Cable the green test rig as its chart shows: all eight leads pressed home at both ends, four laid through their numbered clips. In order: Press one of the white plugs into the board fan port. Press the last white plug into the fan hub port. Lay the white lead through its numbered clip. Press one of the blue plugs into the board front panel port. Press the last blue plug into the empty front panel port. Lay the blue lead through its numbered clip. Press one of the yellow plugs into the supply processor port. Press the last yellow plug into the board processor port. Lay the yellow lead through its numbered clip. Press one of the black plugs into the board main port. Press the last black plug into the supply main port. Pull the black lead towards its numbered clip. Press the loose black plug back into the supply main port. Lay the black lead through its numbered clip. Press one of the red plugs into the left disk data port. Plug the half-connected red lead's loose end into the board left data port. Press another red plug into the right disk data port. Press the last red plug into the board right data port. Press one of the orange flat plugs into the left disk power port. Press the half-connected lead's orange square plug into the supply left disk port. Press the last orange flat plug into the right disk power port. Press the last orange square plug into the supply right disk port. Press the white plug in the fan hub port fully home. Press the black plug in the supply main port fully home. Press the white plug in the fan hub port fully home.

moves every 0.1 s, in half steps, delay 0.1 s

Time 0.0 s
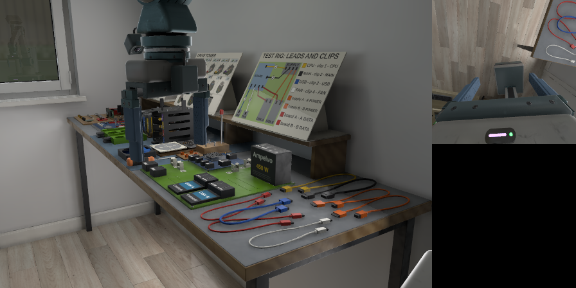C514 R480532382501600499568500573110e540428337

hold
R500494500
R500480500e500482500
R500464500e500464500
R500452500e500452500
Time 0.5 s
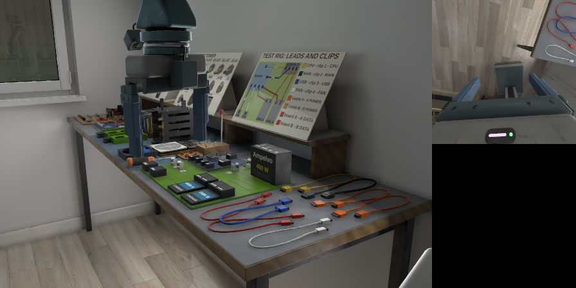C514 R480528382500600500568500573110e541425336

R502456500e500454500
R500464500e498458502
R500480500e496476502
hold
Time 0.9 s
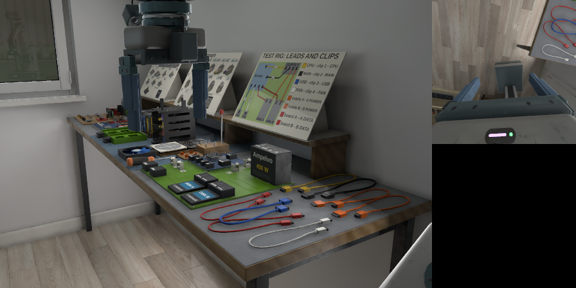C514 R480520382501600499568500573110e540417337

hold
hold
hold
hold
B500500502
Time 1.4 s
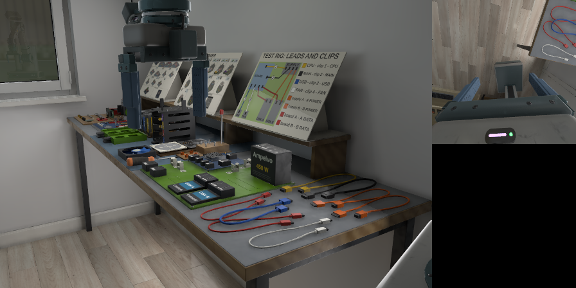C514 R480520382501600499568500573110e540417337

B500500508
B500500519
B500500531
R500500498 B500500543
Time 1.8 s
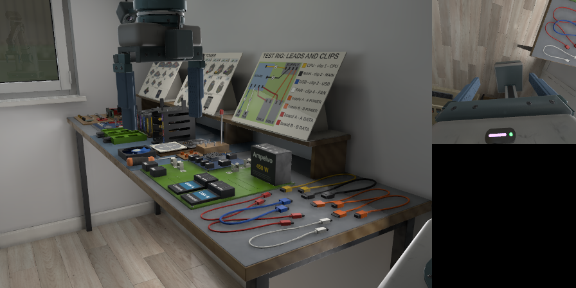C514 R477520378501600499565500576110e539417335

B500500553
R500500498 B500500562
B500500569
B500500576
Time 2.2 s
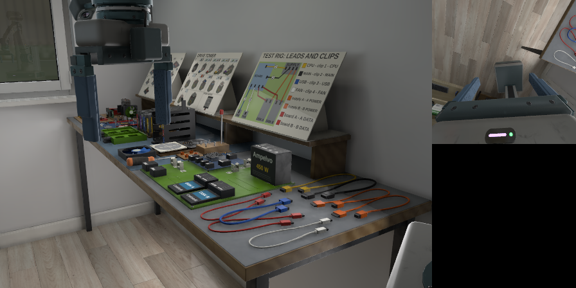C514 R467520361501600500552500586110e536417329

B500500581
R500500498 B500500585
B500500586
B500500587
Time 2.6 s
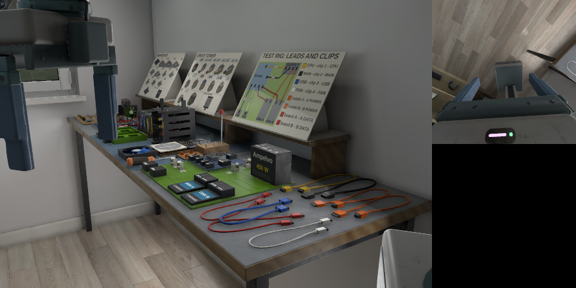C514 R458521334501600500531500595110e532417319

B500500586
B500500583
B500500578
B500500571
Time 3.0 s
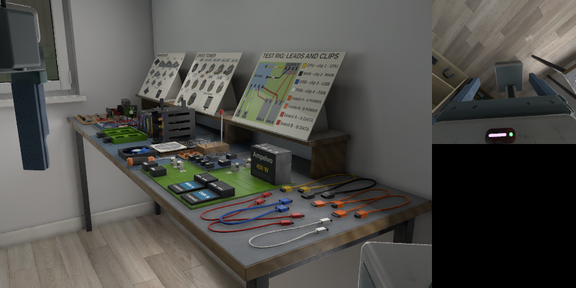C514 R456521307501600500508500600110e531417309

B500500563
B500500554
R498500502 B500500544
B500500534
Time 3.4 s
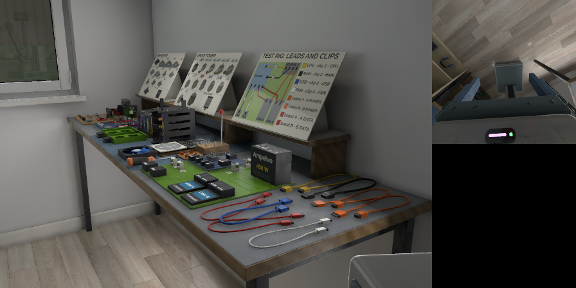C514 R458521288501600500492500600110e532417302

B500500522
R500498502 B500500511
R500498504 B502500501
B506500494
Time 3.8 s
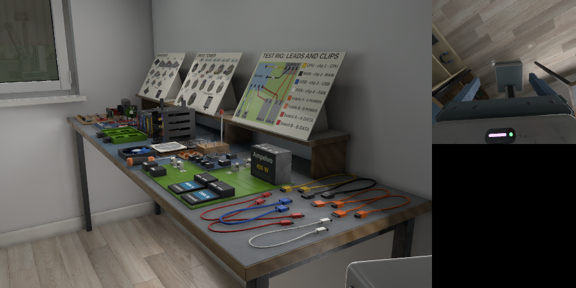C514 R458520283501600500488500599110e532417300

B511500488
B517500482
B522499477
B528499472
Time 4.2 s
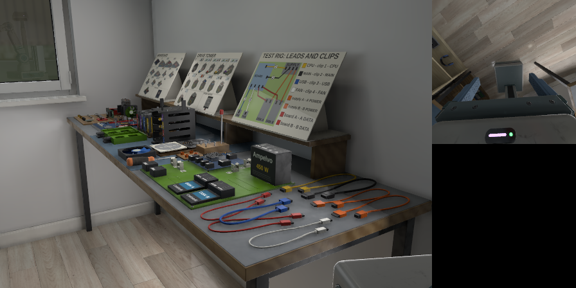C514 R451520288501600500492500600110e526417301

B533499468
B538499466
B542499461
R498500502 B546498455
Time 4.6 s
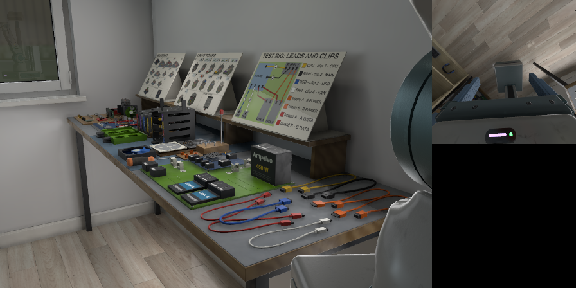C514 R435520299501600500501500600110e511417305

B551498450
B555497446
B559497445
B562496441
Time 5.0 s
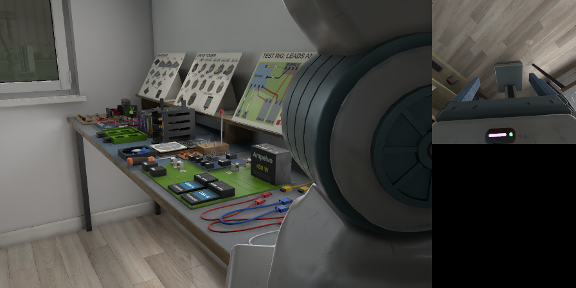C514 R413520319501600500516500599110e489417314

B566496439
R500502502 B569496435
B572495433
B574495430
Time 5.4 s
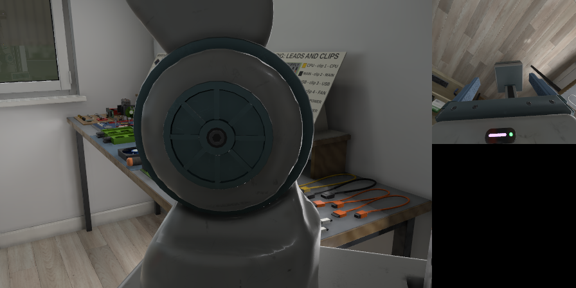C514 R390521347501600500534500594110e463417329

B576495428
B578495428
B579494425
B580494424
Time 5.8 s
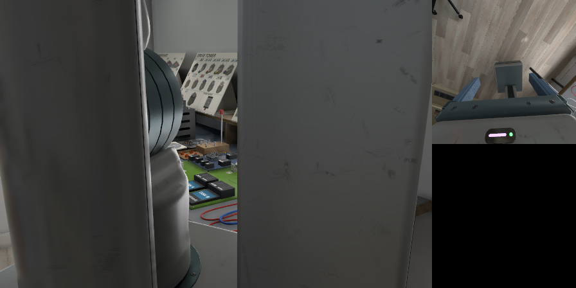C514 R373521379501600500550500587110e444417345

B580494424
B581494425
B581494424
B580494425
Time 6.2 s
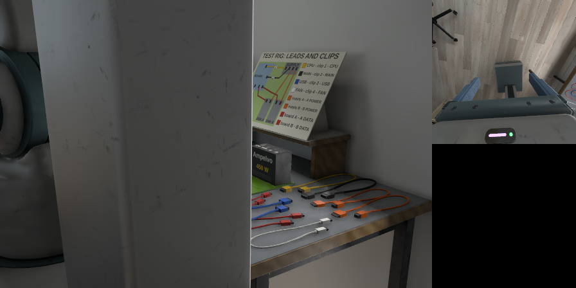C514 R359521426501600499570500572110e418417379

B579494426
B578494426
B577494428
B574494430
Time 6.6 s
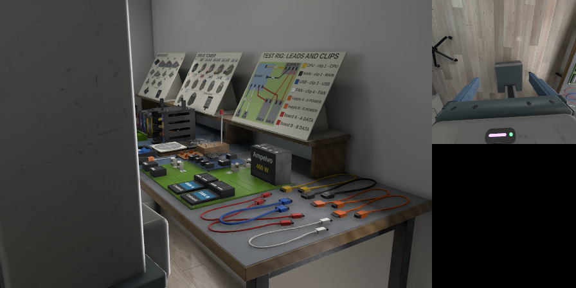C514 R356521469500600499583500555110e404417410

B572495434
B569495437
B567495439
B564495440
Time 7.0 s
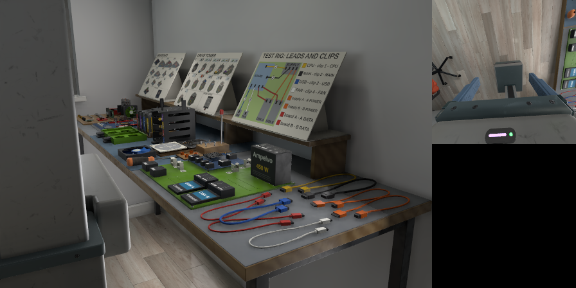C514 R362521507500600499592500539110e398417440

B560496445
B556496450
R500498498 B552497455
B548497459
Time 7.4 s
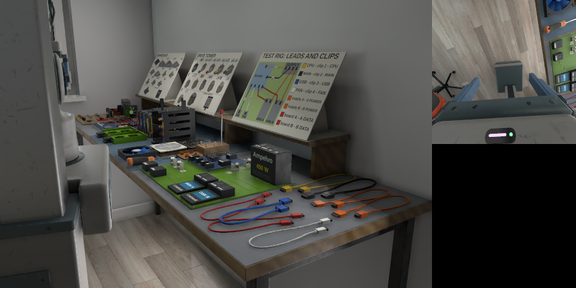C514 R372521536500600499597500523110e397417465

B543498464
B539498468
B534499474
B529499478
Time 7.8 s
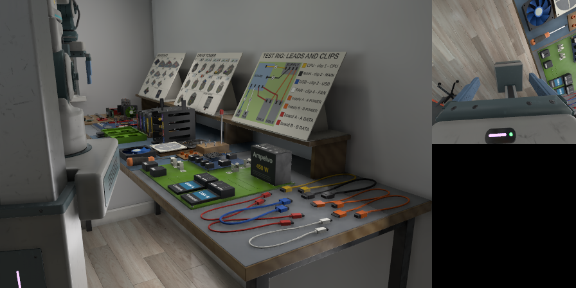C514 R381520554500600499599500514110e398417479

R500500498 B523499483
B518500487
R498500498 B513500492
B508500495
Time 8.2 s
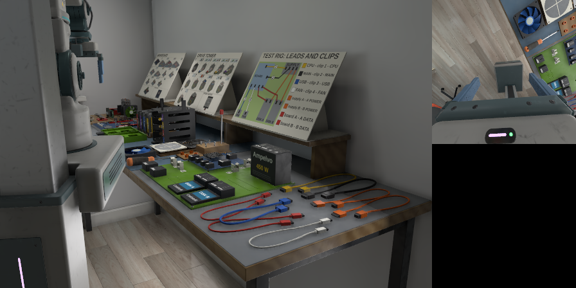C514 R386521565500600499600500508110e400417491

B503500496
B500500492
B500500484
B500500472
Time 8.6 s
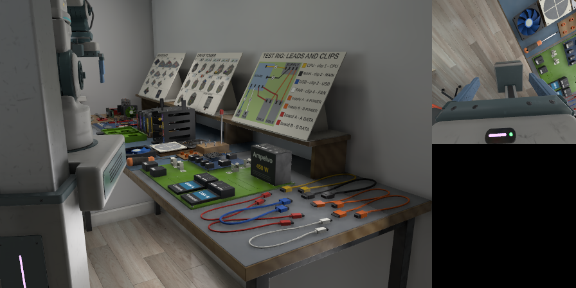C514 R388520566500600499600500507110e400417492

R502500502 B500500463
B500500455
R504498500 B500500447
B500500440
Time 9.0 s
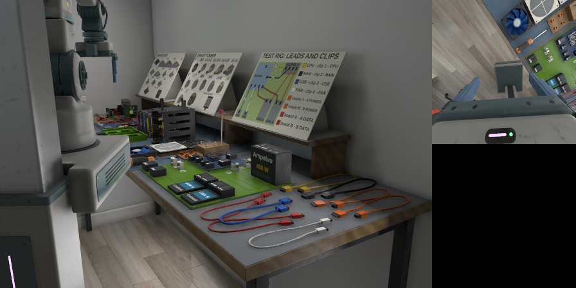C514 R402520568500600499600500495110e406417492

R502500500 B500500433
B500500428
B499500423
B499500418
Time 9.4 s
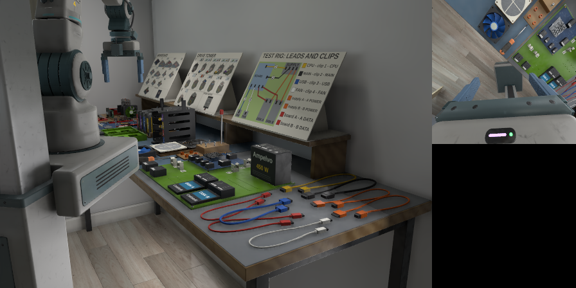C514 R426520567500600499597500476110e414417492

R502500500 B499500414
R502500500 B500500411
B500500411
B500500411
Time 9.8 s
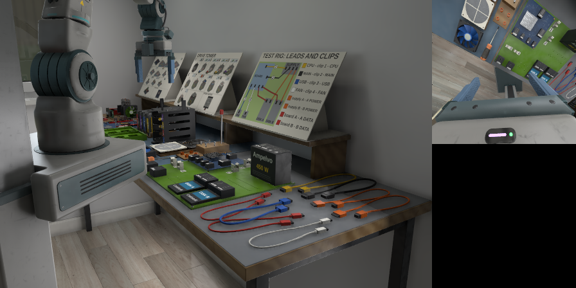C514 R454520559500600499588500453110e425417489

B499500412
B499500413
B499499416
B500499421
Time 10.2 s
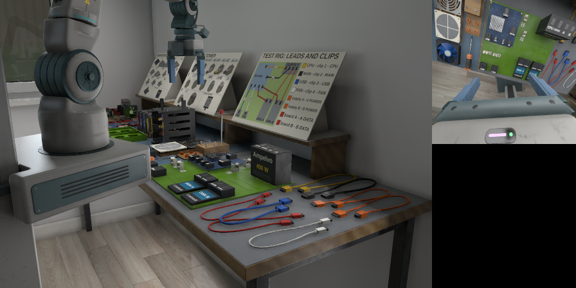C514 R479520544499600499574500433110e434417483

B500499427
B499499433
B499499440
B499499447
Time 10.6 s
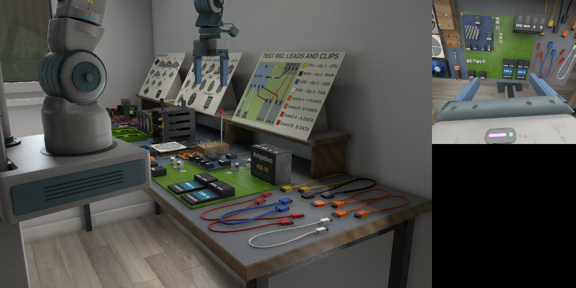C514 R496520529499600500560500420110e440417478

B500499455
R498500502 B500499465
B500499474
B499499484
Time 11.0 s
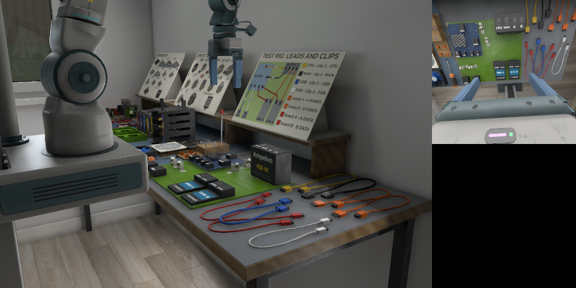C514 R504520519499600500551500414110e443417474

R498500502
hold
hold
hold
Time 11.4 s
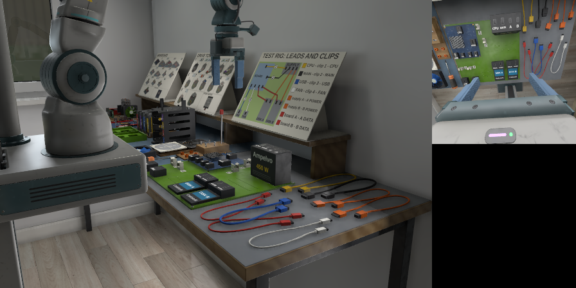C514 R505520518499600500550500413110e443417474

hold
R521484490502504504500 B500500500
R546470478505512508487
R576476453512528521500
R588496433519544532480
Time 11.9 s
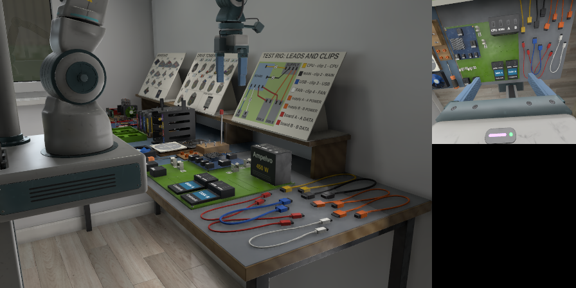C514 R511517515496600502545504411097e448418473

R585518424526556538500
R571530423528560538479
R554538429527562536500
R544544434527562536484
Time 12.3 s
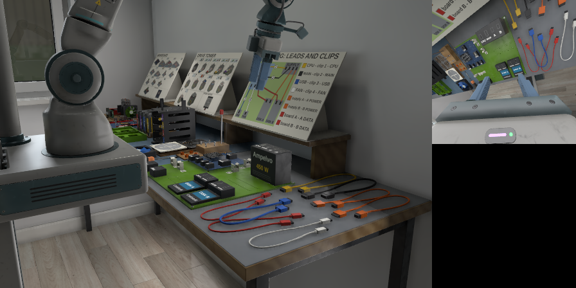C514 R527520501475594525505527404055e466425470

R539550440527564534500
R533552445527564532487
R529552449525566528500
R527552449525568526495
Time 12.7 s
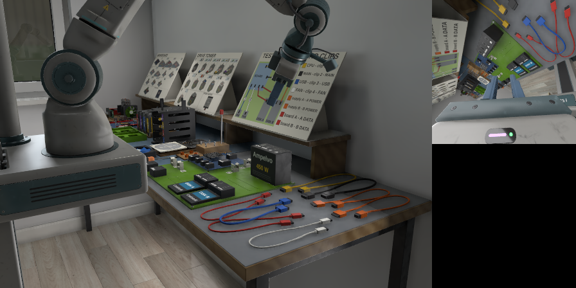C514 R534530489472580553456539419026e480433462

R526552451524568524500
R526552453524568524500
R524554456522568522500
R524556456520570522500
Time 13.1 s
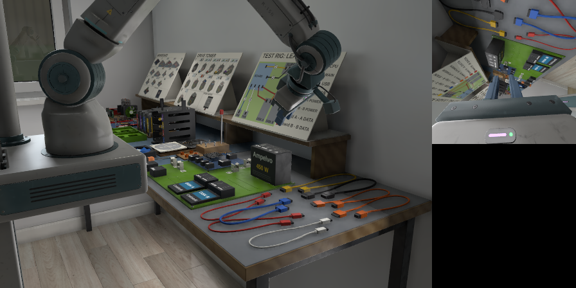C514 R540541480490566575418537456021e487440452

R522556456520572520500
R522556454520572518500
R522558454518572516500
R524560454516572517500
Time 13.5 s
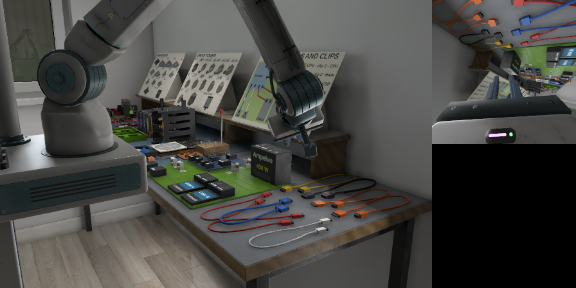C514 R545552471521555581404527506021e491445443

R524562454514574517500
R524564452514574517500e520532480
R523568450511574515500e525536488
R525574445511574515500
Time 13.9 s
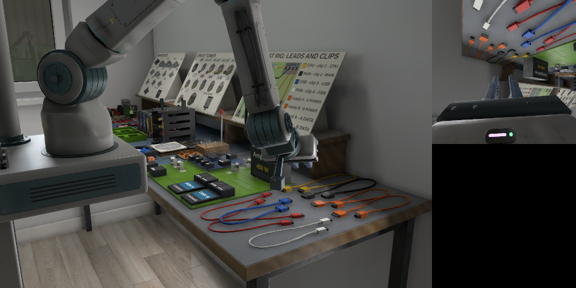C514 R550565461553553567418513555021e496452438

R526584439510574517500
R526588435507568515500
R521578444505548512500
R514560458503526506500
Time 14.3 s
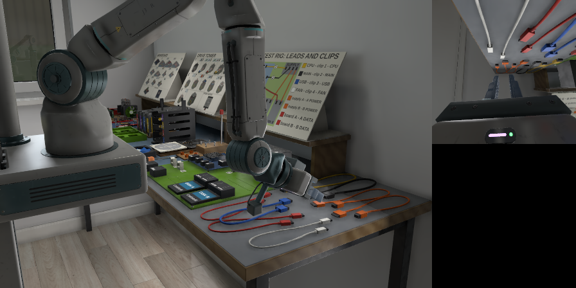C514 R555582449573556539452501588021e502463436

R510532475
R503510492498504500500
hold
R500498502
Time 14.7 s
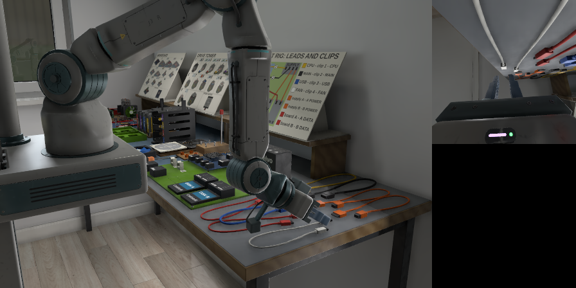C514 R556588444574558534459500591021e504467435

hold
hold
R500518502
R500534504502500500500
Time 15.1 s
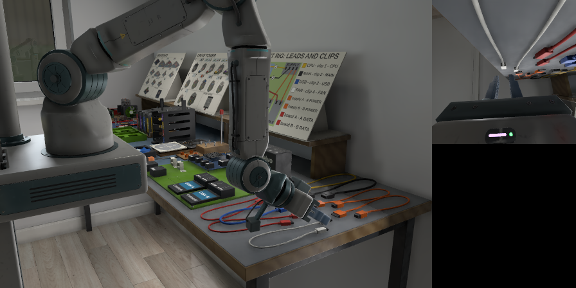C514 R556588445575558534459500591021e504468435

R502538504
R500528500
R500516500
R500508500
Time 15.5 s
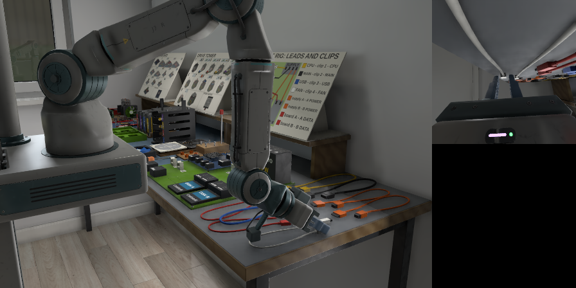C514 R557594445574557534459499591021e507473434

hold
R500506500500500502479
hold
hold
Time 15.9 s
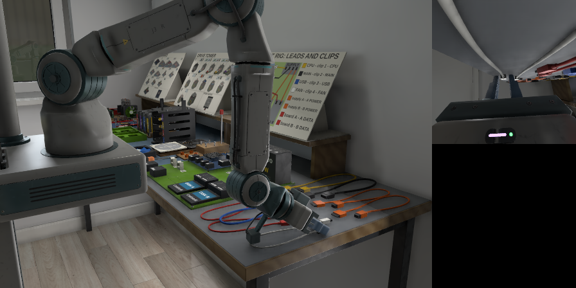C514 R556594445575557534459499591011e507473434

hold
R500502502
R500478502
R503442506498498502500
R505398510498496502500
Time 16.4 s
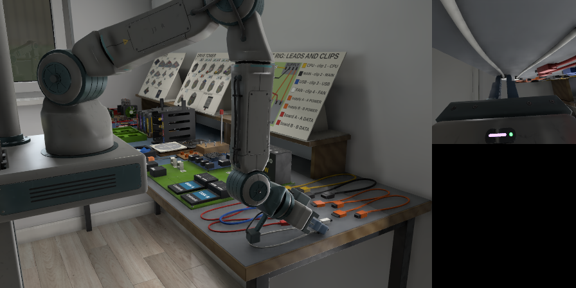C514 R556593445574557534459499591011e506472434

R505372514498494502500
R508360517498488504500
R510358521497482508500
R512356521495474511500
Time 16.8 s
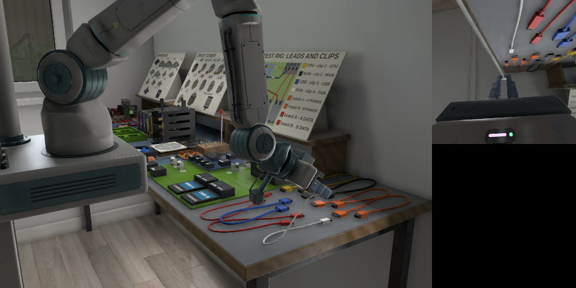C514 R558566448571560538453499588011e490444439

R512356521491468511500
R512358521489462513500
R514360521489458513500
R512362519487454513500
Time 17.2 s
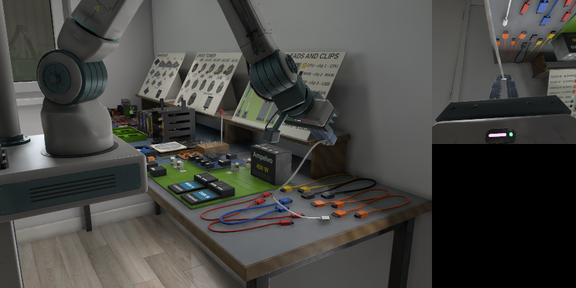C514 R560537453556567548435500576011e473429443

R508360519485450513500
R498360522481446514500
R487362527479444514500
R462378544479444512500
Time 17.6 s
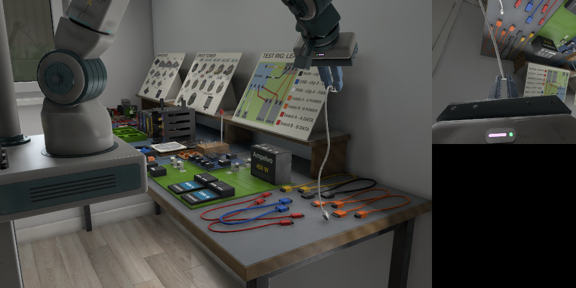C514 R561509457531577555413501549011e466425448

R440396562479442510500
R418426584480442506500
R405452595480442504500
R397474602480444504500
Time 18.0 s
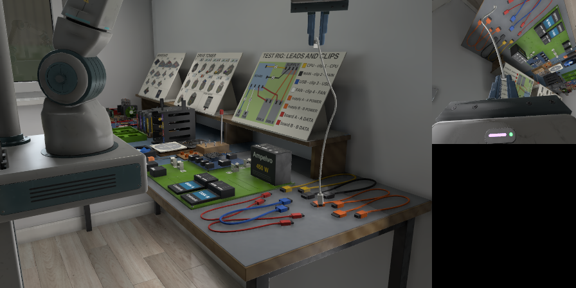C514 R548490469507586550401501512011e457420454

R393484603480446502500
R393492605484450500500
R393496603486454497500
R395500602488460497500
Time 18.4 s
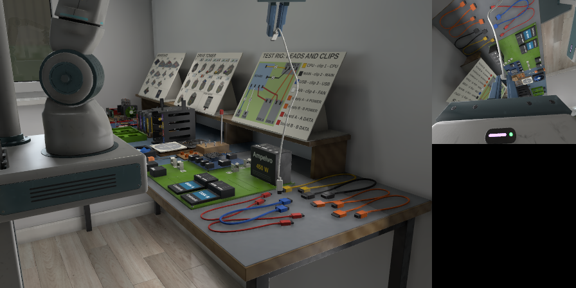C514 R527487490491592538403500476011e444415459

R395500602490464499500
R395500600494472499500
R395500600496478498500
R395502600496486498500
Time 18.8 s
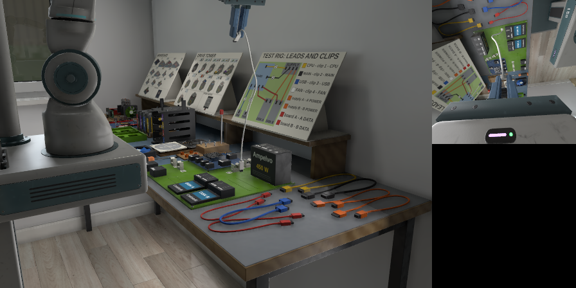C514 R505487509485595529411500454011e432413460

R397506602494492497500
R397510600487496493500
R397516600481498490500
R401530598477500486500
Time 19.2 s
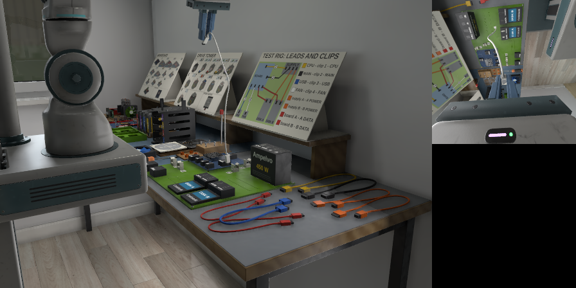C514 R484488529488597521414500449011e426413461

R409550595472500485500
R435580582468500481500
R466608569466500479500
R502626560464500479500
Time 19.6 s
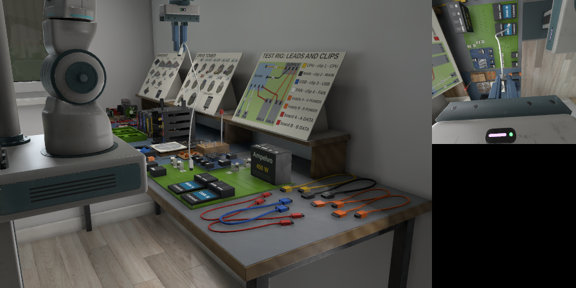C514 R468498545498600503414500449011e431414468

R526628560464500479500
R540626561464502479500
R542626560464502479500
R539628555466500479500
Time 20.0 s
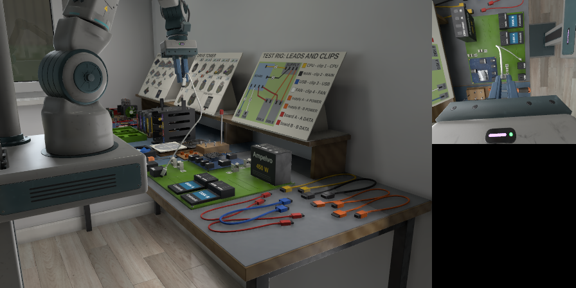C514 R471523557512597478414499449011e447425494

R537630551470498481500
R532632545474498482500
R528634542479500486500e516626603
R523636534485500489500e516624585
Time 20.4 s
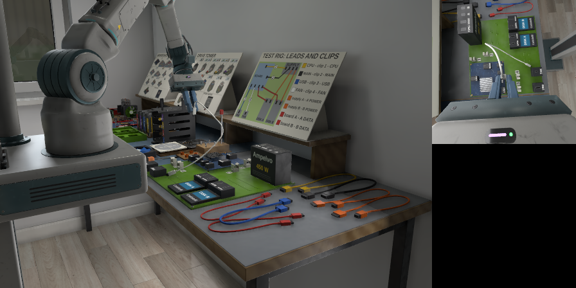C514 R478553569526586456414500449011e453454527

R520634524491500495500
R513612513
R509582507
R504544504
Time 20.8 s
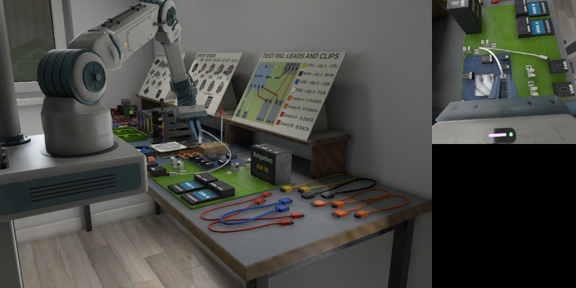C514 R481578574529582451414500449011e455473537

R502516500500500500500
hold
hold
hold
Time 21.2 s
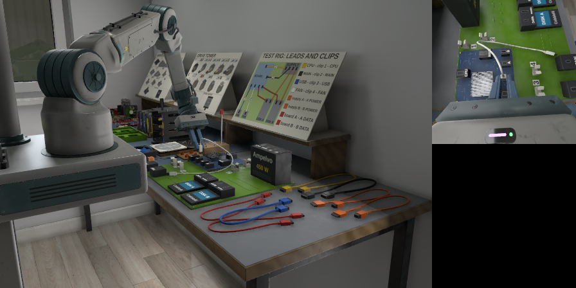C514 R482581574529582451414500449011e455474538

hold
hold
hold
hold
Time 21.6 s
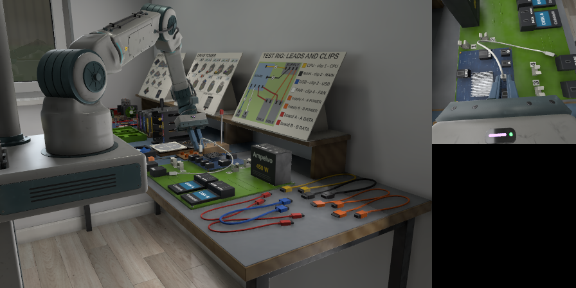C514 R482581574529582451414500449011e455474538

hold
hold
hold
hold
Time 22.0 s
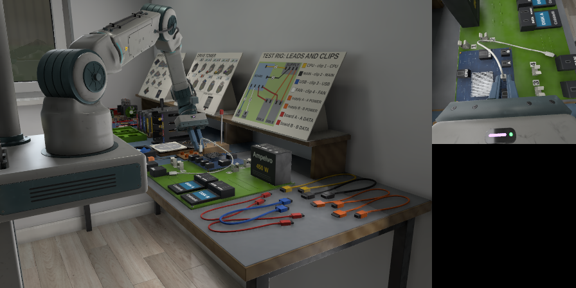C514 R482581574529582451414500449011e455474538

hold
R500500498
R500506496498502498500
R497514494496502498500
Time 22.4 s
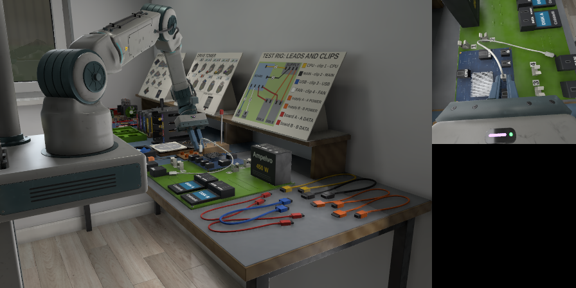C514 R482582574529582450414500449011e455475538

R497516494
R498514498498500498500
R500512498
R500514500
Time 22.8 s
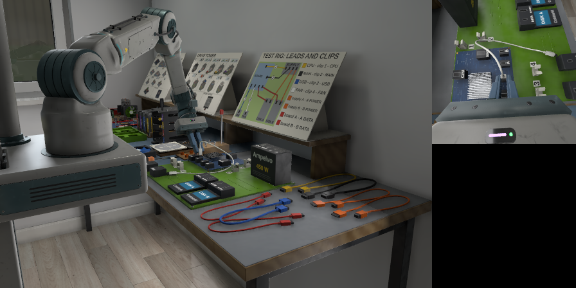C514 R481585574530580449414500450011e454478539

R500518500
R500522498
R500522498
R500516498
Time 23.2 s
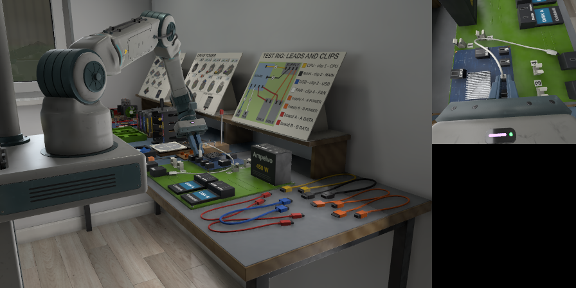C514 R481587574531580448414500450011e454480540

R500504498
R500500498
hold
hold
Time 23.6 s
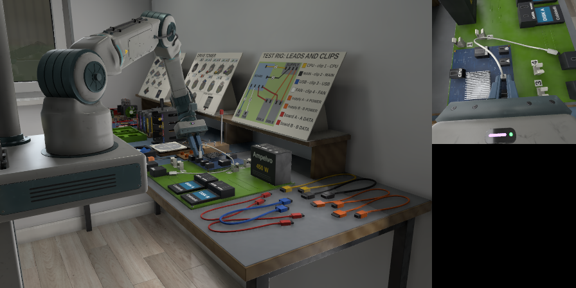C514 R481587574530580449414500450011e454479540

R500498498500500500517
hold
hold
hold
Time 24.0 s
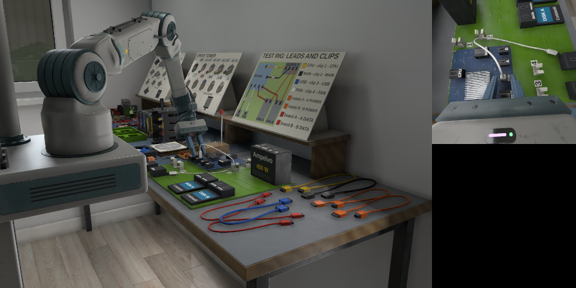C514 R481587573530580449414500450028e454479540

R500496502
R499490506
R495480511
R491468515
R484450520498500504500e499480492
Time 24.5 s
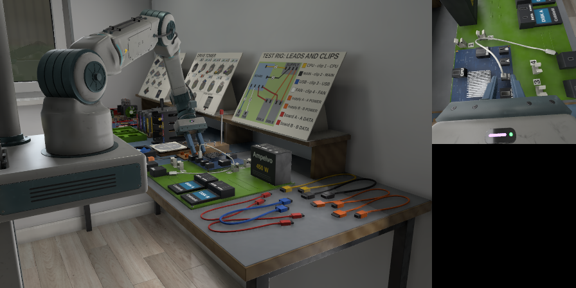C514 R480583575530580449414500450028e453477540

R474430521497496510500e501470488
R469424511492490527500
R465432493484482548500
R468450477482476564500
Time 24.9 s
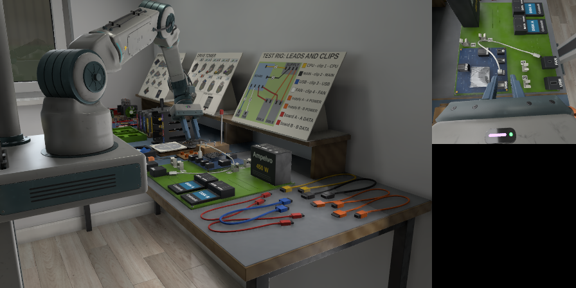C514 R474569577519582446419482444028e456471536

R467468467487474572500
R468482463495474575500
R472492458501476576500e576506457
R476502458509478575500e584512450
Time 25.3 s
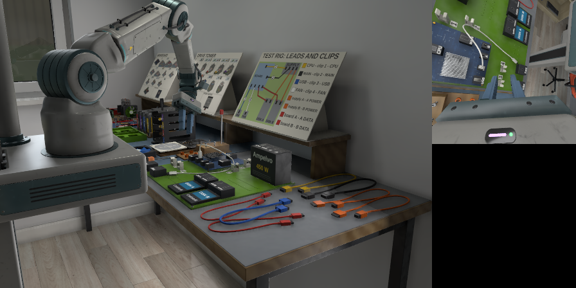C514 R468564570488581442449445434028e468470529

R480510458517478575500
R482518458527480572500
R484520457535482569500
R486524457542484564500
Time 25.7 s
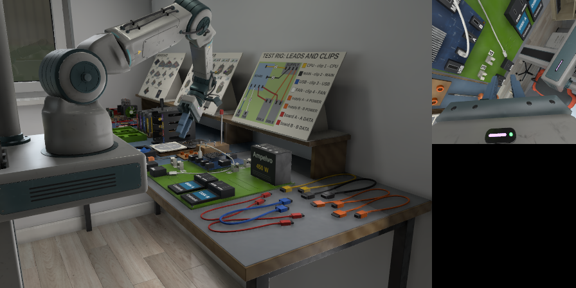C514 R464567562457575451490441420028e485473517

R488526457548486560500e589536405
R488530457555490555500
R490534453561492548500
R491540451566494540500
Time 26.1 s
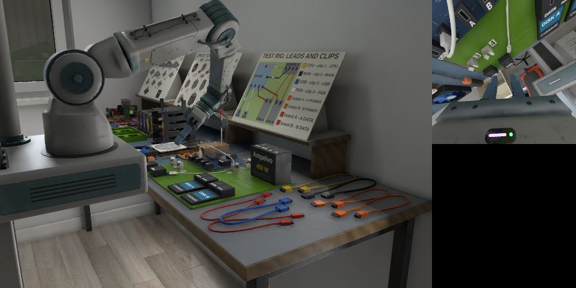C514 R462573553432568473515476404028e502481497

R489546447571496531500e569564363
R491548449562498522500e556570368
R493548450542500514500
R495538466521500506500
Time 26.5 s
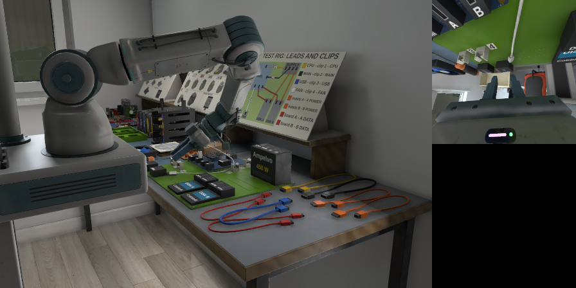C514 R460582543420560498517519403028e513494473

R497520484
hold
R500500498
hold
hold
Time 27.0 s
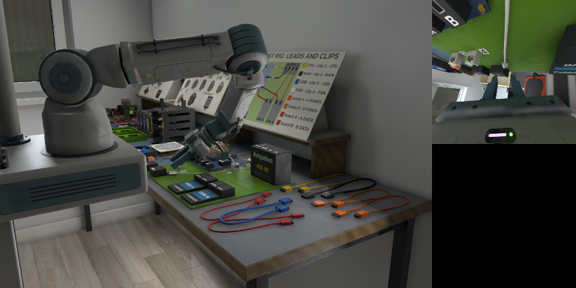C514 R460584541420560500517522404028e514496471

hold
R500518502500504498500
R498534504501508494500
R498538502
R498528500
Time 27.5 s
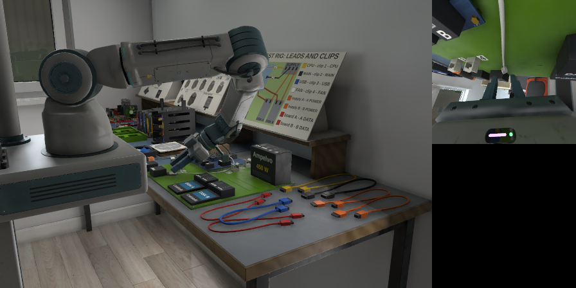C514 R459589541421562503514522404028e514497471

R500518500
hold
hold
R502504502500502500472
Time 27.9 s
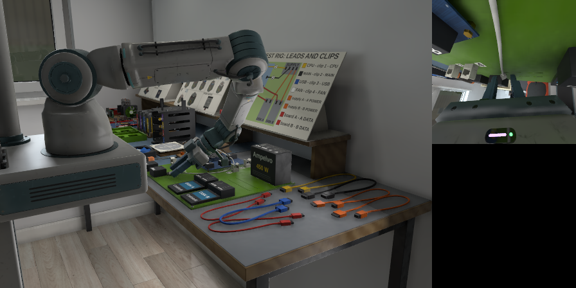C514 R459591541421562503514522404028e514499472

hold
hold
R500500500
R500496500
R506474497500500498500
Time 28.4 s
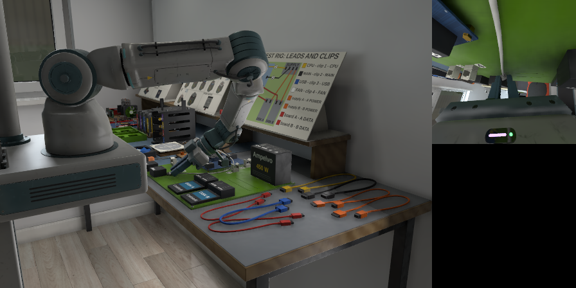C514 R460592541421562503513522403013e514499471

R512450497494500497500
R512446497471500493500e485438532
R506460499445500489500e471436579
R500472502432500482500e458436606
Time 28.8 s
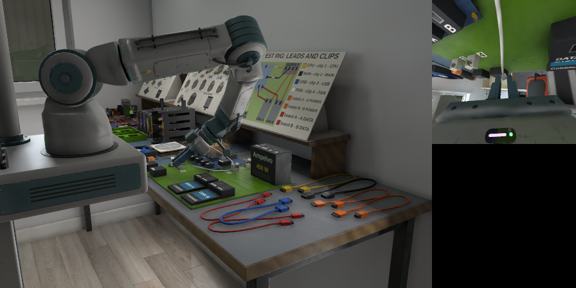C514 R462583541424565492514503401013e511488477

R496476502429502475500e446438614
R496478502433504466500e438444610
R494480503438506460500e432448605
R492482505443506453500e425450598
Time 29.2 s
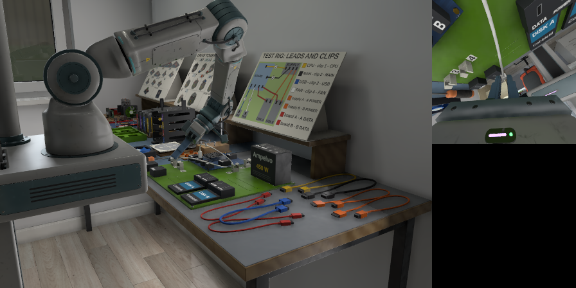C514 R461579541437569465508461408013e503479494

R490484505447508447500e420456590
R488486505454510442500
R486488505460510437500
R484490505468512435500
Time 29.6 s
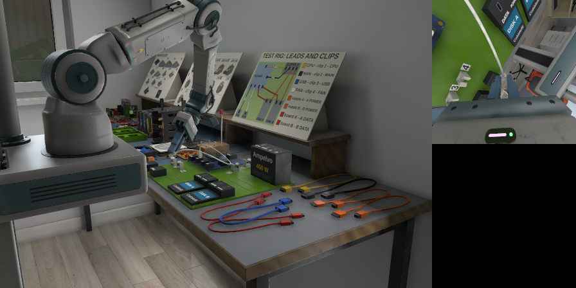C514 R459575542465573441477432430013e482468516

R485492507475512430500
R483496508485514429500
R480498506493514426500e406468543
R480502506501516428500
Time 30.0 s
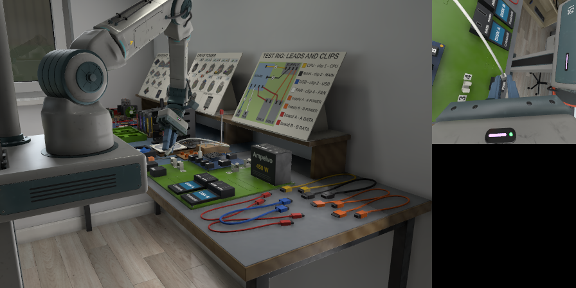C514 R455575543496575434440445442013e463461527

R480506506509516429500
R478514506517518430500
R478518506524518435500e382480527
R478528506520512454500e392496526
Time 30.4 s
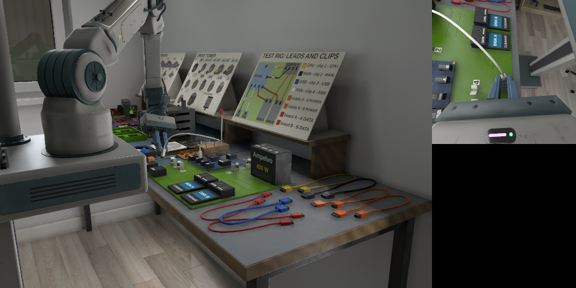C514 R451577544525577441416487447013e442457533

R478530506512506475500e418510524
R488524503505502489500e457514516
Re484504505
hold
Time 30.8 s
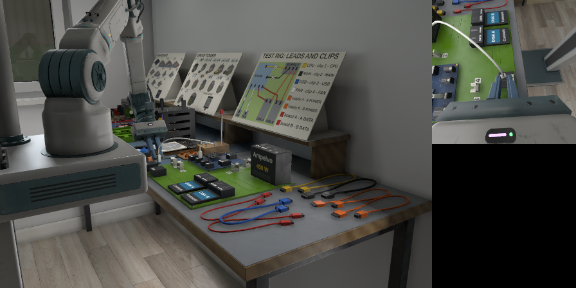C514 R449581545533577445414501449013e431458536

hold
hold
hold
hold
R500506498498502500500e495508507
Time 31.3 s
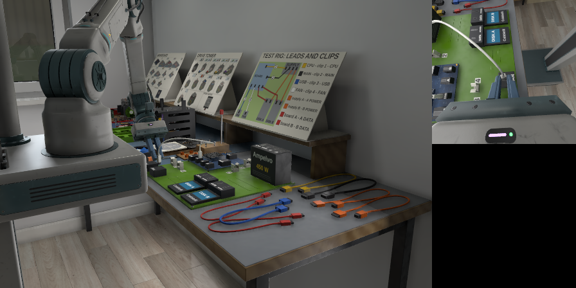C514 R449581545533577445414500449013e431458536

R500514498496502500500e487516511
R500518498e483516512
R498516498e485512507
R500516498e485512507
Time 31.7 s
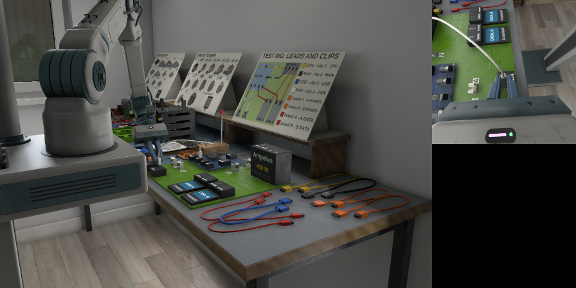C514 R449584545532576443413499450013e428461538

R500520500e485516509
R500522500
R500518498
R500508498
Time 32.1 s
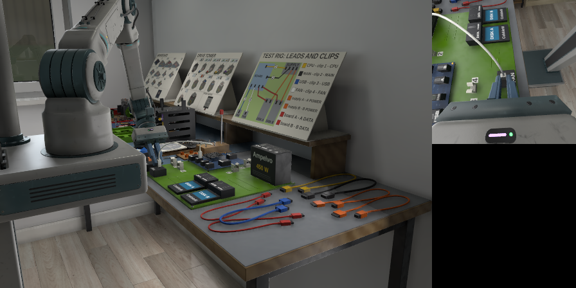C514 R449586545533575442413500450011e426463540

R500500498e490496499
R500498498
hold
hold
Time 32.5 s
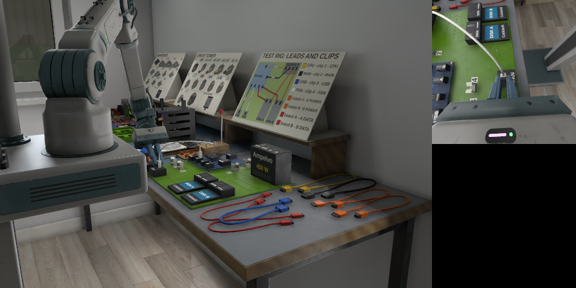C514 R449586545532576443413500450011e424462539

hold
R500498498500500500517
hold
hold
hold
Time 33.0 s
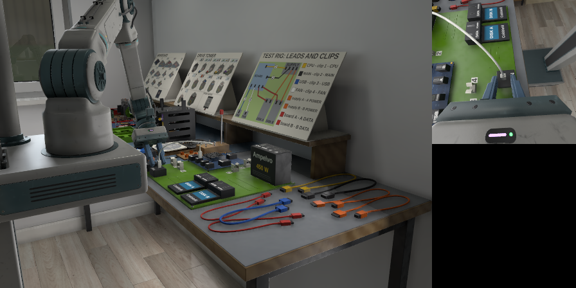C514 R449586545532576444413500450028e424462539

R498496502
R496490504e490496499
R493480511e478492496
R492470517e469488493
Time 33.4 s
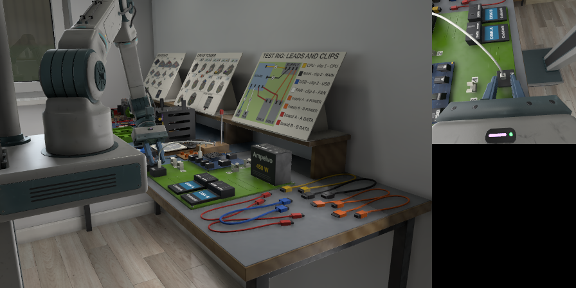C514 R448584546532576443413500450028e422461539

R489454527e465478487
R488434539502500502500e474468480
R488410543511500507500
R491390533523500514500
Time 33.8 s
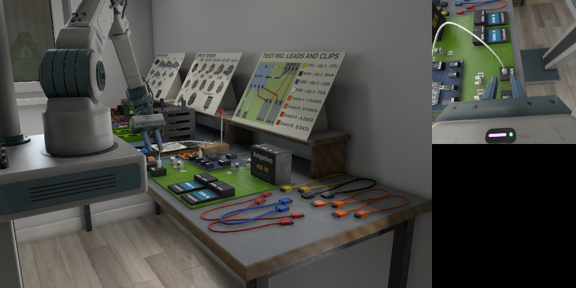C514 R445572553531578446414499450028e418454534

R499376514536500519500
R506372499544500524500
R525380486549500528500
R552394477549500530500
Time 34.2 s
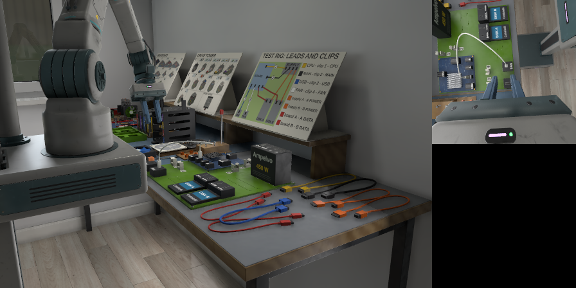C514 R447547554517594471414500449028e424429510

R582426474547500526500
R605466482540500522500
R604488494528500515500
R581484508
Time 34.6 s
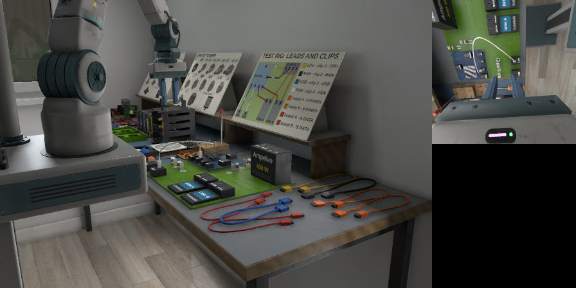C514 R465537551501600498414500450028e435421492

R546480514504500502500
R517488508
hold
R502500500
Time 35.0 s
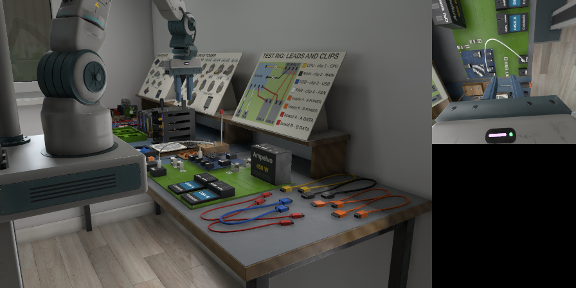C514 R471534553500600500414500450028e437421492

hold
R502500500500502500500
R517498488502514500500
R534498477504528500500
R543506468506548499500
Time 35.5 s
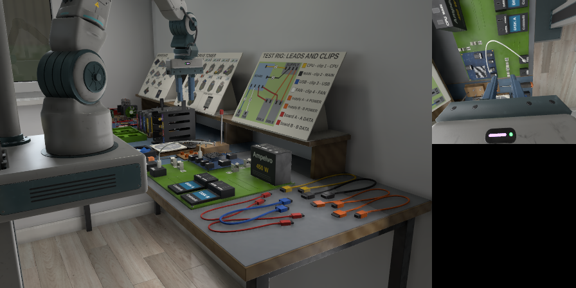C514 R474534551500600501409501458028e438421491

R543520466508562499497
R537530470508570499500
R532536473508570497500
R526540477508570497500
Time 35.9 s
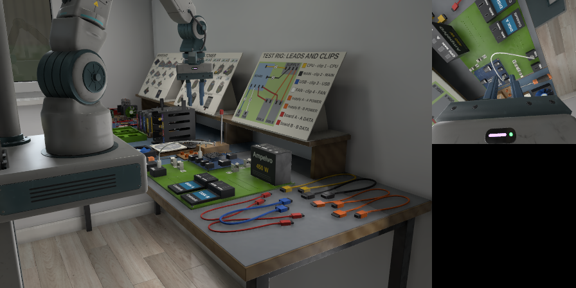C514 R482539545502600506400502502025e439421491

R520544480508570497500
R519548484510570499500
R517552484510570499500
R517558484508570499500e497522549
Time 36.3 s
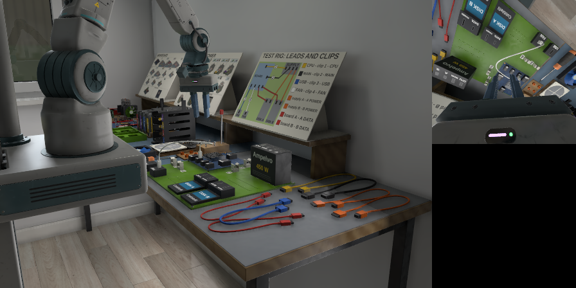C514 R486548542507599509410502544025e440423495

R515562485508566497500e490530561
R511562487506546497500e498532558
R509552489502524498500e510528541
R507532491500508500500e510518523
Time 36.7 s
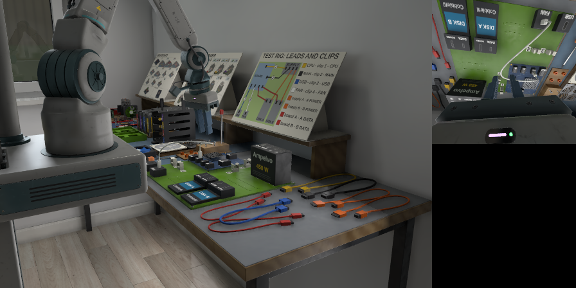C514 R489561539512599510435500576025e440430507

hold
hold
hold
R500500500500500500500
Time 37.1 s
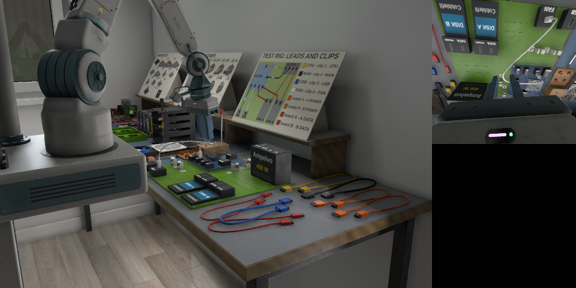C514 R489563538512599510436500577025e441431508

R502508502
R507524505e512516519
R511532507e518522524
R511530505e518520520
R506518501e515512509
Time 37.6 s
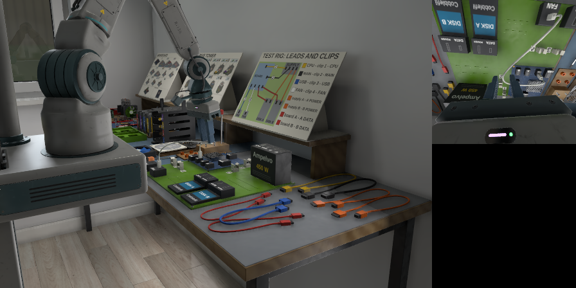C514 R491567539512599510436500577025e444434512

R500510500e508506503
R500504500500498500475e504502502
Re502500500
hold
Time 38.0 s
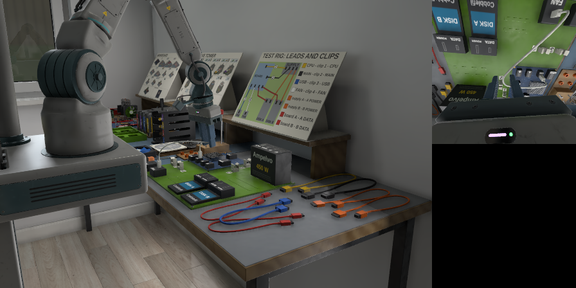C514 R491569539512599510435500576004e445435512

hold
R490498505
R473496513
R452496523496496504500
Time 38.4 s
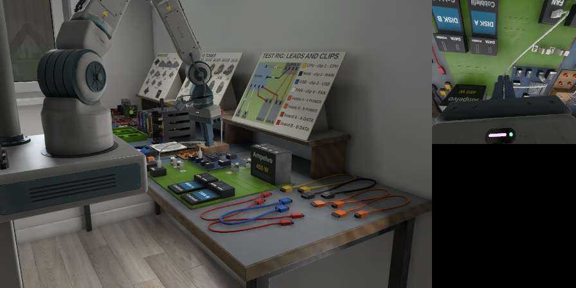C514 R490569540512599510435500576002e443435513

R435498530489488509500
R425504535481478516500e432522545
R423510535478472520500e436532550
R427518533474470523500e455540551
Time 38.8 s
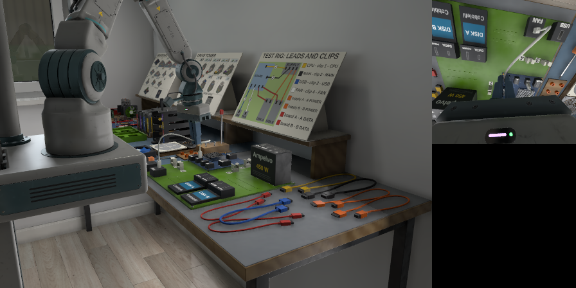C514 R477569546504600502428502569002e431438520

R431530531474470523500e473548551
R439544530478474520500
R450558525483480516500
R465560515491488509500
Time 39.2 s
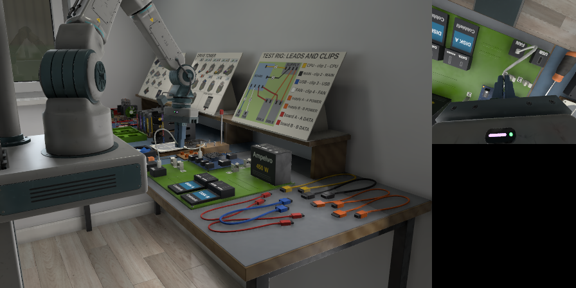C514 R463576552491598484415501553002e427449530

R481554508
R492536503
R498516500
hold
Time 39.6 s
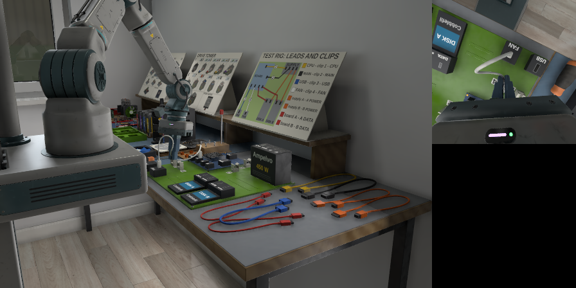C514 R459585553489598481413500550002e427454534

hold
hold
R502498500502496496500
R504498500503494490500
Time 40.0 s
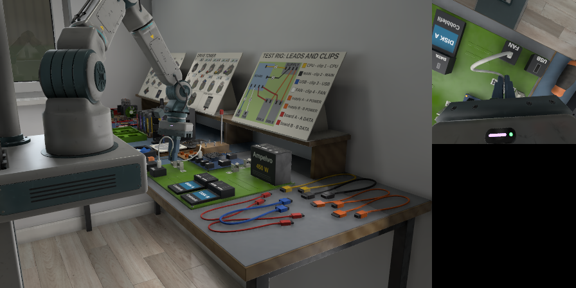C514 R459585553489598481414500550002e427454534

R502498500505492487500
R502500500507492487500
R502500500507492487500
R502500500505492485500
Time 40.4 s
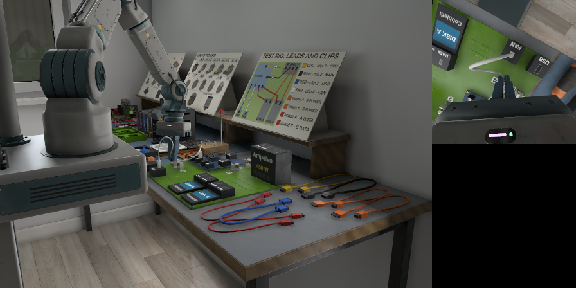C514 R460585553497599484411505546002e424453534

R500502500505492485500
R500502500505492487500
R502502498505494487500e468500501
R502500500505494487500
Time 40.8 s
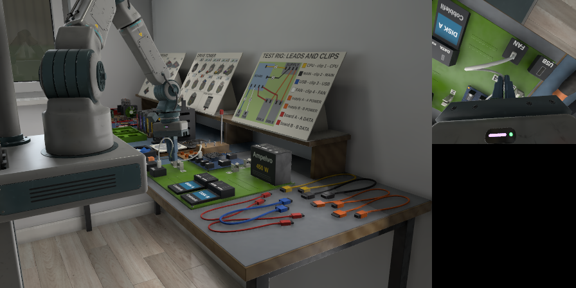C514 R460586553508599489410512541002e418452533

R500502500505492485500
R500502500507492487500
R502502498507492487500
R500502498505494487500
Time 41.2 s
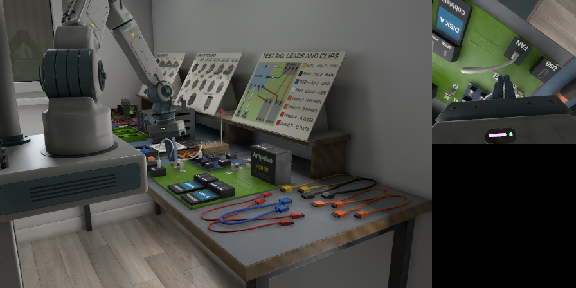C514 R460586553517598494409519537002e413452533

R500502500505494487500
R500502500505492487500e470506501
R502502500505492487500
R502504498505494487500
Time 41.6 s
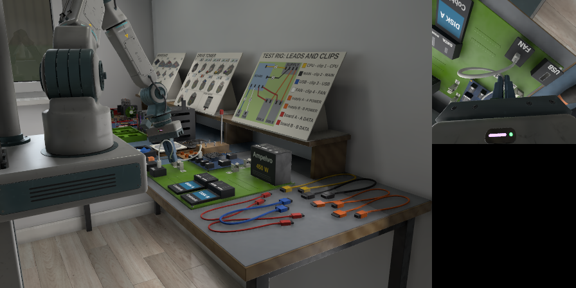C514 R461586553525597498409524534002e409452533

hold
hold
hold
R500496500502494498500
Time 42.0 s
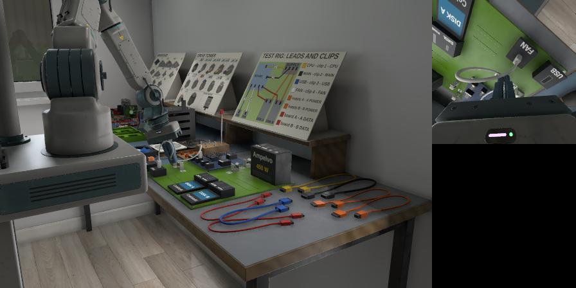C514 R461587553530595500410529532002e406453533

R500494500502488496500
R502494498503484494500
R504498496503484494500
R504502496503486494500
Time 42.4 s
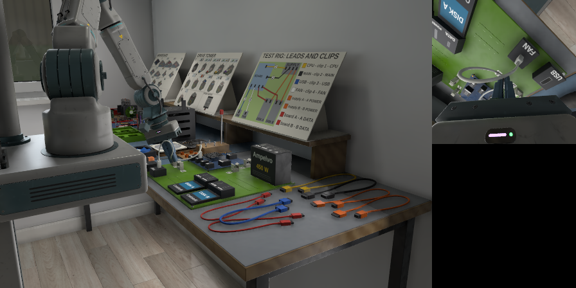C514 R461586553533594505408531525002e408451531

R504502498501486494500
R500506500501484494500
R500508500502486496500
R502518498502492498500
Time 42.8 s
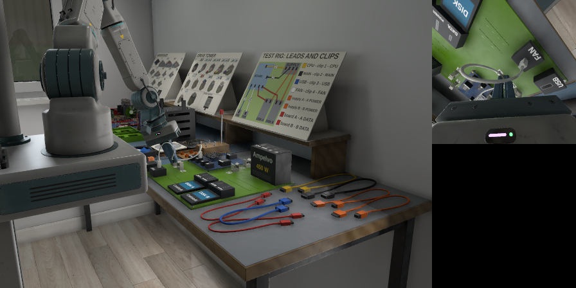C514 R461587553536593509408534517002e410451532

R502524500
R500528500
R498524500
R500514500
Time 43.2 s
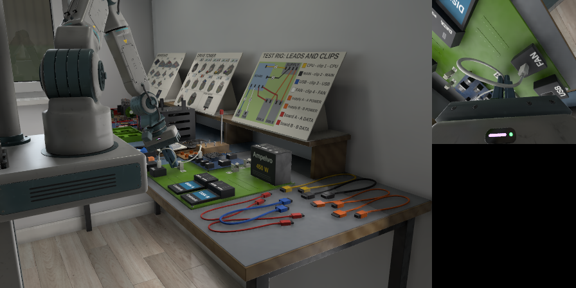C514 R462591552537592511407535514002e414453534

hold
hold
hold
R500492498
R500484498
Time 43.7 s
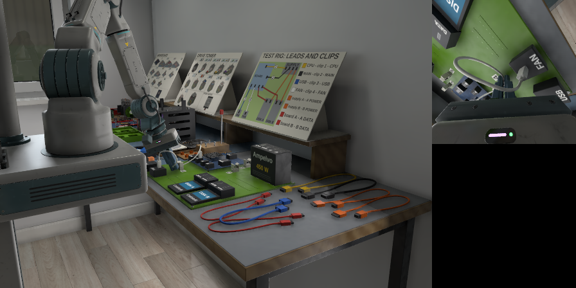C514 R462593553537592511407535514002e415454535

R500476500
R500474500
R500474500
R500478500
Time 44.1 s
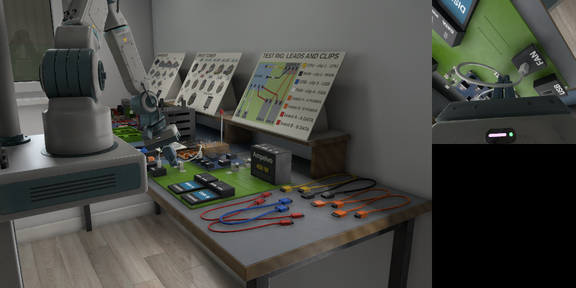C514 R461588552537592511407535514002e412451532

hold
R500496500
hold
hold
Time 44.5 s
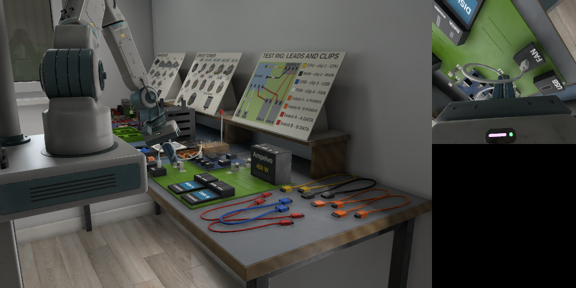C514 R461586553537592511407535514002e411450531

R500508498
R502516498
R502522498
R502522500
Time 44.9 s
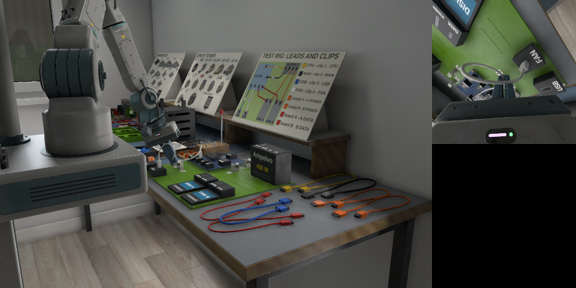C514 R462588552537592511407535514002e413451532

R500522500
R500520500
R500512498
hold
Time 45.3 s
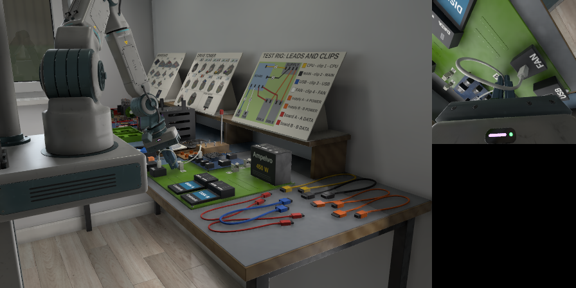C514 R462592552537592511407535514002e415454534

hold
R500500500
hold
R500496500
R500488500
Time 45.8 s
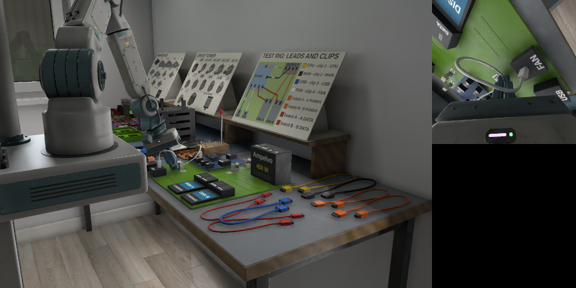C514 R462592552537592511407535514002e415454534

R500480500
R500474500
R500474498
R500476500
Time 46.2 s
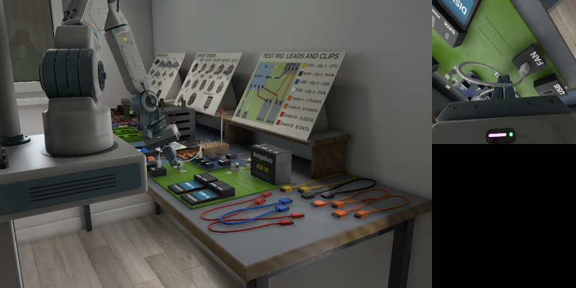C514 R462588552537592511407535514002e413451532

R500482500
hold
hold
hold
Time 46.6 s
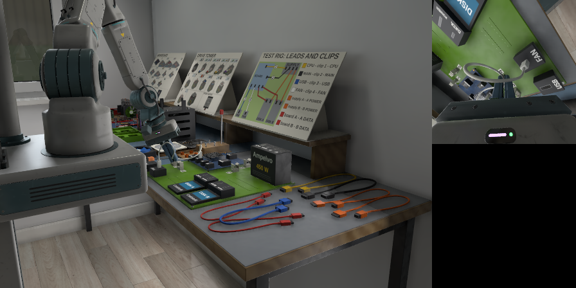C514 R462585552537592511407535514002e411449530

R502500500498506500500
R502498502498512502500
R500498502496514504500
R500498502496516504500
R500500500496516504500
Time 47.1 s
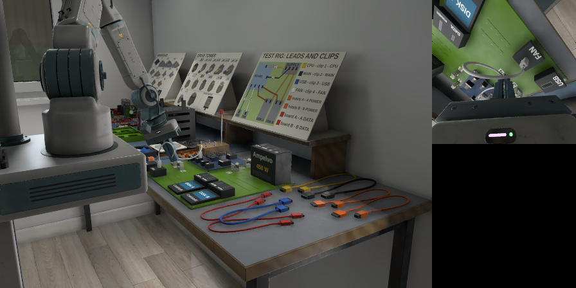C514 R462585552535593506408534520002e407451531

R500500502496516504500
R500500500496516504500
R500500500496516504500
R500498500496516504500
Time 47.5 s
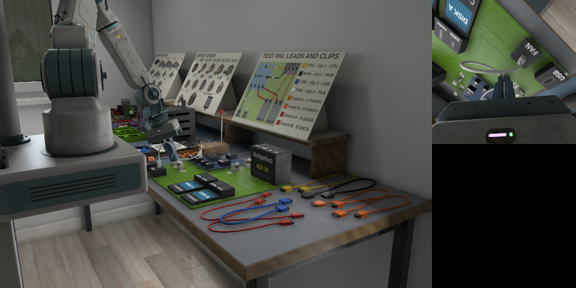C514 R462585553533594500410532530002e402454532

R500498500494514505500
R502498500496514502500
R500500500496516502500
R500500500496516504500
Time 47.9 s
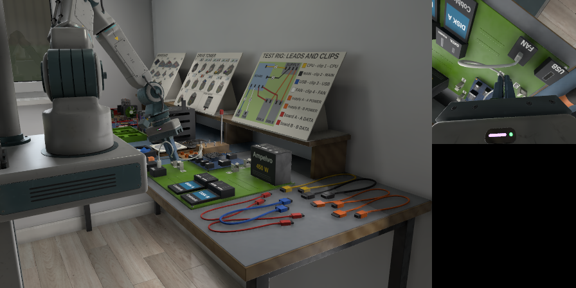C514 R462585553531595495412530537002e399456533

R500498502496516504500
R500498500496514504500
R500500500496514504500e485522507
R500500500496514504500
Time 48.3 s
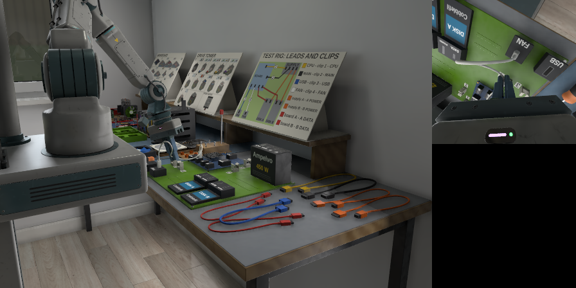C514 R462584553527596489416529547002e396460535

R500498502496514504500
Re490512505
R502500500498504500500
hold
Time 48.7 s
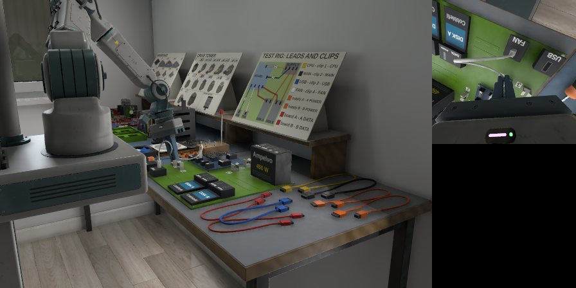C514 R462584553524596485420528552002e394464536

hold
hold
hold
R500500500502494498500
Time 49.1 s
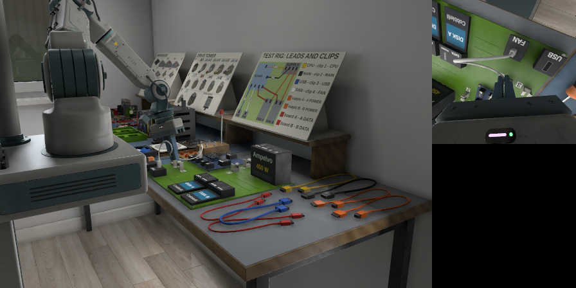C514 R462584553524596484420529552002e394464536

R500502498502488496500
R498502498501484494500
R498502498501484494500
R498502500503484494500
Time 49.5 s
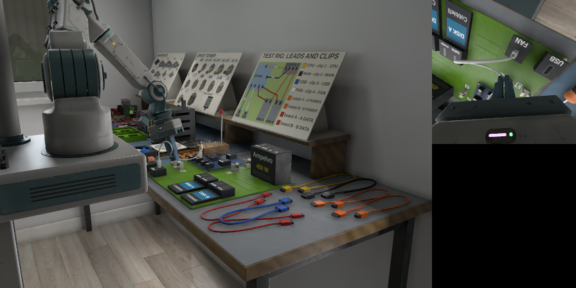C514 R462585553529595488416531545002e393463535

R500500498503486494500
R500500498501486494500
R500500500501484494500
R498502500501484494500
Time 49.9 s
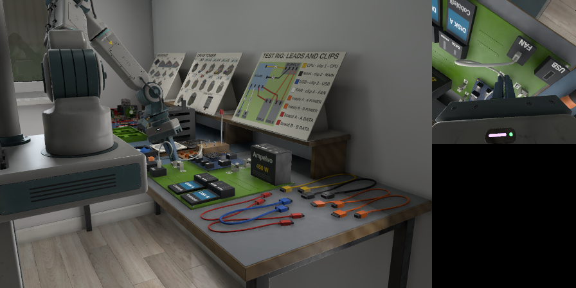C514 R461585553534594493413534536002e392461534

R500502498501484494500
R500500498501484494500
R500500498503484494500
R498500500503484494500
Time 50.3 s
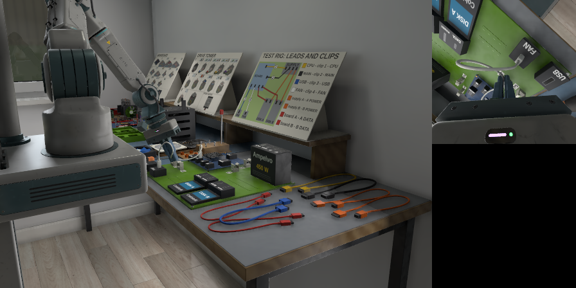C514 R461585553538593497411537528002e393460533

R500502500501486494500
R500506500501486494500
R500510500502488496500
R500518500
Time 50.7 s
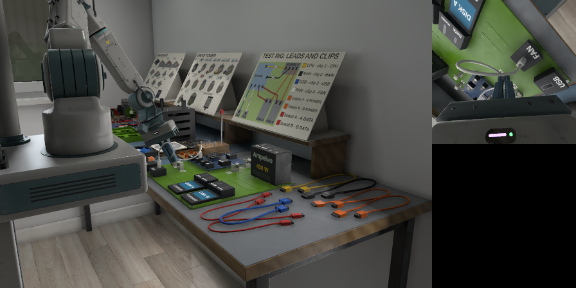C514 R461586553542591503411541519002e395458533

R500524498
R500528498
R500526500
R500516500
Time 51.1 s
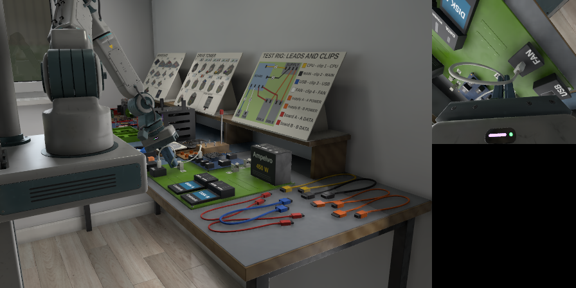C514 R461592552542591503410541518002e398460535

hold
R500500500
hold
hold
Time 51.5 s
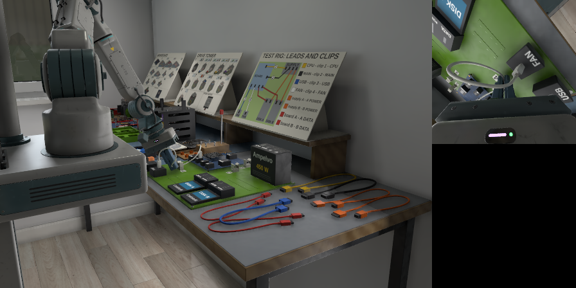C514 R461592553542591504410541518002e399461536

R495500507500516500500
R489500513500530500500
R486500517500536500500
R487500515500534500500
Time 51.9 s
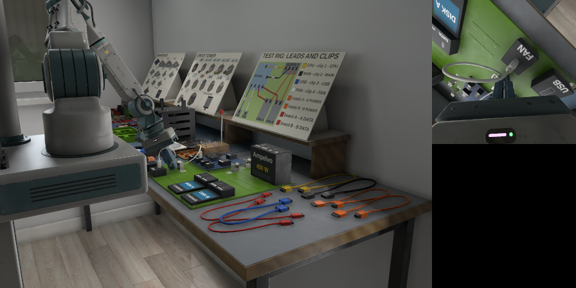C514 R459592555542591497415540533002e387469536

R495500509500522500500
R498500504500508500519
hold
hold
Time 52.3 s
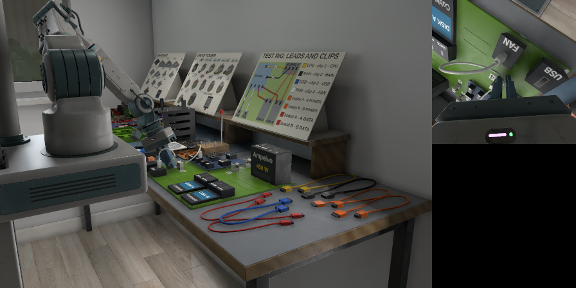C514 R459592556541591493418540541021e382473536

hold
R500500500500500500509
R498494500
R494490503500500500522
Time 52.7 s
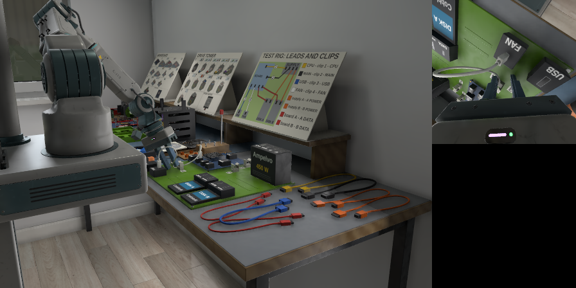C514 R459592556541591493418540541030e382473536

R492476503
R490464505500498498503
R490448501
R488442499e467474469
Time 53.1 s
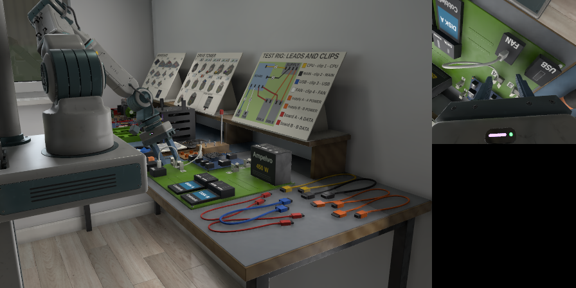C514 R457585556542591493418541540051e378469532

R488444501e465482469
R490452501e463494473
R494470501e474500484
Re487502495
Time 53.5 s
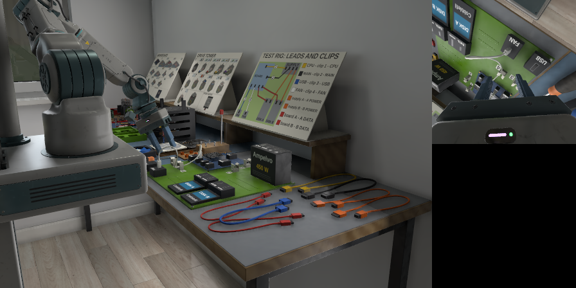C514 R455576556542591493418541540051e373467527

hold
hold
hold
R519482488500502504500
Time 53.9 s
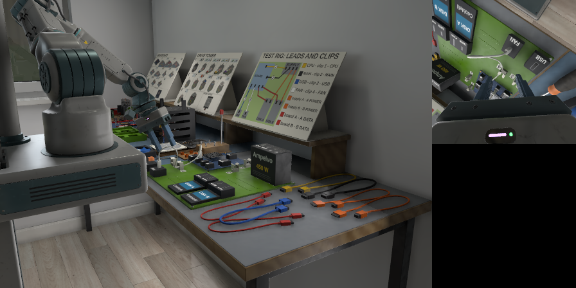C514 R455575556542591493418541540051e371467527

R540464474497502508497
R568454451492506523500
R584458432487508535495
R597466419493510549500
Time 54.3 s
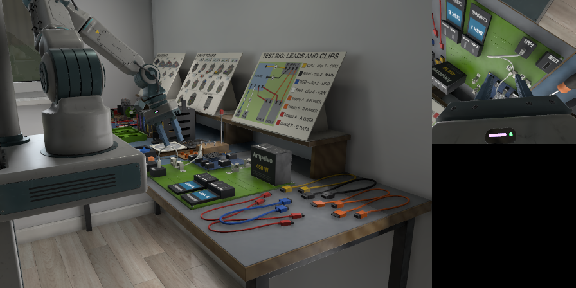C514 R467568548528595487415531541043e388456529

R598476412499510554495e693442506
R592486413513510555500e694458492
R585492418523510552496e691474478
R581496420536512543500e683482461
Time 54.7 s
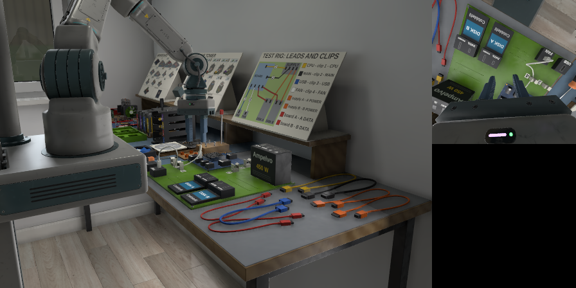C514 R485564531491599492412495548034e427446528

R583500418547514534500e677488443
R580506416556516521500e672494423
R582508416565520506500e664498404
R580512416567524490500e647506396
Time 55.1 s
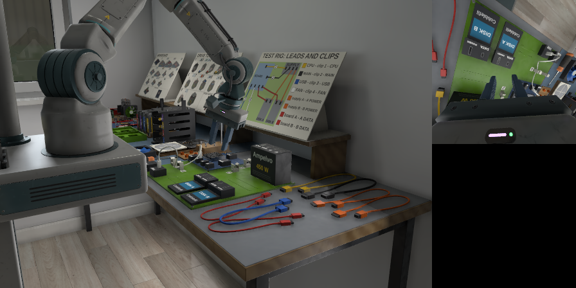C514 R502565516475592531421462549034e461445514

R578516416562526474500e629516395
R576520416553530461500e610526405
R575524419541534450500e595538417
R572532417529538443500e586552432
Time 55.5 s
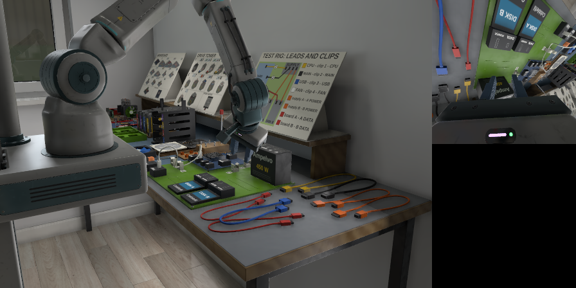C514 R518569499505575566422462549034e485450495

R572540417518540440500e583570444
R572552415506540441500e580590456
R570564415499540444500e577606465
R561566426494534454500e564606474
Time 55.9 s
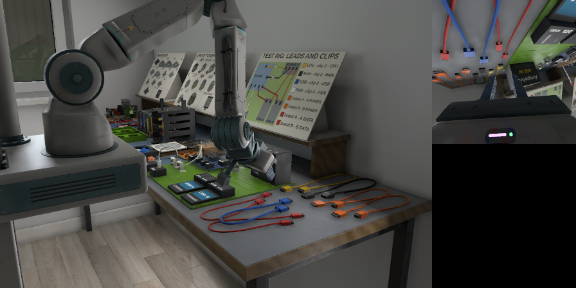C514 R531577485546560565426485566034e497461487

R543560446495522472500e546590478
R527544469497510488500e525560490
R511524487e512530495
hold
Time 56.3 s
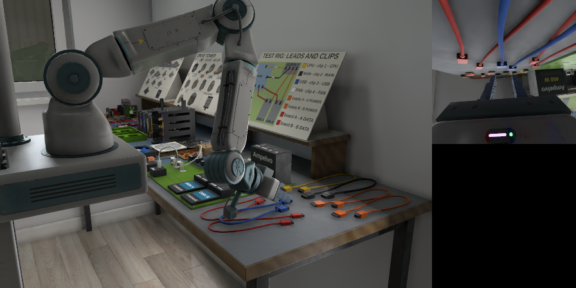C514 R539587475564552556434499575034e507478482

hold
R500500502500500500500
R500502502
R500514502500500502500
R500530502500500504500
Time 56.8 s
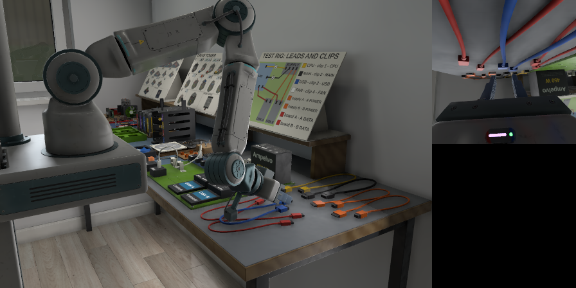C514 R539588475564552556434499575034e508480482

R500534502
R500528500
R500516500
R500508500
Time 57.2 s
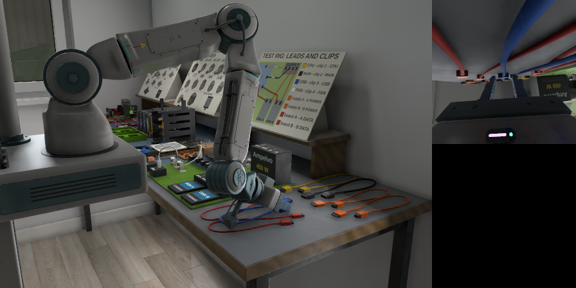C514 R539594475563553556434498575034e509485481

hold
R500506500498500502466
hold
hold
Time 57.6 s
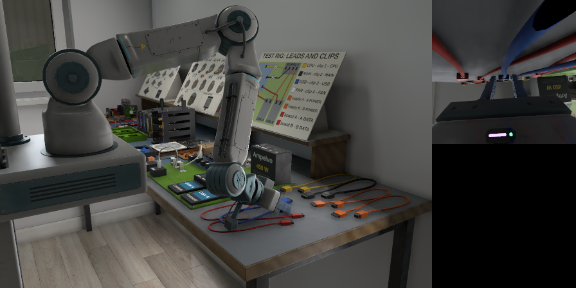C514 R540594475564553556435499576021e509485481

hold
R496502504
R489482515500498504500
R481456528503496506500e480454518
R466430545511482515500e471426515
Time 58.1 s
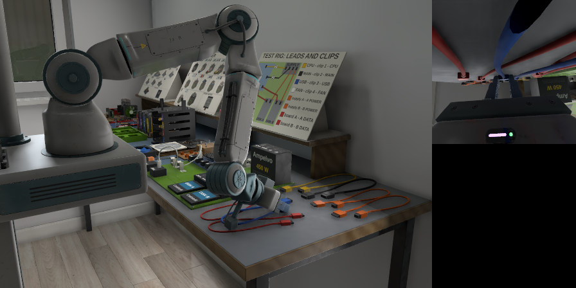C514 R538592476562554556434498575021e507480483

R452418561523464528500e468416501
R446420567530452539500e471424491
R444430568530446543500e477446490
R444444566522444546500e480464504
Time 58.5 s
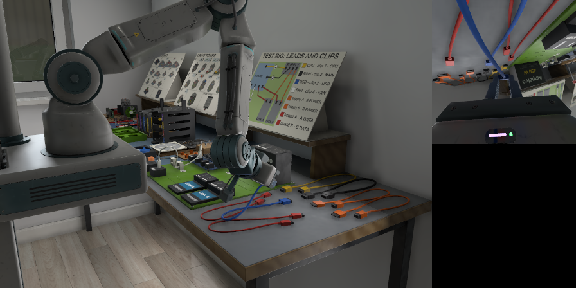C514 R529577488535554576421473555021e502466483

R446452565513442549500e478474520
R446458565503440548500e479486536
R448464565496438547500e480498546
R450470565490438543500e479506556
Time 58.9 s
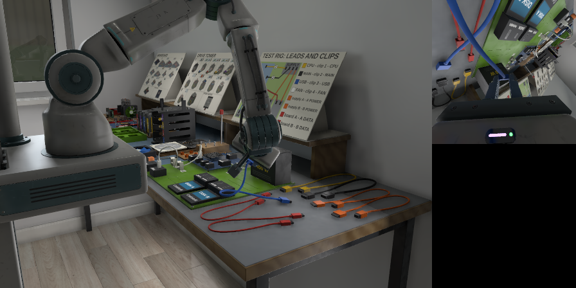C514 R519568500491552585419446524021e498462487

R452476567484436540500e476514565
R452478569475436533500e467514575
R452484571468436525500e460516582
R452488571463438518500e450518587
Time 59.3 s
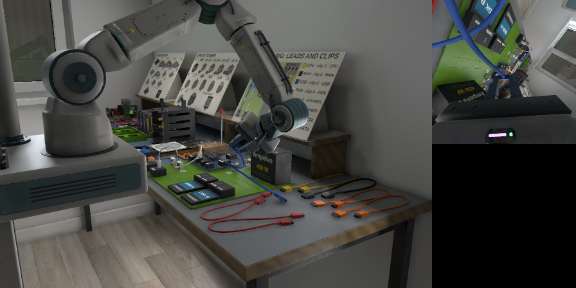C514 R508562515438552559434425497021e491465504

R452492571461438512500e444522588
R453494573460440500500e430518591
R453496575459440490500
R453500577458442478500
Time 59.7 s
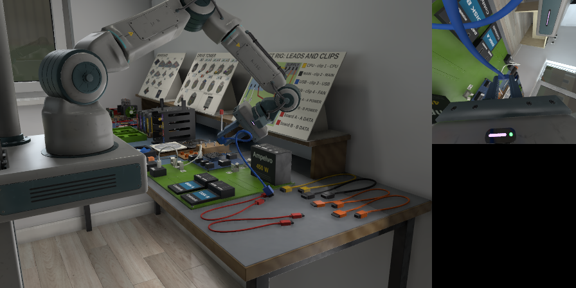C514 R498561529420559512440420492021e477468522

R453504579461444470500
R451506581464448461500
R452510583468450455500
R452514587477454446500
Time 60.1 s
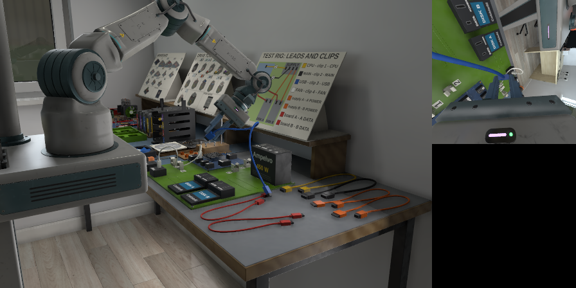C514 R490561543435571471429430488021e460470533

R452520589486456441500e352512548
R451526595496460436500
R453538601504464435500
R467554602510468439500
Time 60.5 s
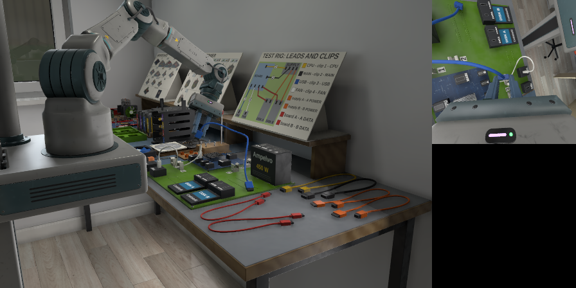C514 R478566563486585448412465467021e425474545

R483570596513472445500
R499570574512480461500
R511560549508490479500
R514536523503496492500
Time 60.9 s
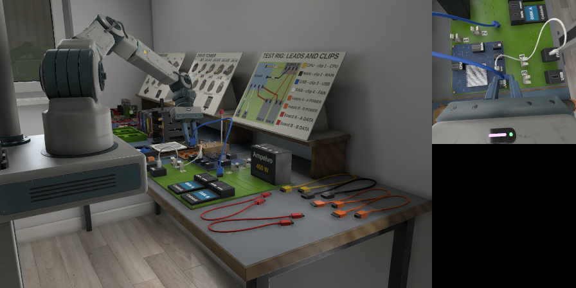C514 R475579581524587456414498450021e412486548

hold
R502502500502500500500
hold
hold
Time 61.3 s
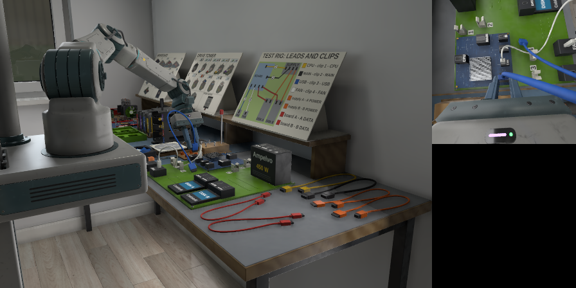C514 R476582582526587457414501449021e412488549

hold
hold
hold
hold
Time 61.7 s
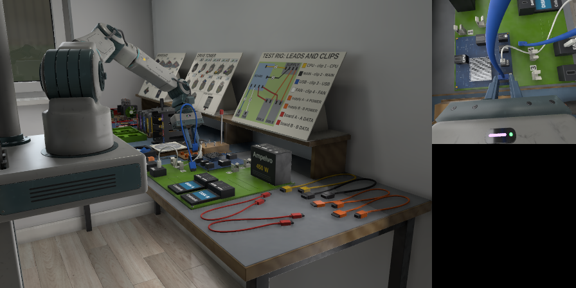C514 R476582582525587457414500449021e412488549

hold
hold
hold
hold
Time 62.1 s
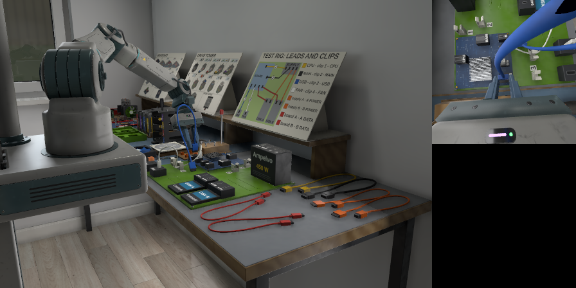C514 R476582582525587457414500449021e412488549

R500504500496500498500
R500508500492500497500
R500508500489500495500
R500506500492500497500
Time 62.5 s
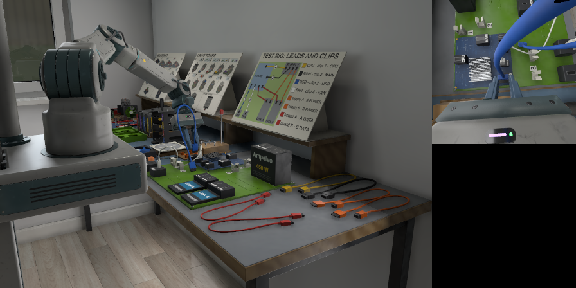C514 R476583582527585454414500449021e412492549

R500506500
R502510498498500498500
R502512500
R500514500
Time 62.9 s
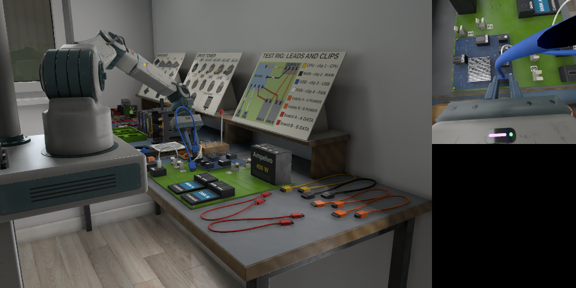C514 R476585582528583451414500449021e413495550

R500518500
R498522500
R500522500
hold
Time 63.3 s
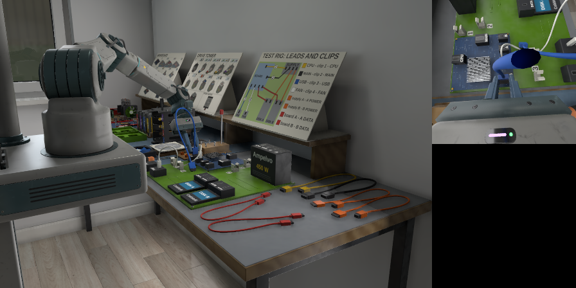C514 R476587582529582451414500449021e413496550

R500504500
R500500500
R500498500
hold
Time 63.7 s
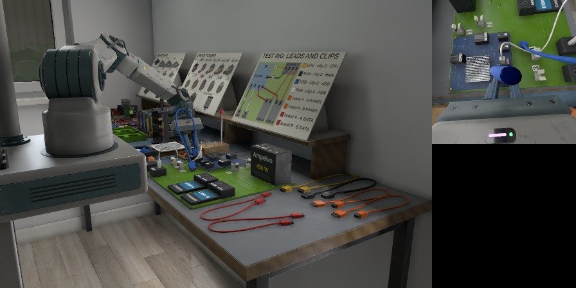C514 R476587582528583451414500449021e413496550

hold
hold
R500498500500500500517
hold
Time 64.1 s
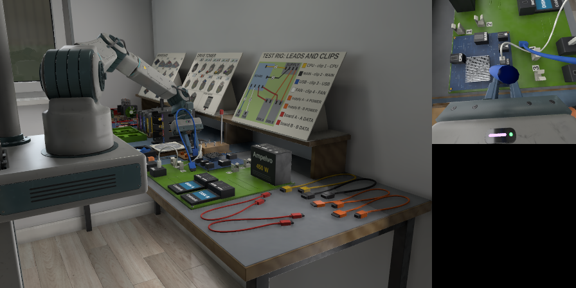C514 R476587582528583451414500449021e413496550

hold
R500500500
hold
R498494502
R497484506
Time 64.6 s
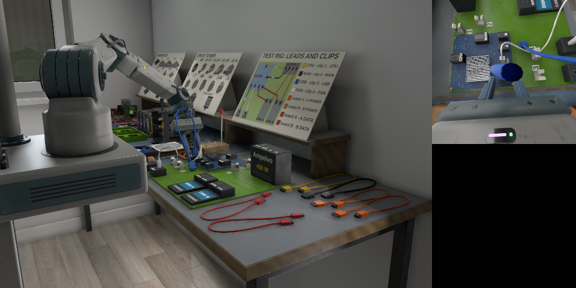C514 R476587582528583451414500449038e413495550

R493472513
R488462517
R472442527498496504500
R457426536497490508500
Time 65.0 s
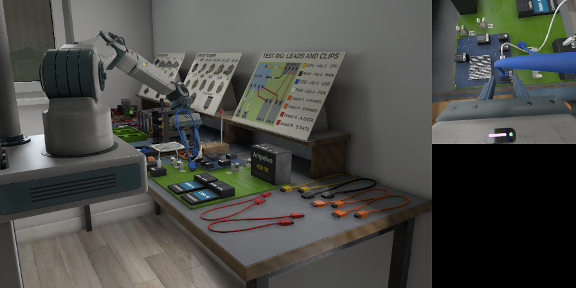C514 R474581585528583451414500449038e412492549

R435416538490472521500
R423416533485454534500e483456490
R418424522482442544500
R424436507482440546497
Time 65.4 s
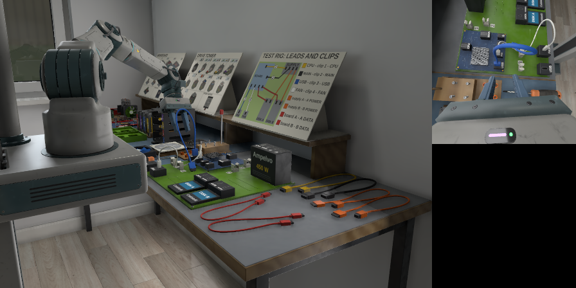C514 R461564592525584451429482432038e409482547

R433448488484440546500
R443456469486438544500
R457470450488436543500
R476484436490436543500
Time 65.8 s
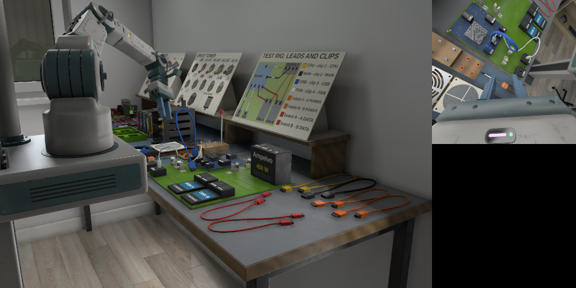C514 R448554589520585452474457413035e405468541

R491498429490436543500
R501506430492436541500
R510512433494434541500
R516516436496434539500
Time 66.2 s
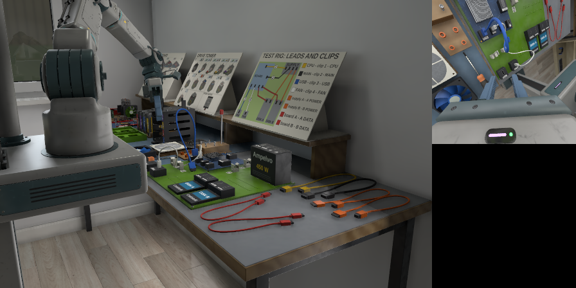C514 R446554575516588454527452417035e408453533

R522518438498432538500
R524522439497432536500e538460472
R529524443499432536500e542468476
R533530447499430534500
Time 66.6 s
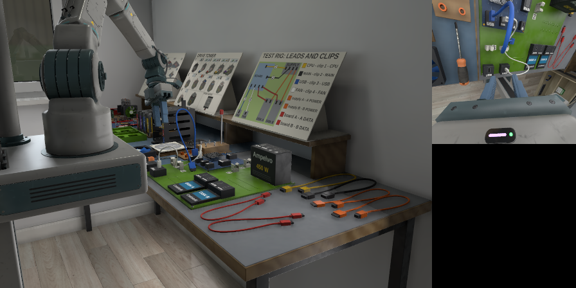C514 R451558562512590459573464442035e416445527

R542534454501430532500
R547540461503428530500
R553546471505428530500
R560554480505428528500
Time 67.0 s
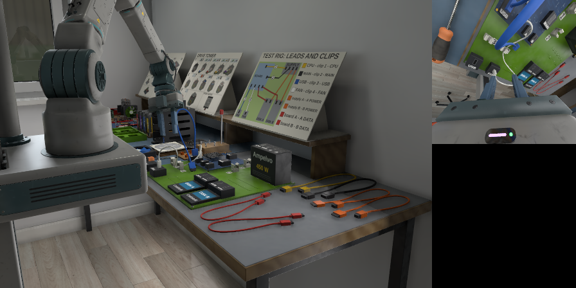C514 R460566554510593465598484485035e429443525

R567562490506428526500
R570570497506432524500
R558568501506450518500
R544558500503472510500
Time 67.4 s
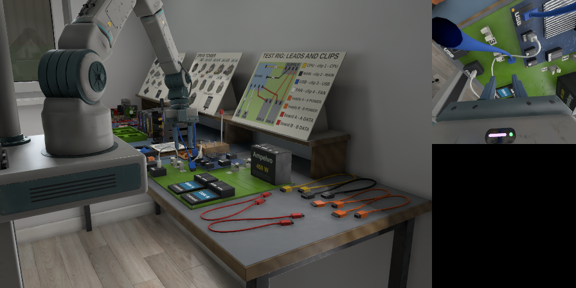C514 R473578552508596473595501532035e446449526

R522534500502488502500
hold
hold
R500498500500500500500
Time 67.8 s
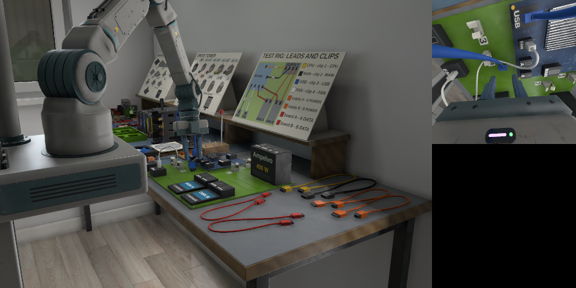C514 R477585552508596475591503540035e449452528

hold
hold
R496516504504500502500
R495532509508500503500
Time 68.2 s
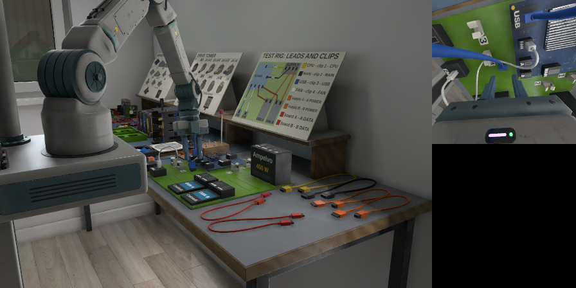C514 R477585552508597475591503540035e449453528

R495536509
R497528506504500502500
R497514506
R498506502
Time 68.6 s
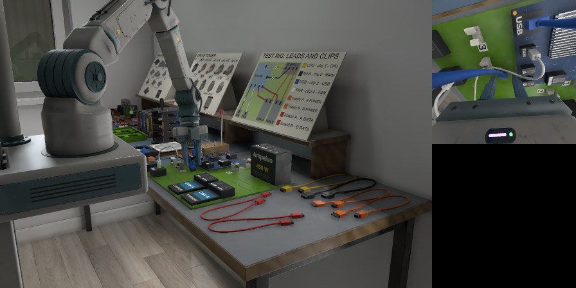C514 R476591554506598479591503541035e451456530

hold
R500500500500500500465
hold
hold
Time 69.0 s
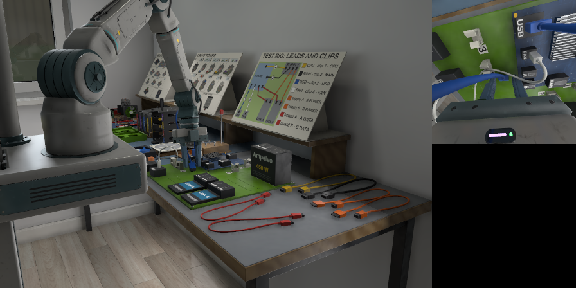C514 R476591554506598479591503541023e451456530

hold
R500496498
R499472490500502500500
R496448482500508498500
R490438483497532490500
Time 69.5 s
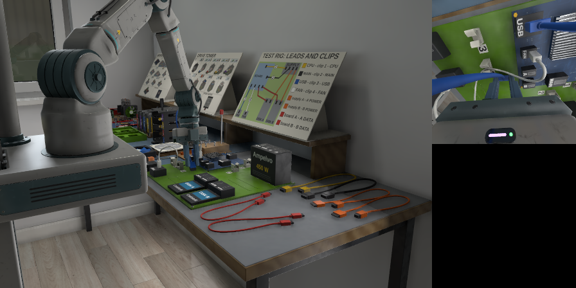C514 R476588553506598479592503540021e450452527

R485446489497558484500
R478458500496572480500e432482508
R474466504496574478500
R473472507496574476500
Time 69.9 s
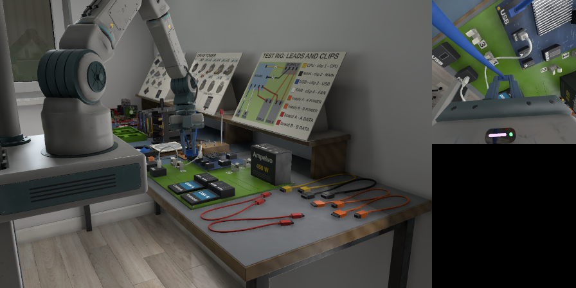C514 R473578551508596475600493501021e438447527

R473476509498574474500
R473482509499572472500
R473484509499572472500
R471486509499572470500
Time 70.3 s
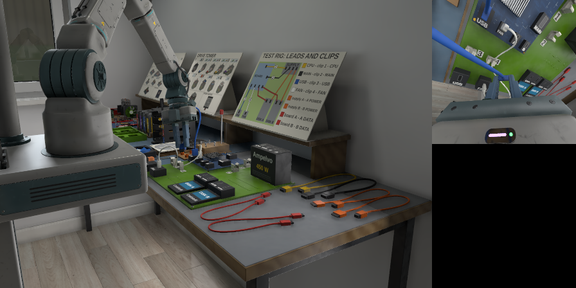C514 R467573553511594469585475453021e425448530

R473488509499572468500
R471490507501570468500
R471494507503570468500
R471496509505568465500
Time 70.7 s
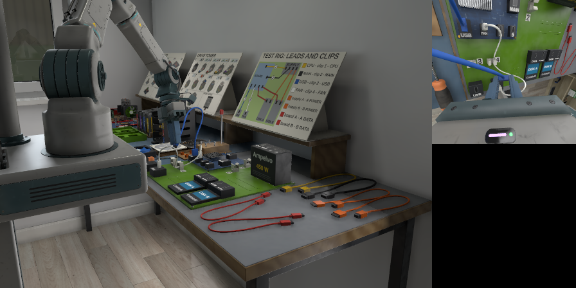C514 R461571555514592463545460420021e412452533

R471498509505568463500e429536513
R471502507504568461500
R468506505506568461500
R469508507508566459500
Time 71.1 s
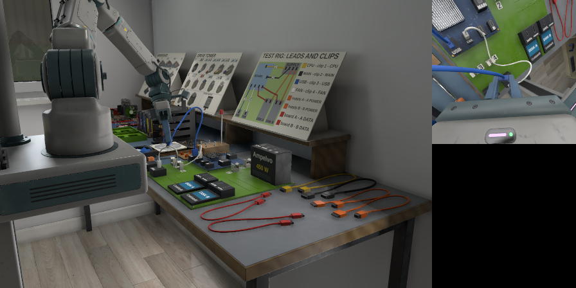C514 R456571556519589458499458409021e402457534

R469510507508566459500
R469516507510564459500
R469520507510564457500
R467526507512562457500
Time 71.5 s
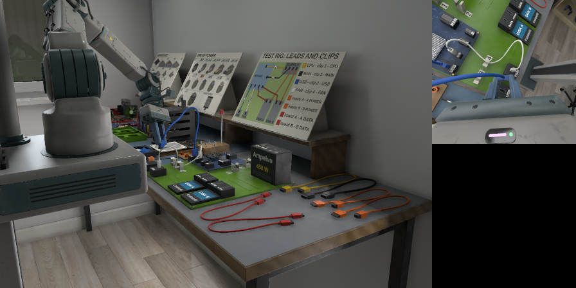C514 R449573558524585454443474422021e385470536

R465530509512558459500
R467534511509542469500
R469534513506526481500
R481524508
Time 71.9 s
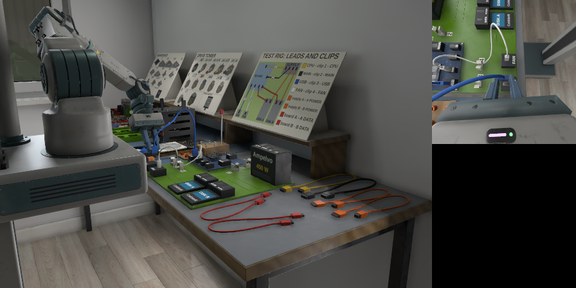C514 R442579560529582451415498447021e376481536

R492510503502504498500
hold
hold
hold
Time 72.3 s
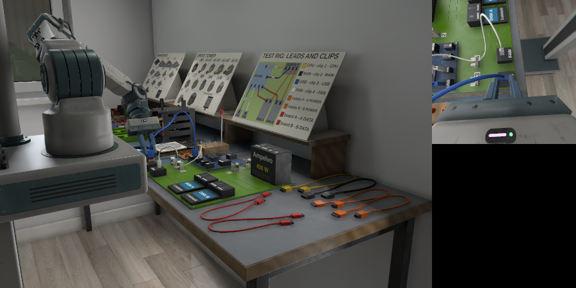C514 R440582560529582451414500450021e376482536

hold
R502506500498500498500
R502512498496500498500
R502514498
R502510500
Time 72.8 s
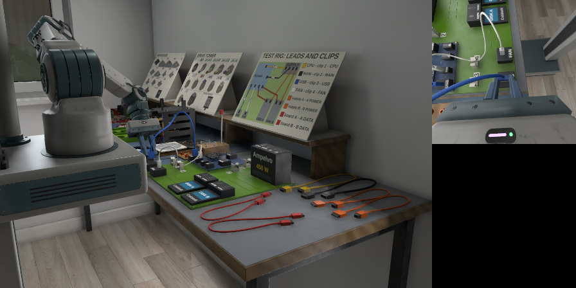C514 R440584560529581449414500450021e376484537

R500510500
R500512500
R500516500e494520503
R500520500e494520503
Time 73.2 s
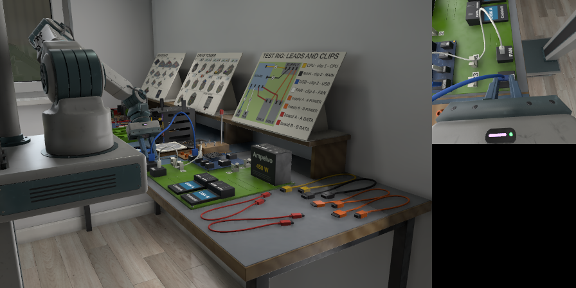C514 R440585560530581449414500450021e376485537

R500520500e498514502
R500514500e502504502
R500504500
R500500500
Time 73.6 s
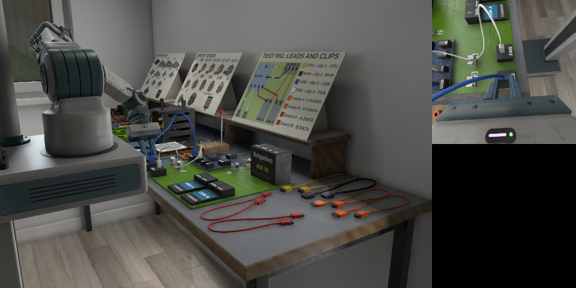C514 R440587560530580449414500450021e376488538

R500498500
hold
hold
R500498500500500500517
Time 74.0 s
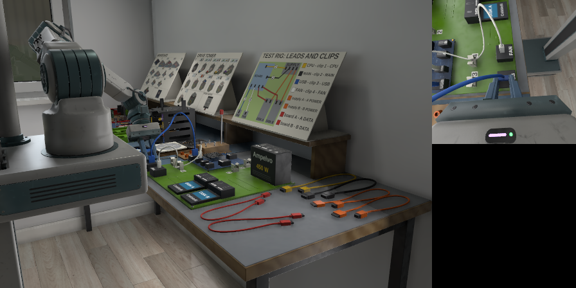C514 R440587560529581449414500450021e376487537

hold
hold
hold
R500496500
R498490504
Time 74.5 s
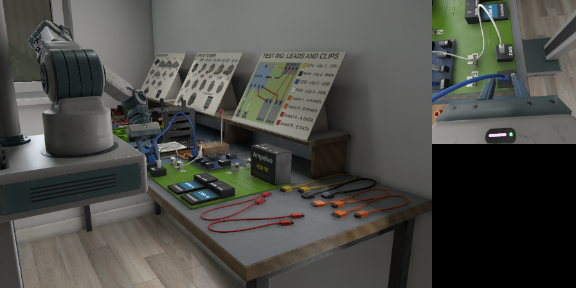C514 R440586560530581449414500450038e376487537

R495480509
R491468515
R488450519
R486430523
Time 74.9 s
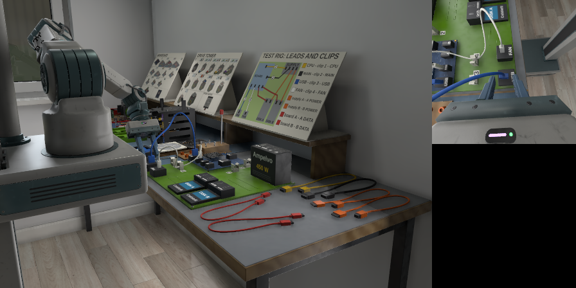C514 R439581562530581449414500449038e375483536

R486408523
R490392521
R492382517
R493378513e497444472
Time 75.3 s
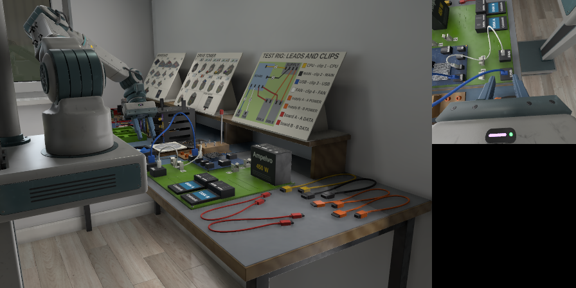C514 R436562567529581449414500450038e376472532

R495378511e499446472
R497380506
R498394504
R500418502
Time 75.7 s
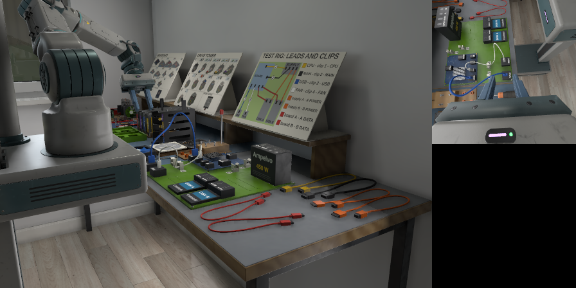C514 R435538569530581450414500449038e377461526

R500448500
hold
hold
hold
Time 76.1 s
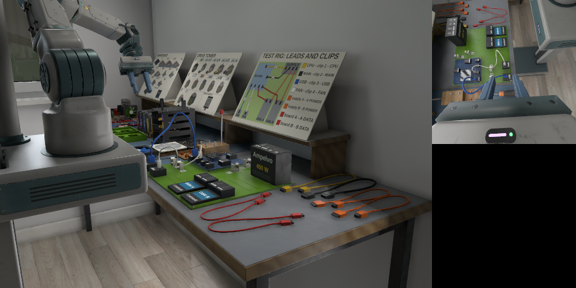C514 R435529569529581449414500449038e377458525

hold
hold
R504502500
R510506497500500502500
R520514496501502506500e527488506
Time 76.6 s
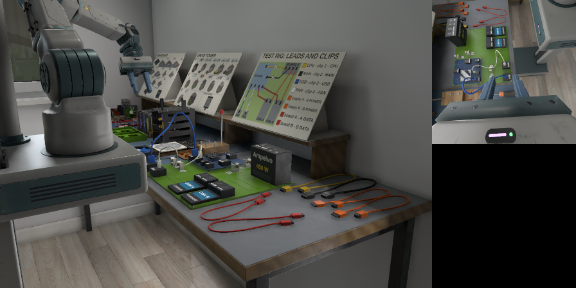C514 R435529569529581449414500449038e378458525

R529522493501504508500e545478508
R539526492503506512500e561472510
R543532492505504514500e569468508
R545532492507504515500e581462504
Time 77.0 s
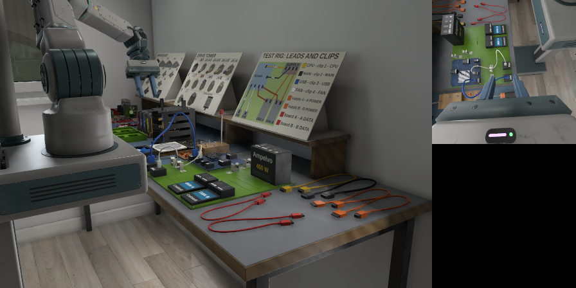C514 R442534568523583449412494452038e389453527

R544532494512504517500e590458497
R542526496516504517500e595454489
R536520499520504516500e596452479
R532510503522502516500e596450471
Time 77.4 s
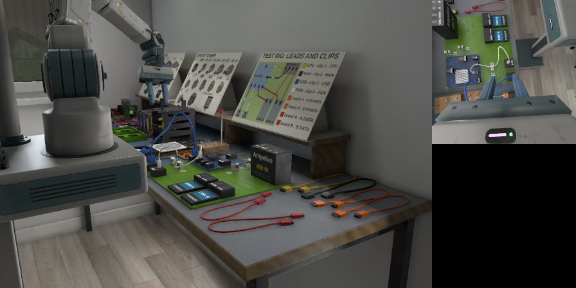C514 R449540567513588454412489453038e403447527

R527502509525502514500e591452463
R523492514527500511500e584452454
R520482516529500509500e574456449
R518472518531500507500e563458446
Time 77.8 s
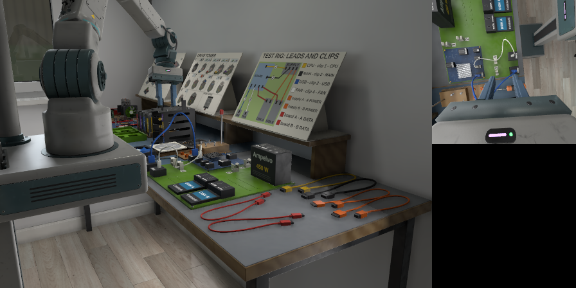C514 R455541569503595469413487453038e421437520

R516466521529500505500e553462445
R514464519526498502500e543468448
R512466517524498500500e532474453
R507468515520500500500e522478460
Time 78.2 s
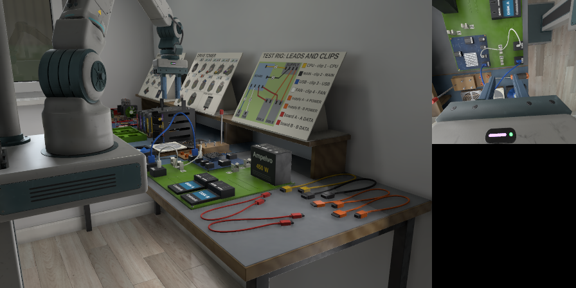C514 R458535573500599488414494450038e432430509

R505474512514500501500e515484470
R505482508510500499500e510490481
hold
hold
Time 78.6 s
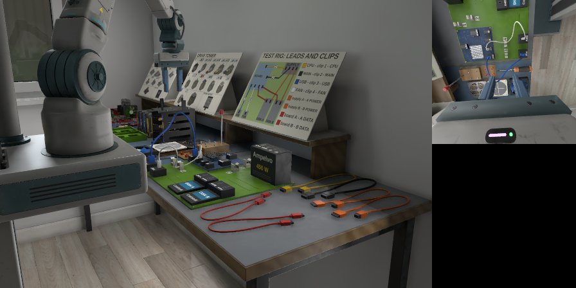C514 R460529575500600500414500449038e436426503

hold
R493498491498484498500
R484496481497468494500
R480496478495448490500
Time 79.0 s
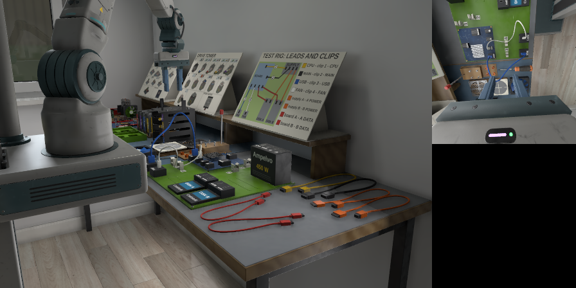C514 R459529574501600499417500444038e435425501

R480500478493434487497
R482504482491426485500
R484506481491426485500
R484508483489426487500
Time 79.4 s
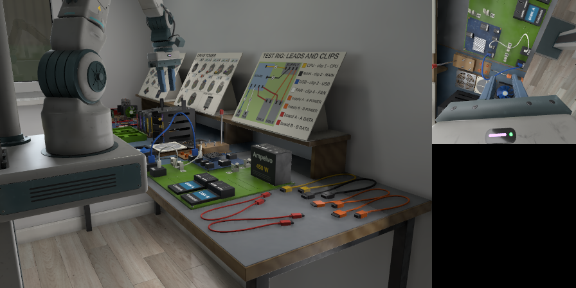C514 R455529570511599497451503413035e432423498

R487510485487426489497
R489510489487426489500
R491512489487428487500
R489512489485428487500
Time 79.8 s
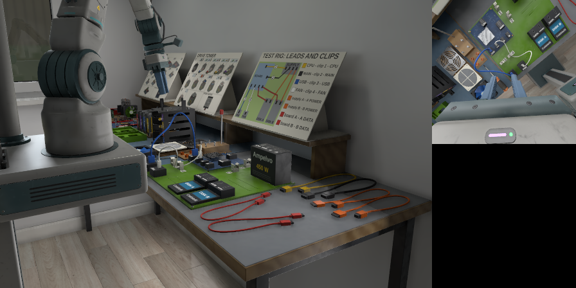C514 R453531567520598497501497400032e431422497

R489512491483428490496
R491512493481426490500
R493514493481426490500
R491514493479428490500
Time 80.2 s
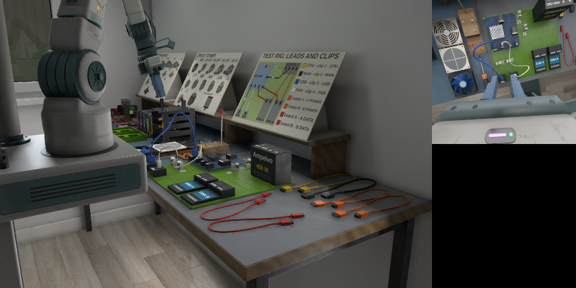C514 R451533566528596499544486411028e430422497

R493514495479428488500
R494514497479428488500
R494516497477428490497
R496516496475430490500
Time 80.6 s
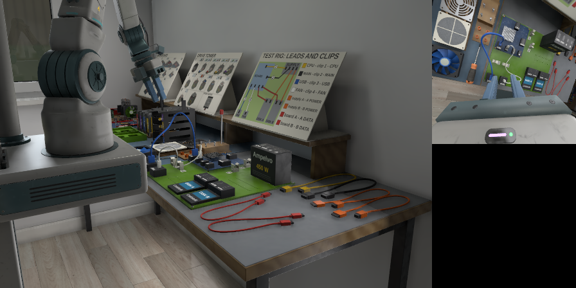C514 R449536565536593501579470447028e430423498

R498516498475430490500
R496514500477428490500
R496514500475428490500
R498516498473430489500
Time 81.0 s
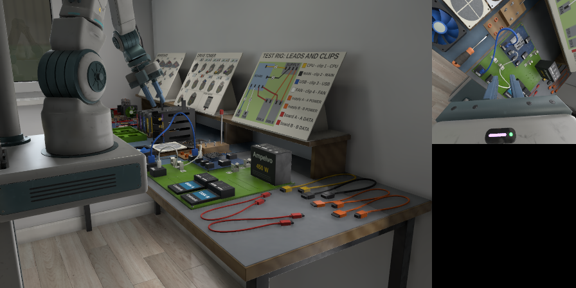C514 R448540564541591506591459504025e431424499

R498516500473430489500
R498516502473430489500
R498514502473430489500
R500516504473430489500
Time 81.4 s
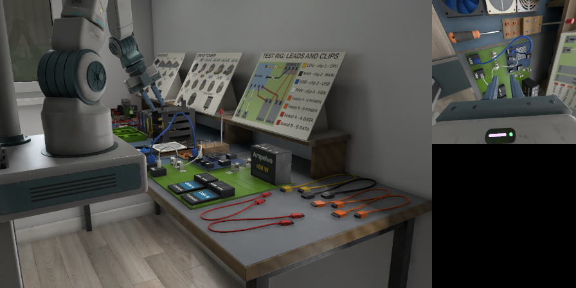C514 R448543564544589509577457548025e432424501

R500516504473430489500
R500516504473432489500
R500514504471432489500
R503516506471430487500
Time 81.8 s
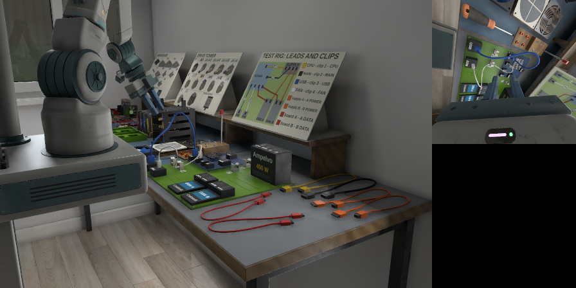C514 R448546566546588515535467588025e434426503

R503516506471430487500
R503516506471430487500
R503516508471432487500
R503516510471432487500
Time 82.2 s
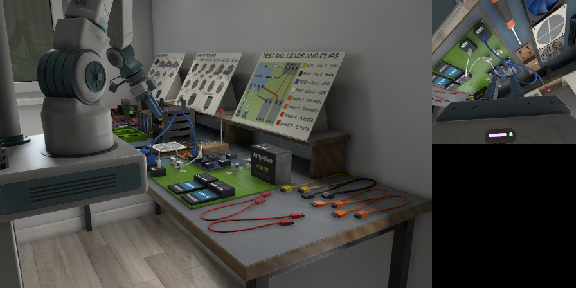C514 R449549567546587519485487598025e436428505

R503518510471432487500
R503518512471430487500e523512510
R503518514471430487500
R505520516473432487500
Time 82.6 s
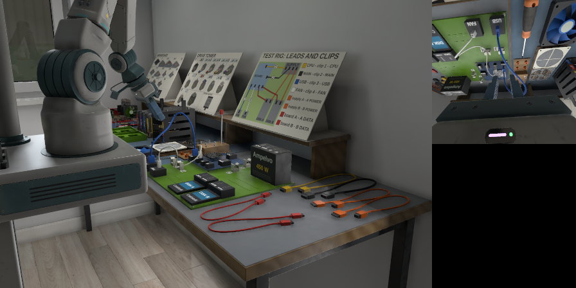C514 R449553569544587522441509580025e440430507

R504522518475436488500
R506526522481452492500
R506528524487472495500
R506520518494488497500
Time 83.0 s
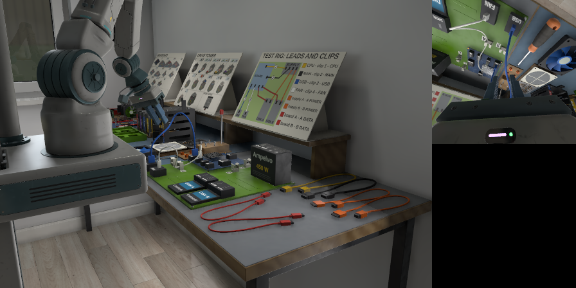C514 R450558573541588525417525549025e443434512

hold
hold
hold
hold
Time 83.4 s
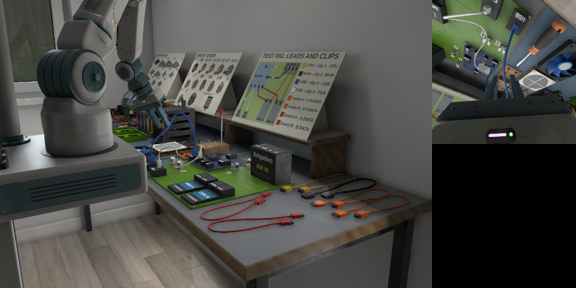C514 R450560575541588525415527546025e443435513

R507514505
R513528509
R513532511
R511522507
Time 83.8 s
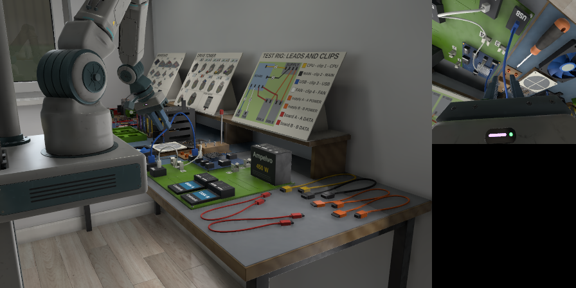C514 R452564576541588525415527546025e445438516

R506512503
R504506500502500502475
hold
hold
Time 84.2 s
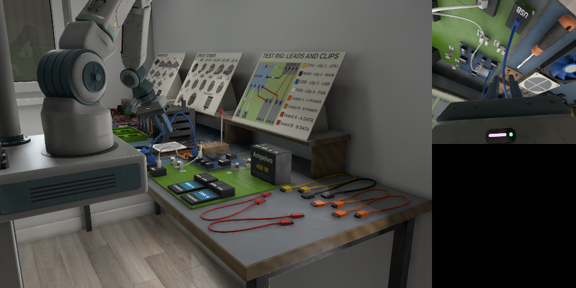C514 R453566577540588525415526546004e445439517

hold
R498500498500502500500
R493500487500508504500
R488500475499518508500
R489506473500530516500
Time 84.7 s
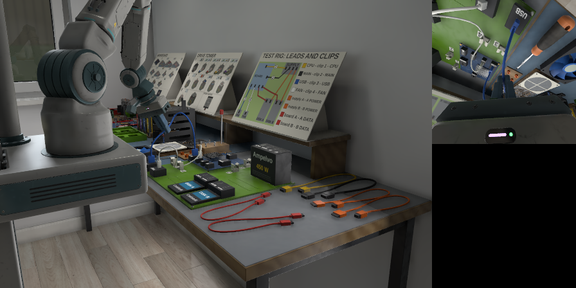C514 R452566575540588524416524549004e445438516

R492512479500540522500
R495518486500546524500
R495518490500546524500
R497518494500546524500
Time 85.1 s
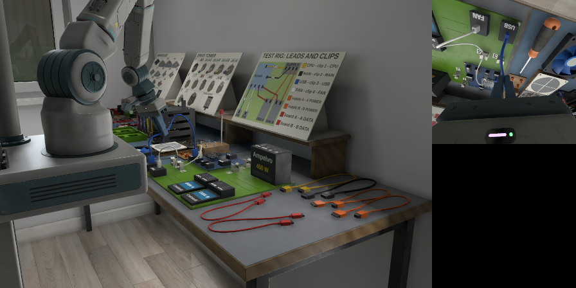C514 R451568571532594514431513571004e449440516

R500516496502546526500
R500516496502546526500
R498516496500546524500
R498514496500546524500
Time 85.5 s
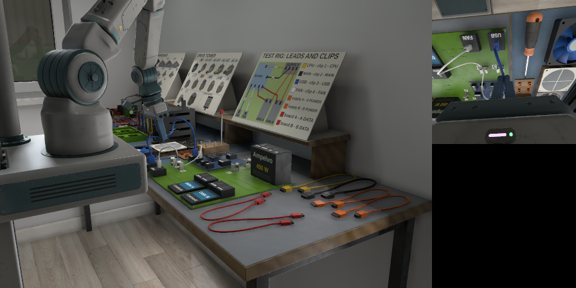C514 R450571570519598506456503590004e457443516

R500516496500546524500
R500516496500548526500
R500518496500546526500
R500518496500546526500
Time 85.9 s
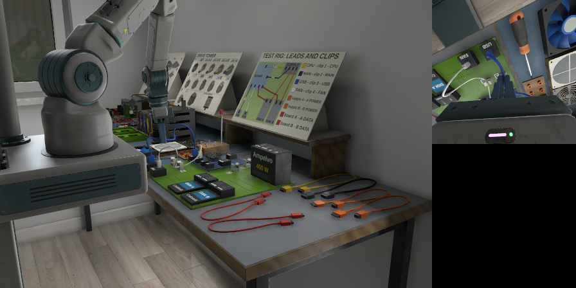C514 R450575569503600502488498599004e465447514

R498518498502546524500
R498522498502546524500
R498528498500544522500
R500534496500532518500
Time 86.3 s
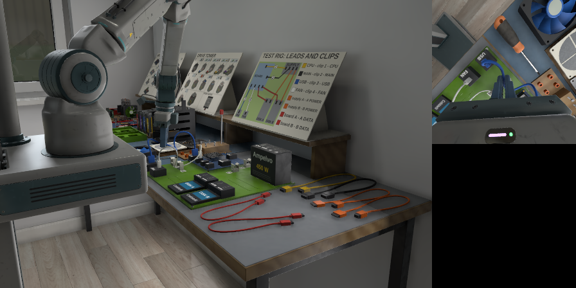C514 R449579569487599505520498598004e473452513

R500536498501518510500
R498526498
R498510500500502500500
hold
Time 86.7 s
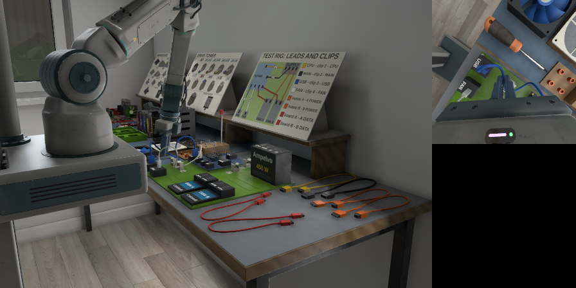C514 R449585569481598507531500595004e476456514

hold
hold
R502502500502496496500
R504504502505494489500
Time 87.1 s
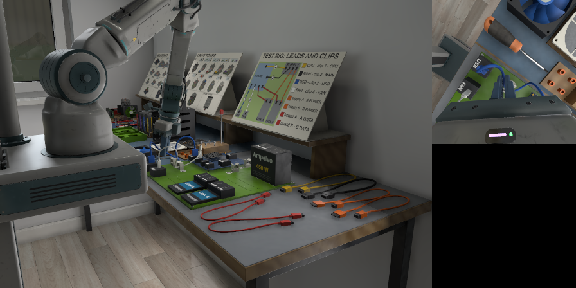C514 R450585569482598507531499595004e475456514

R504504502507492487500
R502502502507492485500
R502502500505494485500
R502502500505494485500
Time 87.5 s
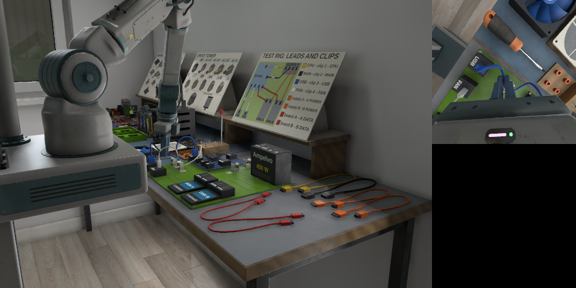C514 R450585569491599510526492596004e468452517

R502502502505492487500
R502502502507492487500
R502502500507492487500
R500500500507492485500
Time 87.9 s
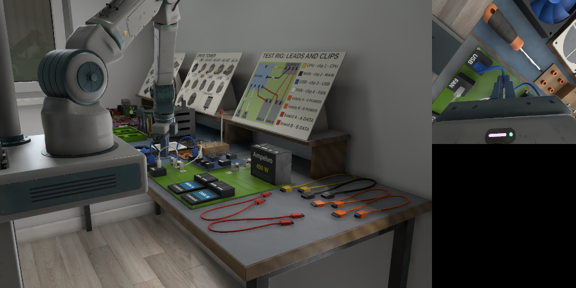C514 R451586569498599514520487597004e461450520

R502500500505492485500
R502502502505494485500
R504504502505494487500
R502502502505494489500
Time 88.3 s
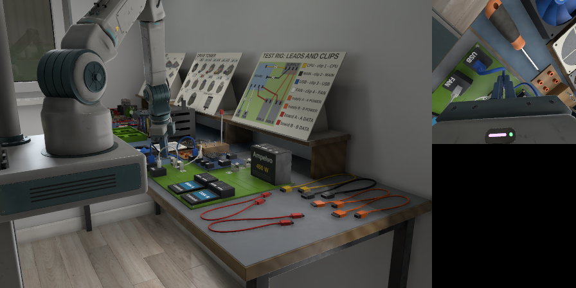C514 R451587570507598518513481597004e445447525

R502500502503496492500
R502500502502498496500
hold
hold
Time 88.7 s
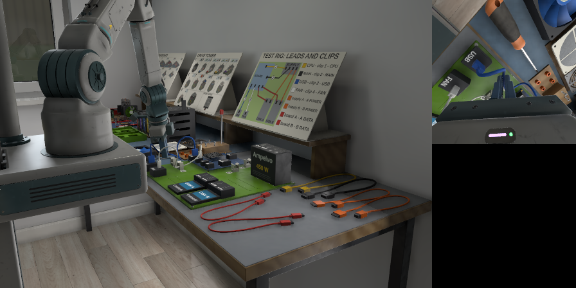C514 R452587570510597520510479597004e439447527

hold
R500500498500494500500
R502500498500488500500
R504500496500484500500
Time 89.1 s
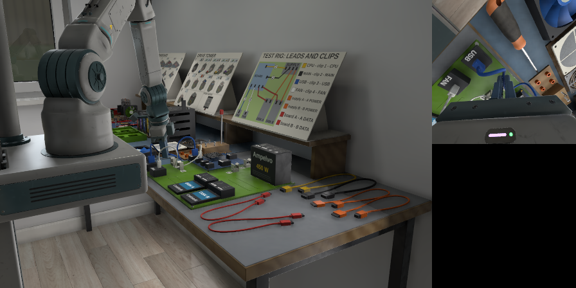C514 R452587570509597521506479598004e440447526

R502500498500482500500
R502500498500482500500
R504500498500484500500
R502504498500484500500
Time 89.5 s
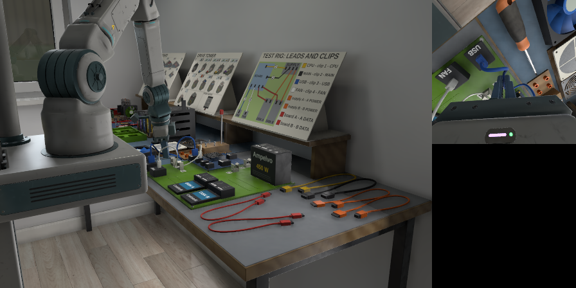C514 R452587569507597522495479598004e443447525

R500510498500486500500
R500518500
R500524500
R500528500
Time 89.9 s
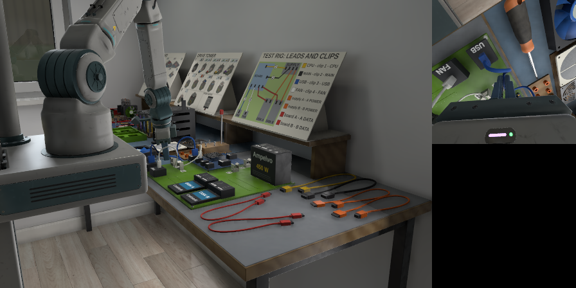C514 R452590569505597522489479597004e443449527

R500526500
R500516500
hold
hold
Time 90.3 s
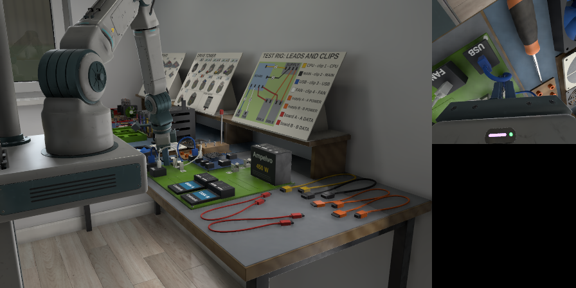C514 R452593569505597522489479597004e440452531

R502500498500482500500
R503500494500464500500
R507500491500450500500
R507502487500442500500
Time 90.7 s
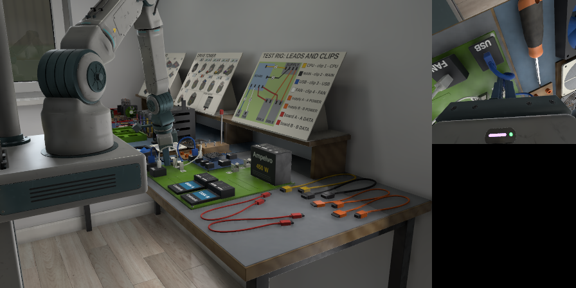C514 R453593568502597522473479594004e443452529

R507502489500438500500
R507502489500438500500e648530432
R509498491502442500500e630538433
R503500492500452500500e595536447
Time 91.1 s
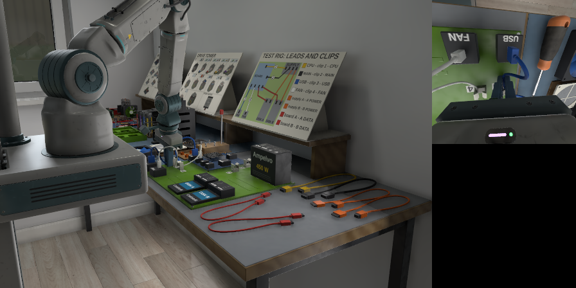C514 R454594566493598521437479575004e467455520

R502498496500466500500e563528462
R502500496
R500500498502494502524
hold
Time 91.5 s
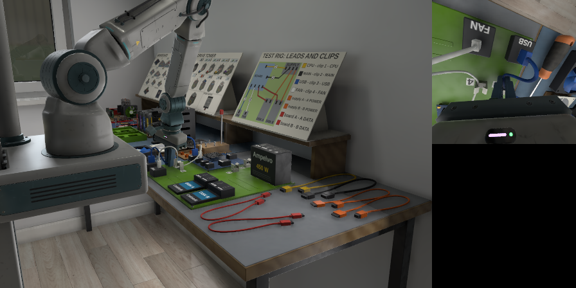C514 R454593565488597520423478560018e481461512

R500500500500500500500
hold
R500498500500500500509
R502494498500500500500
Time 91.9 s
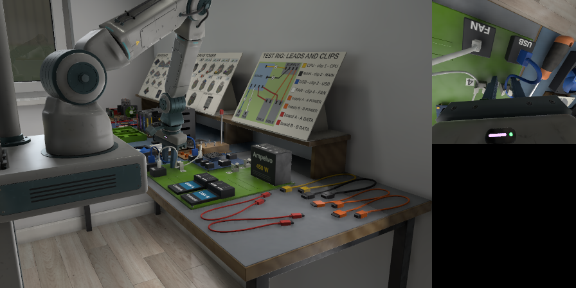C514 R454593566488597520423478560037e481461512

R504484498500500500520
R502468498
R513454487
R513440487
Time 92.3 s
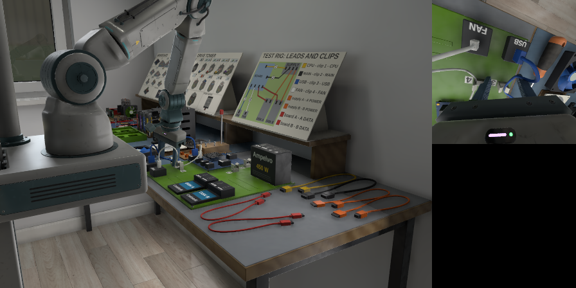C514 R454588566487597520423477560056e483458508

R511438487498502498500
R509440489
R501456494
R498478498500498500500
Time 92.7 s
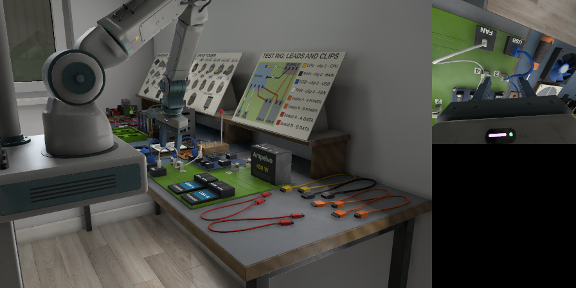C514 R456577564488597520424479561057e484452499

hold
hold
hold
R503480508498510502500
R505464516495522507500
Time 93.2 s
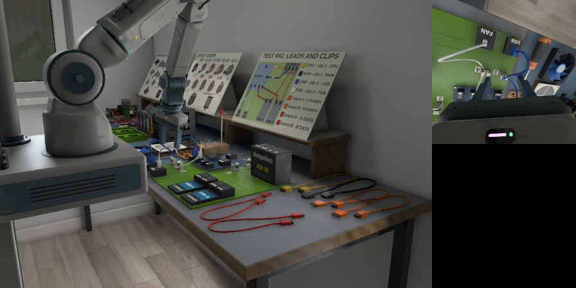C514 R456576564488597519423479560057e484451498

R504458520489542511500
R498468516483562516493
R491476515484574518500
R487480515483576516493
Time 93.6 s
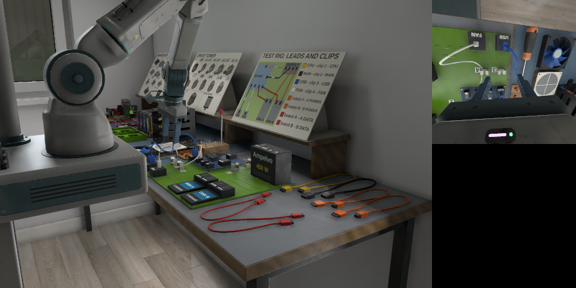C514 R456568567486598515450480584050e482449498

R489484513483578514500
R487486515485578511493
R485492515487578511500
R485494515489578509493
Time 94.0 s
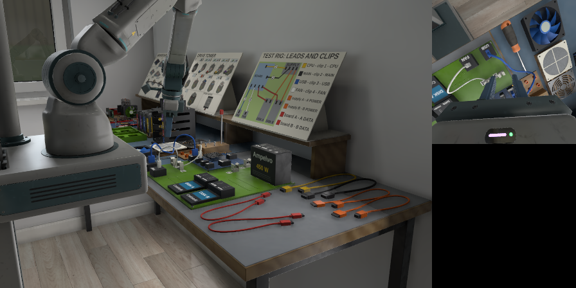C514 R453566570485598512502488599036e475445502

R488498517491578507500
R488500517493580507496
R490506517495580507500
R493510515494580505500
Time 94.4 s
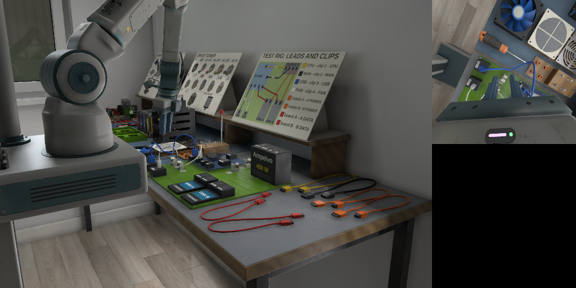C514 R450565574487598514555495583025e466442507

R497514514498580504500
R502516516500580504500
R507520513502580504500
R511522513504578504500
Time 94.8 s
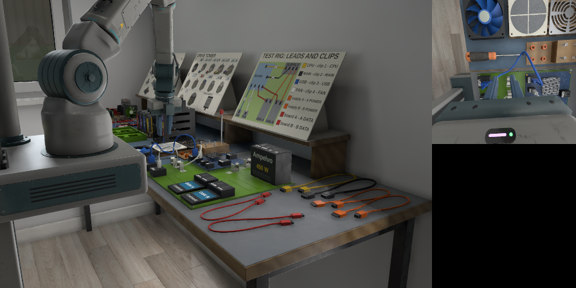C514 R450568576492598518588499547025e458440512

R517530512506574503500
R525538512508566503500
R535548513506542501500
R537550511502518500500
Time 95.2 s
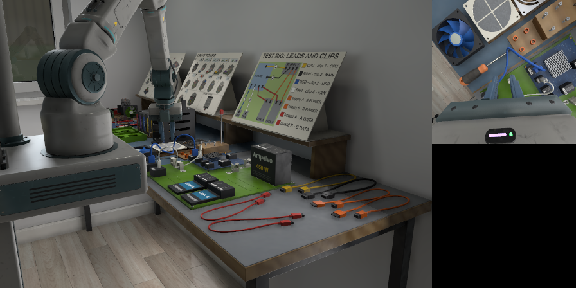C514 R454575579501597524600500493025e448444520

R527532506
R512512503
R500500500
hold
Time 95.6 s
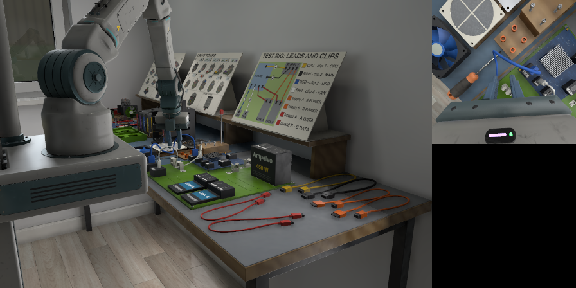C514 R459581581502597524599500489025e450447523

hold
R502474496500496500500
R501452492500488498500
R501450492500464496500
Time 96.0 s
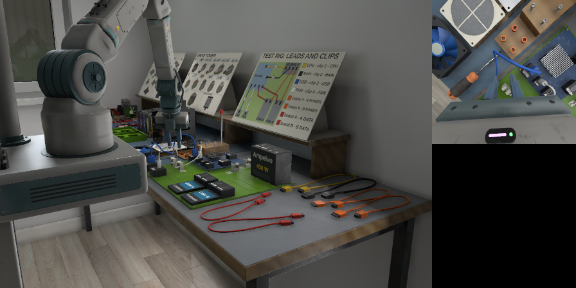C514 R459578580502597524600500491025e451444520

R497468494497440492500
R498480498497428490500
R494484499497424490500
R492486501497424490500
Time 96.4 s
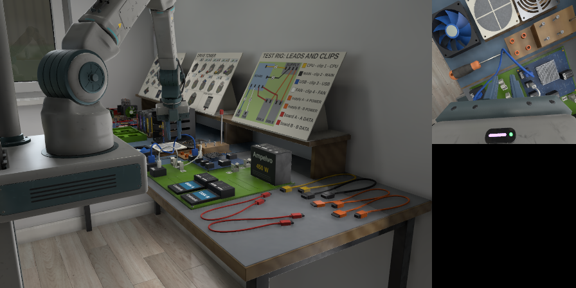C514 R458571579498597523595495531025e458442514

R492492503497424490500
R490496505497424492500
R488502505497424492500
R491504507497424490500
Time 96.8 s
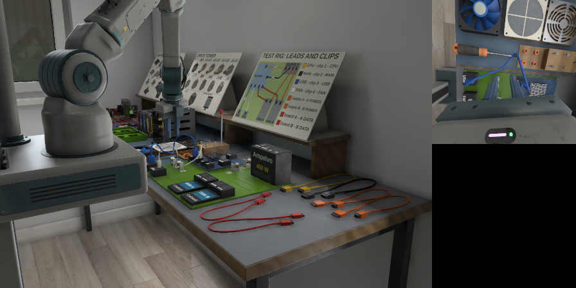C514 R456570580493598518565491576025e467446511

R491510507497424490500
R492510505497426490500
R494512503497426490500
R494512503497424490500
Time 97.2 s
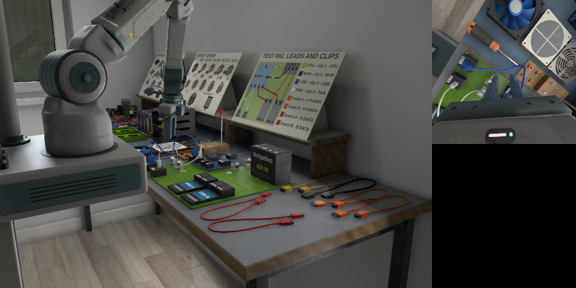C514 R454572581491599512517490598025e473452512

R494514503497424490500
R496514500497424490500
R496514498497424490500
R496514500497424490500
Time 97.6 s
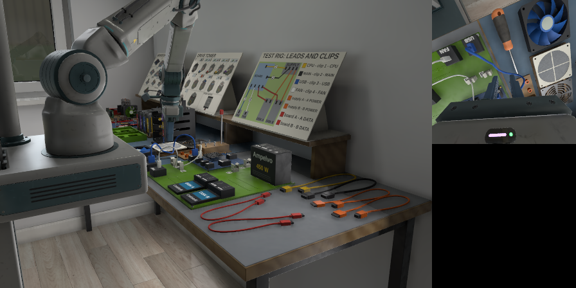C514 R453574581493600505464492593025e477458514

R496516498497424490500
R496518498497426490500
R498522498497430492500
R496530496497448494500
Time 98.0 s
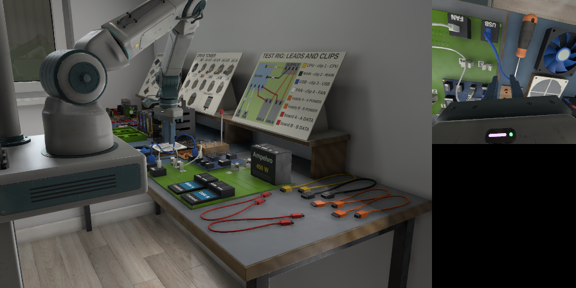C514 R453578581498600501422498562025e478463517

R495534494500470496500
R495524494500488498500
R498510498
hold
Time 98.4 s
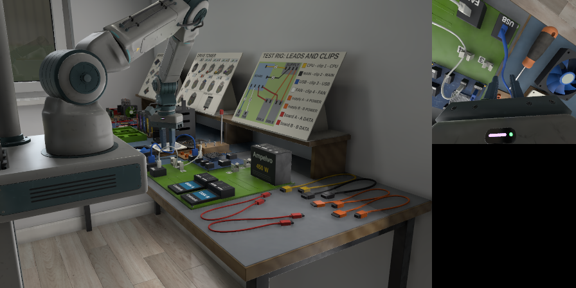C514 R452583580500600500411500545025e478466519

hold
hold
R504512502500496500500
R508524503498492500500
R508528501
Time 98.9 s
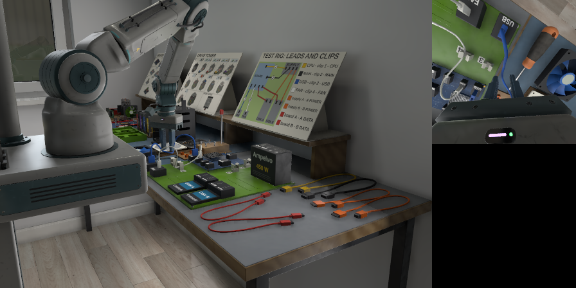C514 R452585580500600500410500544025e479468519

R504522500500498500500
R502512500
R500506500500500500475
hold
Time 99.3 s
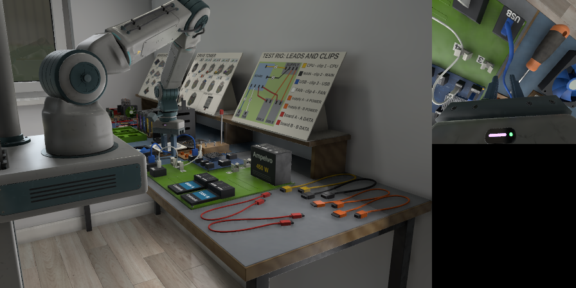C514 R453589581500600500409500542025e479470520

hold
hold
R500496500500502500500
R500484496502510500500
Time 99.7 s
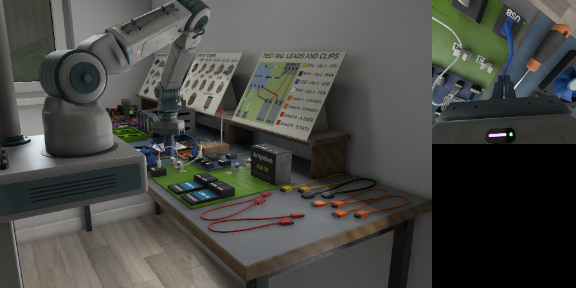C514 R453589581500600499409500542004e479470520

R499472494502520500500
R499470490502534498500
R499474490502546498500
R497480490500552498500
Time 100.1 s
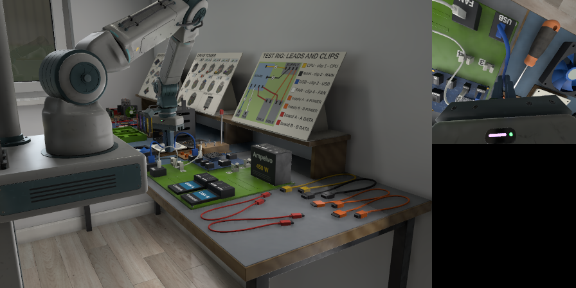C514 R453584579501600501418500557004e478466519

R497484488500552500500
R497488486500552500500
R498492484502552498500
R496492482502552498500
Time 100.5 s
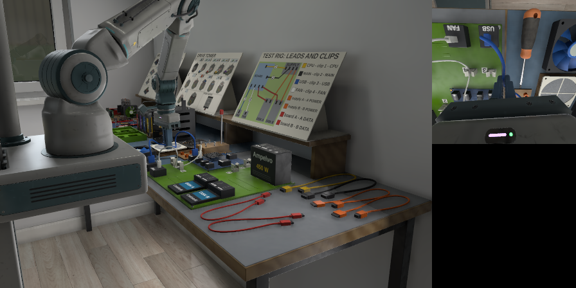C514 R453581577502600500444501583004e474460518

R497494484502552498500
R496498482500554498500
R496500482500554498500
R494504478500552500500
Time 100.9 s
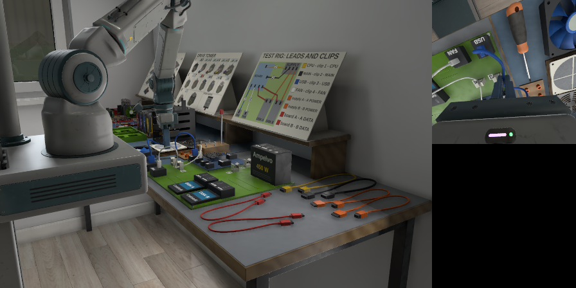C514 R452580573504600500483501599004e467454519

R496508476502548500500
R496518478500536498500
R497526484500522498500
R497522492500510500500
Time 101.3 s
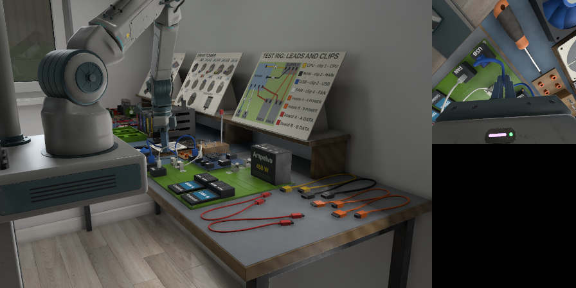C514 R451583569505600499509500600004e463452521

hold
hold
hold
hold
R502502500501496494500
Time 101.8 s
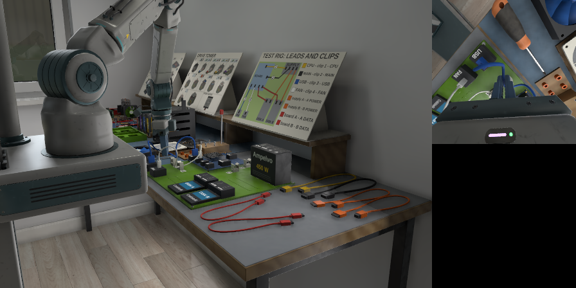C514 R451585569505600500511500599004e463453521

R502502500505494489500
R500502500507492487500e465488511
R500500500507492487500
R502502500505490485500
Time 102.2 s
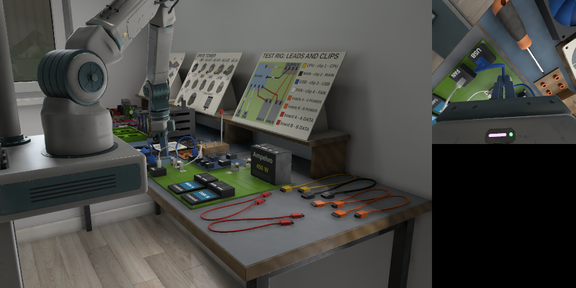C514 R451585569511599503507496600004e457451523

R500502500505490485500
R500502500505492487500
R500500500507492487500
R502500500507492487500
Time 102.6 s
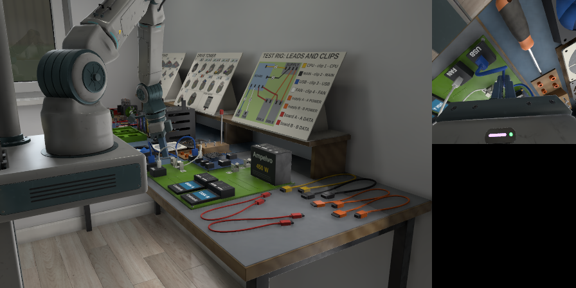C514 R452586569520598508500492600004e447449526

R500500500507492485500
R500502500505492485500
R500502500505490485500
R502502500505492487500
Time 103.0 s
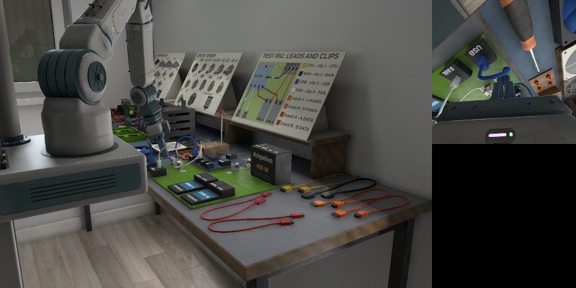C514 R452586569527595513494488599004e438448528

R502502500505492489500
hold
R500502500502498496500
hold
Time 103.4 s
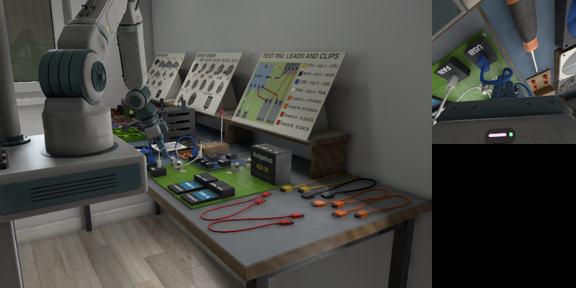C514 R452587569533593518488486598004e431449530

hold
hold
R500506500
R502514500500498500500
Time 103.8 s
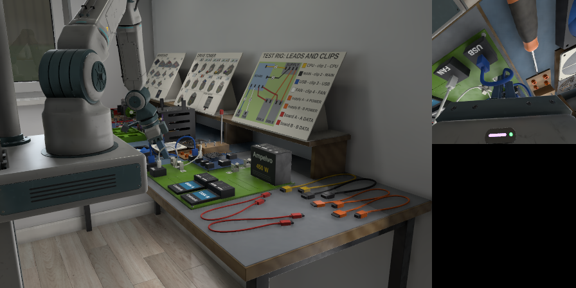C514 R453587569534592518488486598004e431449530

R502522500e495516515
R500522500e495518515
R498522500e499518514
R500520500e503516510
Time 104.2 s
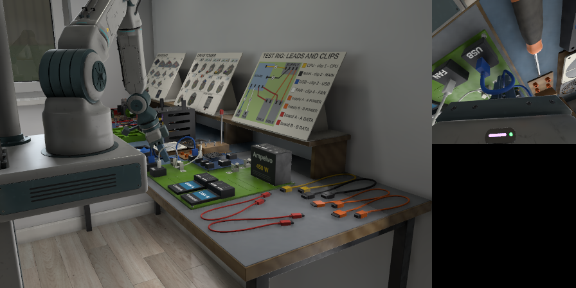C514 R453591569534592518487486598004e430453533

Re503510506
hold
hold
hold
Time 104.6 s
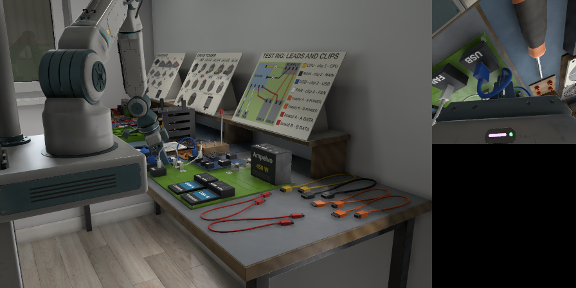C514 R452593569533593518487486598004e431454533

R498504504
R495504511
hold
R498502504500500500524
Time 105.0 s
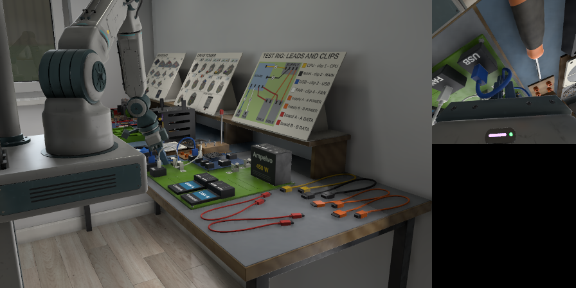C514 R452593570534593518487486598004e430454534

hold
hold
hold
R500500502502500498510
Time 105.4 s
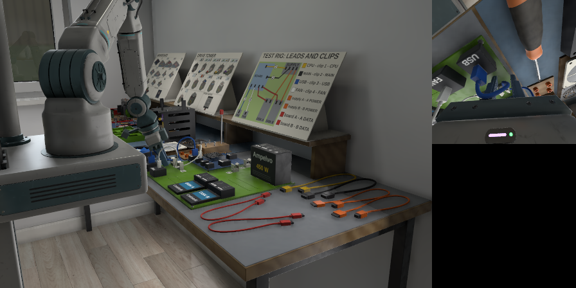C514 R452593570533593517487486598028e430454534

R500496500
R500490500502500498519
R498476498
R494462497
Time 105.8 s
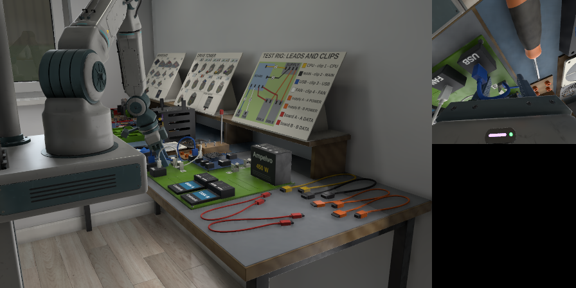C514 R452592570534592518487486598057e430453533

R489448495
R489440495
R491442495
R493450495
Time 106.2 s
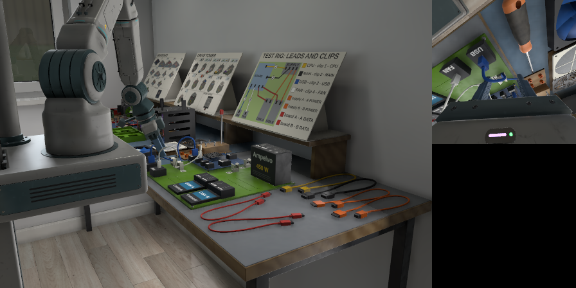C514 R450581570534592518487485598057e429446528

R496472496
R498490498
R500500500
hold
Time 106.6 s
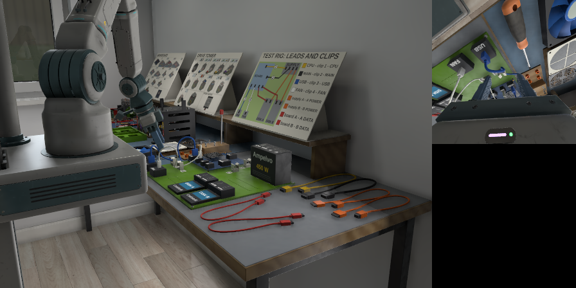C514 R449576569534592518487486598057e430441523

hold
R517478488500506500500
R536456477500518498500
R553440461501540494500
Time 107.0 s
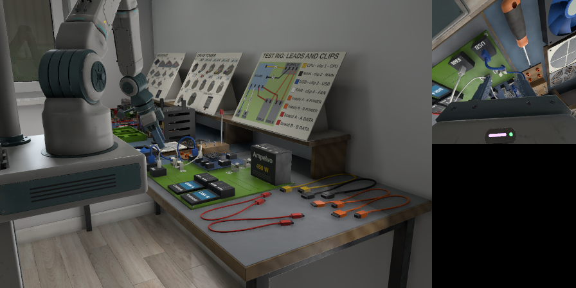C514 R452572567535592516492486599057e432438519

R558440450503560490495
R559446448503572488500
R557454448501576488492
R553462449499576488500
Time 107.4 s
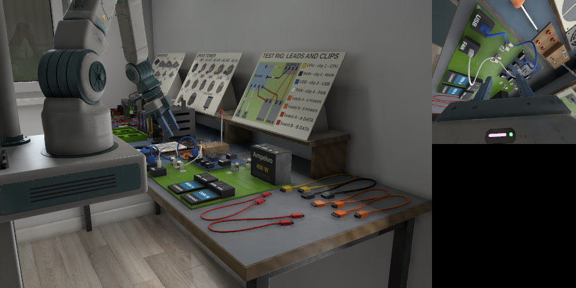C514 R464561557546589499535483592047e433433513

R550466451499576490496
R548472451497576490500
R548476451497576492497
R546480451495576494500
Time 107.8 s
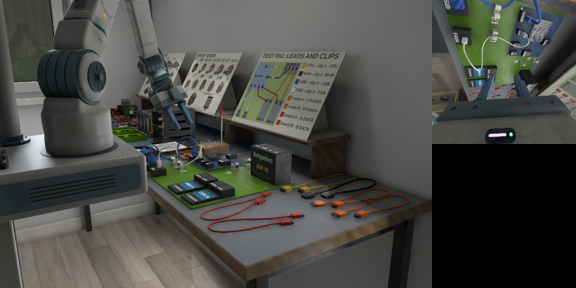C514 R472555549546586477572480567040e436432512

R546480451496576496500
R545484449494576499500
R545486449494576501500
R545488449494576501500
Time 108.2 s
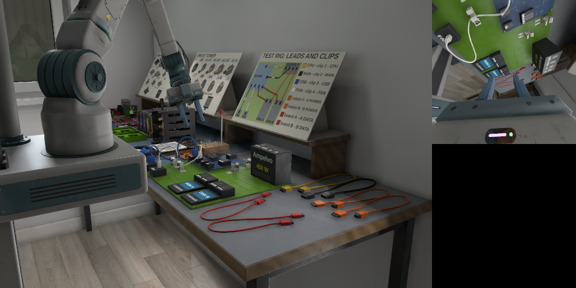C514 R482551538525584451597480515040e445436513

R545490449494576503497
R545492447493576507500
R545492447495576509500
R549494445495574511500
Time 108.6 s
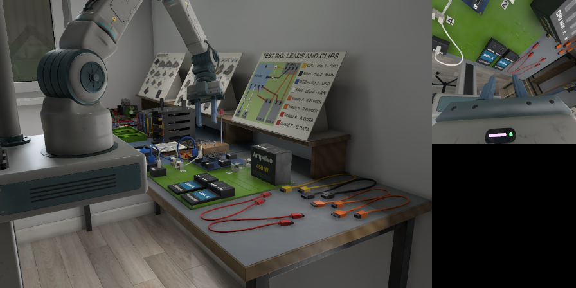C514 R492549528493582442592482464037e457440512

R549496445495574513500
R553498441498574516500
R554500439500574518500
R560504432500574520500
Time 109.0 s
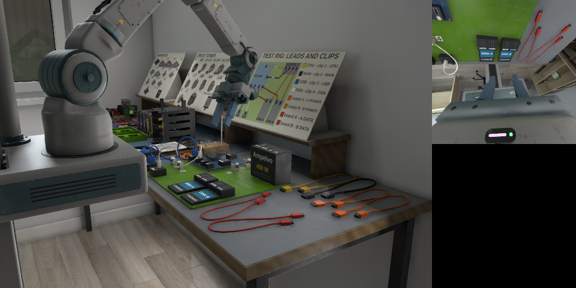C514 R501549518461578451568488427037e468444508

R564508430502572522500
R573516423504570524500
R577520418508566523500
R568524429508550519500
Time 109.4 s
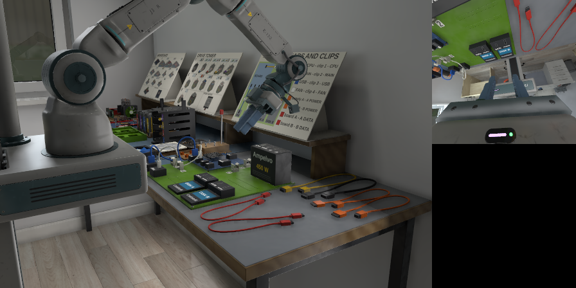C514 R517551502429569484520498402037e491456493

R549520447505530512500
R524512476503514506500
R507504491
hold
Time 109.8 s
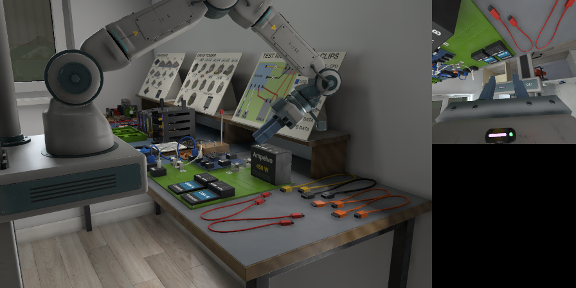C514 R523554495424565497505501400037e499463486

hold
hold
B505500500
B517500500
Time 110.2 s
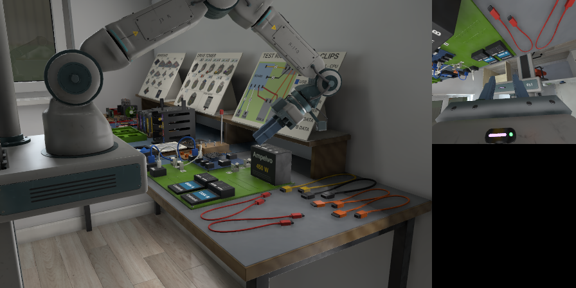C514 R524554495424565497506501400037e499463486

B533500499
R504504504 B544500499
B546500498
B537500499
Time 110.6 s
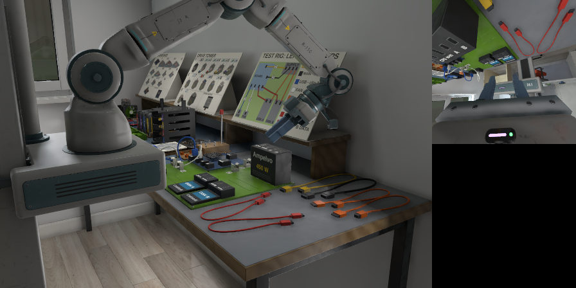C514 R537555503424565496506501400037e512463494

B520500499
hold
hold
hold
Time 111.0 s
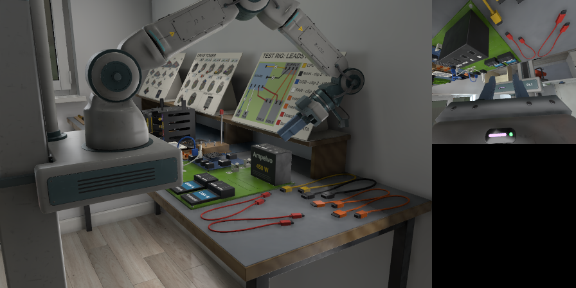C514 R542554505424565497506501400037e517463496

hold
hold
hold
R508522495
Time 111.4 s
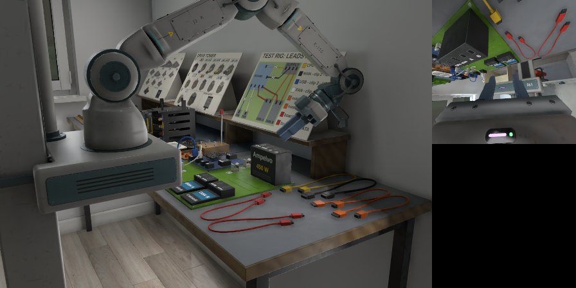C514 R541554505424565497506501400037e517463496

R516550495
R522582494498498500500
R524600498
R519610508
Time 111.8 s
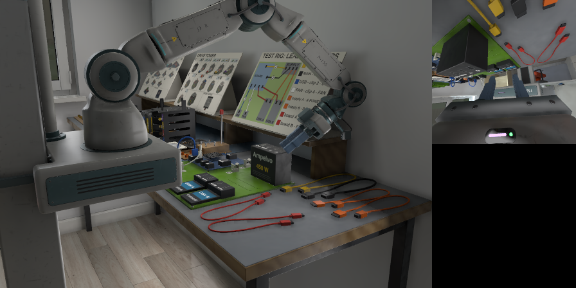C514 R544566504424565495507501400037e520470496

R514608519
R508586523502502498500
R506560522
R503530514
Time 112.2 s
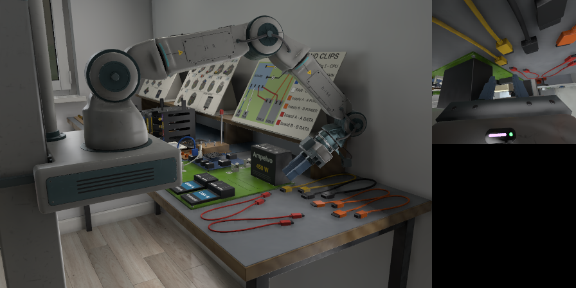C514 R547585508424565496506501400037e526488498

hold
hold
hold
hold
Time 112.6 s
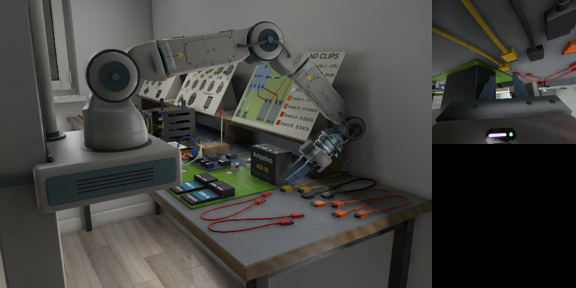C514 R547588509424565496506501400037e526491498

R500518498498500502500
R500534496496500504500
R500540496
R502528500
R500516500
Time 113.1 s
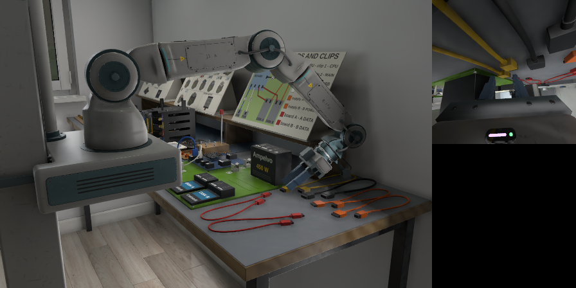C514 R547594508423564495506500400037e528498498

hold
hold
R496506502500500500463
hold
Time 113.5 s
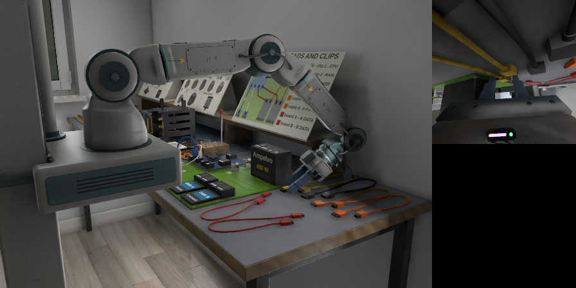C514 R548594508423564495506500400037e528499498

hold
R498506500
R498502498
R495480488500500498500
R490452479497502494500
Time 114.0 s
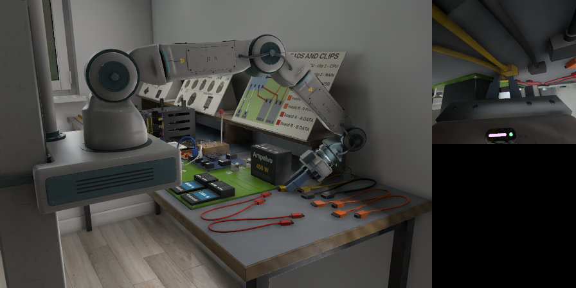C514 R547594509423564495506500400019e528497498

R486416477488512477500
R482398482478524460500
R481396494471532447500e411316535
R480408506468534443500e392340544
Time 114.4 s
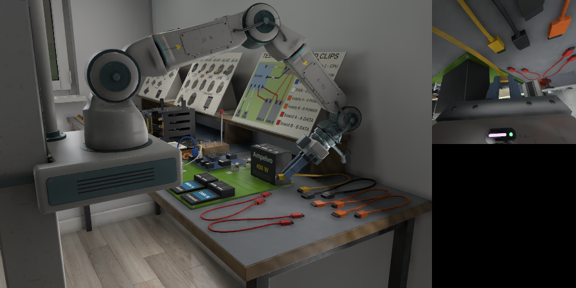C514 R544578504436577496494490401019e517466501

R482422524468534443500
R483430534468534443500
R484440544466534443500
R483448552466534443500
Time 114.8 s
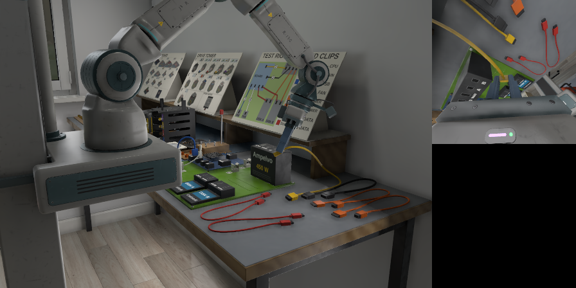C514 R541564508466593491467479408019e499447508

R482458560468534443500
R480464564468534443500
R479476570466534443500
R479490578466534443500
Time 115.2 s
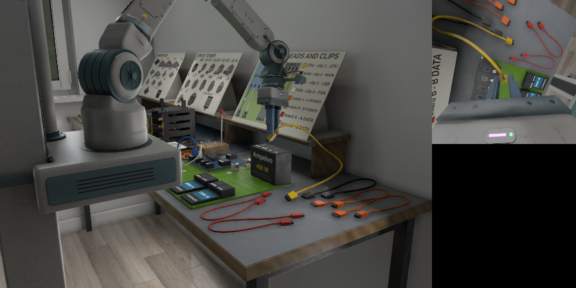C514 R537554521504596471435481427019e467441527

R484516588466534441500
R488536589469532445500
R497548575478522462500
R505546552490512479500
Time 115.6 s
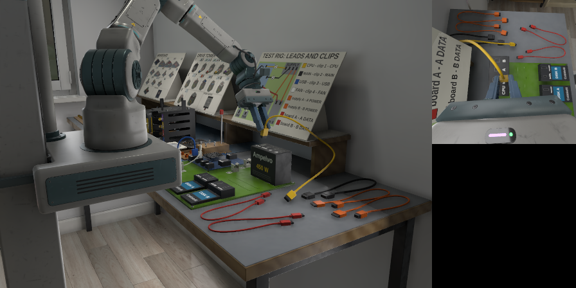C514 R534558538530580447416496447019e446463550

R508528523
R505512508
R502502500500500500500
R500500498
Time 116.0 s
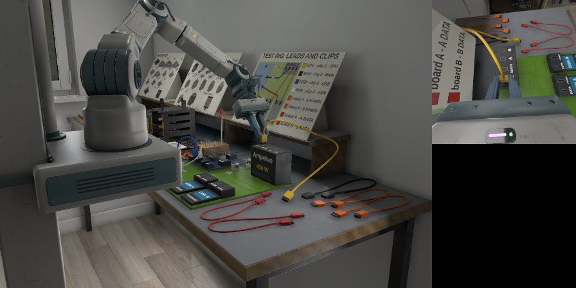C514 R534563543532577445414500449019e447468552

hold
hold
hold
R502502500
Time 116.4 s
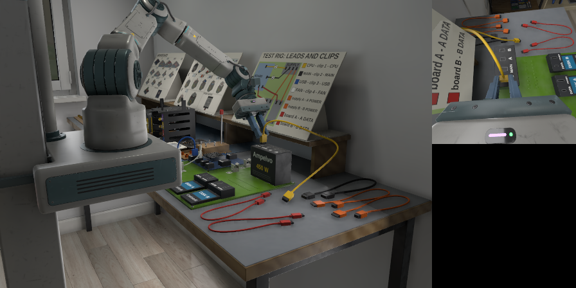C514 R534563542532577445414500449019e446469552

R502504500
R502508500
R500512500
R500516500500500500500
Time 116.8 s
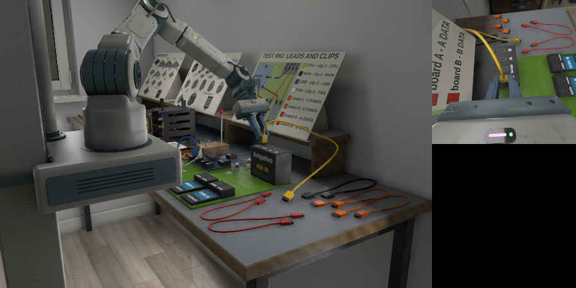C514 R535563542533576444414500449019e447469553

R500520500
R500520500
hold
R500504500
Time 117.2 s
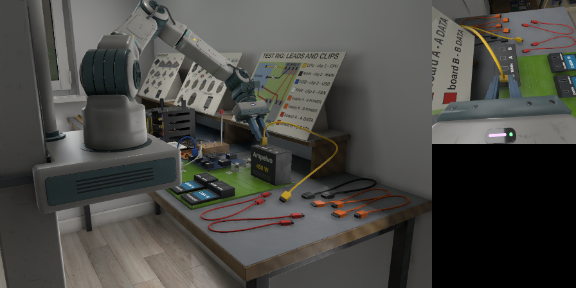C514 R535565542533576444414500450019e447471554

R500500500
R500498500
hold
hold
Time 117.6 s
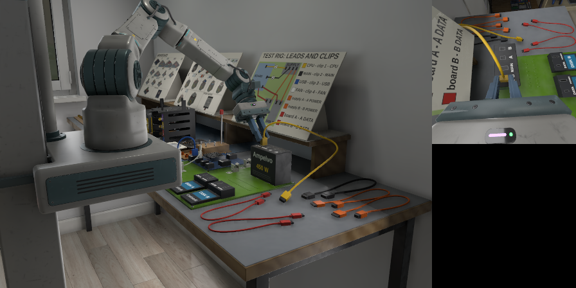C514 R535565542533576444414500449019e447470553

hold
hold
hold
R500498500500500500517
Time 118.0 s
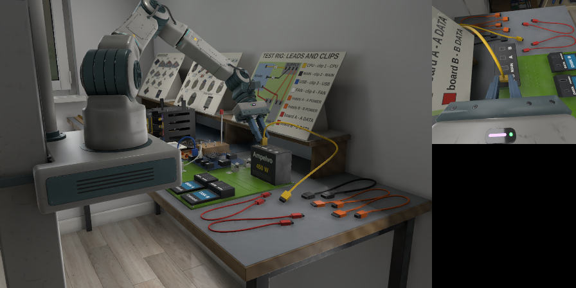C514 R535565542532576444414500449019e447470553

hold
hold
hold
R498498502
R496490504
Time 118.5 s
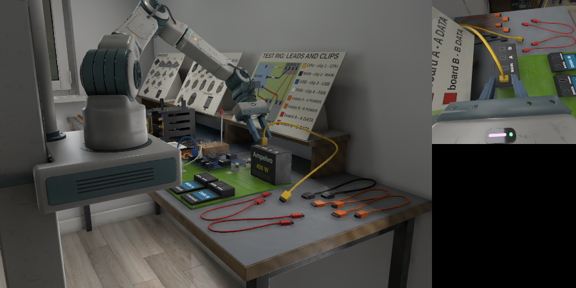C514 R535565542532576444414500449036e447470553

R493480511
R492468517
R485452511500498502500
R480430498500496504500
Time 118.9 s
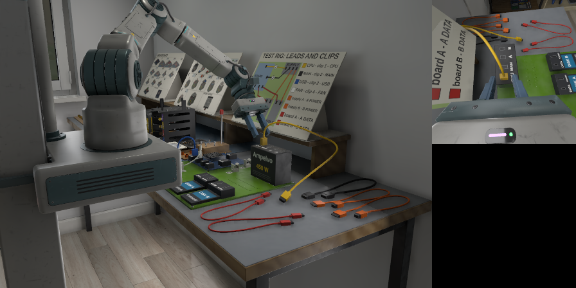C514 R533560545533576444414500449036e445467552

R479422468503484516500
R486432433507466531500
R497458410508454545500
R505486407509448549500
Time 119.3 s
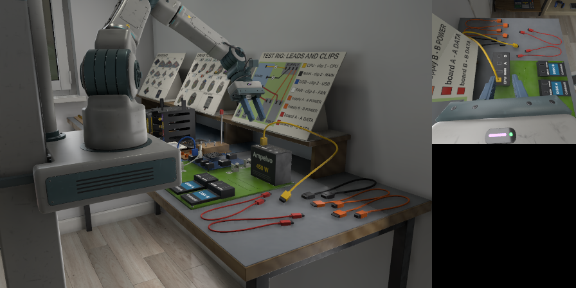C514 R530546537529583452424489436036e446446538

R512508418509448551500
R513524428511446551500
R516534434511446551500
R516540440511446551500
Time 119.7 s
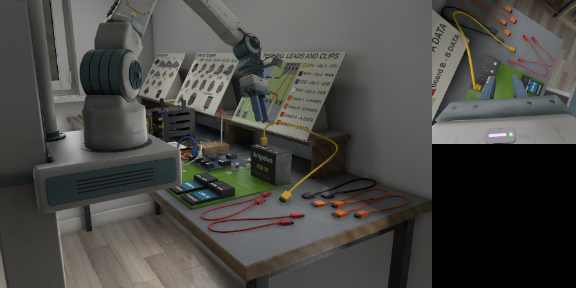C514 R532548522515592464454474415036e460436524

R517544446511448551500
R515548450511448551500
R515552450511446551500
R515554450511446551500
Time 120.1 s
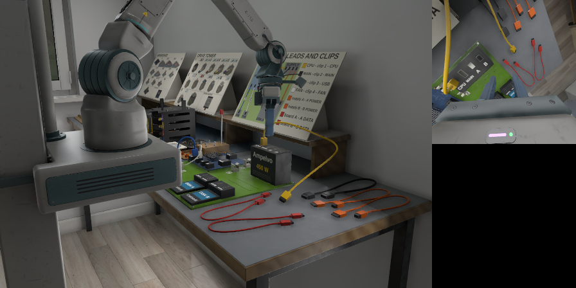C514 R535558510489596472504473404036e485439512

R517558450511446551500e596562477
R519562448511448551500
R519570446511448551500
R520580440511448549500
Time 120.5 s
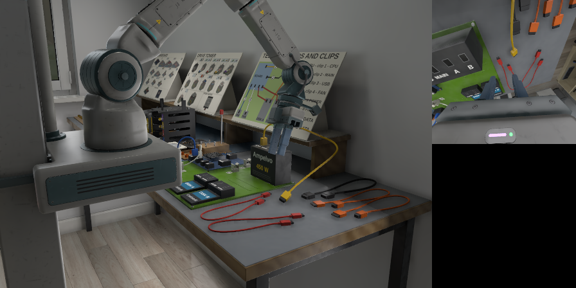C514 R539570500466589471546489412036e505453507

R521578444508456539500
R516568454504474524500
R509544473501488510500
R505520485
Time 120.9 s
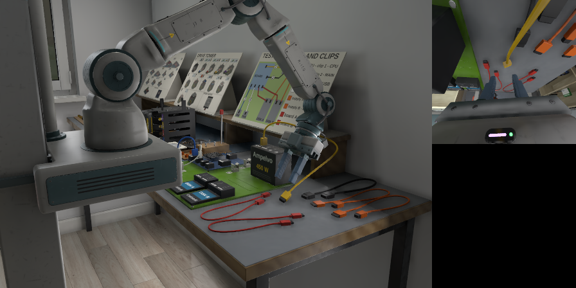C514 R543585489453581464567507426036e517468503

hold
R500500500
hold
R500502500
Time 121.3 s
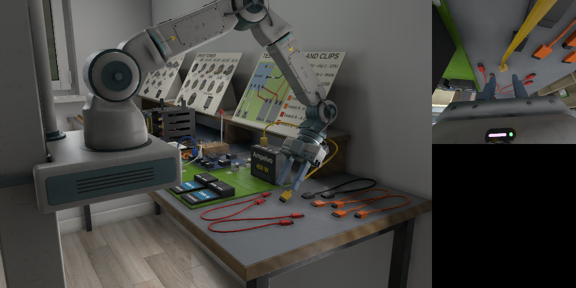C514 R543586489453581464568507427036e517469503

R498516500503504494500
R496530500507508489500
R496534500507506489500
R500528502
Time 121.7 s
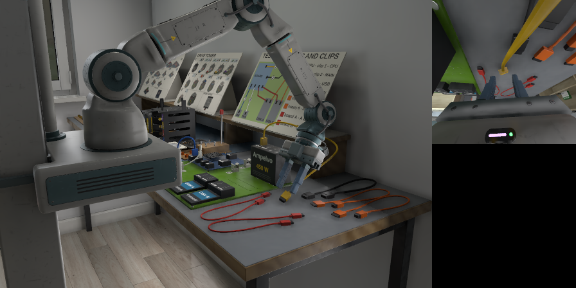C514 R543590489456584468566506425036e518469502

R500516502
R500506502
hold
R500500500500500500464
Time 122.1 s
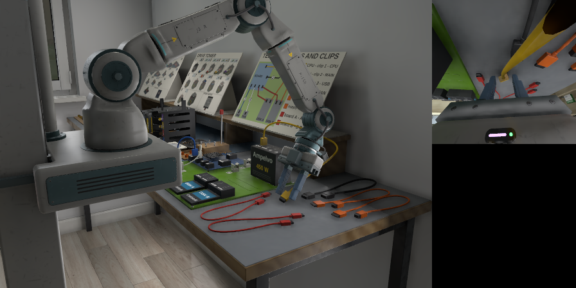C514 R543593489457585468566506425036e518470502

hold
hold
R500500500
R498496500
R488472503500502500500
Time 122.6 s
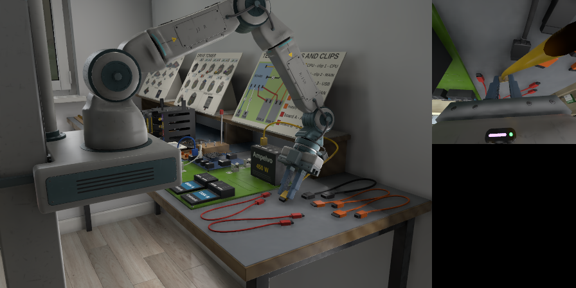C514 R543593489457585468566506425019e518470502

R473444511500504496500
R453422533497516486500
R437416558494532476500
R430424583493544469500
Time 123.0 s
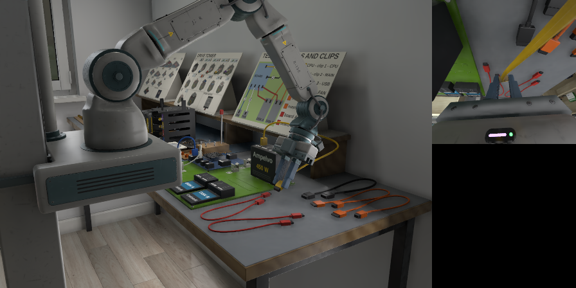C514 R536581493460587470560501420019e508455505

R429440599492552463500
R434456609490558459500
R440466614490562457500
R446474614490562455500
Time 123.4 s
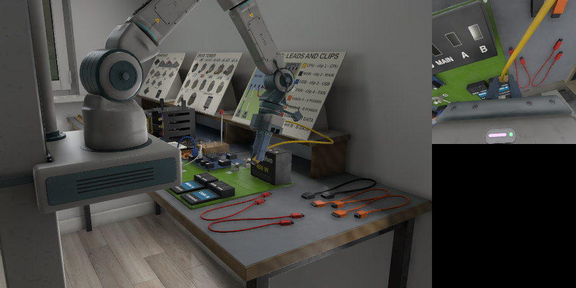C514 R522570513476594477525483405019e486441514

R452480613491562453500
R459486614491562453500
R465492618491564453500e378524586
R475500621490564455500e377552596
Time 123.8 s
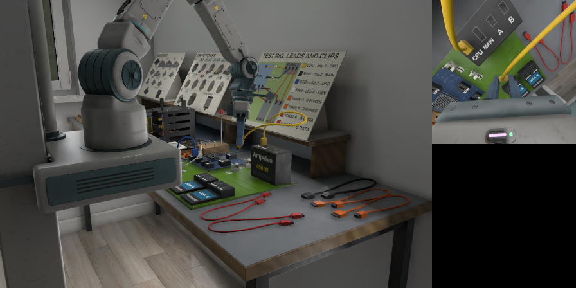C514 R513566535498597477476477406019e462440529

R482508626490562455500e385578597
R494520629490560455500e403602596
R502532630490558455500e424624592
R510546628492552461500e454640583
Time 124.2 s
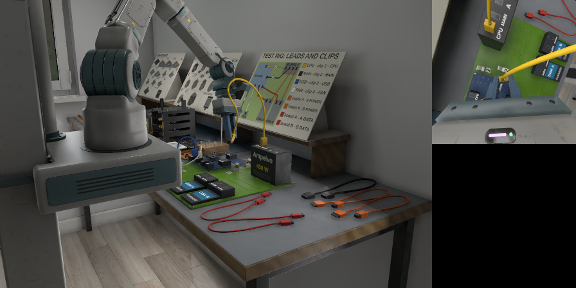C514 R510568561516593467433486427019e442460548

R513556617493544467500e482644566
R510558589496528478500
R505552558499514488500
R502532526502506496500
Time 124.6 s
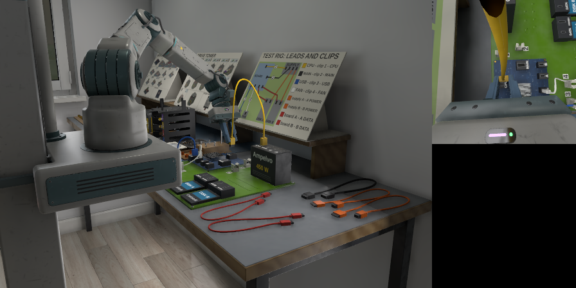C514 R511579582525587457415499448019e441484558

R501512508
hold
hold
hold
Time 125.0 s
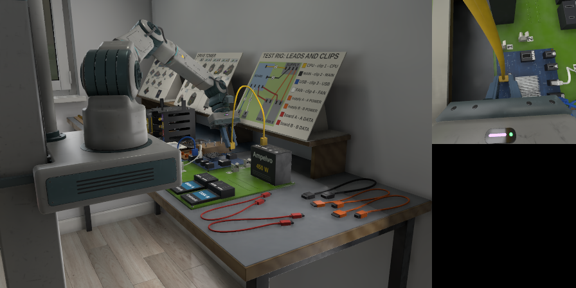C514 R511582585525587457414500449019e441485559

hold
hold
hold
hold
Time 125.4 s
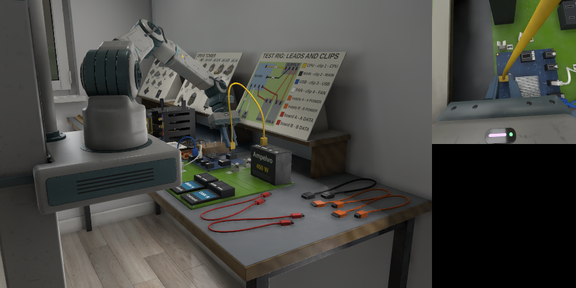C514 R511582584525587457414500449019e441485558

hold
hold
hold
hold
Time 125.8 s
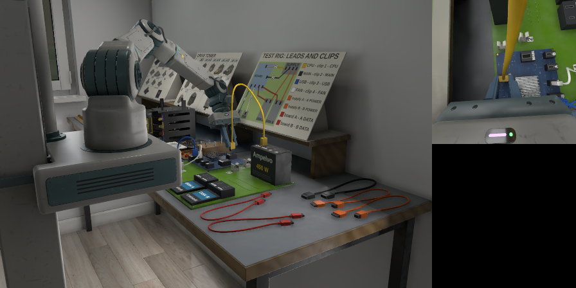C514 R511582584525587457414500449019e441485559

hold
hold
hold
hold
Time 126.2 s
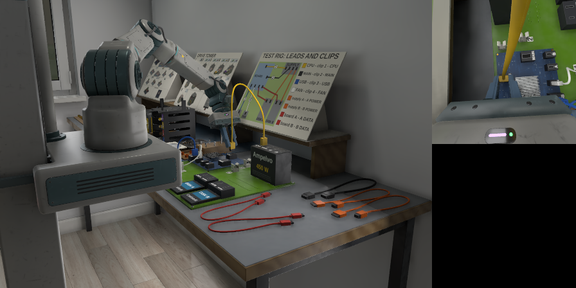C514 R511582584525587457414500449019e441485559

hold
R502506498498500498500
R504512496494500497500
R502514496
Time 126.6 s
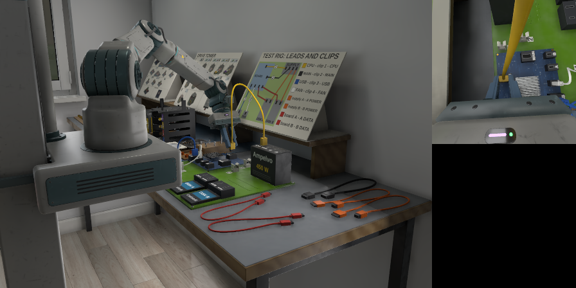C514 R511583584526586456414500449019e441487559

R502512498
R500512500
R500514500
R500518500
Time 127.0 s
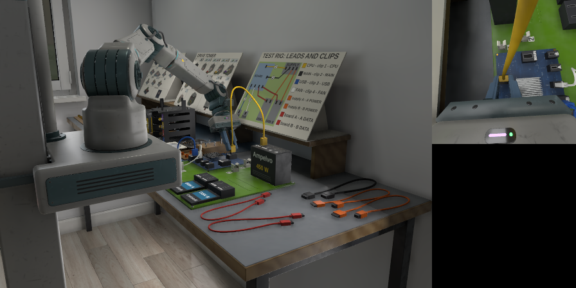C514 R512585584527585455414500449019e442489559

R500522500
R500522500
hold
R500504500
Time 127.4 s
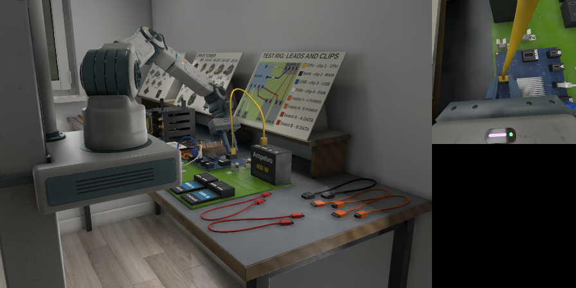C514 R512587584527585454414500449019e442491560

R500500500
R500498500
hold
hold
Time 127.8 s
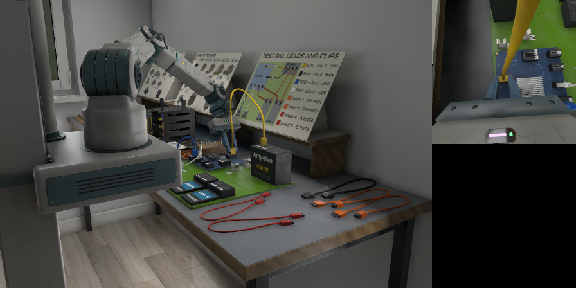C514 R512587584526585455414500449019e442490560

R500498500500502500513
hold
hold
hold
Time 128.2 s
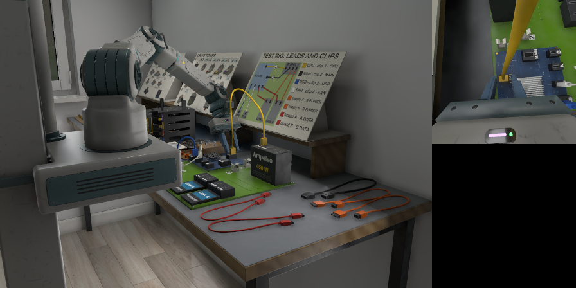C514 R512587584526585454413500450032e442490560

R498496500
R498490502
R495478509
R493468513
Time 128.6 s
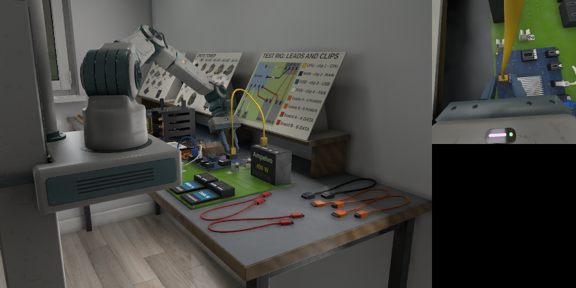C514 R511585584526585454413500450032e442490559

R490448519
R489422527
R487394527502502502500
R490374517506508503500
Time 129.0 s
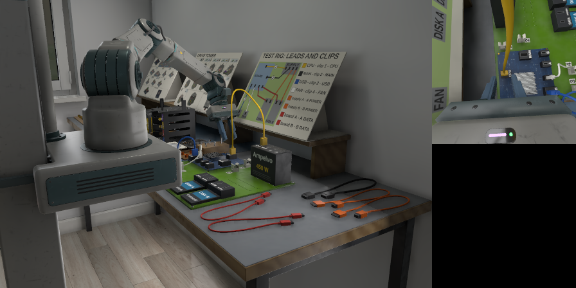C514 R509570590525585455413500450032e440482558

R496364502513520509500
R501360492522532516500
R504362484528540521500
R506364477534542521500e530396439
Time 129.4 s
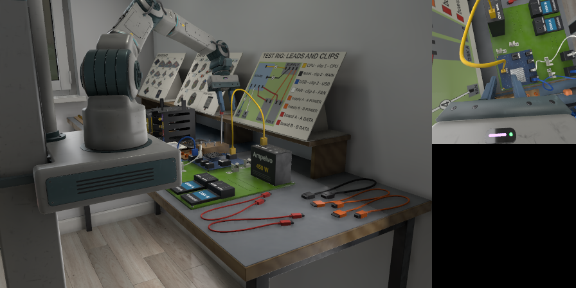C514 R508542589509593464405497467032e445462549

R509366469538540517500e515396430
R514368458539536508500
R529388441534530501500
R549420419529524493500
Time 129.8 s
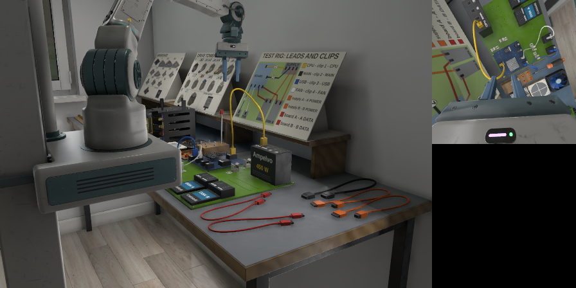C514 R511519583496599486401495489032e447446538

R559446418521516492500
R550456435513510493500
R532466461
R514484483
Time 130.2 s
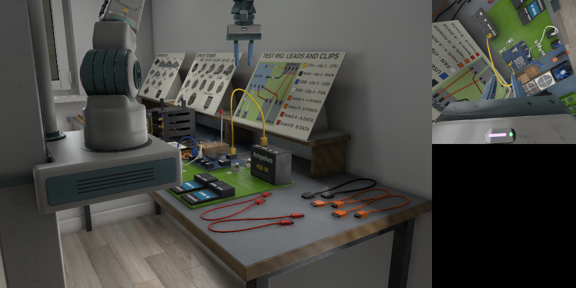C514 R521507568500600500400500499032e448432522

R504496498
hold
hold
R500500498
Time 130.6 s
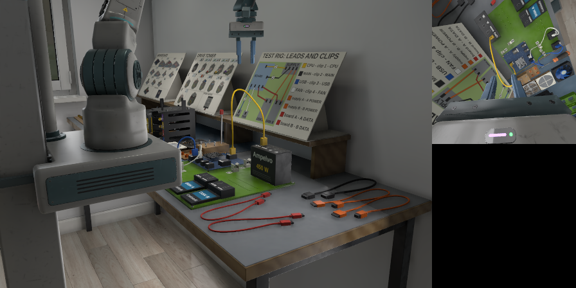C514 R522506568500600500400500499032e448432522

hold
hold
R490498501492488501500
R480498500482472502500
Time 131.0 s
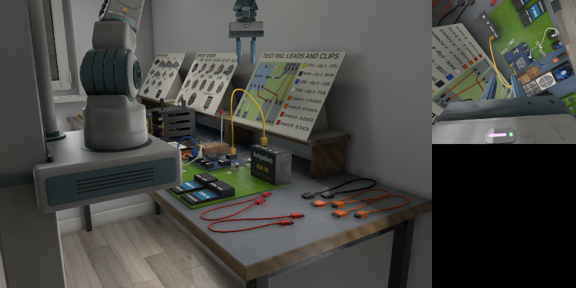C514 R521506567500600498400500496032e448432523

R472500501470454505500
R470502501462444506500
R474506502459438508500
R476510502459436508497
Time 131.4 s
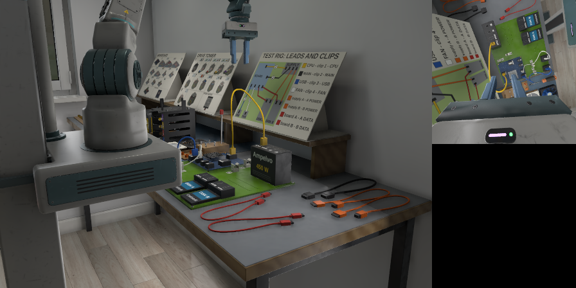C514 R516507568502597475408492462032e447436528

R480514502459436512500
R482514502457436516500e492538541
R486514503458438518500
R488516503458438518500
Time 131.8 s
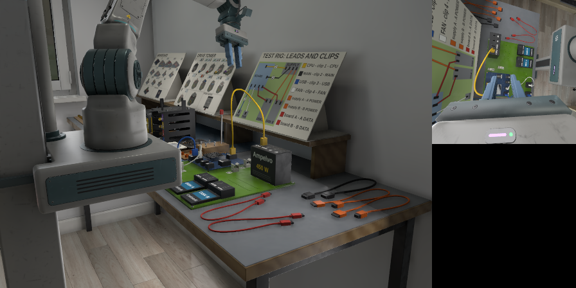C514 R512509568510586450435468431029e446443536

R488516503458440520500
R490516501456440522497
R490516503456442524500
R490516503454442524500
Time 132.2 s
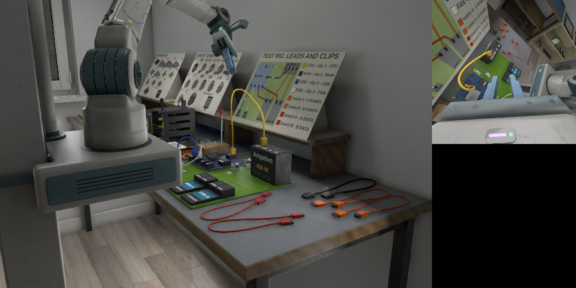C514 R510513568523571433473438426026e444449541

R490514503454444524500
R492514505452446527500
R494516505452446529500
R494516505450446529500
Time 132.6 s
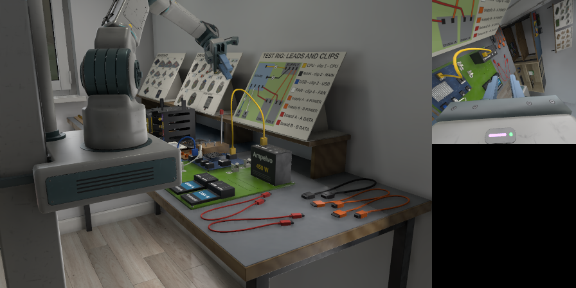C514 R508516569540552425512416448026e440454545

R492516505450448527500
R492516505448450527497
R494516505448452527497
R494514505448452527500
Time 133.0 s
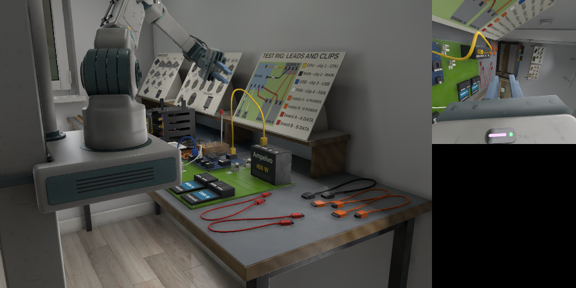C514 R507518570556537426538409484023e437456546

R494514505446452527500
R495516507444452525500
R497516506444454523500
R497516506442454522500
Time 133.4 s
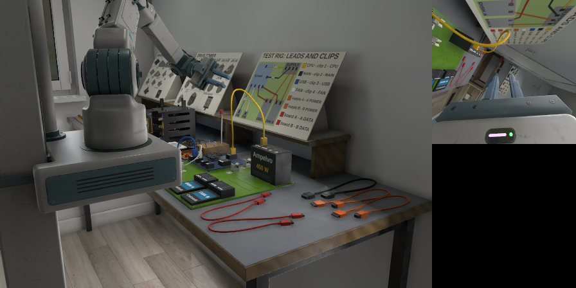C514 R506522571576520438551423539023e431456546

R497516506442454522500
R497518506442454522500
R497518508441456518500e473494491
R497518508439456514500
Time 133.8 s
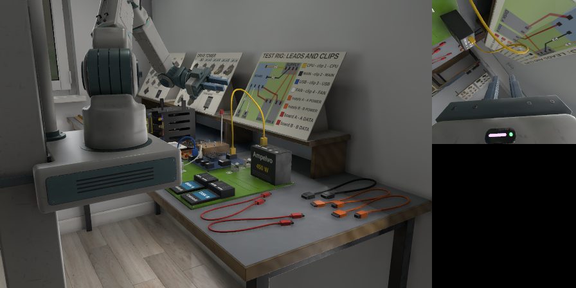C514 R506525573591510459541455580023e426454544

R499518510439454512500
R501518512439454512500
R501520512438454508500
R499522514440454504500
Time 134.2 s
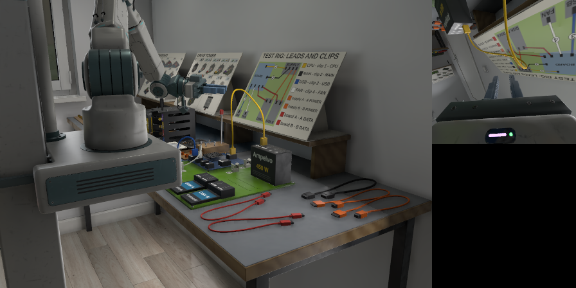C514 R506529575598505483517492598023e423453542

R502522518440454502500
R504522522444456501500
R509522527460466500500
R509522531478480500500
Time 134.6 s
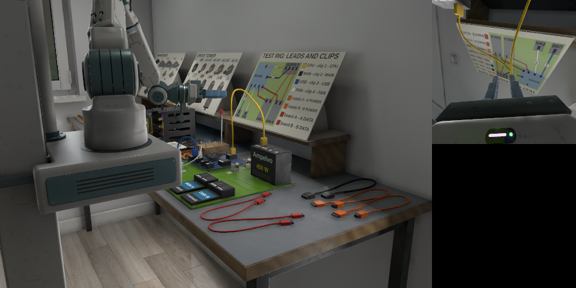C514 R506534580599505515484534593023e421453542

R506514524490492499500
hold
hold
hold
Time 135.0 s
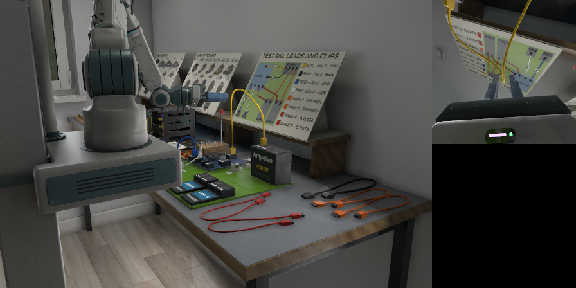C514 R507535583598505518481539590023e421454543

hold
R514500503503496492500
R526502504507492485500
R532502503505494485500
R528500503503496492500
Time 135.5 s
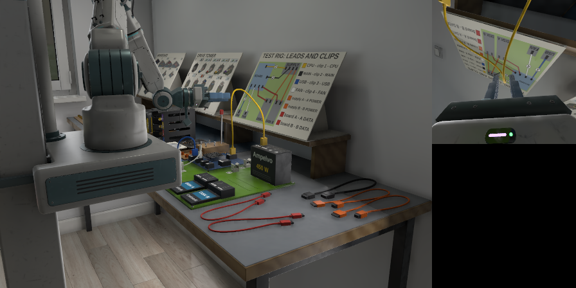C514 R510536583598498521481537591023e422459546

R518498502
R510500501500500500477
hold
hold
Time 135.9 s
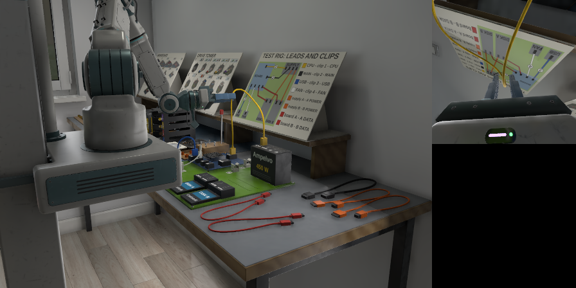C514 R514536584597496522481537591004e423460547

hold
R498502502
R493520513
R488542521
R490566519504504502500
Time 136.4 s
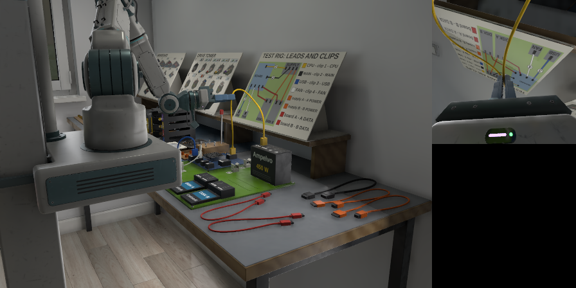C514 R513537585598496522481537591004e423461548

R497576510511510505500
R504564500523520512500
R505542493532528519500
R507526489538532522500
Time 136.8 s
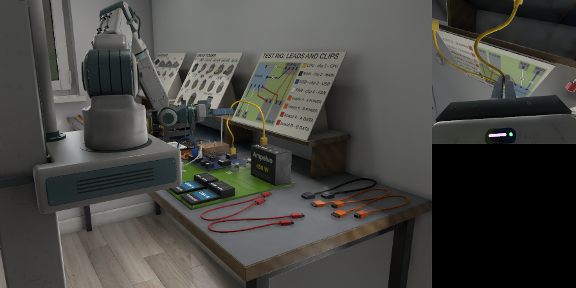C514 R512551587599499512488526596004e426472554

R507518489538534522500
R507516489538534522500
R505516491538536522500
R507514489538536522500
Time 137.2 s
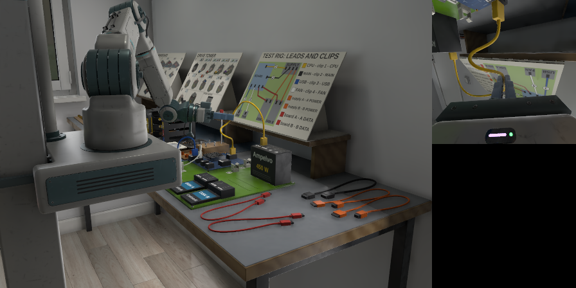C514 R513555585598515491510500600004e433470553

R507514491538534522500
R507512491538534522500
R505512491540534520500
R505512491538534520500
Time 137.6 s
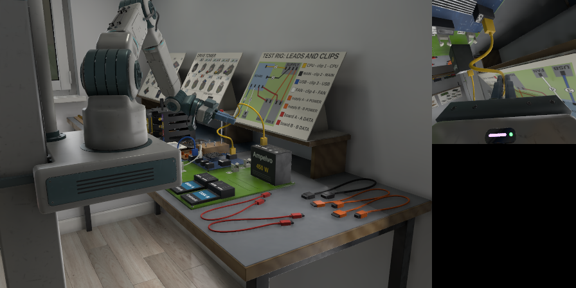C514 R514558583590535474535477591004e441465551

R505512489538534522500
R505510491538536522500
R507512489538536522500
R505512491538534522500
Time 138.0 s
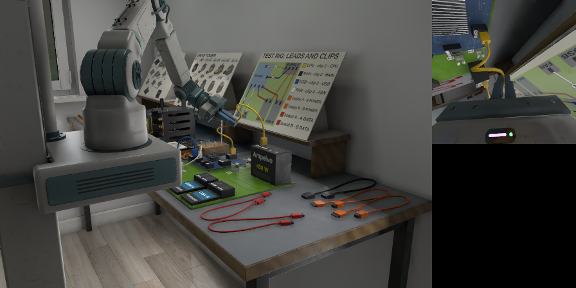C514 R515561582576556466560463571004e450460548

R505512491538534522500
R505510491538534522500
R507512491538534522500
R505514491538534522500
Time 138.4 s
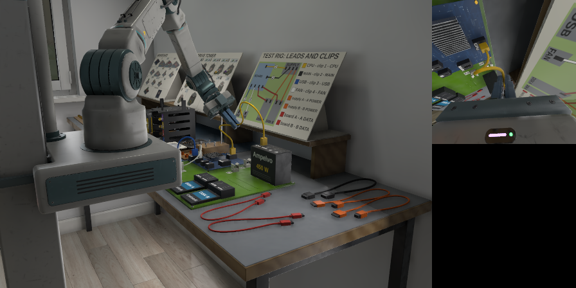C514 R517563580557575467580458543004e460455542

R505514489538534522500
R505514489538534522500
R507514489538534520500
R505516489538536522500
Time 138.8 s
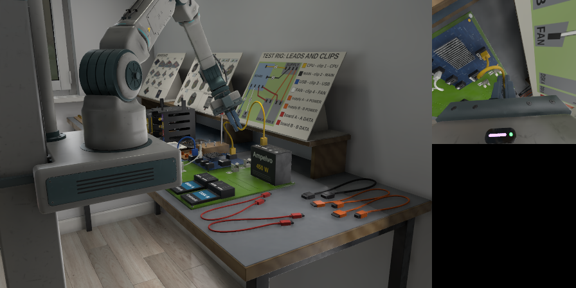C514 R518566578537590478593464512004e469449535

R507518489540536522500
R509522487540534522500
R511530485536532521500
R514550479526524516500
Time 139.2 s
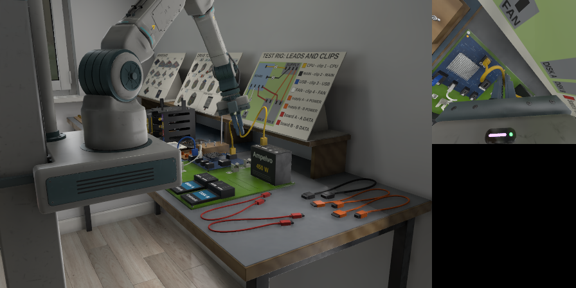C514 R519570576520598497596480481004e479446526

R518570474515512509500
R514572477506504503500
R511558485
R505532491
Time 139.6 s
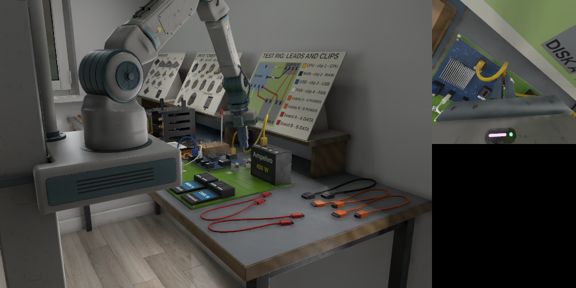C514 R522583572514599505595488471004e487453527

hold
hold
hold
hold
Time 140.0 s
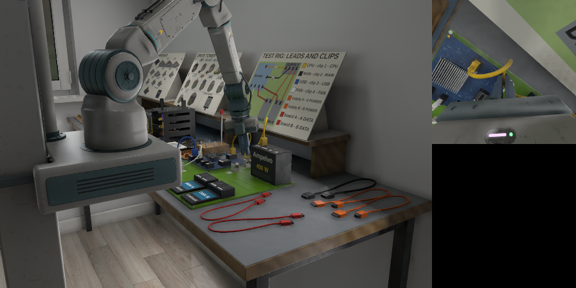C514 R523586571514599505595488471004e487454527

R500498498500494500500
R500498496500488500500
R502498496500484500500
R502498496500484500500
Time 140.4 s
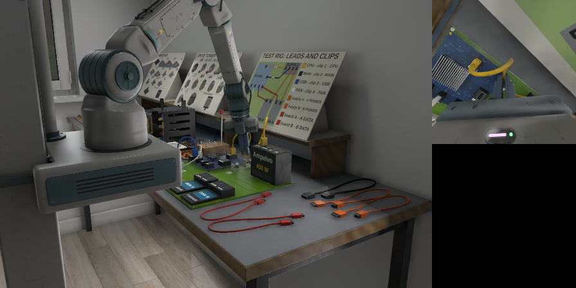C514 R522585571514599506596488476004e488453526

R502498496500484500500
R500500496500484500500
R502500498500484500500
R502500498500484500500
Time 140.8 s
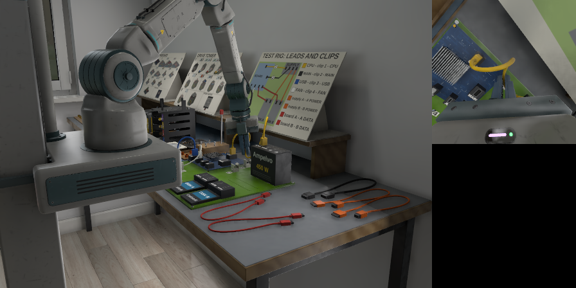C514 R523585570513599507599488488004e490453524

R500500498500484500500
R500502498500484500500
R500506498500486500500
R500512498500488500500
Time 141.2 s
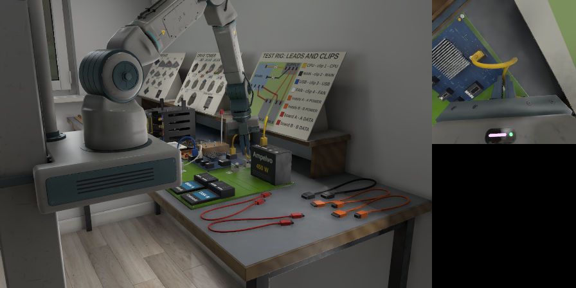C514 R523586570512599509599488499004e492453522

R500518498500492500500
R500524500
R500526500
R500524500
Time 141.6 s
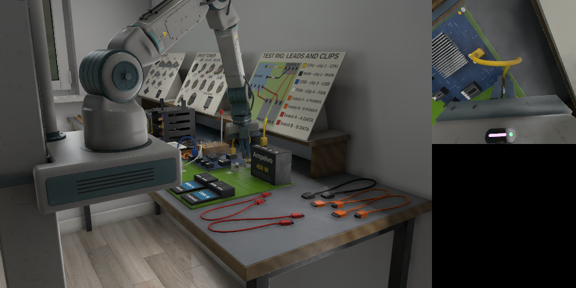C514 R523590570512599509599488503004e494456524

R502516500
hold
hold
hold
R506502503505500489500
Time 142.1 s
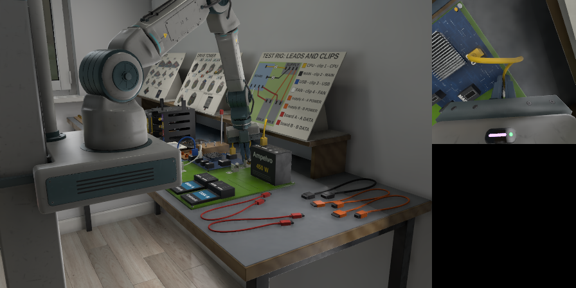C514 R523592570512599509599488503004e494458525

R511500507510500483500
R507500507509500485500
R504500502503500494524
R504500500502500498500
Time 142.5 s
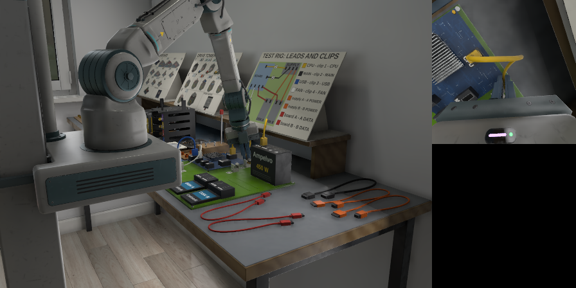C514 R524592571520597514598479502007e488457529

hold
hold
R496502500498500500510
R496498498
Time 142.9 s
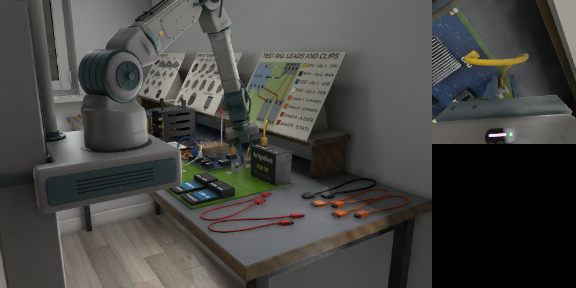C514 R525591571521597515598479502027e488456529

R492492499500500500520
R494478499
R494464497
R496448496
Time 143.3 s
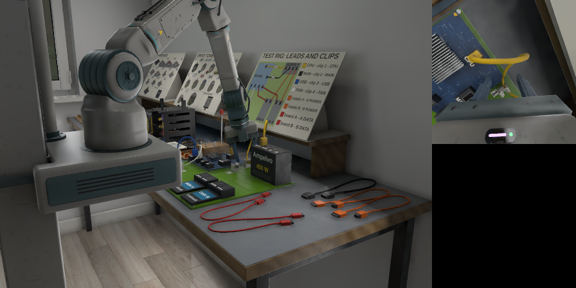C514 R524590570521597515598479502057e487455529

R495440492
R495442494
R496450496
R498470496
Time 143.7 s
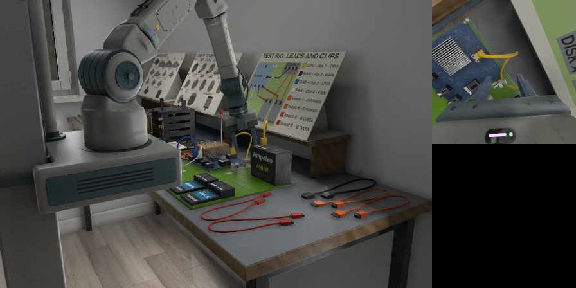C514 R523577570521597515598478502057e484445521

hold
hold
hold
hold
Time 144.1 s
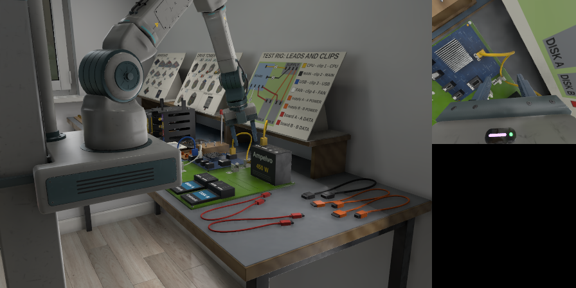C514 R523575569521597515598479502057e484444520

R490480481
R478460458498500502497
R471440426494506505500
R473438402489512507495
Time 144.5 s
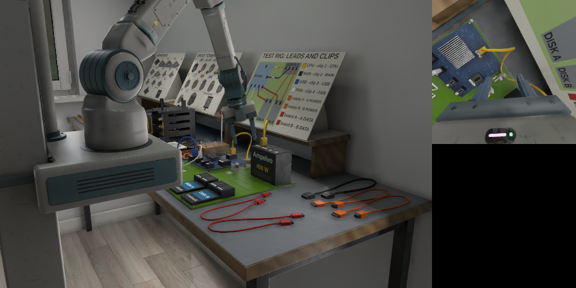C514 R521571566521597514598479502053e482440517

R493450384483518512500
R514466374477524516493
R538482370472532523500
R552492375468536523497
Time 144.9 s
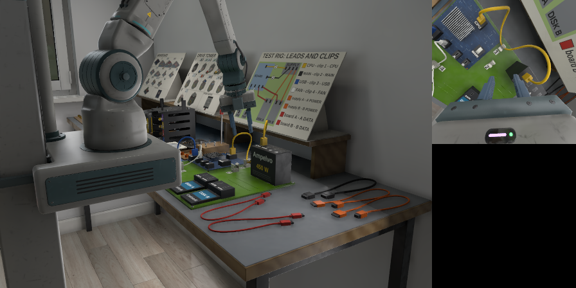C514 R520560541513599500599487490041e481430500

R563502380466536525500
R569510383464538525500
R578516386464540525500
R582520392462540526500
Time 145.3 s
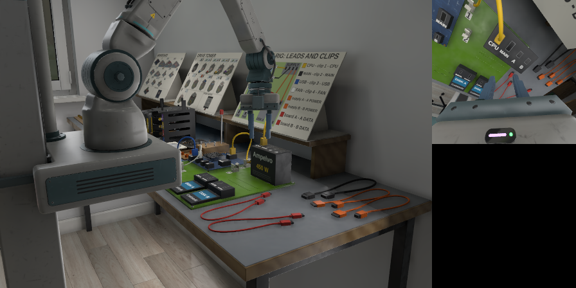C514 R533561517493597475594498466038e494437497

R587528399464538525500
R592538409466536525500
R599550426468534521500
R601560444472530519500
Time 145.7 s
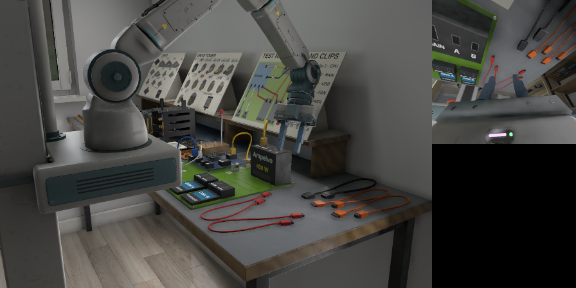C514 R549565500471587460584503445038e509452498

R590566471477524514500
R574566493483518512500
R561564506487514507500
R547562514492508505500
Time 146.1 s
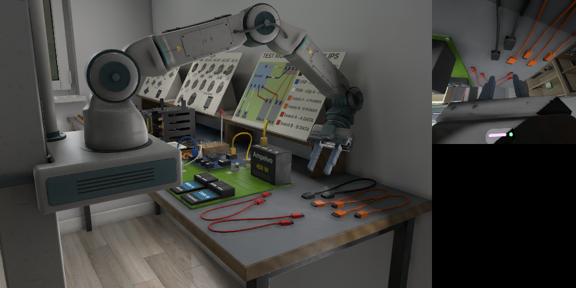C514 R569579493452574453571501430038e527492498

R534554517
R517532514
hold
hold
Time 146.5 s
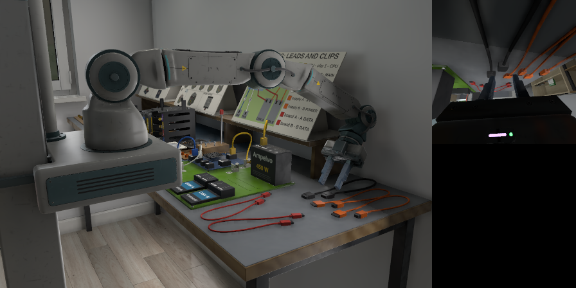C514 R574588495450572452569500428038e528509498

hold
R500504502498500500500
R500520500496500502500
R500538498494500505500
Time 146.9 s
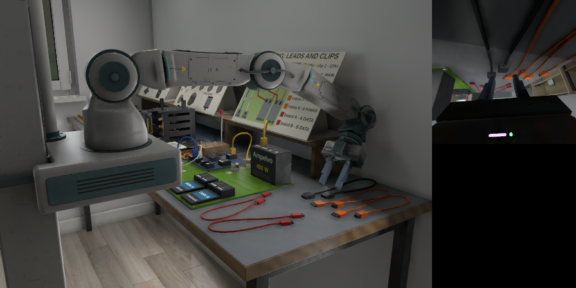C514 R574589496450572452569500428038e528512498

R500542498494500505500
R498532498
R498522498
R500522498
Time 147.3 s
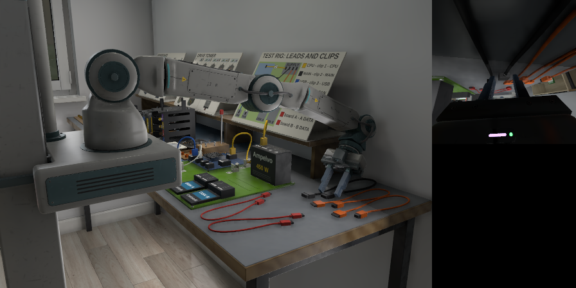C514 R574594496448569450569500428038e527524497

hold
R500522498500500498462
hold
hold
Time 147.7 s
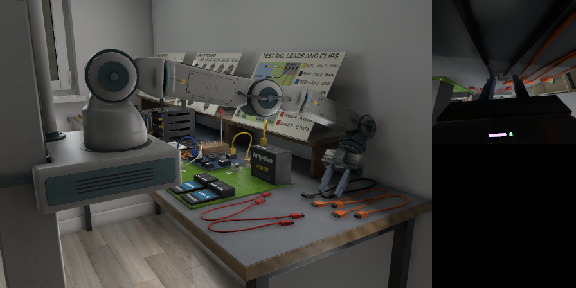C514 R574594496447569450569501428031e527526497

hold
R505518491
R499502490
R489484489497500494500
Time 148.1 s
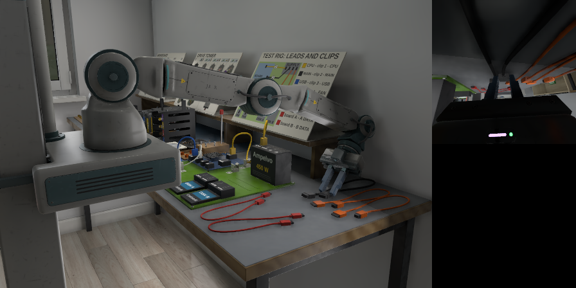C514 R573594497447569451569501428023e527521498

R477464488497502492500
R461440492497506488500
R451428495498512484500
R443424491498516480500
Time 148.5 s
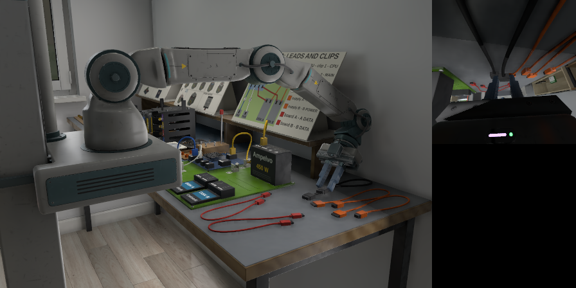C514 R570588494450571450568497426023e527501500

R431414490495522472500
R417404492494530462500
R406396501494536454500
R400398509493540450500
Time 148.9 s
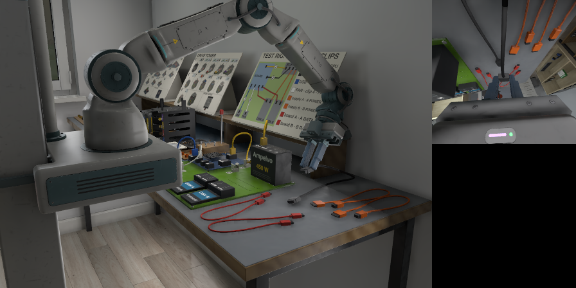C514 R554568492459580456551480416023e511457500

R398406528493542446500
R398416544493544444500
R397434562493546442500
R399452576493548442500
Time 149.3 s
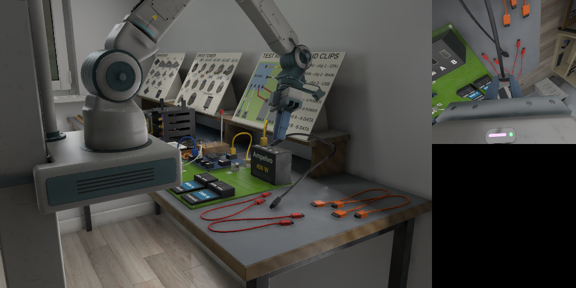C514 R533550498480590461514463408023e483432502

R402476592490548441500
R409496603490548441500
R420518612493548442500
R433534615493546442500
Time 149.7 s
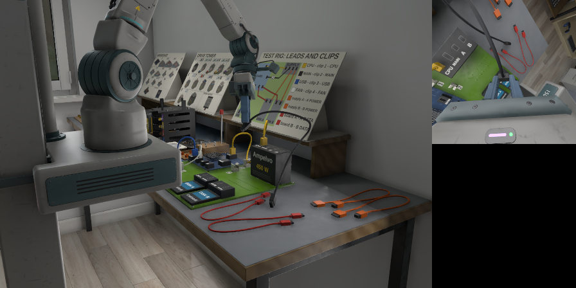C514 R514547516506591458467462413023e461427511

R446554614493544444500
R460570612493542446500
R476584609493540450500
R490590605496536454500
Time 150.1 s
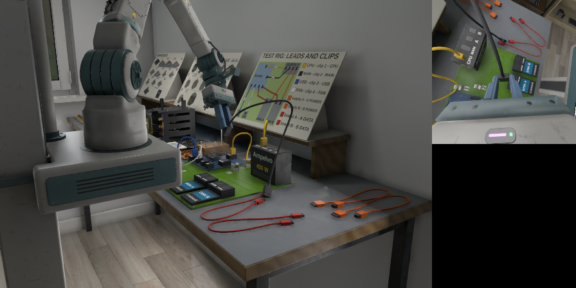C514 R503558538525582449432478431023e446444536

R500592602496530458500
R505588598497526464500
R510576579498518476500
R511558555499508488500
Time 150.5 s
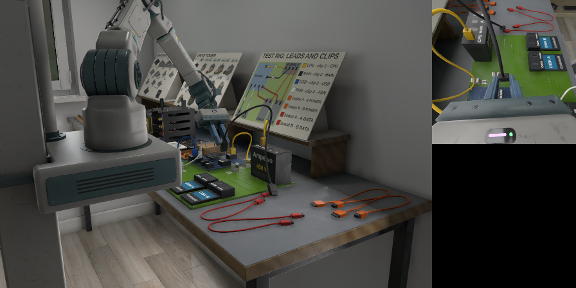C514 R503574556535573441416495446023e441465551

R511530527
R505510510
R502500502502500500500
hold
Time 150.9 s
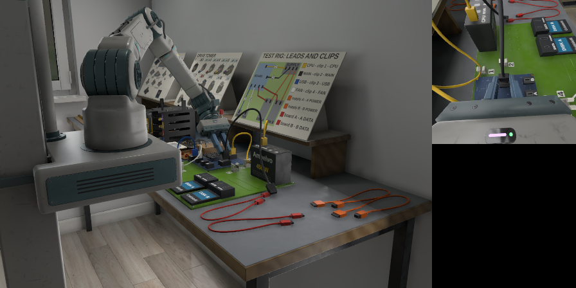C514 R504582564536571439414500449023e442476556

hold
hold
R498502500496502498500
R496506502494504497500
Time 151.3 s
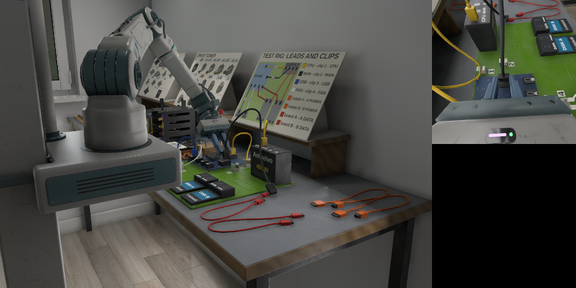C514 R504582564536571439414500449023e442477556

R498510504494502499500
R500512502
R500516500
R500522498
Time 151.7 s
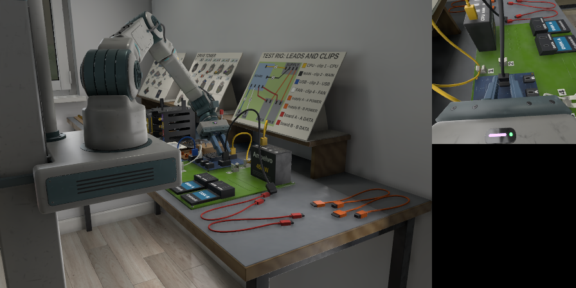C514 R504583565536568436413499450023e442480557

R500520498
hold
R500516498
R500512498
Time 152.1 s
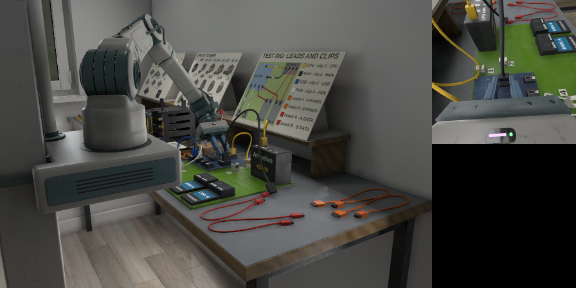C514 R504584565537567435414500450023e441481557

R500510498
hold
hold
R500504498
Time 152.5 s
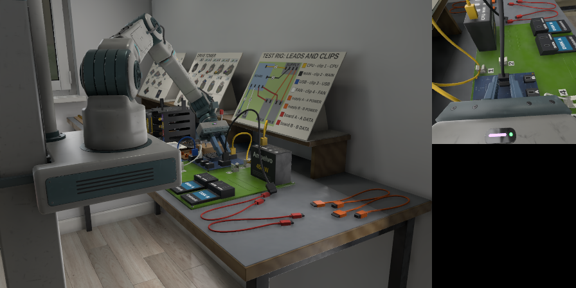C514 R504584565537567436414500450023e441481557

R500498498
R500492498
R500484498
R500482500
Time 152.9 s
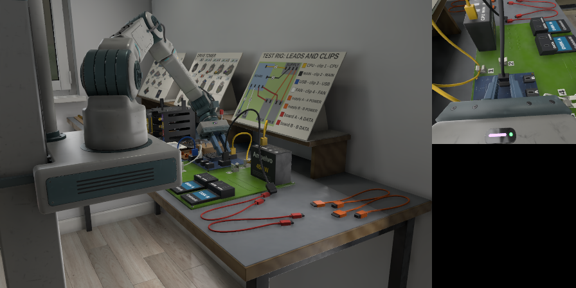C514 R504582565536568437413499450023e442479557

R500484500
R500490500
R498496500
hold
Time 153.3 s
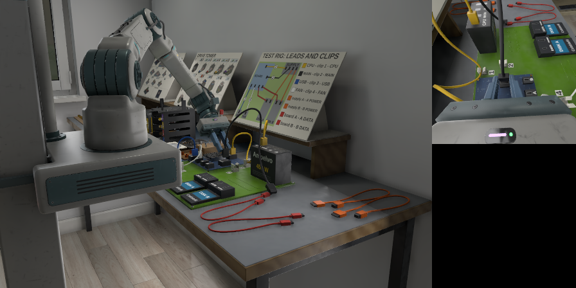C514 R504580565536568437413499450023e441477556

hold
hold
R504506500502500500500
R504512500
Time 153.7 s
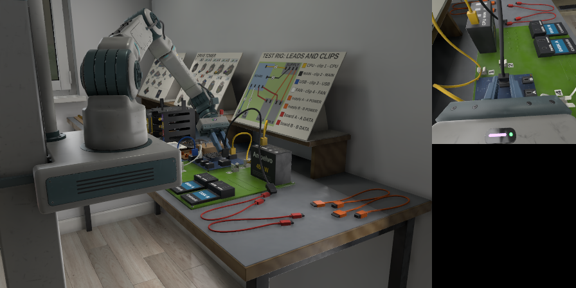C514 R504580565536569437413500450023e441477556

R502516500
R500514500
R500512500
R502510500
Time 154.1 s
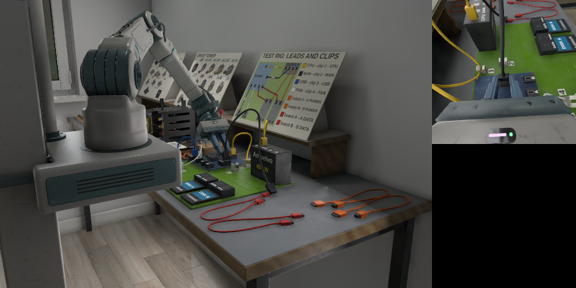C514 R504583565536569437413500450023e442479557

hold
hold
R500510500502498500500
R500514500
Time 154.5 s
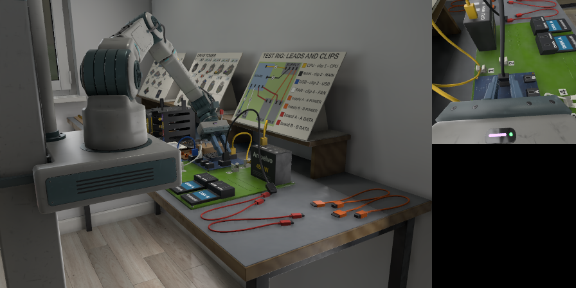C514 R504583565537568437413500450023e442480557

R500518500
R502520500
hold
hold
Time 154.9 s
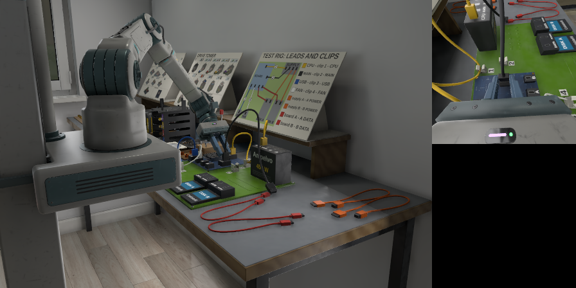C514 R504584565538567437414500449023e441481557

R502512498
R502500500
R502498500
hold
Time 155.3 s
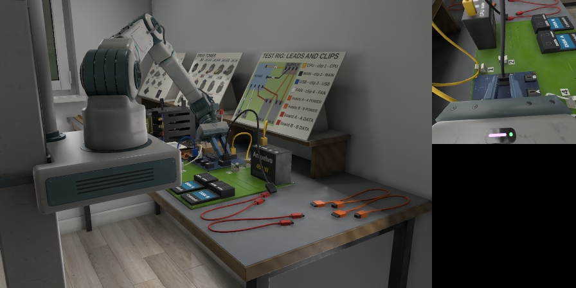C514 R504585565537569438414500449023e442481557

hold
R500498500500500500517
hold
hold
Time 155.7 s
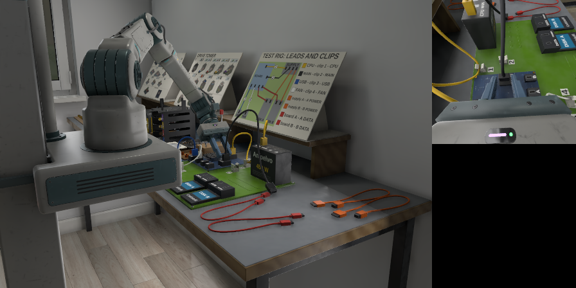C514 R504585565536569438414500450040e442480557

hold
R498498502
R496492504
R493482513
R490470519
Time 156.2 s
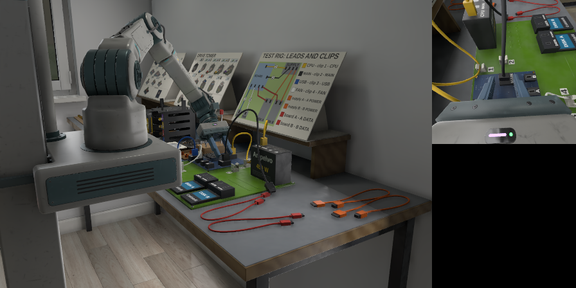C514 R504584565537569438414500450040e441479557

R479454514
R464436499
R454420476506502503500
R449412449513502509500
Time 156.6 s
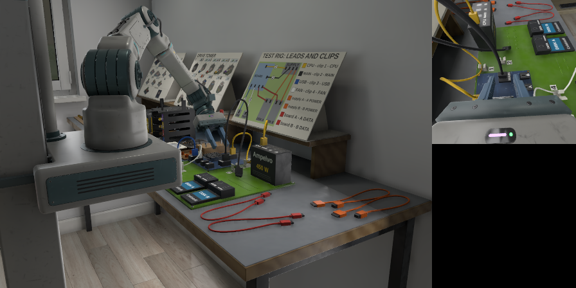C514 R500576567537569438414500449040e438474555

R460416421520504516500
R474428400524504520500
R497450386528506521500
R519470378530506523500
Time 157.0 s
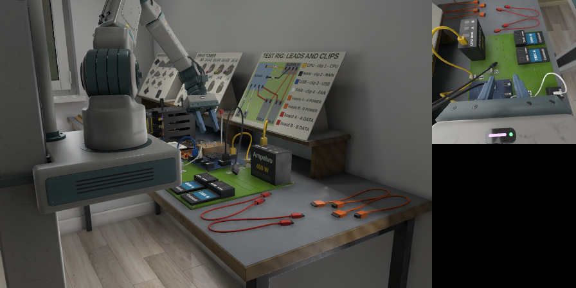C514 R492558551527581448413498451040e437442535

R537490378530508523500
R549504383533508525500
R558514388533506525500
R566522391533506525500e607474424
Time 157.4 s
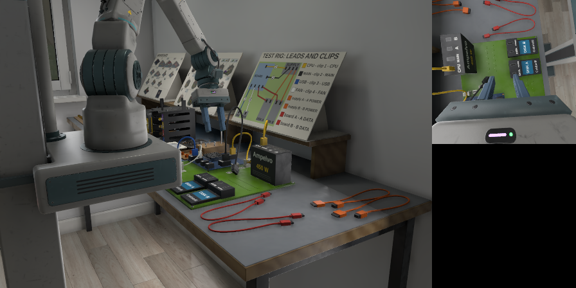C514 R498556530512593464411494454040e448431521

R573532397533506525500e609496443
R577540404530506523500e613518461
R583552418528504521500e623536466
R586564436526502518500e637552461
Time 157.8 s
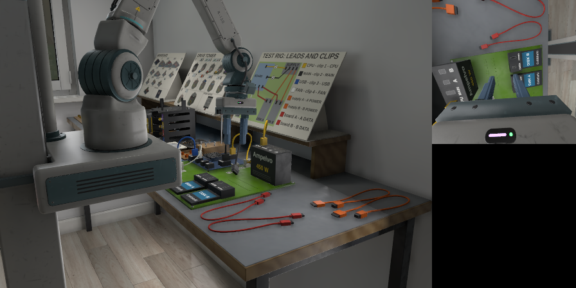C514 R512562509494599486411488456040e471429509

R587576460522502516500e635568463
R583586486517502510500e622582476
R569584506511502507500e594582491
R549570513
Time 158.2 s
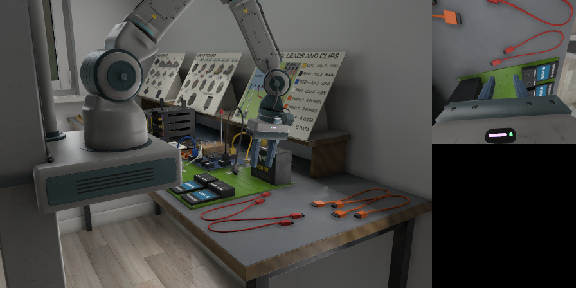C514 R529577500482598501412484456040e497442503

R529546511
R513520507
hold
hold
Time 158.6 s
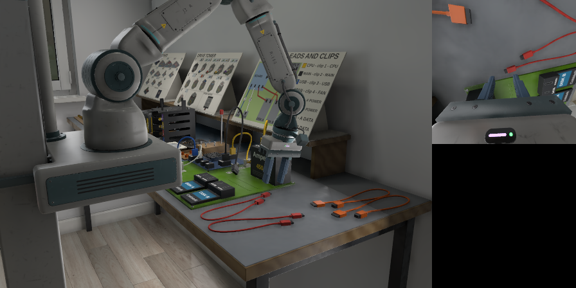C514 R537587503480598503412484456040e506452503

hold
R492470501502496500500
R480440502502486500500
R468416505504462502500
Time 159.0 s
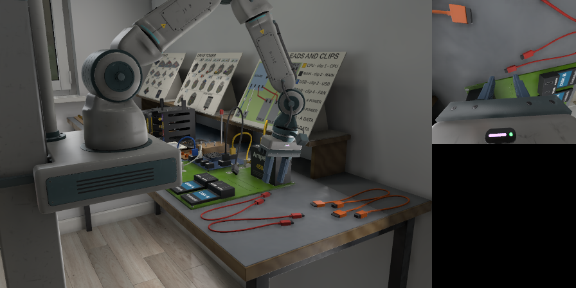C514 R536584503481598504412485454040e502447502

R459416508507438505500
R457422510511424507500
R455434514511420507503
R456444518511420507500
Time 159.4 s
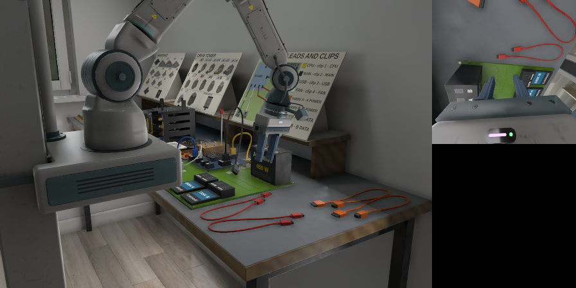C514 R528567504477597500440486421040e491436498

R458452522511420507500
R458458524511422509500
R456466528511422509503
R455476534511422509500
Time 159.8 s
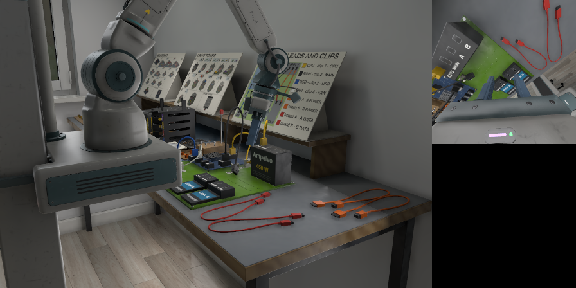C514 R520559508474597495485491402043e486431495

R458486540511422509500
R460494542511422511500
R462500546511422513500
R466508547511424513500
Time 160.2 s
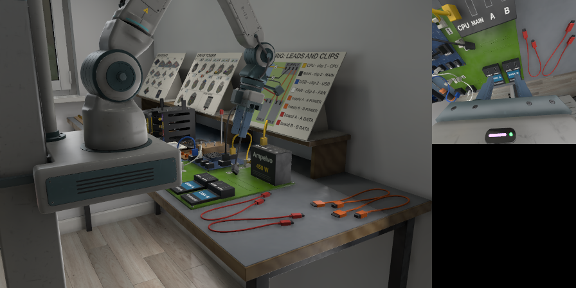C514 R510555516473595487546501411046e482429496

R468516549513424513500
R474524549513422513500
R481530550511422513500
R491536551511422513500
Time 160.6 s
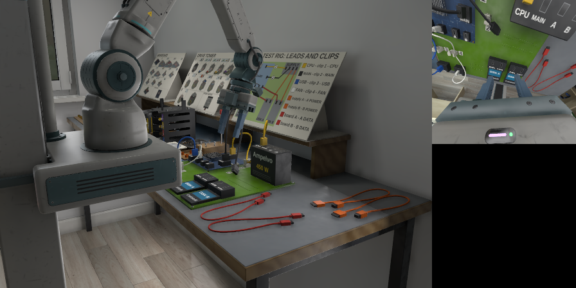C514 R504559526473594480585513448046e485433501

R499542550511424515500
R510550545509424515500
R524556542509422515500
R538566539509422515500
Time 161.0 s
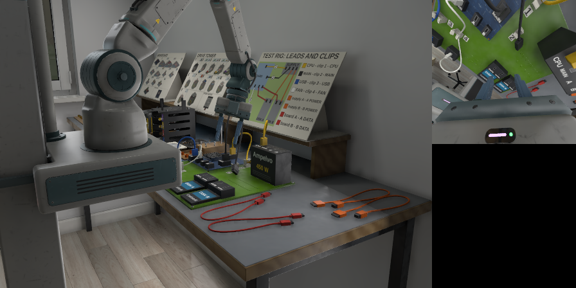C514 R505568536476593472597525500046e493443509

R547572532509428515500
R546570518505448512500
R539558508503470506500
R524536502502486502500
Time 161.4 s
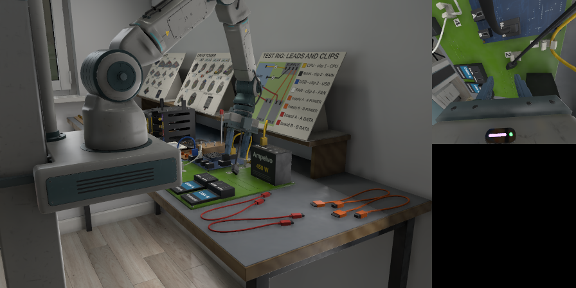C514 R512580541479592467585533540046e501454514

hold
hold
R498498500
hold
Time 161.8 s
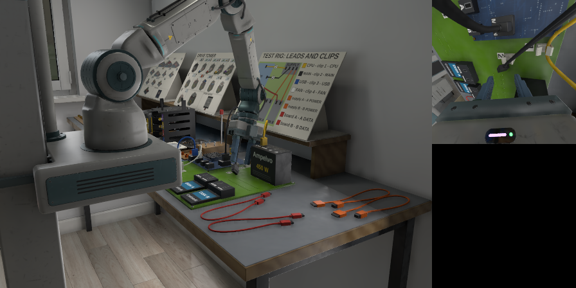C514 R515585542481592467582534546046e503459515

hold
R492514503504500502500
R485530507508500501500
R483534508
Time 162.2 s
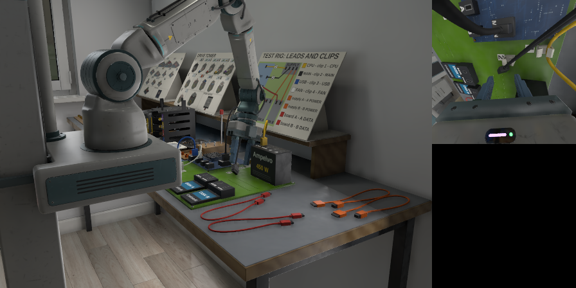C514 R514588542480593469582533546046e504460515

R487524507504500500500
R492514503
hold
R500502500
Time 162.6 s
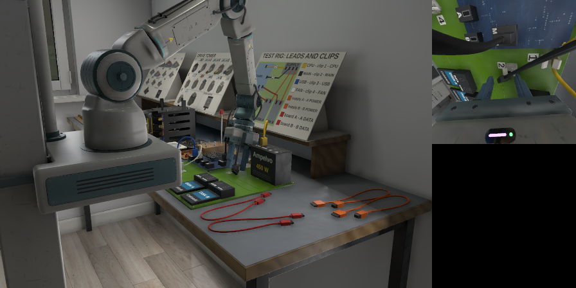C514 R512591543480594471582532547046e505462516

R500500500500502500460
R500500500500500500460
R500500500500500500465
hold
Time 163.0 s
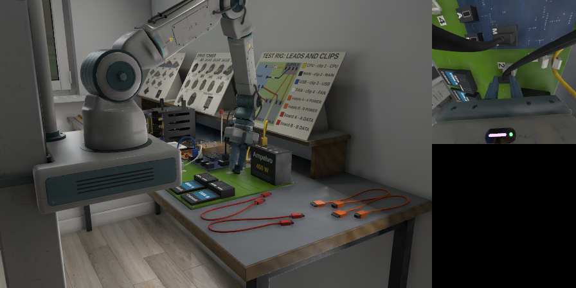C514 R512591543480593471582532547022e505461516

R500496500
R495474494
R489450489502500502500
R484418481516502502500
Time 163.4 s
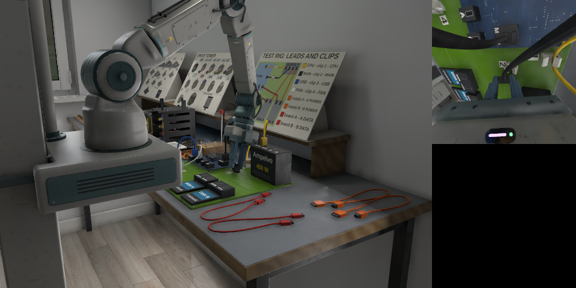C514 R511586542480594471582532547023e503458514

R488398477535504505500
R513390471551508505500
R541400466561508508500e493424342
R571418467567510510500e504456347
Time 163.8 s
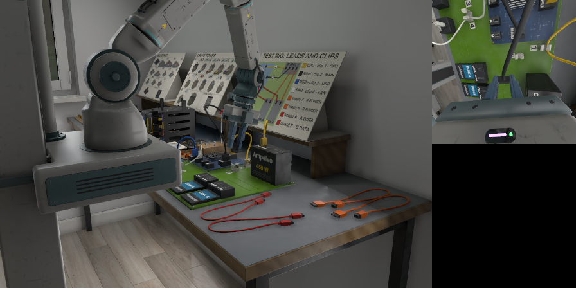C514 R513566537476597502583520551023e501439489

R590436471567510510500e519490358
R603466482563508506500e548532369
R604494492555506505500
R583522504534504503500
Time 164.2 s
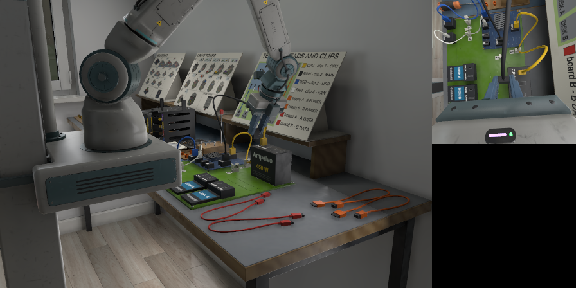C514 R529558534472588539585504552023e504439469

R553534509518504502500
R521526512
hold
hold
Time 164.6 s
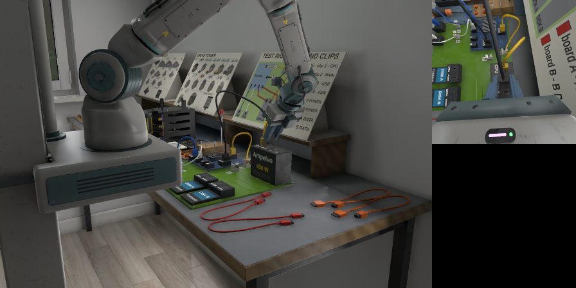C514 R538563535471582550586500550023e515451459

hold
hold
R500502502504500504500
R500502504509500505500
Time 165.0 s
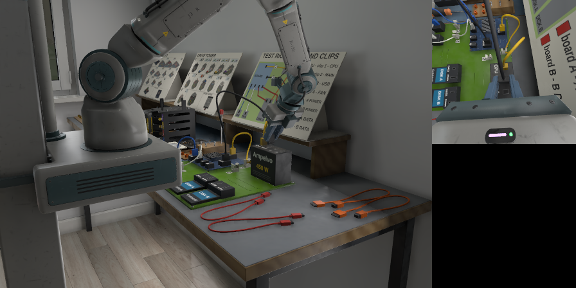C514 R538563535471581550586500550023e515451459

R502504504511500507500
R500504502511498507500
R498504502509498507500
R500504502507500505500
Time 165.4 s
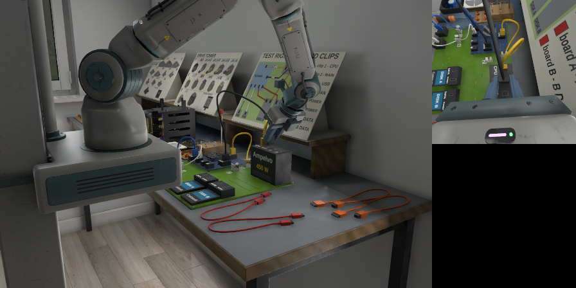C514 R538564536467576556586501551023e518456455

R500504502504500504500
R500504500504500504500
R500506500
R500508498
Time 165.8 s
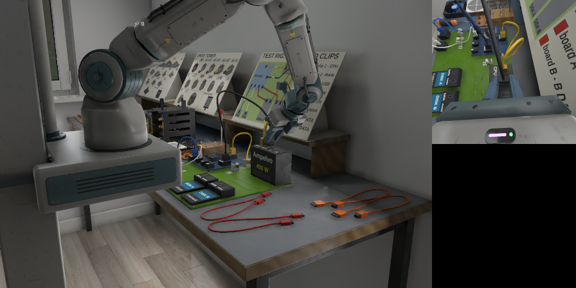C514 R539565536465574558586501551023e519459454

R498510500
R498510500
hold
hold
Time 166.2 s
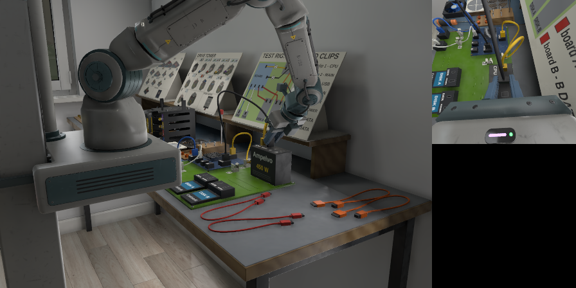C514 R539565536465573558586501551023e520460453

R500504500
R500498500
R500492500
R498486500
R498486500
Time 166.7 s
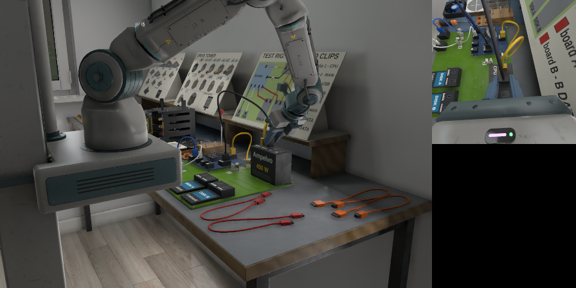C514 R539564536465574558586501551023e519458453

R500488500
R500492500
hold
hold
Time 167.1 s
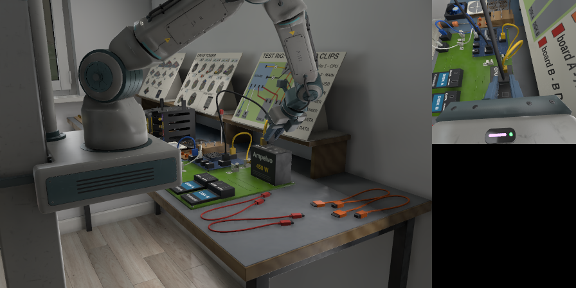C514 R538562536465574558586501551023e518457453

hold
R500506502502500500500
R498512504
R498514504
R498512502
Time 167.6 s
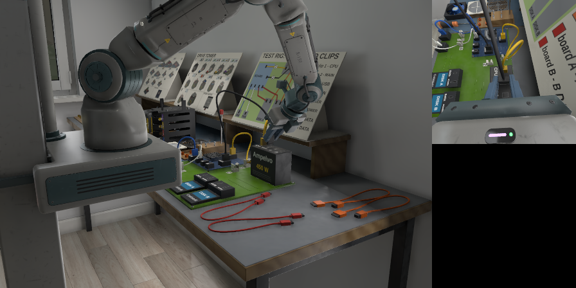C514 R538564537465573558586501551023e519459453

R500512500
R500510500
R498508502
hold
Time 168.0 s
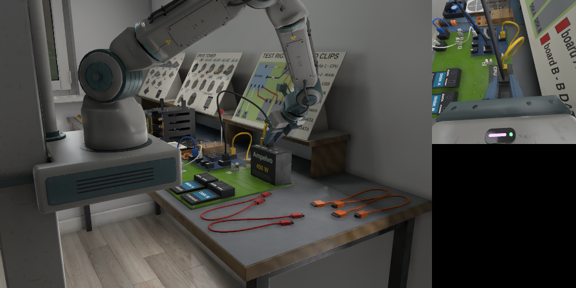C514 R538566537465573558586501551023e520460453

hold
R498508502
R498512502
R498516502
R500520502
hold
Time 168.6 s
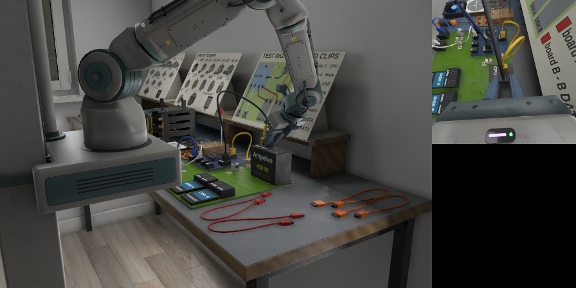C514 R538566536465573559586500551023e520460453

R500516502498500498500
R498504502
R500500502
R500498502
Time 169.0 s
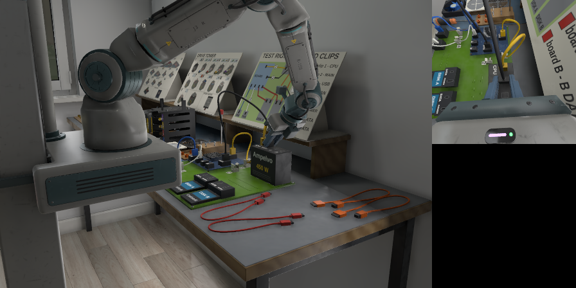C514 R538567537465573558586500551023e520461453

hold
hold
R500498502500500500517
hold
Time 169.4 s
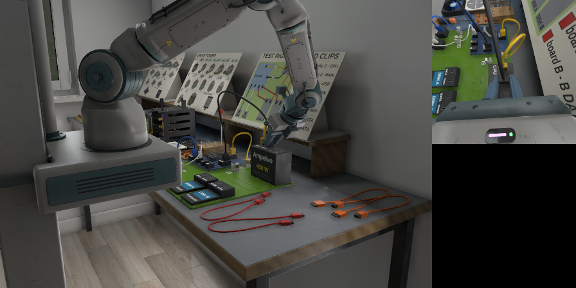C514 R538567537465574558586501551023e520461453

hold
hold
R502496496
R503490494
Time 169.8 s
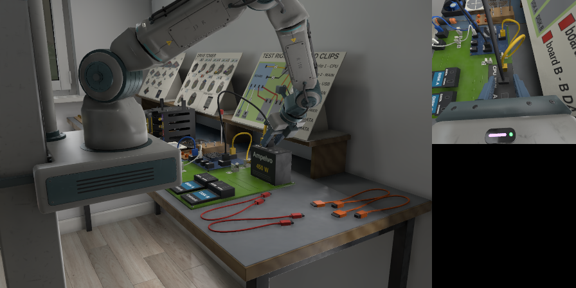C514 R538567537465574558586501551040e520460454

R507480487
R510470483
R514450479
R516424478496500498500
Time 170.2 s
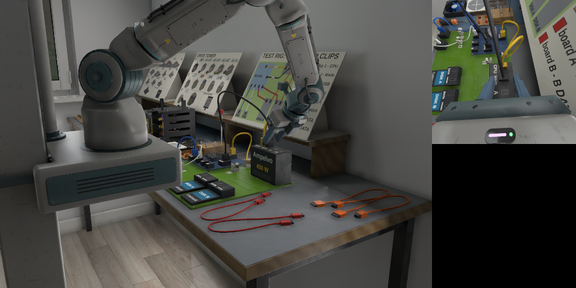C514 R539563535465574558586500551040e519458452

R513396485485500491500
R498378498466500481500
R481370514449500471500
R468370527438500464500
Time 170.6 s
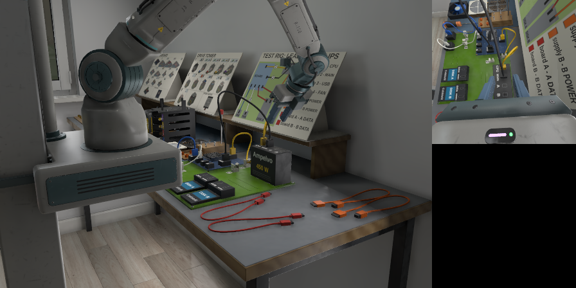C514 R541541532473585546586500551040e500435462

R461376536434500462500
R454382545432500462500
R441406560432500462500
R427438579438500464500
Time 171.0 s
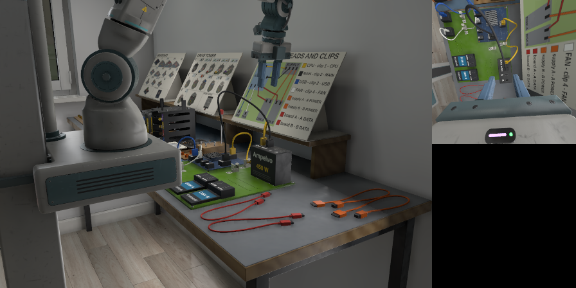C514 R534520538494599509586500551040e480423477

R425462581451500472500
R440468564468500483500
R461474534485500491500
R481484512
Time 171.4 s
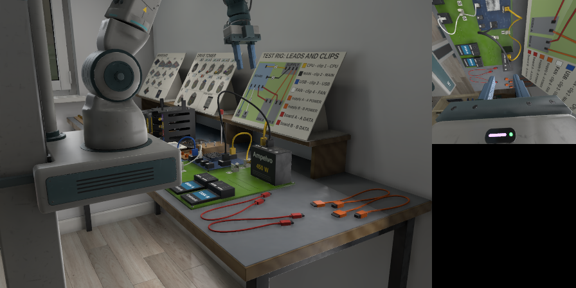C514 R520508553515595474586500551040e472423494

R494496503498500500500
hold
hold
R510498501500516500500
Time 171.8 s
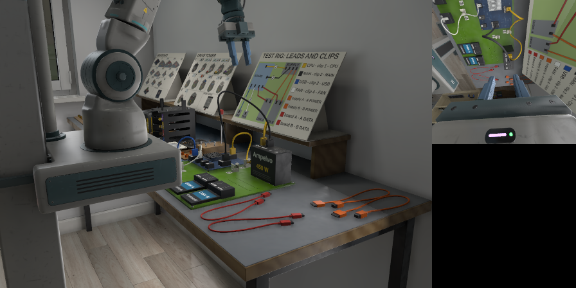C514 R518507554516595473586500551040e472423494

R522496500500534502500
R530502501498554504500
R528506501498568504495
R522510502498576502500
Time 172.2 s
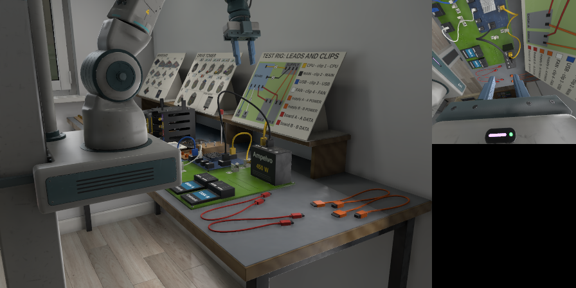C514 R522507554506595469597502526040e478427498

R518514502498578502495
R514518501498578504500
R512520499498578504497
R510518497498578504500
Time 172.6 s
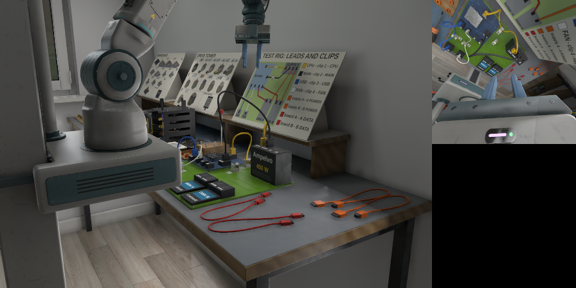C514 R526510554487594470596504472028e484433503

R506518497498576504497
R504520500498576504500
R502520500498576504500
R500520500498578504500
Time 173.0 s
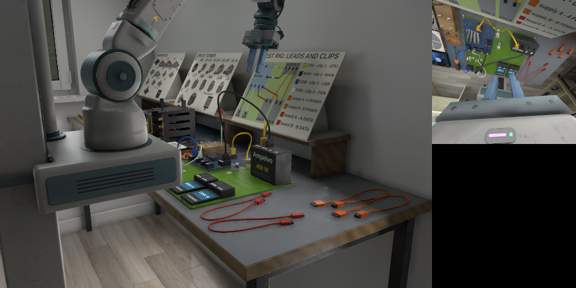C514 R527514554471593479568505426025e488435502

R498520498498578504500
R498520498498578502500
R496518500498576502500
R494518501498576504500
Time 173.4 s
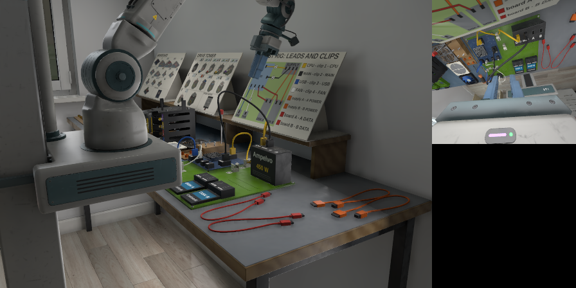C514 R527518554462593496519504402025e487433499

R494520501498578504500
R494522499498578504500
R492522499498576502500
R492526497498576502500
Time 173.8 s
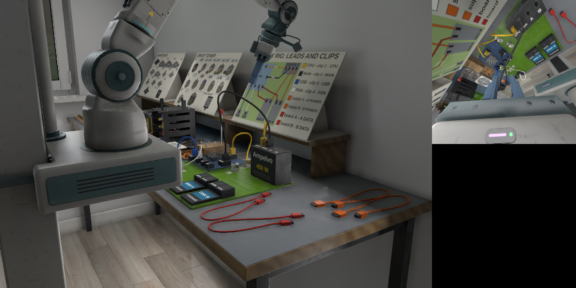C514 R525522554463592515466502406025e484429496

R490528497498572502500
R488536497500552502500
R488538497500530502500
R492528499500514502500
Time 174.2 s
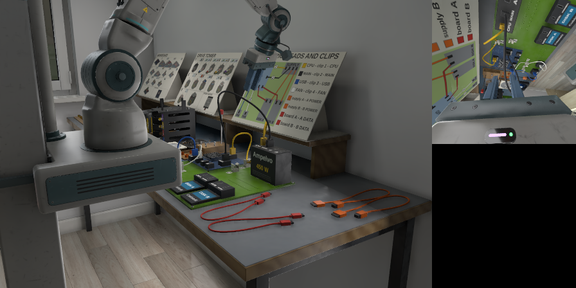C514 R523529554471591529430500429025e480427494

R496510498500504500500
hold
hold
hold
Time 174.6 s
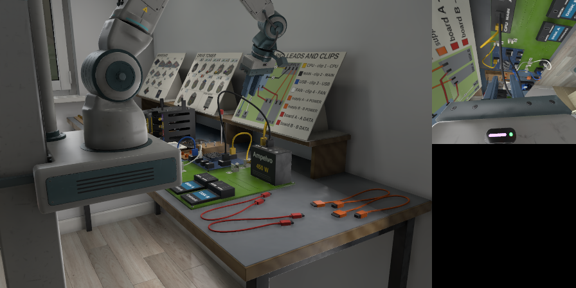C514 R522531553472591530427500432025e480427494

R497518508500492498500
R493534513500484496500
R491540515500486496500
R495530511
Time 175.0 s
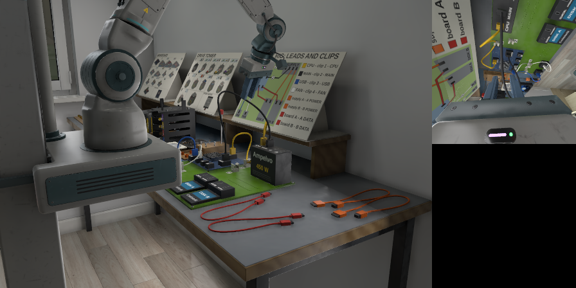C514 R521535555472592528432501427025e482429496

R494518505
R498508502502500500475
hold
R500498498500500500500
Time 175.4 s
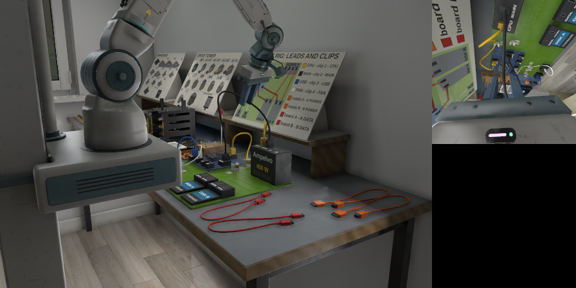C514 R521539556472592528433502426008e483429497

hold
R504500500
R522504502500500498500
R540512502502500498500
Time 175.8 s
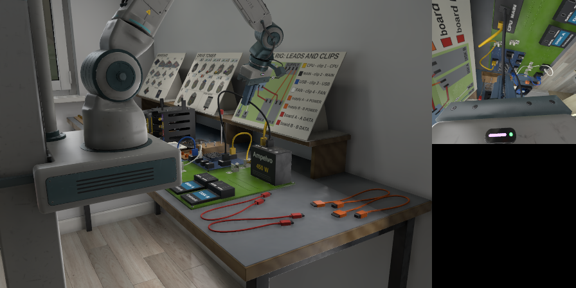C514 R521539556472592528433502426005e484430497

R540536502
R526562504500500498500
R500576502493496491500
R482572502486490481500
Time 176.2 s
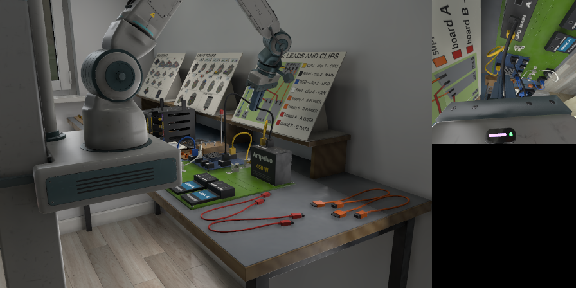C514 R528545557473592528433503426005e489434500

R474558498479484472500
R478544496475480464500
R482534496472478460500
R482532496470478461500
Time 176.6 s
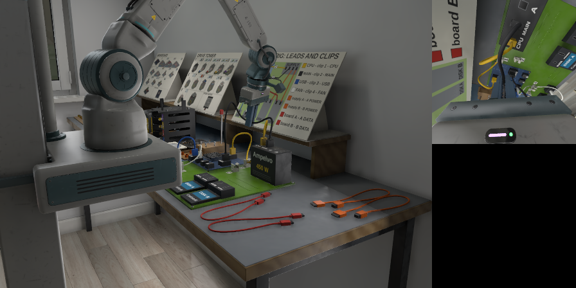C514 R523558556491599512443505418005e481436511

R482534496470478463500
R481540494472480462500
R478552484479484470500
R478566476486490481500
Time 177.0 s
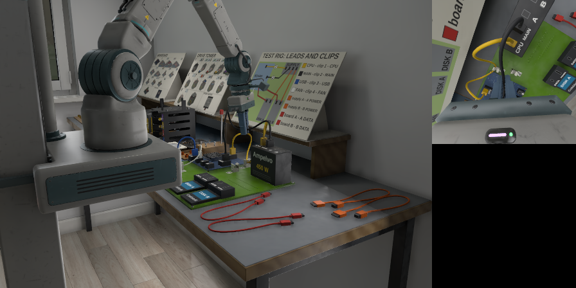C514 R520566555516598494456502410005e467439526

R486576463493494493500
R496576456
R502562460500500500500
R506546473
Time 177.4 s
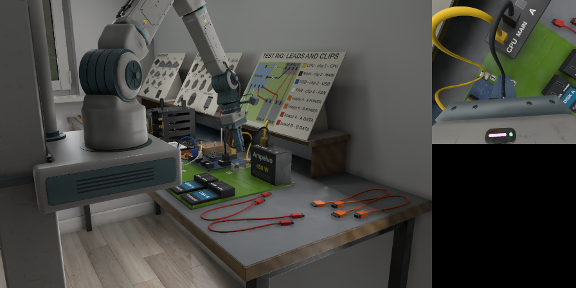C514 R517580548522597490460500408005e468447533

R503526488
R502512496
hold
hold
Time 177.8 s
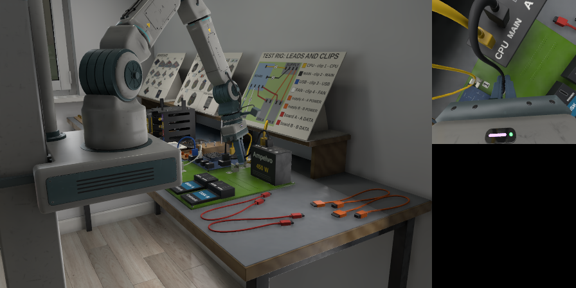C514 R518585545522597490459500409005e470449534

R500502500504502504500
R500504502509502505500
R502506500511502507500
R502510500511502507500
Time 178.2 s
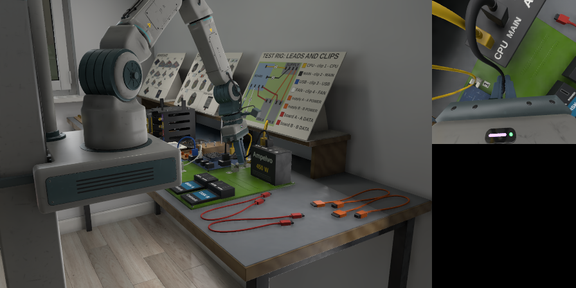C514 R518585546520598494459503409005e474448531

R500518500
R500524500
R498528500
R500526500
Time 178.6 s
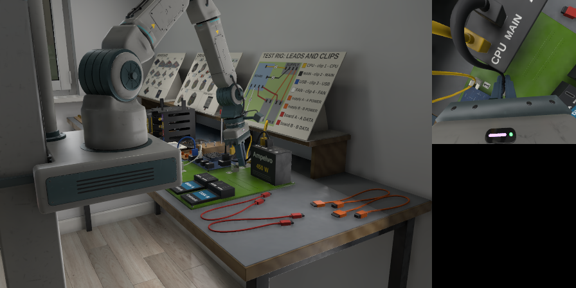C514 R518588546518598497458505410005e478449530

R500526500
R500524500
R500516500
hold
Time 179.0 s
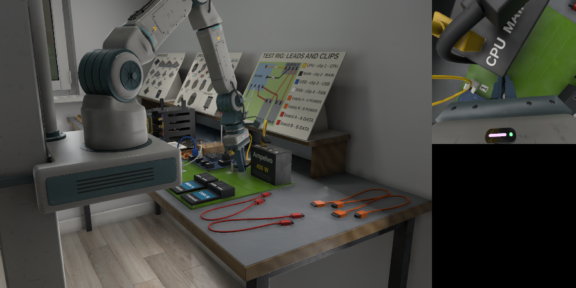C514 R518594546518598497458505410005e480454533

hold
hold
hold
R500488500
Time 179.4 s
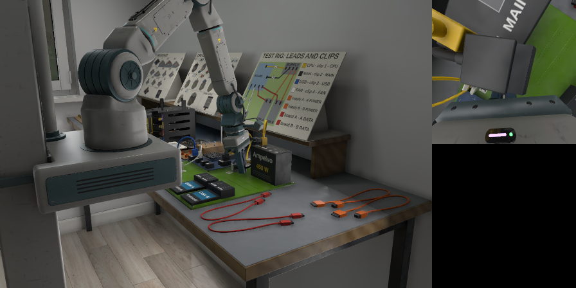C514 R518594546518598497458505410005e480454533

R500474500502500498500
R498464498
R496462498502500500500
R488450499505508506500
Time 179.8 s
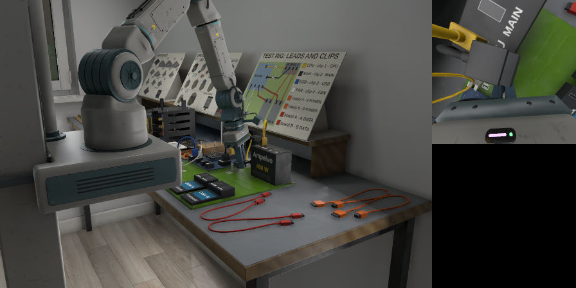C514 R518588546518598498458506410005e478449530

R478438498509518511500
R467428495520536520500
R459428494529552529500
R461432490535560535500
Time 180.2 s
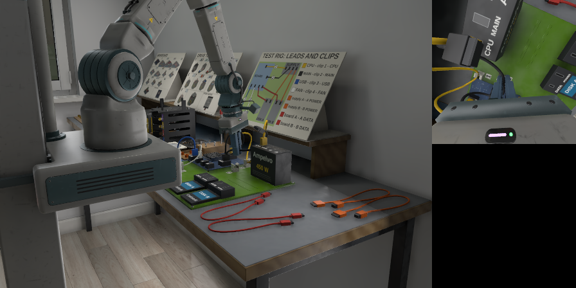C514 R512575545507600507437510423005e480437514

R464438485537562535500
R468440479537562535500
R471438475535562535500e526472367
R473436466535558535500e506472373
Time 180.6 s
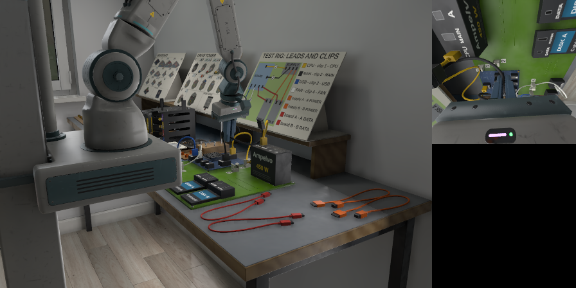C514 R505562541492594532409506459005e487429488

R472436462531552531500e489472383
R476444462522536522500e473474410
R483458465513520513500e465476447
R488478479507508505500
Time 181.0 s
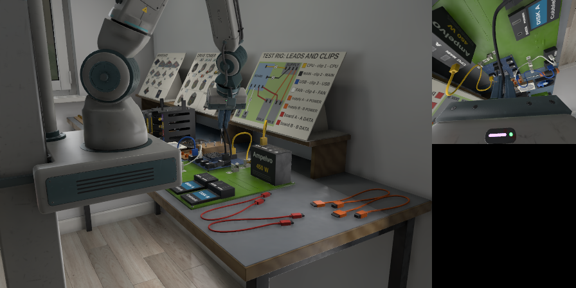C514 R501551534488586549401495485005e482423470

hold
R500498498
hold
hold
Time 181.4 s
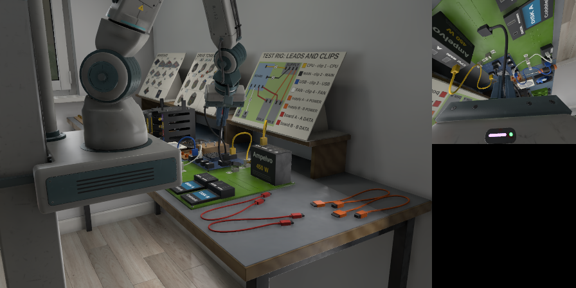C514 R500550533488586550401495486005e481422469

hold
hold
hold
hold
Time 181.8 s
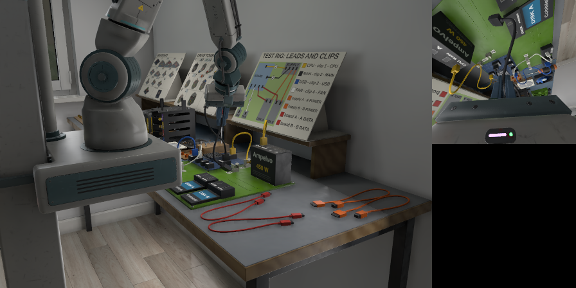C514 R500550533488586550401495486005e481422469

hold
hold
hold
hold
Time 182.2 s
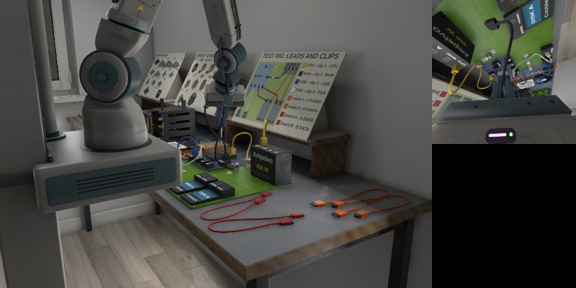C514 R500550533488586550401495486005e481422469

hold
hold
hold
hold
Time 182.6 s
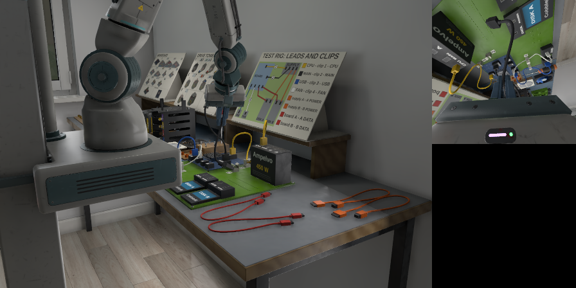C514 R500550533488586550401495486005e481422469

R511506491500504498500
R524514482500508496500
R540522474499514494500
R551526471499518494500
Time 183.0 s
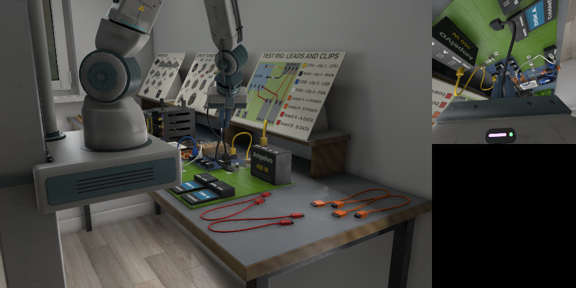C514 R504552530493586551400497491005e484424466

R562528472499522494500
R568528475499522492500
R573524483499522492500
R575522491499522492500
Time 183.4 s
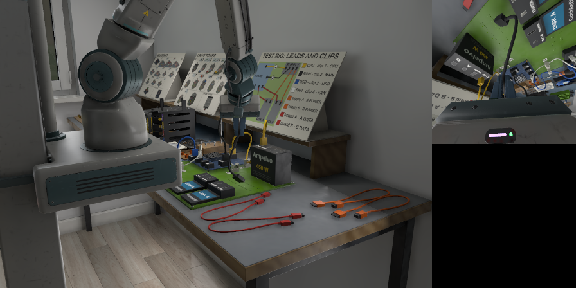C514 R518558526504586550400502506005e493430458

R572518501499520494500
R569514508500516496500
R557508513
R541504512500504498500
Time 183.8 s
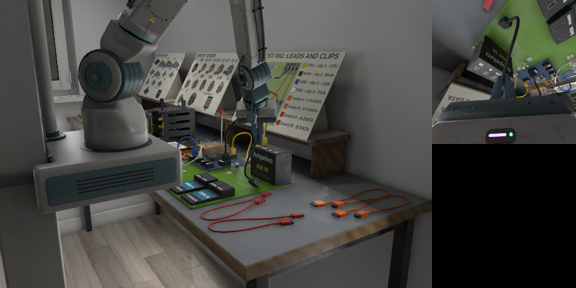C514 R530561526512586549401504517005e500435455

R523500508
hold
hold
hold
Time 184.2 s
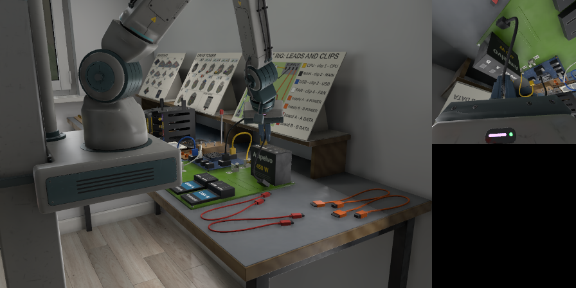C514 R534562528513586549402505518005e500436461

hold
hold
hold
R491500507494508501500
R479500514486516501500
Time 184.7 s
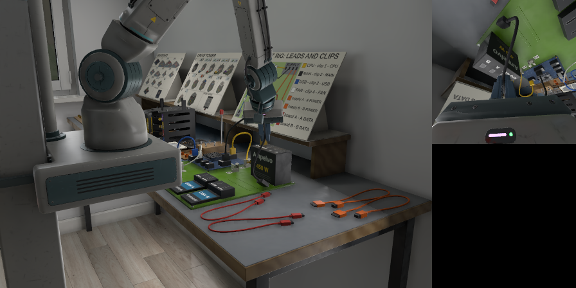C514 R534562528514587548402505519005e500435461

R474502519482518502500
R477502516484516502500
R479502514486516503500e451474601
R479502514486516503500
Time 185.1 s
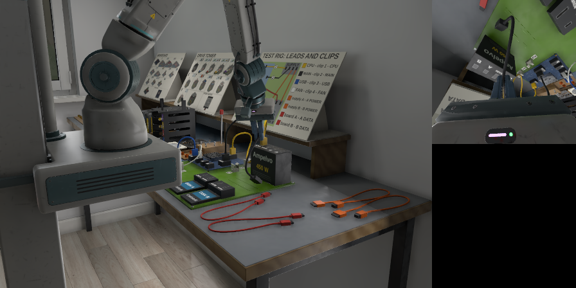C514 R529562531517592536405506530005e493431476

R478500520486516503500
R472506527490512501500
R469510533494506501500
R484518524
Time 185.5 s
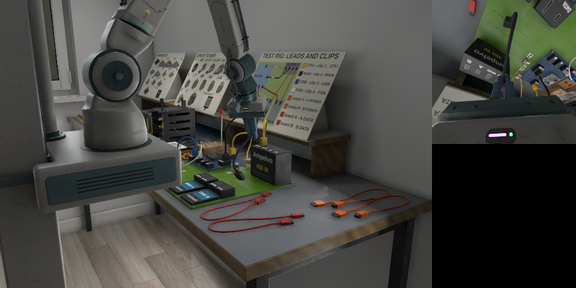C514 R524563536519594528408507538005e484429493

R505518514
R512514503500502500500
hold
hold
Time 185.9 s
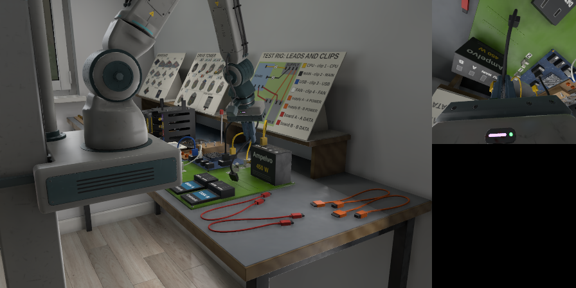C514 R525566538519594528408507538005e488431493

hold
hold
hold
hold
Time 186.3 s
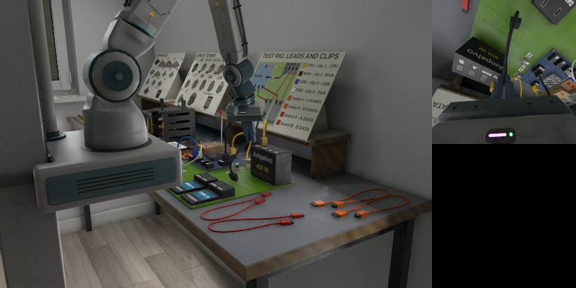C514 R524566538519594528408507538005e488431493

R509496491496484496500
R518494482491466491500
R532494479489446487500e496500504
R542498478487438485500e510508501
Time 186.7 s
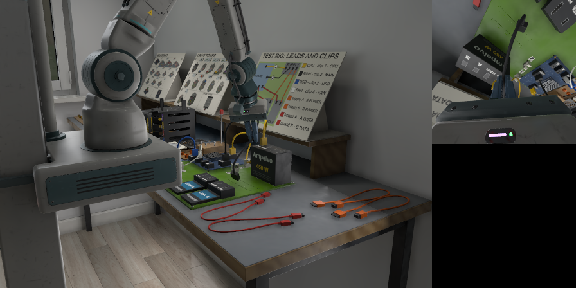C514 R528565536518594527403514518005e486430495

R549504485489454491500e515514509
R542506500493476495500e515516515
R526506504
R510502501500498498521
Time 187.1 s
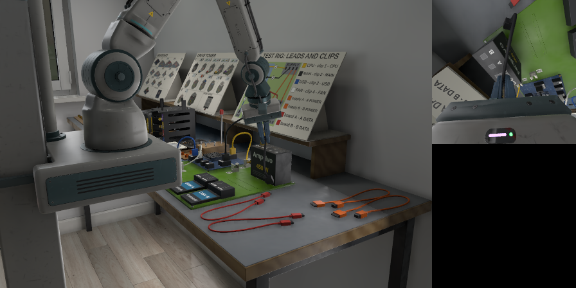C514 R536566534517595526402519495005e489433497

hold
R498500500500500500500
hold
R500498500500500500504
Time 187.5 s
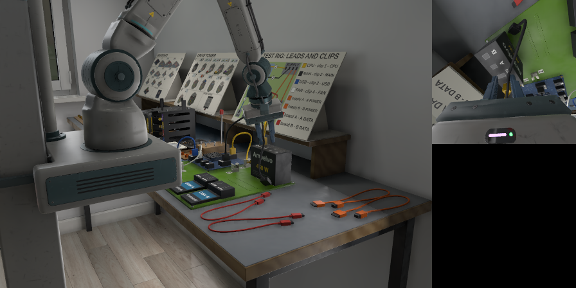C514 R536566534517595526402519495026e489433497

R500492498
R498482498500500500506
R495468494
R495454490500500500504
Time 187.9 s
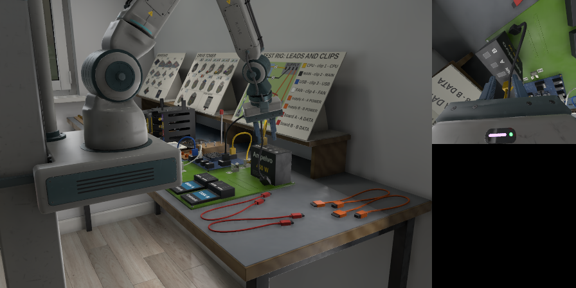C514 R536562534517595527402519495036e485431497

R493440489
R491432489
R491432489
R493442489
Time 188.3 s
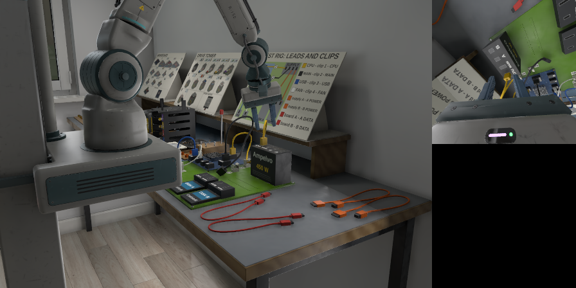C514 R534550531517595527402519495040e474424495

R495464492
hold
hold
hold
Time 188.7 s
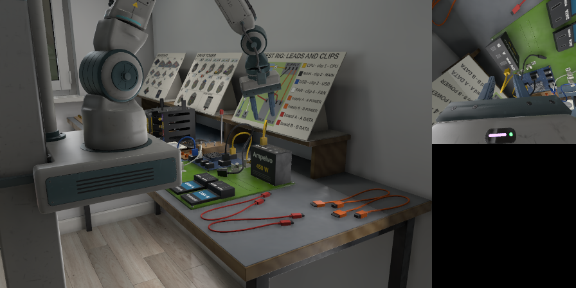C514 R534545530517595527402519495040e470422493

hold
B499500499
B490500499
B475500500
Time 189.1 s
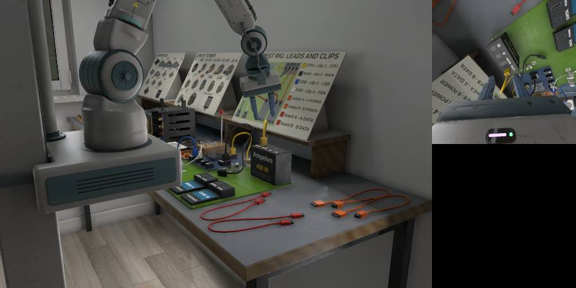C514 R533545530517595526402519495040e470422493

B460500501
B453500501
B455500501
B466500501
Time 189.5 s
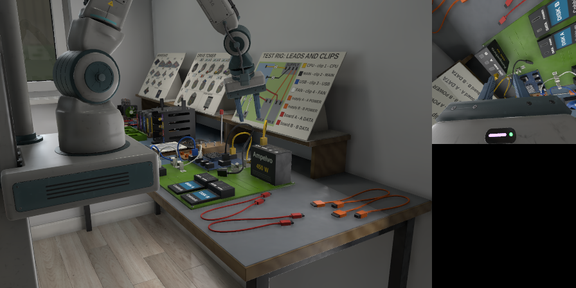C514 R520545522517595527402519495040e459422486

B483500501
hold
hold
hold
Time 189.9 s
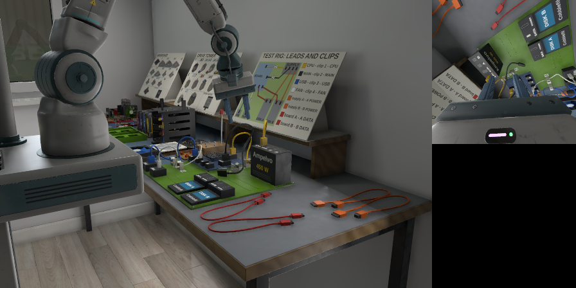C514 R514545520517595526402519495040e451422482

hold
hold
hold
hold
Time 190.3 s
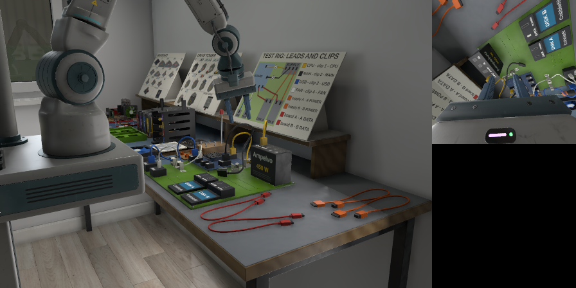C514 R514545519517595527402519495040e451422482

hold
R491520511502490500500
R484540522506476501494
R479558528512456503500
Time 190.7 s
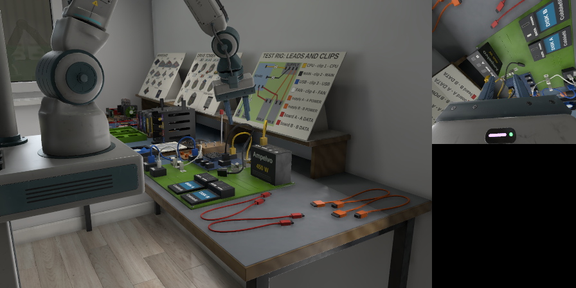C514 R513549522515595529403519488033e455424482

R481560528516440504495
R480558526520432504500
R480554524520430504500
R480552524522430504500
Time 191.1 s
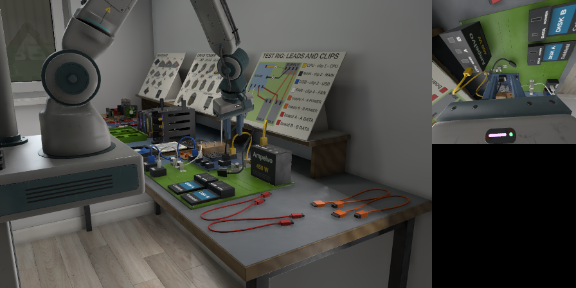C514 R508561527496590543416520450028e473432476

R482550524520428504500
R482552524520428504500
R480554524520430504497
R480560526520430504497
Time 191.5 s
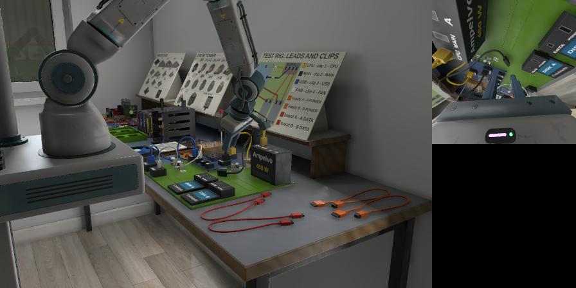C514 R505570531473584547444526421028e485442475

R483564530518434504500
R487562531512454503500
R492554527506476501500
R497532514504492500500
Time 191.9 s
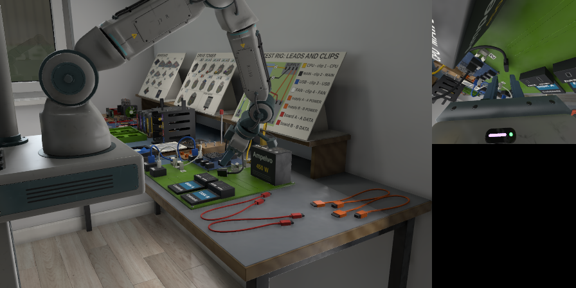C514 R502583537453578542478535409025e498461481

R500512504502498500500
hold
R500500500
hold
hold
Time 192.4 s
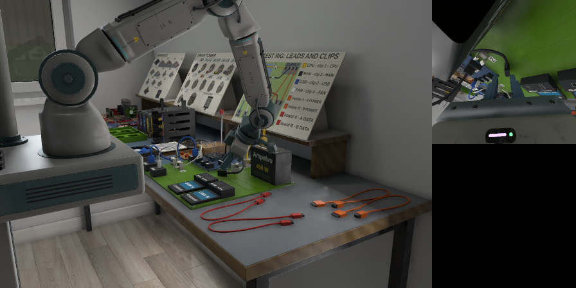C514 R502585538452577542479536409025e499463481

R500516498498498502500
R500532496496498504500
R500536500496498504500
R500526504
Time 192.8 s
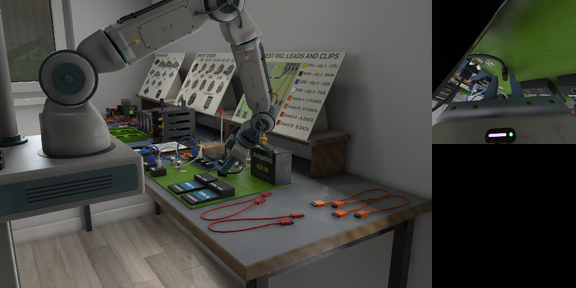C514 R502590538450577540479534408025e501467483

R500514504
hold
R502502500
R502502500500500500475
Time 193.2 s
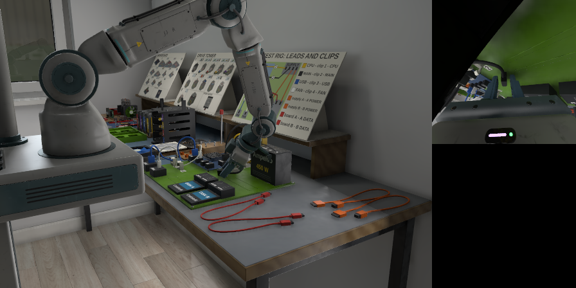C514 R502592538450577540479534408025e501469484

hold
hold
hold
R500496498
R503474492
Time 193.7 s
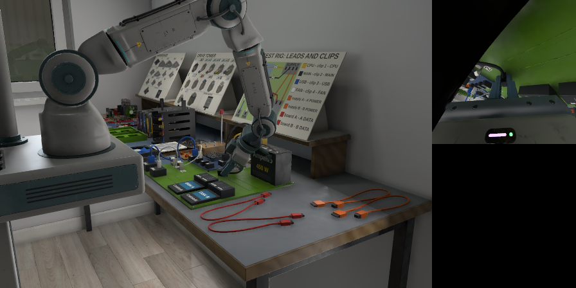C514 R502592538450577540479534408011e501469483

R510446481499498494500
R519422472499494472500
R527412471499490446500
R532414475497486430500
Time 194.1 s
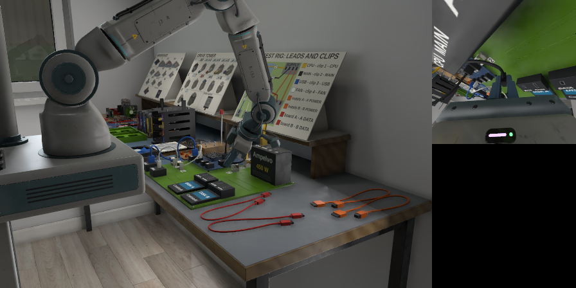C514 R506578534464585538489537408011e493453479

R534424477497484426500
R536436480497484426500
R540444482497486426500
R545450488497486426500
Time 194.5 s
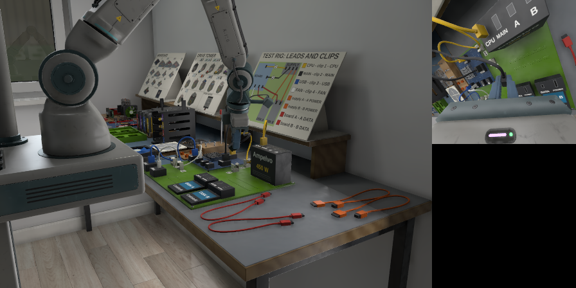C514 R513565530507593536518534408011e477435474

R551456491497486426500
R560462496497486424500
R569470504499486424500
R578488517499486426500
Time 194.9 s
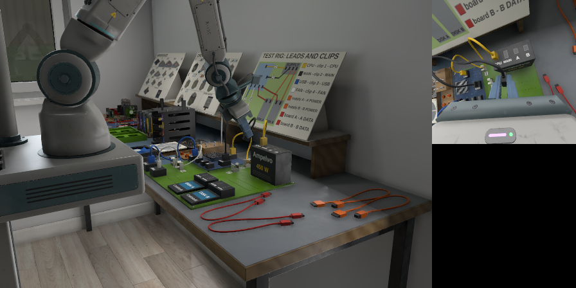C514 R523557529544582537539520410011e475432470

R581508526499488430500
R563528532499492450500
R543538530499496472500
R522528518501498488500
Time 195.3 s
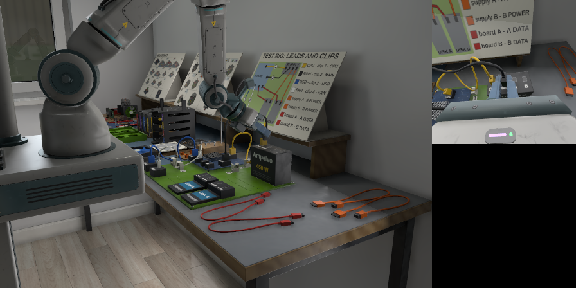C514 R537561535571557541550500414011e488446476

hold
hold
hold
R500502500
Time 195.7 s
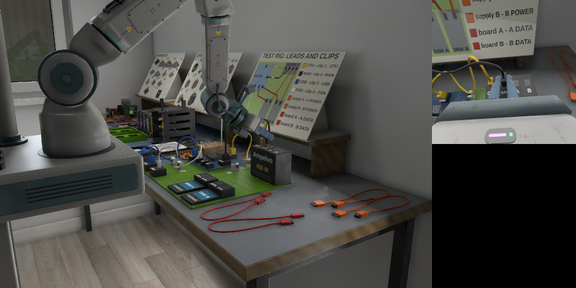C514 R538562535572556542551500414011e490448477

hold
hold
hold
R502504504498500504500
R505508506497500506500
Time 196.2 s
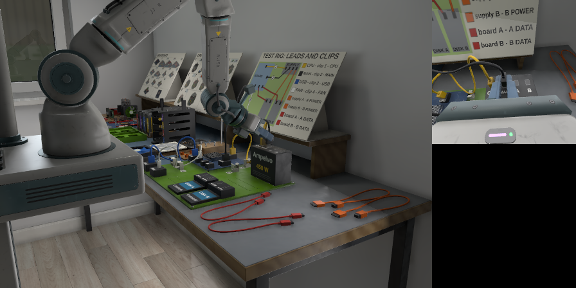C514 R538563536571557542551500414011e490448477

R504510504
R500510500498500504500
R500510500
R500508500
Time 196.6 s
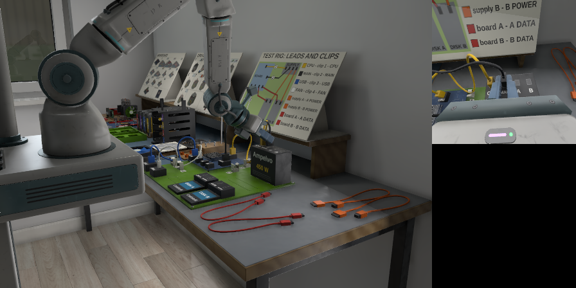C514 R539565536569559541551500414011e490449477

R500508500
R500508500
hold
hold
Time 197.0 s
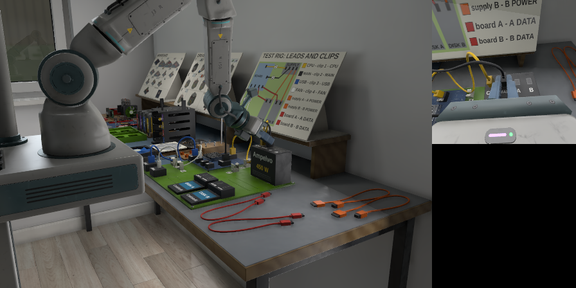C514 R539566536570559541551500414011e491450478

hold
R500510500
R500514500
R500520500
R500522500
R500522500
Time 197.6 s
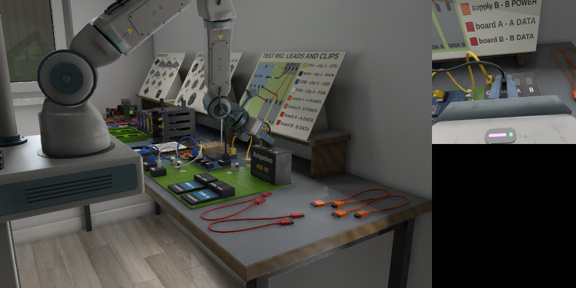C514 R539566536570558541551500414011e492451478

R500512500
R500506500
R500500500
hold
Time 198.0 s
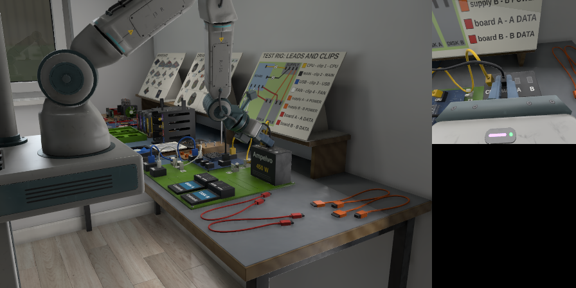C514 R539567536570558541551500414011e492451478

hold
R500500500500500500513
hold
hold
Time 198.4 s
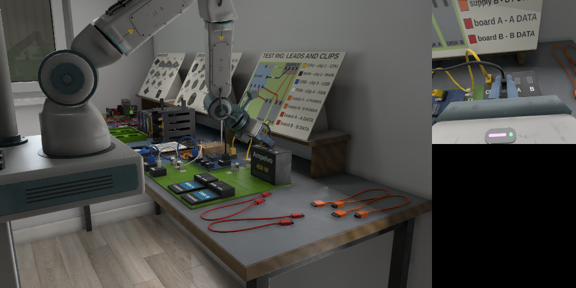C514 R539567536570559541551500414023e492451478

R500498500
hold
R496494498
R489488495e495490490
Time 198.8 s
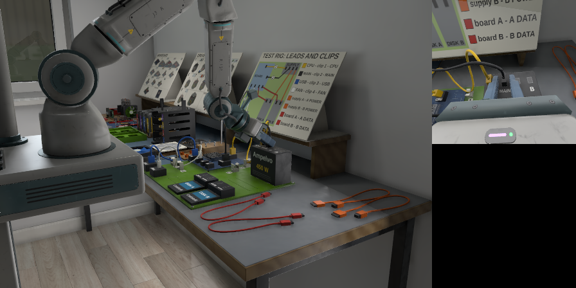C514 R539567536569559541551500414024e492450478

R481478490
R473468487500502502500
R455452494502506504500
R440440506503514508500
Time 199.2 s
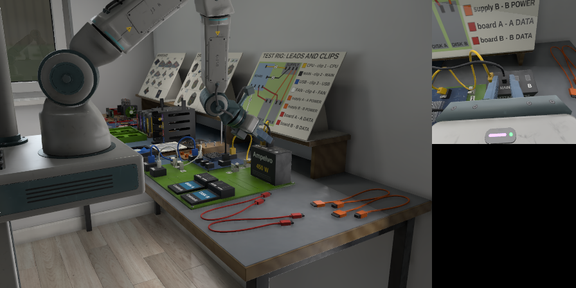C514 R535562534569560541550501413024e487444476

R444442519508532517500
R455452534513552529500
R470466543516564537500e434466544
R476476548516566539500e454482541
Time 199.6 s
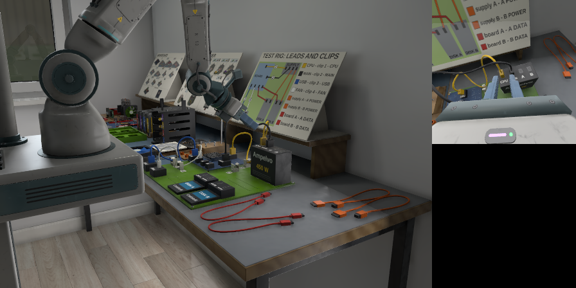C514 R524551538569567526525512404024e472433483

R485488550518566539500e481502534
R489496551518566539500e505516530
R495502549516566539500e528530521
R496504547516566539500
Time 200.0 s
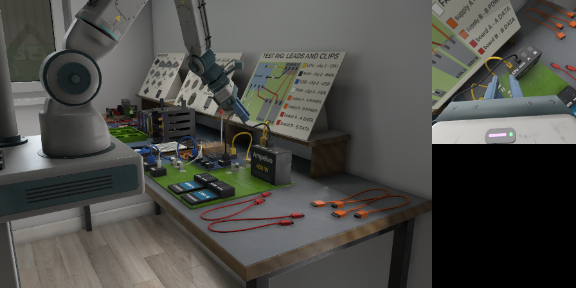C514 R521549549556582506476523406024e471436489

R500506546516566539500
R503504548518566539500
R505506550518566539500
R507508552518566539500
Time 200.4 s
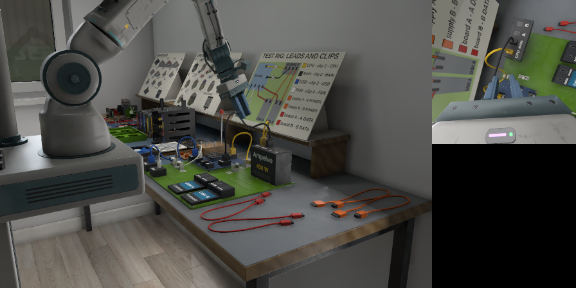C514 R521549558532595494431519430024e481446492

R509516557516564537500
R510524561515560535500
R507532556512544525500
R506534546507526515500
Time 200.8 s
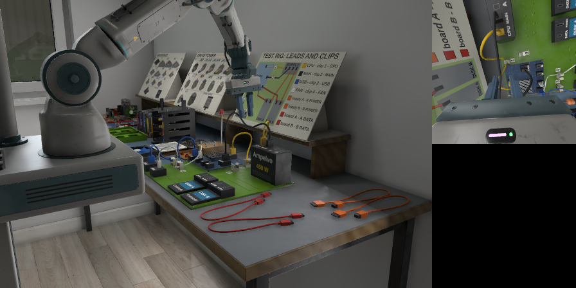C514 R523552569507600495407505464024e488457497

R503522528
R501510512
hold
hold
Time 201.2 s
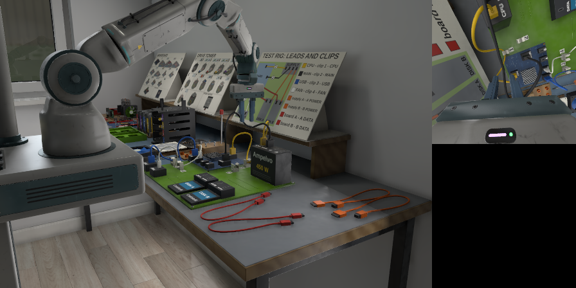C514 R523557575500600498403499475024e490465501

hold
R500516500
R500532498502502500500
R500536498
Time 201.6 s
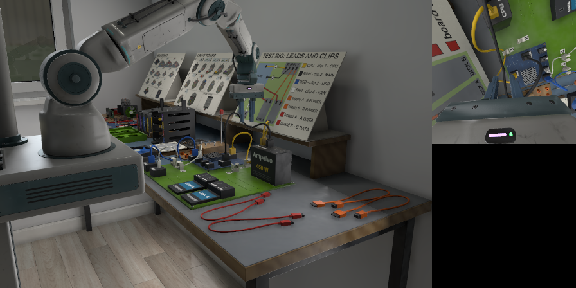C514 R523559575500600498403500475024e491466501

R500526500
R500514500
R500508500500500500476
hold
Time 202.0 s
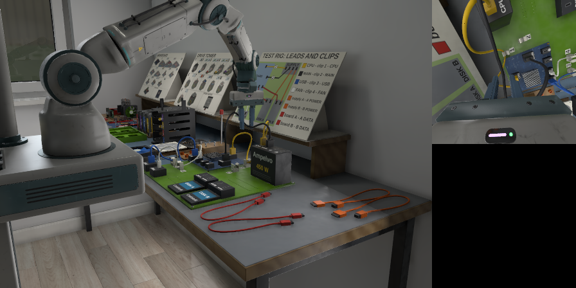C514 R523564575500600499403500476024e492468501

hold
hold
R500500496
R498502474500498500500
R495504450498494498500
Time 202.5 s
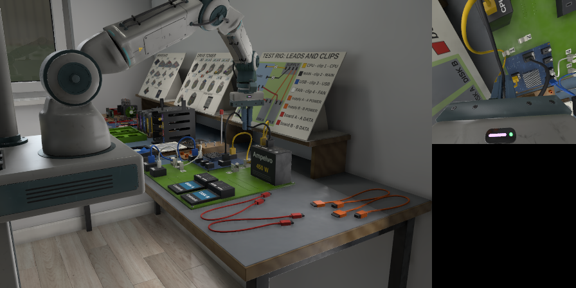C514 R523564575500600499403500476005e492468501

R492512434495478494500
R490520437491460493500
R485530451489448491500
R483534467487446491500e492490503
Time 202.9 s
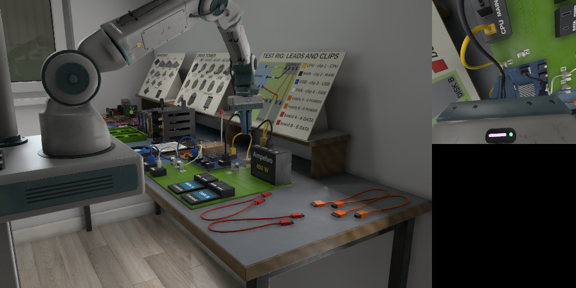C514 R522567562505600496409502458005e492461494

R482536480489444491500
R485536485489444491500
R490536479489446491500
R493534473489446489500
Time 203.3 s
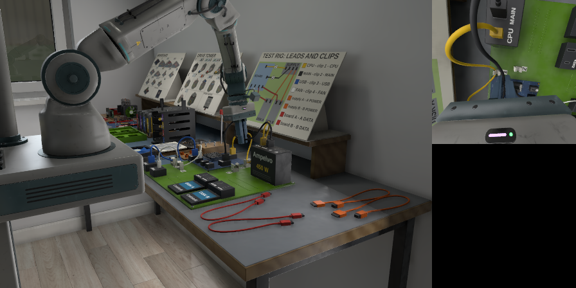C514 R519574558514599492433503426005e491461496

R494534462489446489500
R498536454489448491500
R502538454493464495500
R503538464496480496500
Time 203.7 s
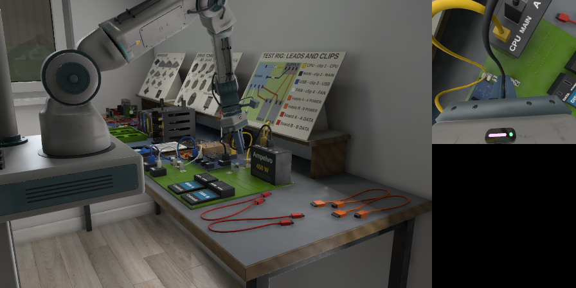C514 R518581550524597491464500407005e491460495

R502526480
hold
hold
hold
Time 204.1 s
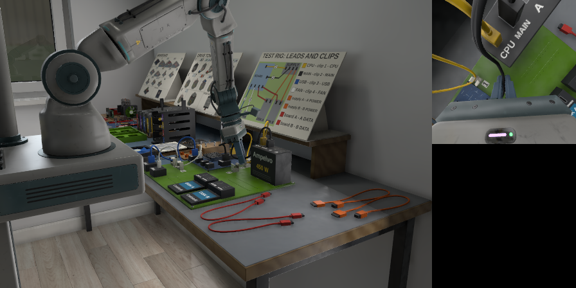C514 R518586546525596492469500405005e492461495

R504506500500504498500
R506512499499508494500
R506516497497512492500
R502518500497512494500
R502522500500508496500
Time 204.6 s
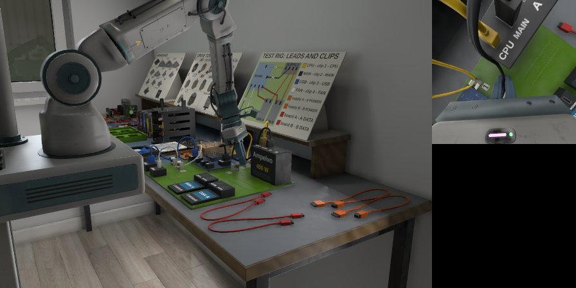C514 R519588546528595489463500407005e491463498

R502524500500504498500
R502524500
R500524500
hold
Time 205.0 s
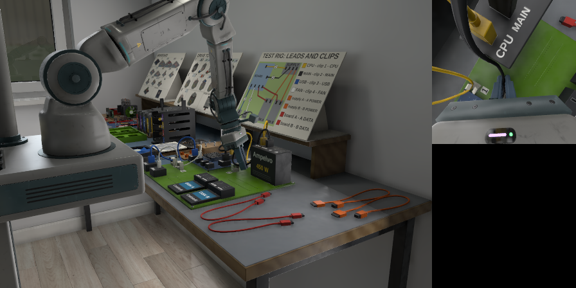C514 R520592546529595488461500408005e492466500

hold
hold
hold
R500502500
R502502502
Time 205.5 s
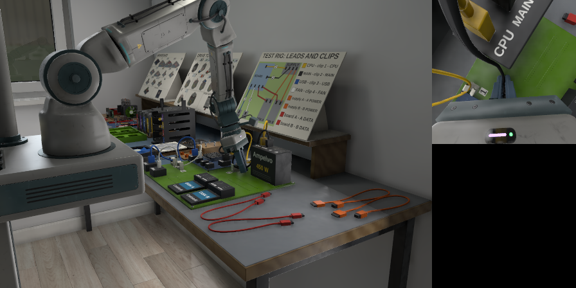C514 R520594546529595488461500408005e492467501

R509502505
R511500505
hold
R502500502500500500523
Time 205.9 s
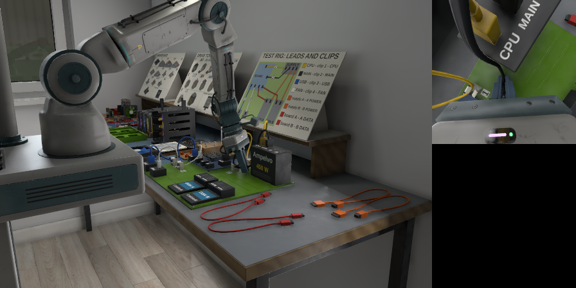C514 R521594547529595488461500408005e492468501

hold
hold
hold
R498496498500500500510
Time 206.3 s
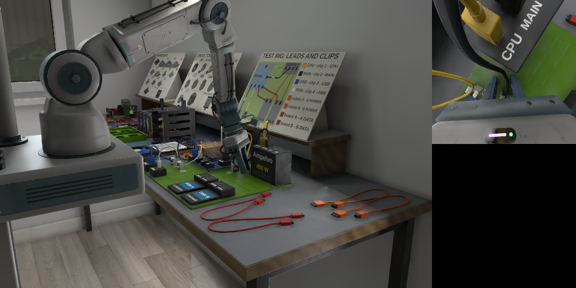C514 R521594547529595488461500408028e493468501

R498492500
R498480500500500500519
R496468502
R494454503
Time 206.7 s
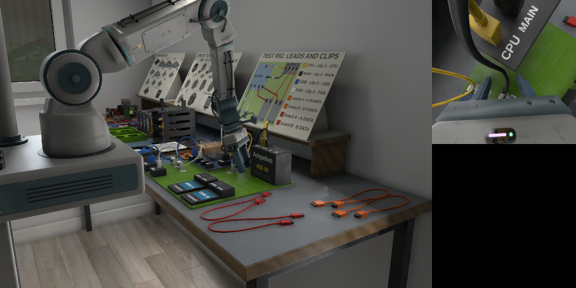C514 R521590547529595488461500408057e492466500

R490444503
R490442503
R490444503
R494460503
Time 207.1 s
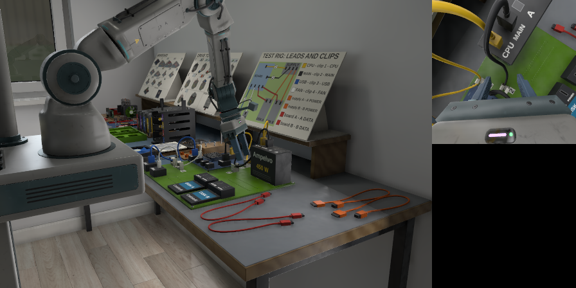C514 R519579548529595488461500408057e489458496

R498480500
hold
R500500500
hold
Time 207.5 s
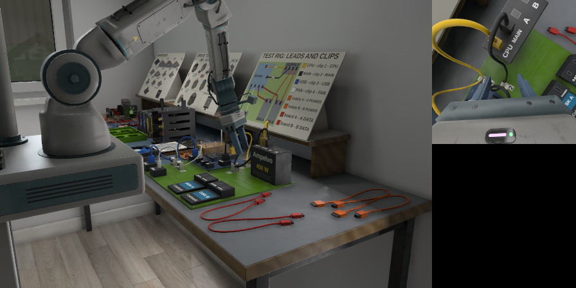C514 R518577548529595488461500408057e488456496

hold
R502472502
R504442502502504500497
R503416488516516502500
R501414466531532507488
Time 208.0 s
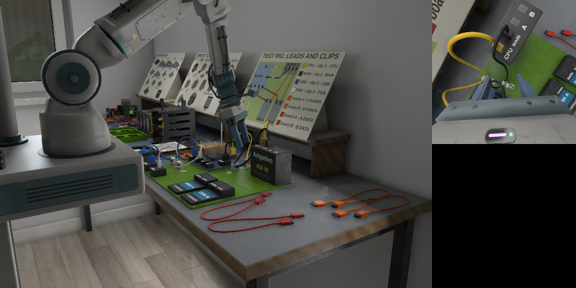C514 R519567548528596490457503410054e486450491

R504434441541546510500
R507464429547552514491e480444399
R509496429550554515500
R512512431551554513494
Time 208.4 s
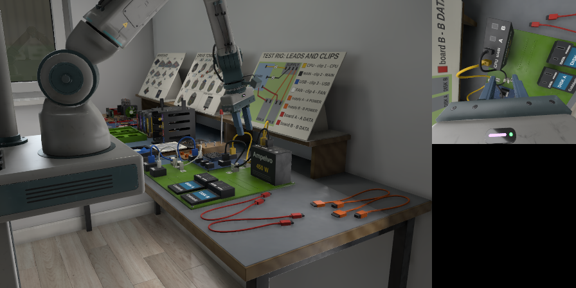C514 R520558537521597509432521430036e483440476

R512524437551554513500
R511528443549554513500
R511534447549554513500
R511536449551554513500
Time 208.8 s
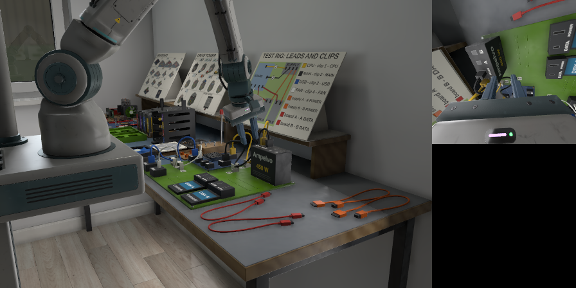C514 R523564523521590538408531476030e483437460

R511538449551554513500e532530457
R515540448551554513500
R517546448549554513500
R517550448549554511500
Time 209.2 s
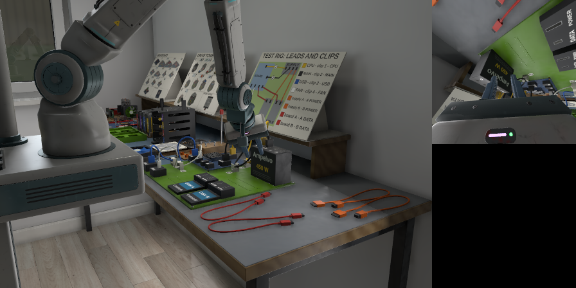C514 R526572513531575558405522522030e491446450

R517558444549552511500e560600410
R521564442547550512500e554616396
R523562448535536509500
R520550462518520504500
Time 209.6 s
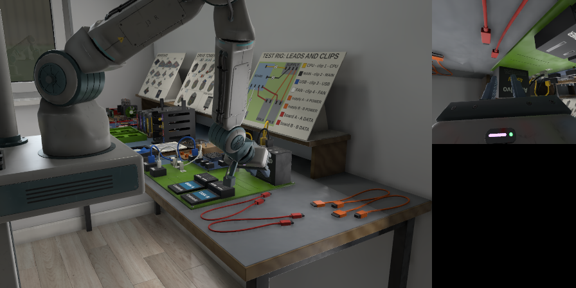C514 R529583503545561565416503554030e500461436

R512530483
R503512494502502500500
hold
hold
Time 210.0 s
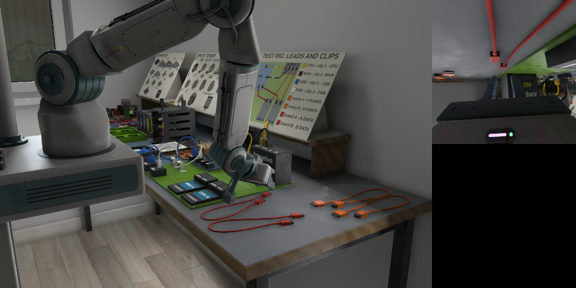C514 R532588499548558566419500559030e503471429

hold
R500516502
R500532504
R500536504
R500526502498500500500
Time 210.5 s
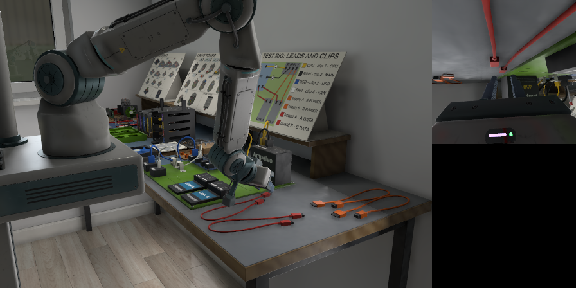C514 R532591500548558566419500559030e504474429

R500514500
R500508500
hold
R500506500500500502470
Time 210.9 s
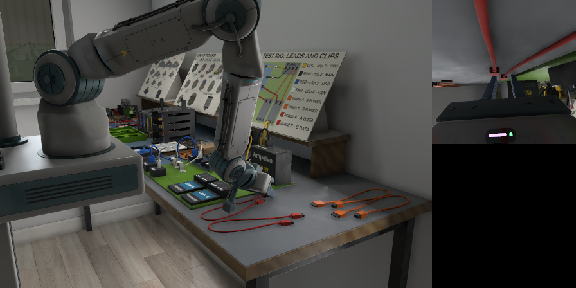C514 R532594500548558566419500559030e506477430

hold
hold
hold
R502502498
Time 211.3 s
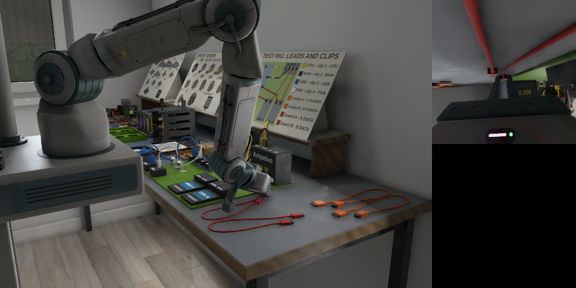C514 R531594500547558567419499558013e506478430

R488480503498498500500e492478497
R475456508500494504500
R467448513507482509500
R469462515511472515500e469488431
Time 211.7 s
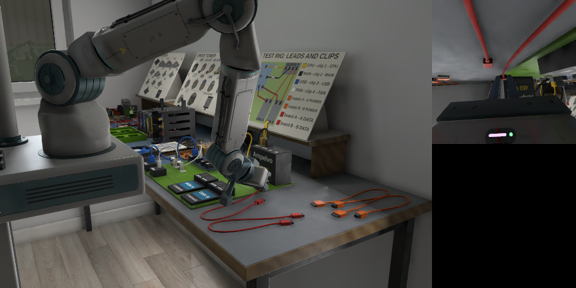C514 R528589501545558568417498556013e504474429

R475470510516464517500
R477472508514464517500
R480476506508464517500e485496471
R483482510502466520500e507464548
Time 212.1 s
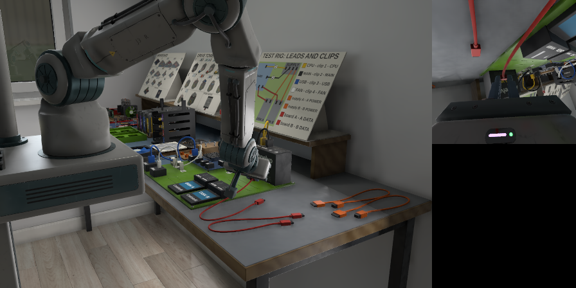C514 R522582504518555581407482532013e497473413

R483484512500464522500e519452591
R477482514496462524500
R471478515489452531500
R467476517479442536500
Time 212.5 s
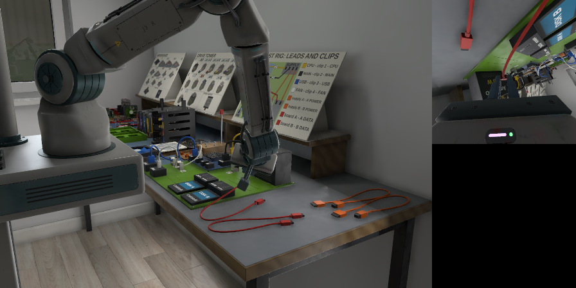C514 R519579506491557582406469511013e500466427

R468476519467436537500
R467478517459438532500
R466480519450440523500
R464484522445442513500
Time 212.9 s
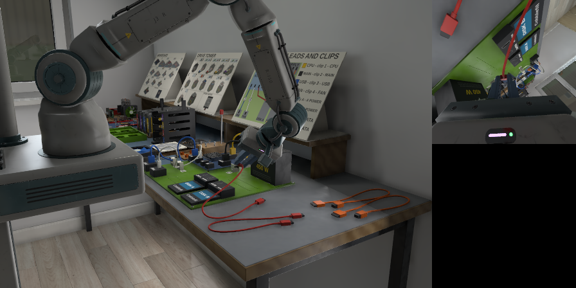C514 R512574509447566553417447483013e501460456

R464486523440446502500
R464492523439450492500
R464494525440452478500
R464498525445454467500
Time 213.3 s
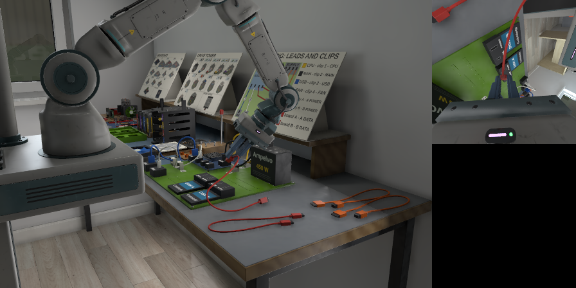C514 R504572513440580495423440478013e491456491

R462502528450456457500
R460508528455460448500
R459512530464460441500
R459516530472462436500
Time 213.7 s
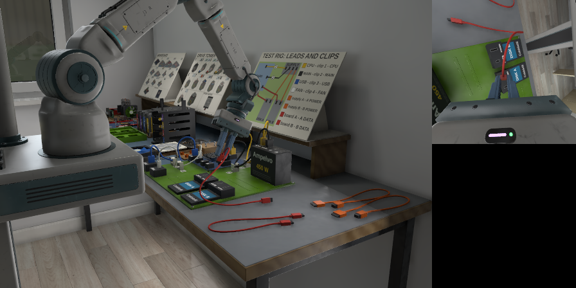C514 R497573518477587456413461470013e469451513

R459524530484462433500
R459534530494466436500
R459540530500474454500e384524565
R466540523500484474500e424532547
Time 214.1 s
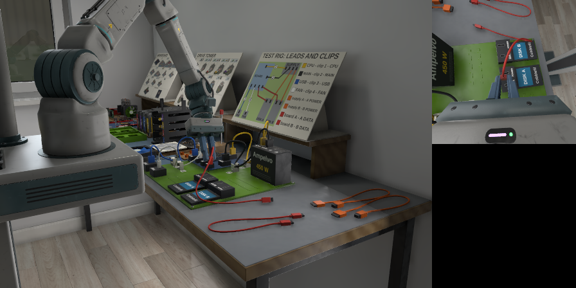C514 R489578524524583450413496452013e441452529

R483528512
hold
R498502500502500500500
hold
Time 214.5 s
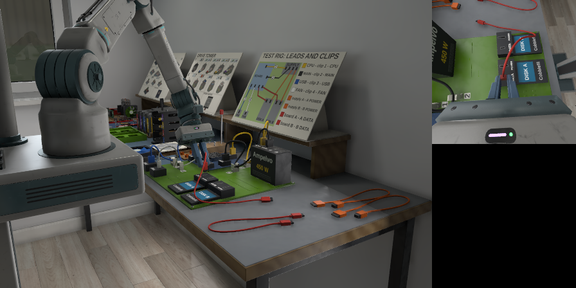C514 R487582526529582450414500449013e437455532

hold
hold
hold
hold
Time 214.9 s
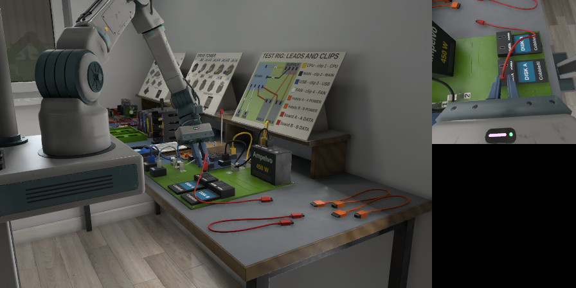C514 R487582526529582451414500449013e437455532

hold
hold
hold
hold
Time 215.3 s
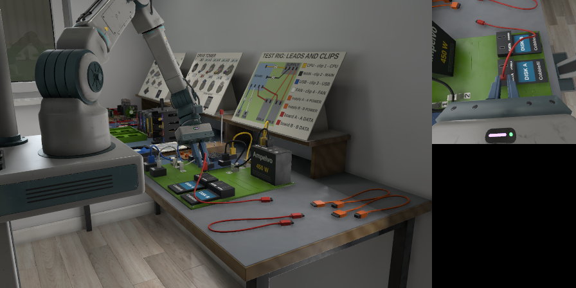C514 R487582526529582451414500449013e437455532

R500504498496500498500
R502508498492500497500
R500512498
R500514498
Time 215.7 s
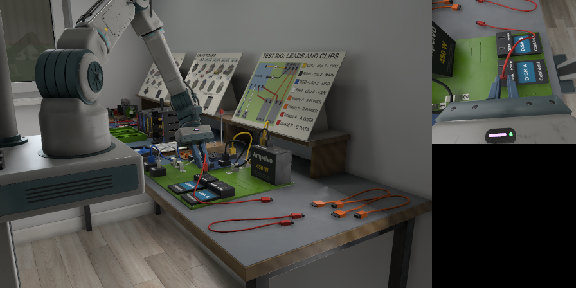C514 R487583526530580448414499449013e436458534

R500518498
R500520500
R500520500
hold
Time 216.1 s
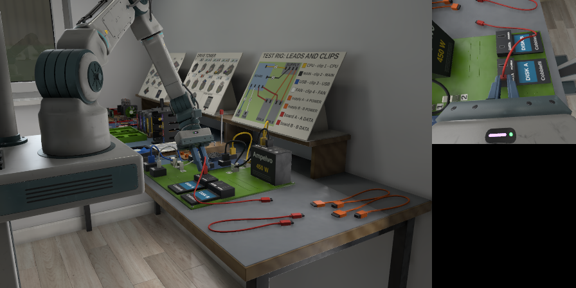C514 R487586526531579447414500449013e435460536

R500504498
R500500498
hold
R500498500
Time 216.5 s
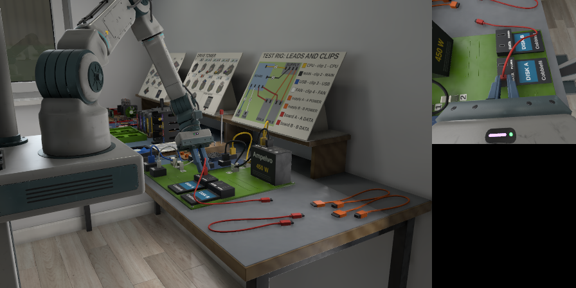C514 R487586525530580448414500449013e436460536

hold
hold
R500498500500502500517
hold
R500500500
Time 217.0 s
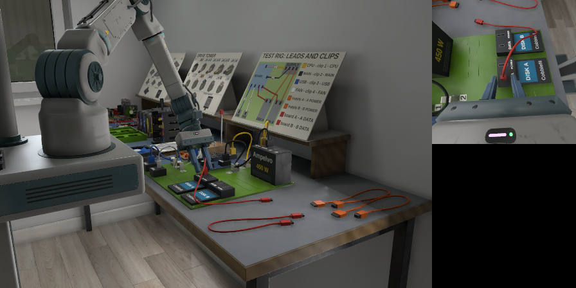C514 R487586526530580448413500450030e436460535

hold
R498496500
R496490504
R495480509
R491468515
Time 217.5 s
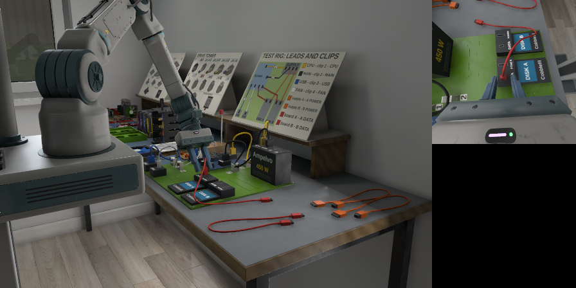C514 R487584526530580448413500450030e435459535

R493448515500496502500
R499424508499490506500
R510416495498474516500
R516426482499454528500
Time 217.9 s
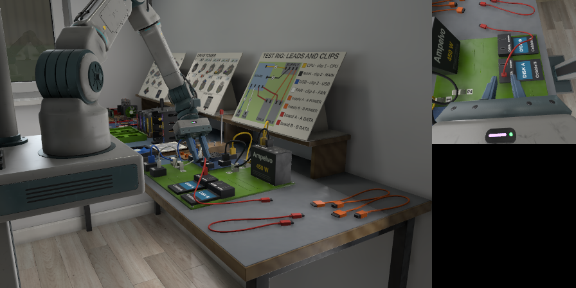C514 R486572528530581449416497446030e434448527

R524444474498440538500
R525456469496434541500
R527466467496432539500
R527474467497428534500
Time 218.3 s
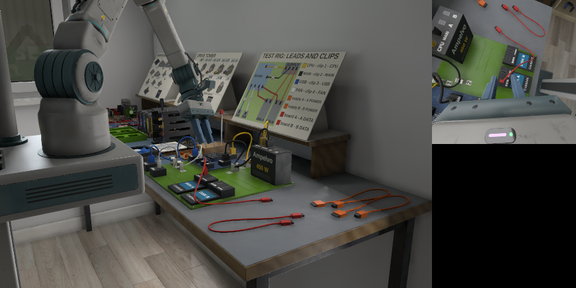C514 R491562523527587459449477417030e442435512

R529480467499426530500
R529486469498426526500
R529492469496426522500
R529496469496424518500
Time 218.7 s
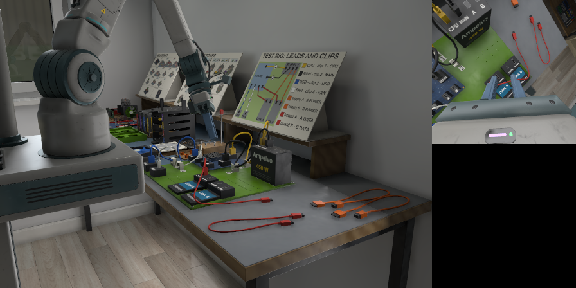C514 R496558517526592472501470404030e448429499

R529500469495422515497
R529502469495422511500
R527506471493422507500e521492464
R528510473490422503500
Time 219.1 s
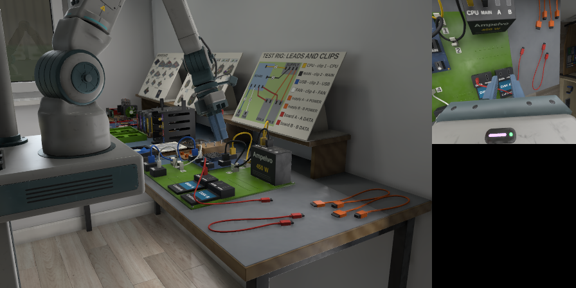C514 R502558511529594484553470421027e453426490

R528512473488422499500
R528514473485422495500
R522514480487432493500
R515510487489450495500e485510534
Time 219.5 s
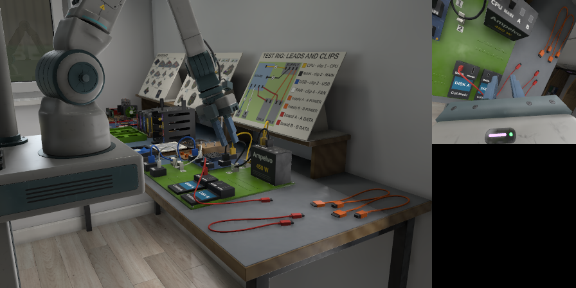C514 R508561506536593494585464463027e453427492

R509508489489464495500e498506516
R511506489491470495500e517502490
R511508489491470495500
R515512487487460491500
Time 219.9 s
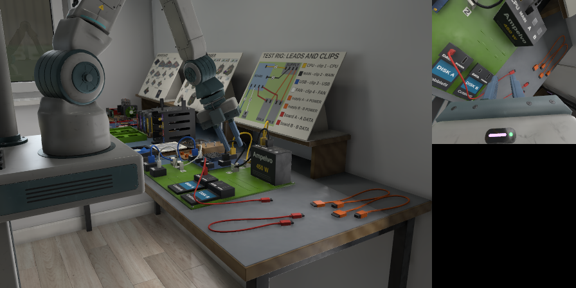C514 R510562503541591498591460488027e455428492

R520518482479444486500
R524522482472432483500
R524524482470428481500
R524526482466430479500
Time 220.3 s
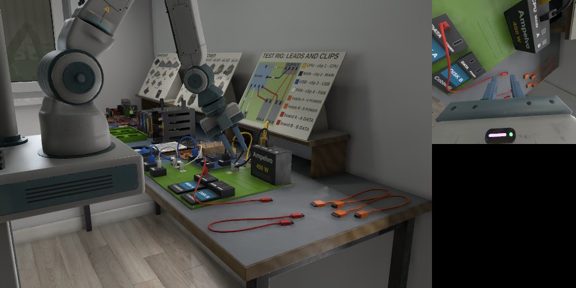C514 R514566500549587502583453530027e466431486

R524528480462434478500
R524530482460436476500e543544526
R524532482458438476500e550548519
R526534479454442476500e551556525
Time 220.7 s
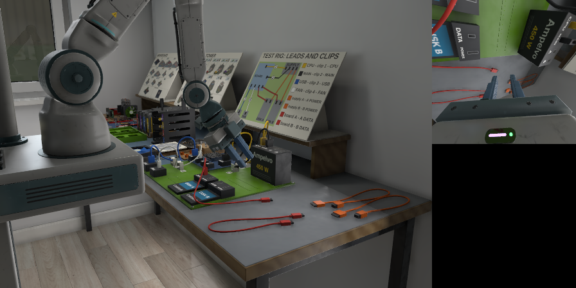C514 R519572496561579506550456574027e475439490

R526538479449446475500e543564546
R526542481447448475500e532576565
R528546479447450475500e529586572
R532546477456460480500e531584553
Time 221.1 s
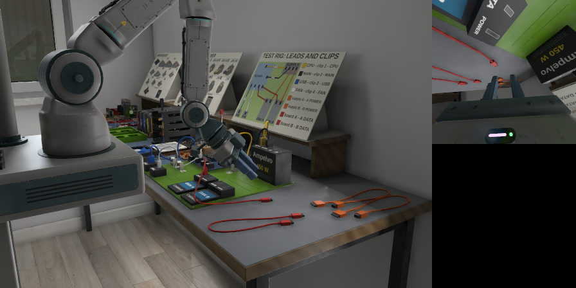C514 R525580493572570505511482598027e483454501

R530546479471474487500e543570512
R523532486487488493500e542542482
R509516491e524518482
R502502498e507504493
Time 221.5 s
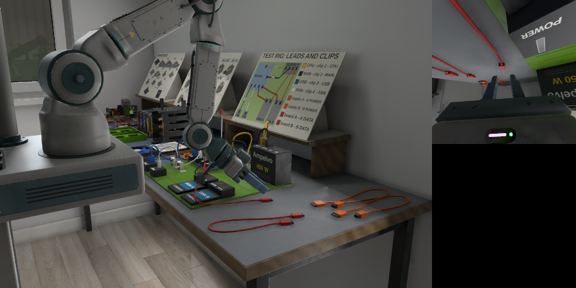C514 R530588489576564505494499600027e489463502

R498500500500500500500
hold
R500504498
R502518500496500500500
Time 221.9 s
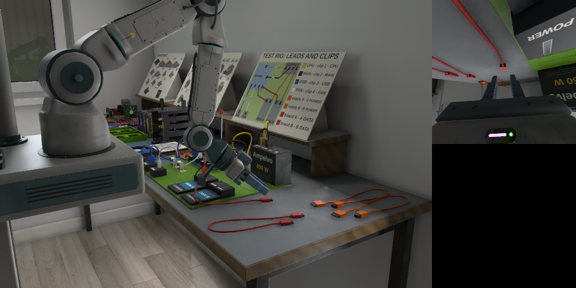C514 R530588489577564506493499600027e490464501

R504532502494498503500
R504534502
R502526500
R500514500
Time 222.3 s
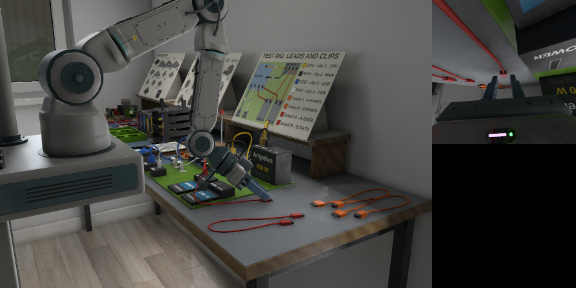C514 R531594489576565505492502600027e492469503

R500506500
hold
R500506500498500502473
hold
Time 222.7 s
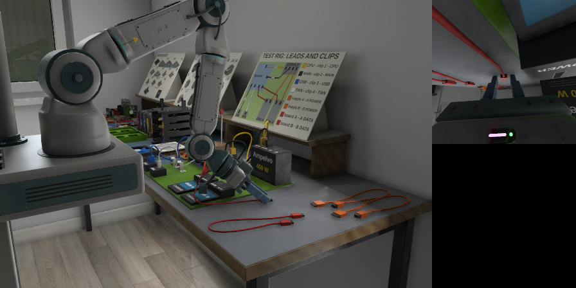C514 R531594489576565505492501600027e492470503

hold
hold
R497500494
R486478499498502500500
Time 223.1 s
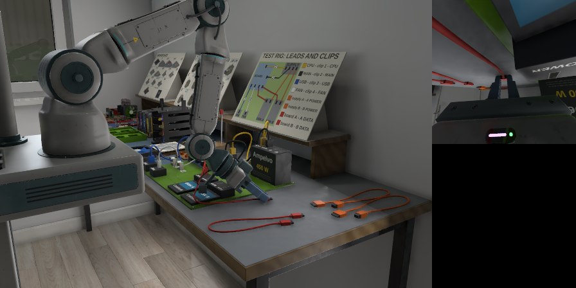C514 R531594490576565505492501600013e492470503

R468450505494506499500
R443422515482516496500
R425414517469528495500
R419422520463534495500
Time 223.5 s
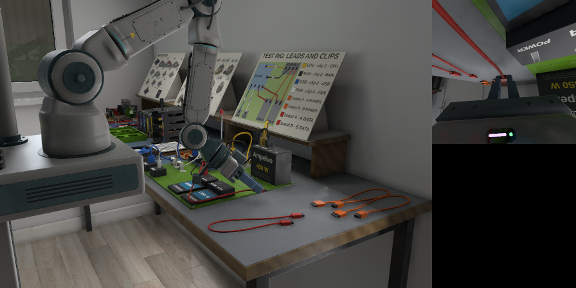C514 R525586490577564498497507600013e484461507

R421434517461536496500
R425444517464538499500e394466544
R425452519466542505500e441468510
R423456519469546511500e485476485
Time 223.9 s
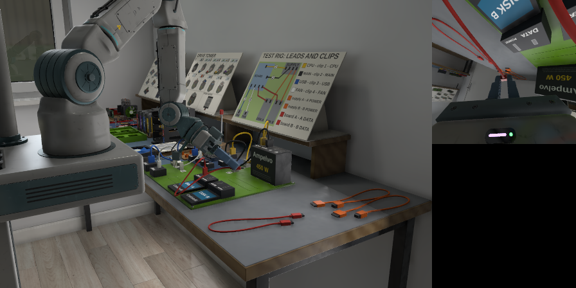C514 R508570494573556460523534591013e456449520

R420460522472552521500e504480480
R410460531475558531500e512486479
R405464541484562540500
R408468549494562545500
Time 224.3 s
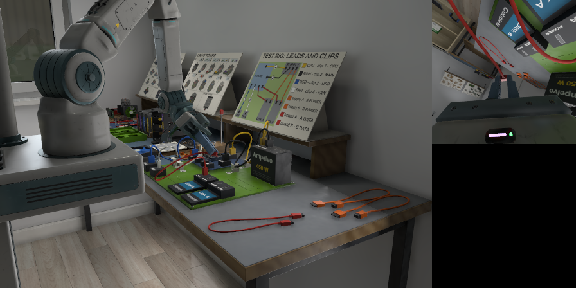C514 R490562499544554429546555570013e458445515

R417472556507560548500
R424476563517558549500
R432480571526556546500
R441482576538552543500
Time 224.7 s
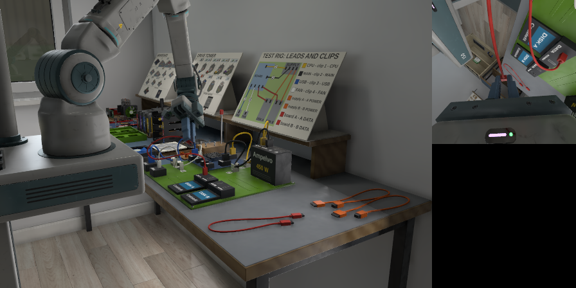C514 R474557511494565424551567554013e465444508

R450486583548548536500
R458490588555546529500
R473498595561544524500
R489508599564542518500
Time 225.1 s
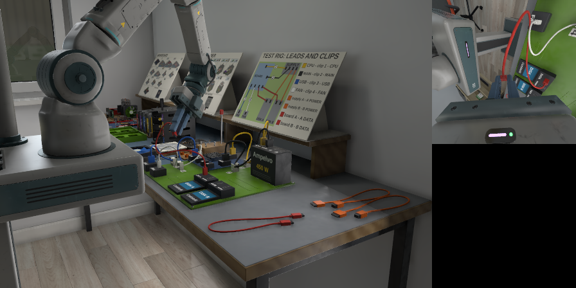C514 R464554527457579456553562558013e472440497

R517522595565540510500
R544536586566540502500
R569552576568540494500e577538424
R584562564565538486500e591558417
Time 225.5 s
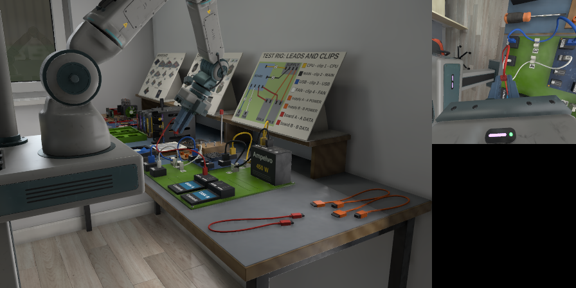C514 R467560546447584506567538564013e483444485

R588572558556536481500
R582580561550534479500
R564578556537526484500
R542564544521518490500
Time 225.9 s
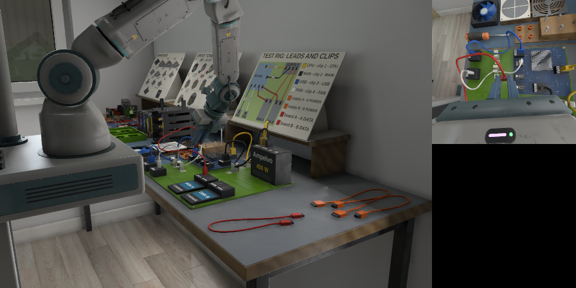C514 R483575558462579548583506555013e501463473

R523540530510508495500
R507520513
hold
hold
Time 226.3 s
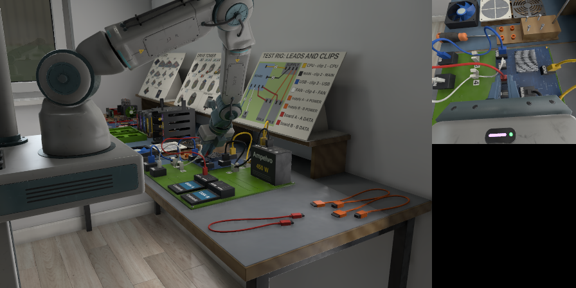C514 R487582563467577555586500551013e504470473

hold
R500506504
R499512506502502502500
R498514504
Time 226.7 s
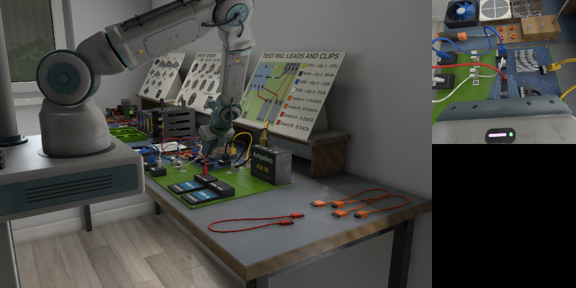C514 R487582564467577555586500551013e505471473

R500510500
R500508500
R500510500
R500508500
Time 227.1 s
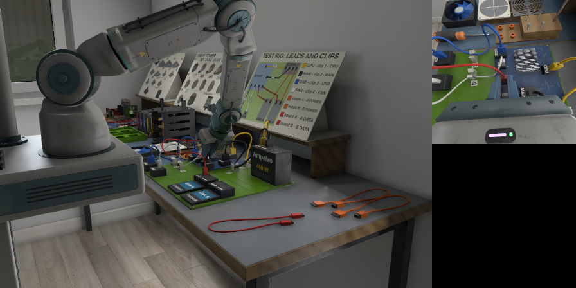C514 R487585564467576556586500550013e506473473

hold
hold
R500510500
R500514500
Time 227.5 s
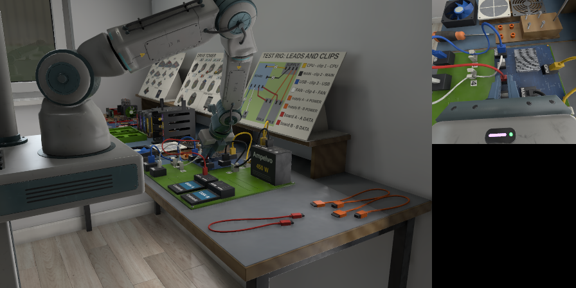C514 R487585564467576556586500550013e506474472

R500518500
R500520502
hold
hold
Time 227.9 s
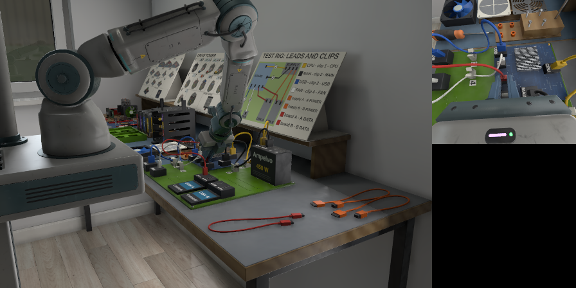C514 R487586564467576556586500550013e507475472

R500504500
R500500500
hold
hold
R500500500500500500517
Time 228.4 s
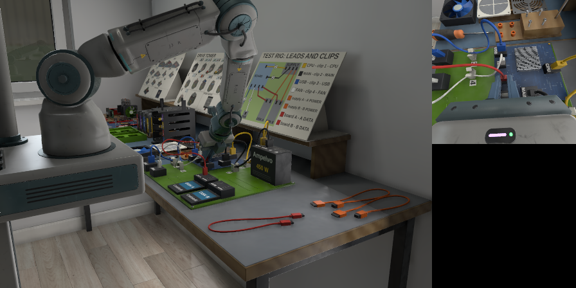C514 R487586564467576556586501550013e507475473

hold
hold
hold
R500498500
R502492498
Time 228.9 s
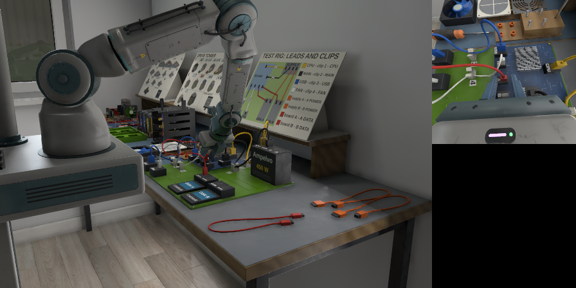C514 R487586564467576556586501550030e507475473

R505484493
R509474485
R510464477
R506446457498498498500
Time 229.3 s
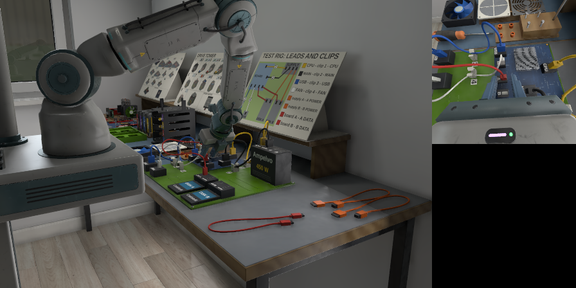C514 R488583562467576556587501550030e505470470

R502432436495496492500
R509438405490488481500
R521454383485480467497
R538472376478474458500
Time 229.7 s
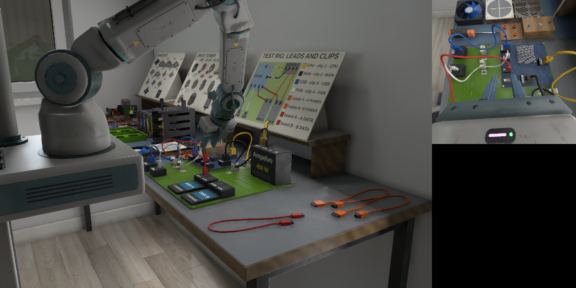C514 R490571547472581551584495555030e496452461

R550484375473470450497e417404510
R559492376471468445500e414416530
R563498378468466439500
R565504379468464437500
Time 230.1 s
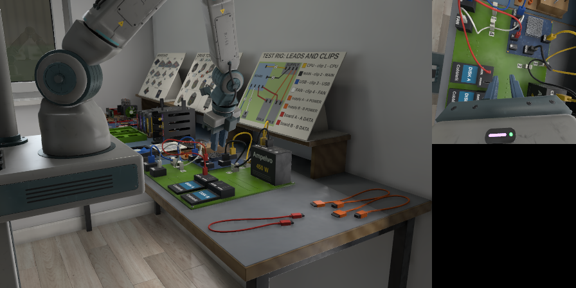C514 R501568522495594533566479572024e480435464

R563506384468462437500
R564510387468464439500
R562512392468464437500e464508610
R564516389468464437500e500536604
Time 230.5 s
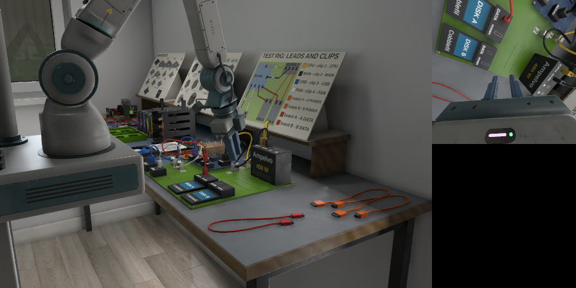C514 R512569502525595518538473588024e471430475

R565522379468464437500e539566591
R565530377468466439500e577600573
R561540380470468441500e607632548
R559550384473472448500e622656519
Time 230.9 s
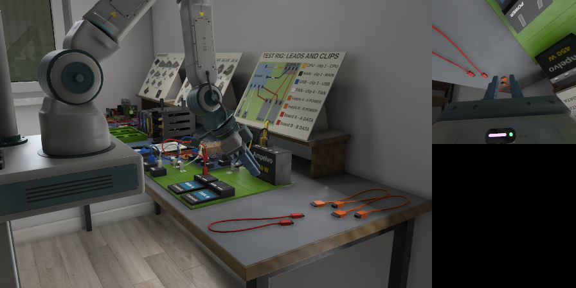C514 R526574476563577510502485599024e483448494

R554558390478476456500e620666491
R544558411485484469500
R530552439492490483500
R515532468497496492500
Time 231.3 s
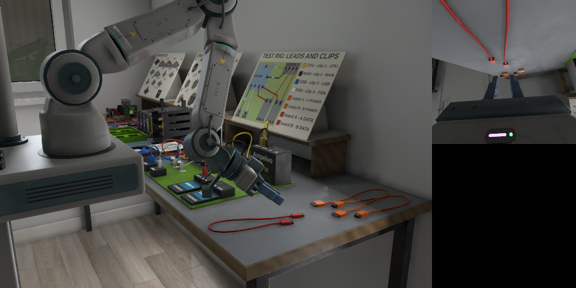C514 R535584458579561512486499599024e499471492

R505514487
hold
hold
R502518502498500500500
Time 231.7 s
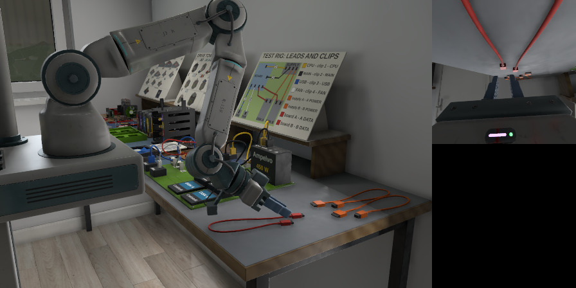C514 R538588454580558513484500599024e503478489

R504534504
R504538504
R502526500
R500514498
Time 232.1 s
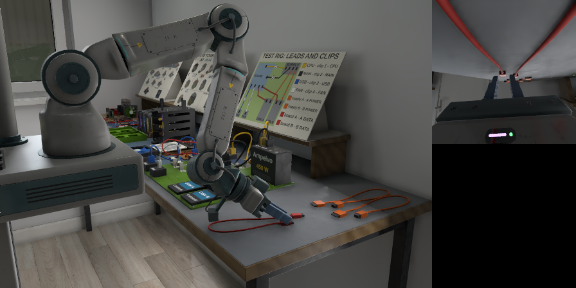C514 R538594455580558513484501599024e504485490

R500508500
hold
R500508500498502502476
hold
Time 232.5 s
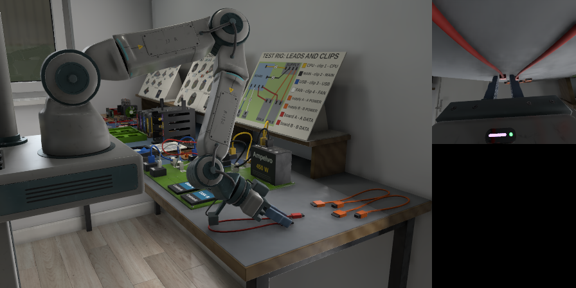C514 R538594455581557513484501599024e505485490

hold
R501508494498500502500
R501504494
R494482501
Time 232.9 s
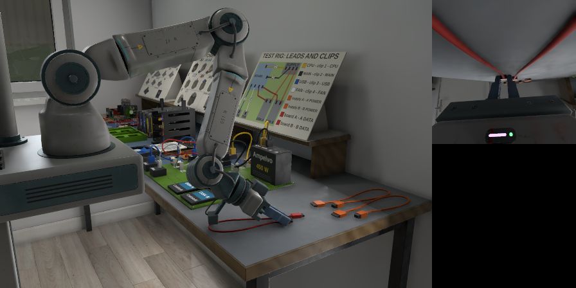C514 R538594455581557513484500599013e504485491

R487454509498504504500e477438508
R479418528507510515500
R471398537515518529500
R468394541520524540500e382306487
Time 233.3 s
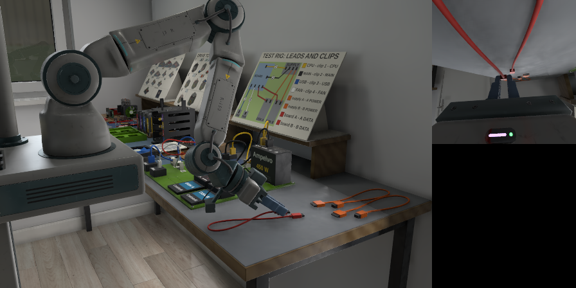C514 R535583458577563510489497599013e495463491

R464402544522528546500e365314458
R466414541522528546500
R468424539522528544500
R471434535520526542500
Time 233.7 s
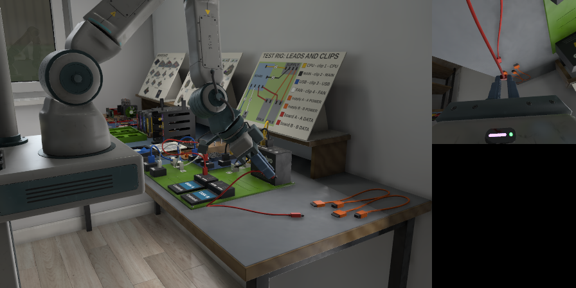C514 R528565467557582508511482598013e470431480

R478450526515520535500
R486466517510514523500
R489480515510510517500
R490484517507510515500
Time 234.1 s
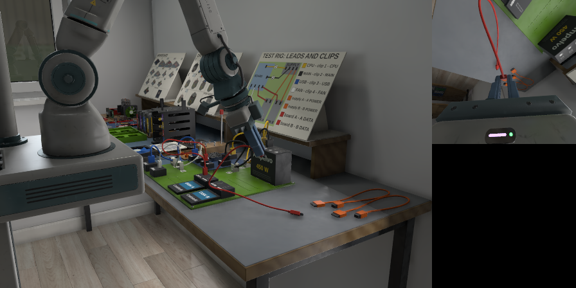C514 R524556472540591510528477593013e461423461

R489482515507510515500
R489482515507510515500e497502422
R488482517509510515500e496502438
R479486534514514523500e504510441
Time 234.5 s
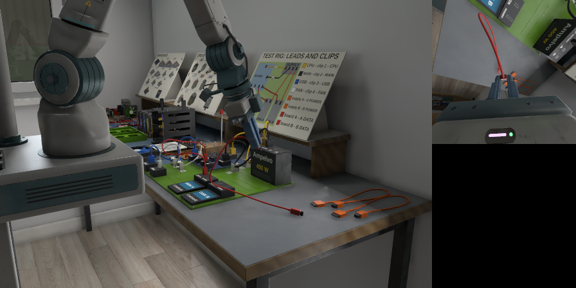C514 R521552475531594512537477590013e460422446

R461490556520524538500
R449508573527532552500
R447534579530536557500
R451564575530536557500
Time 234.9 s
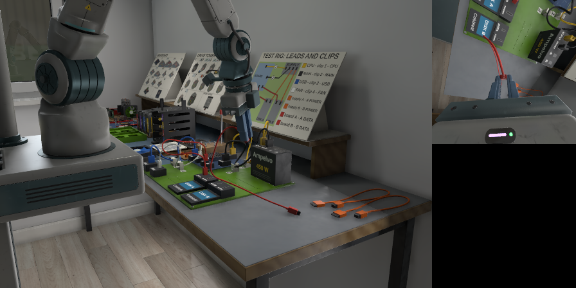C514 R513551486507597522558478578013e468429434

R454584569530536557500
R456596562529534553500
R459602556524530546500
R466594545517522535500
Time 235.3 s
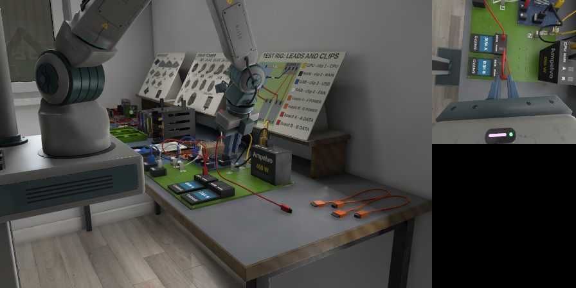C514 R505566498481590539579490560013e485445427

R475576534510512519500
R486548519505506508500
R493520509
R498504502
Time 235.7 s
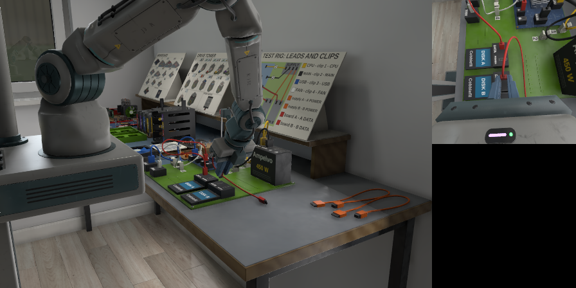C514 R499582506471582550586500551013e498465424

hold
hold
hold
hold
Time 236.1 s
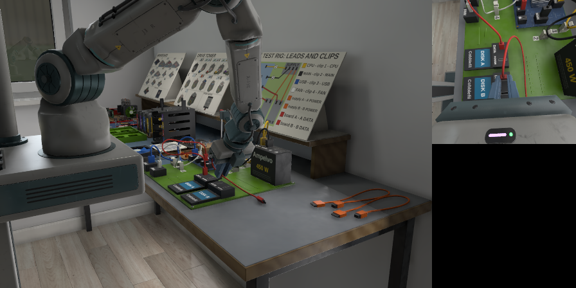C514 R499582506471582549586500551013e498464424

hold
hold
hold
hold
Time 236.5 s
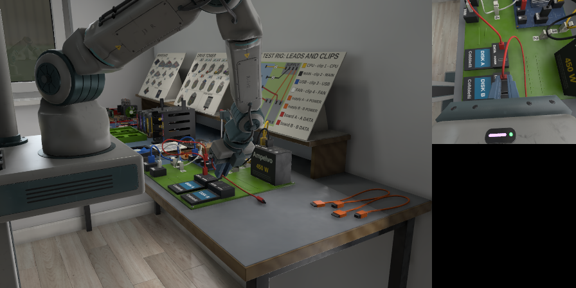C514 R499582506471582549586500551013e498464424

R502506498
R502514498498500500500
R502516498
R500516500
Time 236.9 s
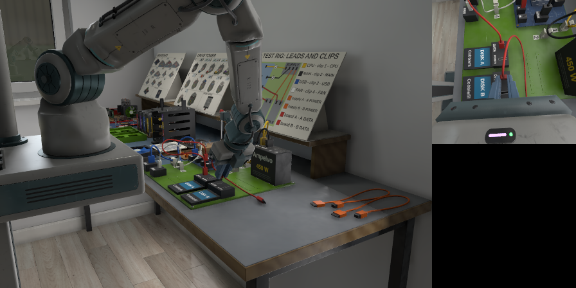C514 R499583505471582549586500551013e499465424

R500518500
R500520500
R500518498
hold
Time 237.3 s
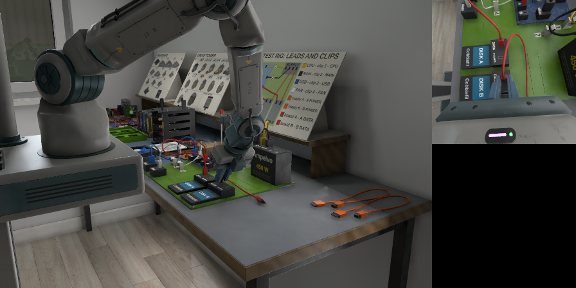C514 R499586505471582549586500551013e500468425

R502504498
R502498498
hold
hold
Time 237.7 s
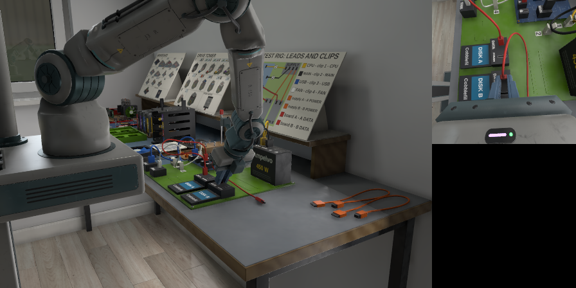C514 R499587505471582549586501551013e500468425

hold
R502498498500500500517
hold
R500498500
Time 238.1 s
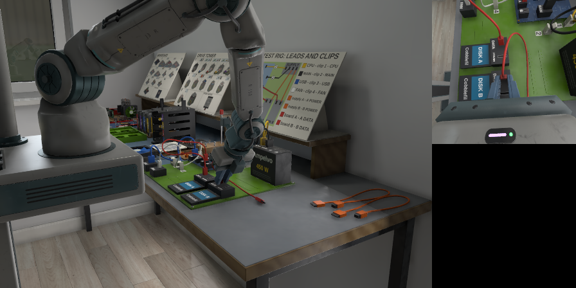C514 R499587505471582549586501551030e500468425

hold
R500496500
R502490496
R505478489
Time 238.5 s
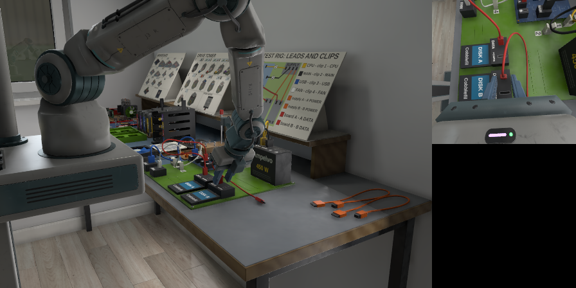C514 R499586505471582549586501551030e500468425

R509468485
R515454472496500498500
R526440457492498497500
R533438451475494492500
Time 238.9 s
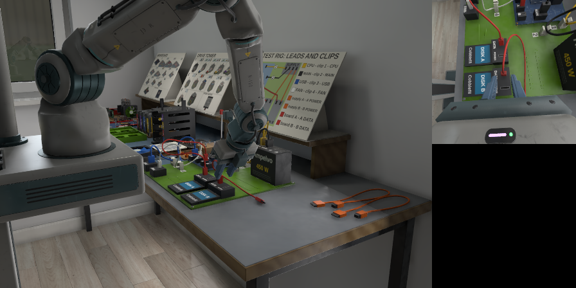C514 R502579501471583547586501551030e494459422

R540450456450490485500
R545468468434486478500
R548480475427484475500
R546494474425484475500
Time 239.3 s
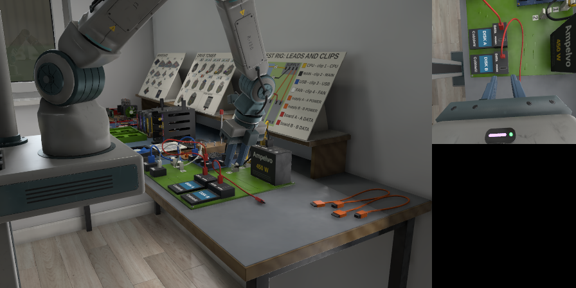C514 R510570493480597515583509555030e486441449

R546502476425484475500
R542516482425486473500
R541526484425486473500
R539538486425484473500
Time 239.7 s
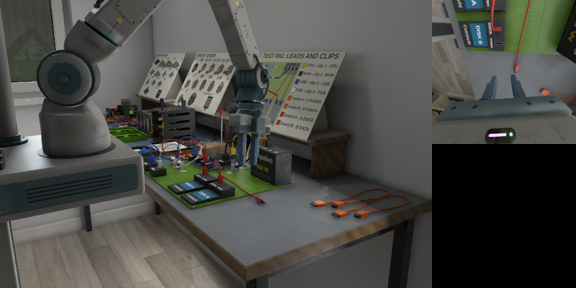C514 R518570488495595471580521556030e484441473

R535550493425484473500
R528558499436486478500
R520562504456490484500
R512548503479494492500
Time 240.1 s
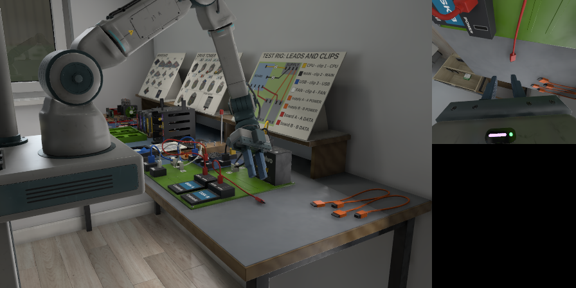C514 R525581487516567428579535550030e486464506

R506526499492496497500
R502508500498498498500
hold
hold
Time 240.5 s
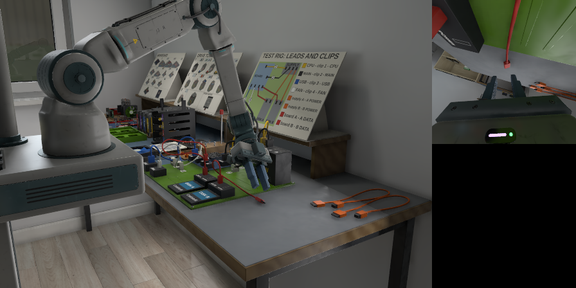C514 R527586487520562424579535550030e487469509

R500516498500502498500
R500532498498502496500
R500536498
R498528500500500498500
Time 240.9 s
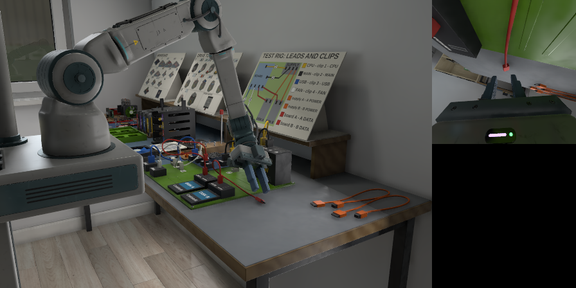C514 R527590487520561423580534549030e488473511

R500514500
R500506500
R500502500
R498502498500500500470
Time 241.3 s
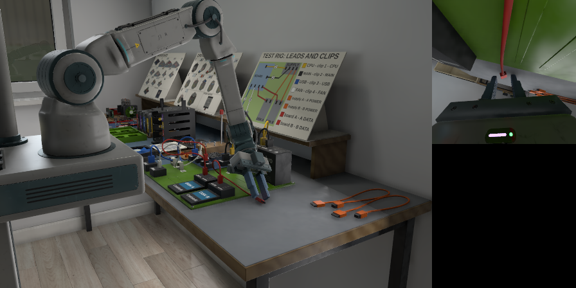C514 R527592487521561424581533549030e488475512

hold
hold
hold
hold
hold
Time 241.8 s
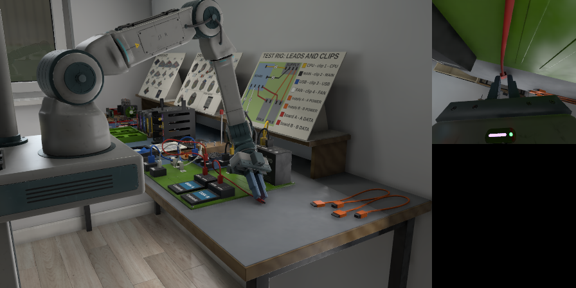C514 R526592487521561423581533549013e488475512

R500496502
R501474510
R498444524504502502500
R484416544517504506500
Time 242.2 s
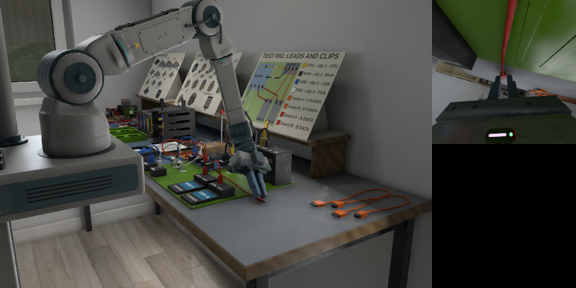C514 R527589488520561424581534549013e487470511

R465404560531506513500
R446406569546508518500
R431416577554510521500
R419430582562512522500
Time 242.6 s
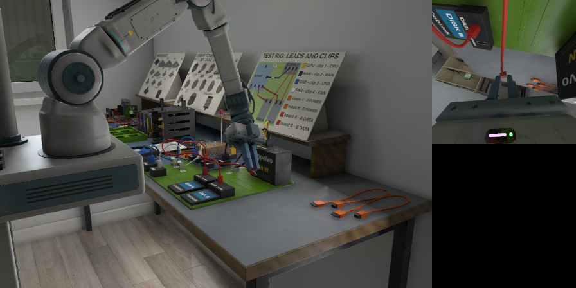C514 R518571500511579440580529553013e480448497

R414440587567514526500
R410452589571514527500
R410462593573514527500
R415478600573514527500
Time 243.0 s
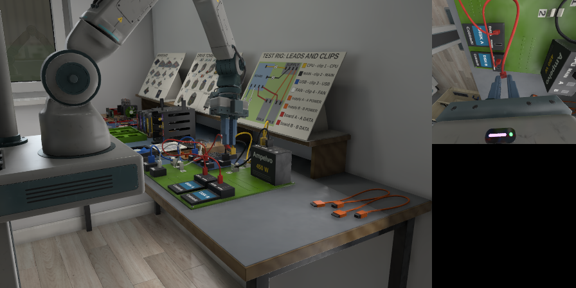C514 R501560517492598481581518556013e474434479

R426494605573514527500
R454528609569512526500
R486560606565512524500
R511586595558510521500
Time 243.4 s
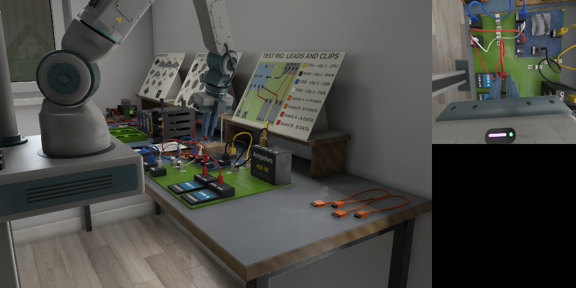C514 R488561538475593528583506555013e488443466

R522596582550510517500
R522584560533508511500
R518566542517506506500
R512538521506502501500
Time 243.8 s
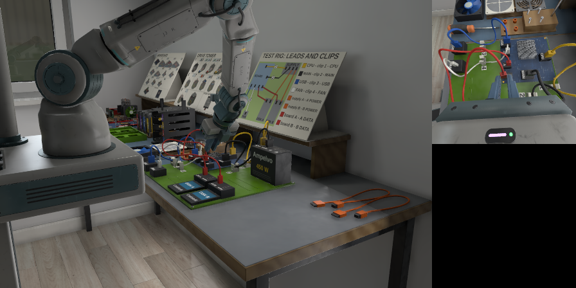C514 R492578553467578554586500551013e507471459

R505516508
hold
hold
hold
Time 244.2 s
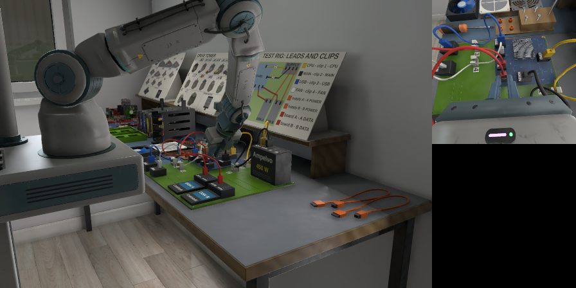C514 R493582555467577555586500551013e508473460

hold
hold
hold
hold
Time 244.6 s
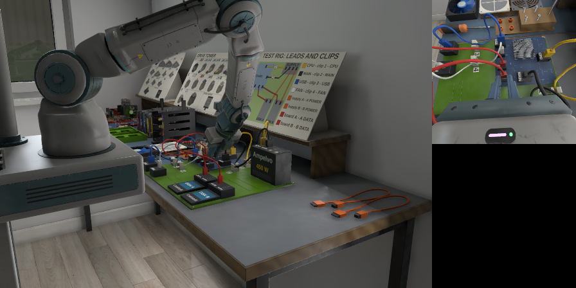C514 R492582555467577555586500551013e508473460

hold
R498504502496500498500
R496508502491500495500
R496508504491500495500
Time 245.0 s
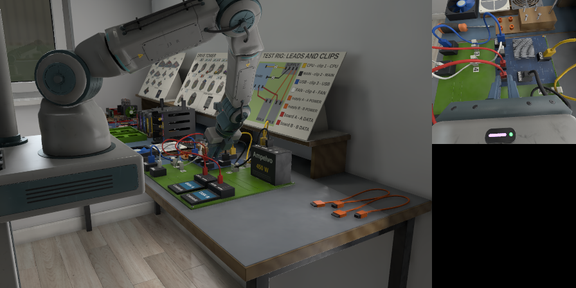C514 R492582555468578554586500551013e508473461

R498506502494500497500
R502506500
R500508500498500498500
R498510500
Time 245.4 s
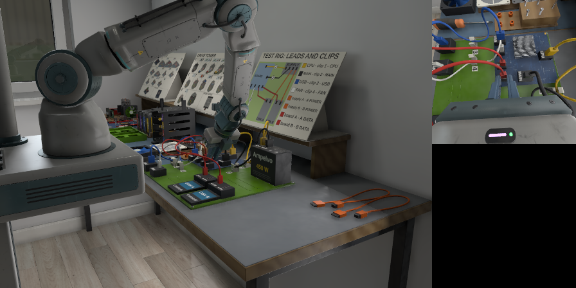C514 R492584555470581551586500551013e506470466

R500510500
hold
hold
R500510500
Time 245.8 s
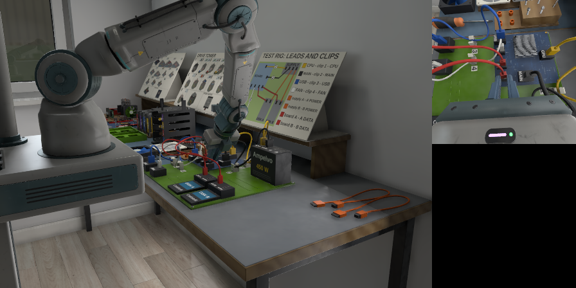C514 R492585555470581551586500551013e506471466

R500516500
R500520498
R502522498
hold
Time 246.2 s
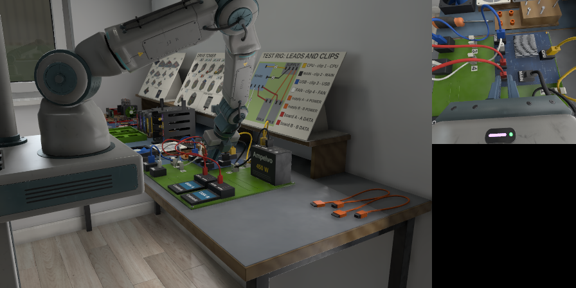C514 R492586555470580552586500551013e507473465

hold
R500504502
R500498502
hold
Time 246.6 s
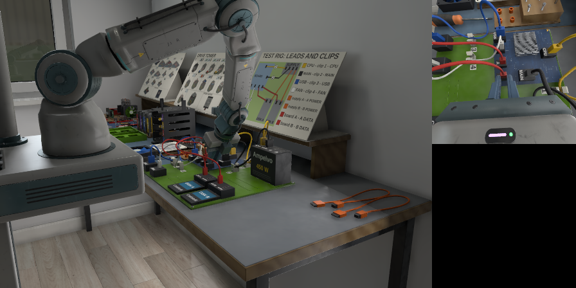C514 R492586555470581551586500551013e507472467

hold
R500498502502500500517
hold
hold
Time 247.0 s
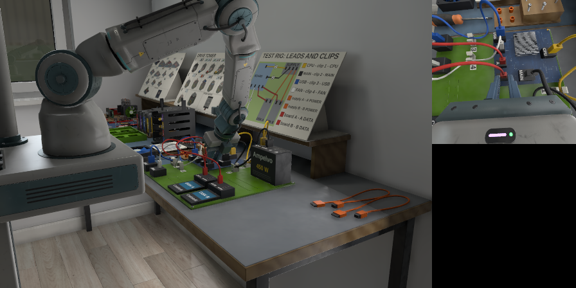C514 R492586555470581551586500551030e507472467

hold
R500498498
R502494496
R503486492
R507474487
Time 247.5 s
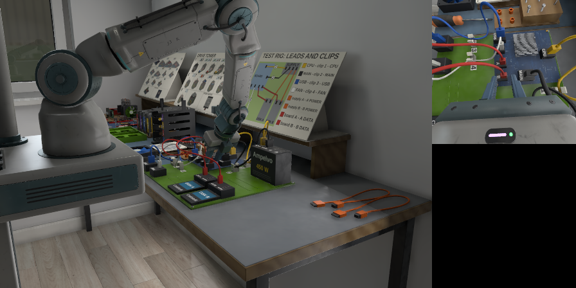C514 R492585555470581551586500551030e506471466

R510462479
R512450457496502502500
R513444430492508503500
R519442406479520508500
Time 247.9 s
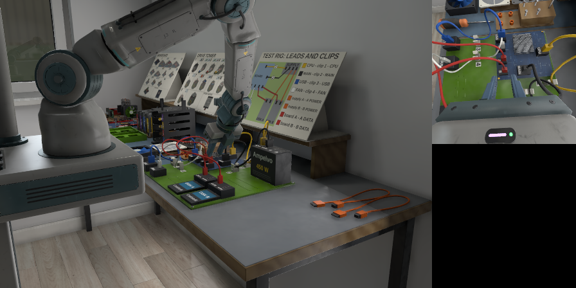C514 R495576546471582550587502549030e503462458

R522446393463534516503
R528456393454544520500
R528464397450550523500
R535472402448550523500
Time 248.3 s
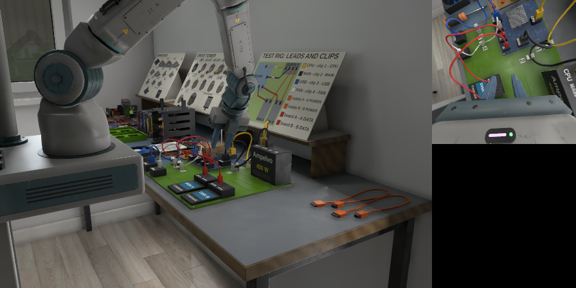C514 R500566525472590533596522519033e490444457

R536476410446550521500
R538482416446550521500
R540486418446550521500
R547488419446552523500
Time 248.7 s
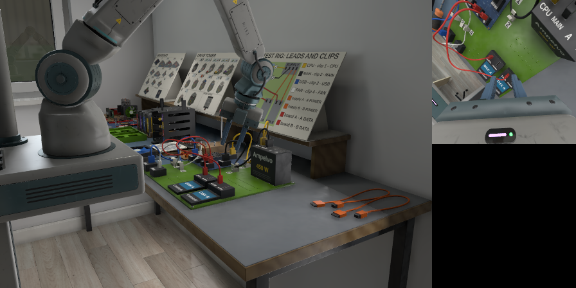C514 R508562508466594509590535475033e484439465

R549490421446552523500
R551490423446550521500
R553492421446550521500
R557494418446550521500
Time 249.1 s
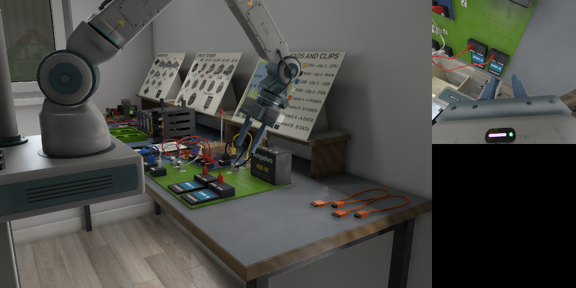C514 R517560494454589492572531438033e488444470

R562496416446550523500
R570500409448548521500
R572506407454544518500
R559514420465532515500
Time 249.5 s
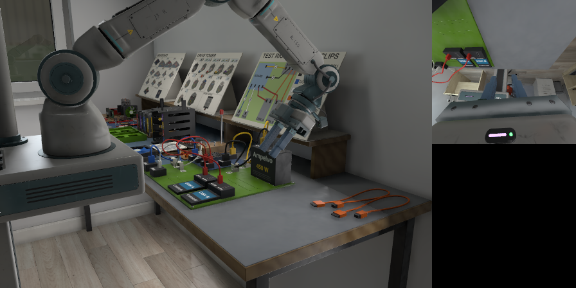C514 R530559477437575480542511410033e498458473

R543518440479520510500
R521514468490508503500
R507506487496502500500
hold
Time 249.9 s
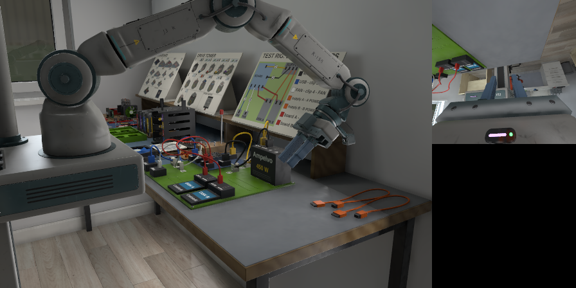C514 R538562467431569479530501405033e506472470

hold
hold
B505500500
B517500500
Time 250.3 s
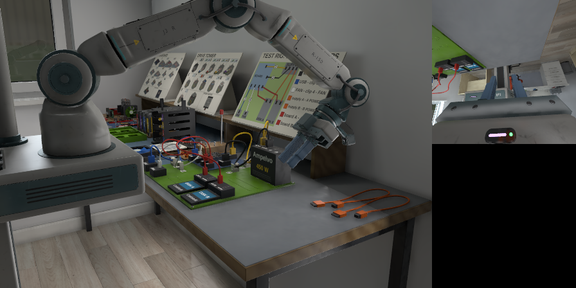C514 R538562467431569479530501405033e506472471

B533500500
B545500500
B548500500
B540500500
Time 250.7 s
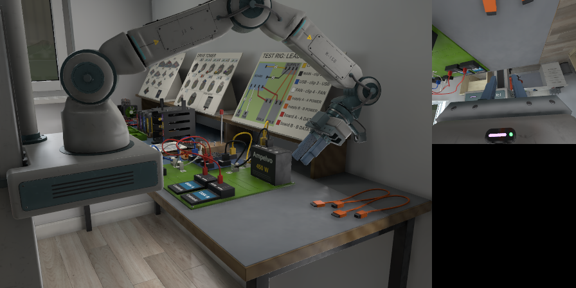C514 R552562475431569478530501405033e520472479

B524500500
hold
hold
hold
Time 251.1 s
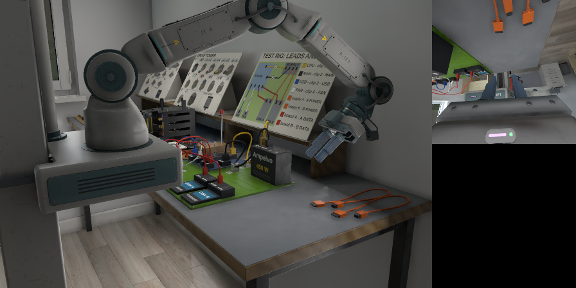C514 R557562478431569478530501405033e526472482

hold
hold
hold
R505528506
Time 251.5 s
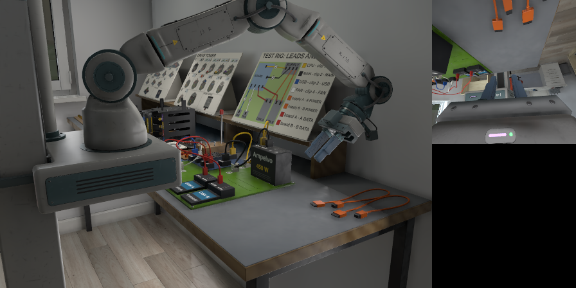C514 R557562478431569479530501405033e525472482

R513560513
R524594518
R530606517
R525598512
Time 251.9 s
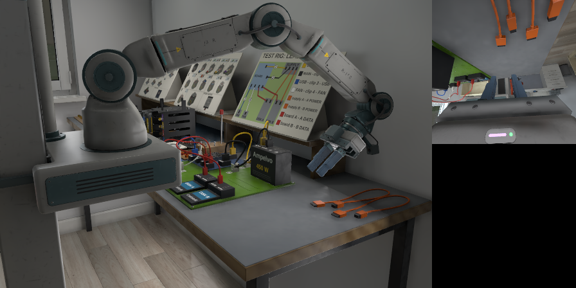C514 R561578481430568478530501405033e530488483

R521574506
R512540501
R504516500
hold
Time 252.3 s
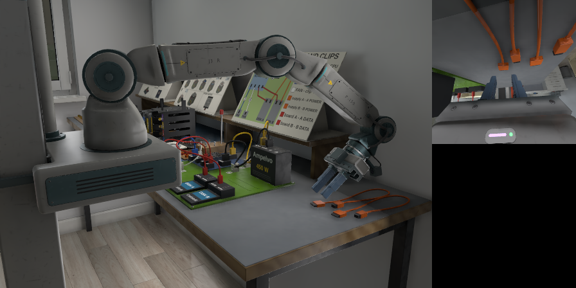C514 R564588482430568478530501405033e531499483

hold
hold
R500516500502502496500
R500532500503504494500
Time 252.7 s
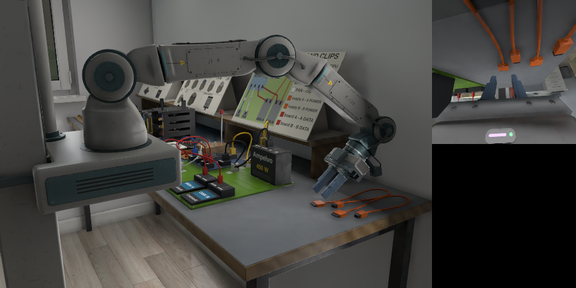C514 R564589482431569479530501405033e532499483

R500538500503504494500
R500530500
R500516500
R500506500
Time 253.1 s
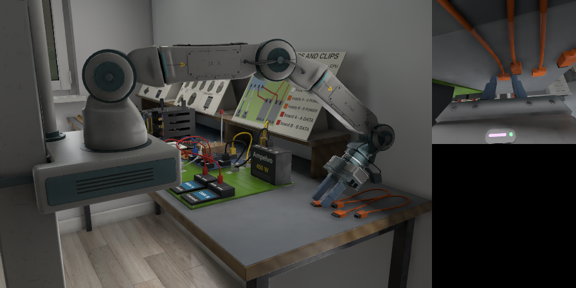C514 R564594482432571481528501404033e532502482

R500506500
R500506500500500500467
hold
hold
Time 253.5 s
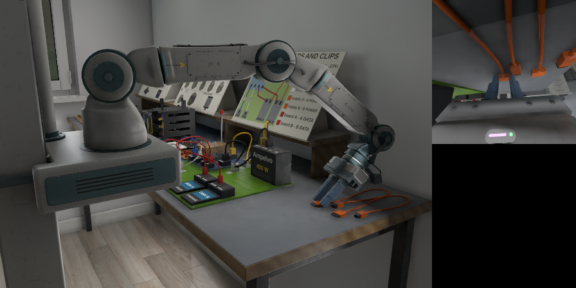C514 R564595481432571481528501404023e532503482

hold
R498500502
R488478499502498500500
R472448497506496497500
R452426499517486492500
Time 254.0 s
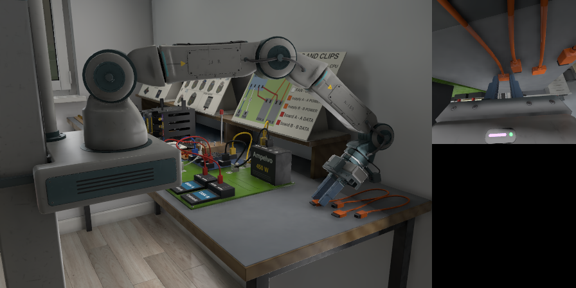C514 R561590481433572481529502404023e531495482

R432424502531474487500
R416432506543464484500
R402444505550456479500
R399462512554450477500
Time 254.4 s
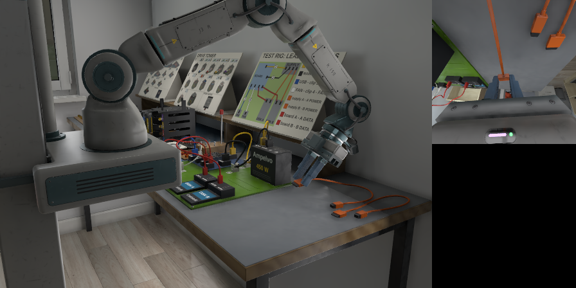C514 R546577482445583488551522417023e521462477

R402482521556450477500
R415492540558450476500
R429494557558450476500
R442490570558450476500
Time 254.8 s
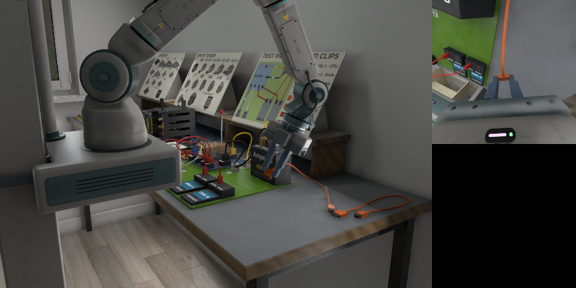C514 R528574488461592507580538453023e509445465

R449488577558450476500
R453486581560450476500
R454486583560450476500
R450490585560450476500
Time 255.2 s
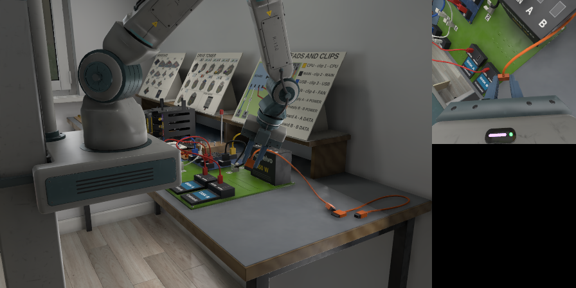C514 R517572504469589532594533499023e506443450

R442494586560450476500
R427506573558452478500
R406526551556454479500
R408544525546462482500
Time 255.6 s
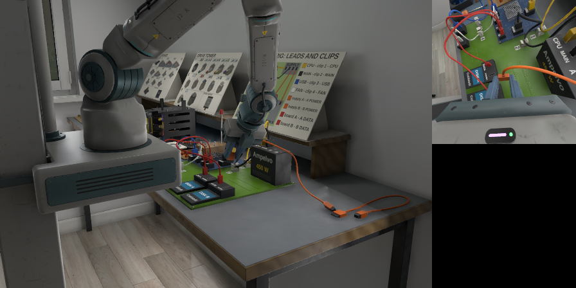C514 R502573518467577554591511540023e512458432

R430550503529476489500
R461542492514490495500
R483522494
hold
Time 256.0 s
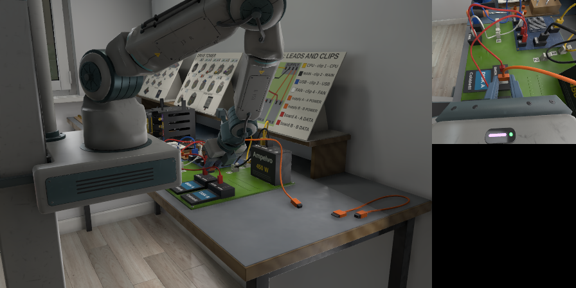C514 R492581518464571561586499551023e516473423

hold
hold
R500508498500500502500
R500514498502500504500
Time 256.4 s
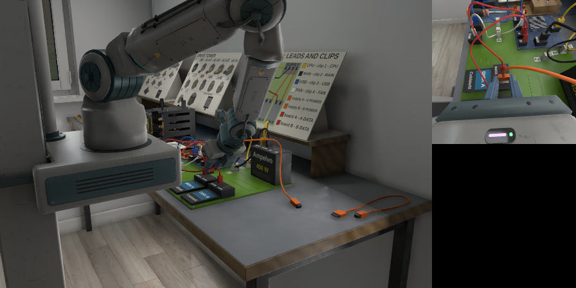C514 R492581517464571561586500551023e516473423

R500516498
R502512500500500502500
R500510500
R500512500
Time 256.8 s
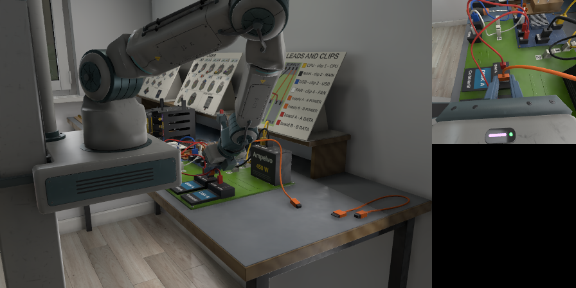C514 R492584517463569562586501551023e517476422

R500516500
R500520500
R500520500
hold
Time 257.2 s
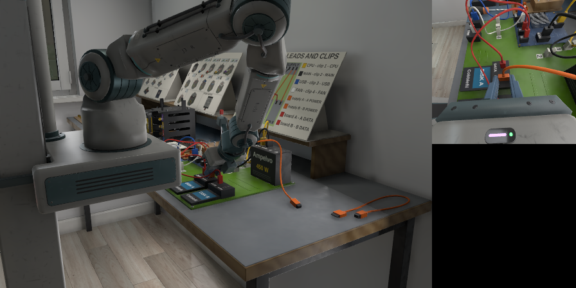C514 R492586517463569562586501551023e518479422

R500504500
R500502500
hold
hold
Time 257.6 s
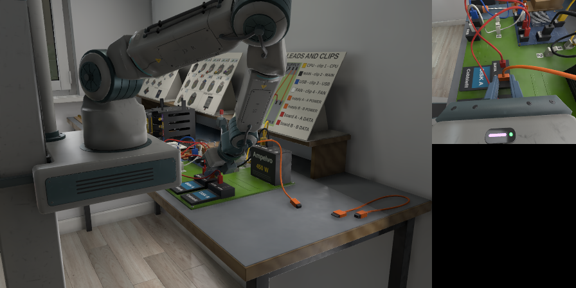C514 R492586517463569562586501551023e518479422

R500500500500500500500
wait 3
R500500500500500500517
hold
hold
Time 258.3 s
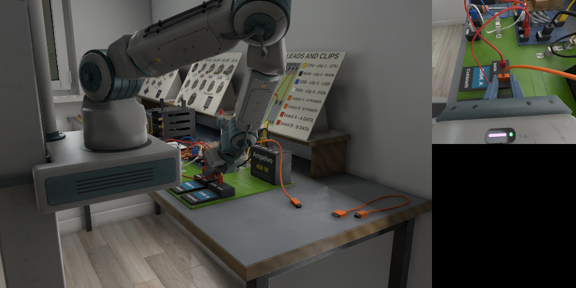C514 R492586517463570562586501551040e518478423

hold
R500498498
R504492496
R507484489
R510474483
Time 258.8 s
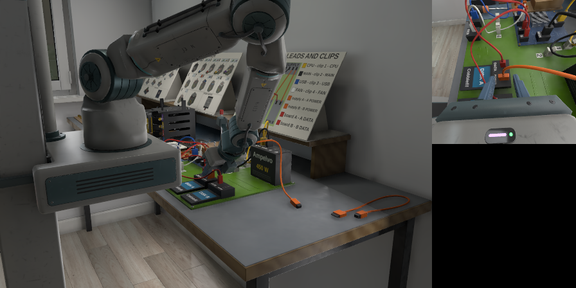C514 R493584516463570562586501551040e517477421

R517464468
R529450447
R540448432495504507497
R544458430480518518500
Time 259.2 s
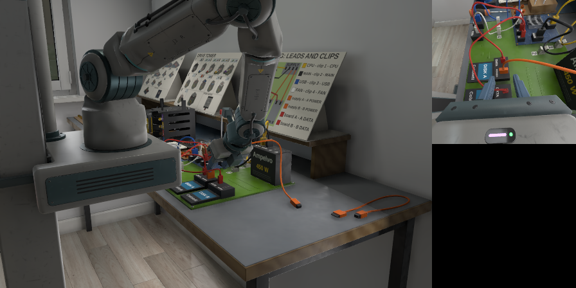C514 R498575507463570561587502550037e507468414

R543476440465532529497
R538490456455542536500
R535498467451548537497
R536502473449550535500
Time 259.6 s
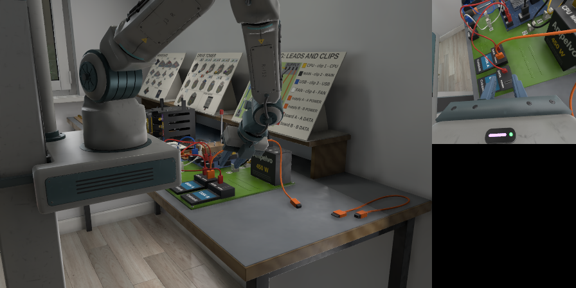C514 R506572498462576552592529525031e504457419

R534504477449552531500
R534504479450554525500
R532504481450556521495
R531504483450558519500
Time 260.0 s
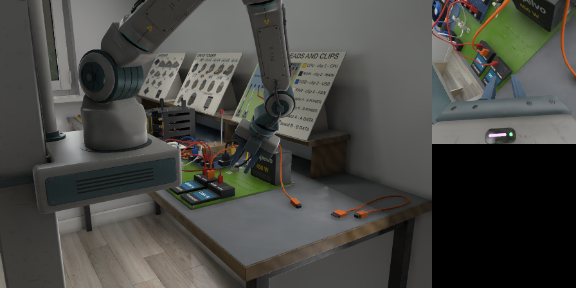C514 R513573492462586535583548471026e505445442

R531506485449560517500
R531506485451562513500
R531506485452562507500
R529506485454564502500
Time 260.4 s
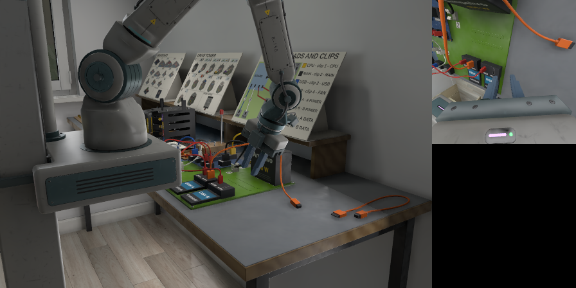C514 R520574489466592520556536426026e505441460

R531506485456566500500
R531506487457566496500
R531508487459568492500
R531508487461568488500
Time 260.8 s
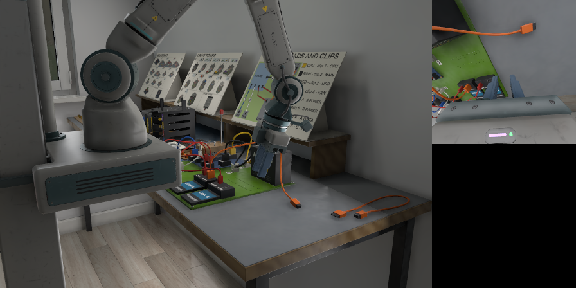C514 R526576487474597505515509402026e503439476

R531508487464570485500
R533510489466570481500
R533510489468570479500
R535512489471570475500
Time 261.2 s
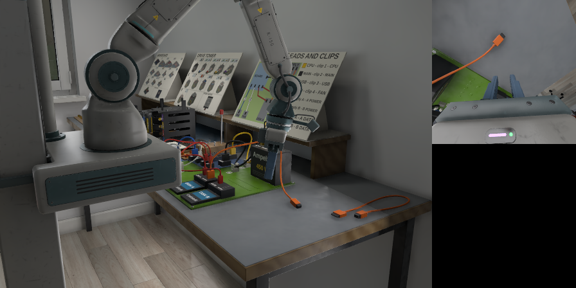C514 R533578484485598491467486407026e501441492

R537514488477570470500
R537518488481570468500
R537522490483568467500
R539528492487568465500
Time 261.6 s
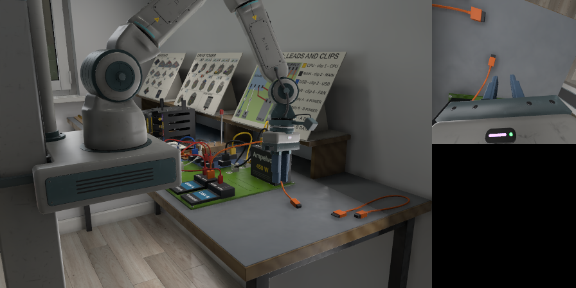C514 R540581482499598480424487436026e499447506

R542534494489560467500
R540540496494542474500
R532538499497522486500
R518522498497510494500
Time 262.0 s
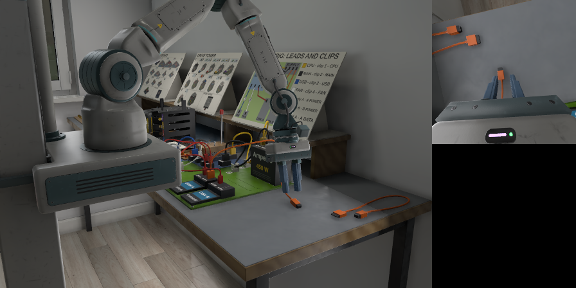C514 R547588481509596474407499463026e500455515

hold
hold
hold
R500510498502490500503
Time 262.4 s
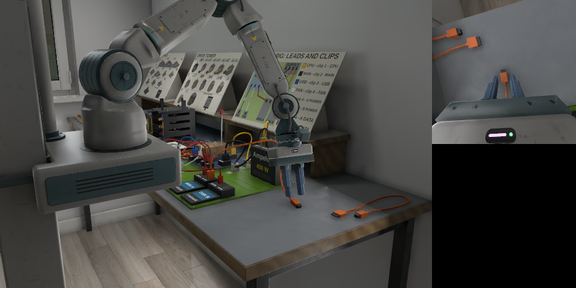C514 R549589481510596472406499465026e501458517

R500520498504482502500
R500526498502484502500
R500522498502490502500
R498516502500496500500
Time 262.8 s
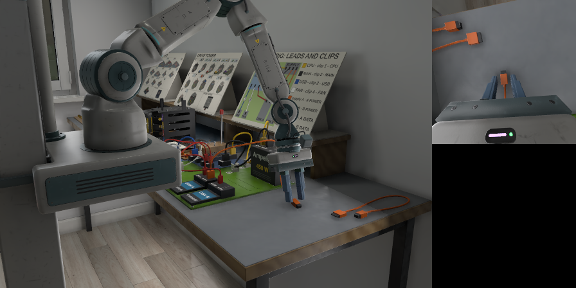C514 R548594481511596475410499456029e505459513

hold
hold
R500500500500500500471
hold
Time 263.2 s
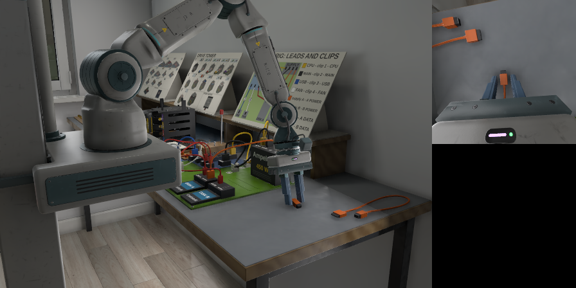C514 R548595481512596475410499456029e505460513

hold
hold
R498496500
R493472507
R485442515504500502500
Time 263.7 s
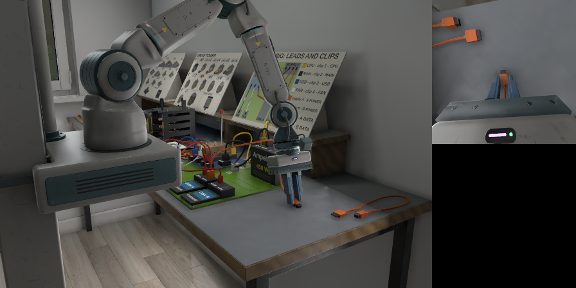C514 R548593481512596475410499456015e504458513

R476406526515500507500
R471386531527498513500
R465378537538498520500
R462380546547498526500
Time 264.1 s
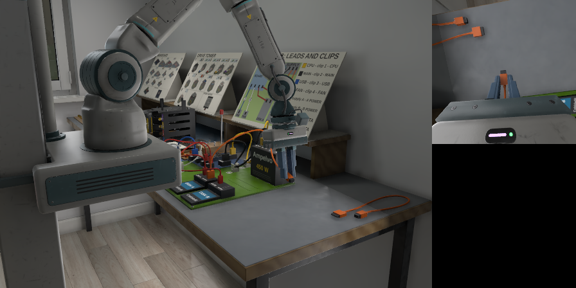C514 R542572488504600491411500455015e494439501

R463384558553496529500
R464388568557496531500
R465396578561496532500
R466402590561496532500
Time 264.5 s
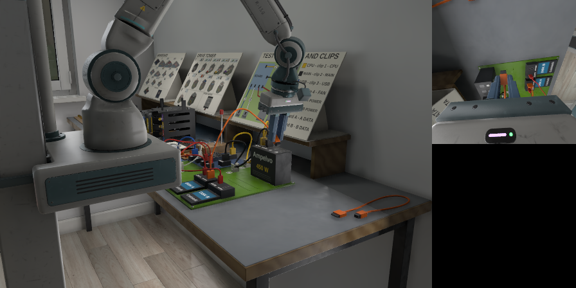C514 R535550501484595528412499453015e486427483

R473414601561496532500
R482434610559496531500
R506492604555496529500
R530548588551498525500
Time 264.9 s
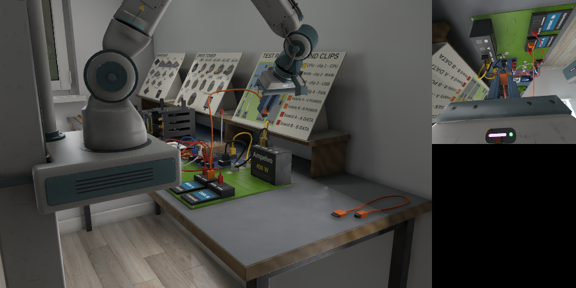C514 R531537521465572560414499450015e492431479

R550596558542498522500e633622505
R553610529532500517500
R543600512519500508500
R531576505
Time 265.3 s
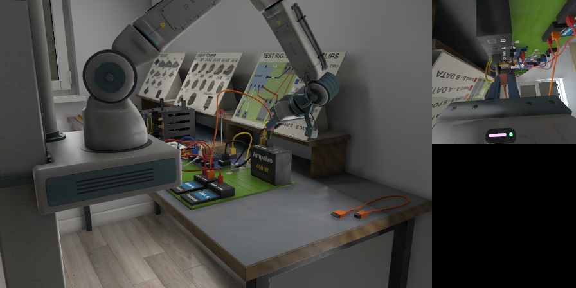C514 R539554529456553573414499449015e511449480

R516542502
hold
R502502500
hold
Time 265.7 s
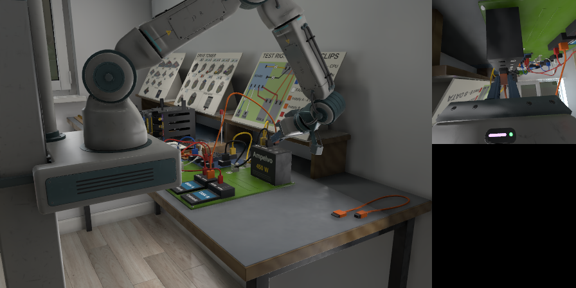C514 R542562529456552574414500449015e518459480

hold
hold
hold
R500506500500500502500
R500512500502502504500
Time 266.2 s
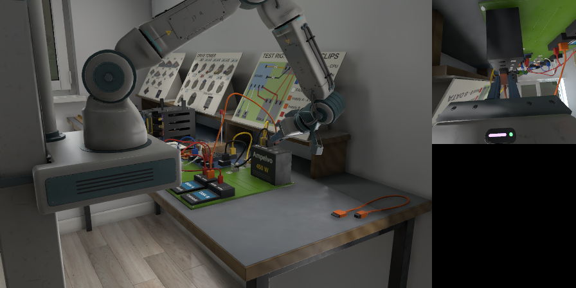C514 R542562529456551574414500449015e519459480

R500514500
R500512500
R500512500
R500514500
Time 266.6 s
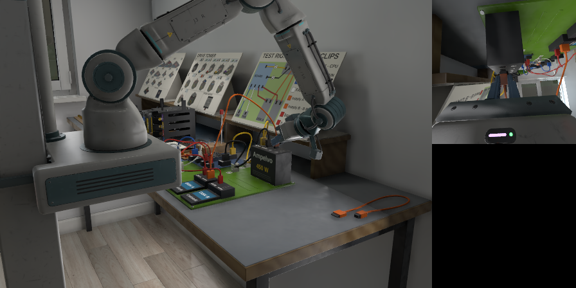C514 R542565530456550575414500450015e520462479

R500518498
R500520498
R500520500
R500514500496500500500
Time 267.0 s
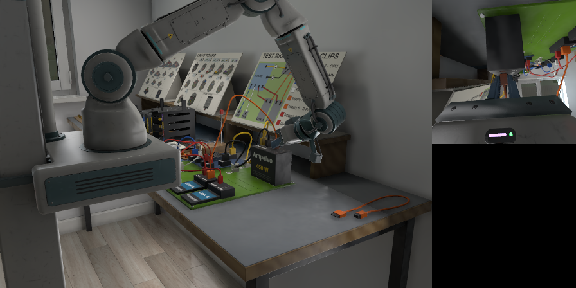C514 R542567529456549575414500449015e521464479

R500504500
R500500500
hold
hold
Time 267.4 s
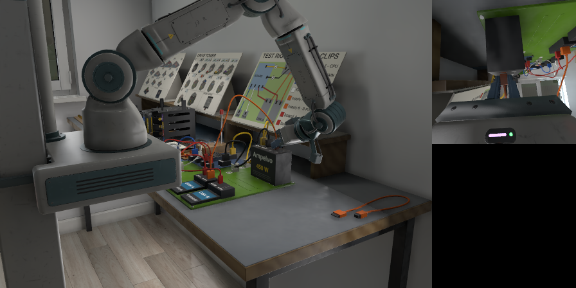C514 R542567530456550575414499450015e521463479

R500500500500500500517
hold
hold
hold
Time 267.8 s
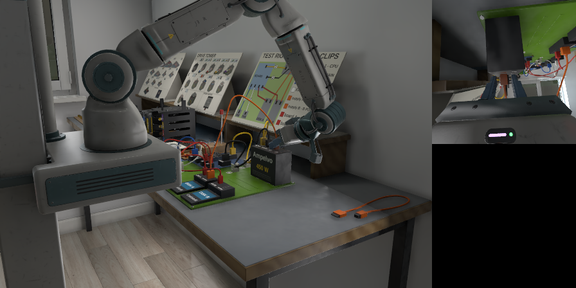C514 R542567530456550575414499450032e521463479

R500498498
R503494494
R507488487
R512480481
R517472470
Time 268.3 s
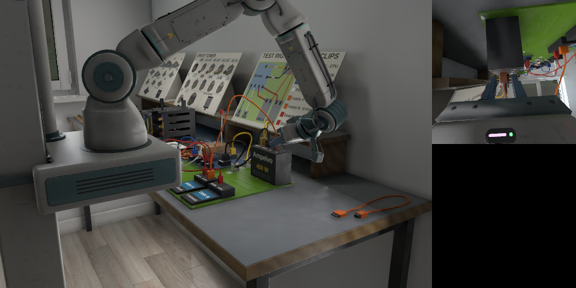C514 R544565527456550575414499449032e521462478

R534464455500496500500
R550462437500488498500
R561472420500468496500
R561486406497446492500
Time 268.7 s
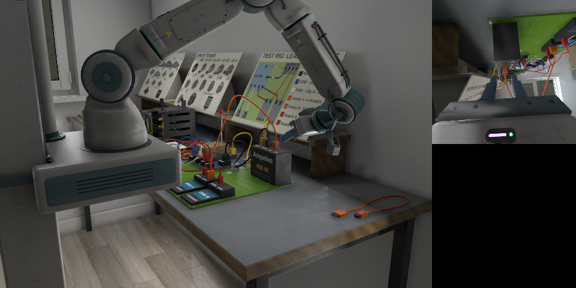C514 R553558516450551570419500441032e522463474

R553506405497432490500
R542520412497426490500
R533532421499426490500
R529538425499426488500
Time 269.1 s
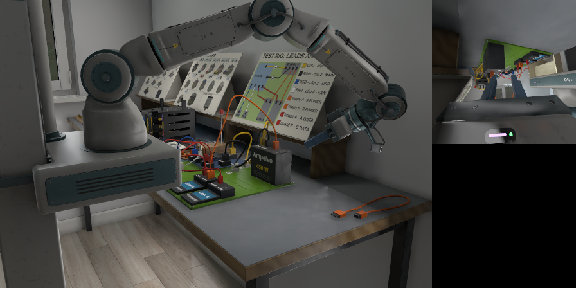C514 R562560497427556538456504410032e530482473

R525544427497426488500
R523548429497424488500
R522554432497424490500
R519560430497424490500
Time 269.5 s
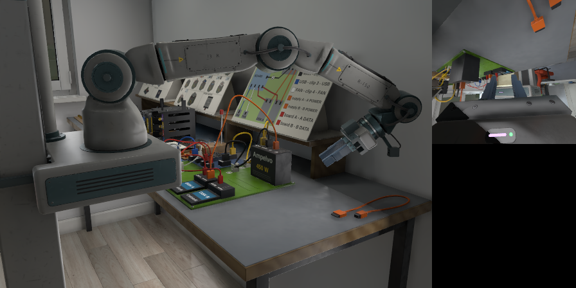C514 R568570483422563498506504400032e532499478

R519572424497426490500
R519578426499432490500
R518574438499452492500
R514558456500474496500
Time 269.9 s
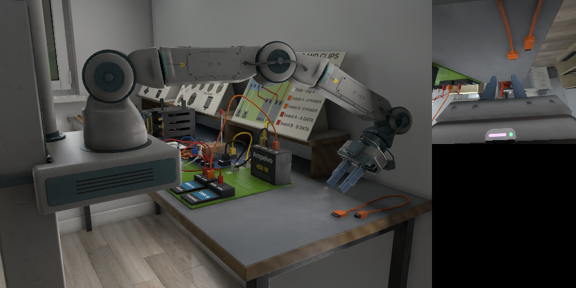C514 R572584469434567466547502412032e532505482

R508534477500490498500
R503514492
hold
hold
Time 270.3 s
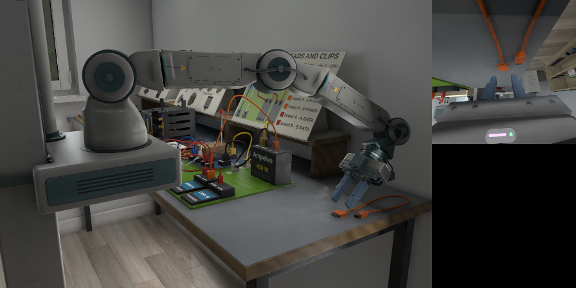C514 R573588466436567463551501414032e532508481

hold
R500516500499500494500
R500532500501500490500
R498536500501502492500
R500528500
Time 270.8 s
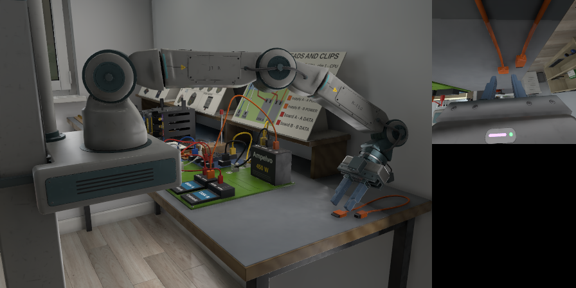C514 R573592466439570463551499414032e532508482

R500518498
hold
hold
R500506500500498500468
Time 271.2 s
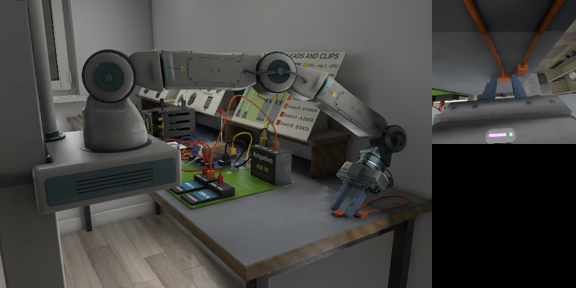C514 R573595466439570464550499414032e532510481

hold
R500506496498500498500
hold
R498502498
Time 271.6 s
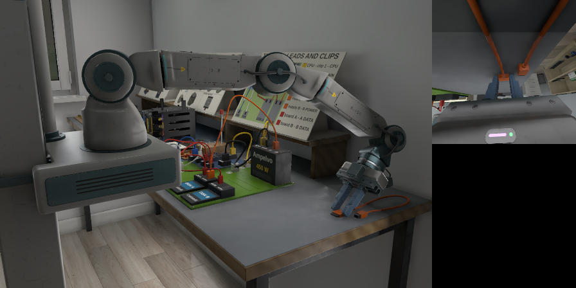C514 R573595466439570463551499414023e532510482

R486480501
R473450507504496500500
R459418516518488494500e478348524
R448402523531478491500
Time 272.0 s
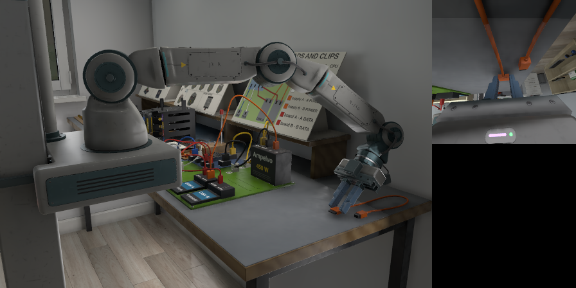C514 R570591466440571463551499414023e532501483

R440394526543468488500
R435392530553460487500
R431396533559456484500
R431402533563454484500
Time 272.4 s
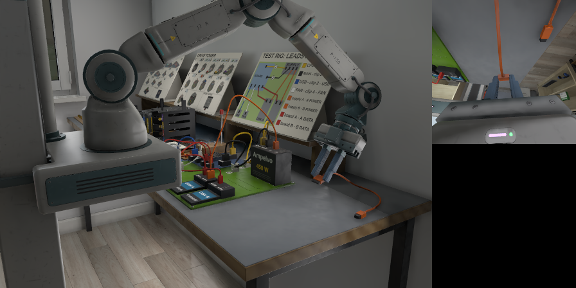C514 R559571471452584474568517429023e521463483

R429414535563454484500
R427426535563454484500
R419450540563454484500
R412472545563454484500
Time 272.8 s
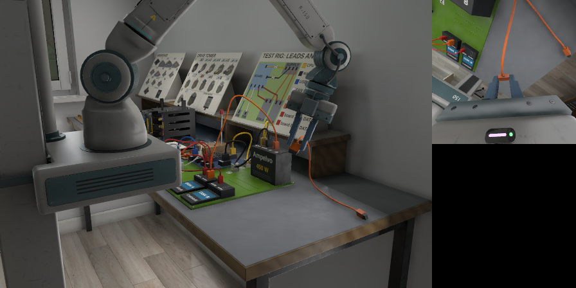C514 R542552479468595503590532470023e497433465

R410506547563454486500
R414536546563452486500
R418564546563452484500
R422582544563454484500
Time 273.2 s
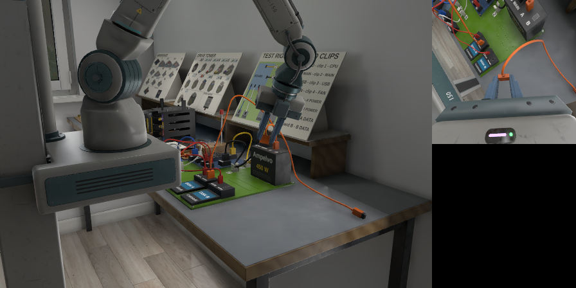C514 R524555488471589534595526514023e493431451

R424594541561458484500
R428602541555462487500
R439592534541472490500
R454572526524484494500
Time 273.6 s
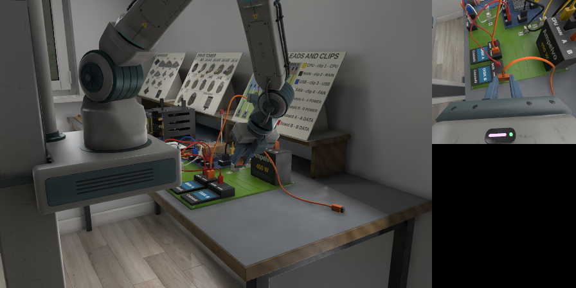C514 R508574496465574557588505547023e507454428

R473542515
R489518507
hold
R500500500
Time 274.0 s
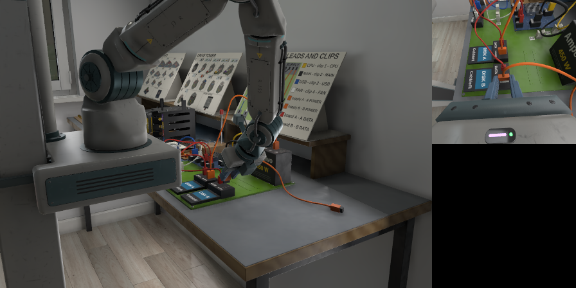C514 R504581498464571561586500551023e510461425

hold
hold
hold
hold
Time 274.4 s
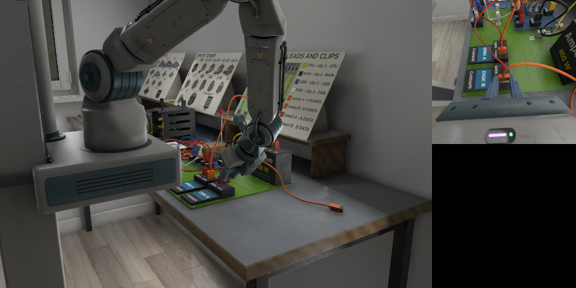C514 R504581498464571560586500551023e510460425

R500504500504500502500
R502510498506500503500
R502512498
R502512498502500502500
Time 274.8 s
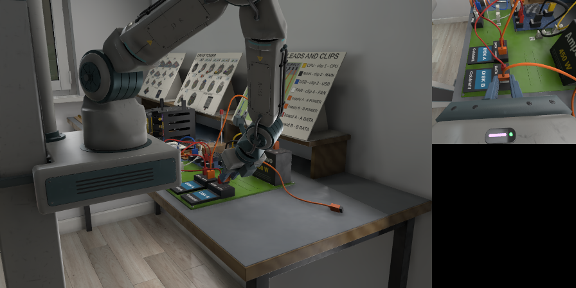C514 R504582498463569562586500551023e511464423

R500510500
R500512500
R500514500
R500518500
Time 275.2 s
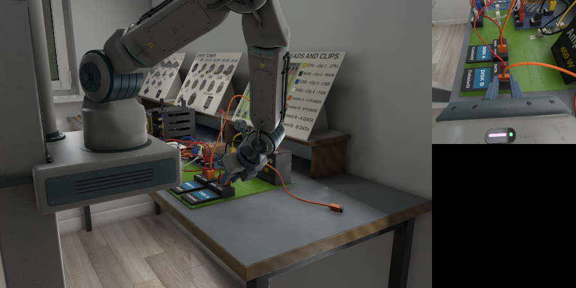C514 R504584498462568563586500551023e512466422

R500516500
hold
R500504500
R500500500
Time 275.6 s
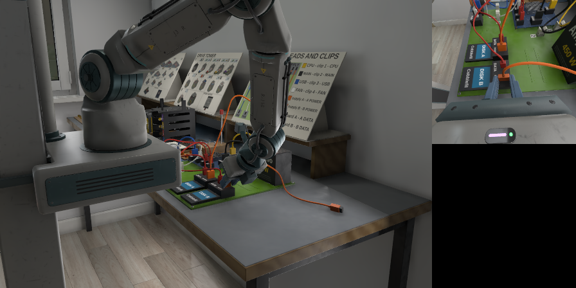C514 R504586498462568563586500551023e512467422

hold
hold
R500498500500500500517
hold
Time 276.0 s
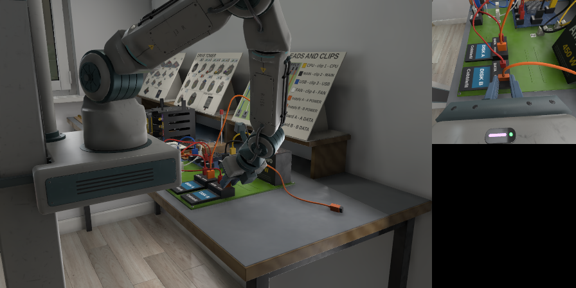C514 R504586498463568563586500551023e512467422

hold
R500500500
R502498498
R503492494
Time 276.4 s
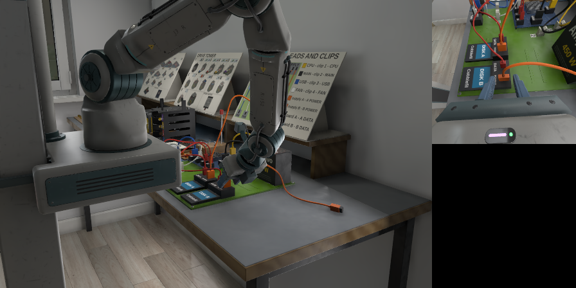C514 R504585498462568563586500551040e512467422

R507482487
R510472481
R523460472498500500500
R545450462496498500500
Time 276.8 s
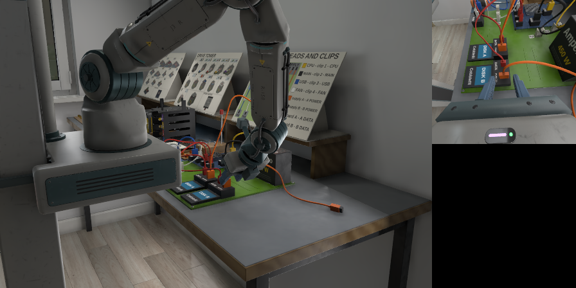C514 R506581495463568563586501551040e510463422

R566452456482490506497
R582464452463476514500
R587478460445468515496
R583488466437466510500
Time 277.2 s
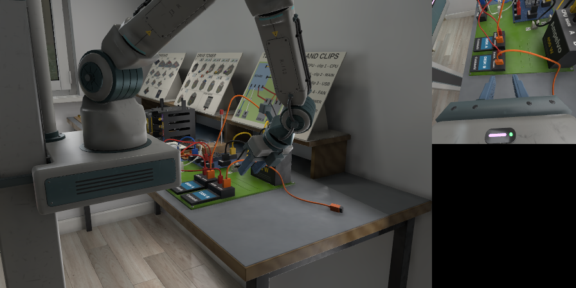C514 R519573486453575546580514558033e508453432

R574494471432468500497
R568500475431470490500
R564504480432474480500
R563506482435474472500
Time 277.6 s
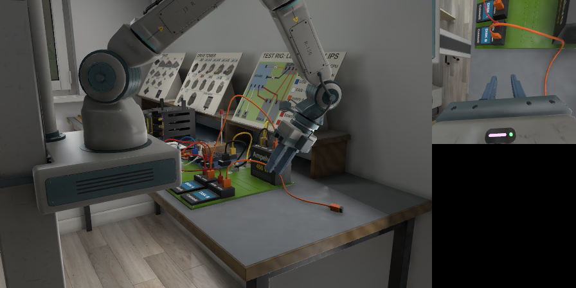C514 R536572480452587492568543560030e514450466

R561508482440474463500
R559510486446474455500
R559514486453474448500e470502623
R559516488460474441500
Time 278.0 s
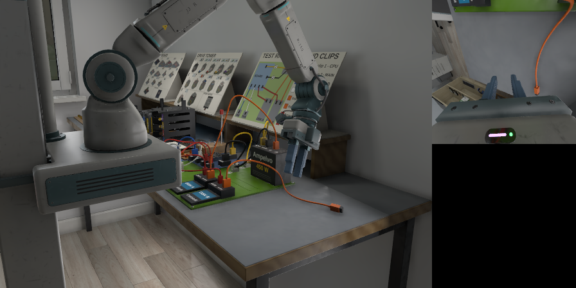C514 R548574477483587453571544555030e510450489

R561522488468472437500
R563526488476470434500
R553526491487472445500
R536520497494478462500
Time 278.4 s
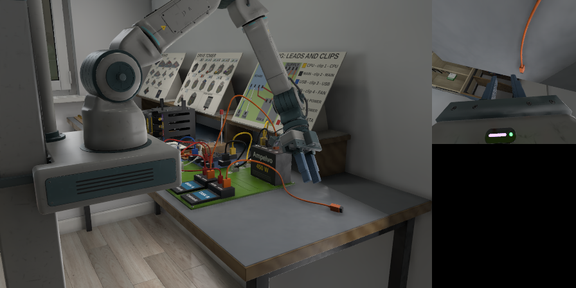C514 R559578474524577440575525561030e504454509

R524516496500484476500
R520516494500488480500
R520516496500490482500
R518520494500490484500
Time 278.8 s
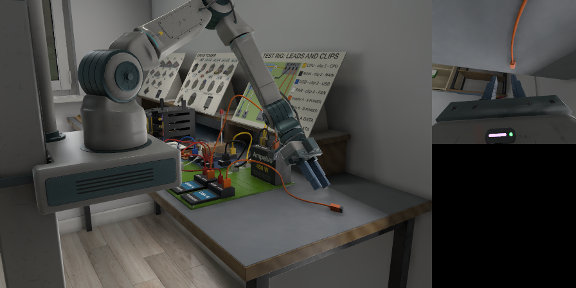C514 R565581473544570444571511570030e494470533

R517518492500490484500
R526518496500490484500e419684602
R536524499500490484500e442672564
R534524497501494490500e472620527
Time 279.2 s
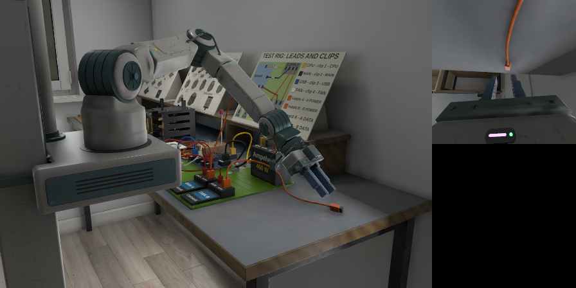C514 R570585472555565448567502574030e481501551

Re491556509
R504504498e496518502
Re498504502
Re500502500
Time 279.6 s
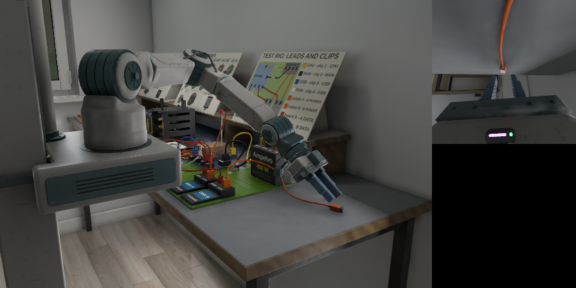C514 R573587472557564449566501575030e480508551

Re500500500
Re500500500
R500504500
R504516498500498502500
R506528497
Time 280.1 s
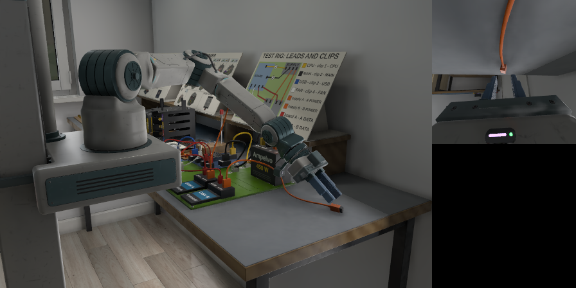C514 R573588472557564449566501575030e480509551

R504530498500498502500
R502524500
R500514500
hold
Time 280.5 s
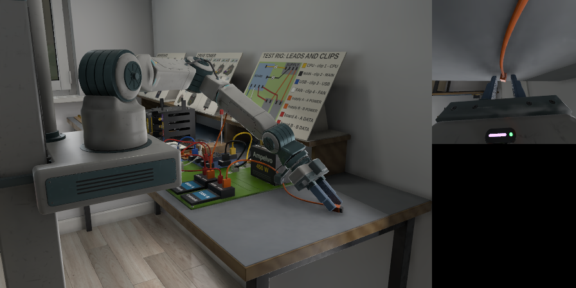C514 R573593472557565450565502576030e481514551

hold
R500500500500500500470
hold
hold
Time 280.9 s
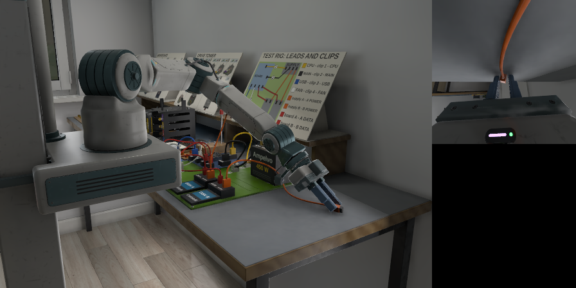C514 R573594472557565450565502576011e481514551

hold
R498494498
R490468499
R480438498504504500500
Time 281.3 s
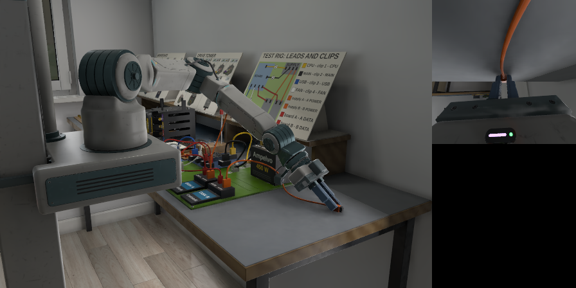C514 R573591471557565450565502576011e480513551

R465406495518516498500e498372496
R455388490534528497500e508318473
R447378489548538495500e500302456
R443380491554544495500e486304439
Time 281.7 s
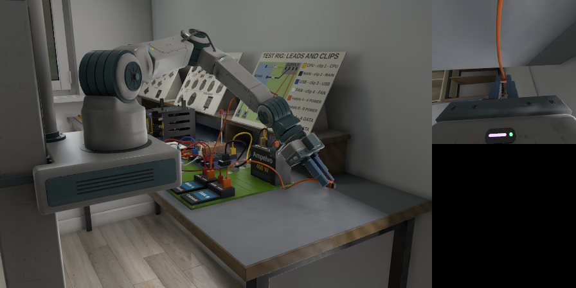C514 R565570470551573455576486563011e480483548

R440388502558548495500e470326435
R439396510560550494500e452356440
R440404520560552496500
R441412530560552496500
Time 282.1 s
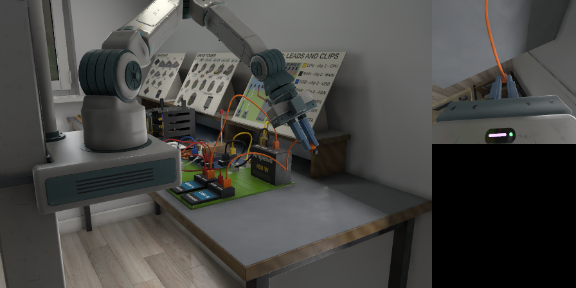C514 R552549472542587473590464524011e471453536

R442420542560550494500
R443432554560550494500
R453454573560550494500
R466480590560550494500
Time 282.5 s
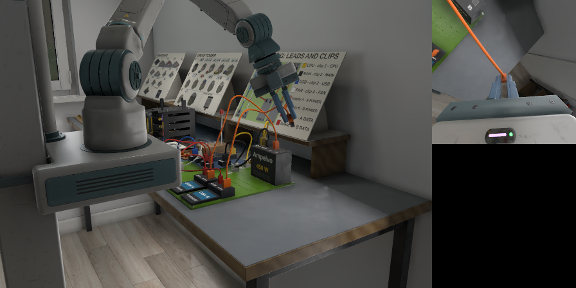C514 R541535482540592496589461476011e456439529

R485514600562550494500e471482489
R502540602562548494500e504498496
R516564601560548494500e531518513
R523578598558546493500e545544534
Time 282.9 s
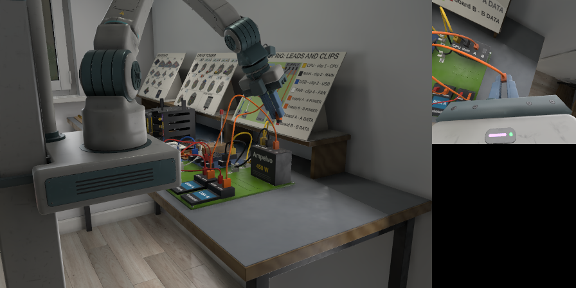C514 R540542502546587519572477434011e454438529

R527588594552542493500e549572556
R528588586544534494500e544588564
R523576568530522497500e531580555
R514556547516512498500
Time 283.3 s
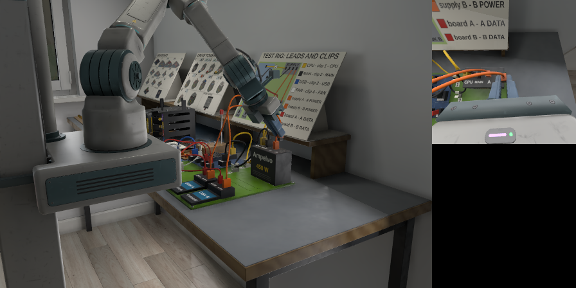C514 R545559519555578532552498415011e463453540

R506530526
hold
hold
hold
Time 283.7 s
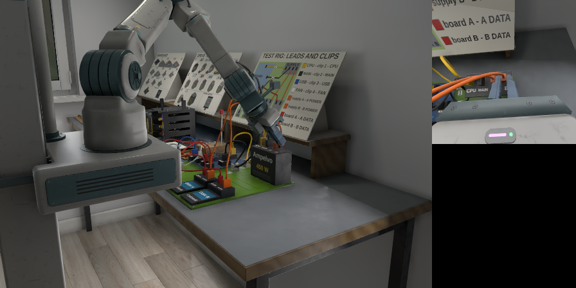C514 R546563523555577533551500414011e463457542

hold
R504506498
R508510495498500502500
R508512497
R504510500
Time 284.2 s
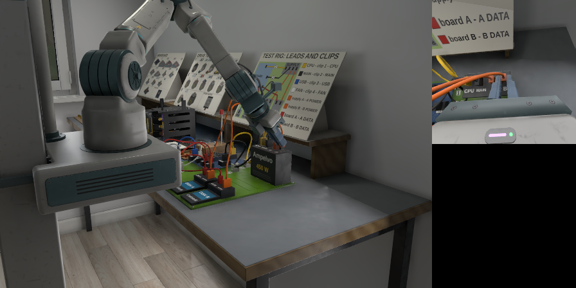C514 R547564522555577532551500414011e465458542

R500512500
R500512500
R500518498
R500522498
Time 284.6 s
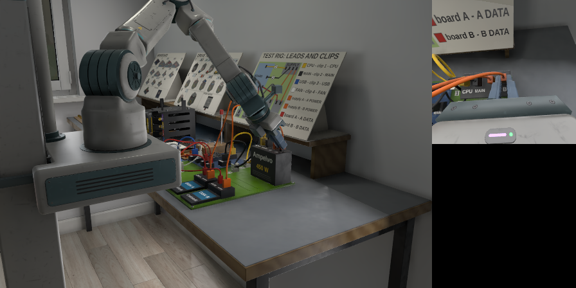C514 R547566522555577533551500414011e466460543

hold
hold
R500504500
R500500500
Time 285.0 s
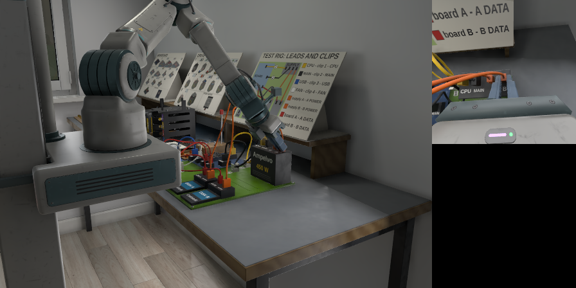C514 R547567522555577533551500414011e466462544

hold
hold
R500500498500500500510
hold
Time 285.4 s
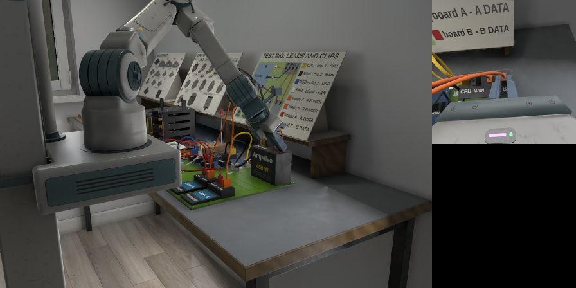C514 R547568522555577532551500414021e466461544

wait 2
R500498500
R498492498
R494486497e488488499
R487474491e481478494
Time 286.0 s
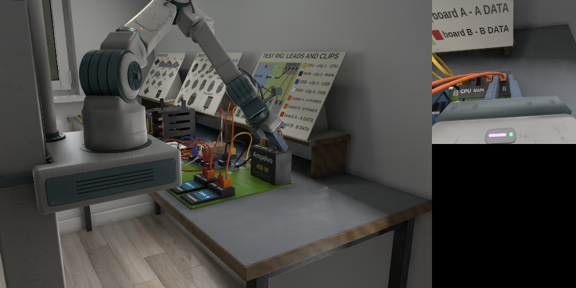C514 R546567522555577532551500414021e466460543

R483468486
R487470469
R495478452
R508482433e538488476
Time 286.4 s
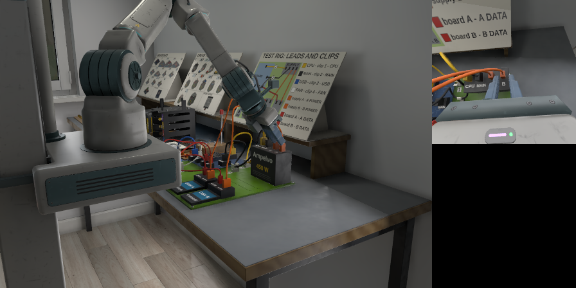C514 R544561519555577532551500414021e464455541

R515482422500500500514e550492473
R516482418e557494468
R518482418500500500523e559492464
R520480418e559492460
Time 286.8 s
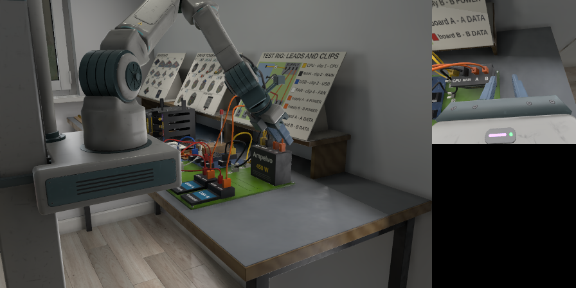C514 R546557502555577532551500414049e476453534

R521480420500500500511e556492457
R521478420e554492455
R519480422e552494455
R517482430e544496460
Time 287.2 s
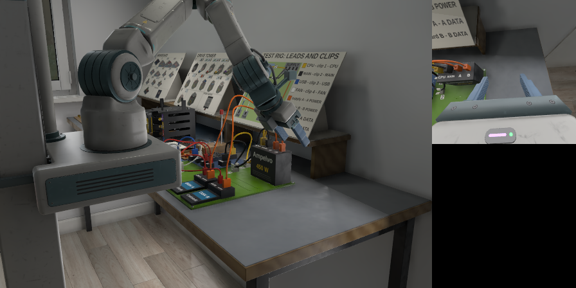C514 R551553486555577532551500414070e487451525

R515484444e533496467
R507490469
R503496488
hold
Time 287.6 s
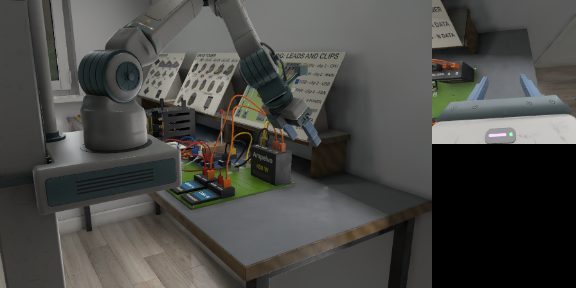C514 R553550477555577532551500414070e492451520

hold
hold
R486482521
R470464547500502500494e426460523
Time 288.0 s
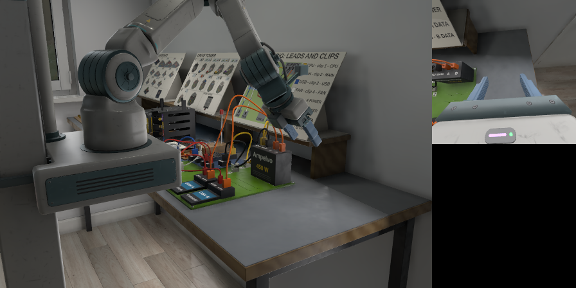C514 R553550478555577532551500414070e490450520

R448444571500506502500e376438532
R437436580500512504490e340420511
R439440576503518506500e332402466
R444450566503520506500e348400420
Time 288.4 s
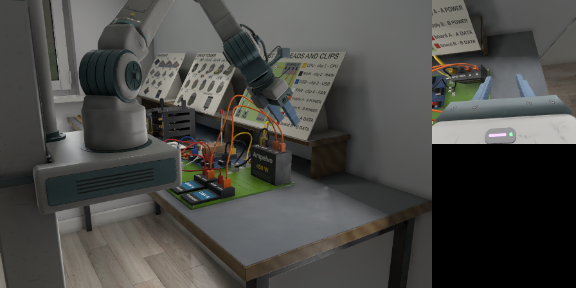C514 R541538493555578528544501410054e461434521

R450458561503520508489e368414402
R450464561501522508500e384442419
R448470561501526508500e390478466
R445472559503526508500e388508511
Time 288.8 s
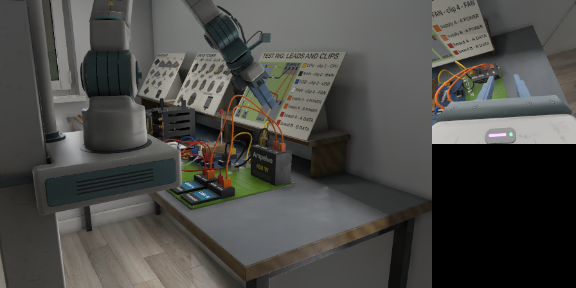C514 R531530504555581521529504404043e436422506

R443474560505528506490e376540552
R438480562507532507500e363576585
R434484565507536507500e360602594
R443490554505532508493
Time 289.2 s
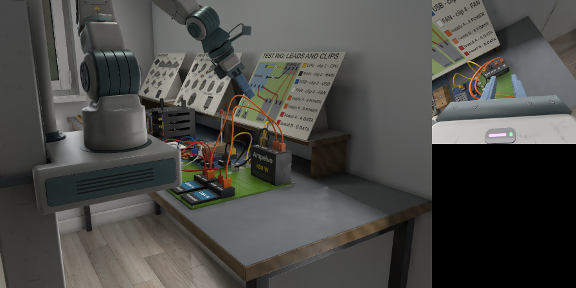C514 R520526515555582513511508401033e417429515

R463496532505520506500
R481502514502512504500
R489502509502510502500
R487502513502508502500
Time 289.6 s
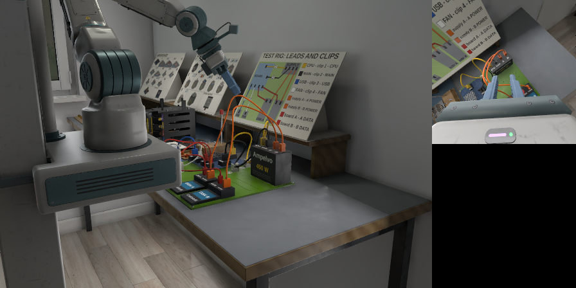C514 R512525521554584507496510401026e399445526

R485502513502508502500
R487502511500508502500
R485502511500508502500e477534514
R485502511502508502500e478540518
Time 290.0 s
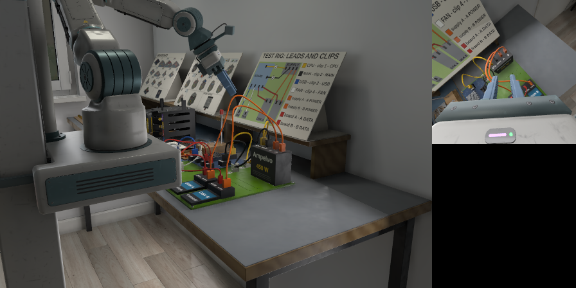C514 R510525524554584505491511401026e395449528

R485500509502510502500e475570536
R485500509500510502500e474612561
R485500513500508502500e483644574
R489500511502508502500e504672580
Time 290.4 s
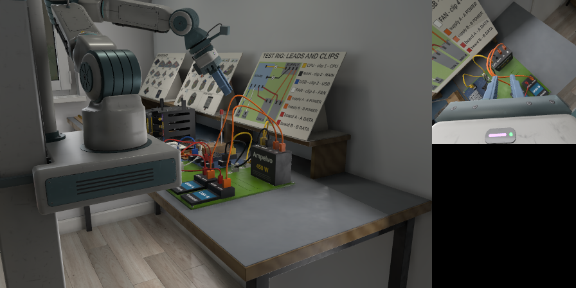C514 R506525526553585501484512402026e389471539

R491498509504510502500e525698578
R487502511502508502500e553718567
R485506513500506502500e589728550
R491508509e587678528
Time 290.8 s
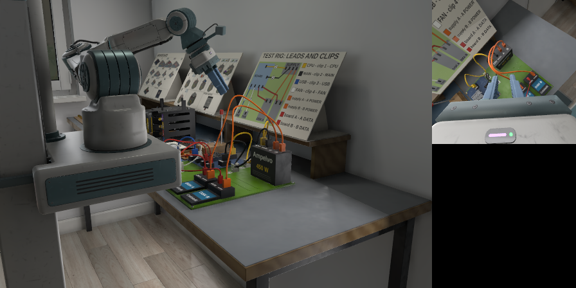C514 R504525528553585500479513403026e393502550

R496506504e555588509
Re518520502
hold
R502500500500500502500
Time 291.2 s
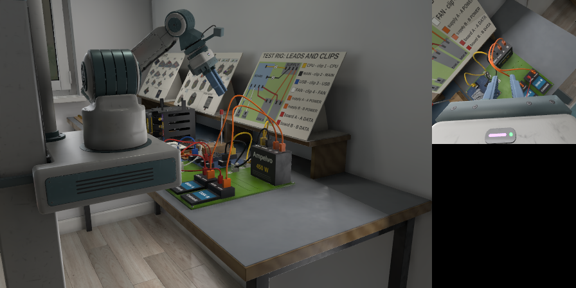C514 R503526529552585499478513403026e404526553

R502500500
hold
hold
hold
Re504510502
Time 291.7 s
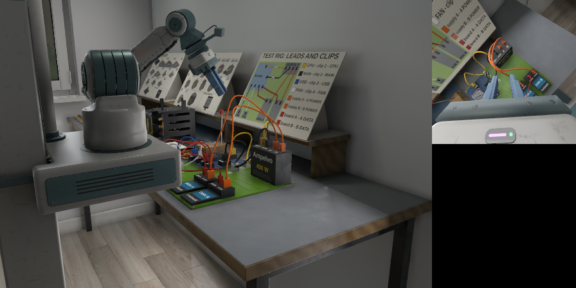C514 R503526529551586499478512403026e405525554

Re516526502
Re530540503
R500500500e536542501
R484498505494488505500e526538500
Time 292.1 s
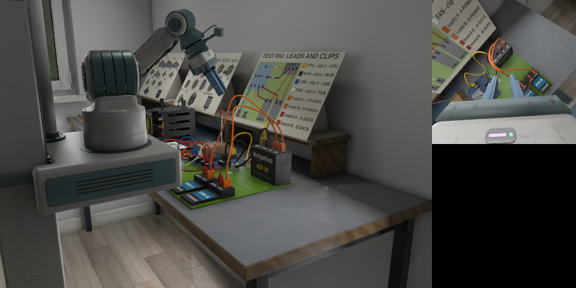C514 R503526529551586499478512403026e410531554

R465496515487472509500e498516496
R444498525479454514500e467492491
R433502530474440519500e445474487
R431506531468432521500e442476485
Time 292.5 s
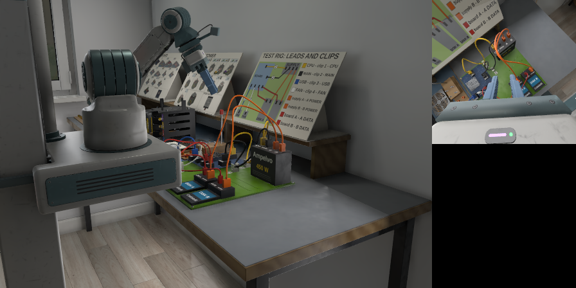C514 R493526533544590501506498400026e405532552

R432510529468430521500e444478483
R436514528468432521500e448482481
R438516526468432523500e454484482
R440518526468432523500e454486480
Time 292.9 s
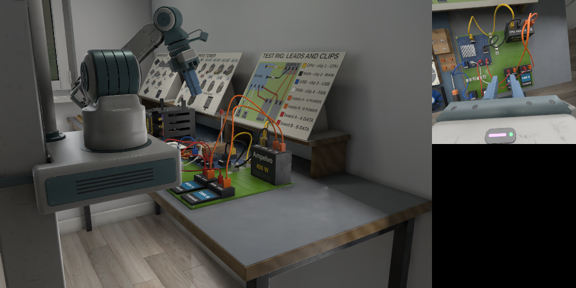C514 R480529539531595497553481417026e395528549

R444520523468430521500e458490478
R444524523468430521500e455494474
R446526521468432521500e457496474
R446530523468432521500e459498472
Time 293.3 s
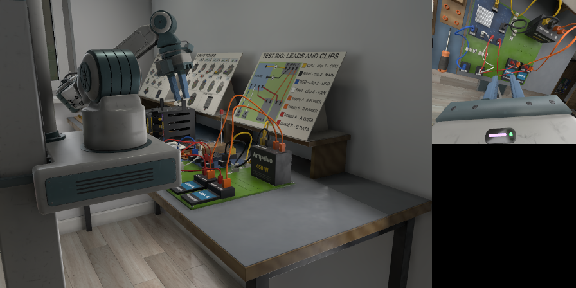C514 R468533543520597487587476457026e386527543

R446532521468432521500e459502470
R446538521468432523500e459508468
R448544521468432523500e461512466
R450550521468432521500e460516462
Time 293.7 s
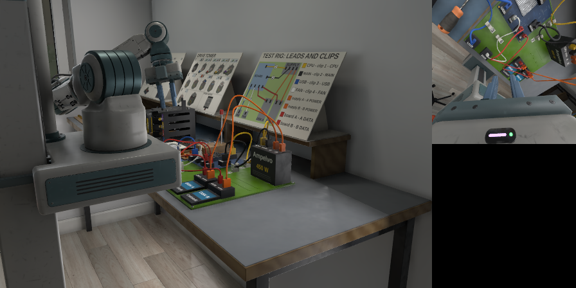C514 R457541548515595473599486508026e378528537

R452556521470432521500e464522461
R459554516474444519500
R471546513479458514500e477510474
R485528507489476507500e482496484
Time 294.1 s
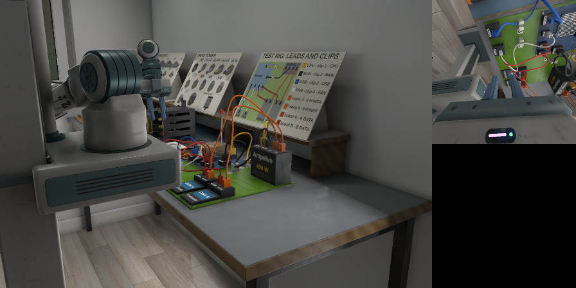C514 R449552551517590461588503547026e372532530

R494512503
R500502500500498502500
hold
hold
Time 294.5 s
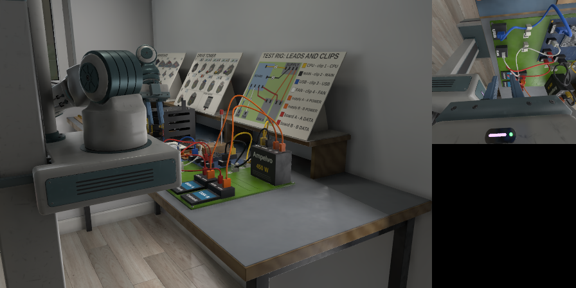C514 R448553551517590460586506551026e370531529

hold
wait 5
R502500498
R506498495500504498500e498486502
R509498493498508498500e494468505
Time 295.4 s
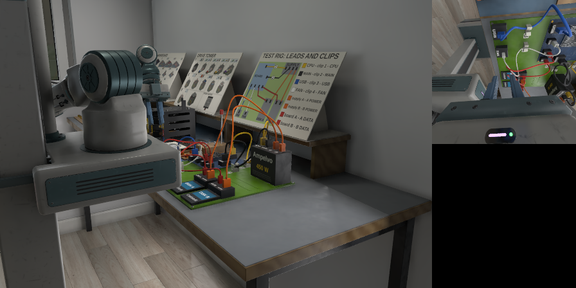C514 R449553551517590460586506550026e370530529

R513498489496510500500e495454509
R515498487496512500500e499444512
R517498484494514499500e499434512
R516498482494514499500e501420512
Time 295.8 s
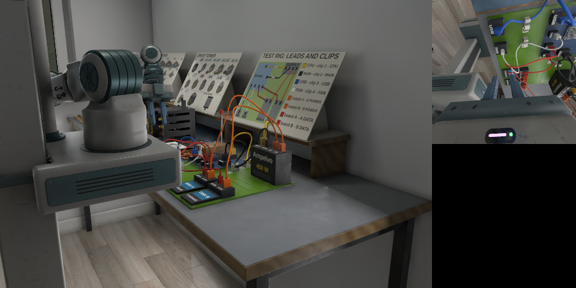C514 R451553549514588456590507542026e370519532

R516500480492512499500e501412510
R514500481492510499500e507402507
R510502481492508499500e510396503
R507502485492504499500e516394500
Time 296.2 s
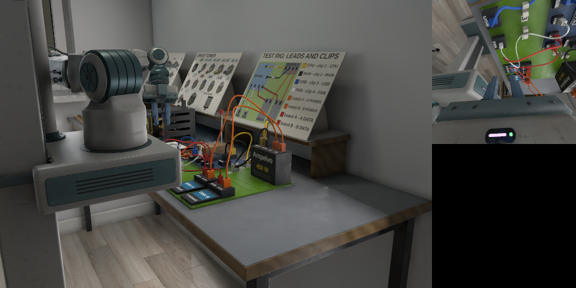C514 R454553545511586450593508535026e371500533

R503504490494500499500e522392496
R500504496496496500500e525390492
R496504500500494500500e531392487
R493502507502490500500e535398483
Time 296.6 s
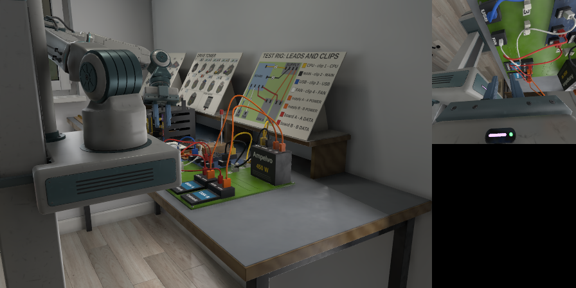C514 R454554544512584447593510536026e376478532

R489500513504488500500e536404478
R486498517506488501500e536414477
R484498520510488501500e534422475
R484498522510488501500e532432475
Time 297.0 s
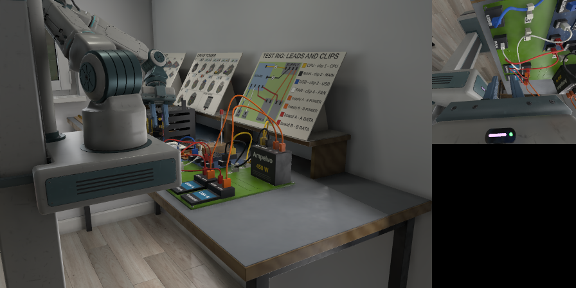C514 R452554546515586451590509542026e382464529

R484496522510490501500e530442477
R486496519510492501500e526456481
R489496515508492501500e519466484
R493496511506494501500e513478489
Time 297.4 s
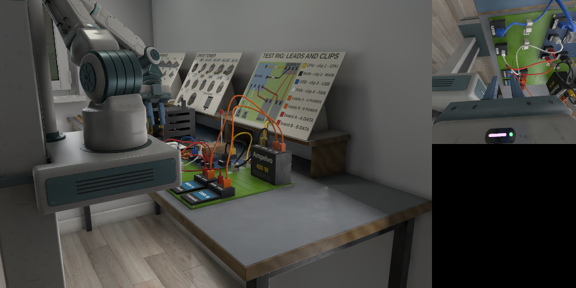C514 R449554551517589459587506550026e388451524

R497498506e508490495
hold
hold
hold
R496522500
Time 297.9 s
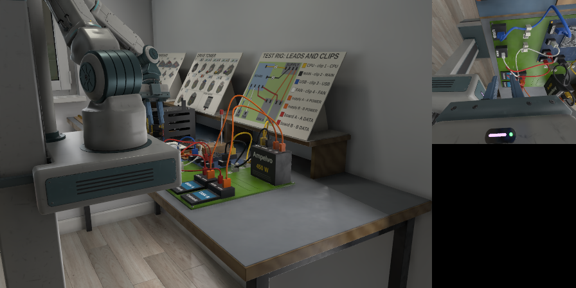C514 R448553551518590460586506551026e389449523

R492548501
R492574501
R492586501
R496592498
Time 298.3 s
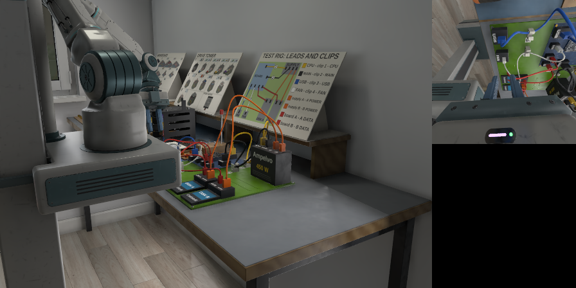C514 R447564552518590460586506551026e388457529

R498588498
R500576496
R500558496
R502532496
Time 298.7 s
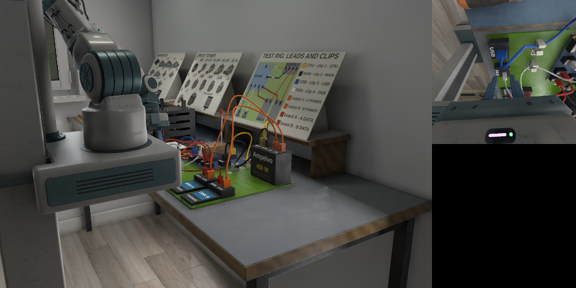C514 R446581551518590460586506551026e387467536

hold
R500500500
hold
hold
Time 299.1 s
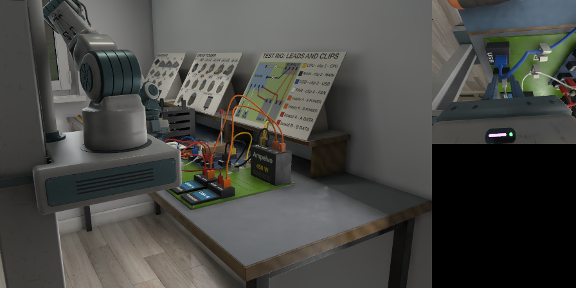C514 R447583551518590460586506551026e388468536

R507506487
R512514475
R513516471
R512512479
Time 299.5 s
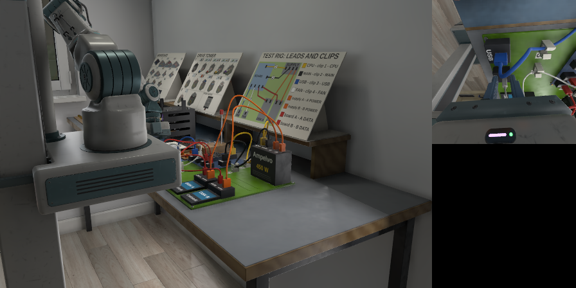C514 R448586547518590460586506551026e388469537

R509506487500500498500
hold
hold
hold
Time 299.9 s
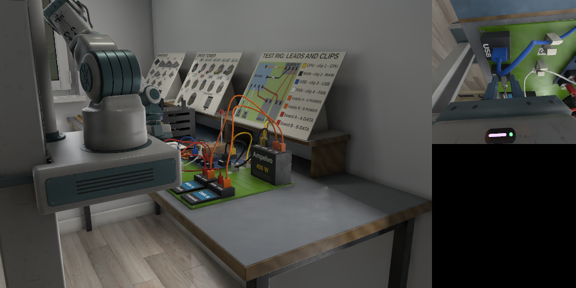C514 R449586545518590460586505551026e389469537

R500500500500500500474
hold
hold
hold
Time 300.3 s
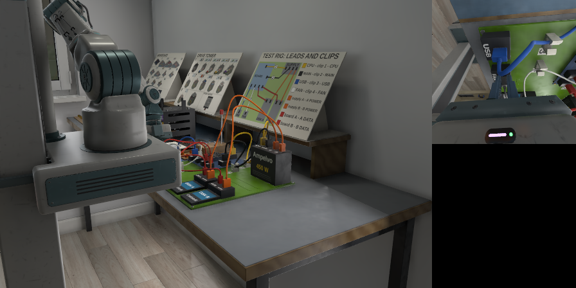C514 R449586545518590460586505551011e388469537

R500502500500500496500
R498506500499500490500
R498508500499500486500
R498512500
R500514500
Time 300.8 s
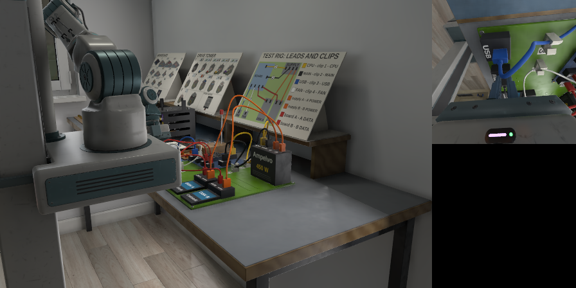C514 R449587546525588459586500551011e384473536

R500514500
R500516500
hold
R500512500
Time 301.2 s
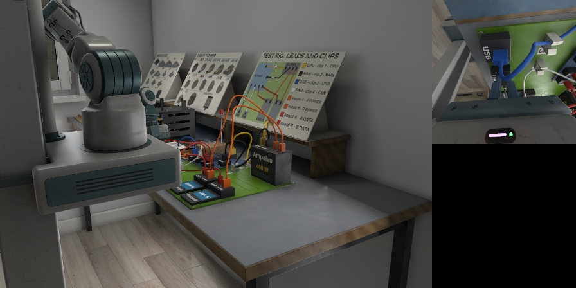C514 R449587546525587458586499551011e383473536

R500506500e510492503
R500502500
hold
hold
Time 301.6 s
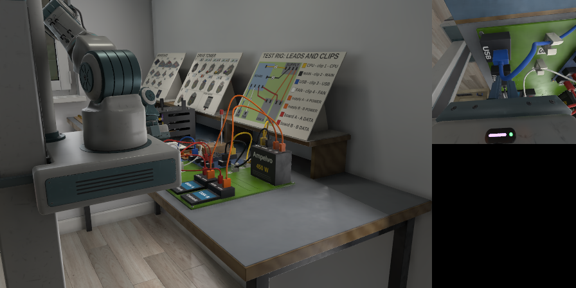C514 R449587545525588459586499551011e384472536

R500500500
hold
R500498500
R500496500
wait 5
R500494500
R500492500
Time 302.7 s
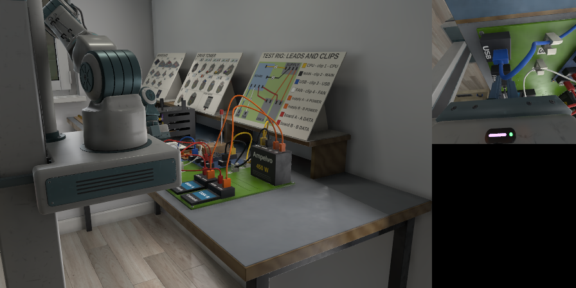C514 R449587545524588460586500551011e385471536

hold
R500494500
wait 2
R500498500
R500502500
R500506500
R500510500
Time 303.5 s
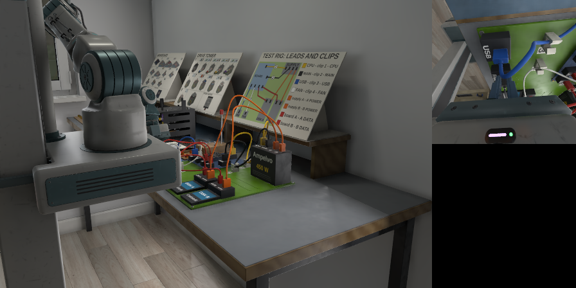C514 R449586545524588459586500551011e385471536

R500514500
R500514500
hold
hold
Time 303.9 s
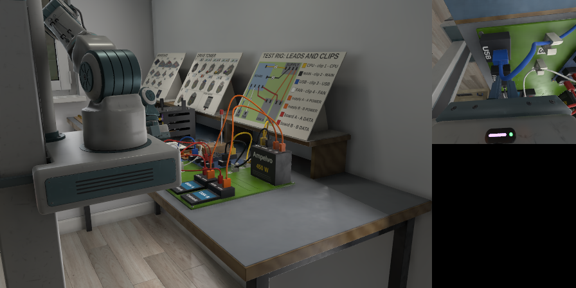C514 R449587546525588459586499551011e384472536

R500506500
R500500500
hold
hold
R500500500500500500515
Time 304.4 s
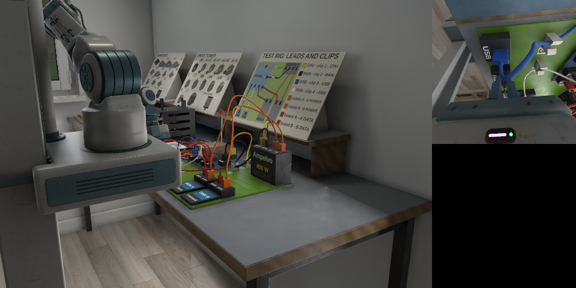C514 R449587545524588459586500551011e385472536

hold
R498496502
R495488507
R491474515
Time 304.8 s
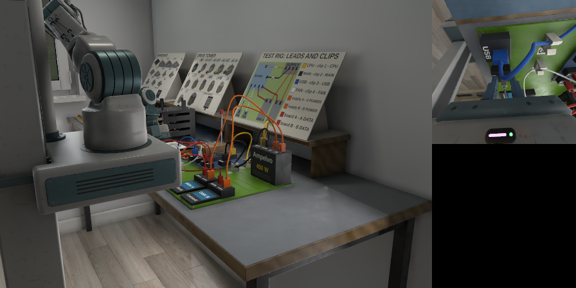C514 R449586546524588459586500551026e384471535

R490458519
R488436523
R486418523
R488408521
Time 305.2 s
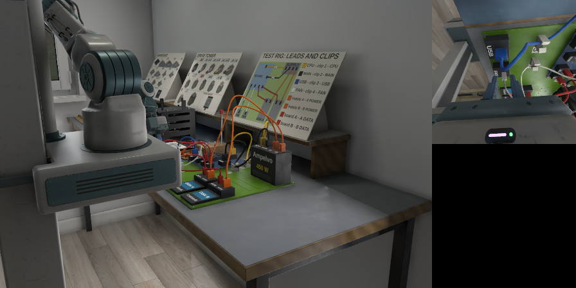C514 R447576550524588459586499551026e383465530

R491408515
R497418508
R498432504
R500460502
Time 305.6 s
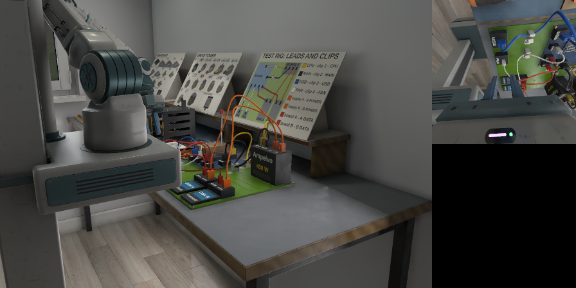C514 R445559553524588460586500551026e383456523

R500484500
hold
hold
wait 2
R500504500
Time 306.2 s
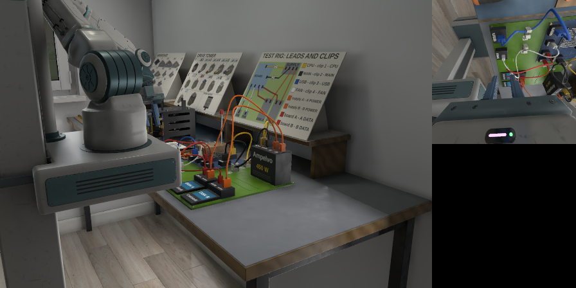C514 R445555553524588459586500551026e383455522

hold
hold
hold
R502500500e506494501
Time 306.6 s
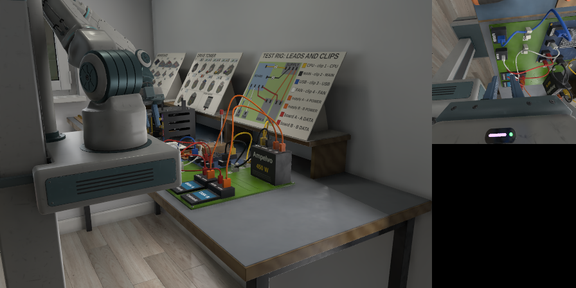C514 R445556553524588459586500551026e383455522

R504500502500504500500
R513498507502508500500
R521496514502512500500
R532494519504518500500
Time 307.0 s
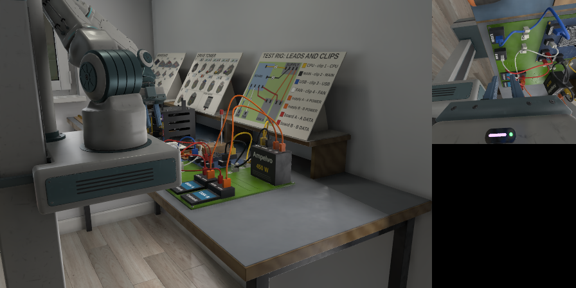C514 R447555554523588459589499547026e385455525

R542492524504524500500e542504536
R553490527506530499500e552502541
R565488530506534499500e561506546
R577488529506538499500e569508548
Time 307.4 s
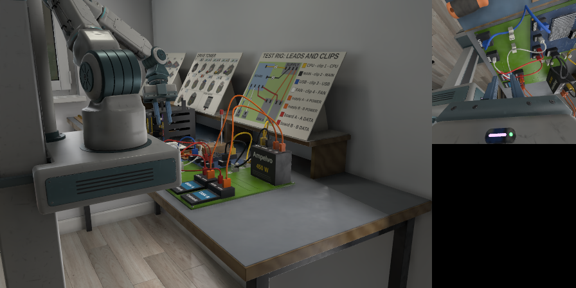C514 R457554560515590458596497528026e394456533

R589486528508542499500e579510549
R599482525508546499500e587510548
R608480518508548497500e595510545
R616480511506548497500e602510541
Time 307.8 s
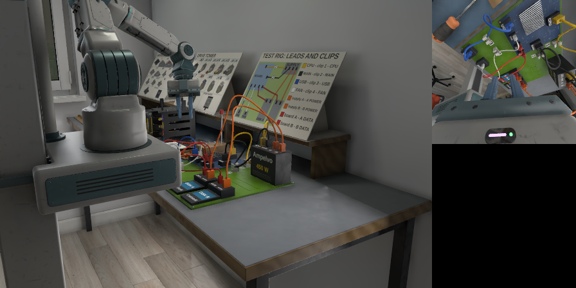C514 R476550565502592460600496497026e411458543

R621478505506550497500e610512534
R626476496506550497500e615512525
R629476484506550497500e616512517
R628476474506550497500e615512509
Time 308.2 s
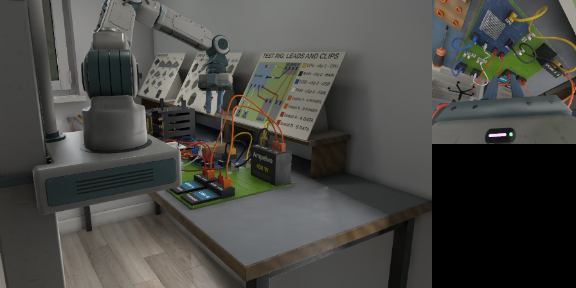C514 R501546565490593464593495463026e434461548

R623476466506548497500e613510501
R617476459504544498500e610510494
R610478453504542500500e603510488
R602480450502540500500e597512483
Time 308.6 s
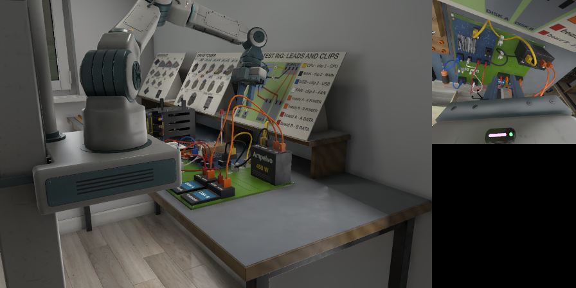C514 R525541558481594472576496435026e456463548

R592480449502536498500e586508478
R578482450502532498500
R566484452502526500500
R554488459500522500500
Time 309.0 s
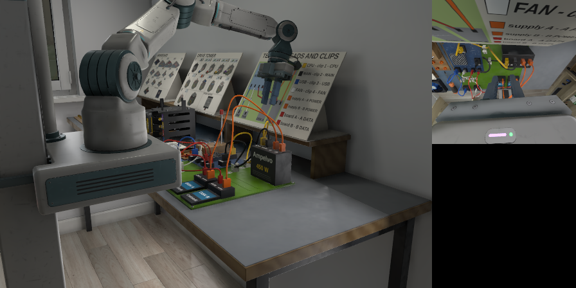C514 R542537548476594478559496419026e473465543

R543490466500518500500
R530492475500512500500
R517496484500506500500
hold
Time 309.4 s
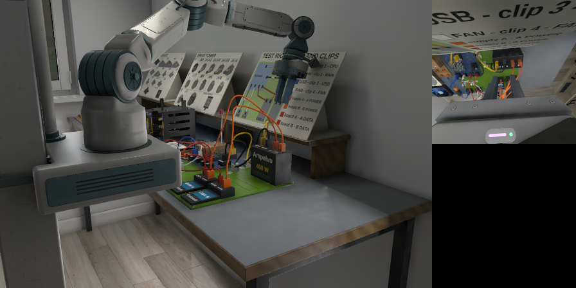C514 R549536543473594480551497414026e479466541

hold
hold
R500498498
hold
hold
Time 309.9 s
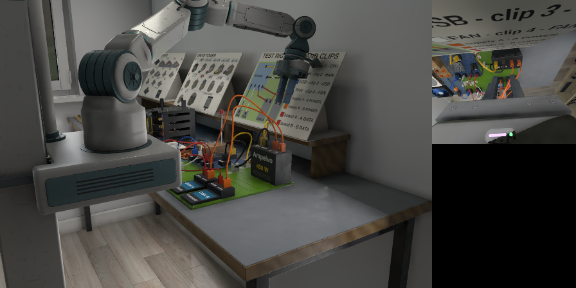C514 R549536543473594480551496414026e479466541

R496522496502502500494
R491544493
R485562491
R485564491500500498500
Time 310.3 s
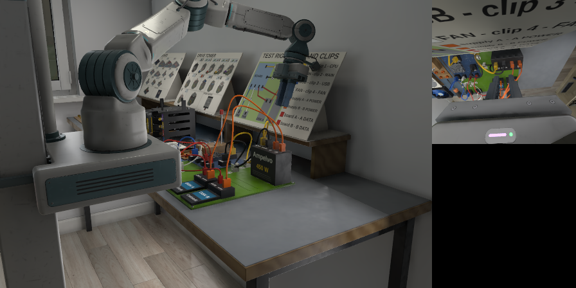C514 R548541542473595481550497414020e479468542

R483566490
R483564490
R485558489
R487550491
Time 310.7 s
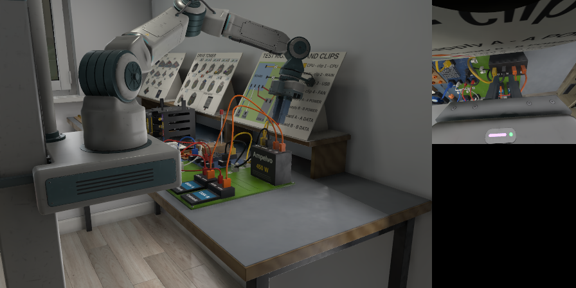C514 R545555540474595481550497414020e477472545

R491530495
hold
hold
hold
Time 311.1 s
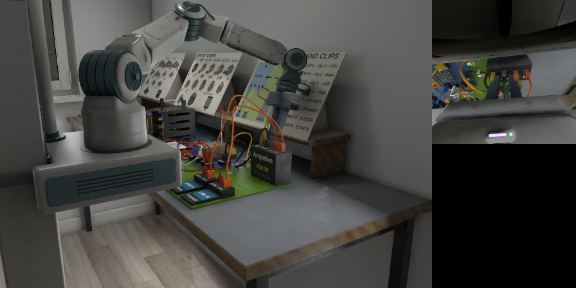C514 R543560539474595481550496414020e477473546

R496512496
R491526495500500502500
R487536491
R489536491498498502497
R489528493
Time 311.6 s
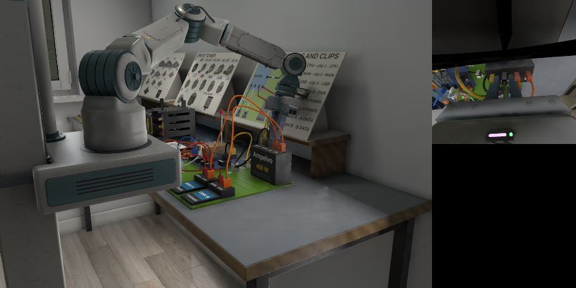C514 R541565537473594481550497414018e477476547

R494520497
R498510496
R498504498
hold
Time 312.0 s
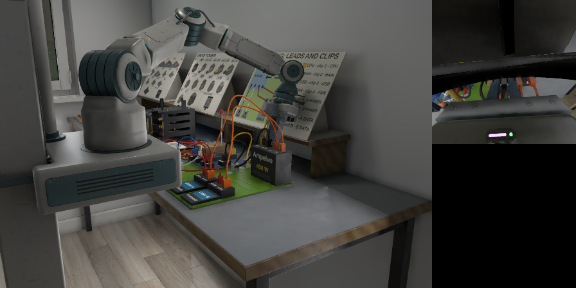C514 R540569536473594480551496414017e476477547

R500500500500500500483
hold
hold
hold
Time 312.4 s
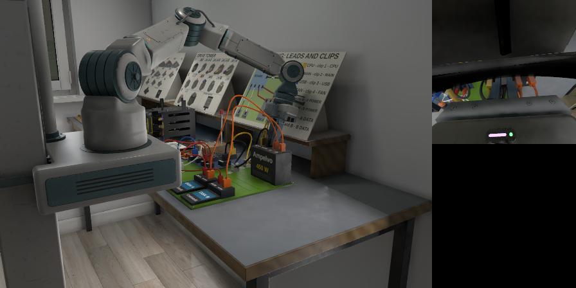C514 R540569536473594480551496414011e476477547

R500502500502500500500
R500502500504500502500
R500504498506500503500
R500508498
R500510498
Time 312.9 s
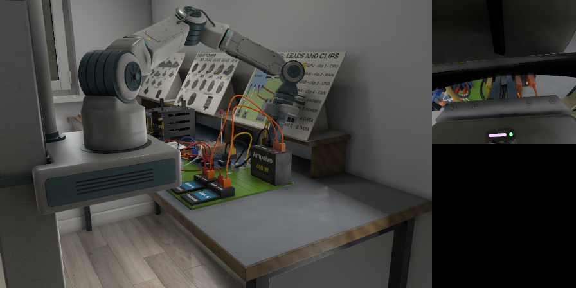C514 R540569536472594483551500414011e478476546

R500514500
R500518500
hold
R500516500
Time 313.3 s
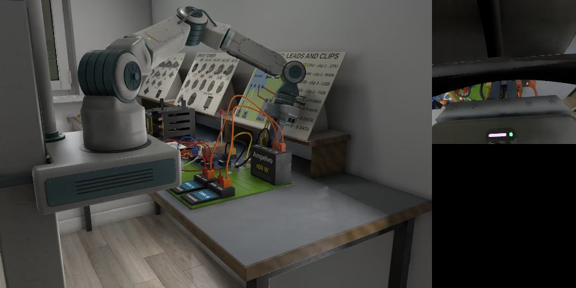C514 R540569536471594482551500414011e478477546

R500510500
R500502500
R500500498
hold
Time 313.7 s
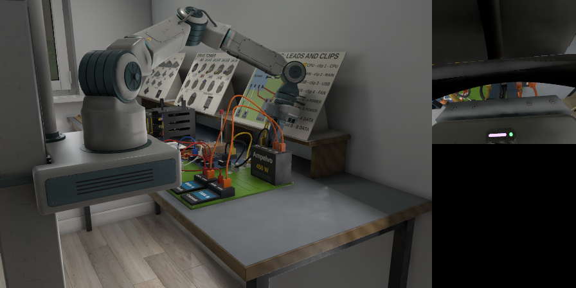C514 R540569536471594483551500414011e478477546

hold
hold
R500498500
R500496500
hold
R500494500
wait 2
R500498498
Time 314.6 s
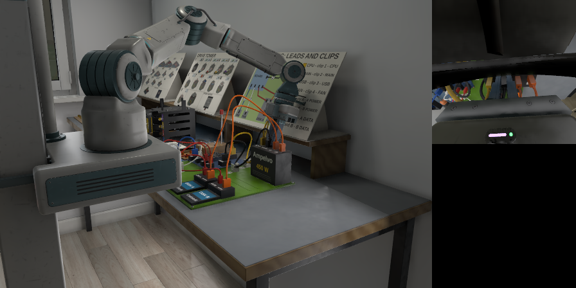C514 R540569536472594483551500414011e477476547

R500502498500500500510
R500502498500500500508
hold
hold
hold
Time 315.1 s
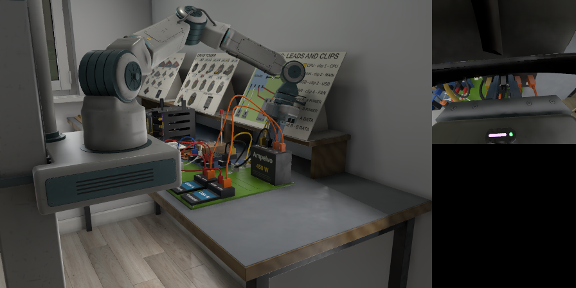C514 R540569536472594483551500414019e477476547

hold
R502496502
R509474507
R517446510e507472485
R523420514e508464481
R526408518
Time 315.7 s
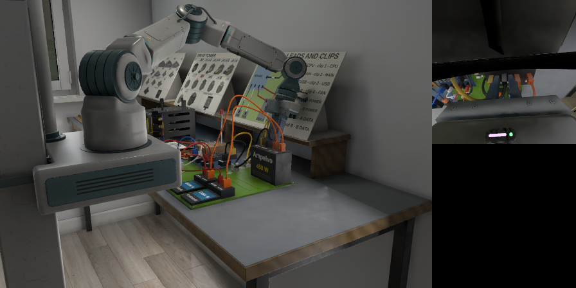C514 R542562538472594483551500414019e478472544

R526404518
R522406518
R519416514
R515432513
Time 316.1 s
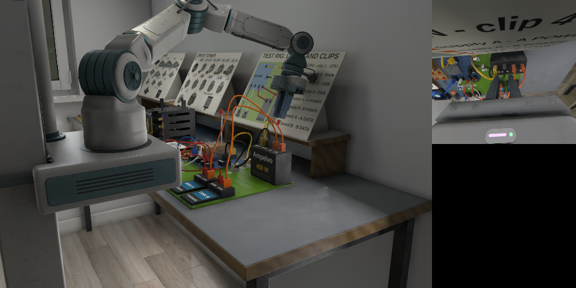C514 R547543542472595483551500414019e479466541

R511460507
R504484502
hold
hold
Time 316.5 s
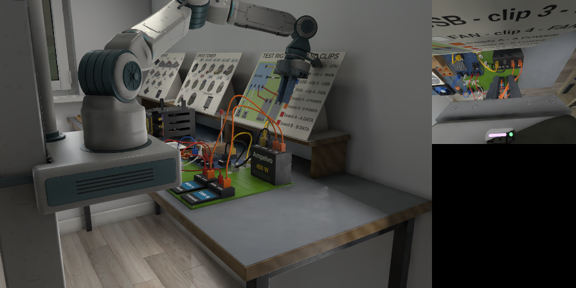C514 R549536543472594483551500414019e480465540

hold
R498502502
R495502507500498500500
R485504513500494500500
R474504521500490500500
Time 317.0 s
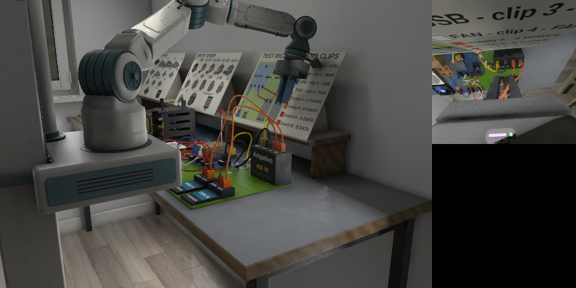C514 R548536544472594482553500415019e479465540

R462508528500484500500
R451510537500480500500
R440512542498476500500
R428512545498472500500
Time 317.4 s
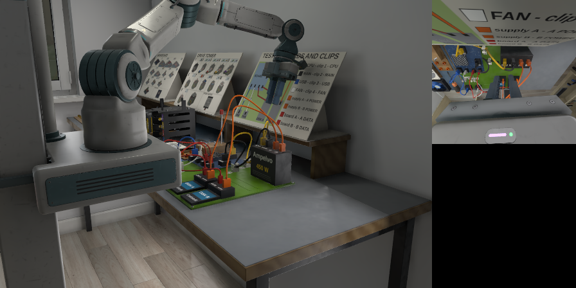C514 R538538551475594479563499422019e470463544

R416514548498466500500e416494526
R406516547498464500500e406494523
R398518544498460500500e397494520
R391520538496458500500
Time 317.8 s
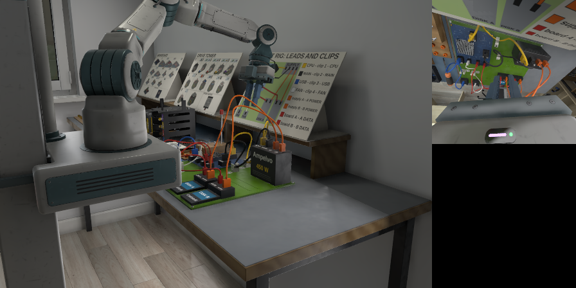C514 R520541560481594472580499441019e452462548

R387518533496456500500
R382520527496454500500e385492497
R379518517496452500500e382492489
R380518507494452501500e384492481
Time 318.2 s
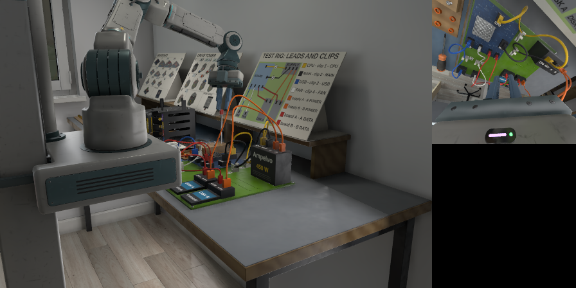C514 R496545565491593465595497469019e429460548

R383516499494452501500e389488470
R387516491494452501500e392490464
R392516484494452503500e398490457
R400514479494454503500e407492455
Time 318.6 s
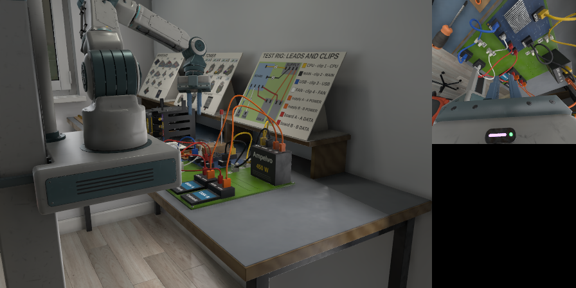C514 R473549563504592460600497503019e406458540

R411512474492458501500e415492452
R421510471494460501500e423492451
R429510469494464501500e433492450
R439508470494468501500e443494453
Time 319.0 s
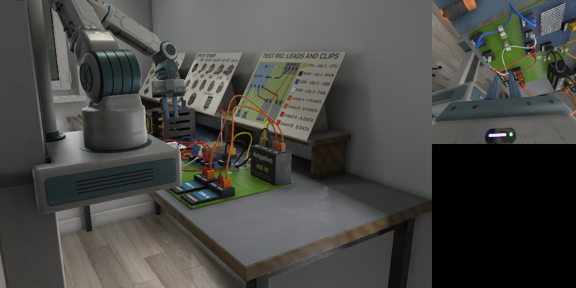C514 R457551557515590459595498531019e391456530

R451506472494472501500e454496458
R462504476496476500500e462496463
R470504479496480500500
R478502484496486500500
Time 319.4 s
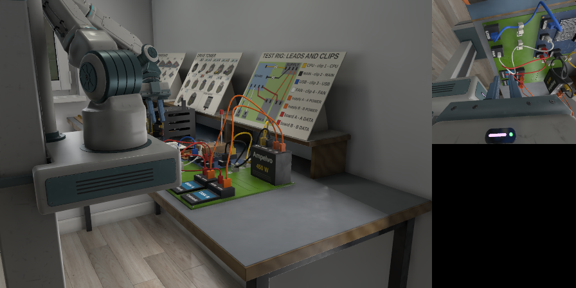C514 R448552552523589460588499547019e382455522

R487502491498492500500
hold
hold
hold
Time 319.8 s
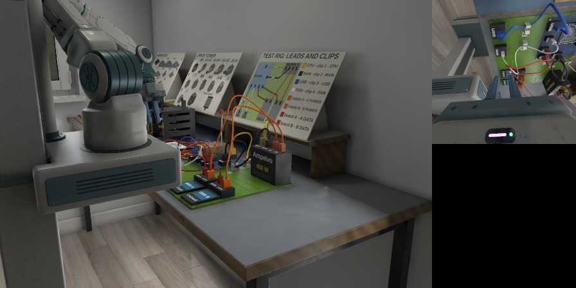C514 R446552551524588460586500551019e381455521

R498520500500500500506
R498542502
R496566502
R496580504
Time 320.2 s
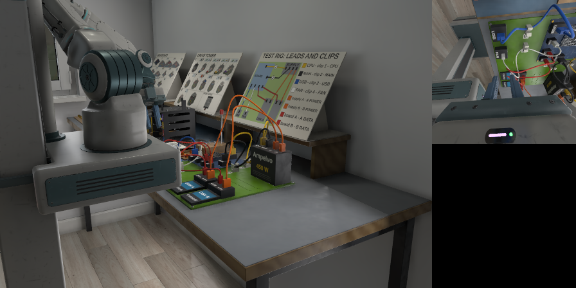C514 R446558551524588460586500551025e381457522

R498588500
R500588498
R503580494
R507568487
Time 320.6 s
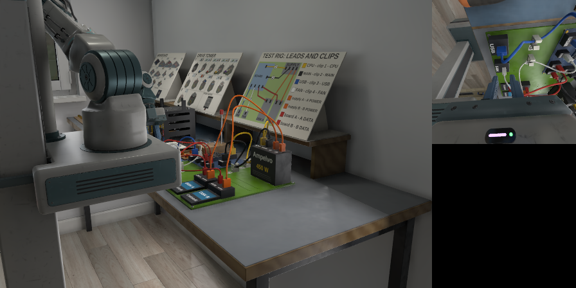C514 R446575551524588459586500551025e380468530

R510552481
R512538477
R512524479
R510516481
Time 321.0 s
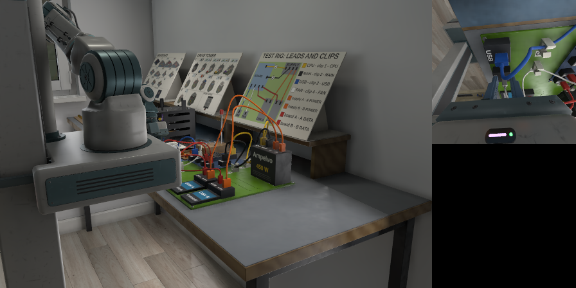C514 R448586547524588459586500551025e381475534

R507508487
R503504494
hold
hold
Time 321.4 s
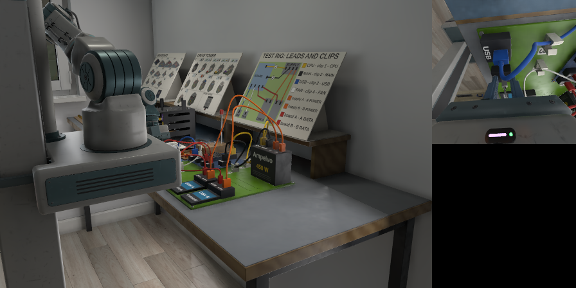C514 R449587545524588460586500551025e381475535

R500500500500500500475
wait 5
R500498500
hold
R500496500
hold
R500500500
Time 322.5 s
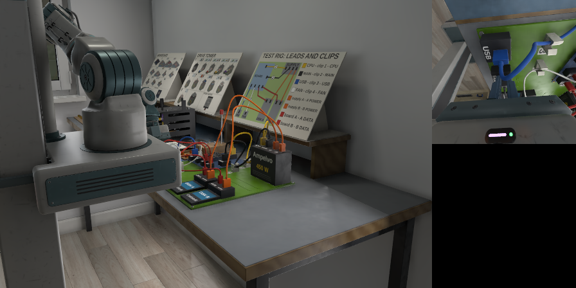C514 R449587545524588460586500551011e381475535

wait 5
R500502500
R500506500
R500508500
R500510500
R500506500
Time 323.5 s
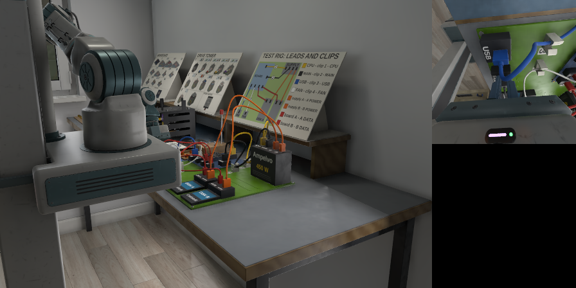C514 R449587545524588459586500551011e381475535

R500502500
hold
hold
R500502500500500500515
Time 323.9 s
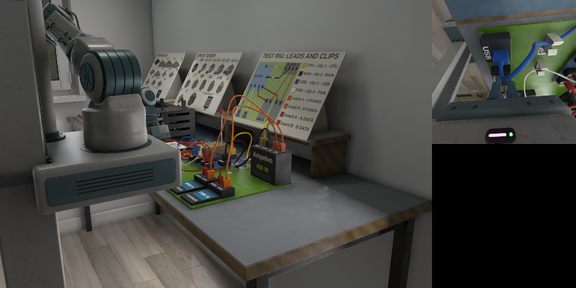C514 R449587545524588459586500551011e381475535

hold
hold
hold
R498496500
R496492504
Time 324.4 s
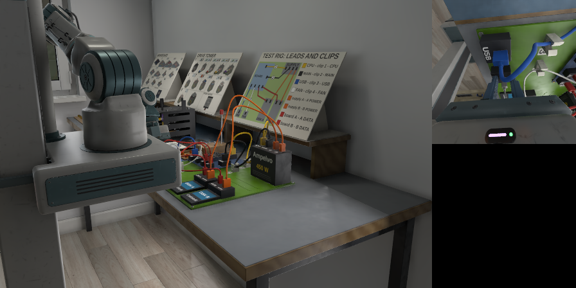C514 R449587546524588459586500551026e381475535

R493482511
R492474517
R490456521
R486434523
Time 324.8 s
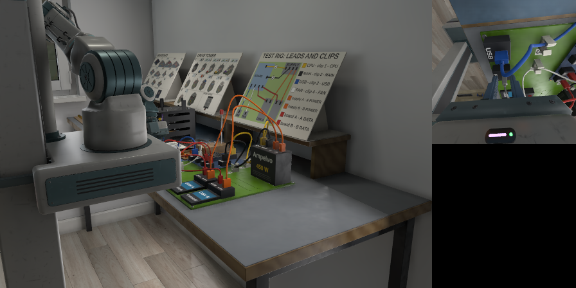C514 R447582548524588459586500551026e380473533

R486416523
R492408517
R497406510500500500506
R501406506
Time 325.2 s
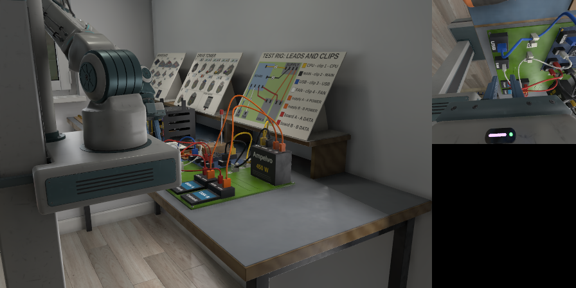C514 R445564552524588460586500551030e379462526

R502406504498500500531
R504406502
R508416499498500500509
R508430497e519454472
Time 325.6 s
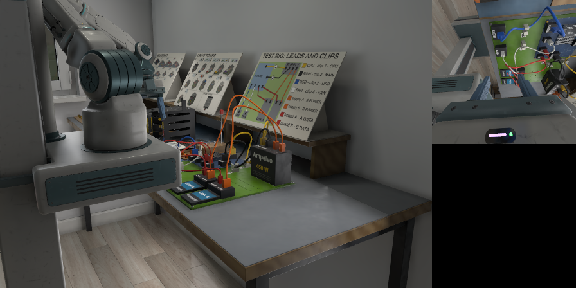C514 R446548553524588460586500551070e380455520

R506452497e522462480
Re513478489
hold
R500500500
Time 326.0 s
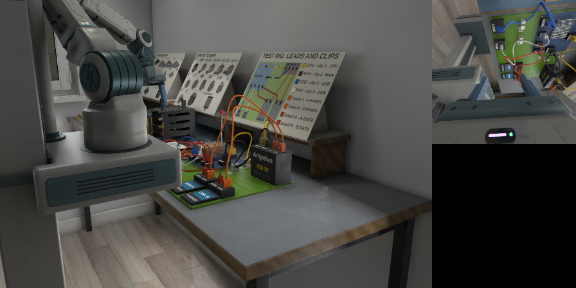C514 R446540553524588459586500551070e384448516

hold
hold
hold
hold
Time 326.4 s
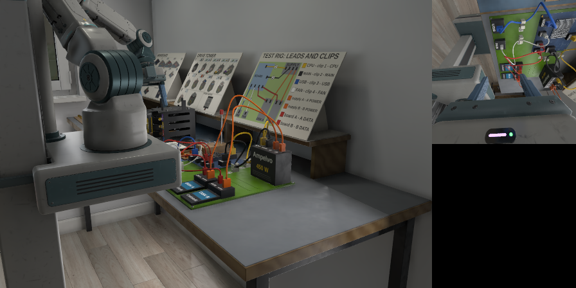C514 R447540553524588459586500551070e384448516

hold
hold
hold
hold
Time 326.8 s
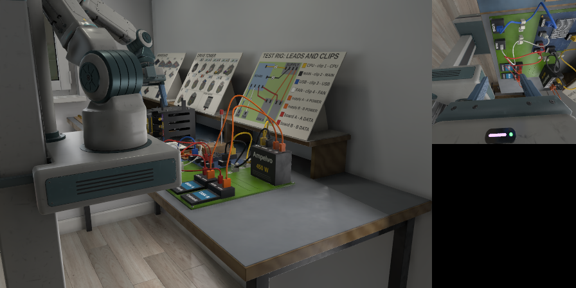C514 R447540553524588459586500551070e384448516

hold
hold
hold
hold
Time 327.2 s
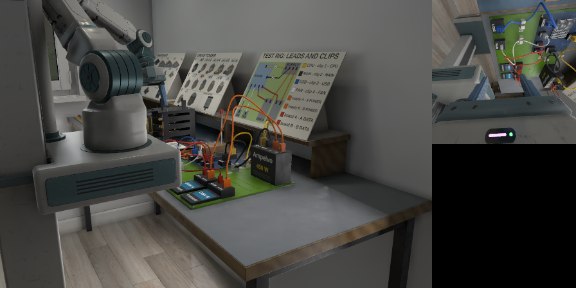C514 R447540553524588459586500551070e384448516

done
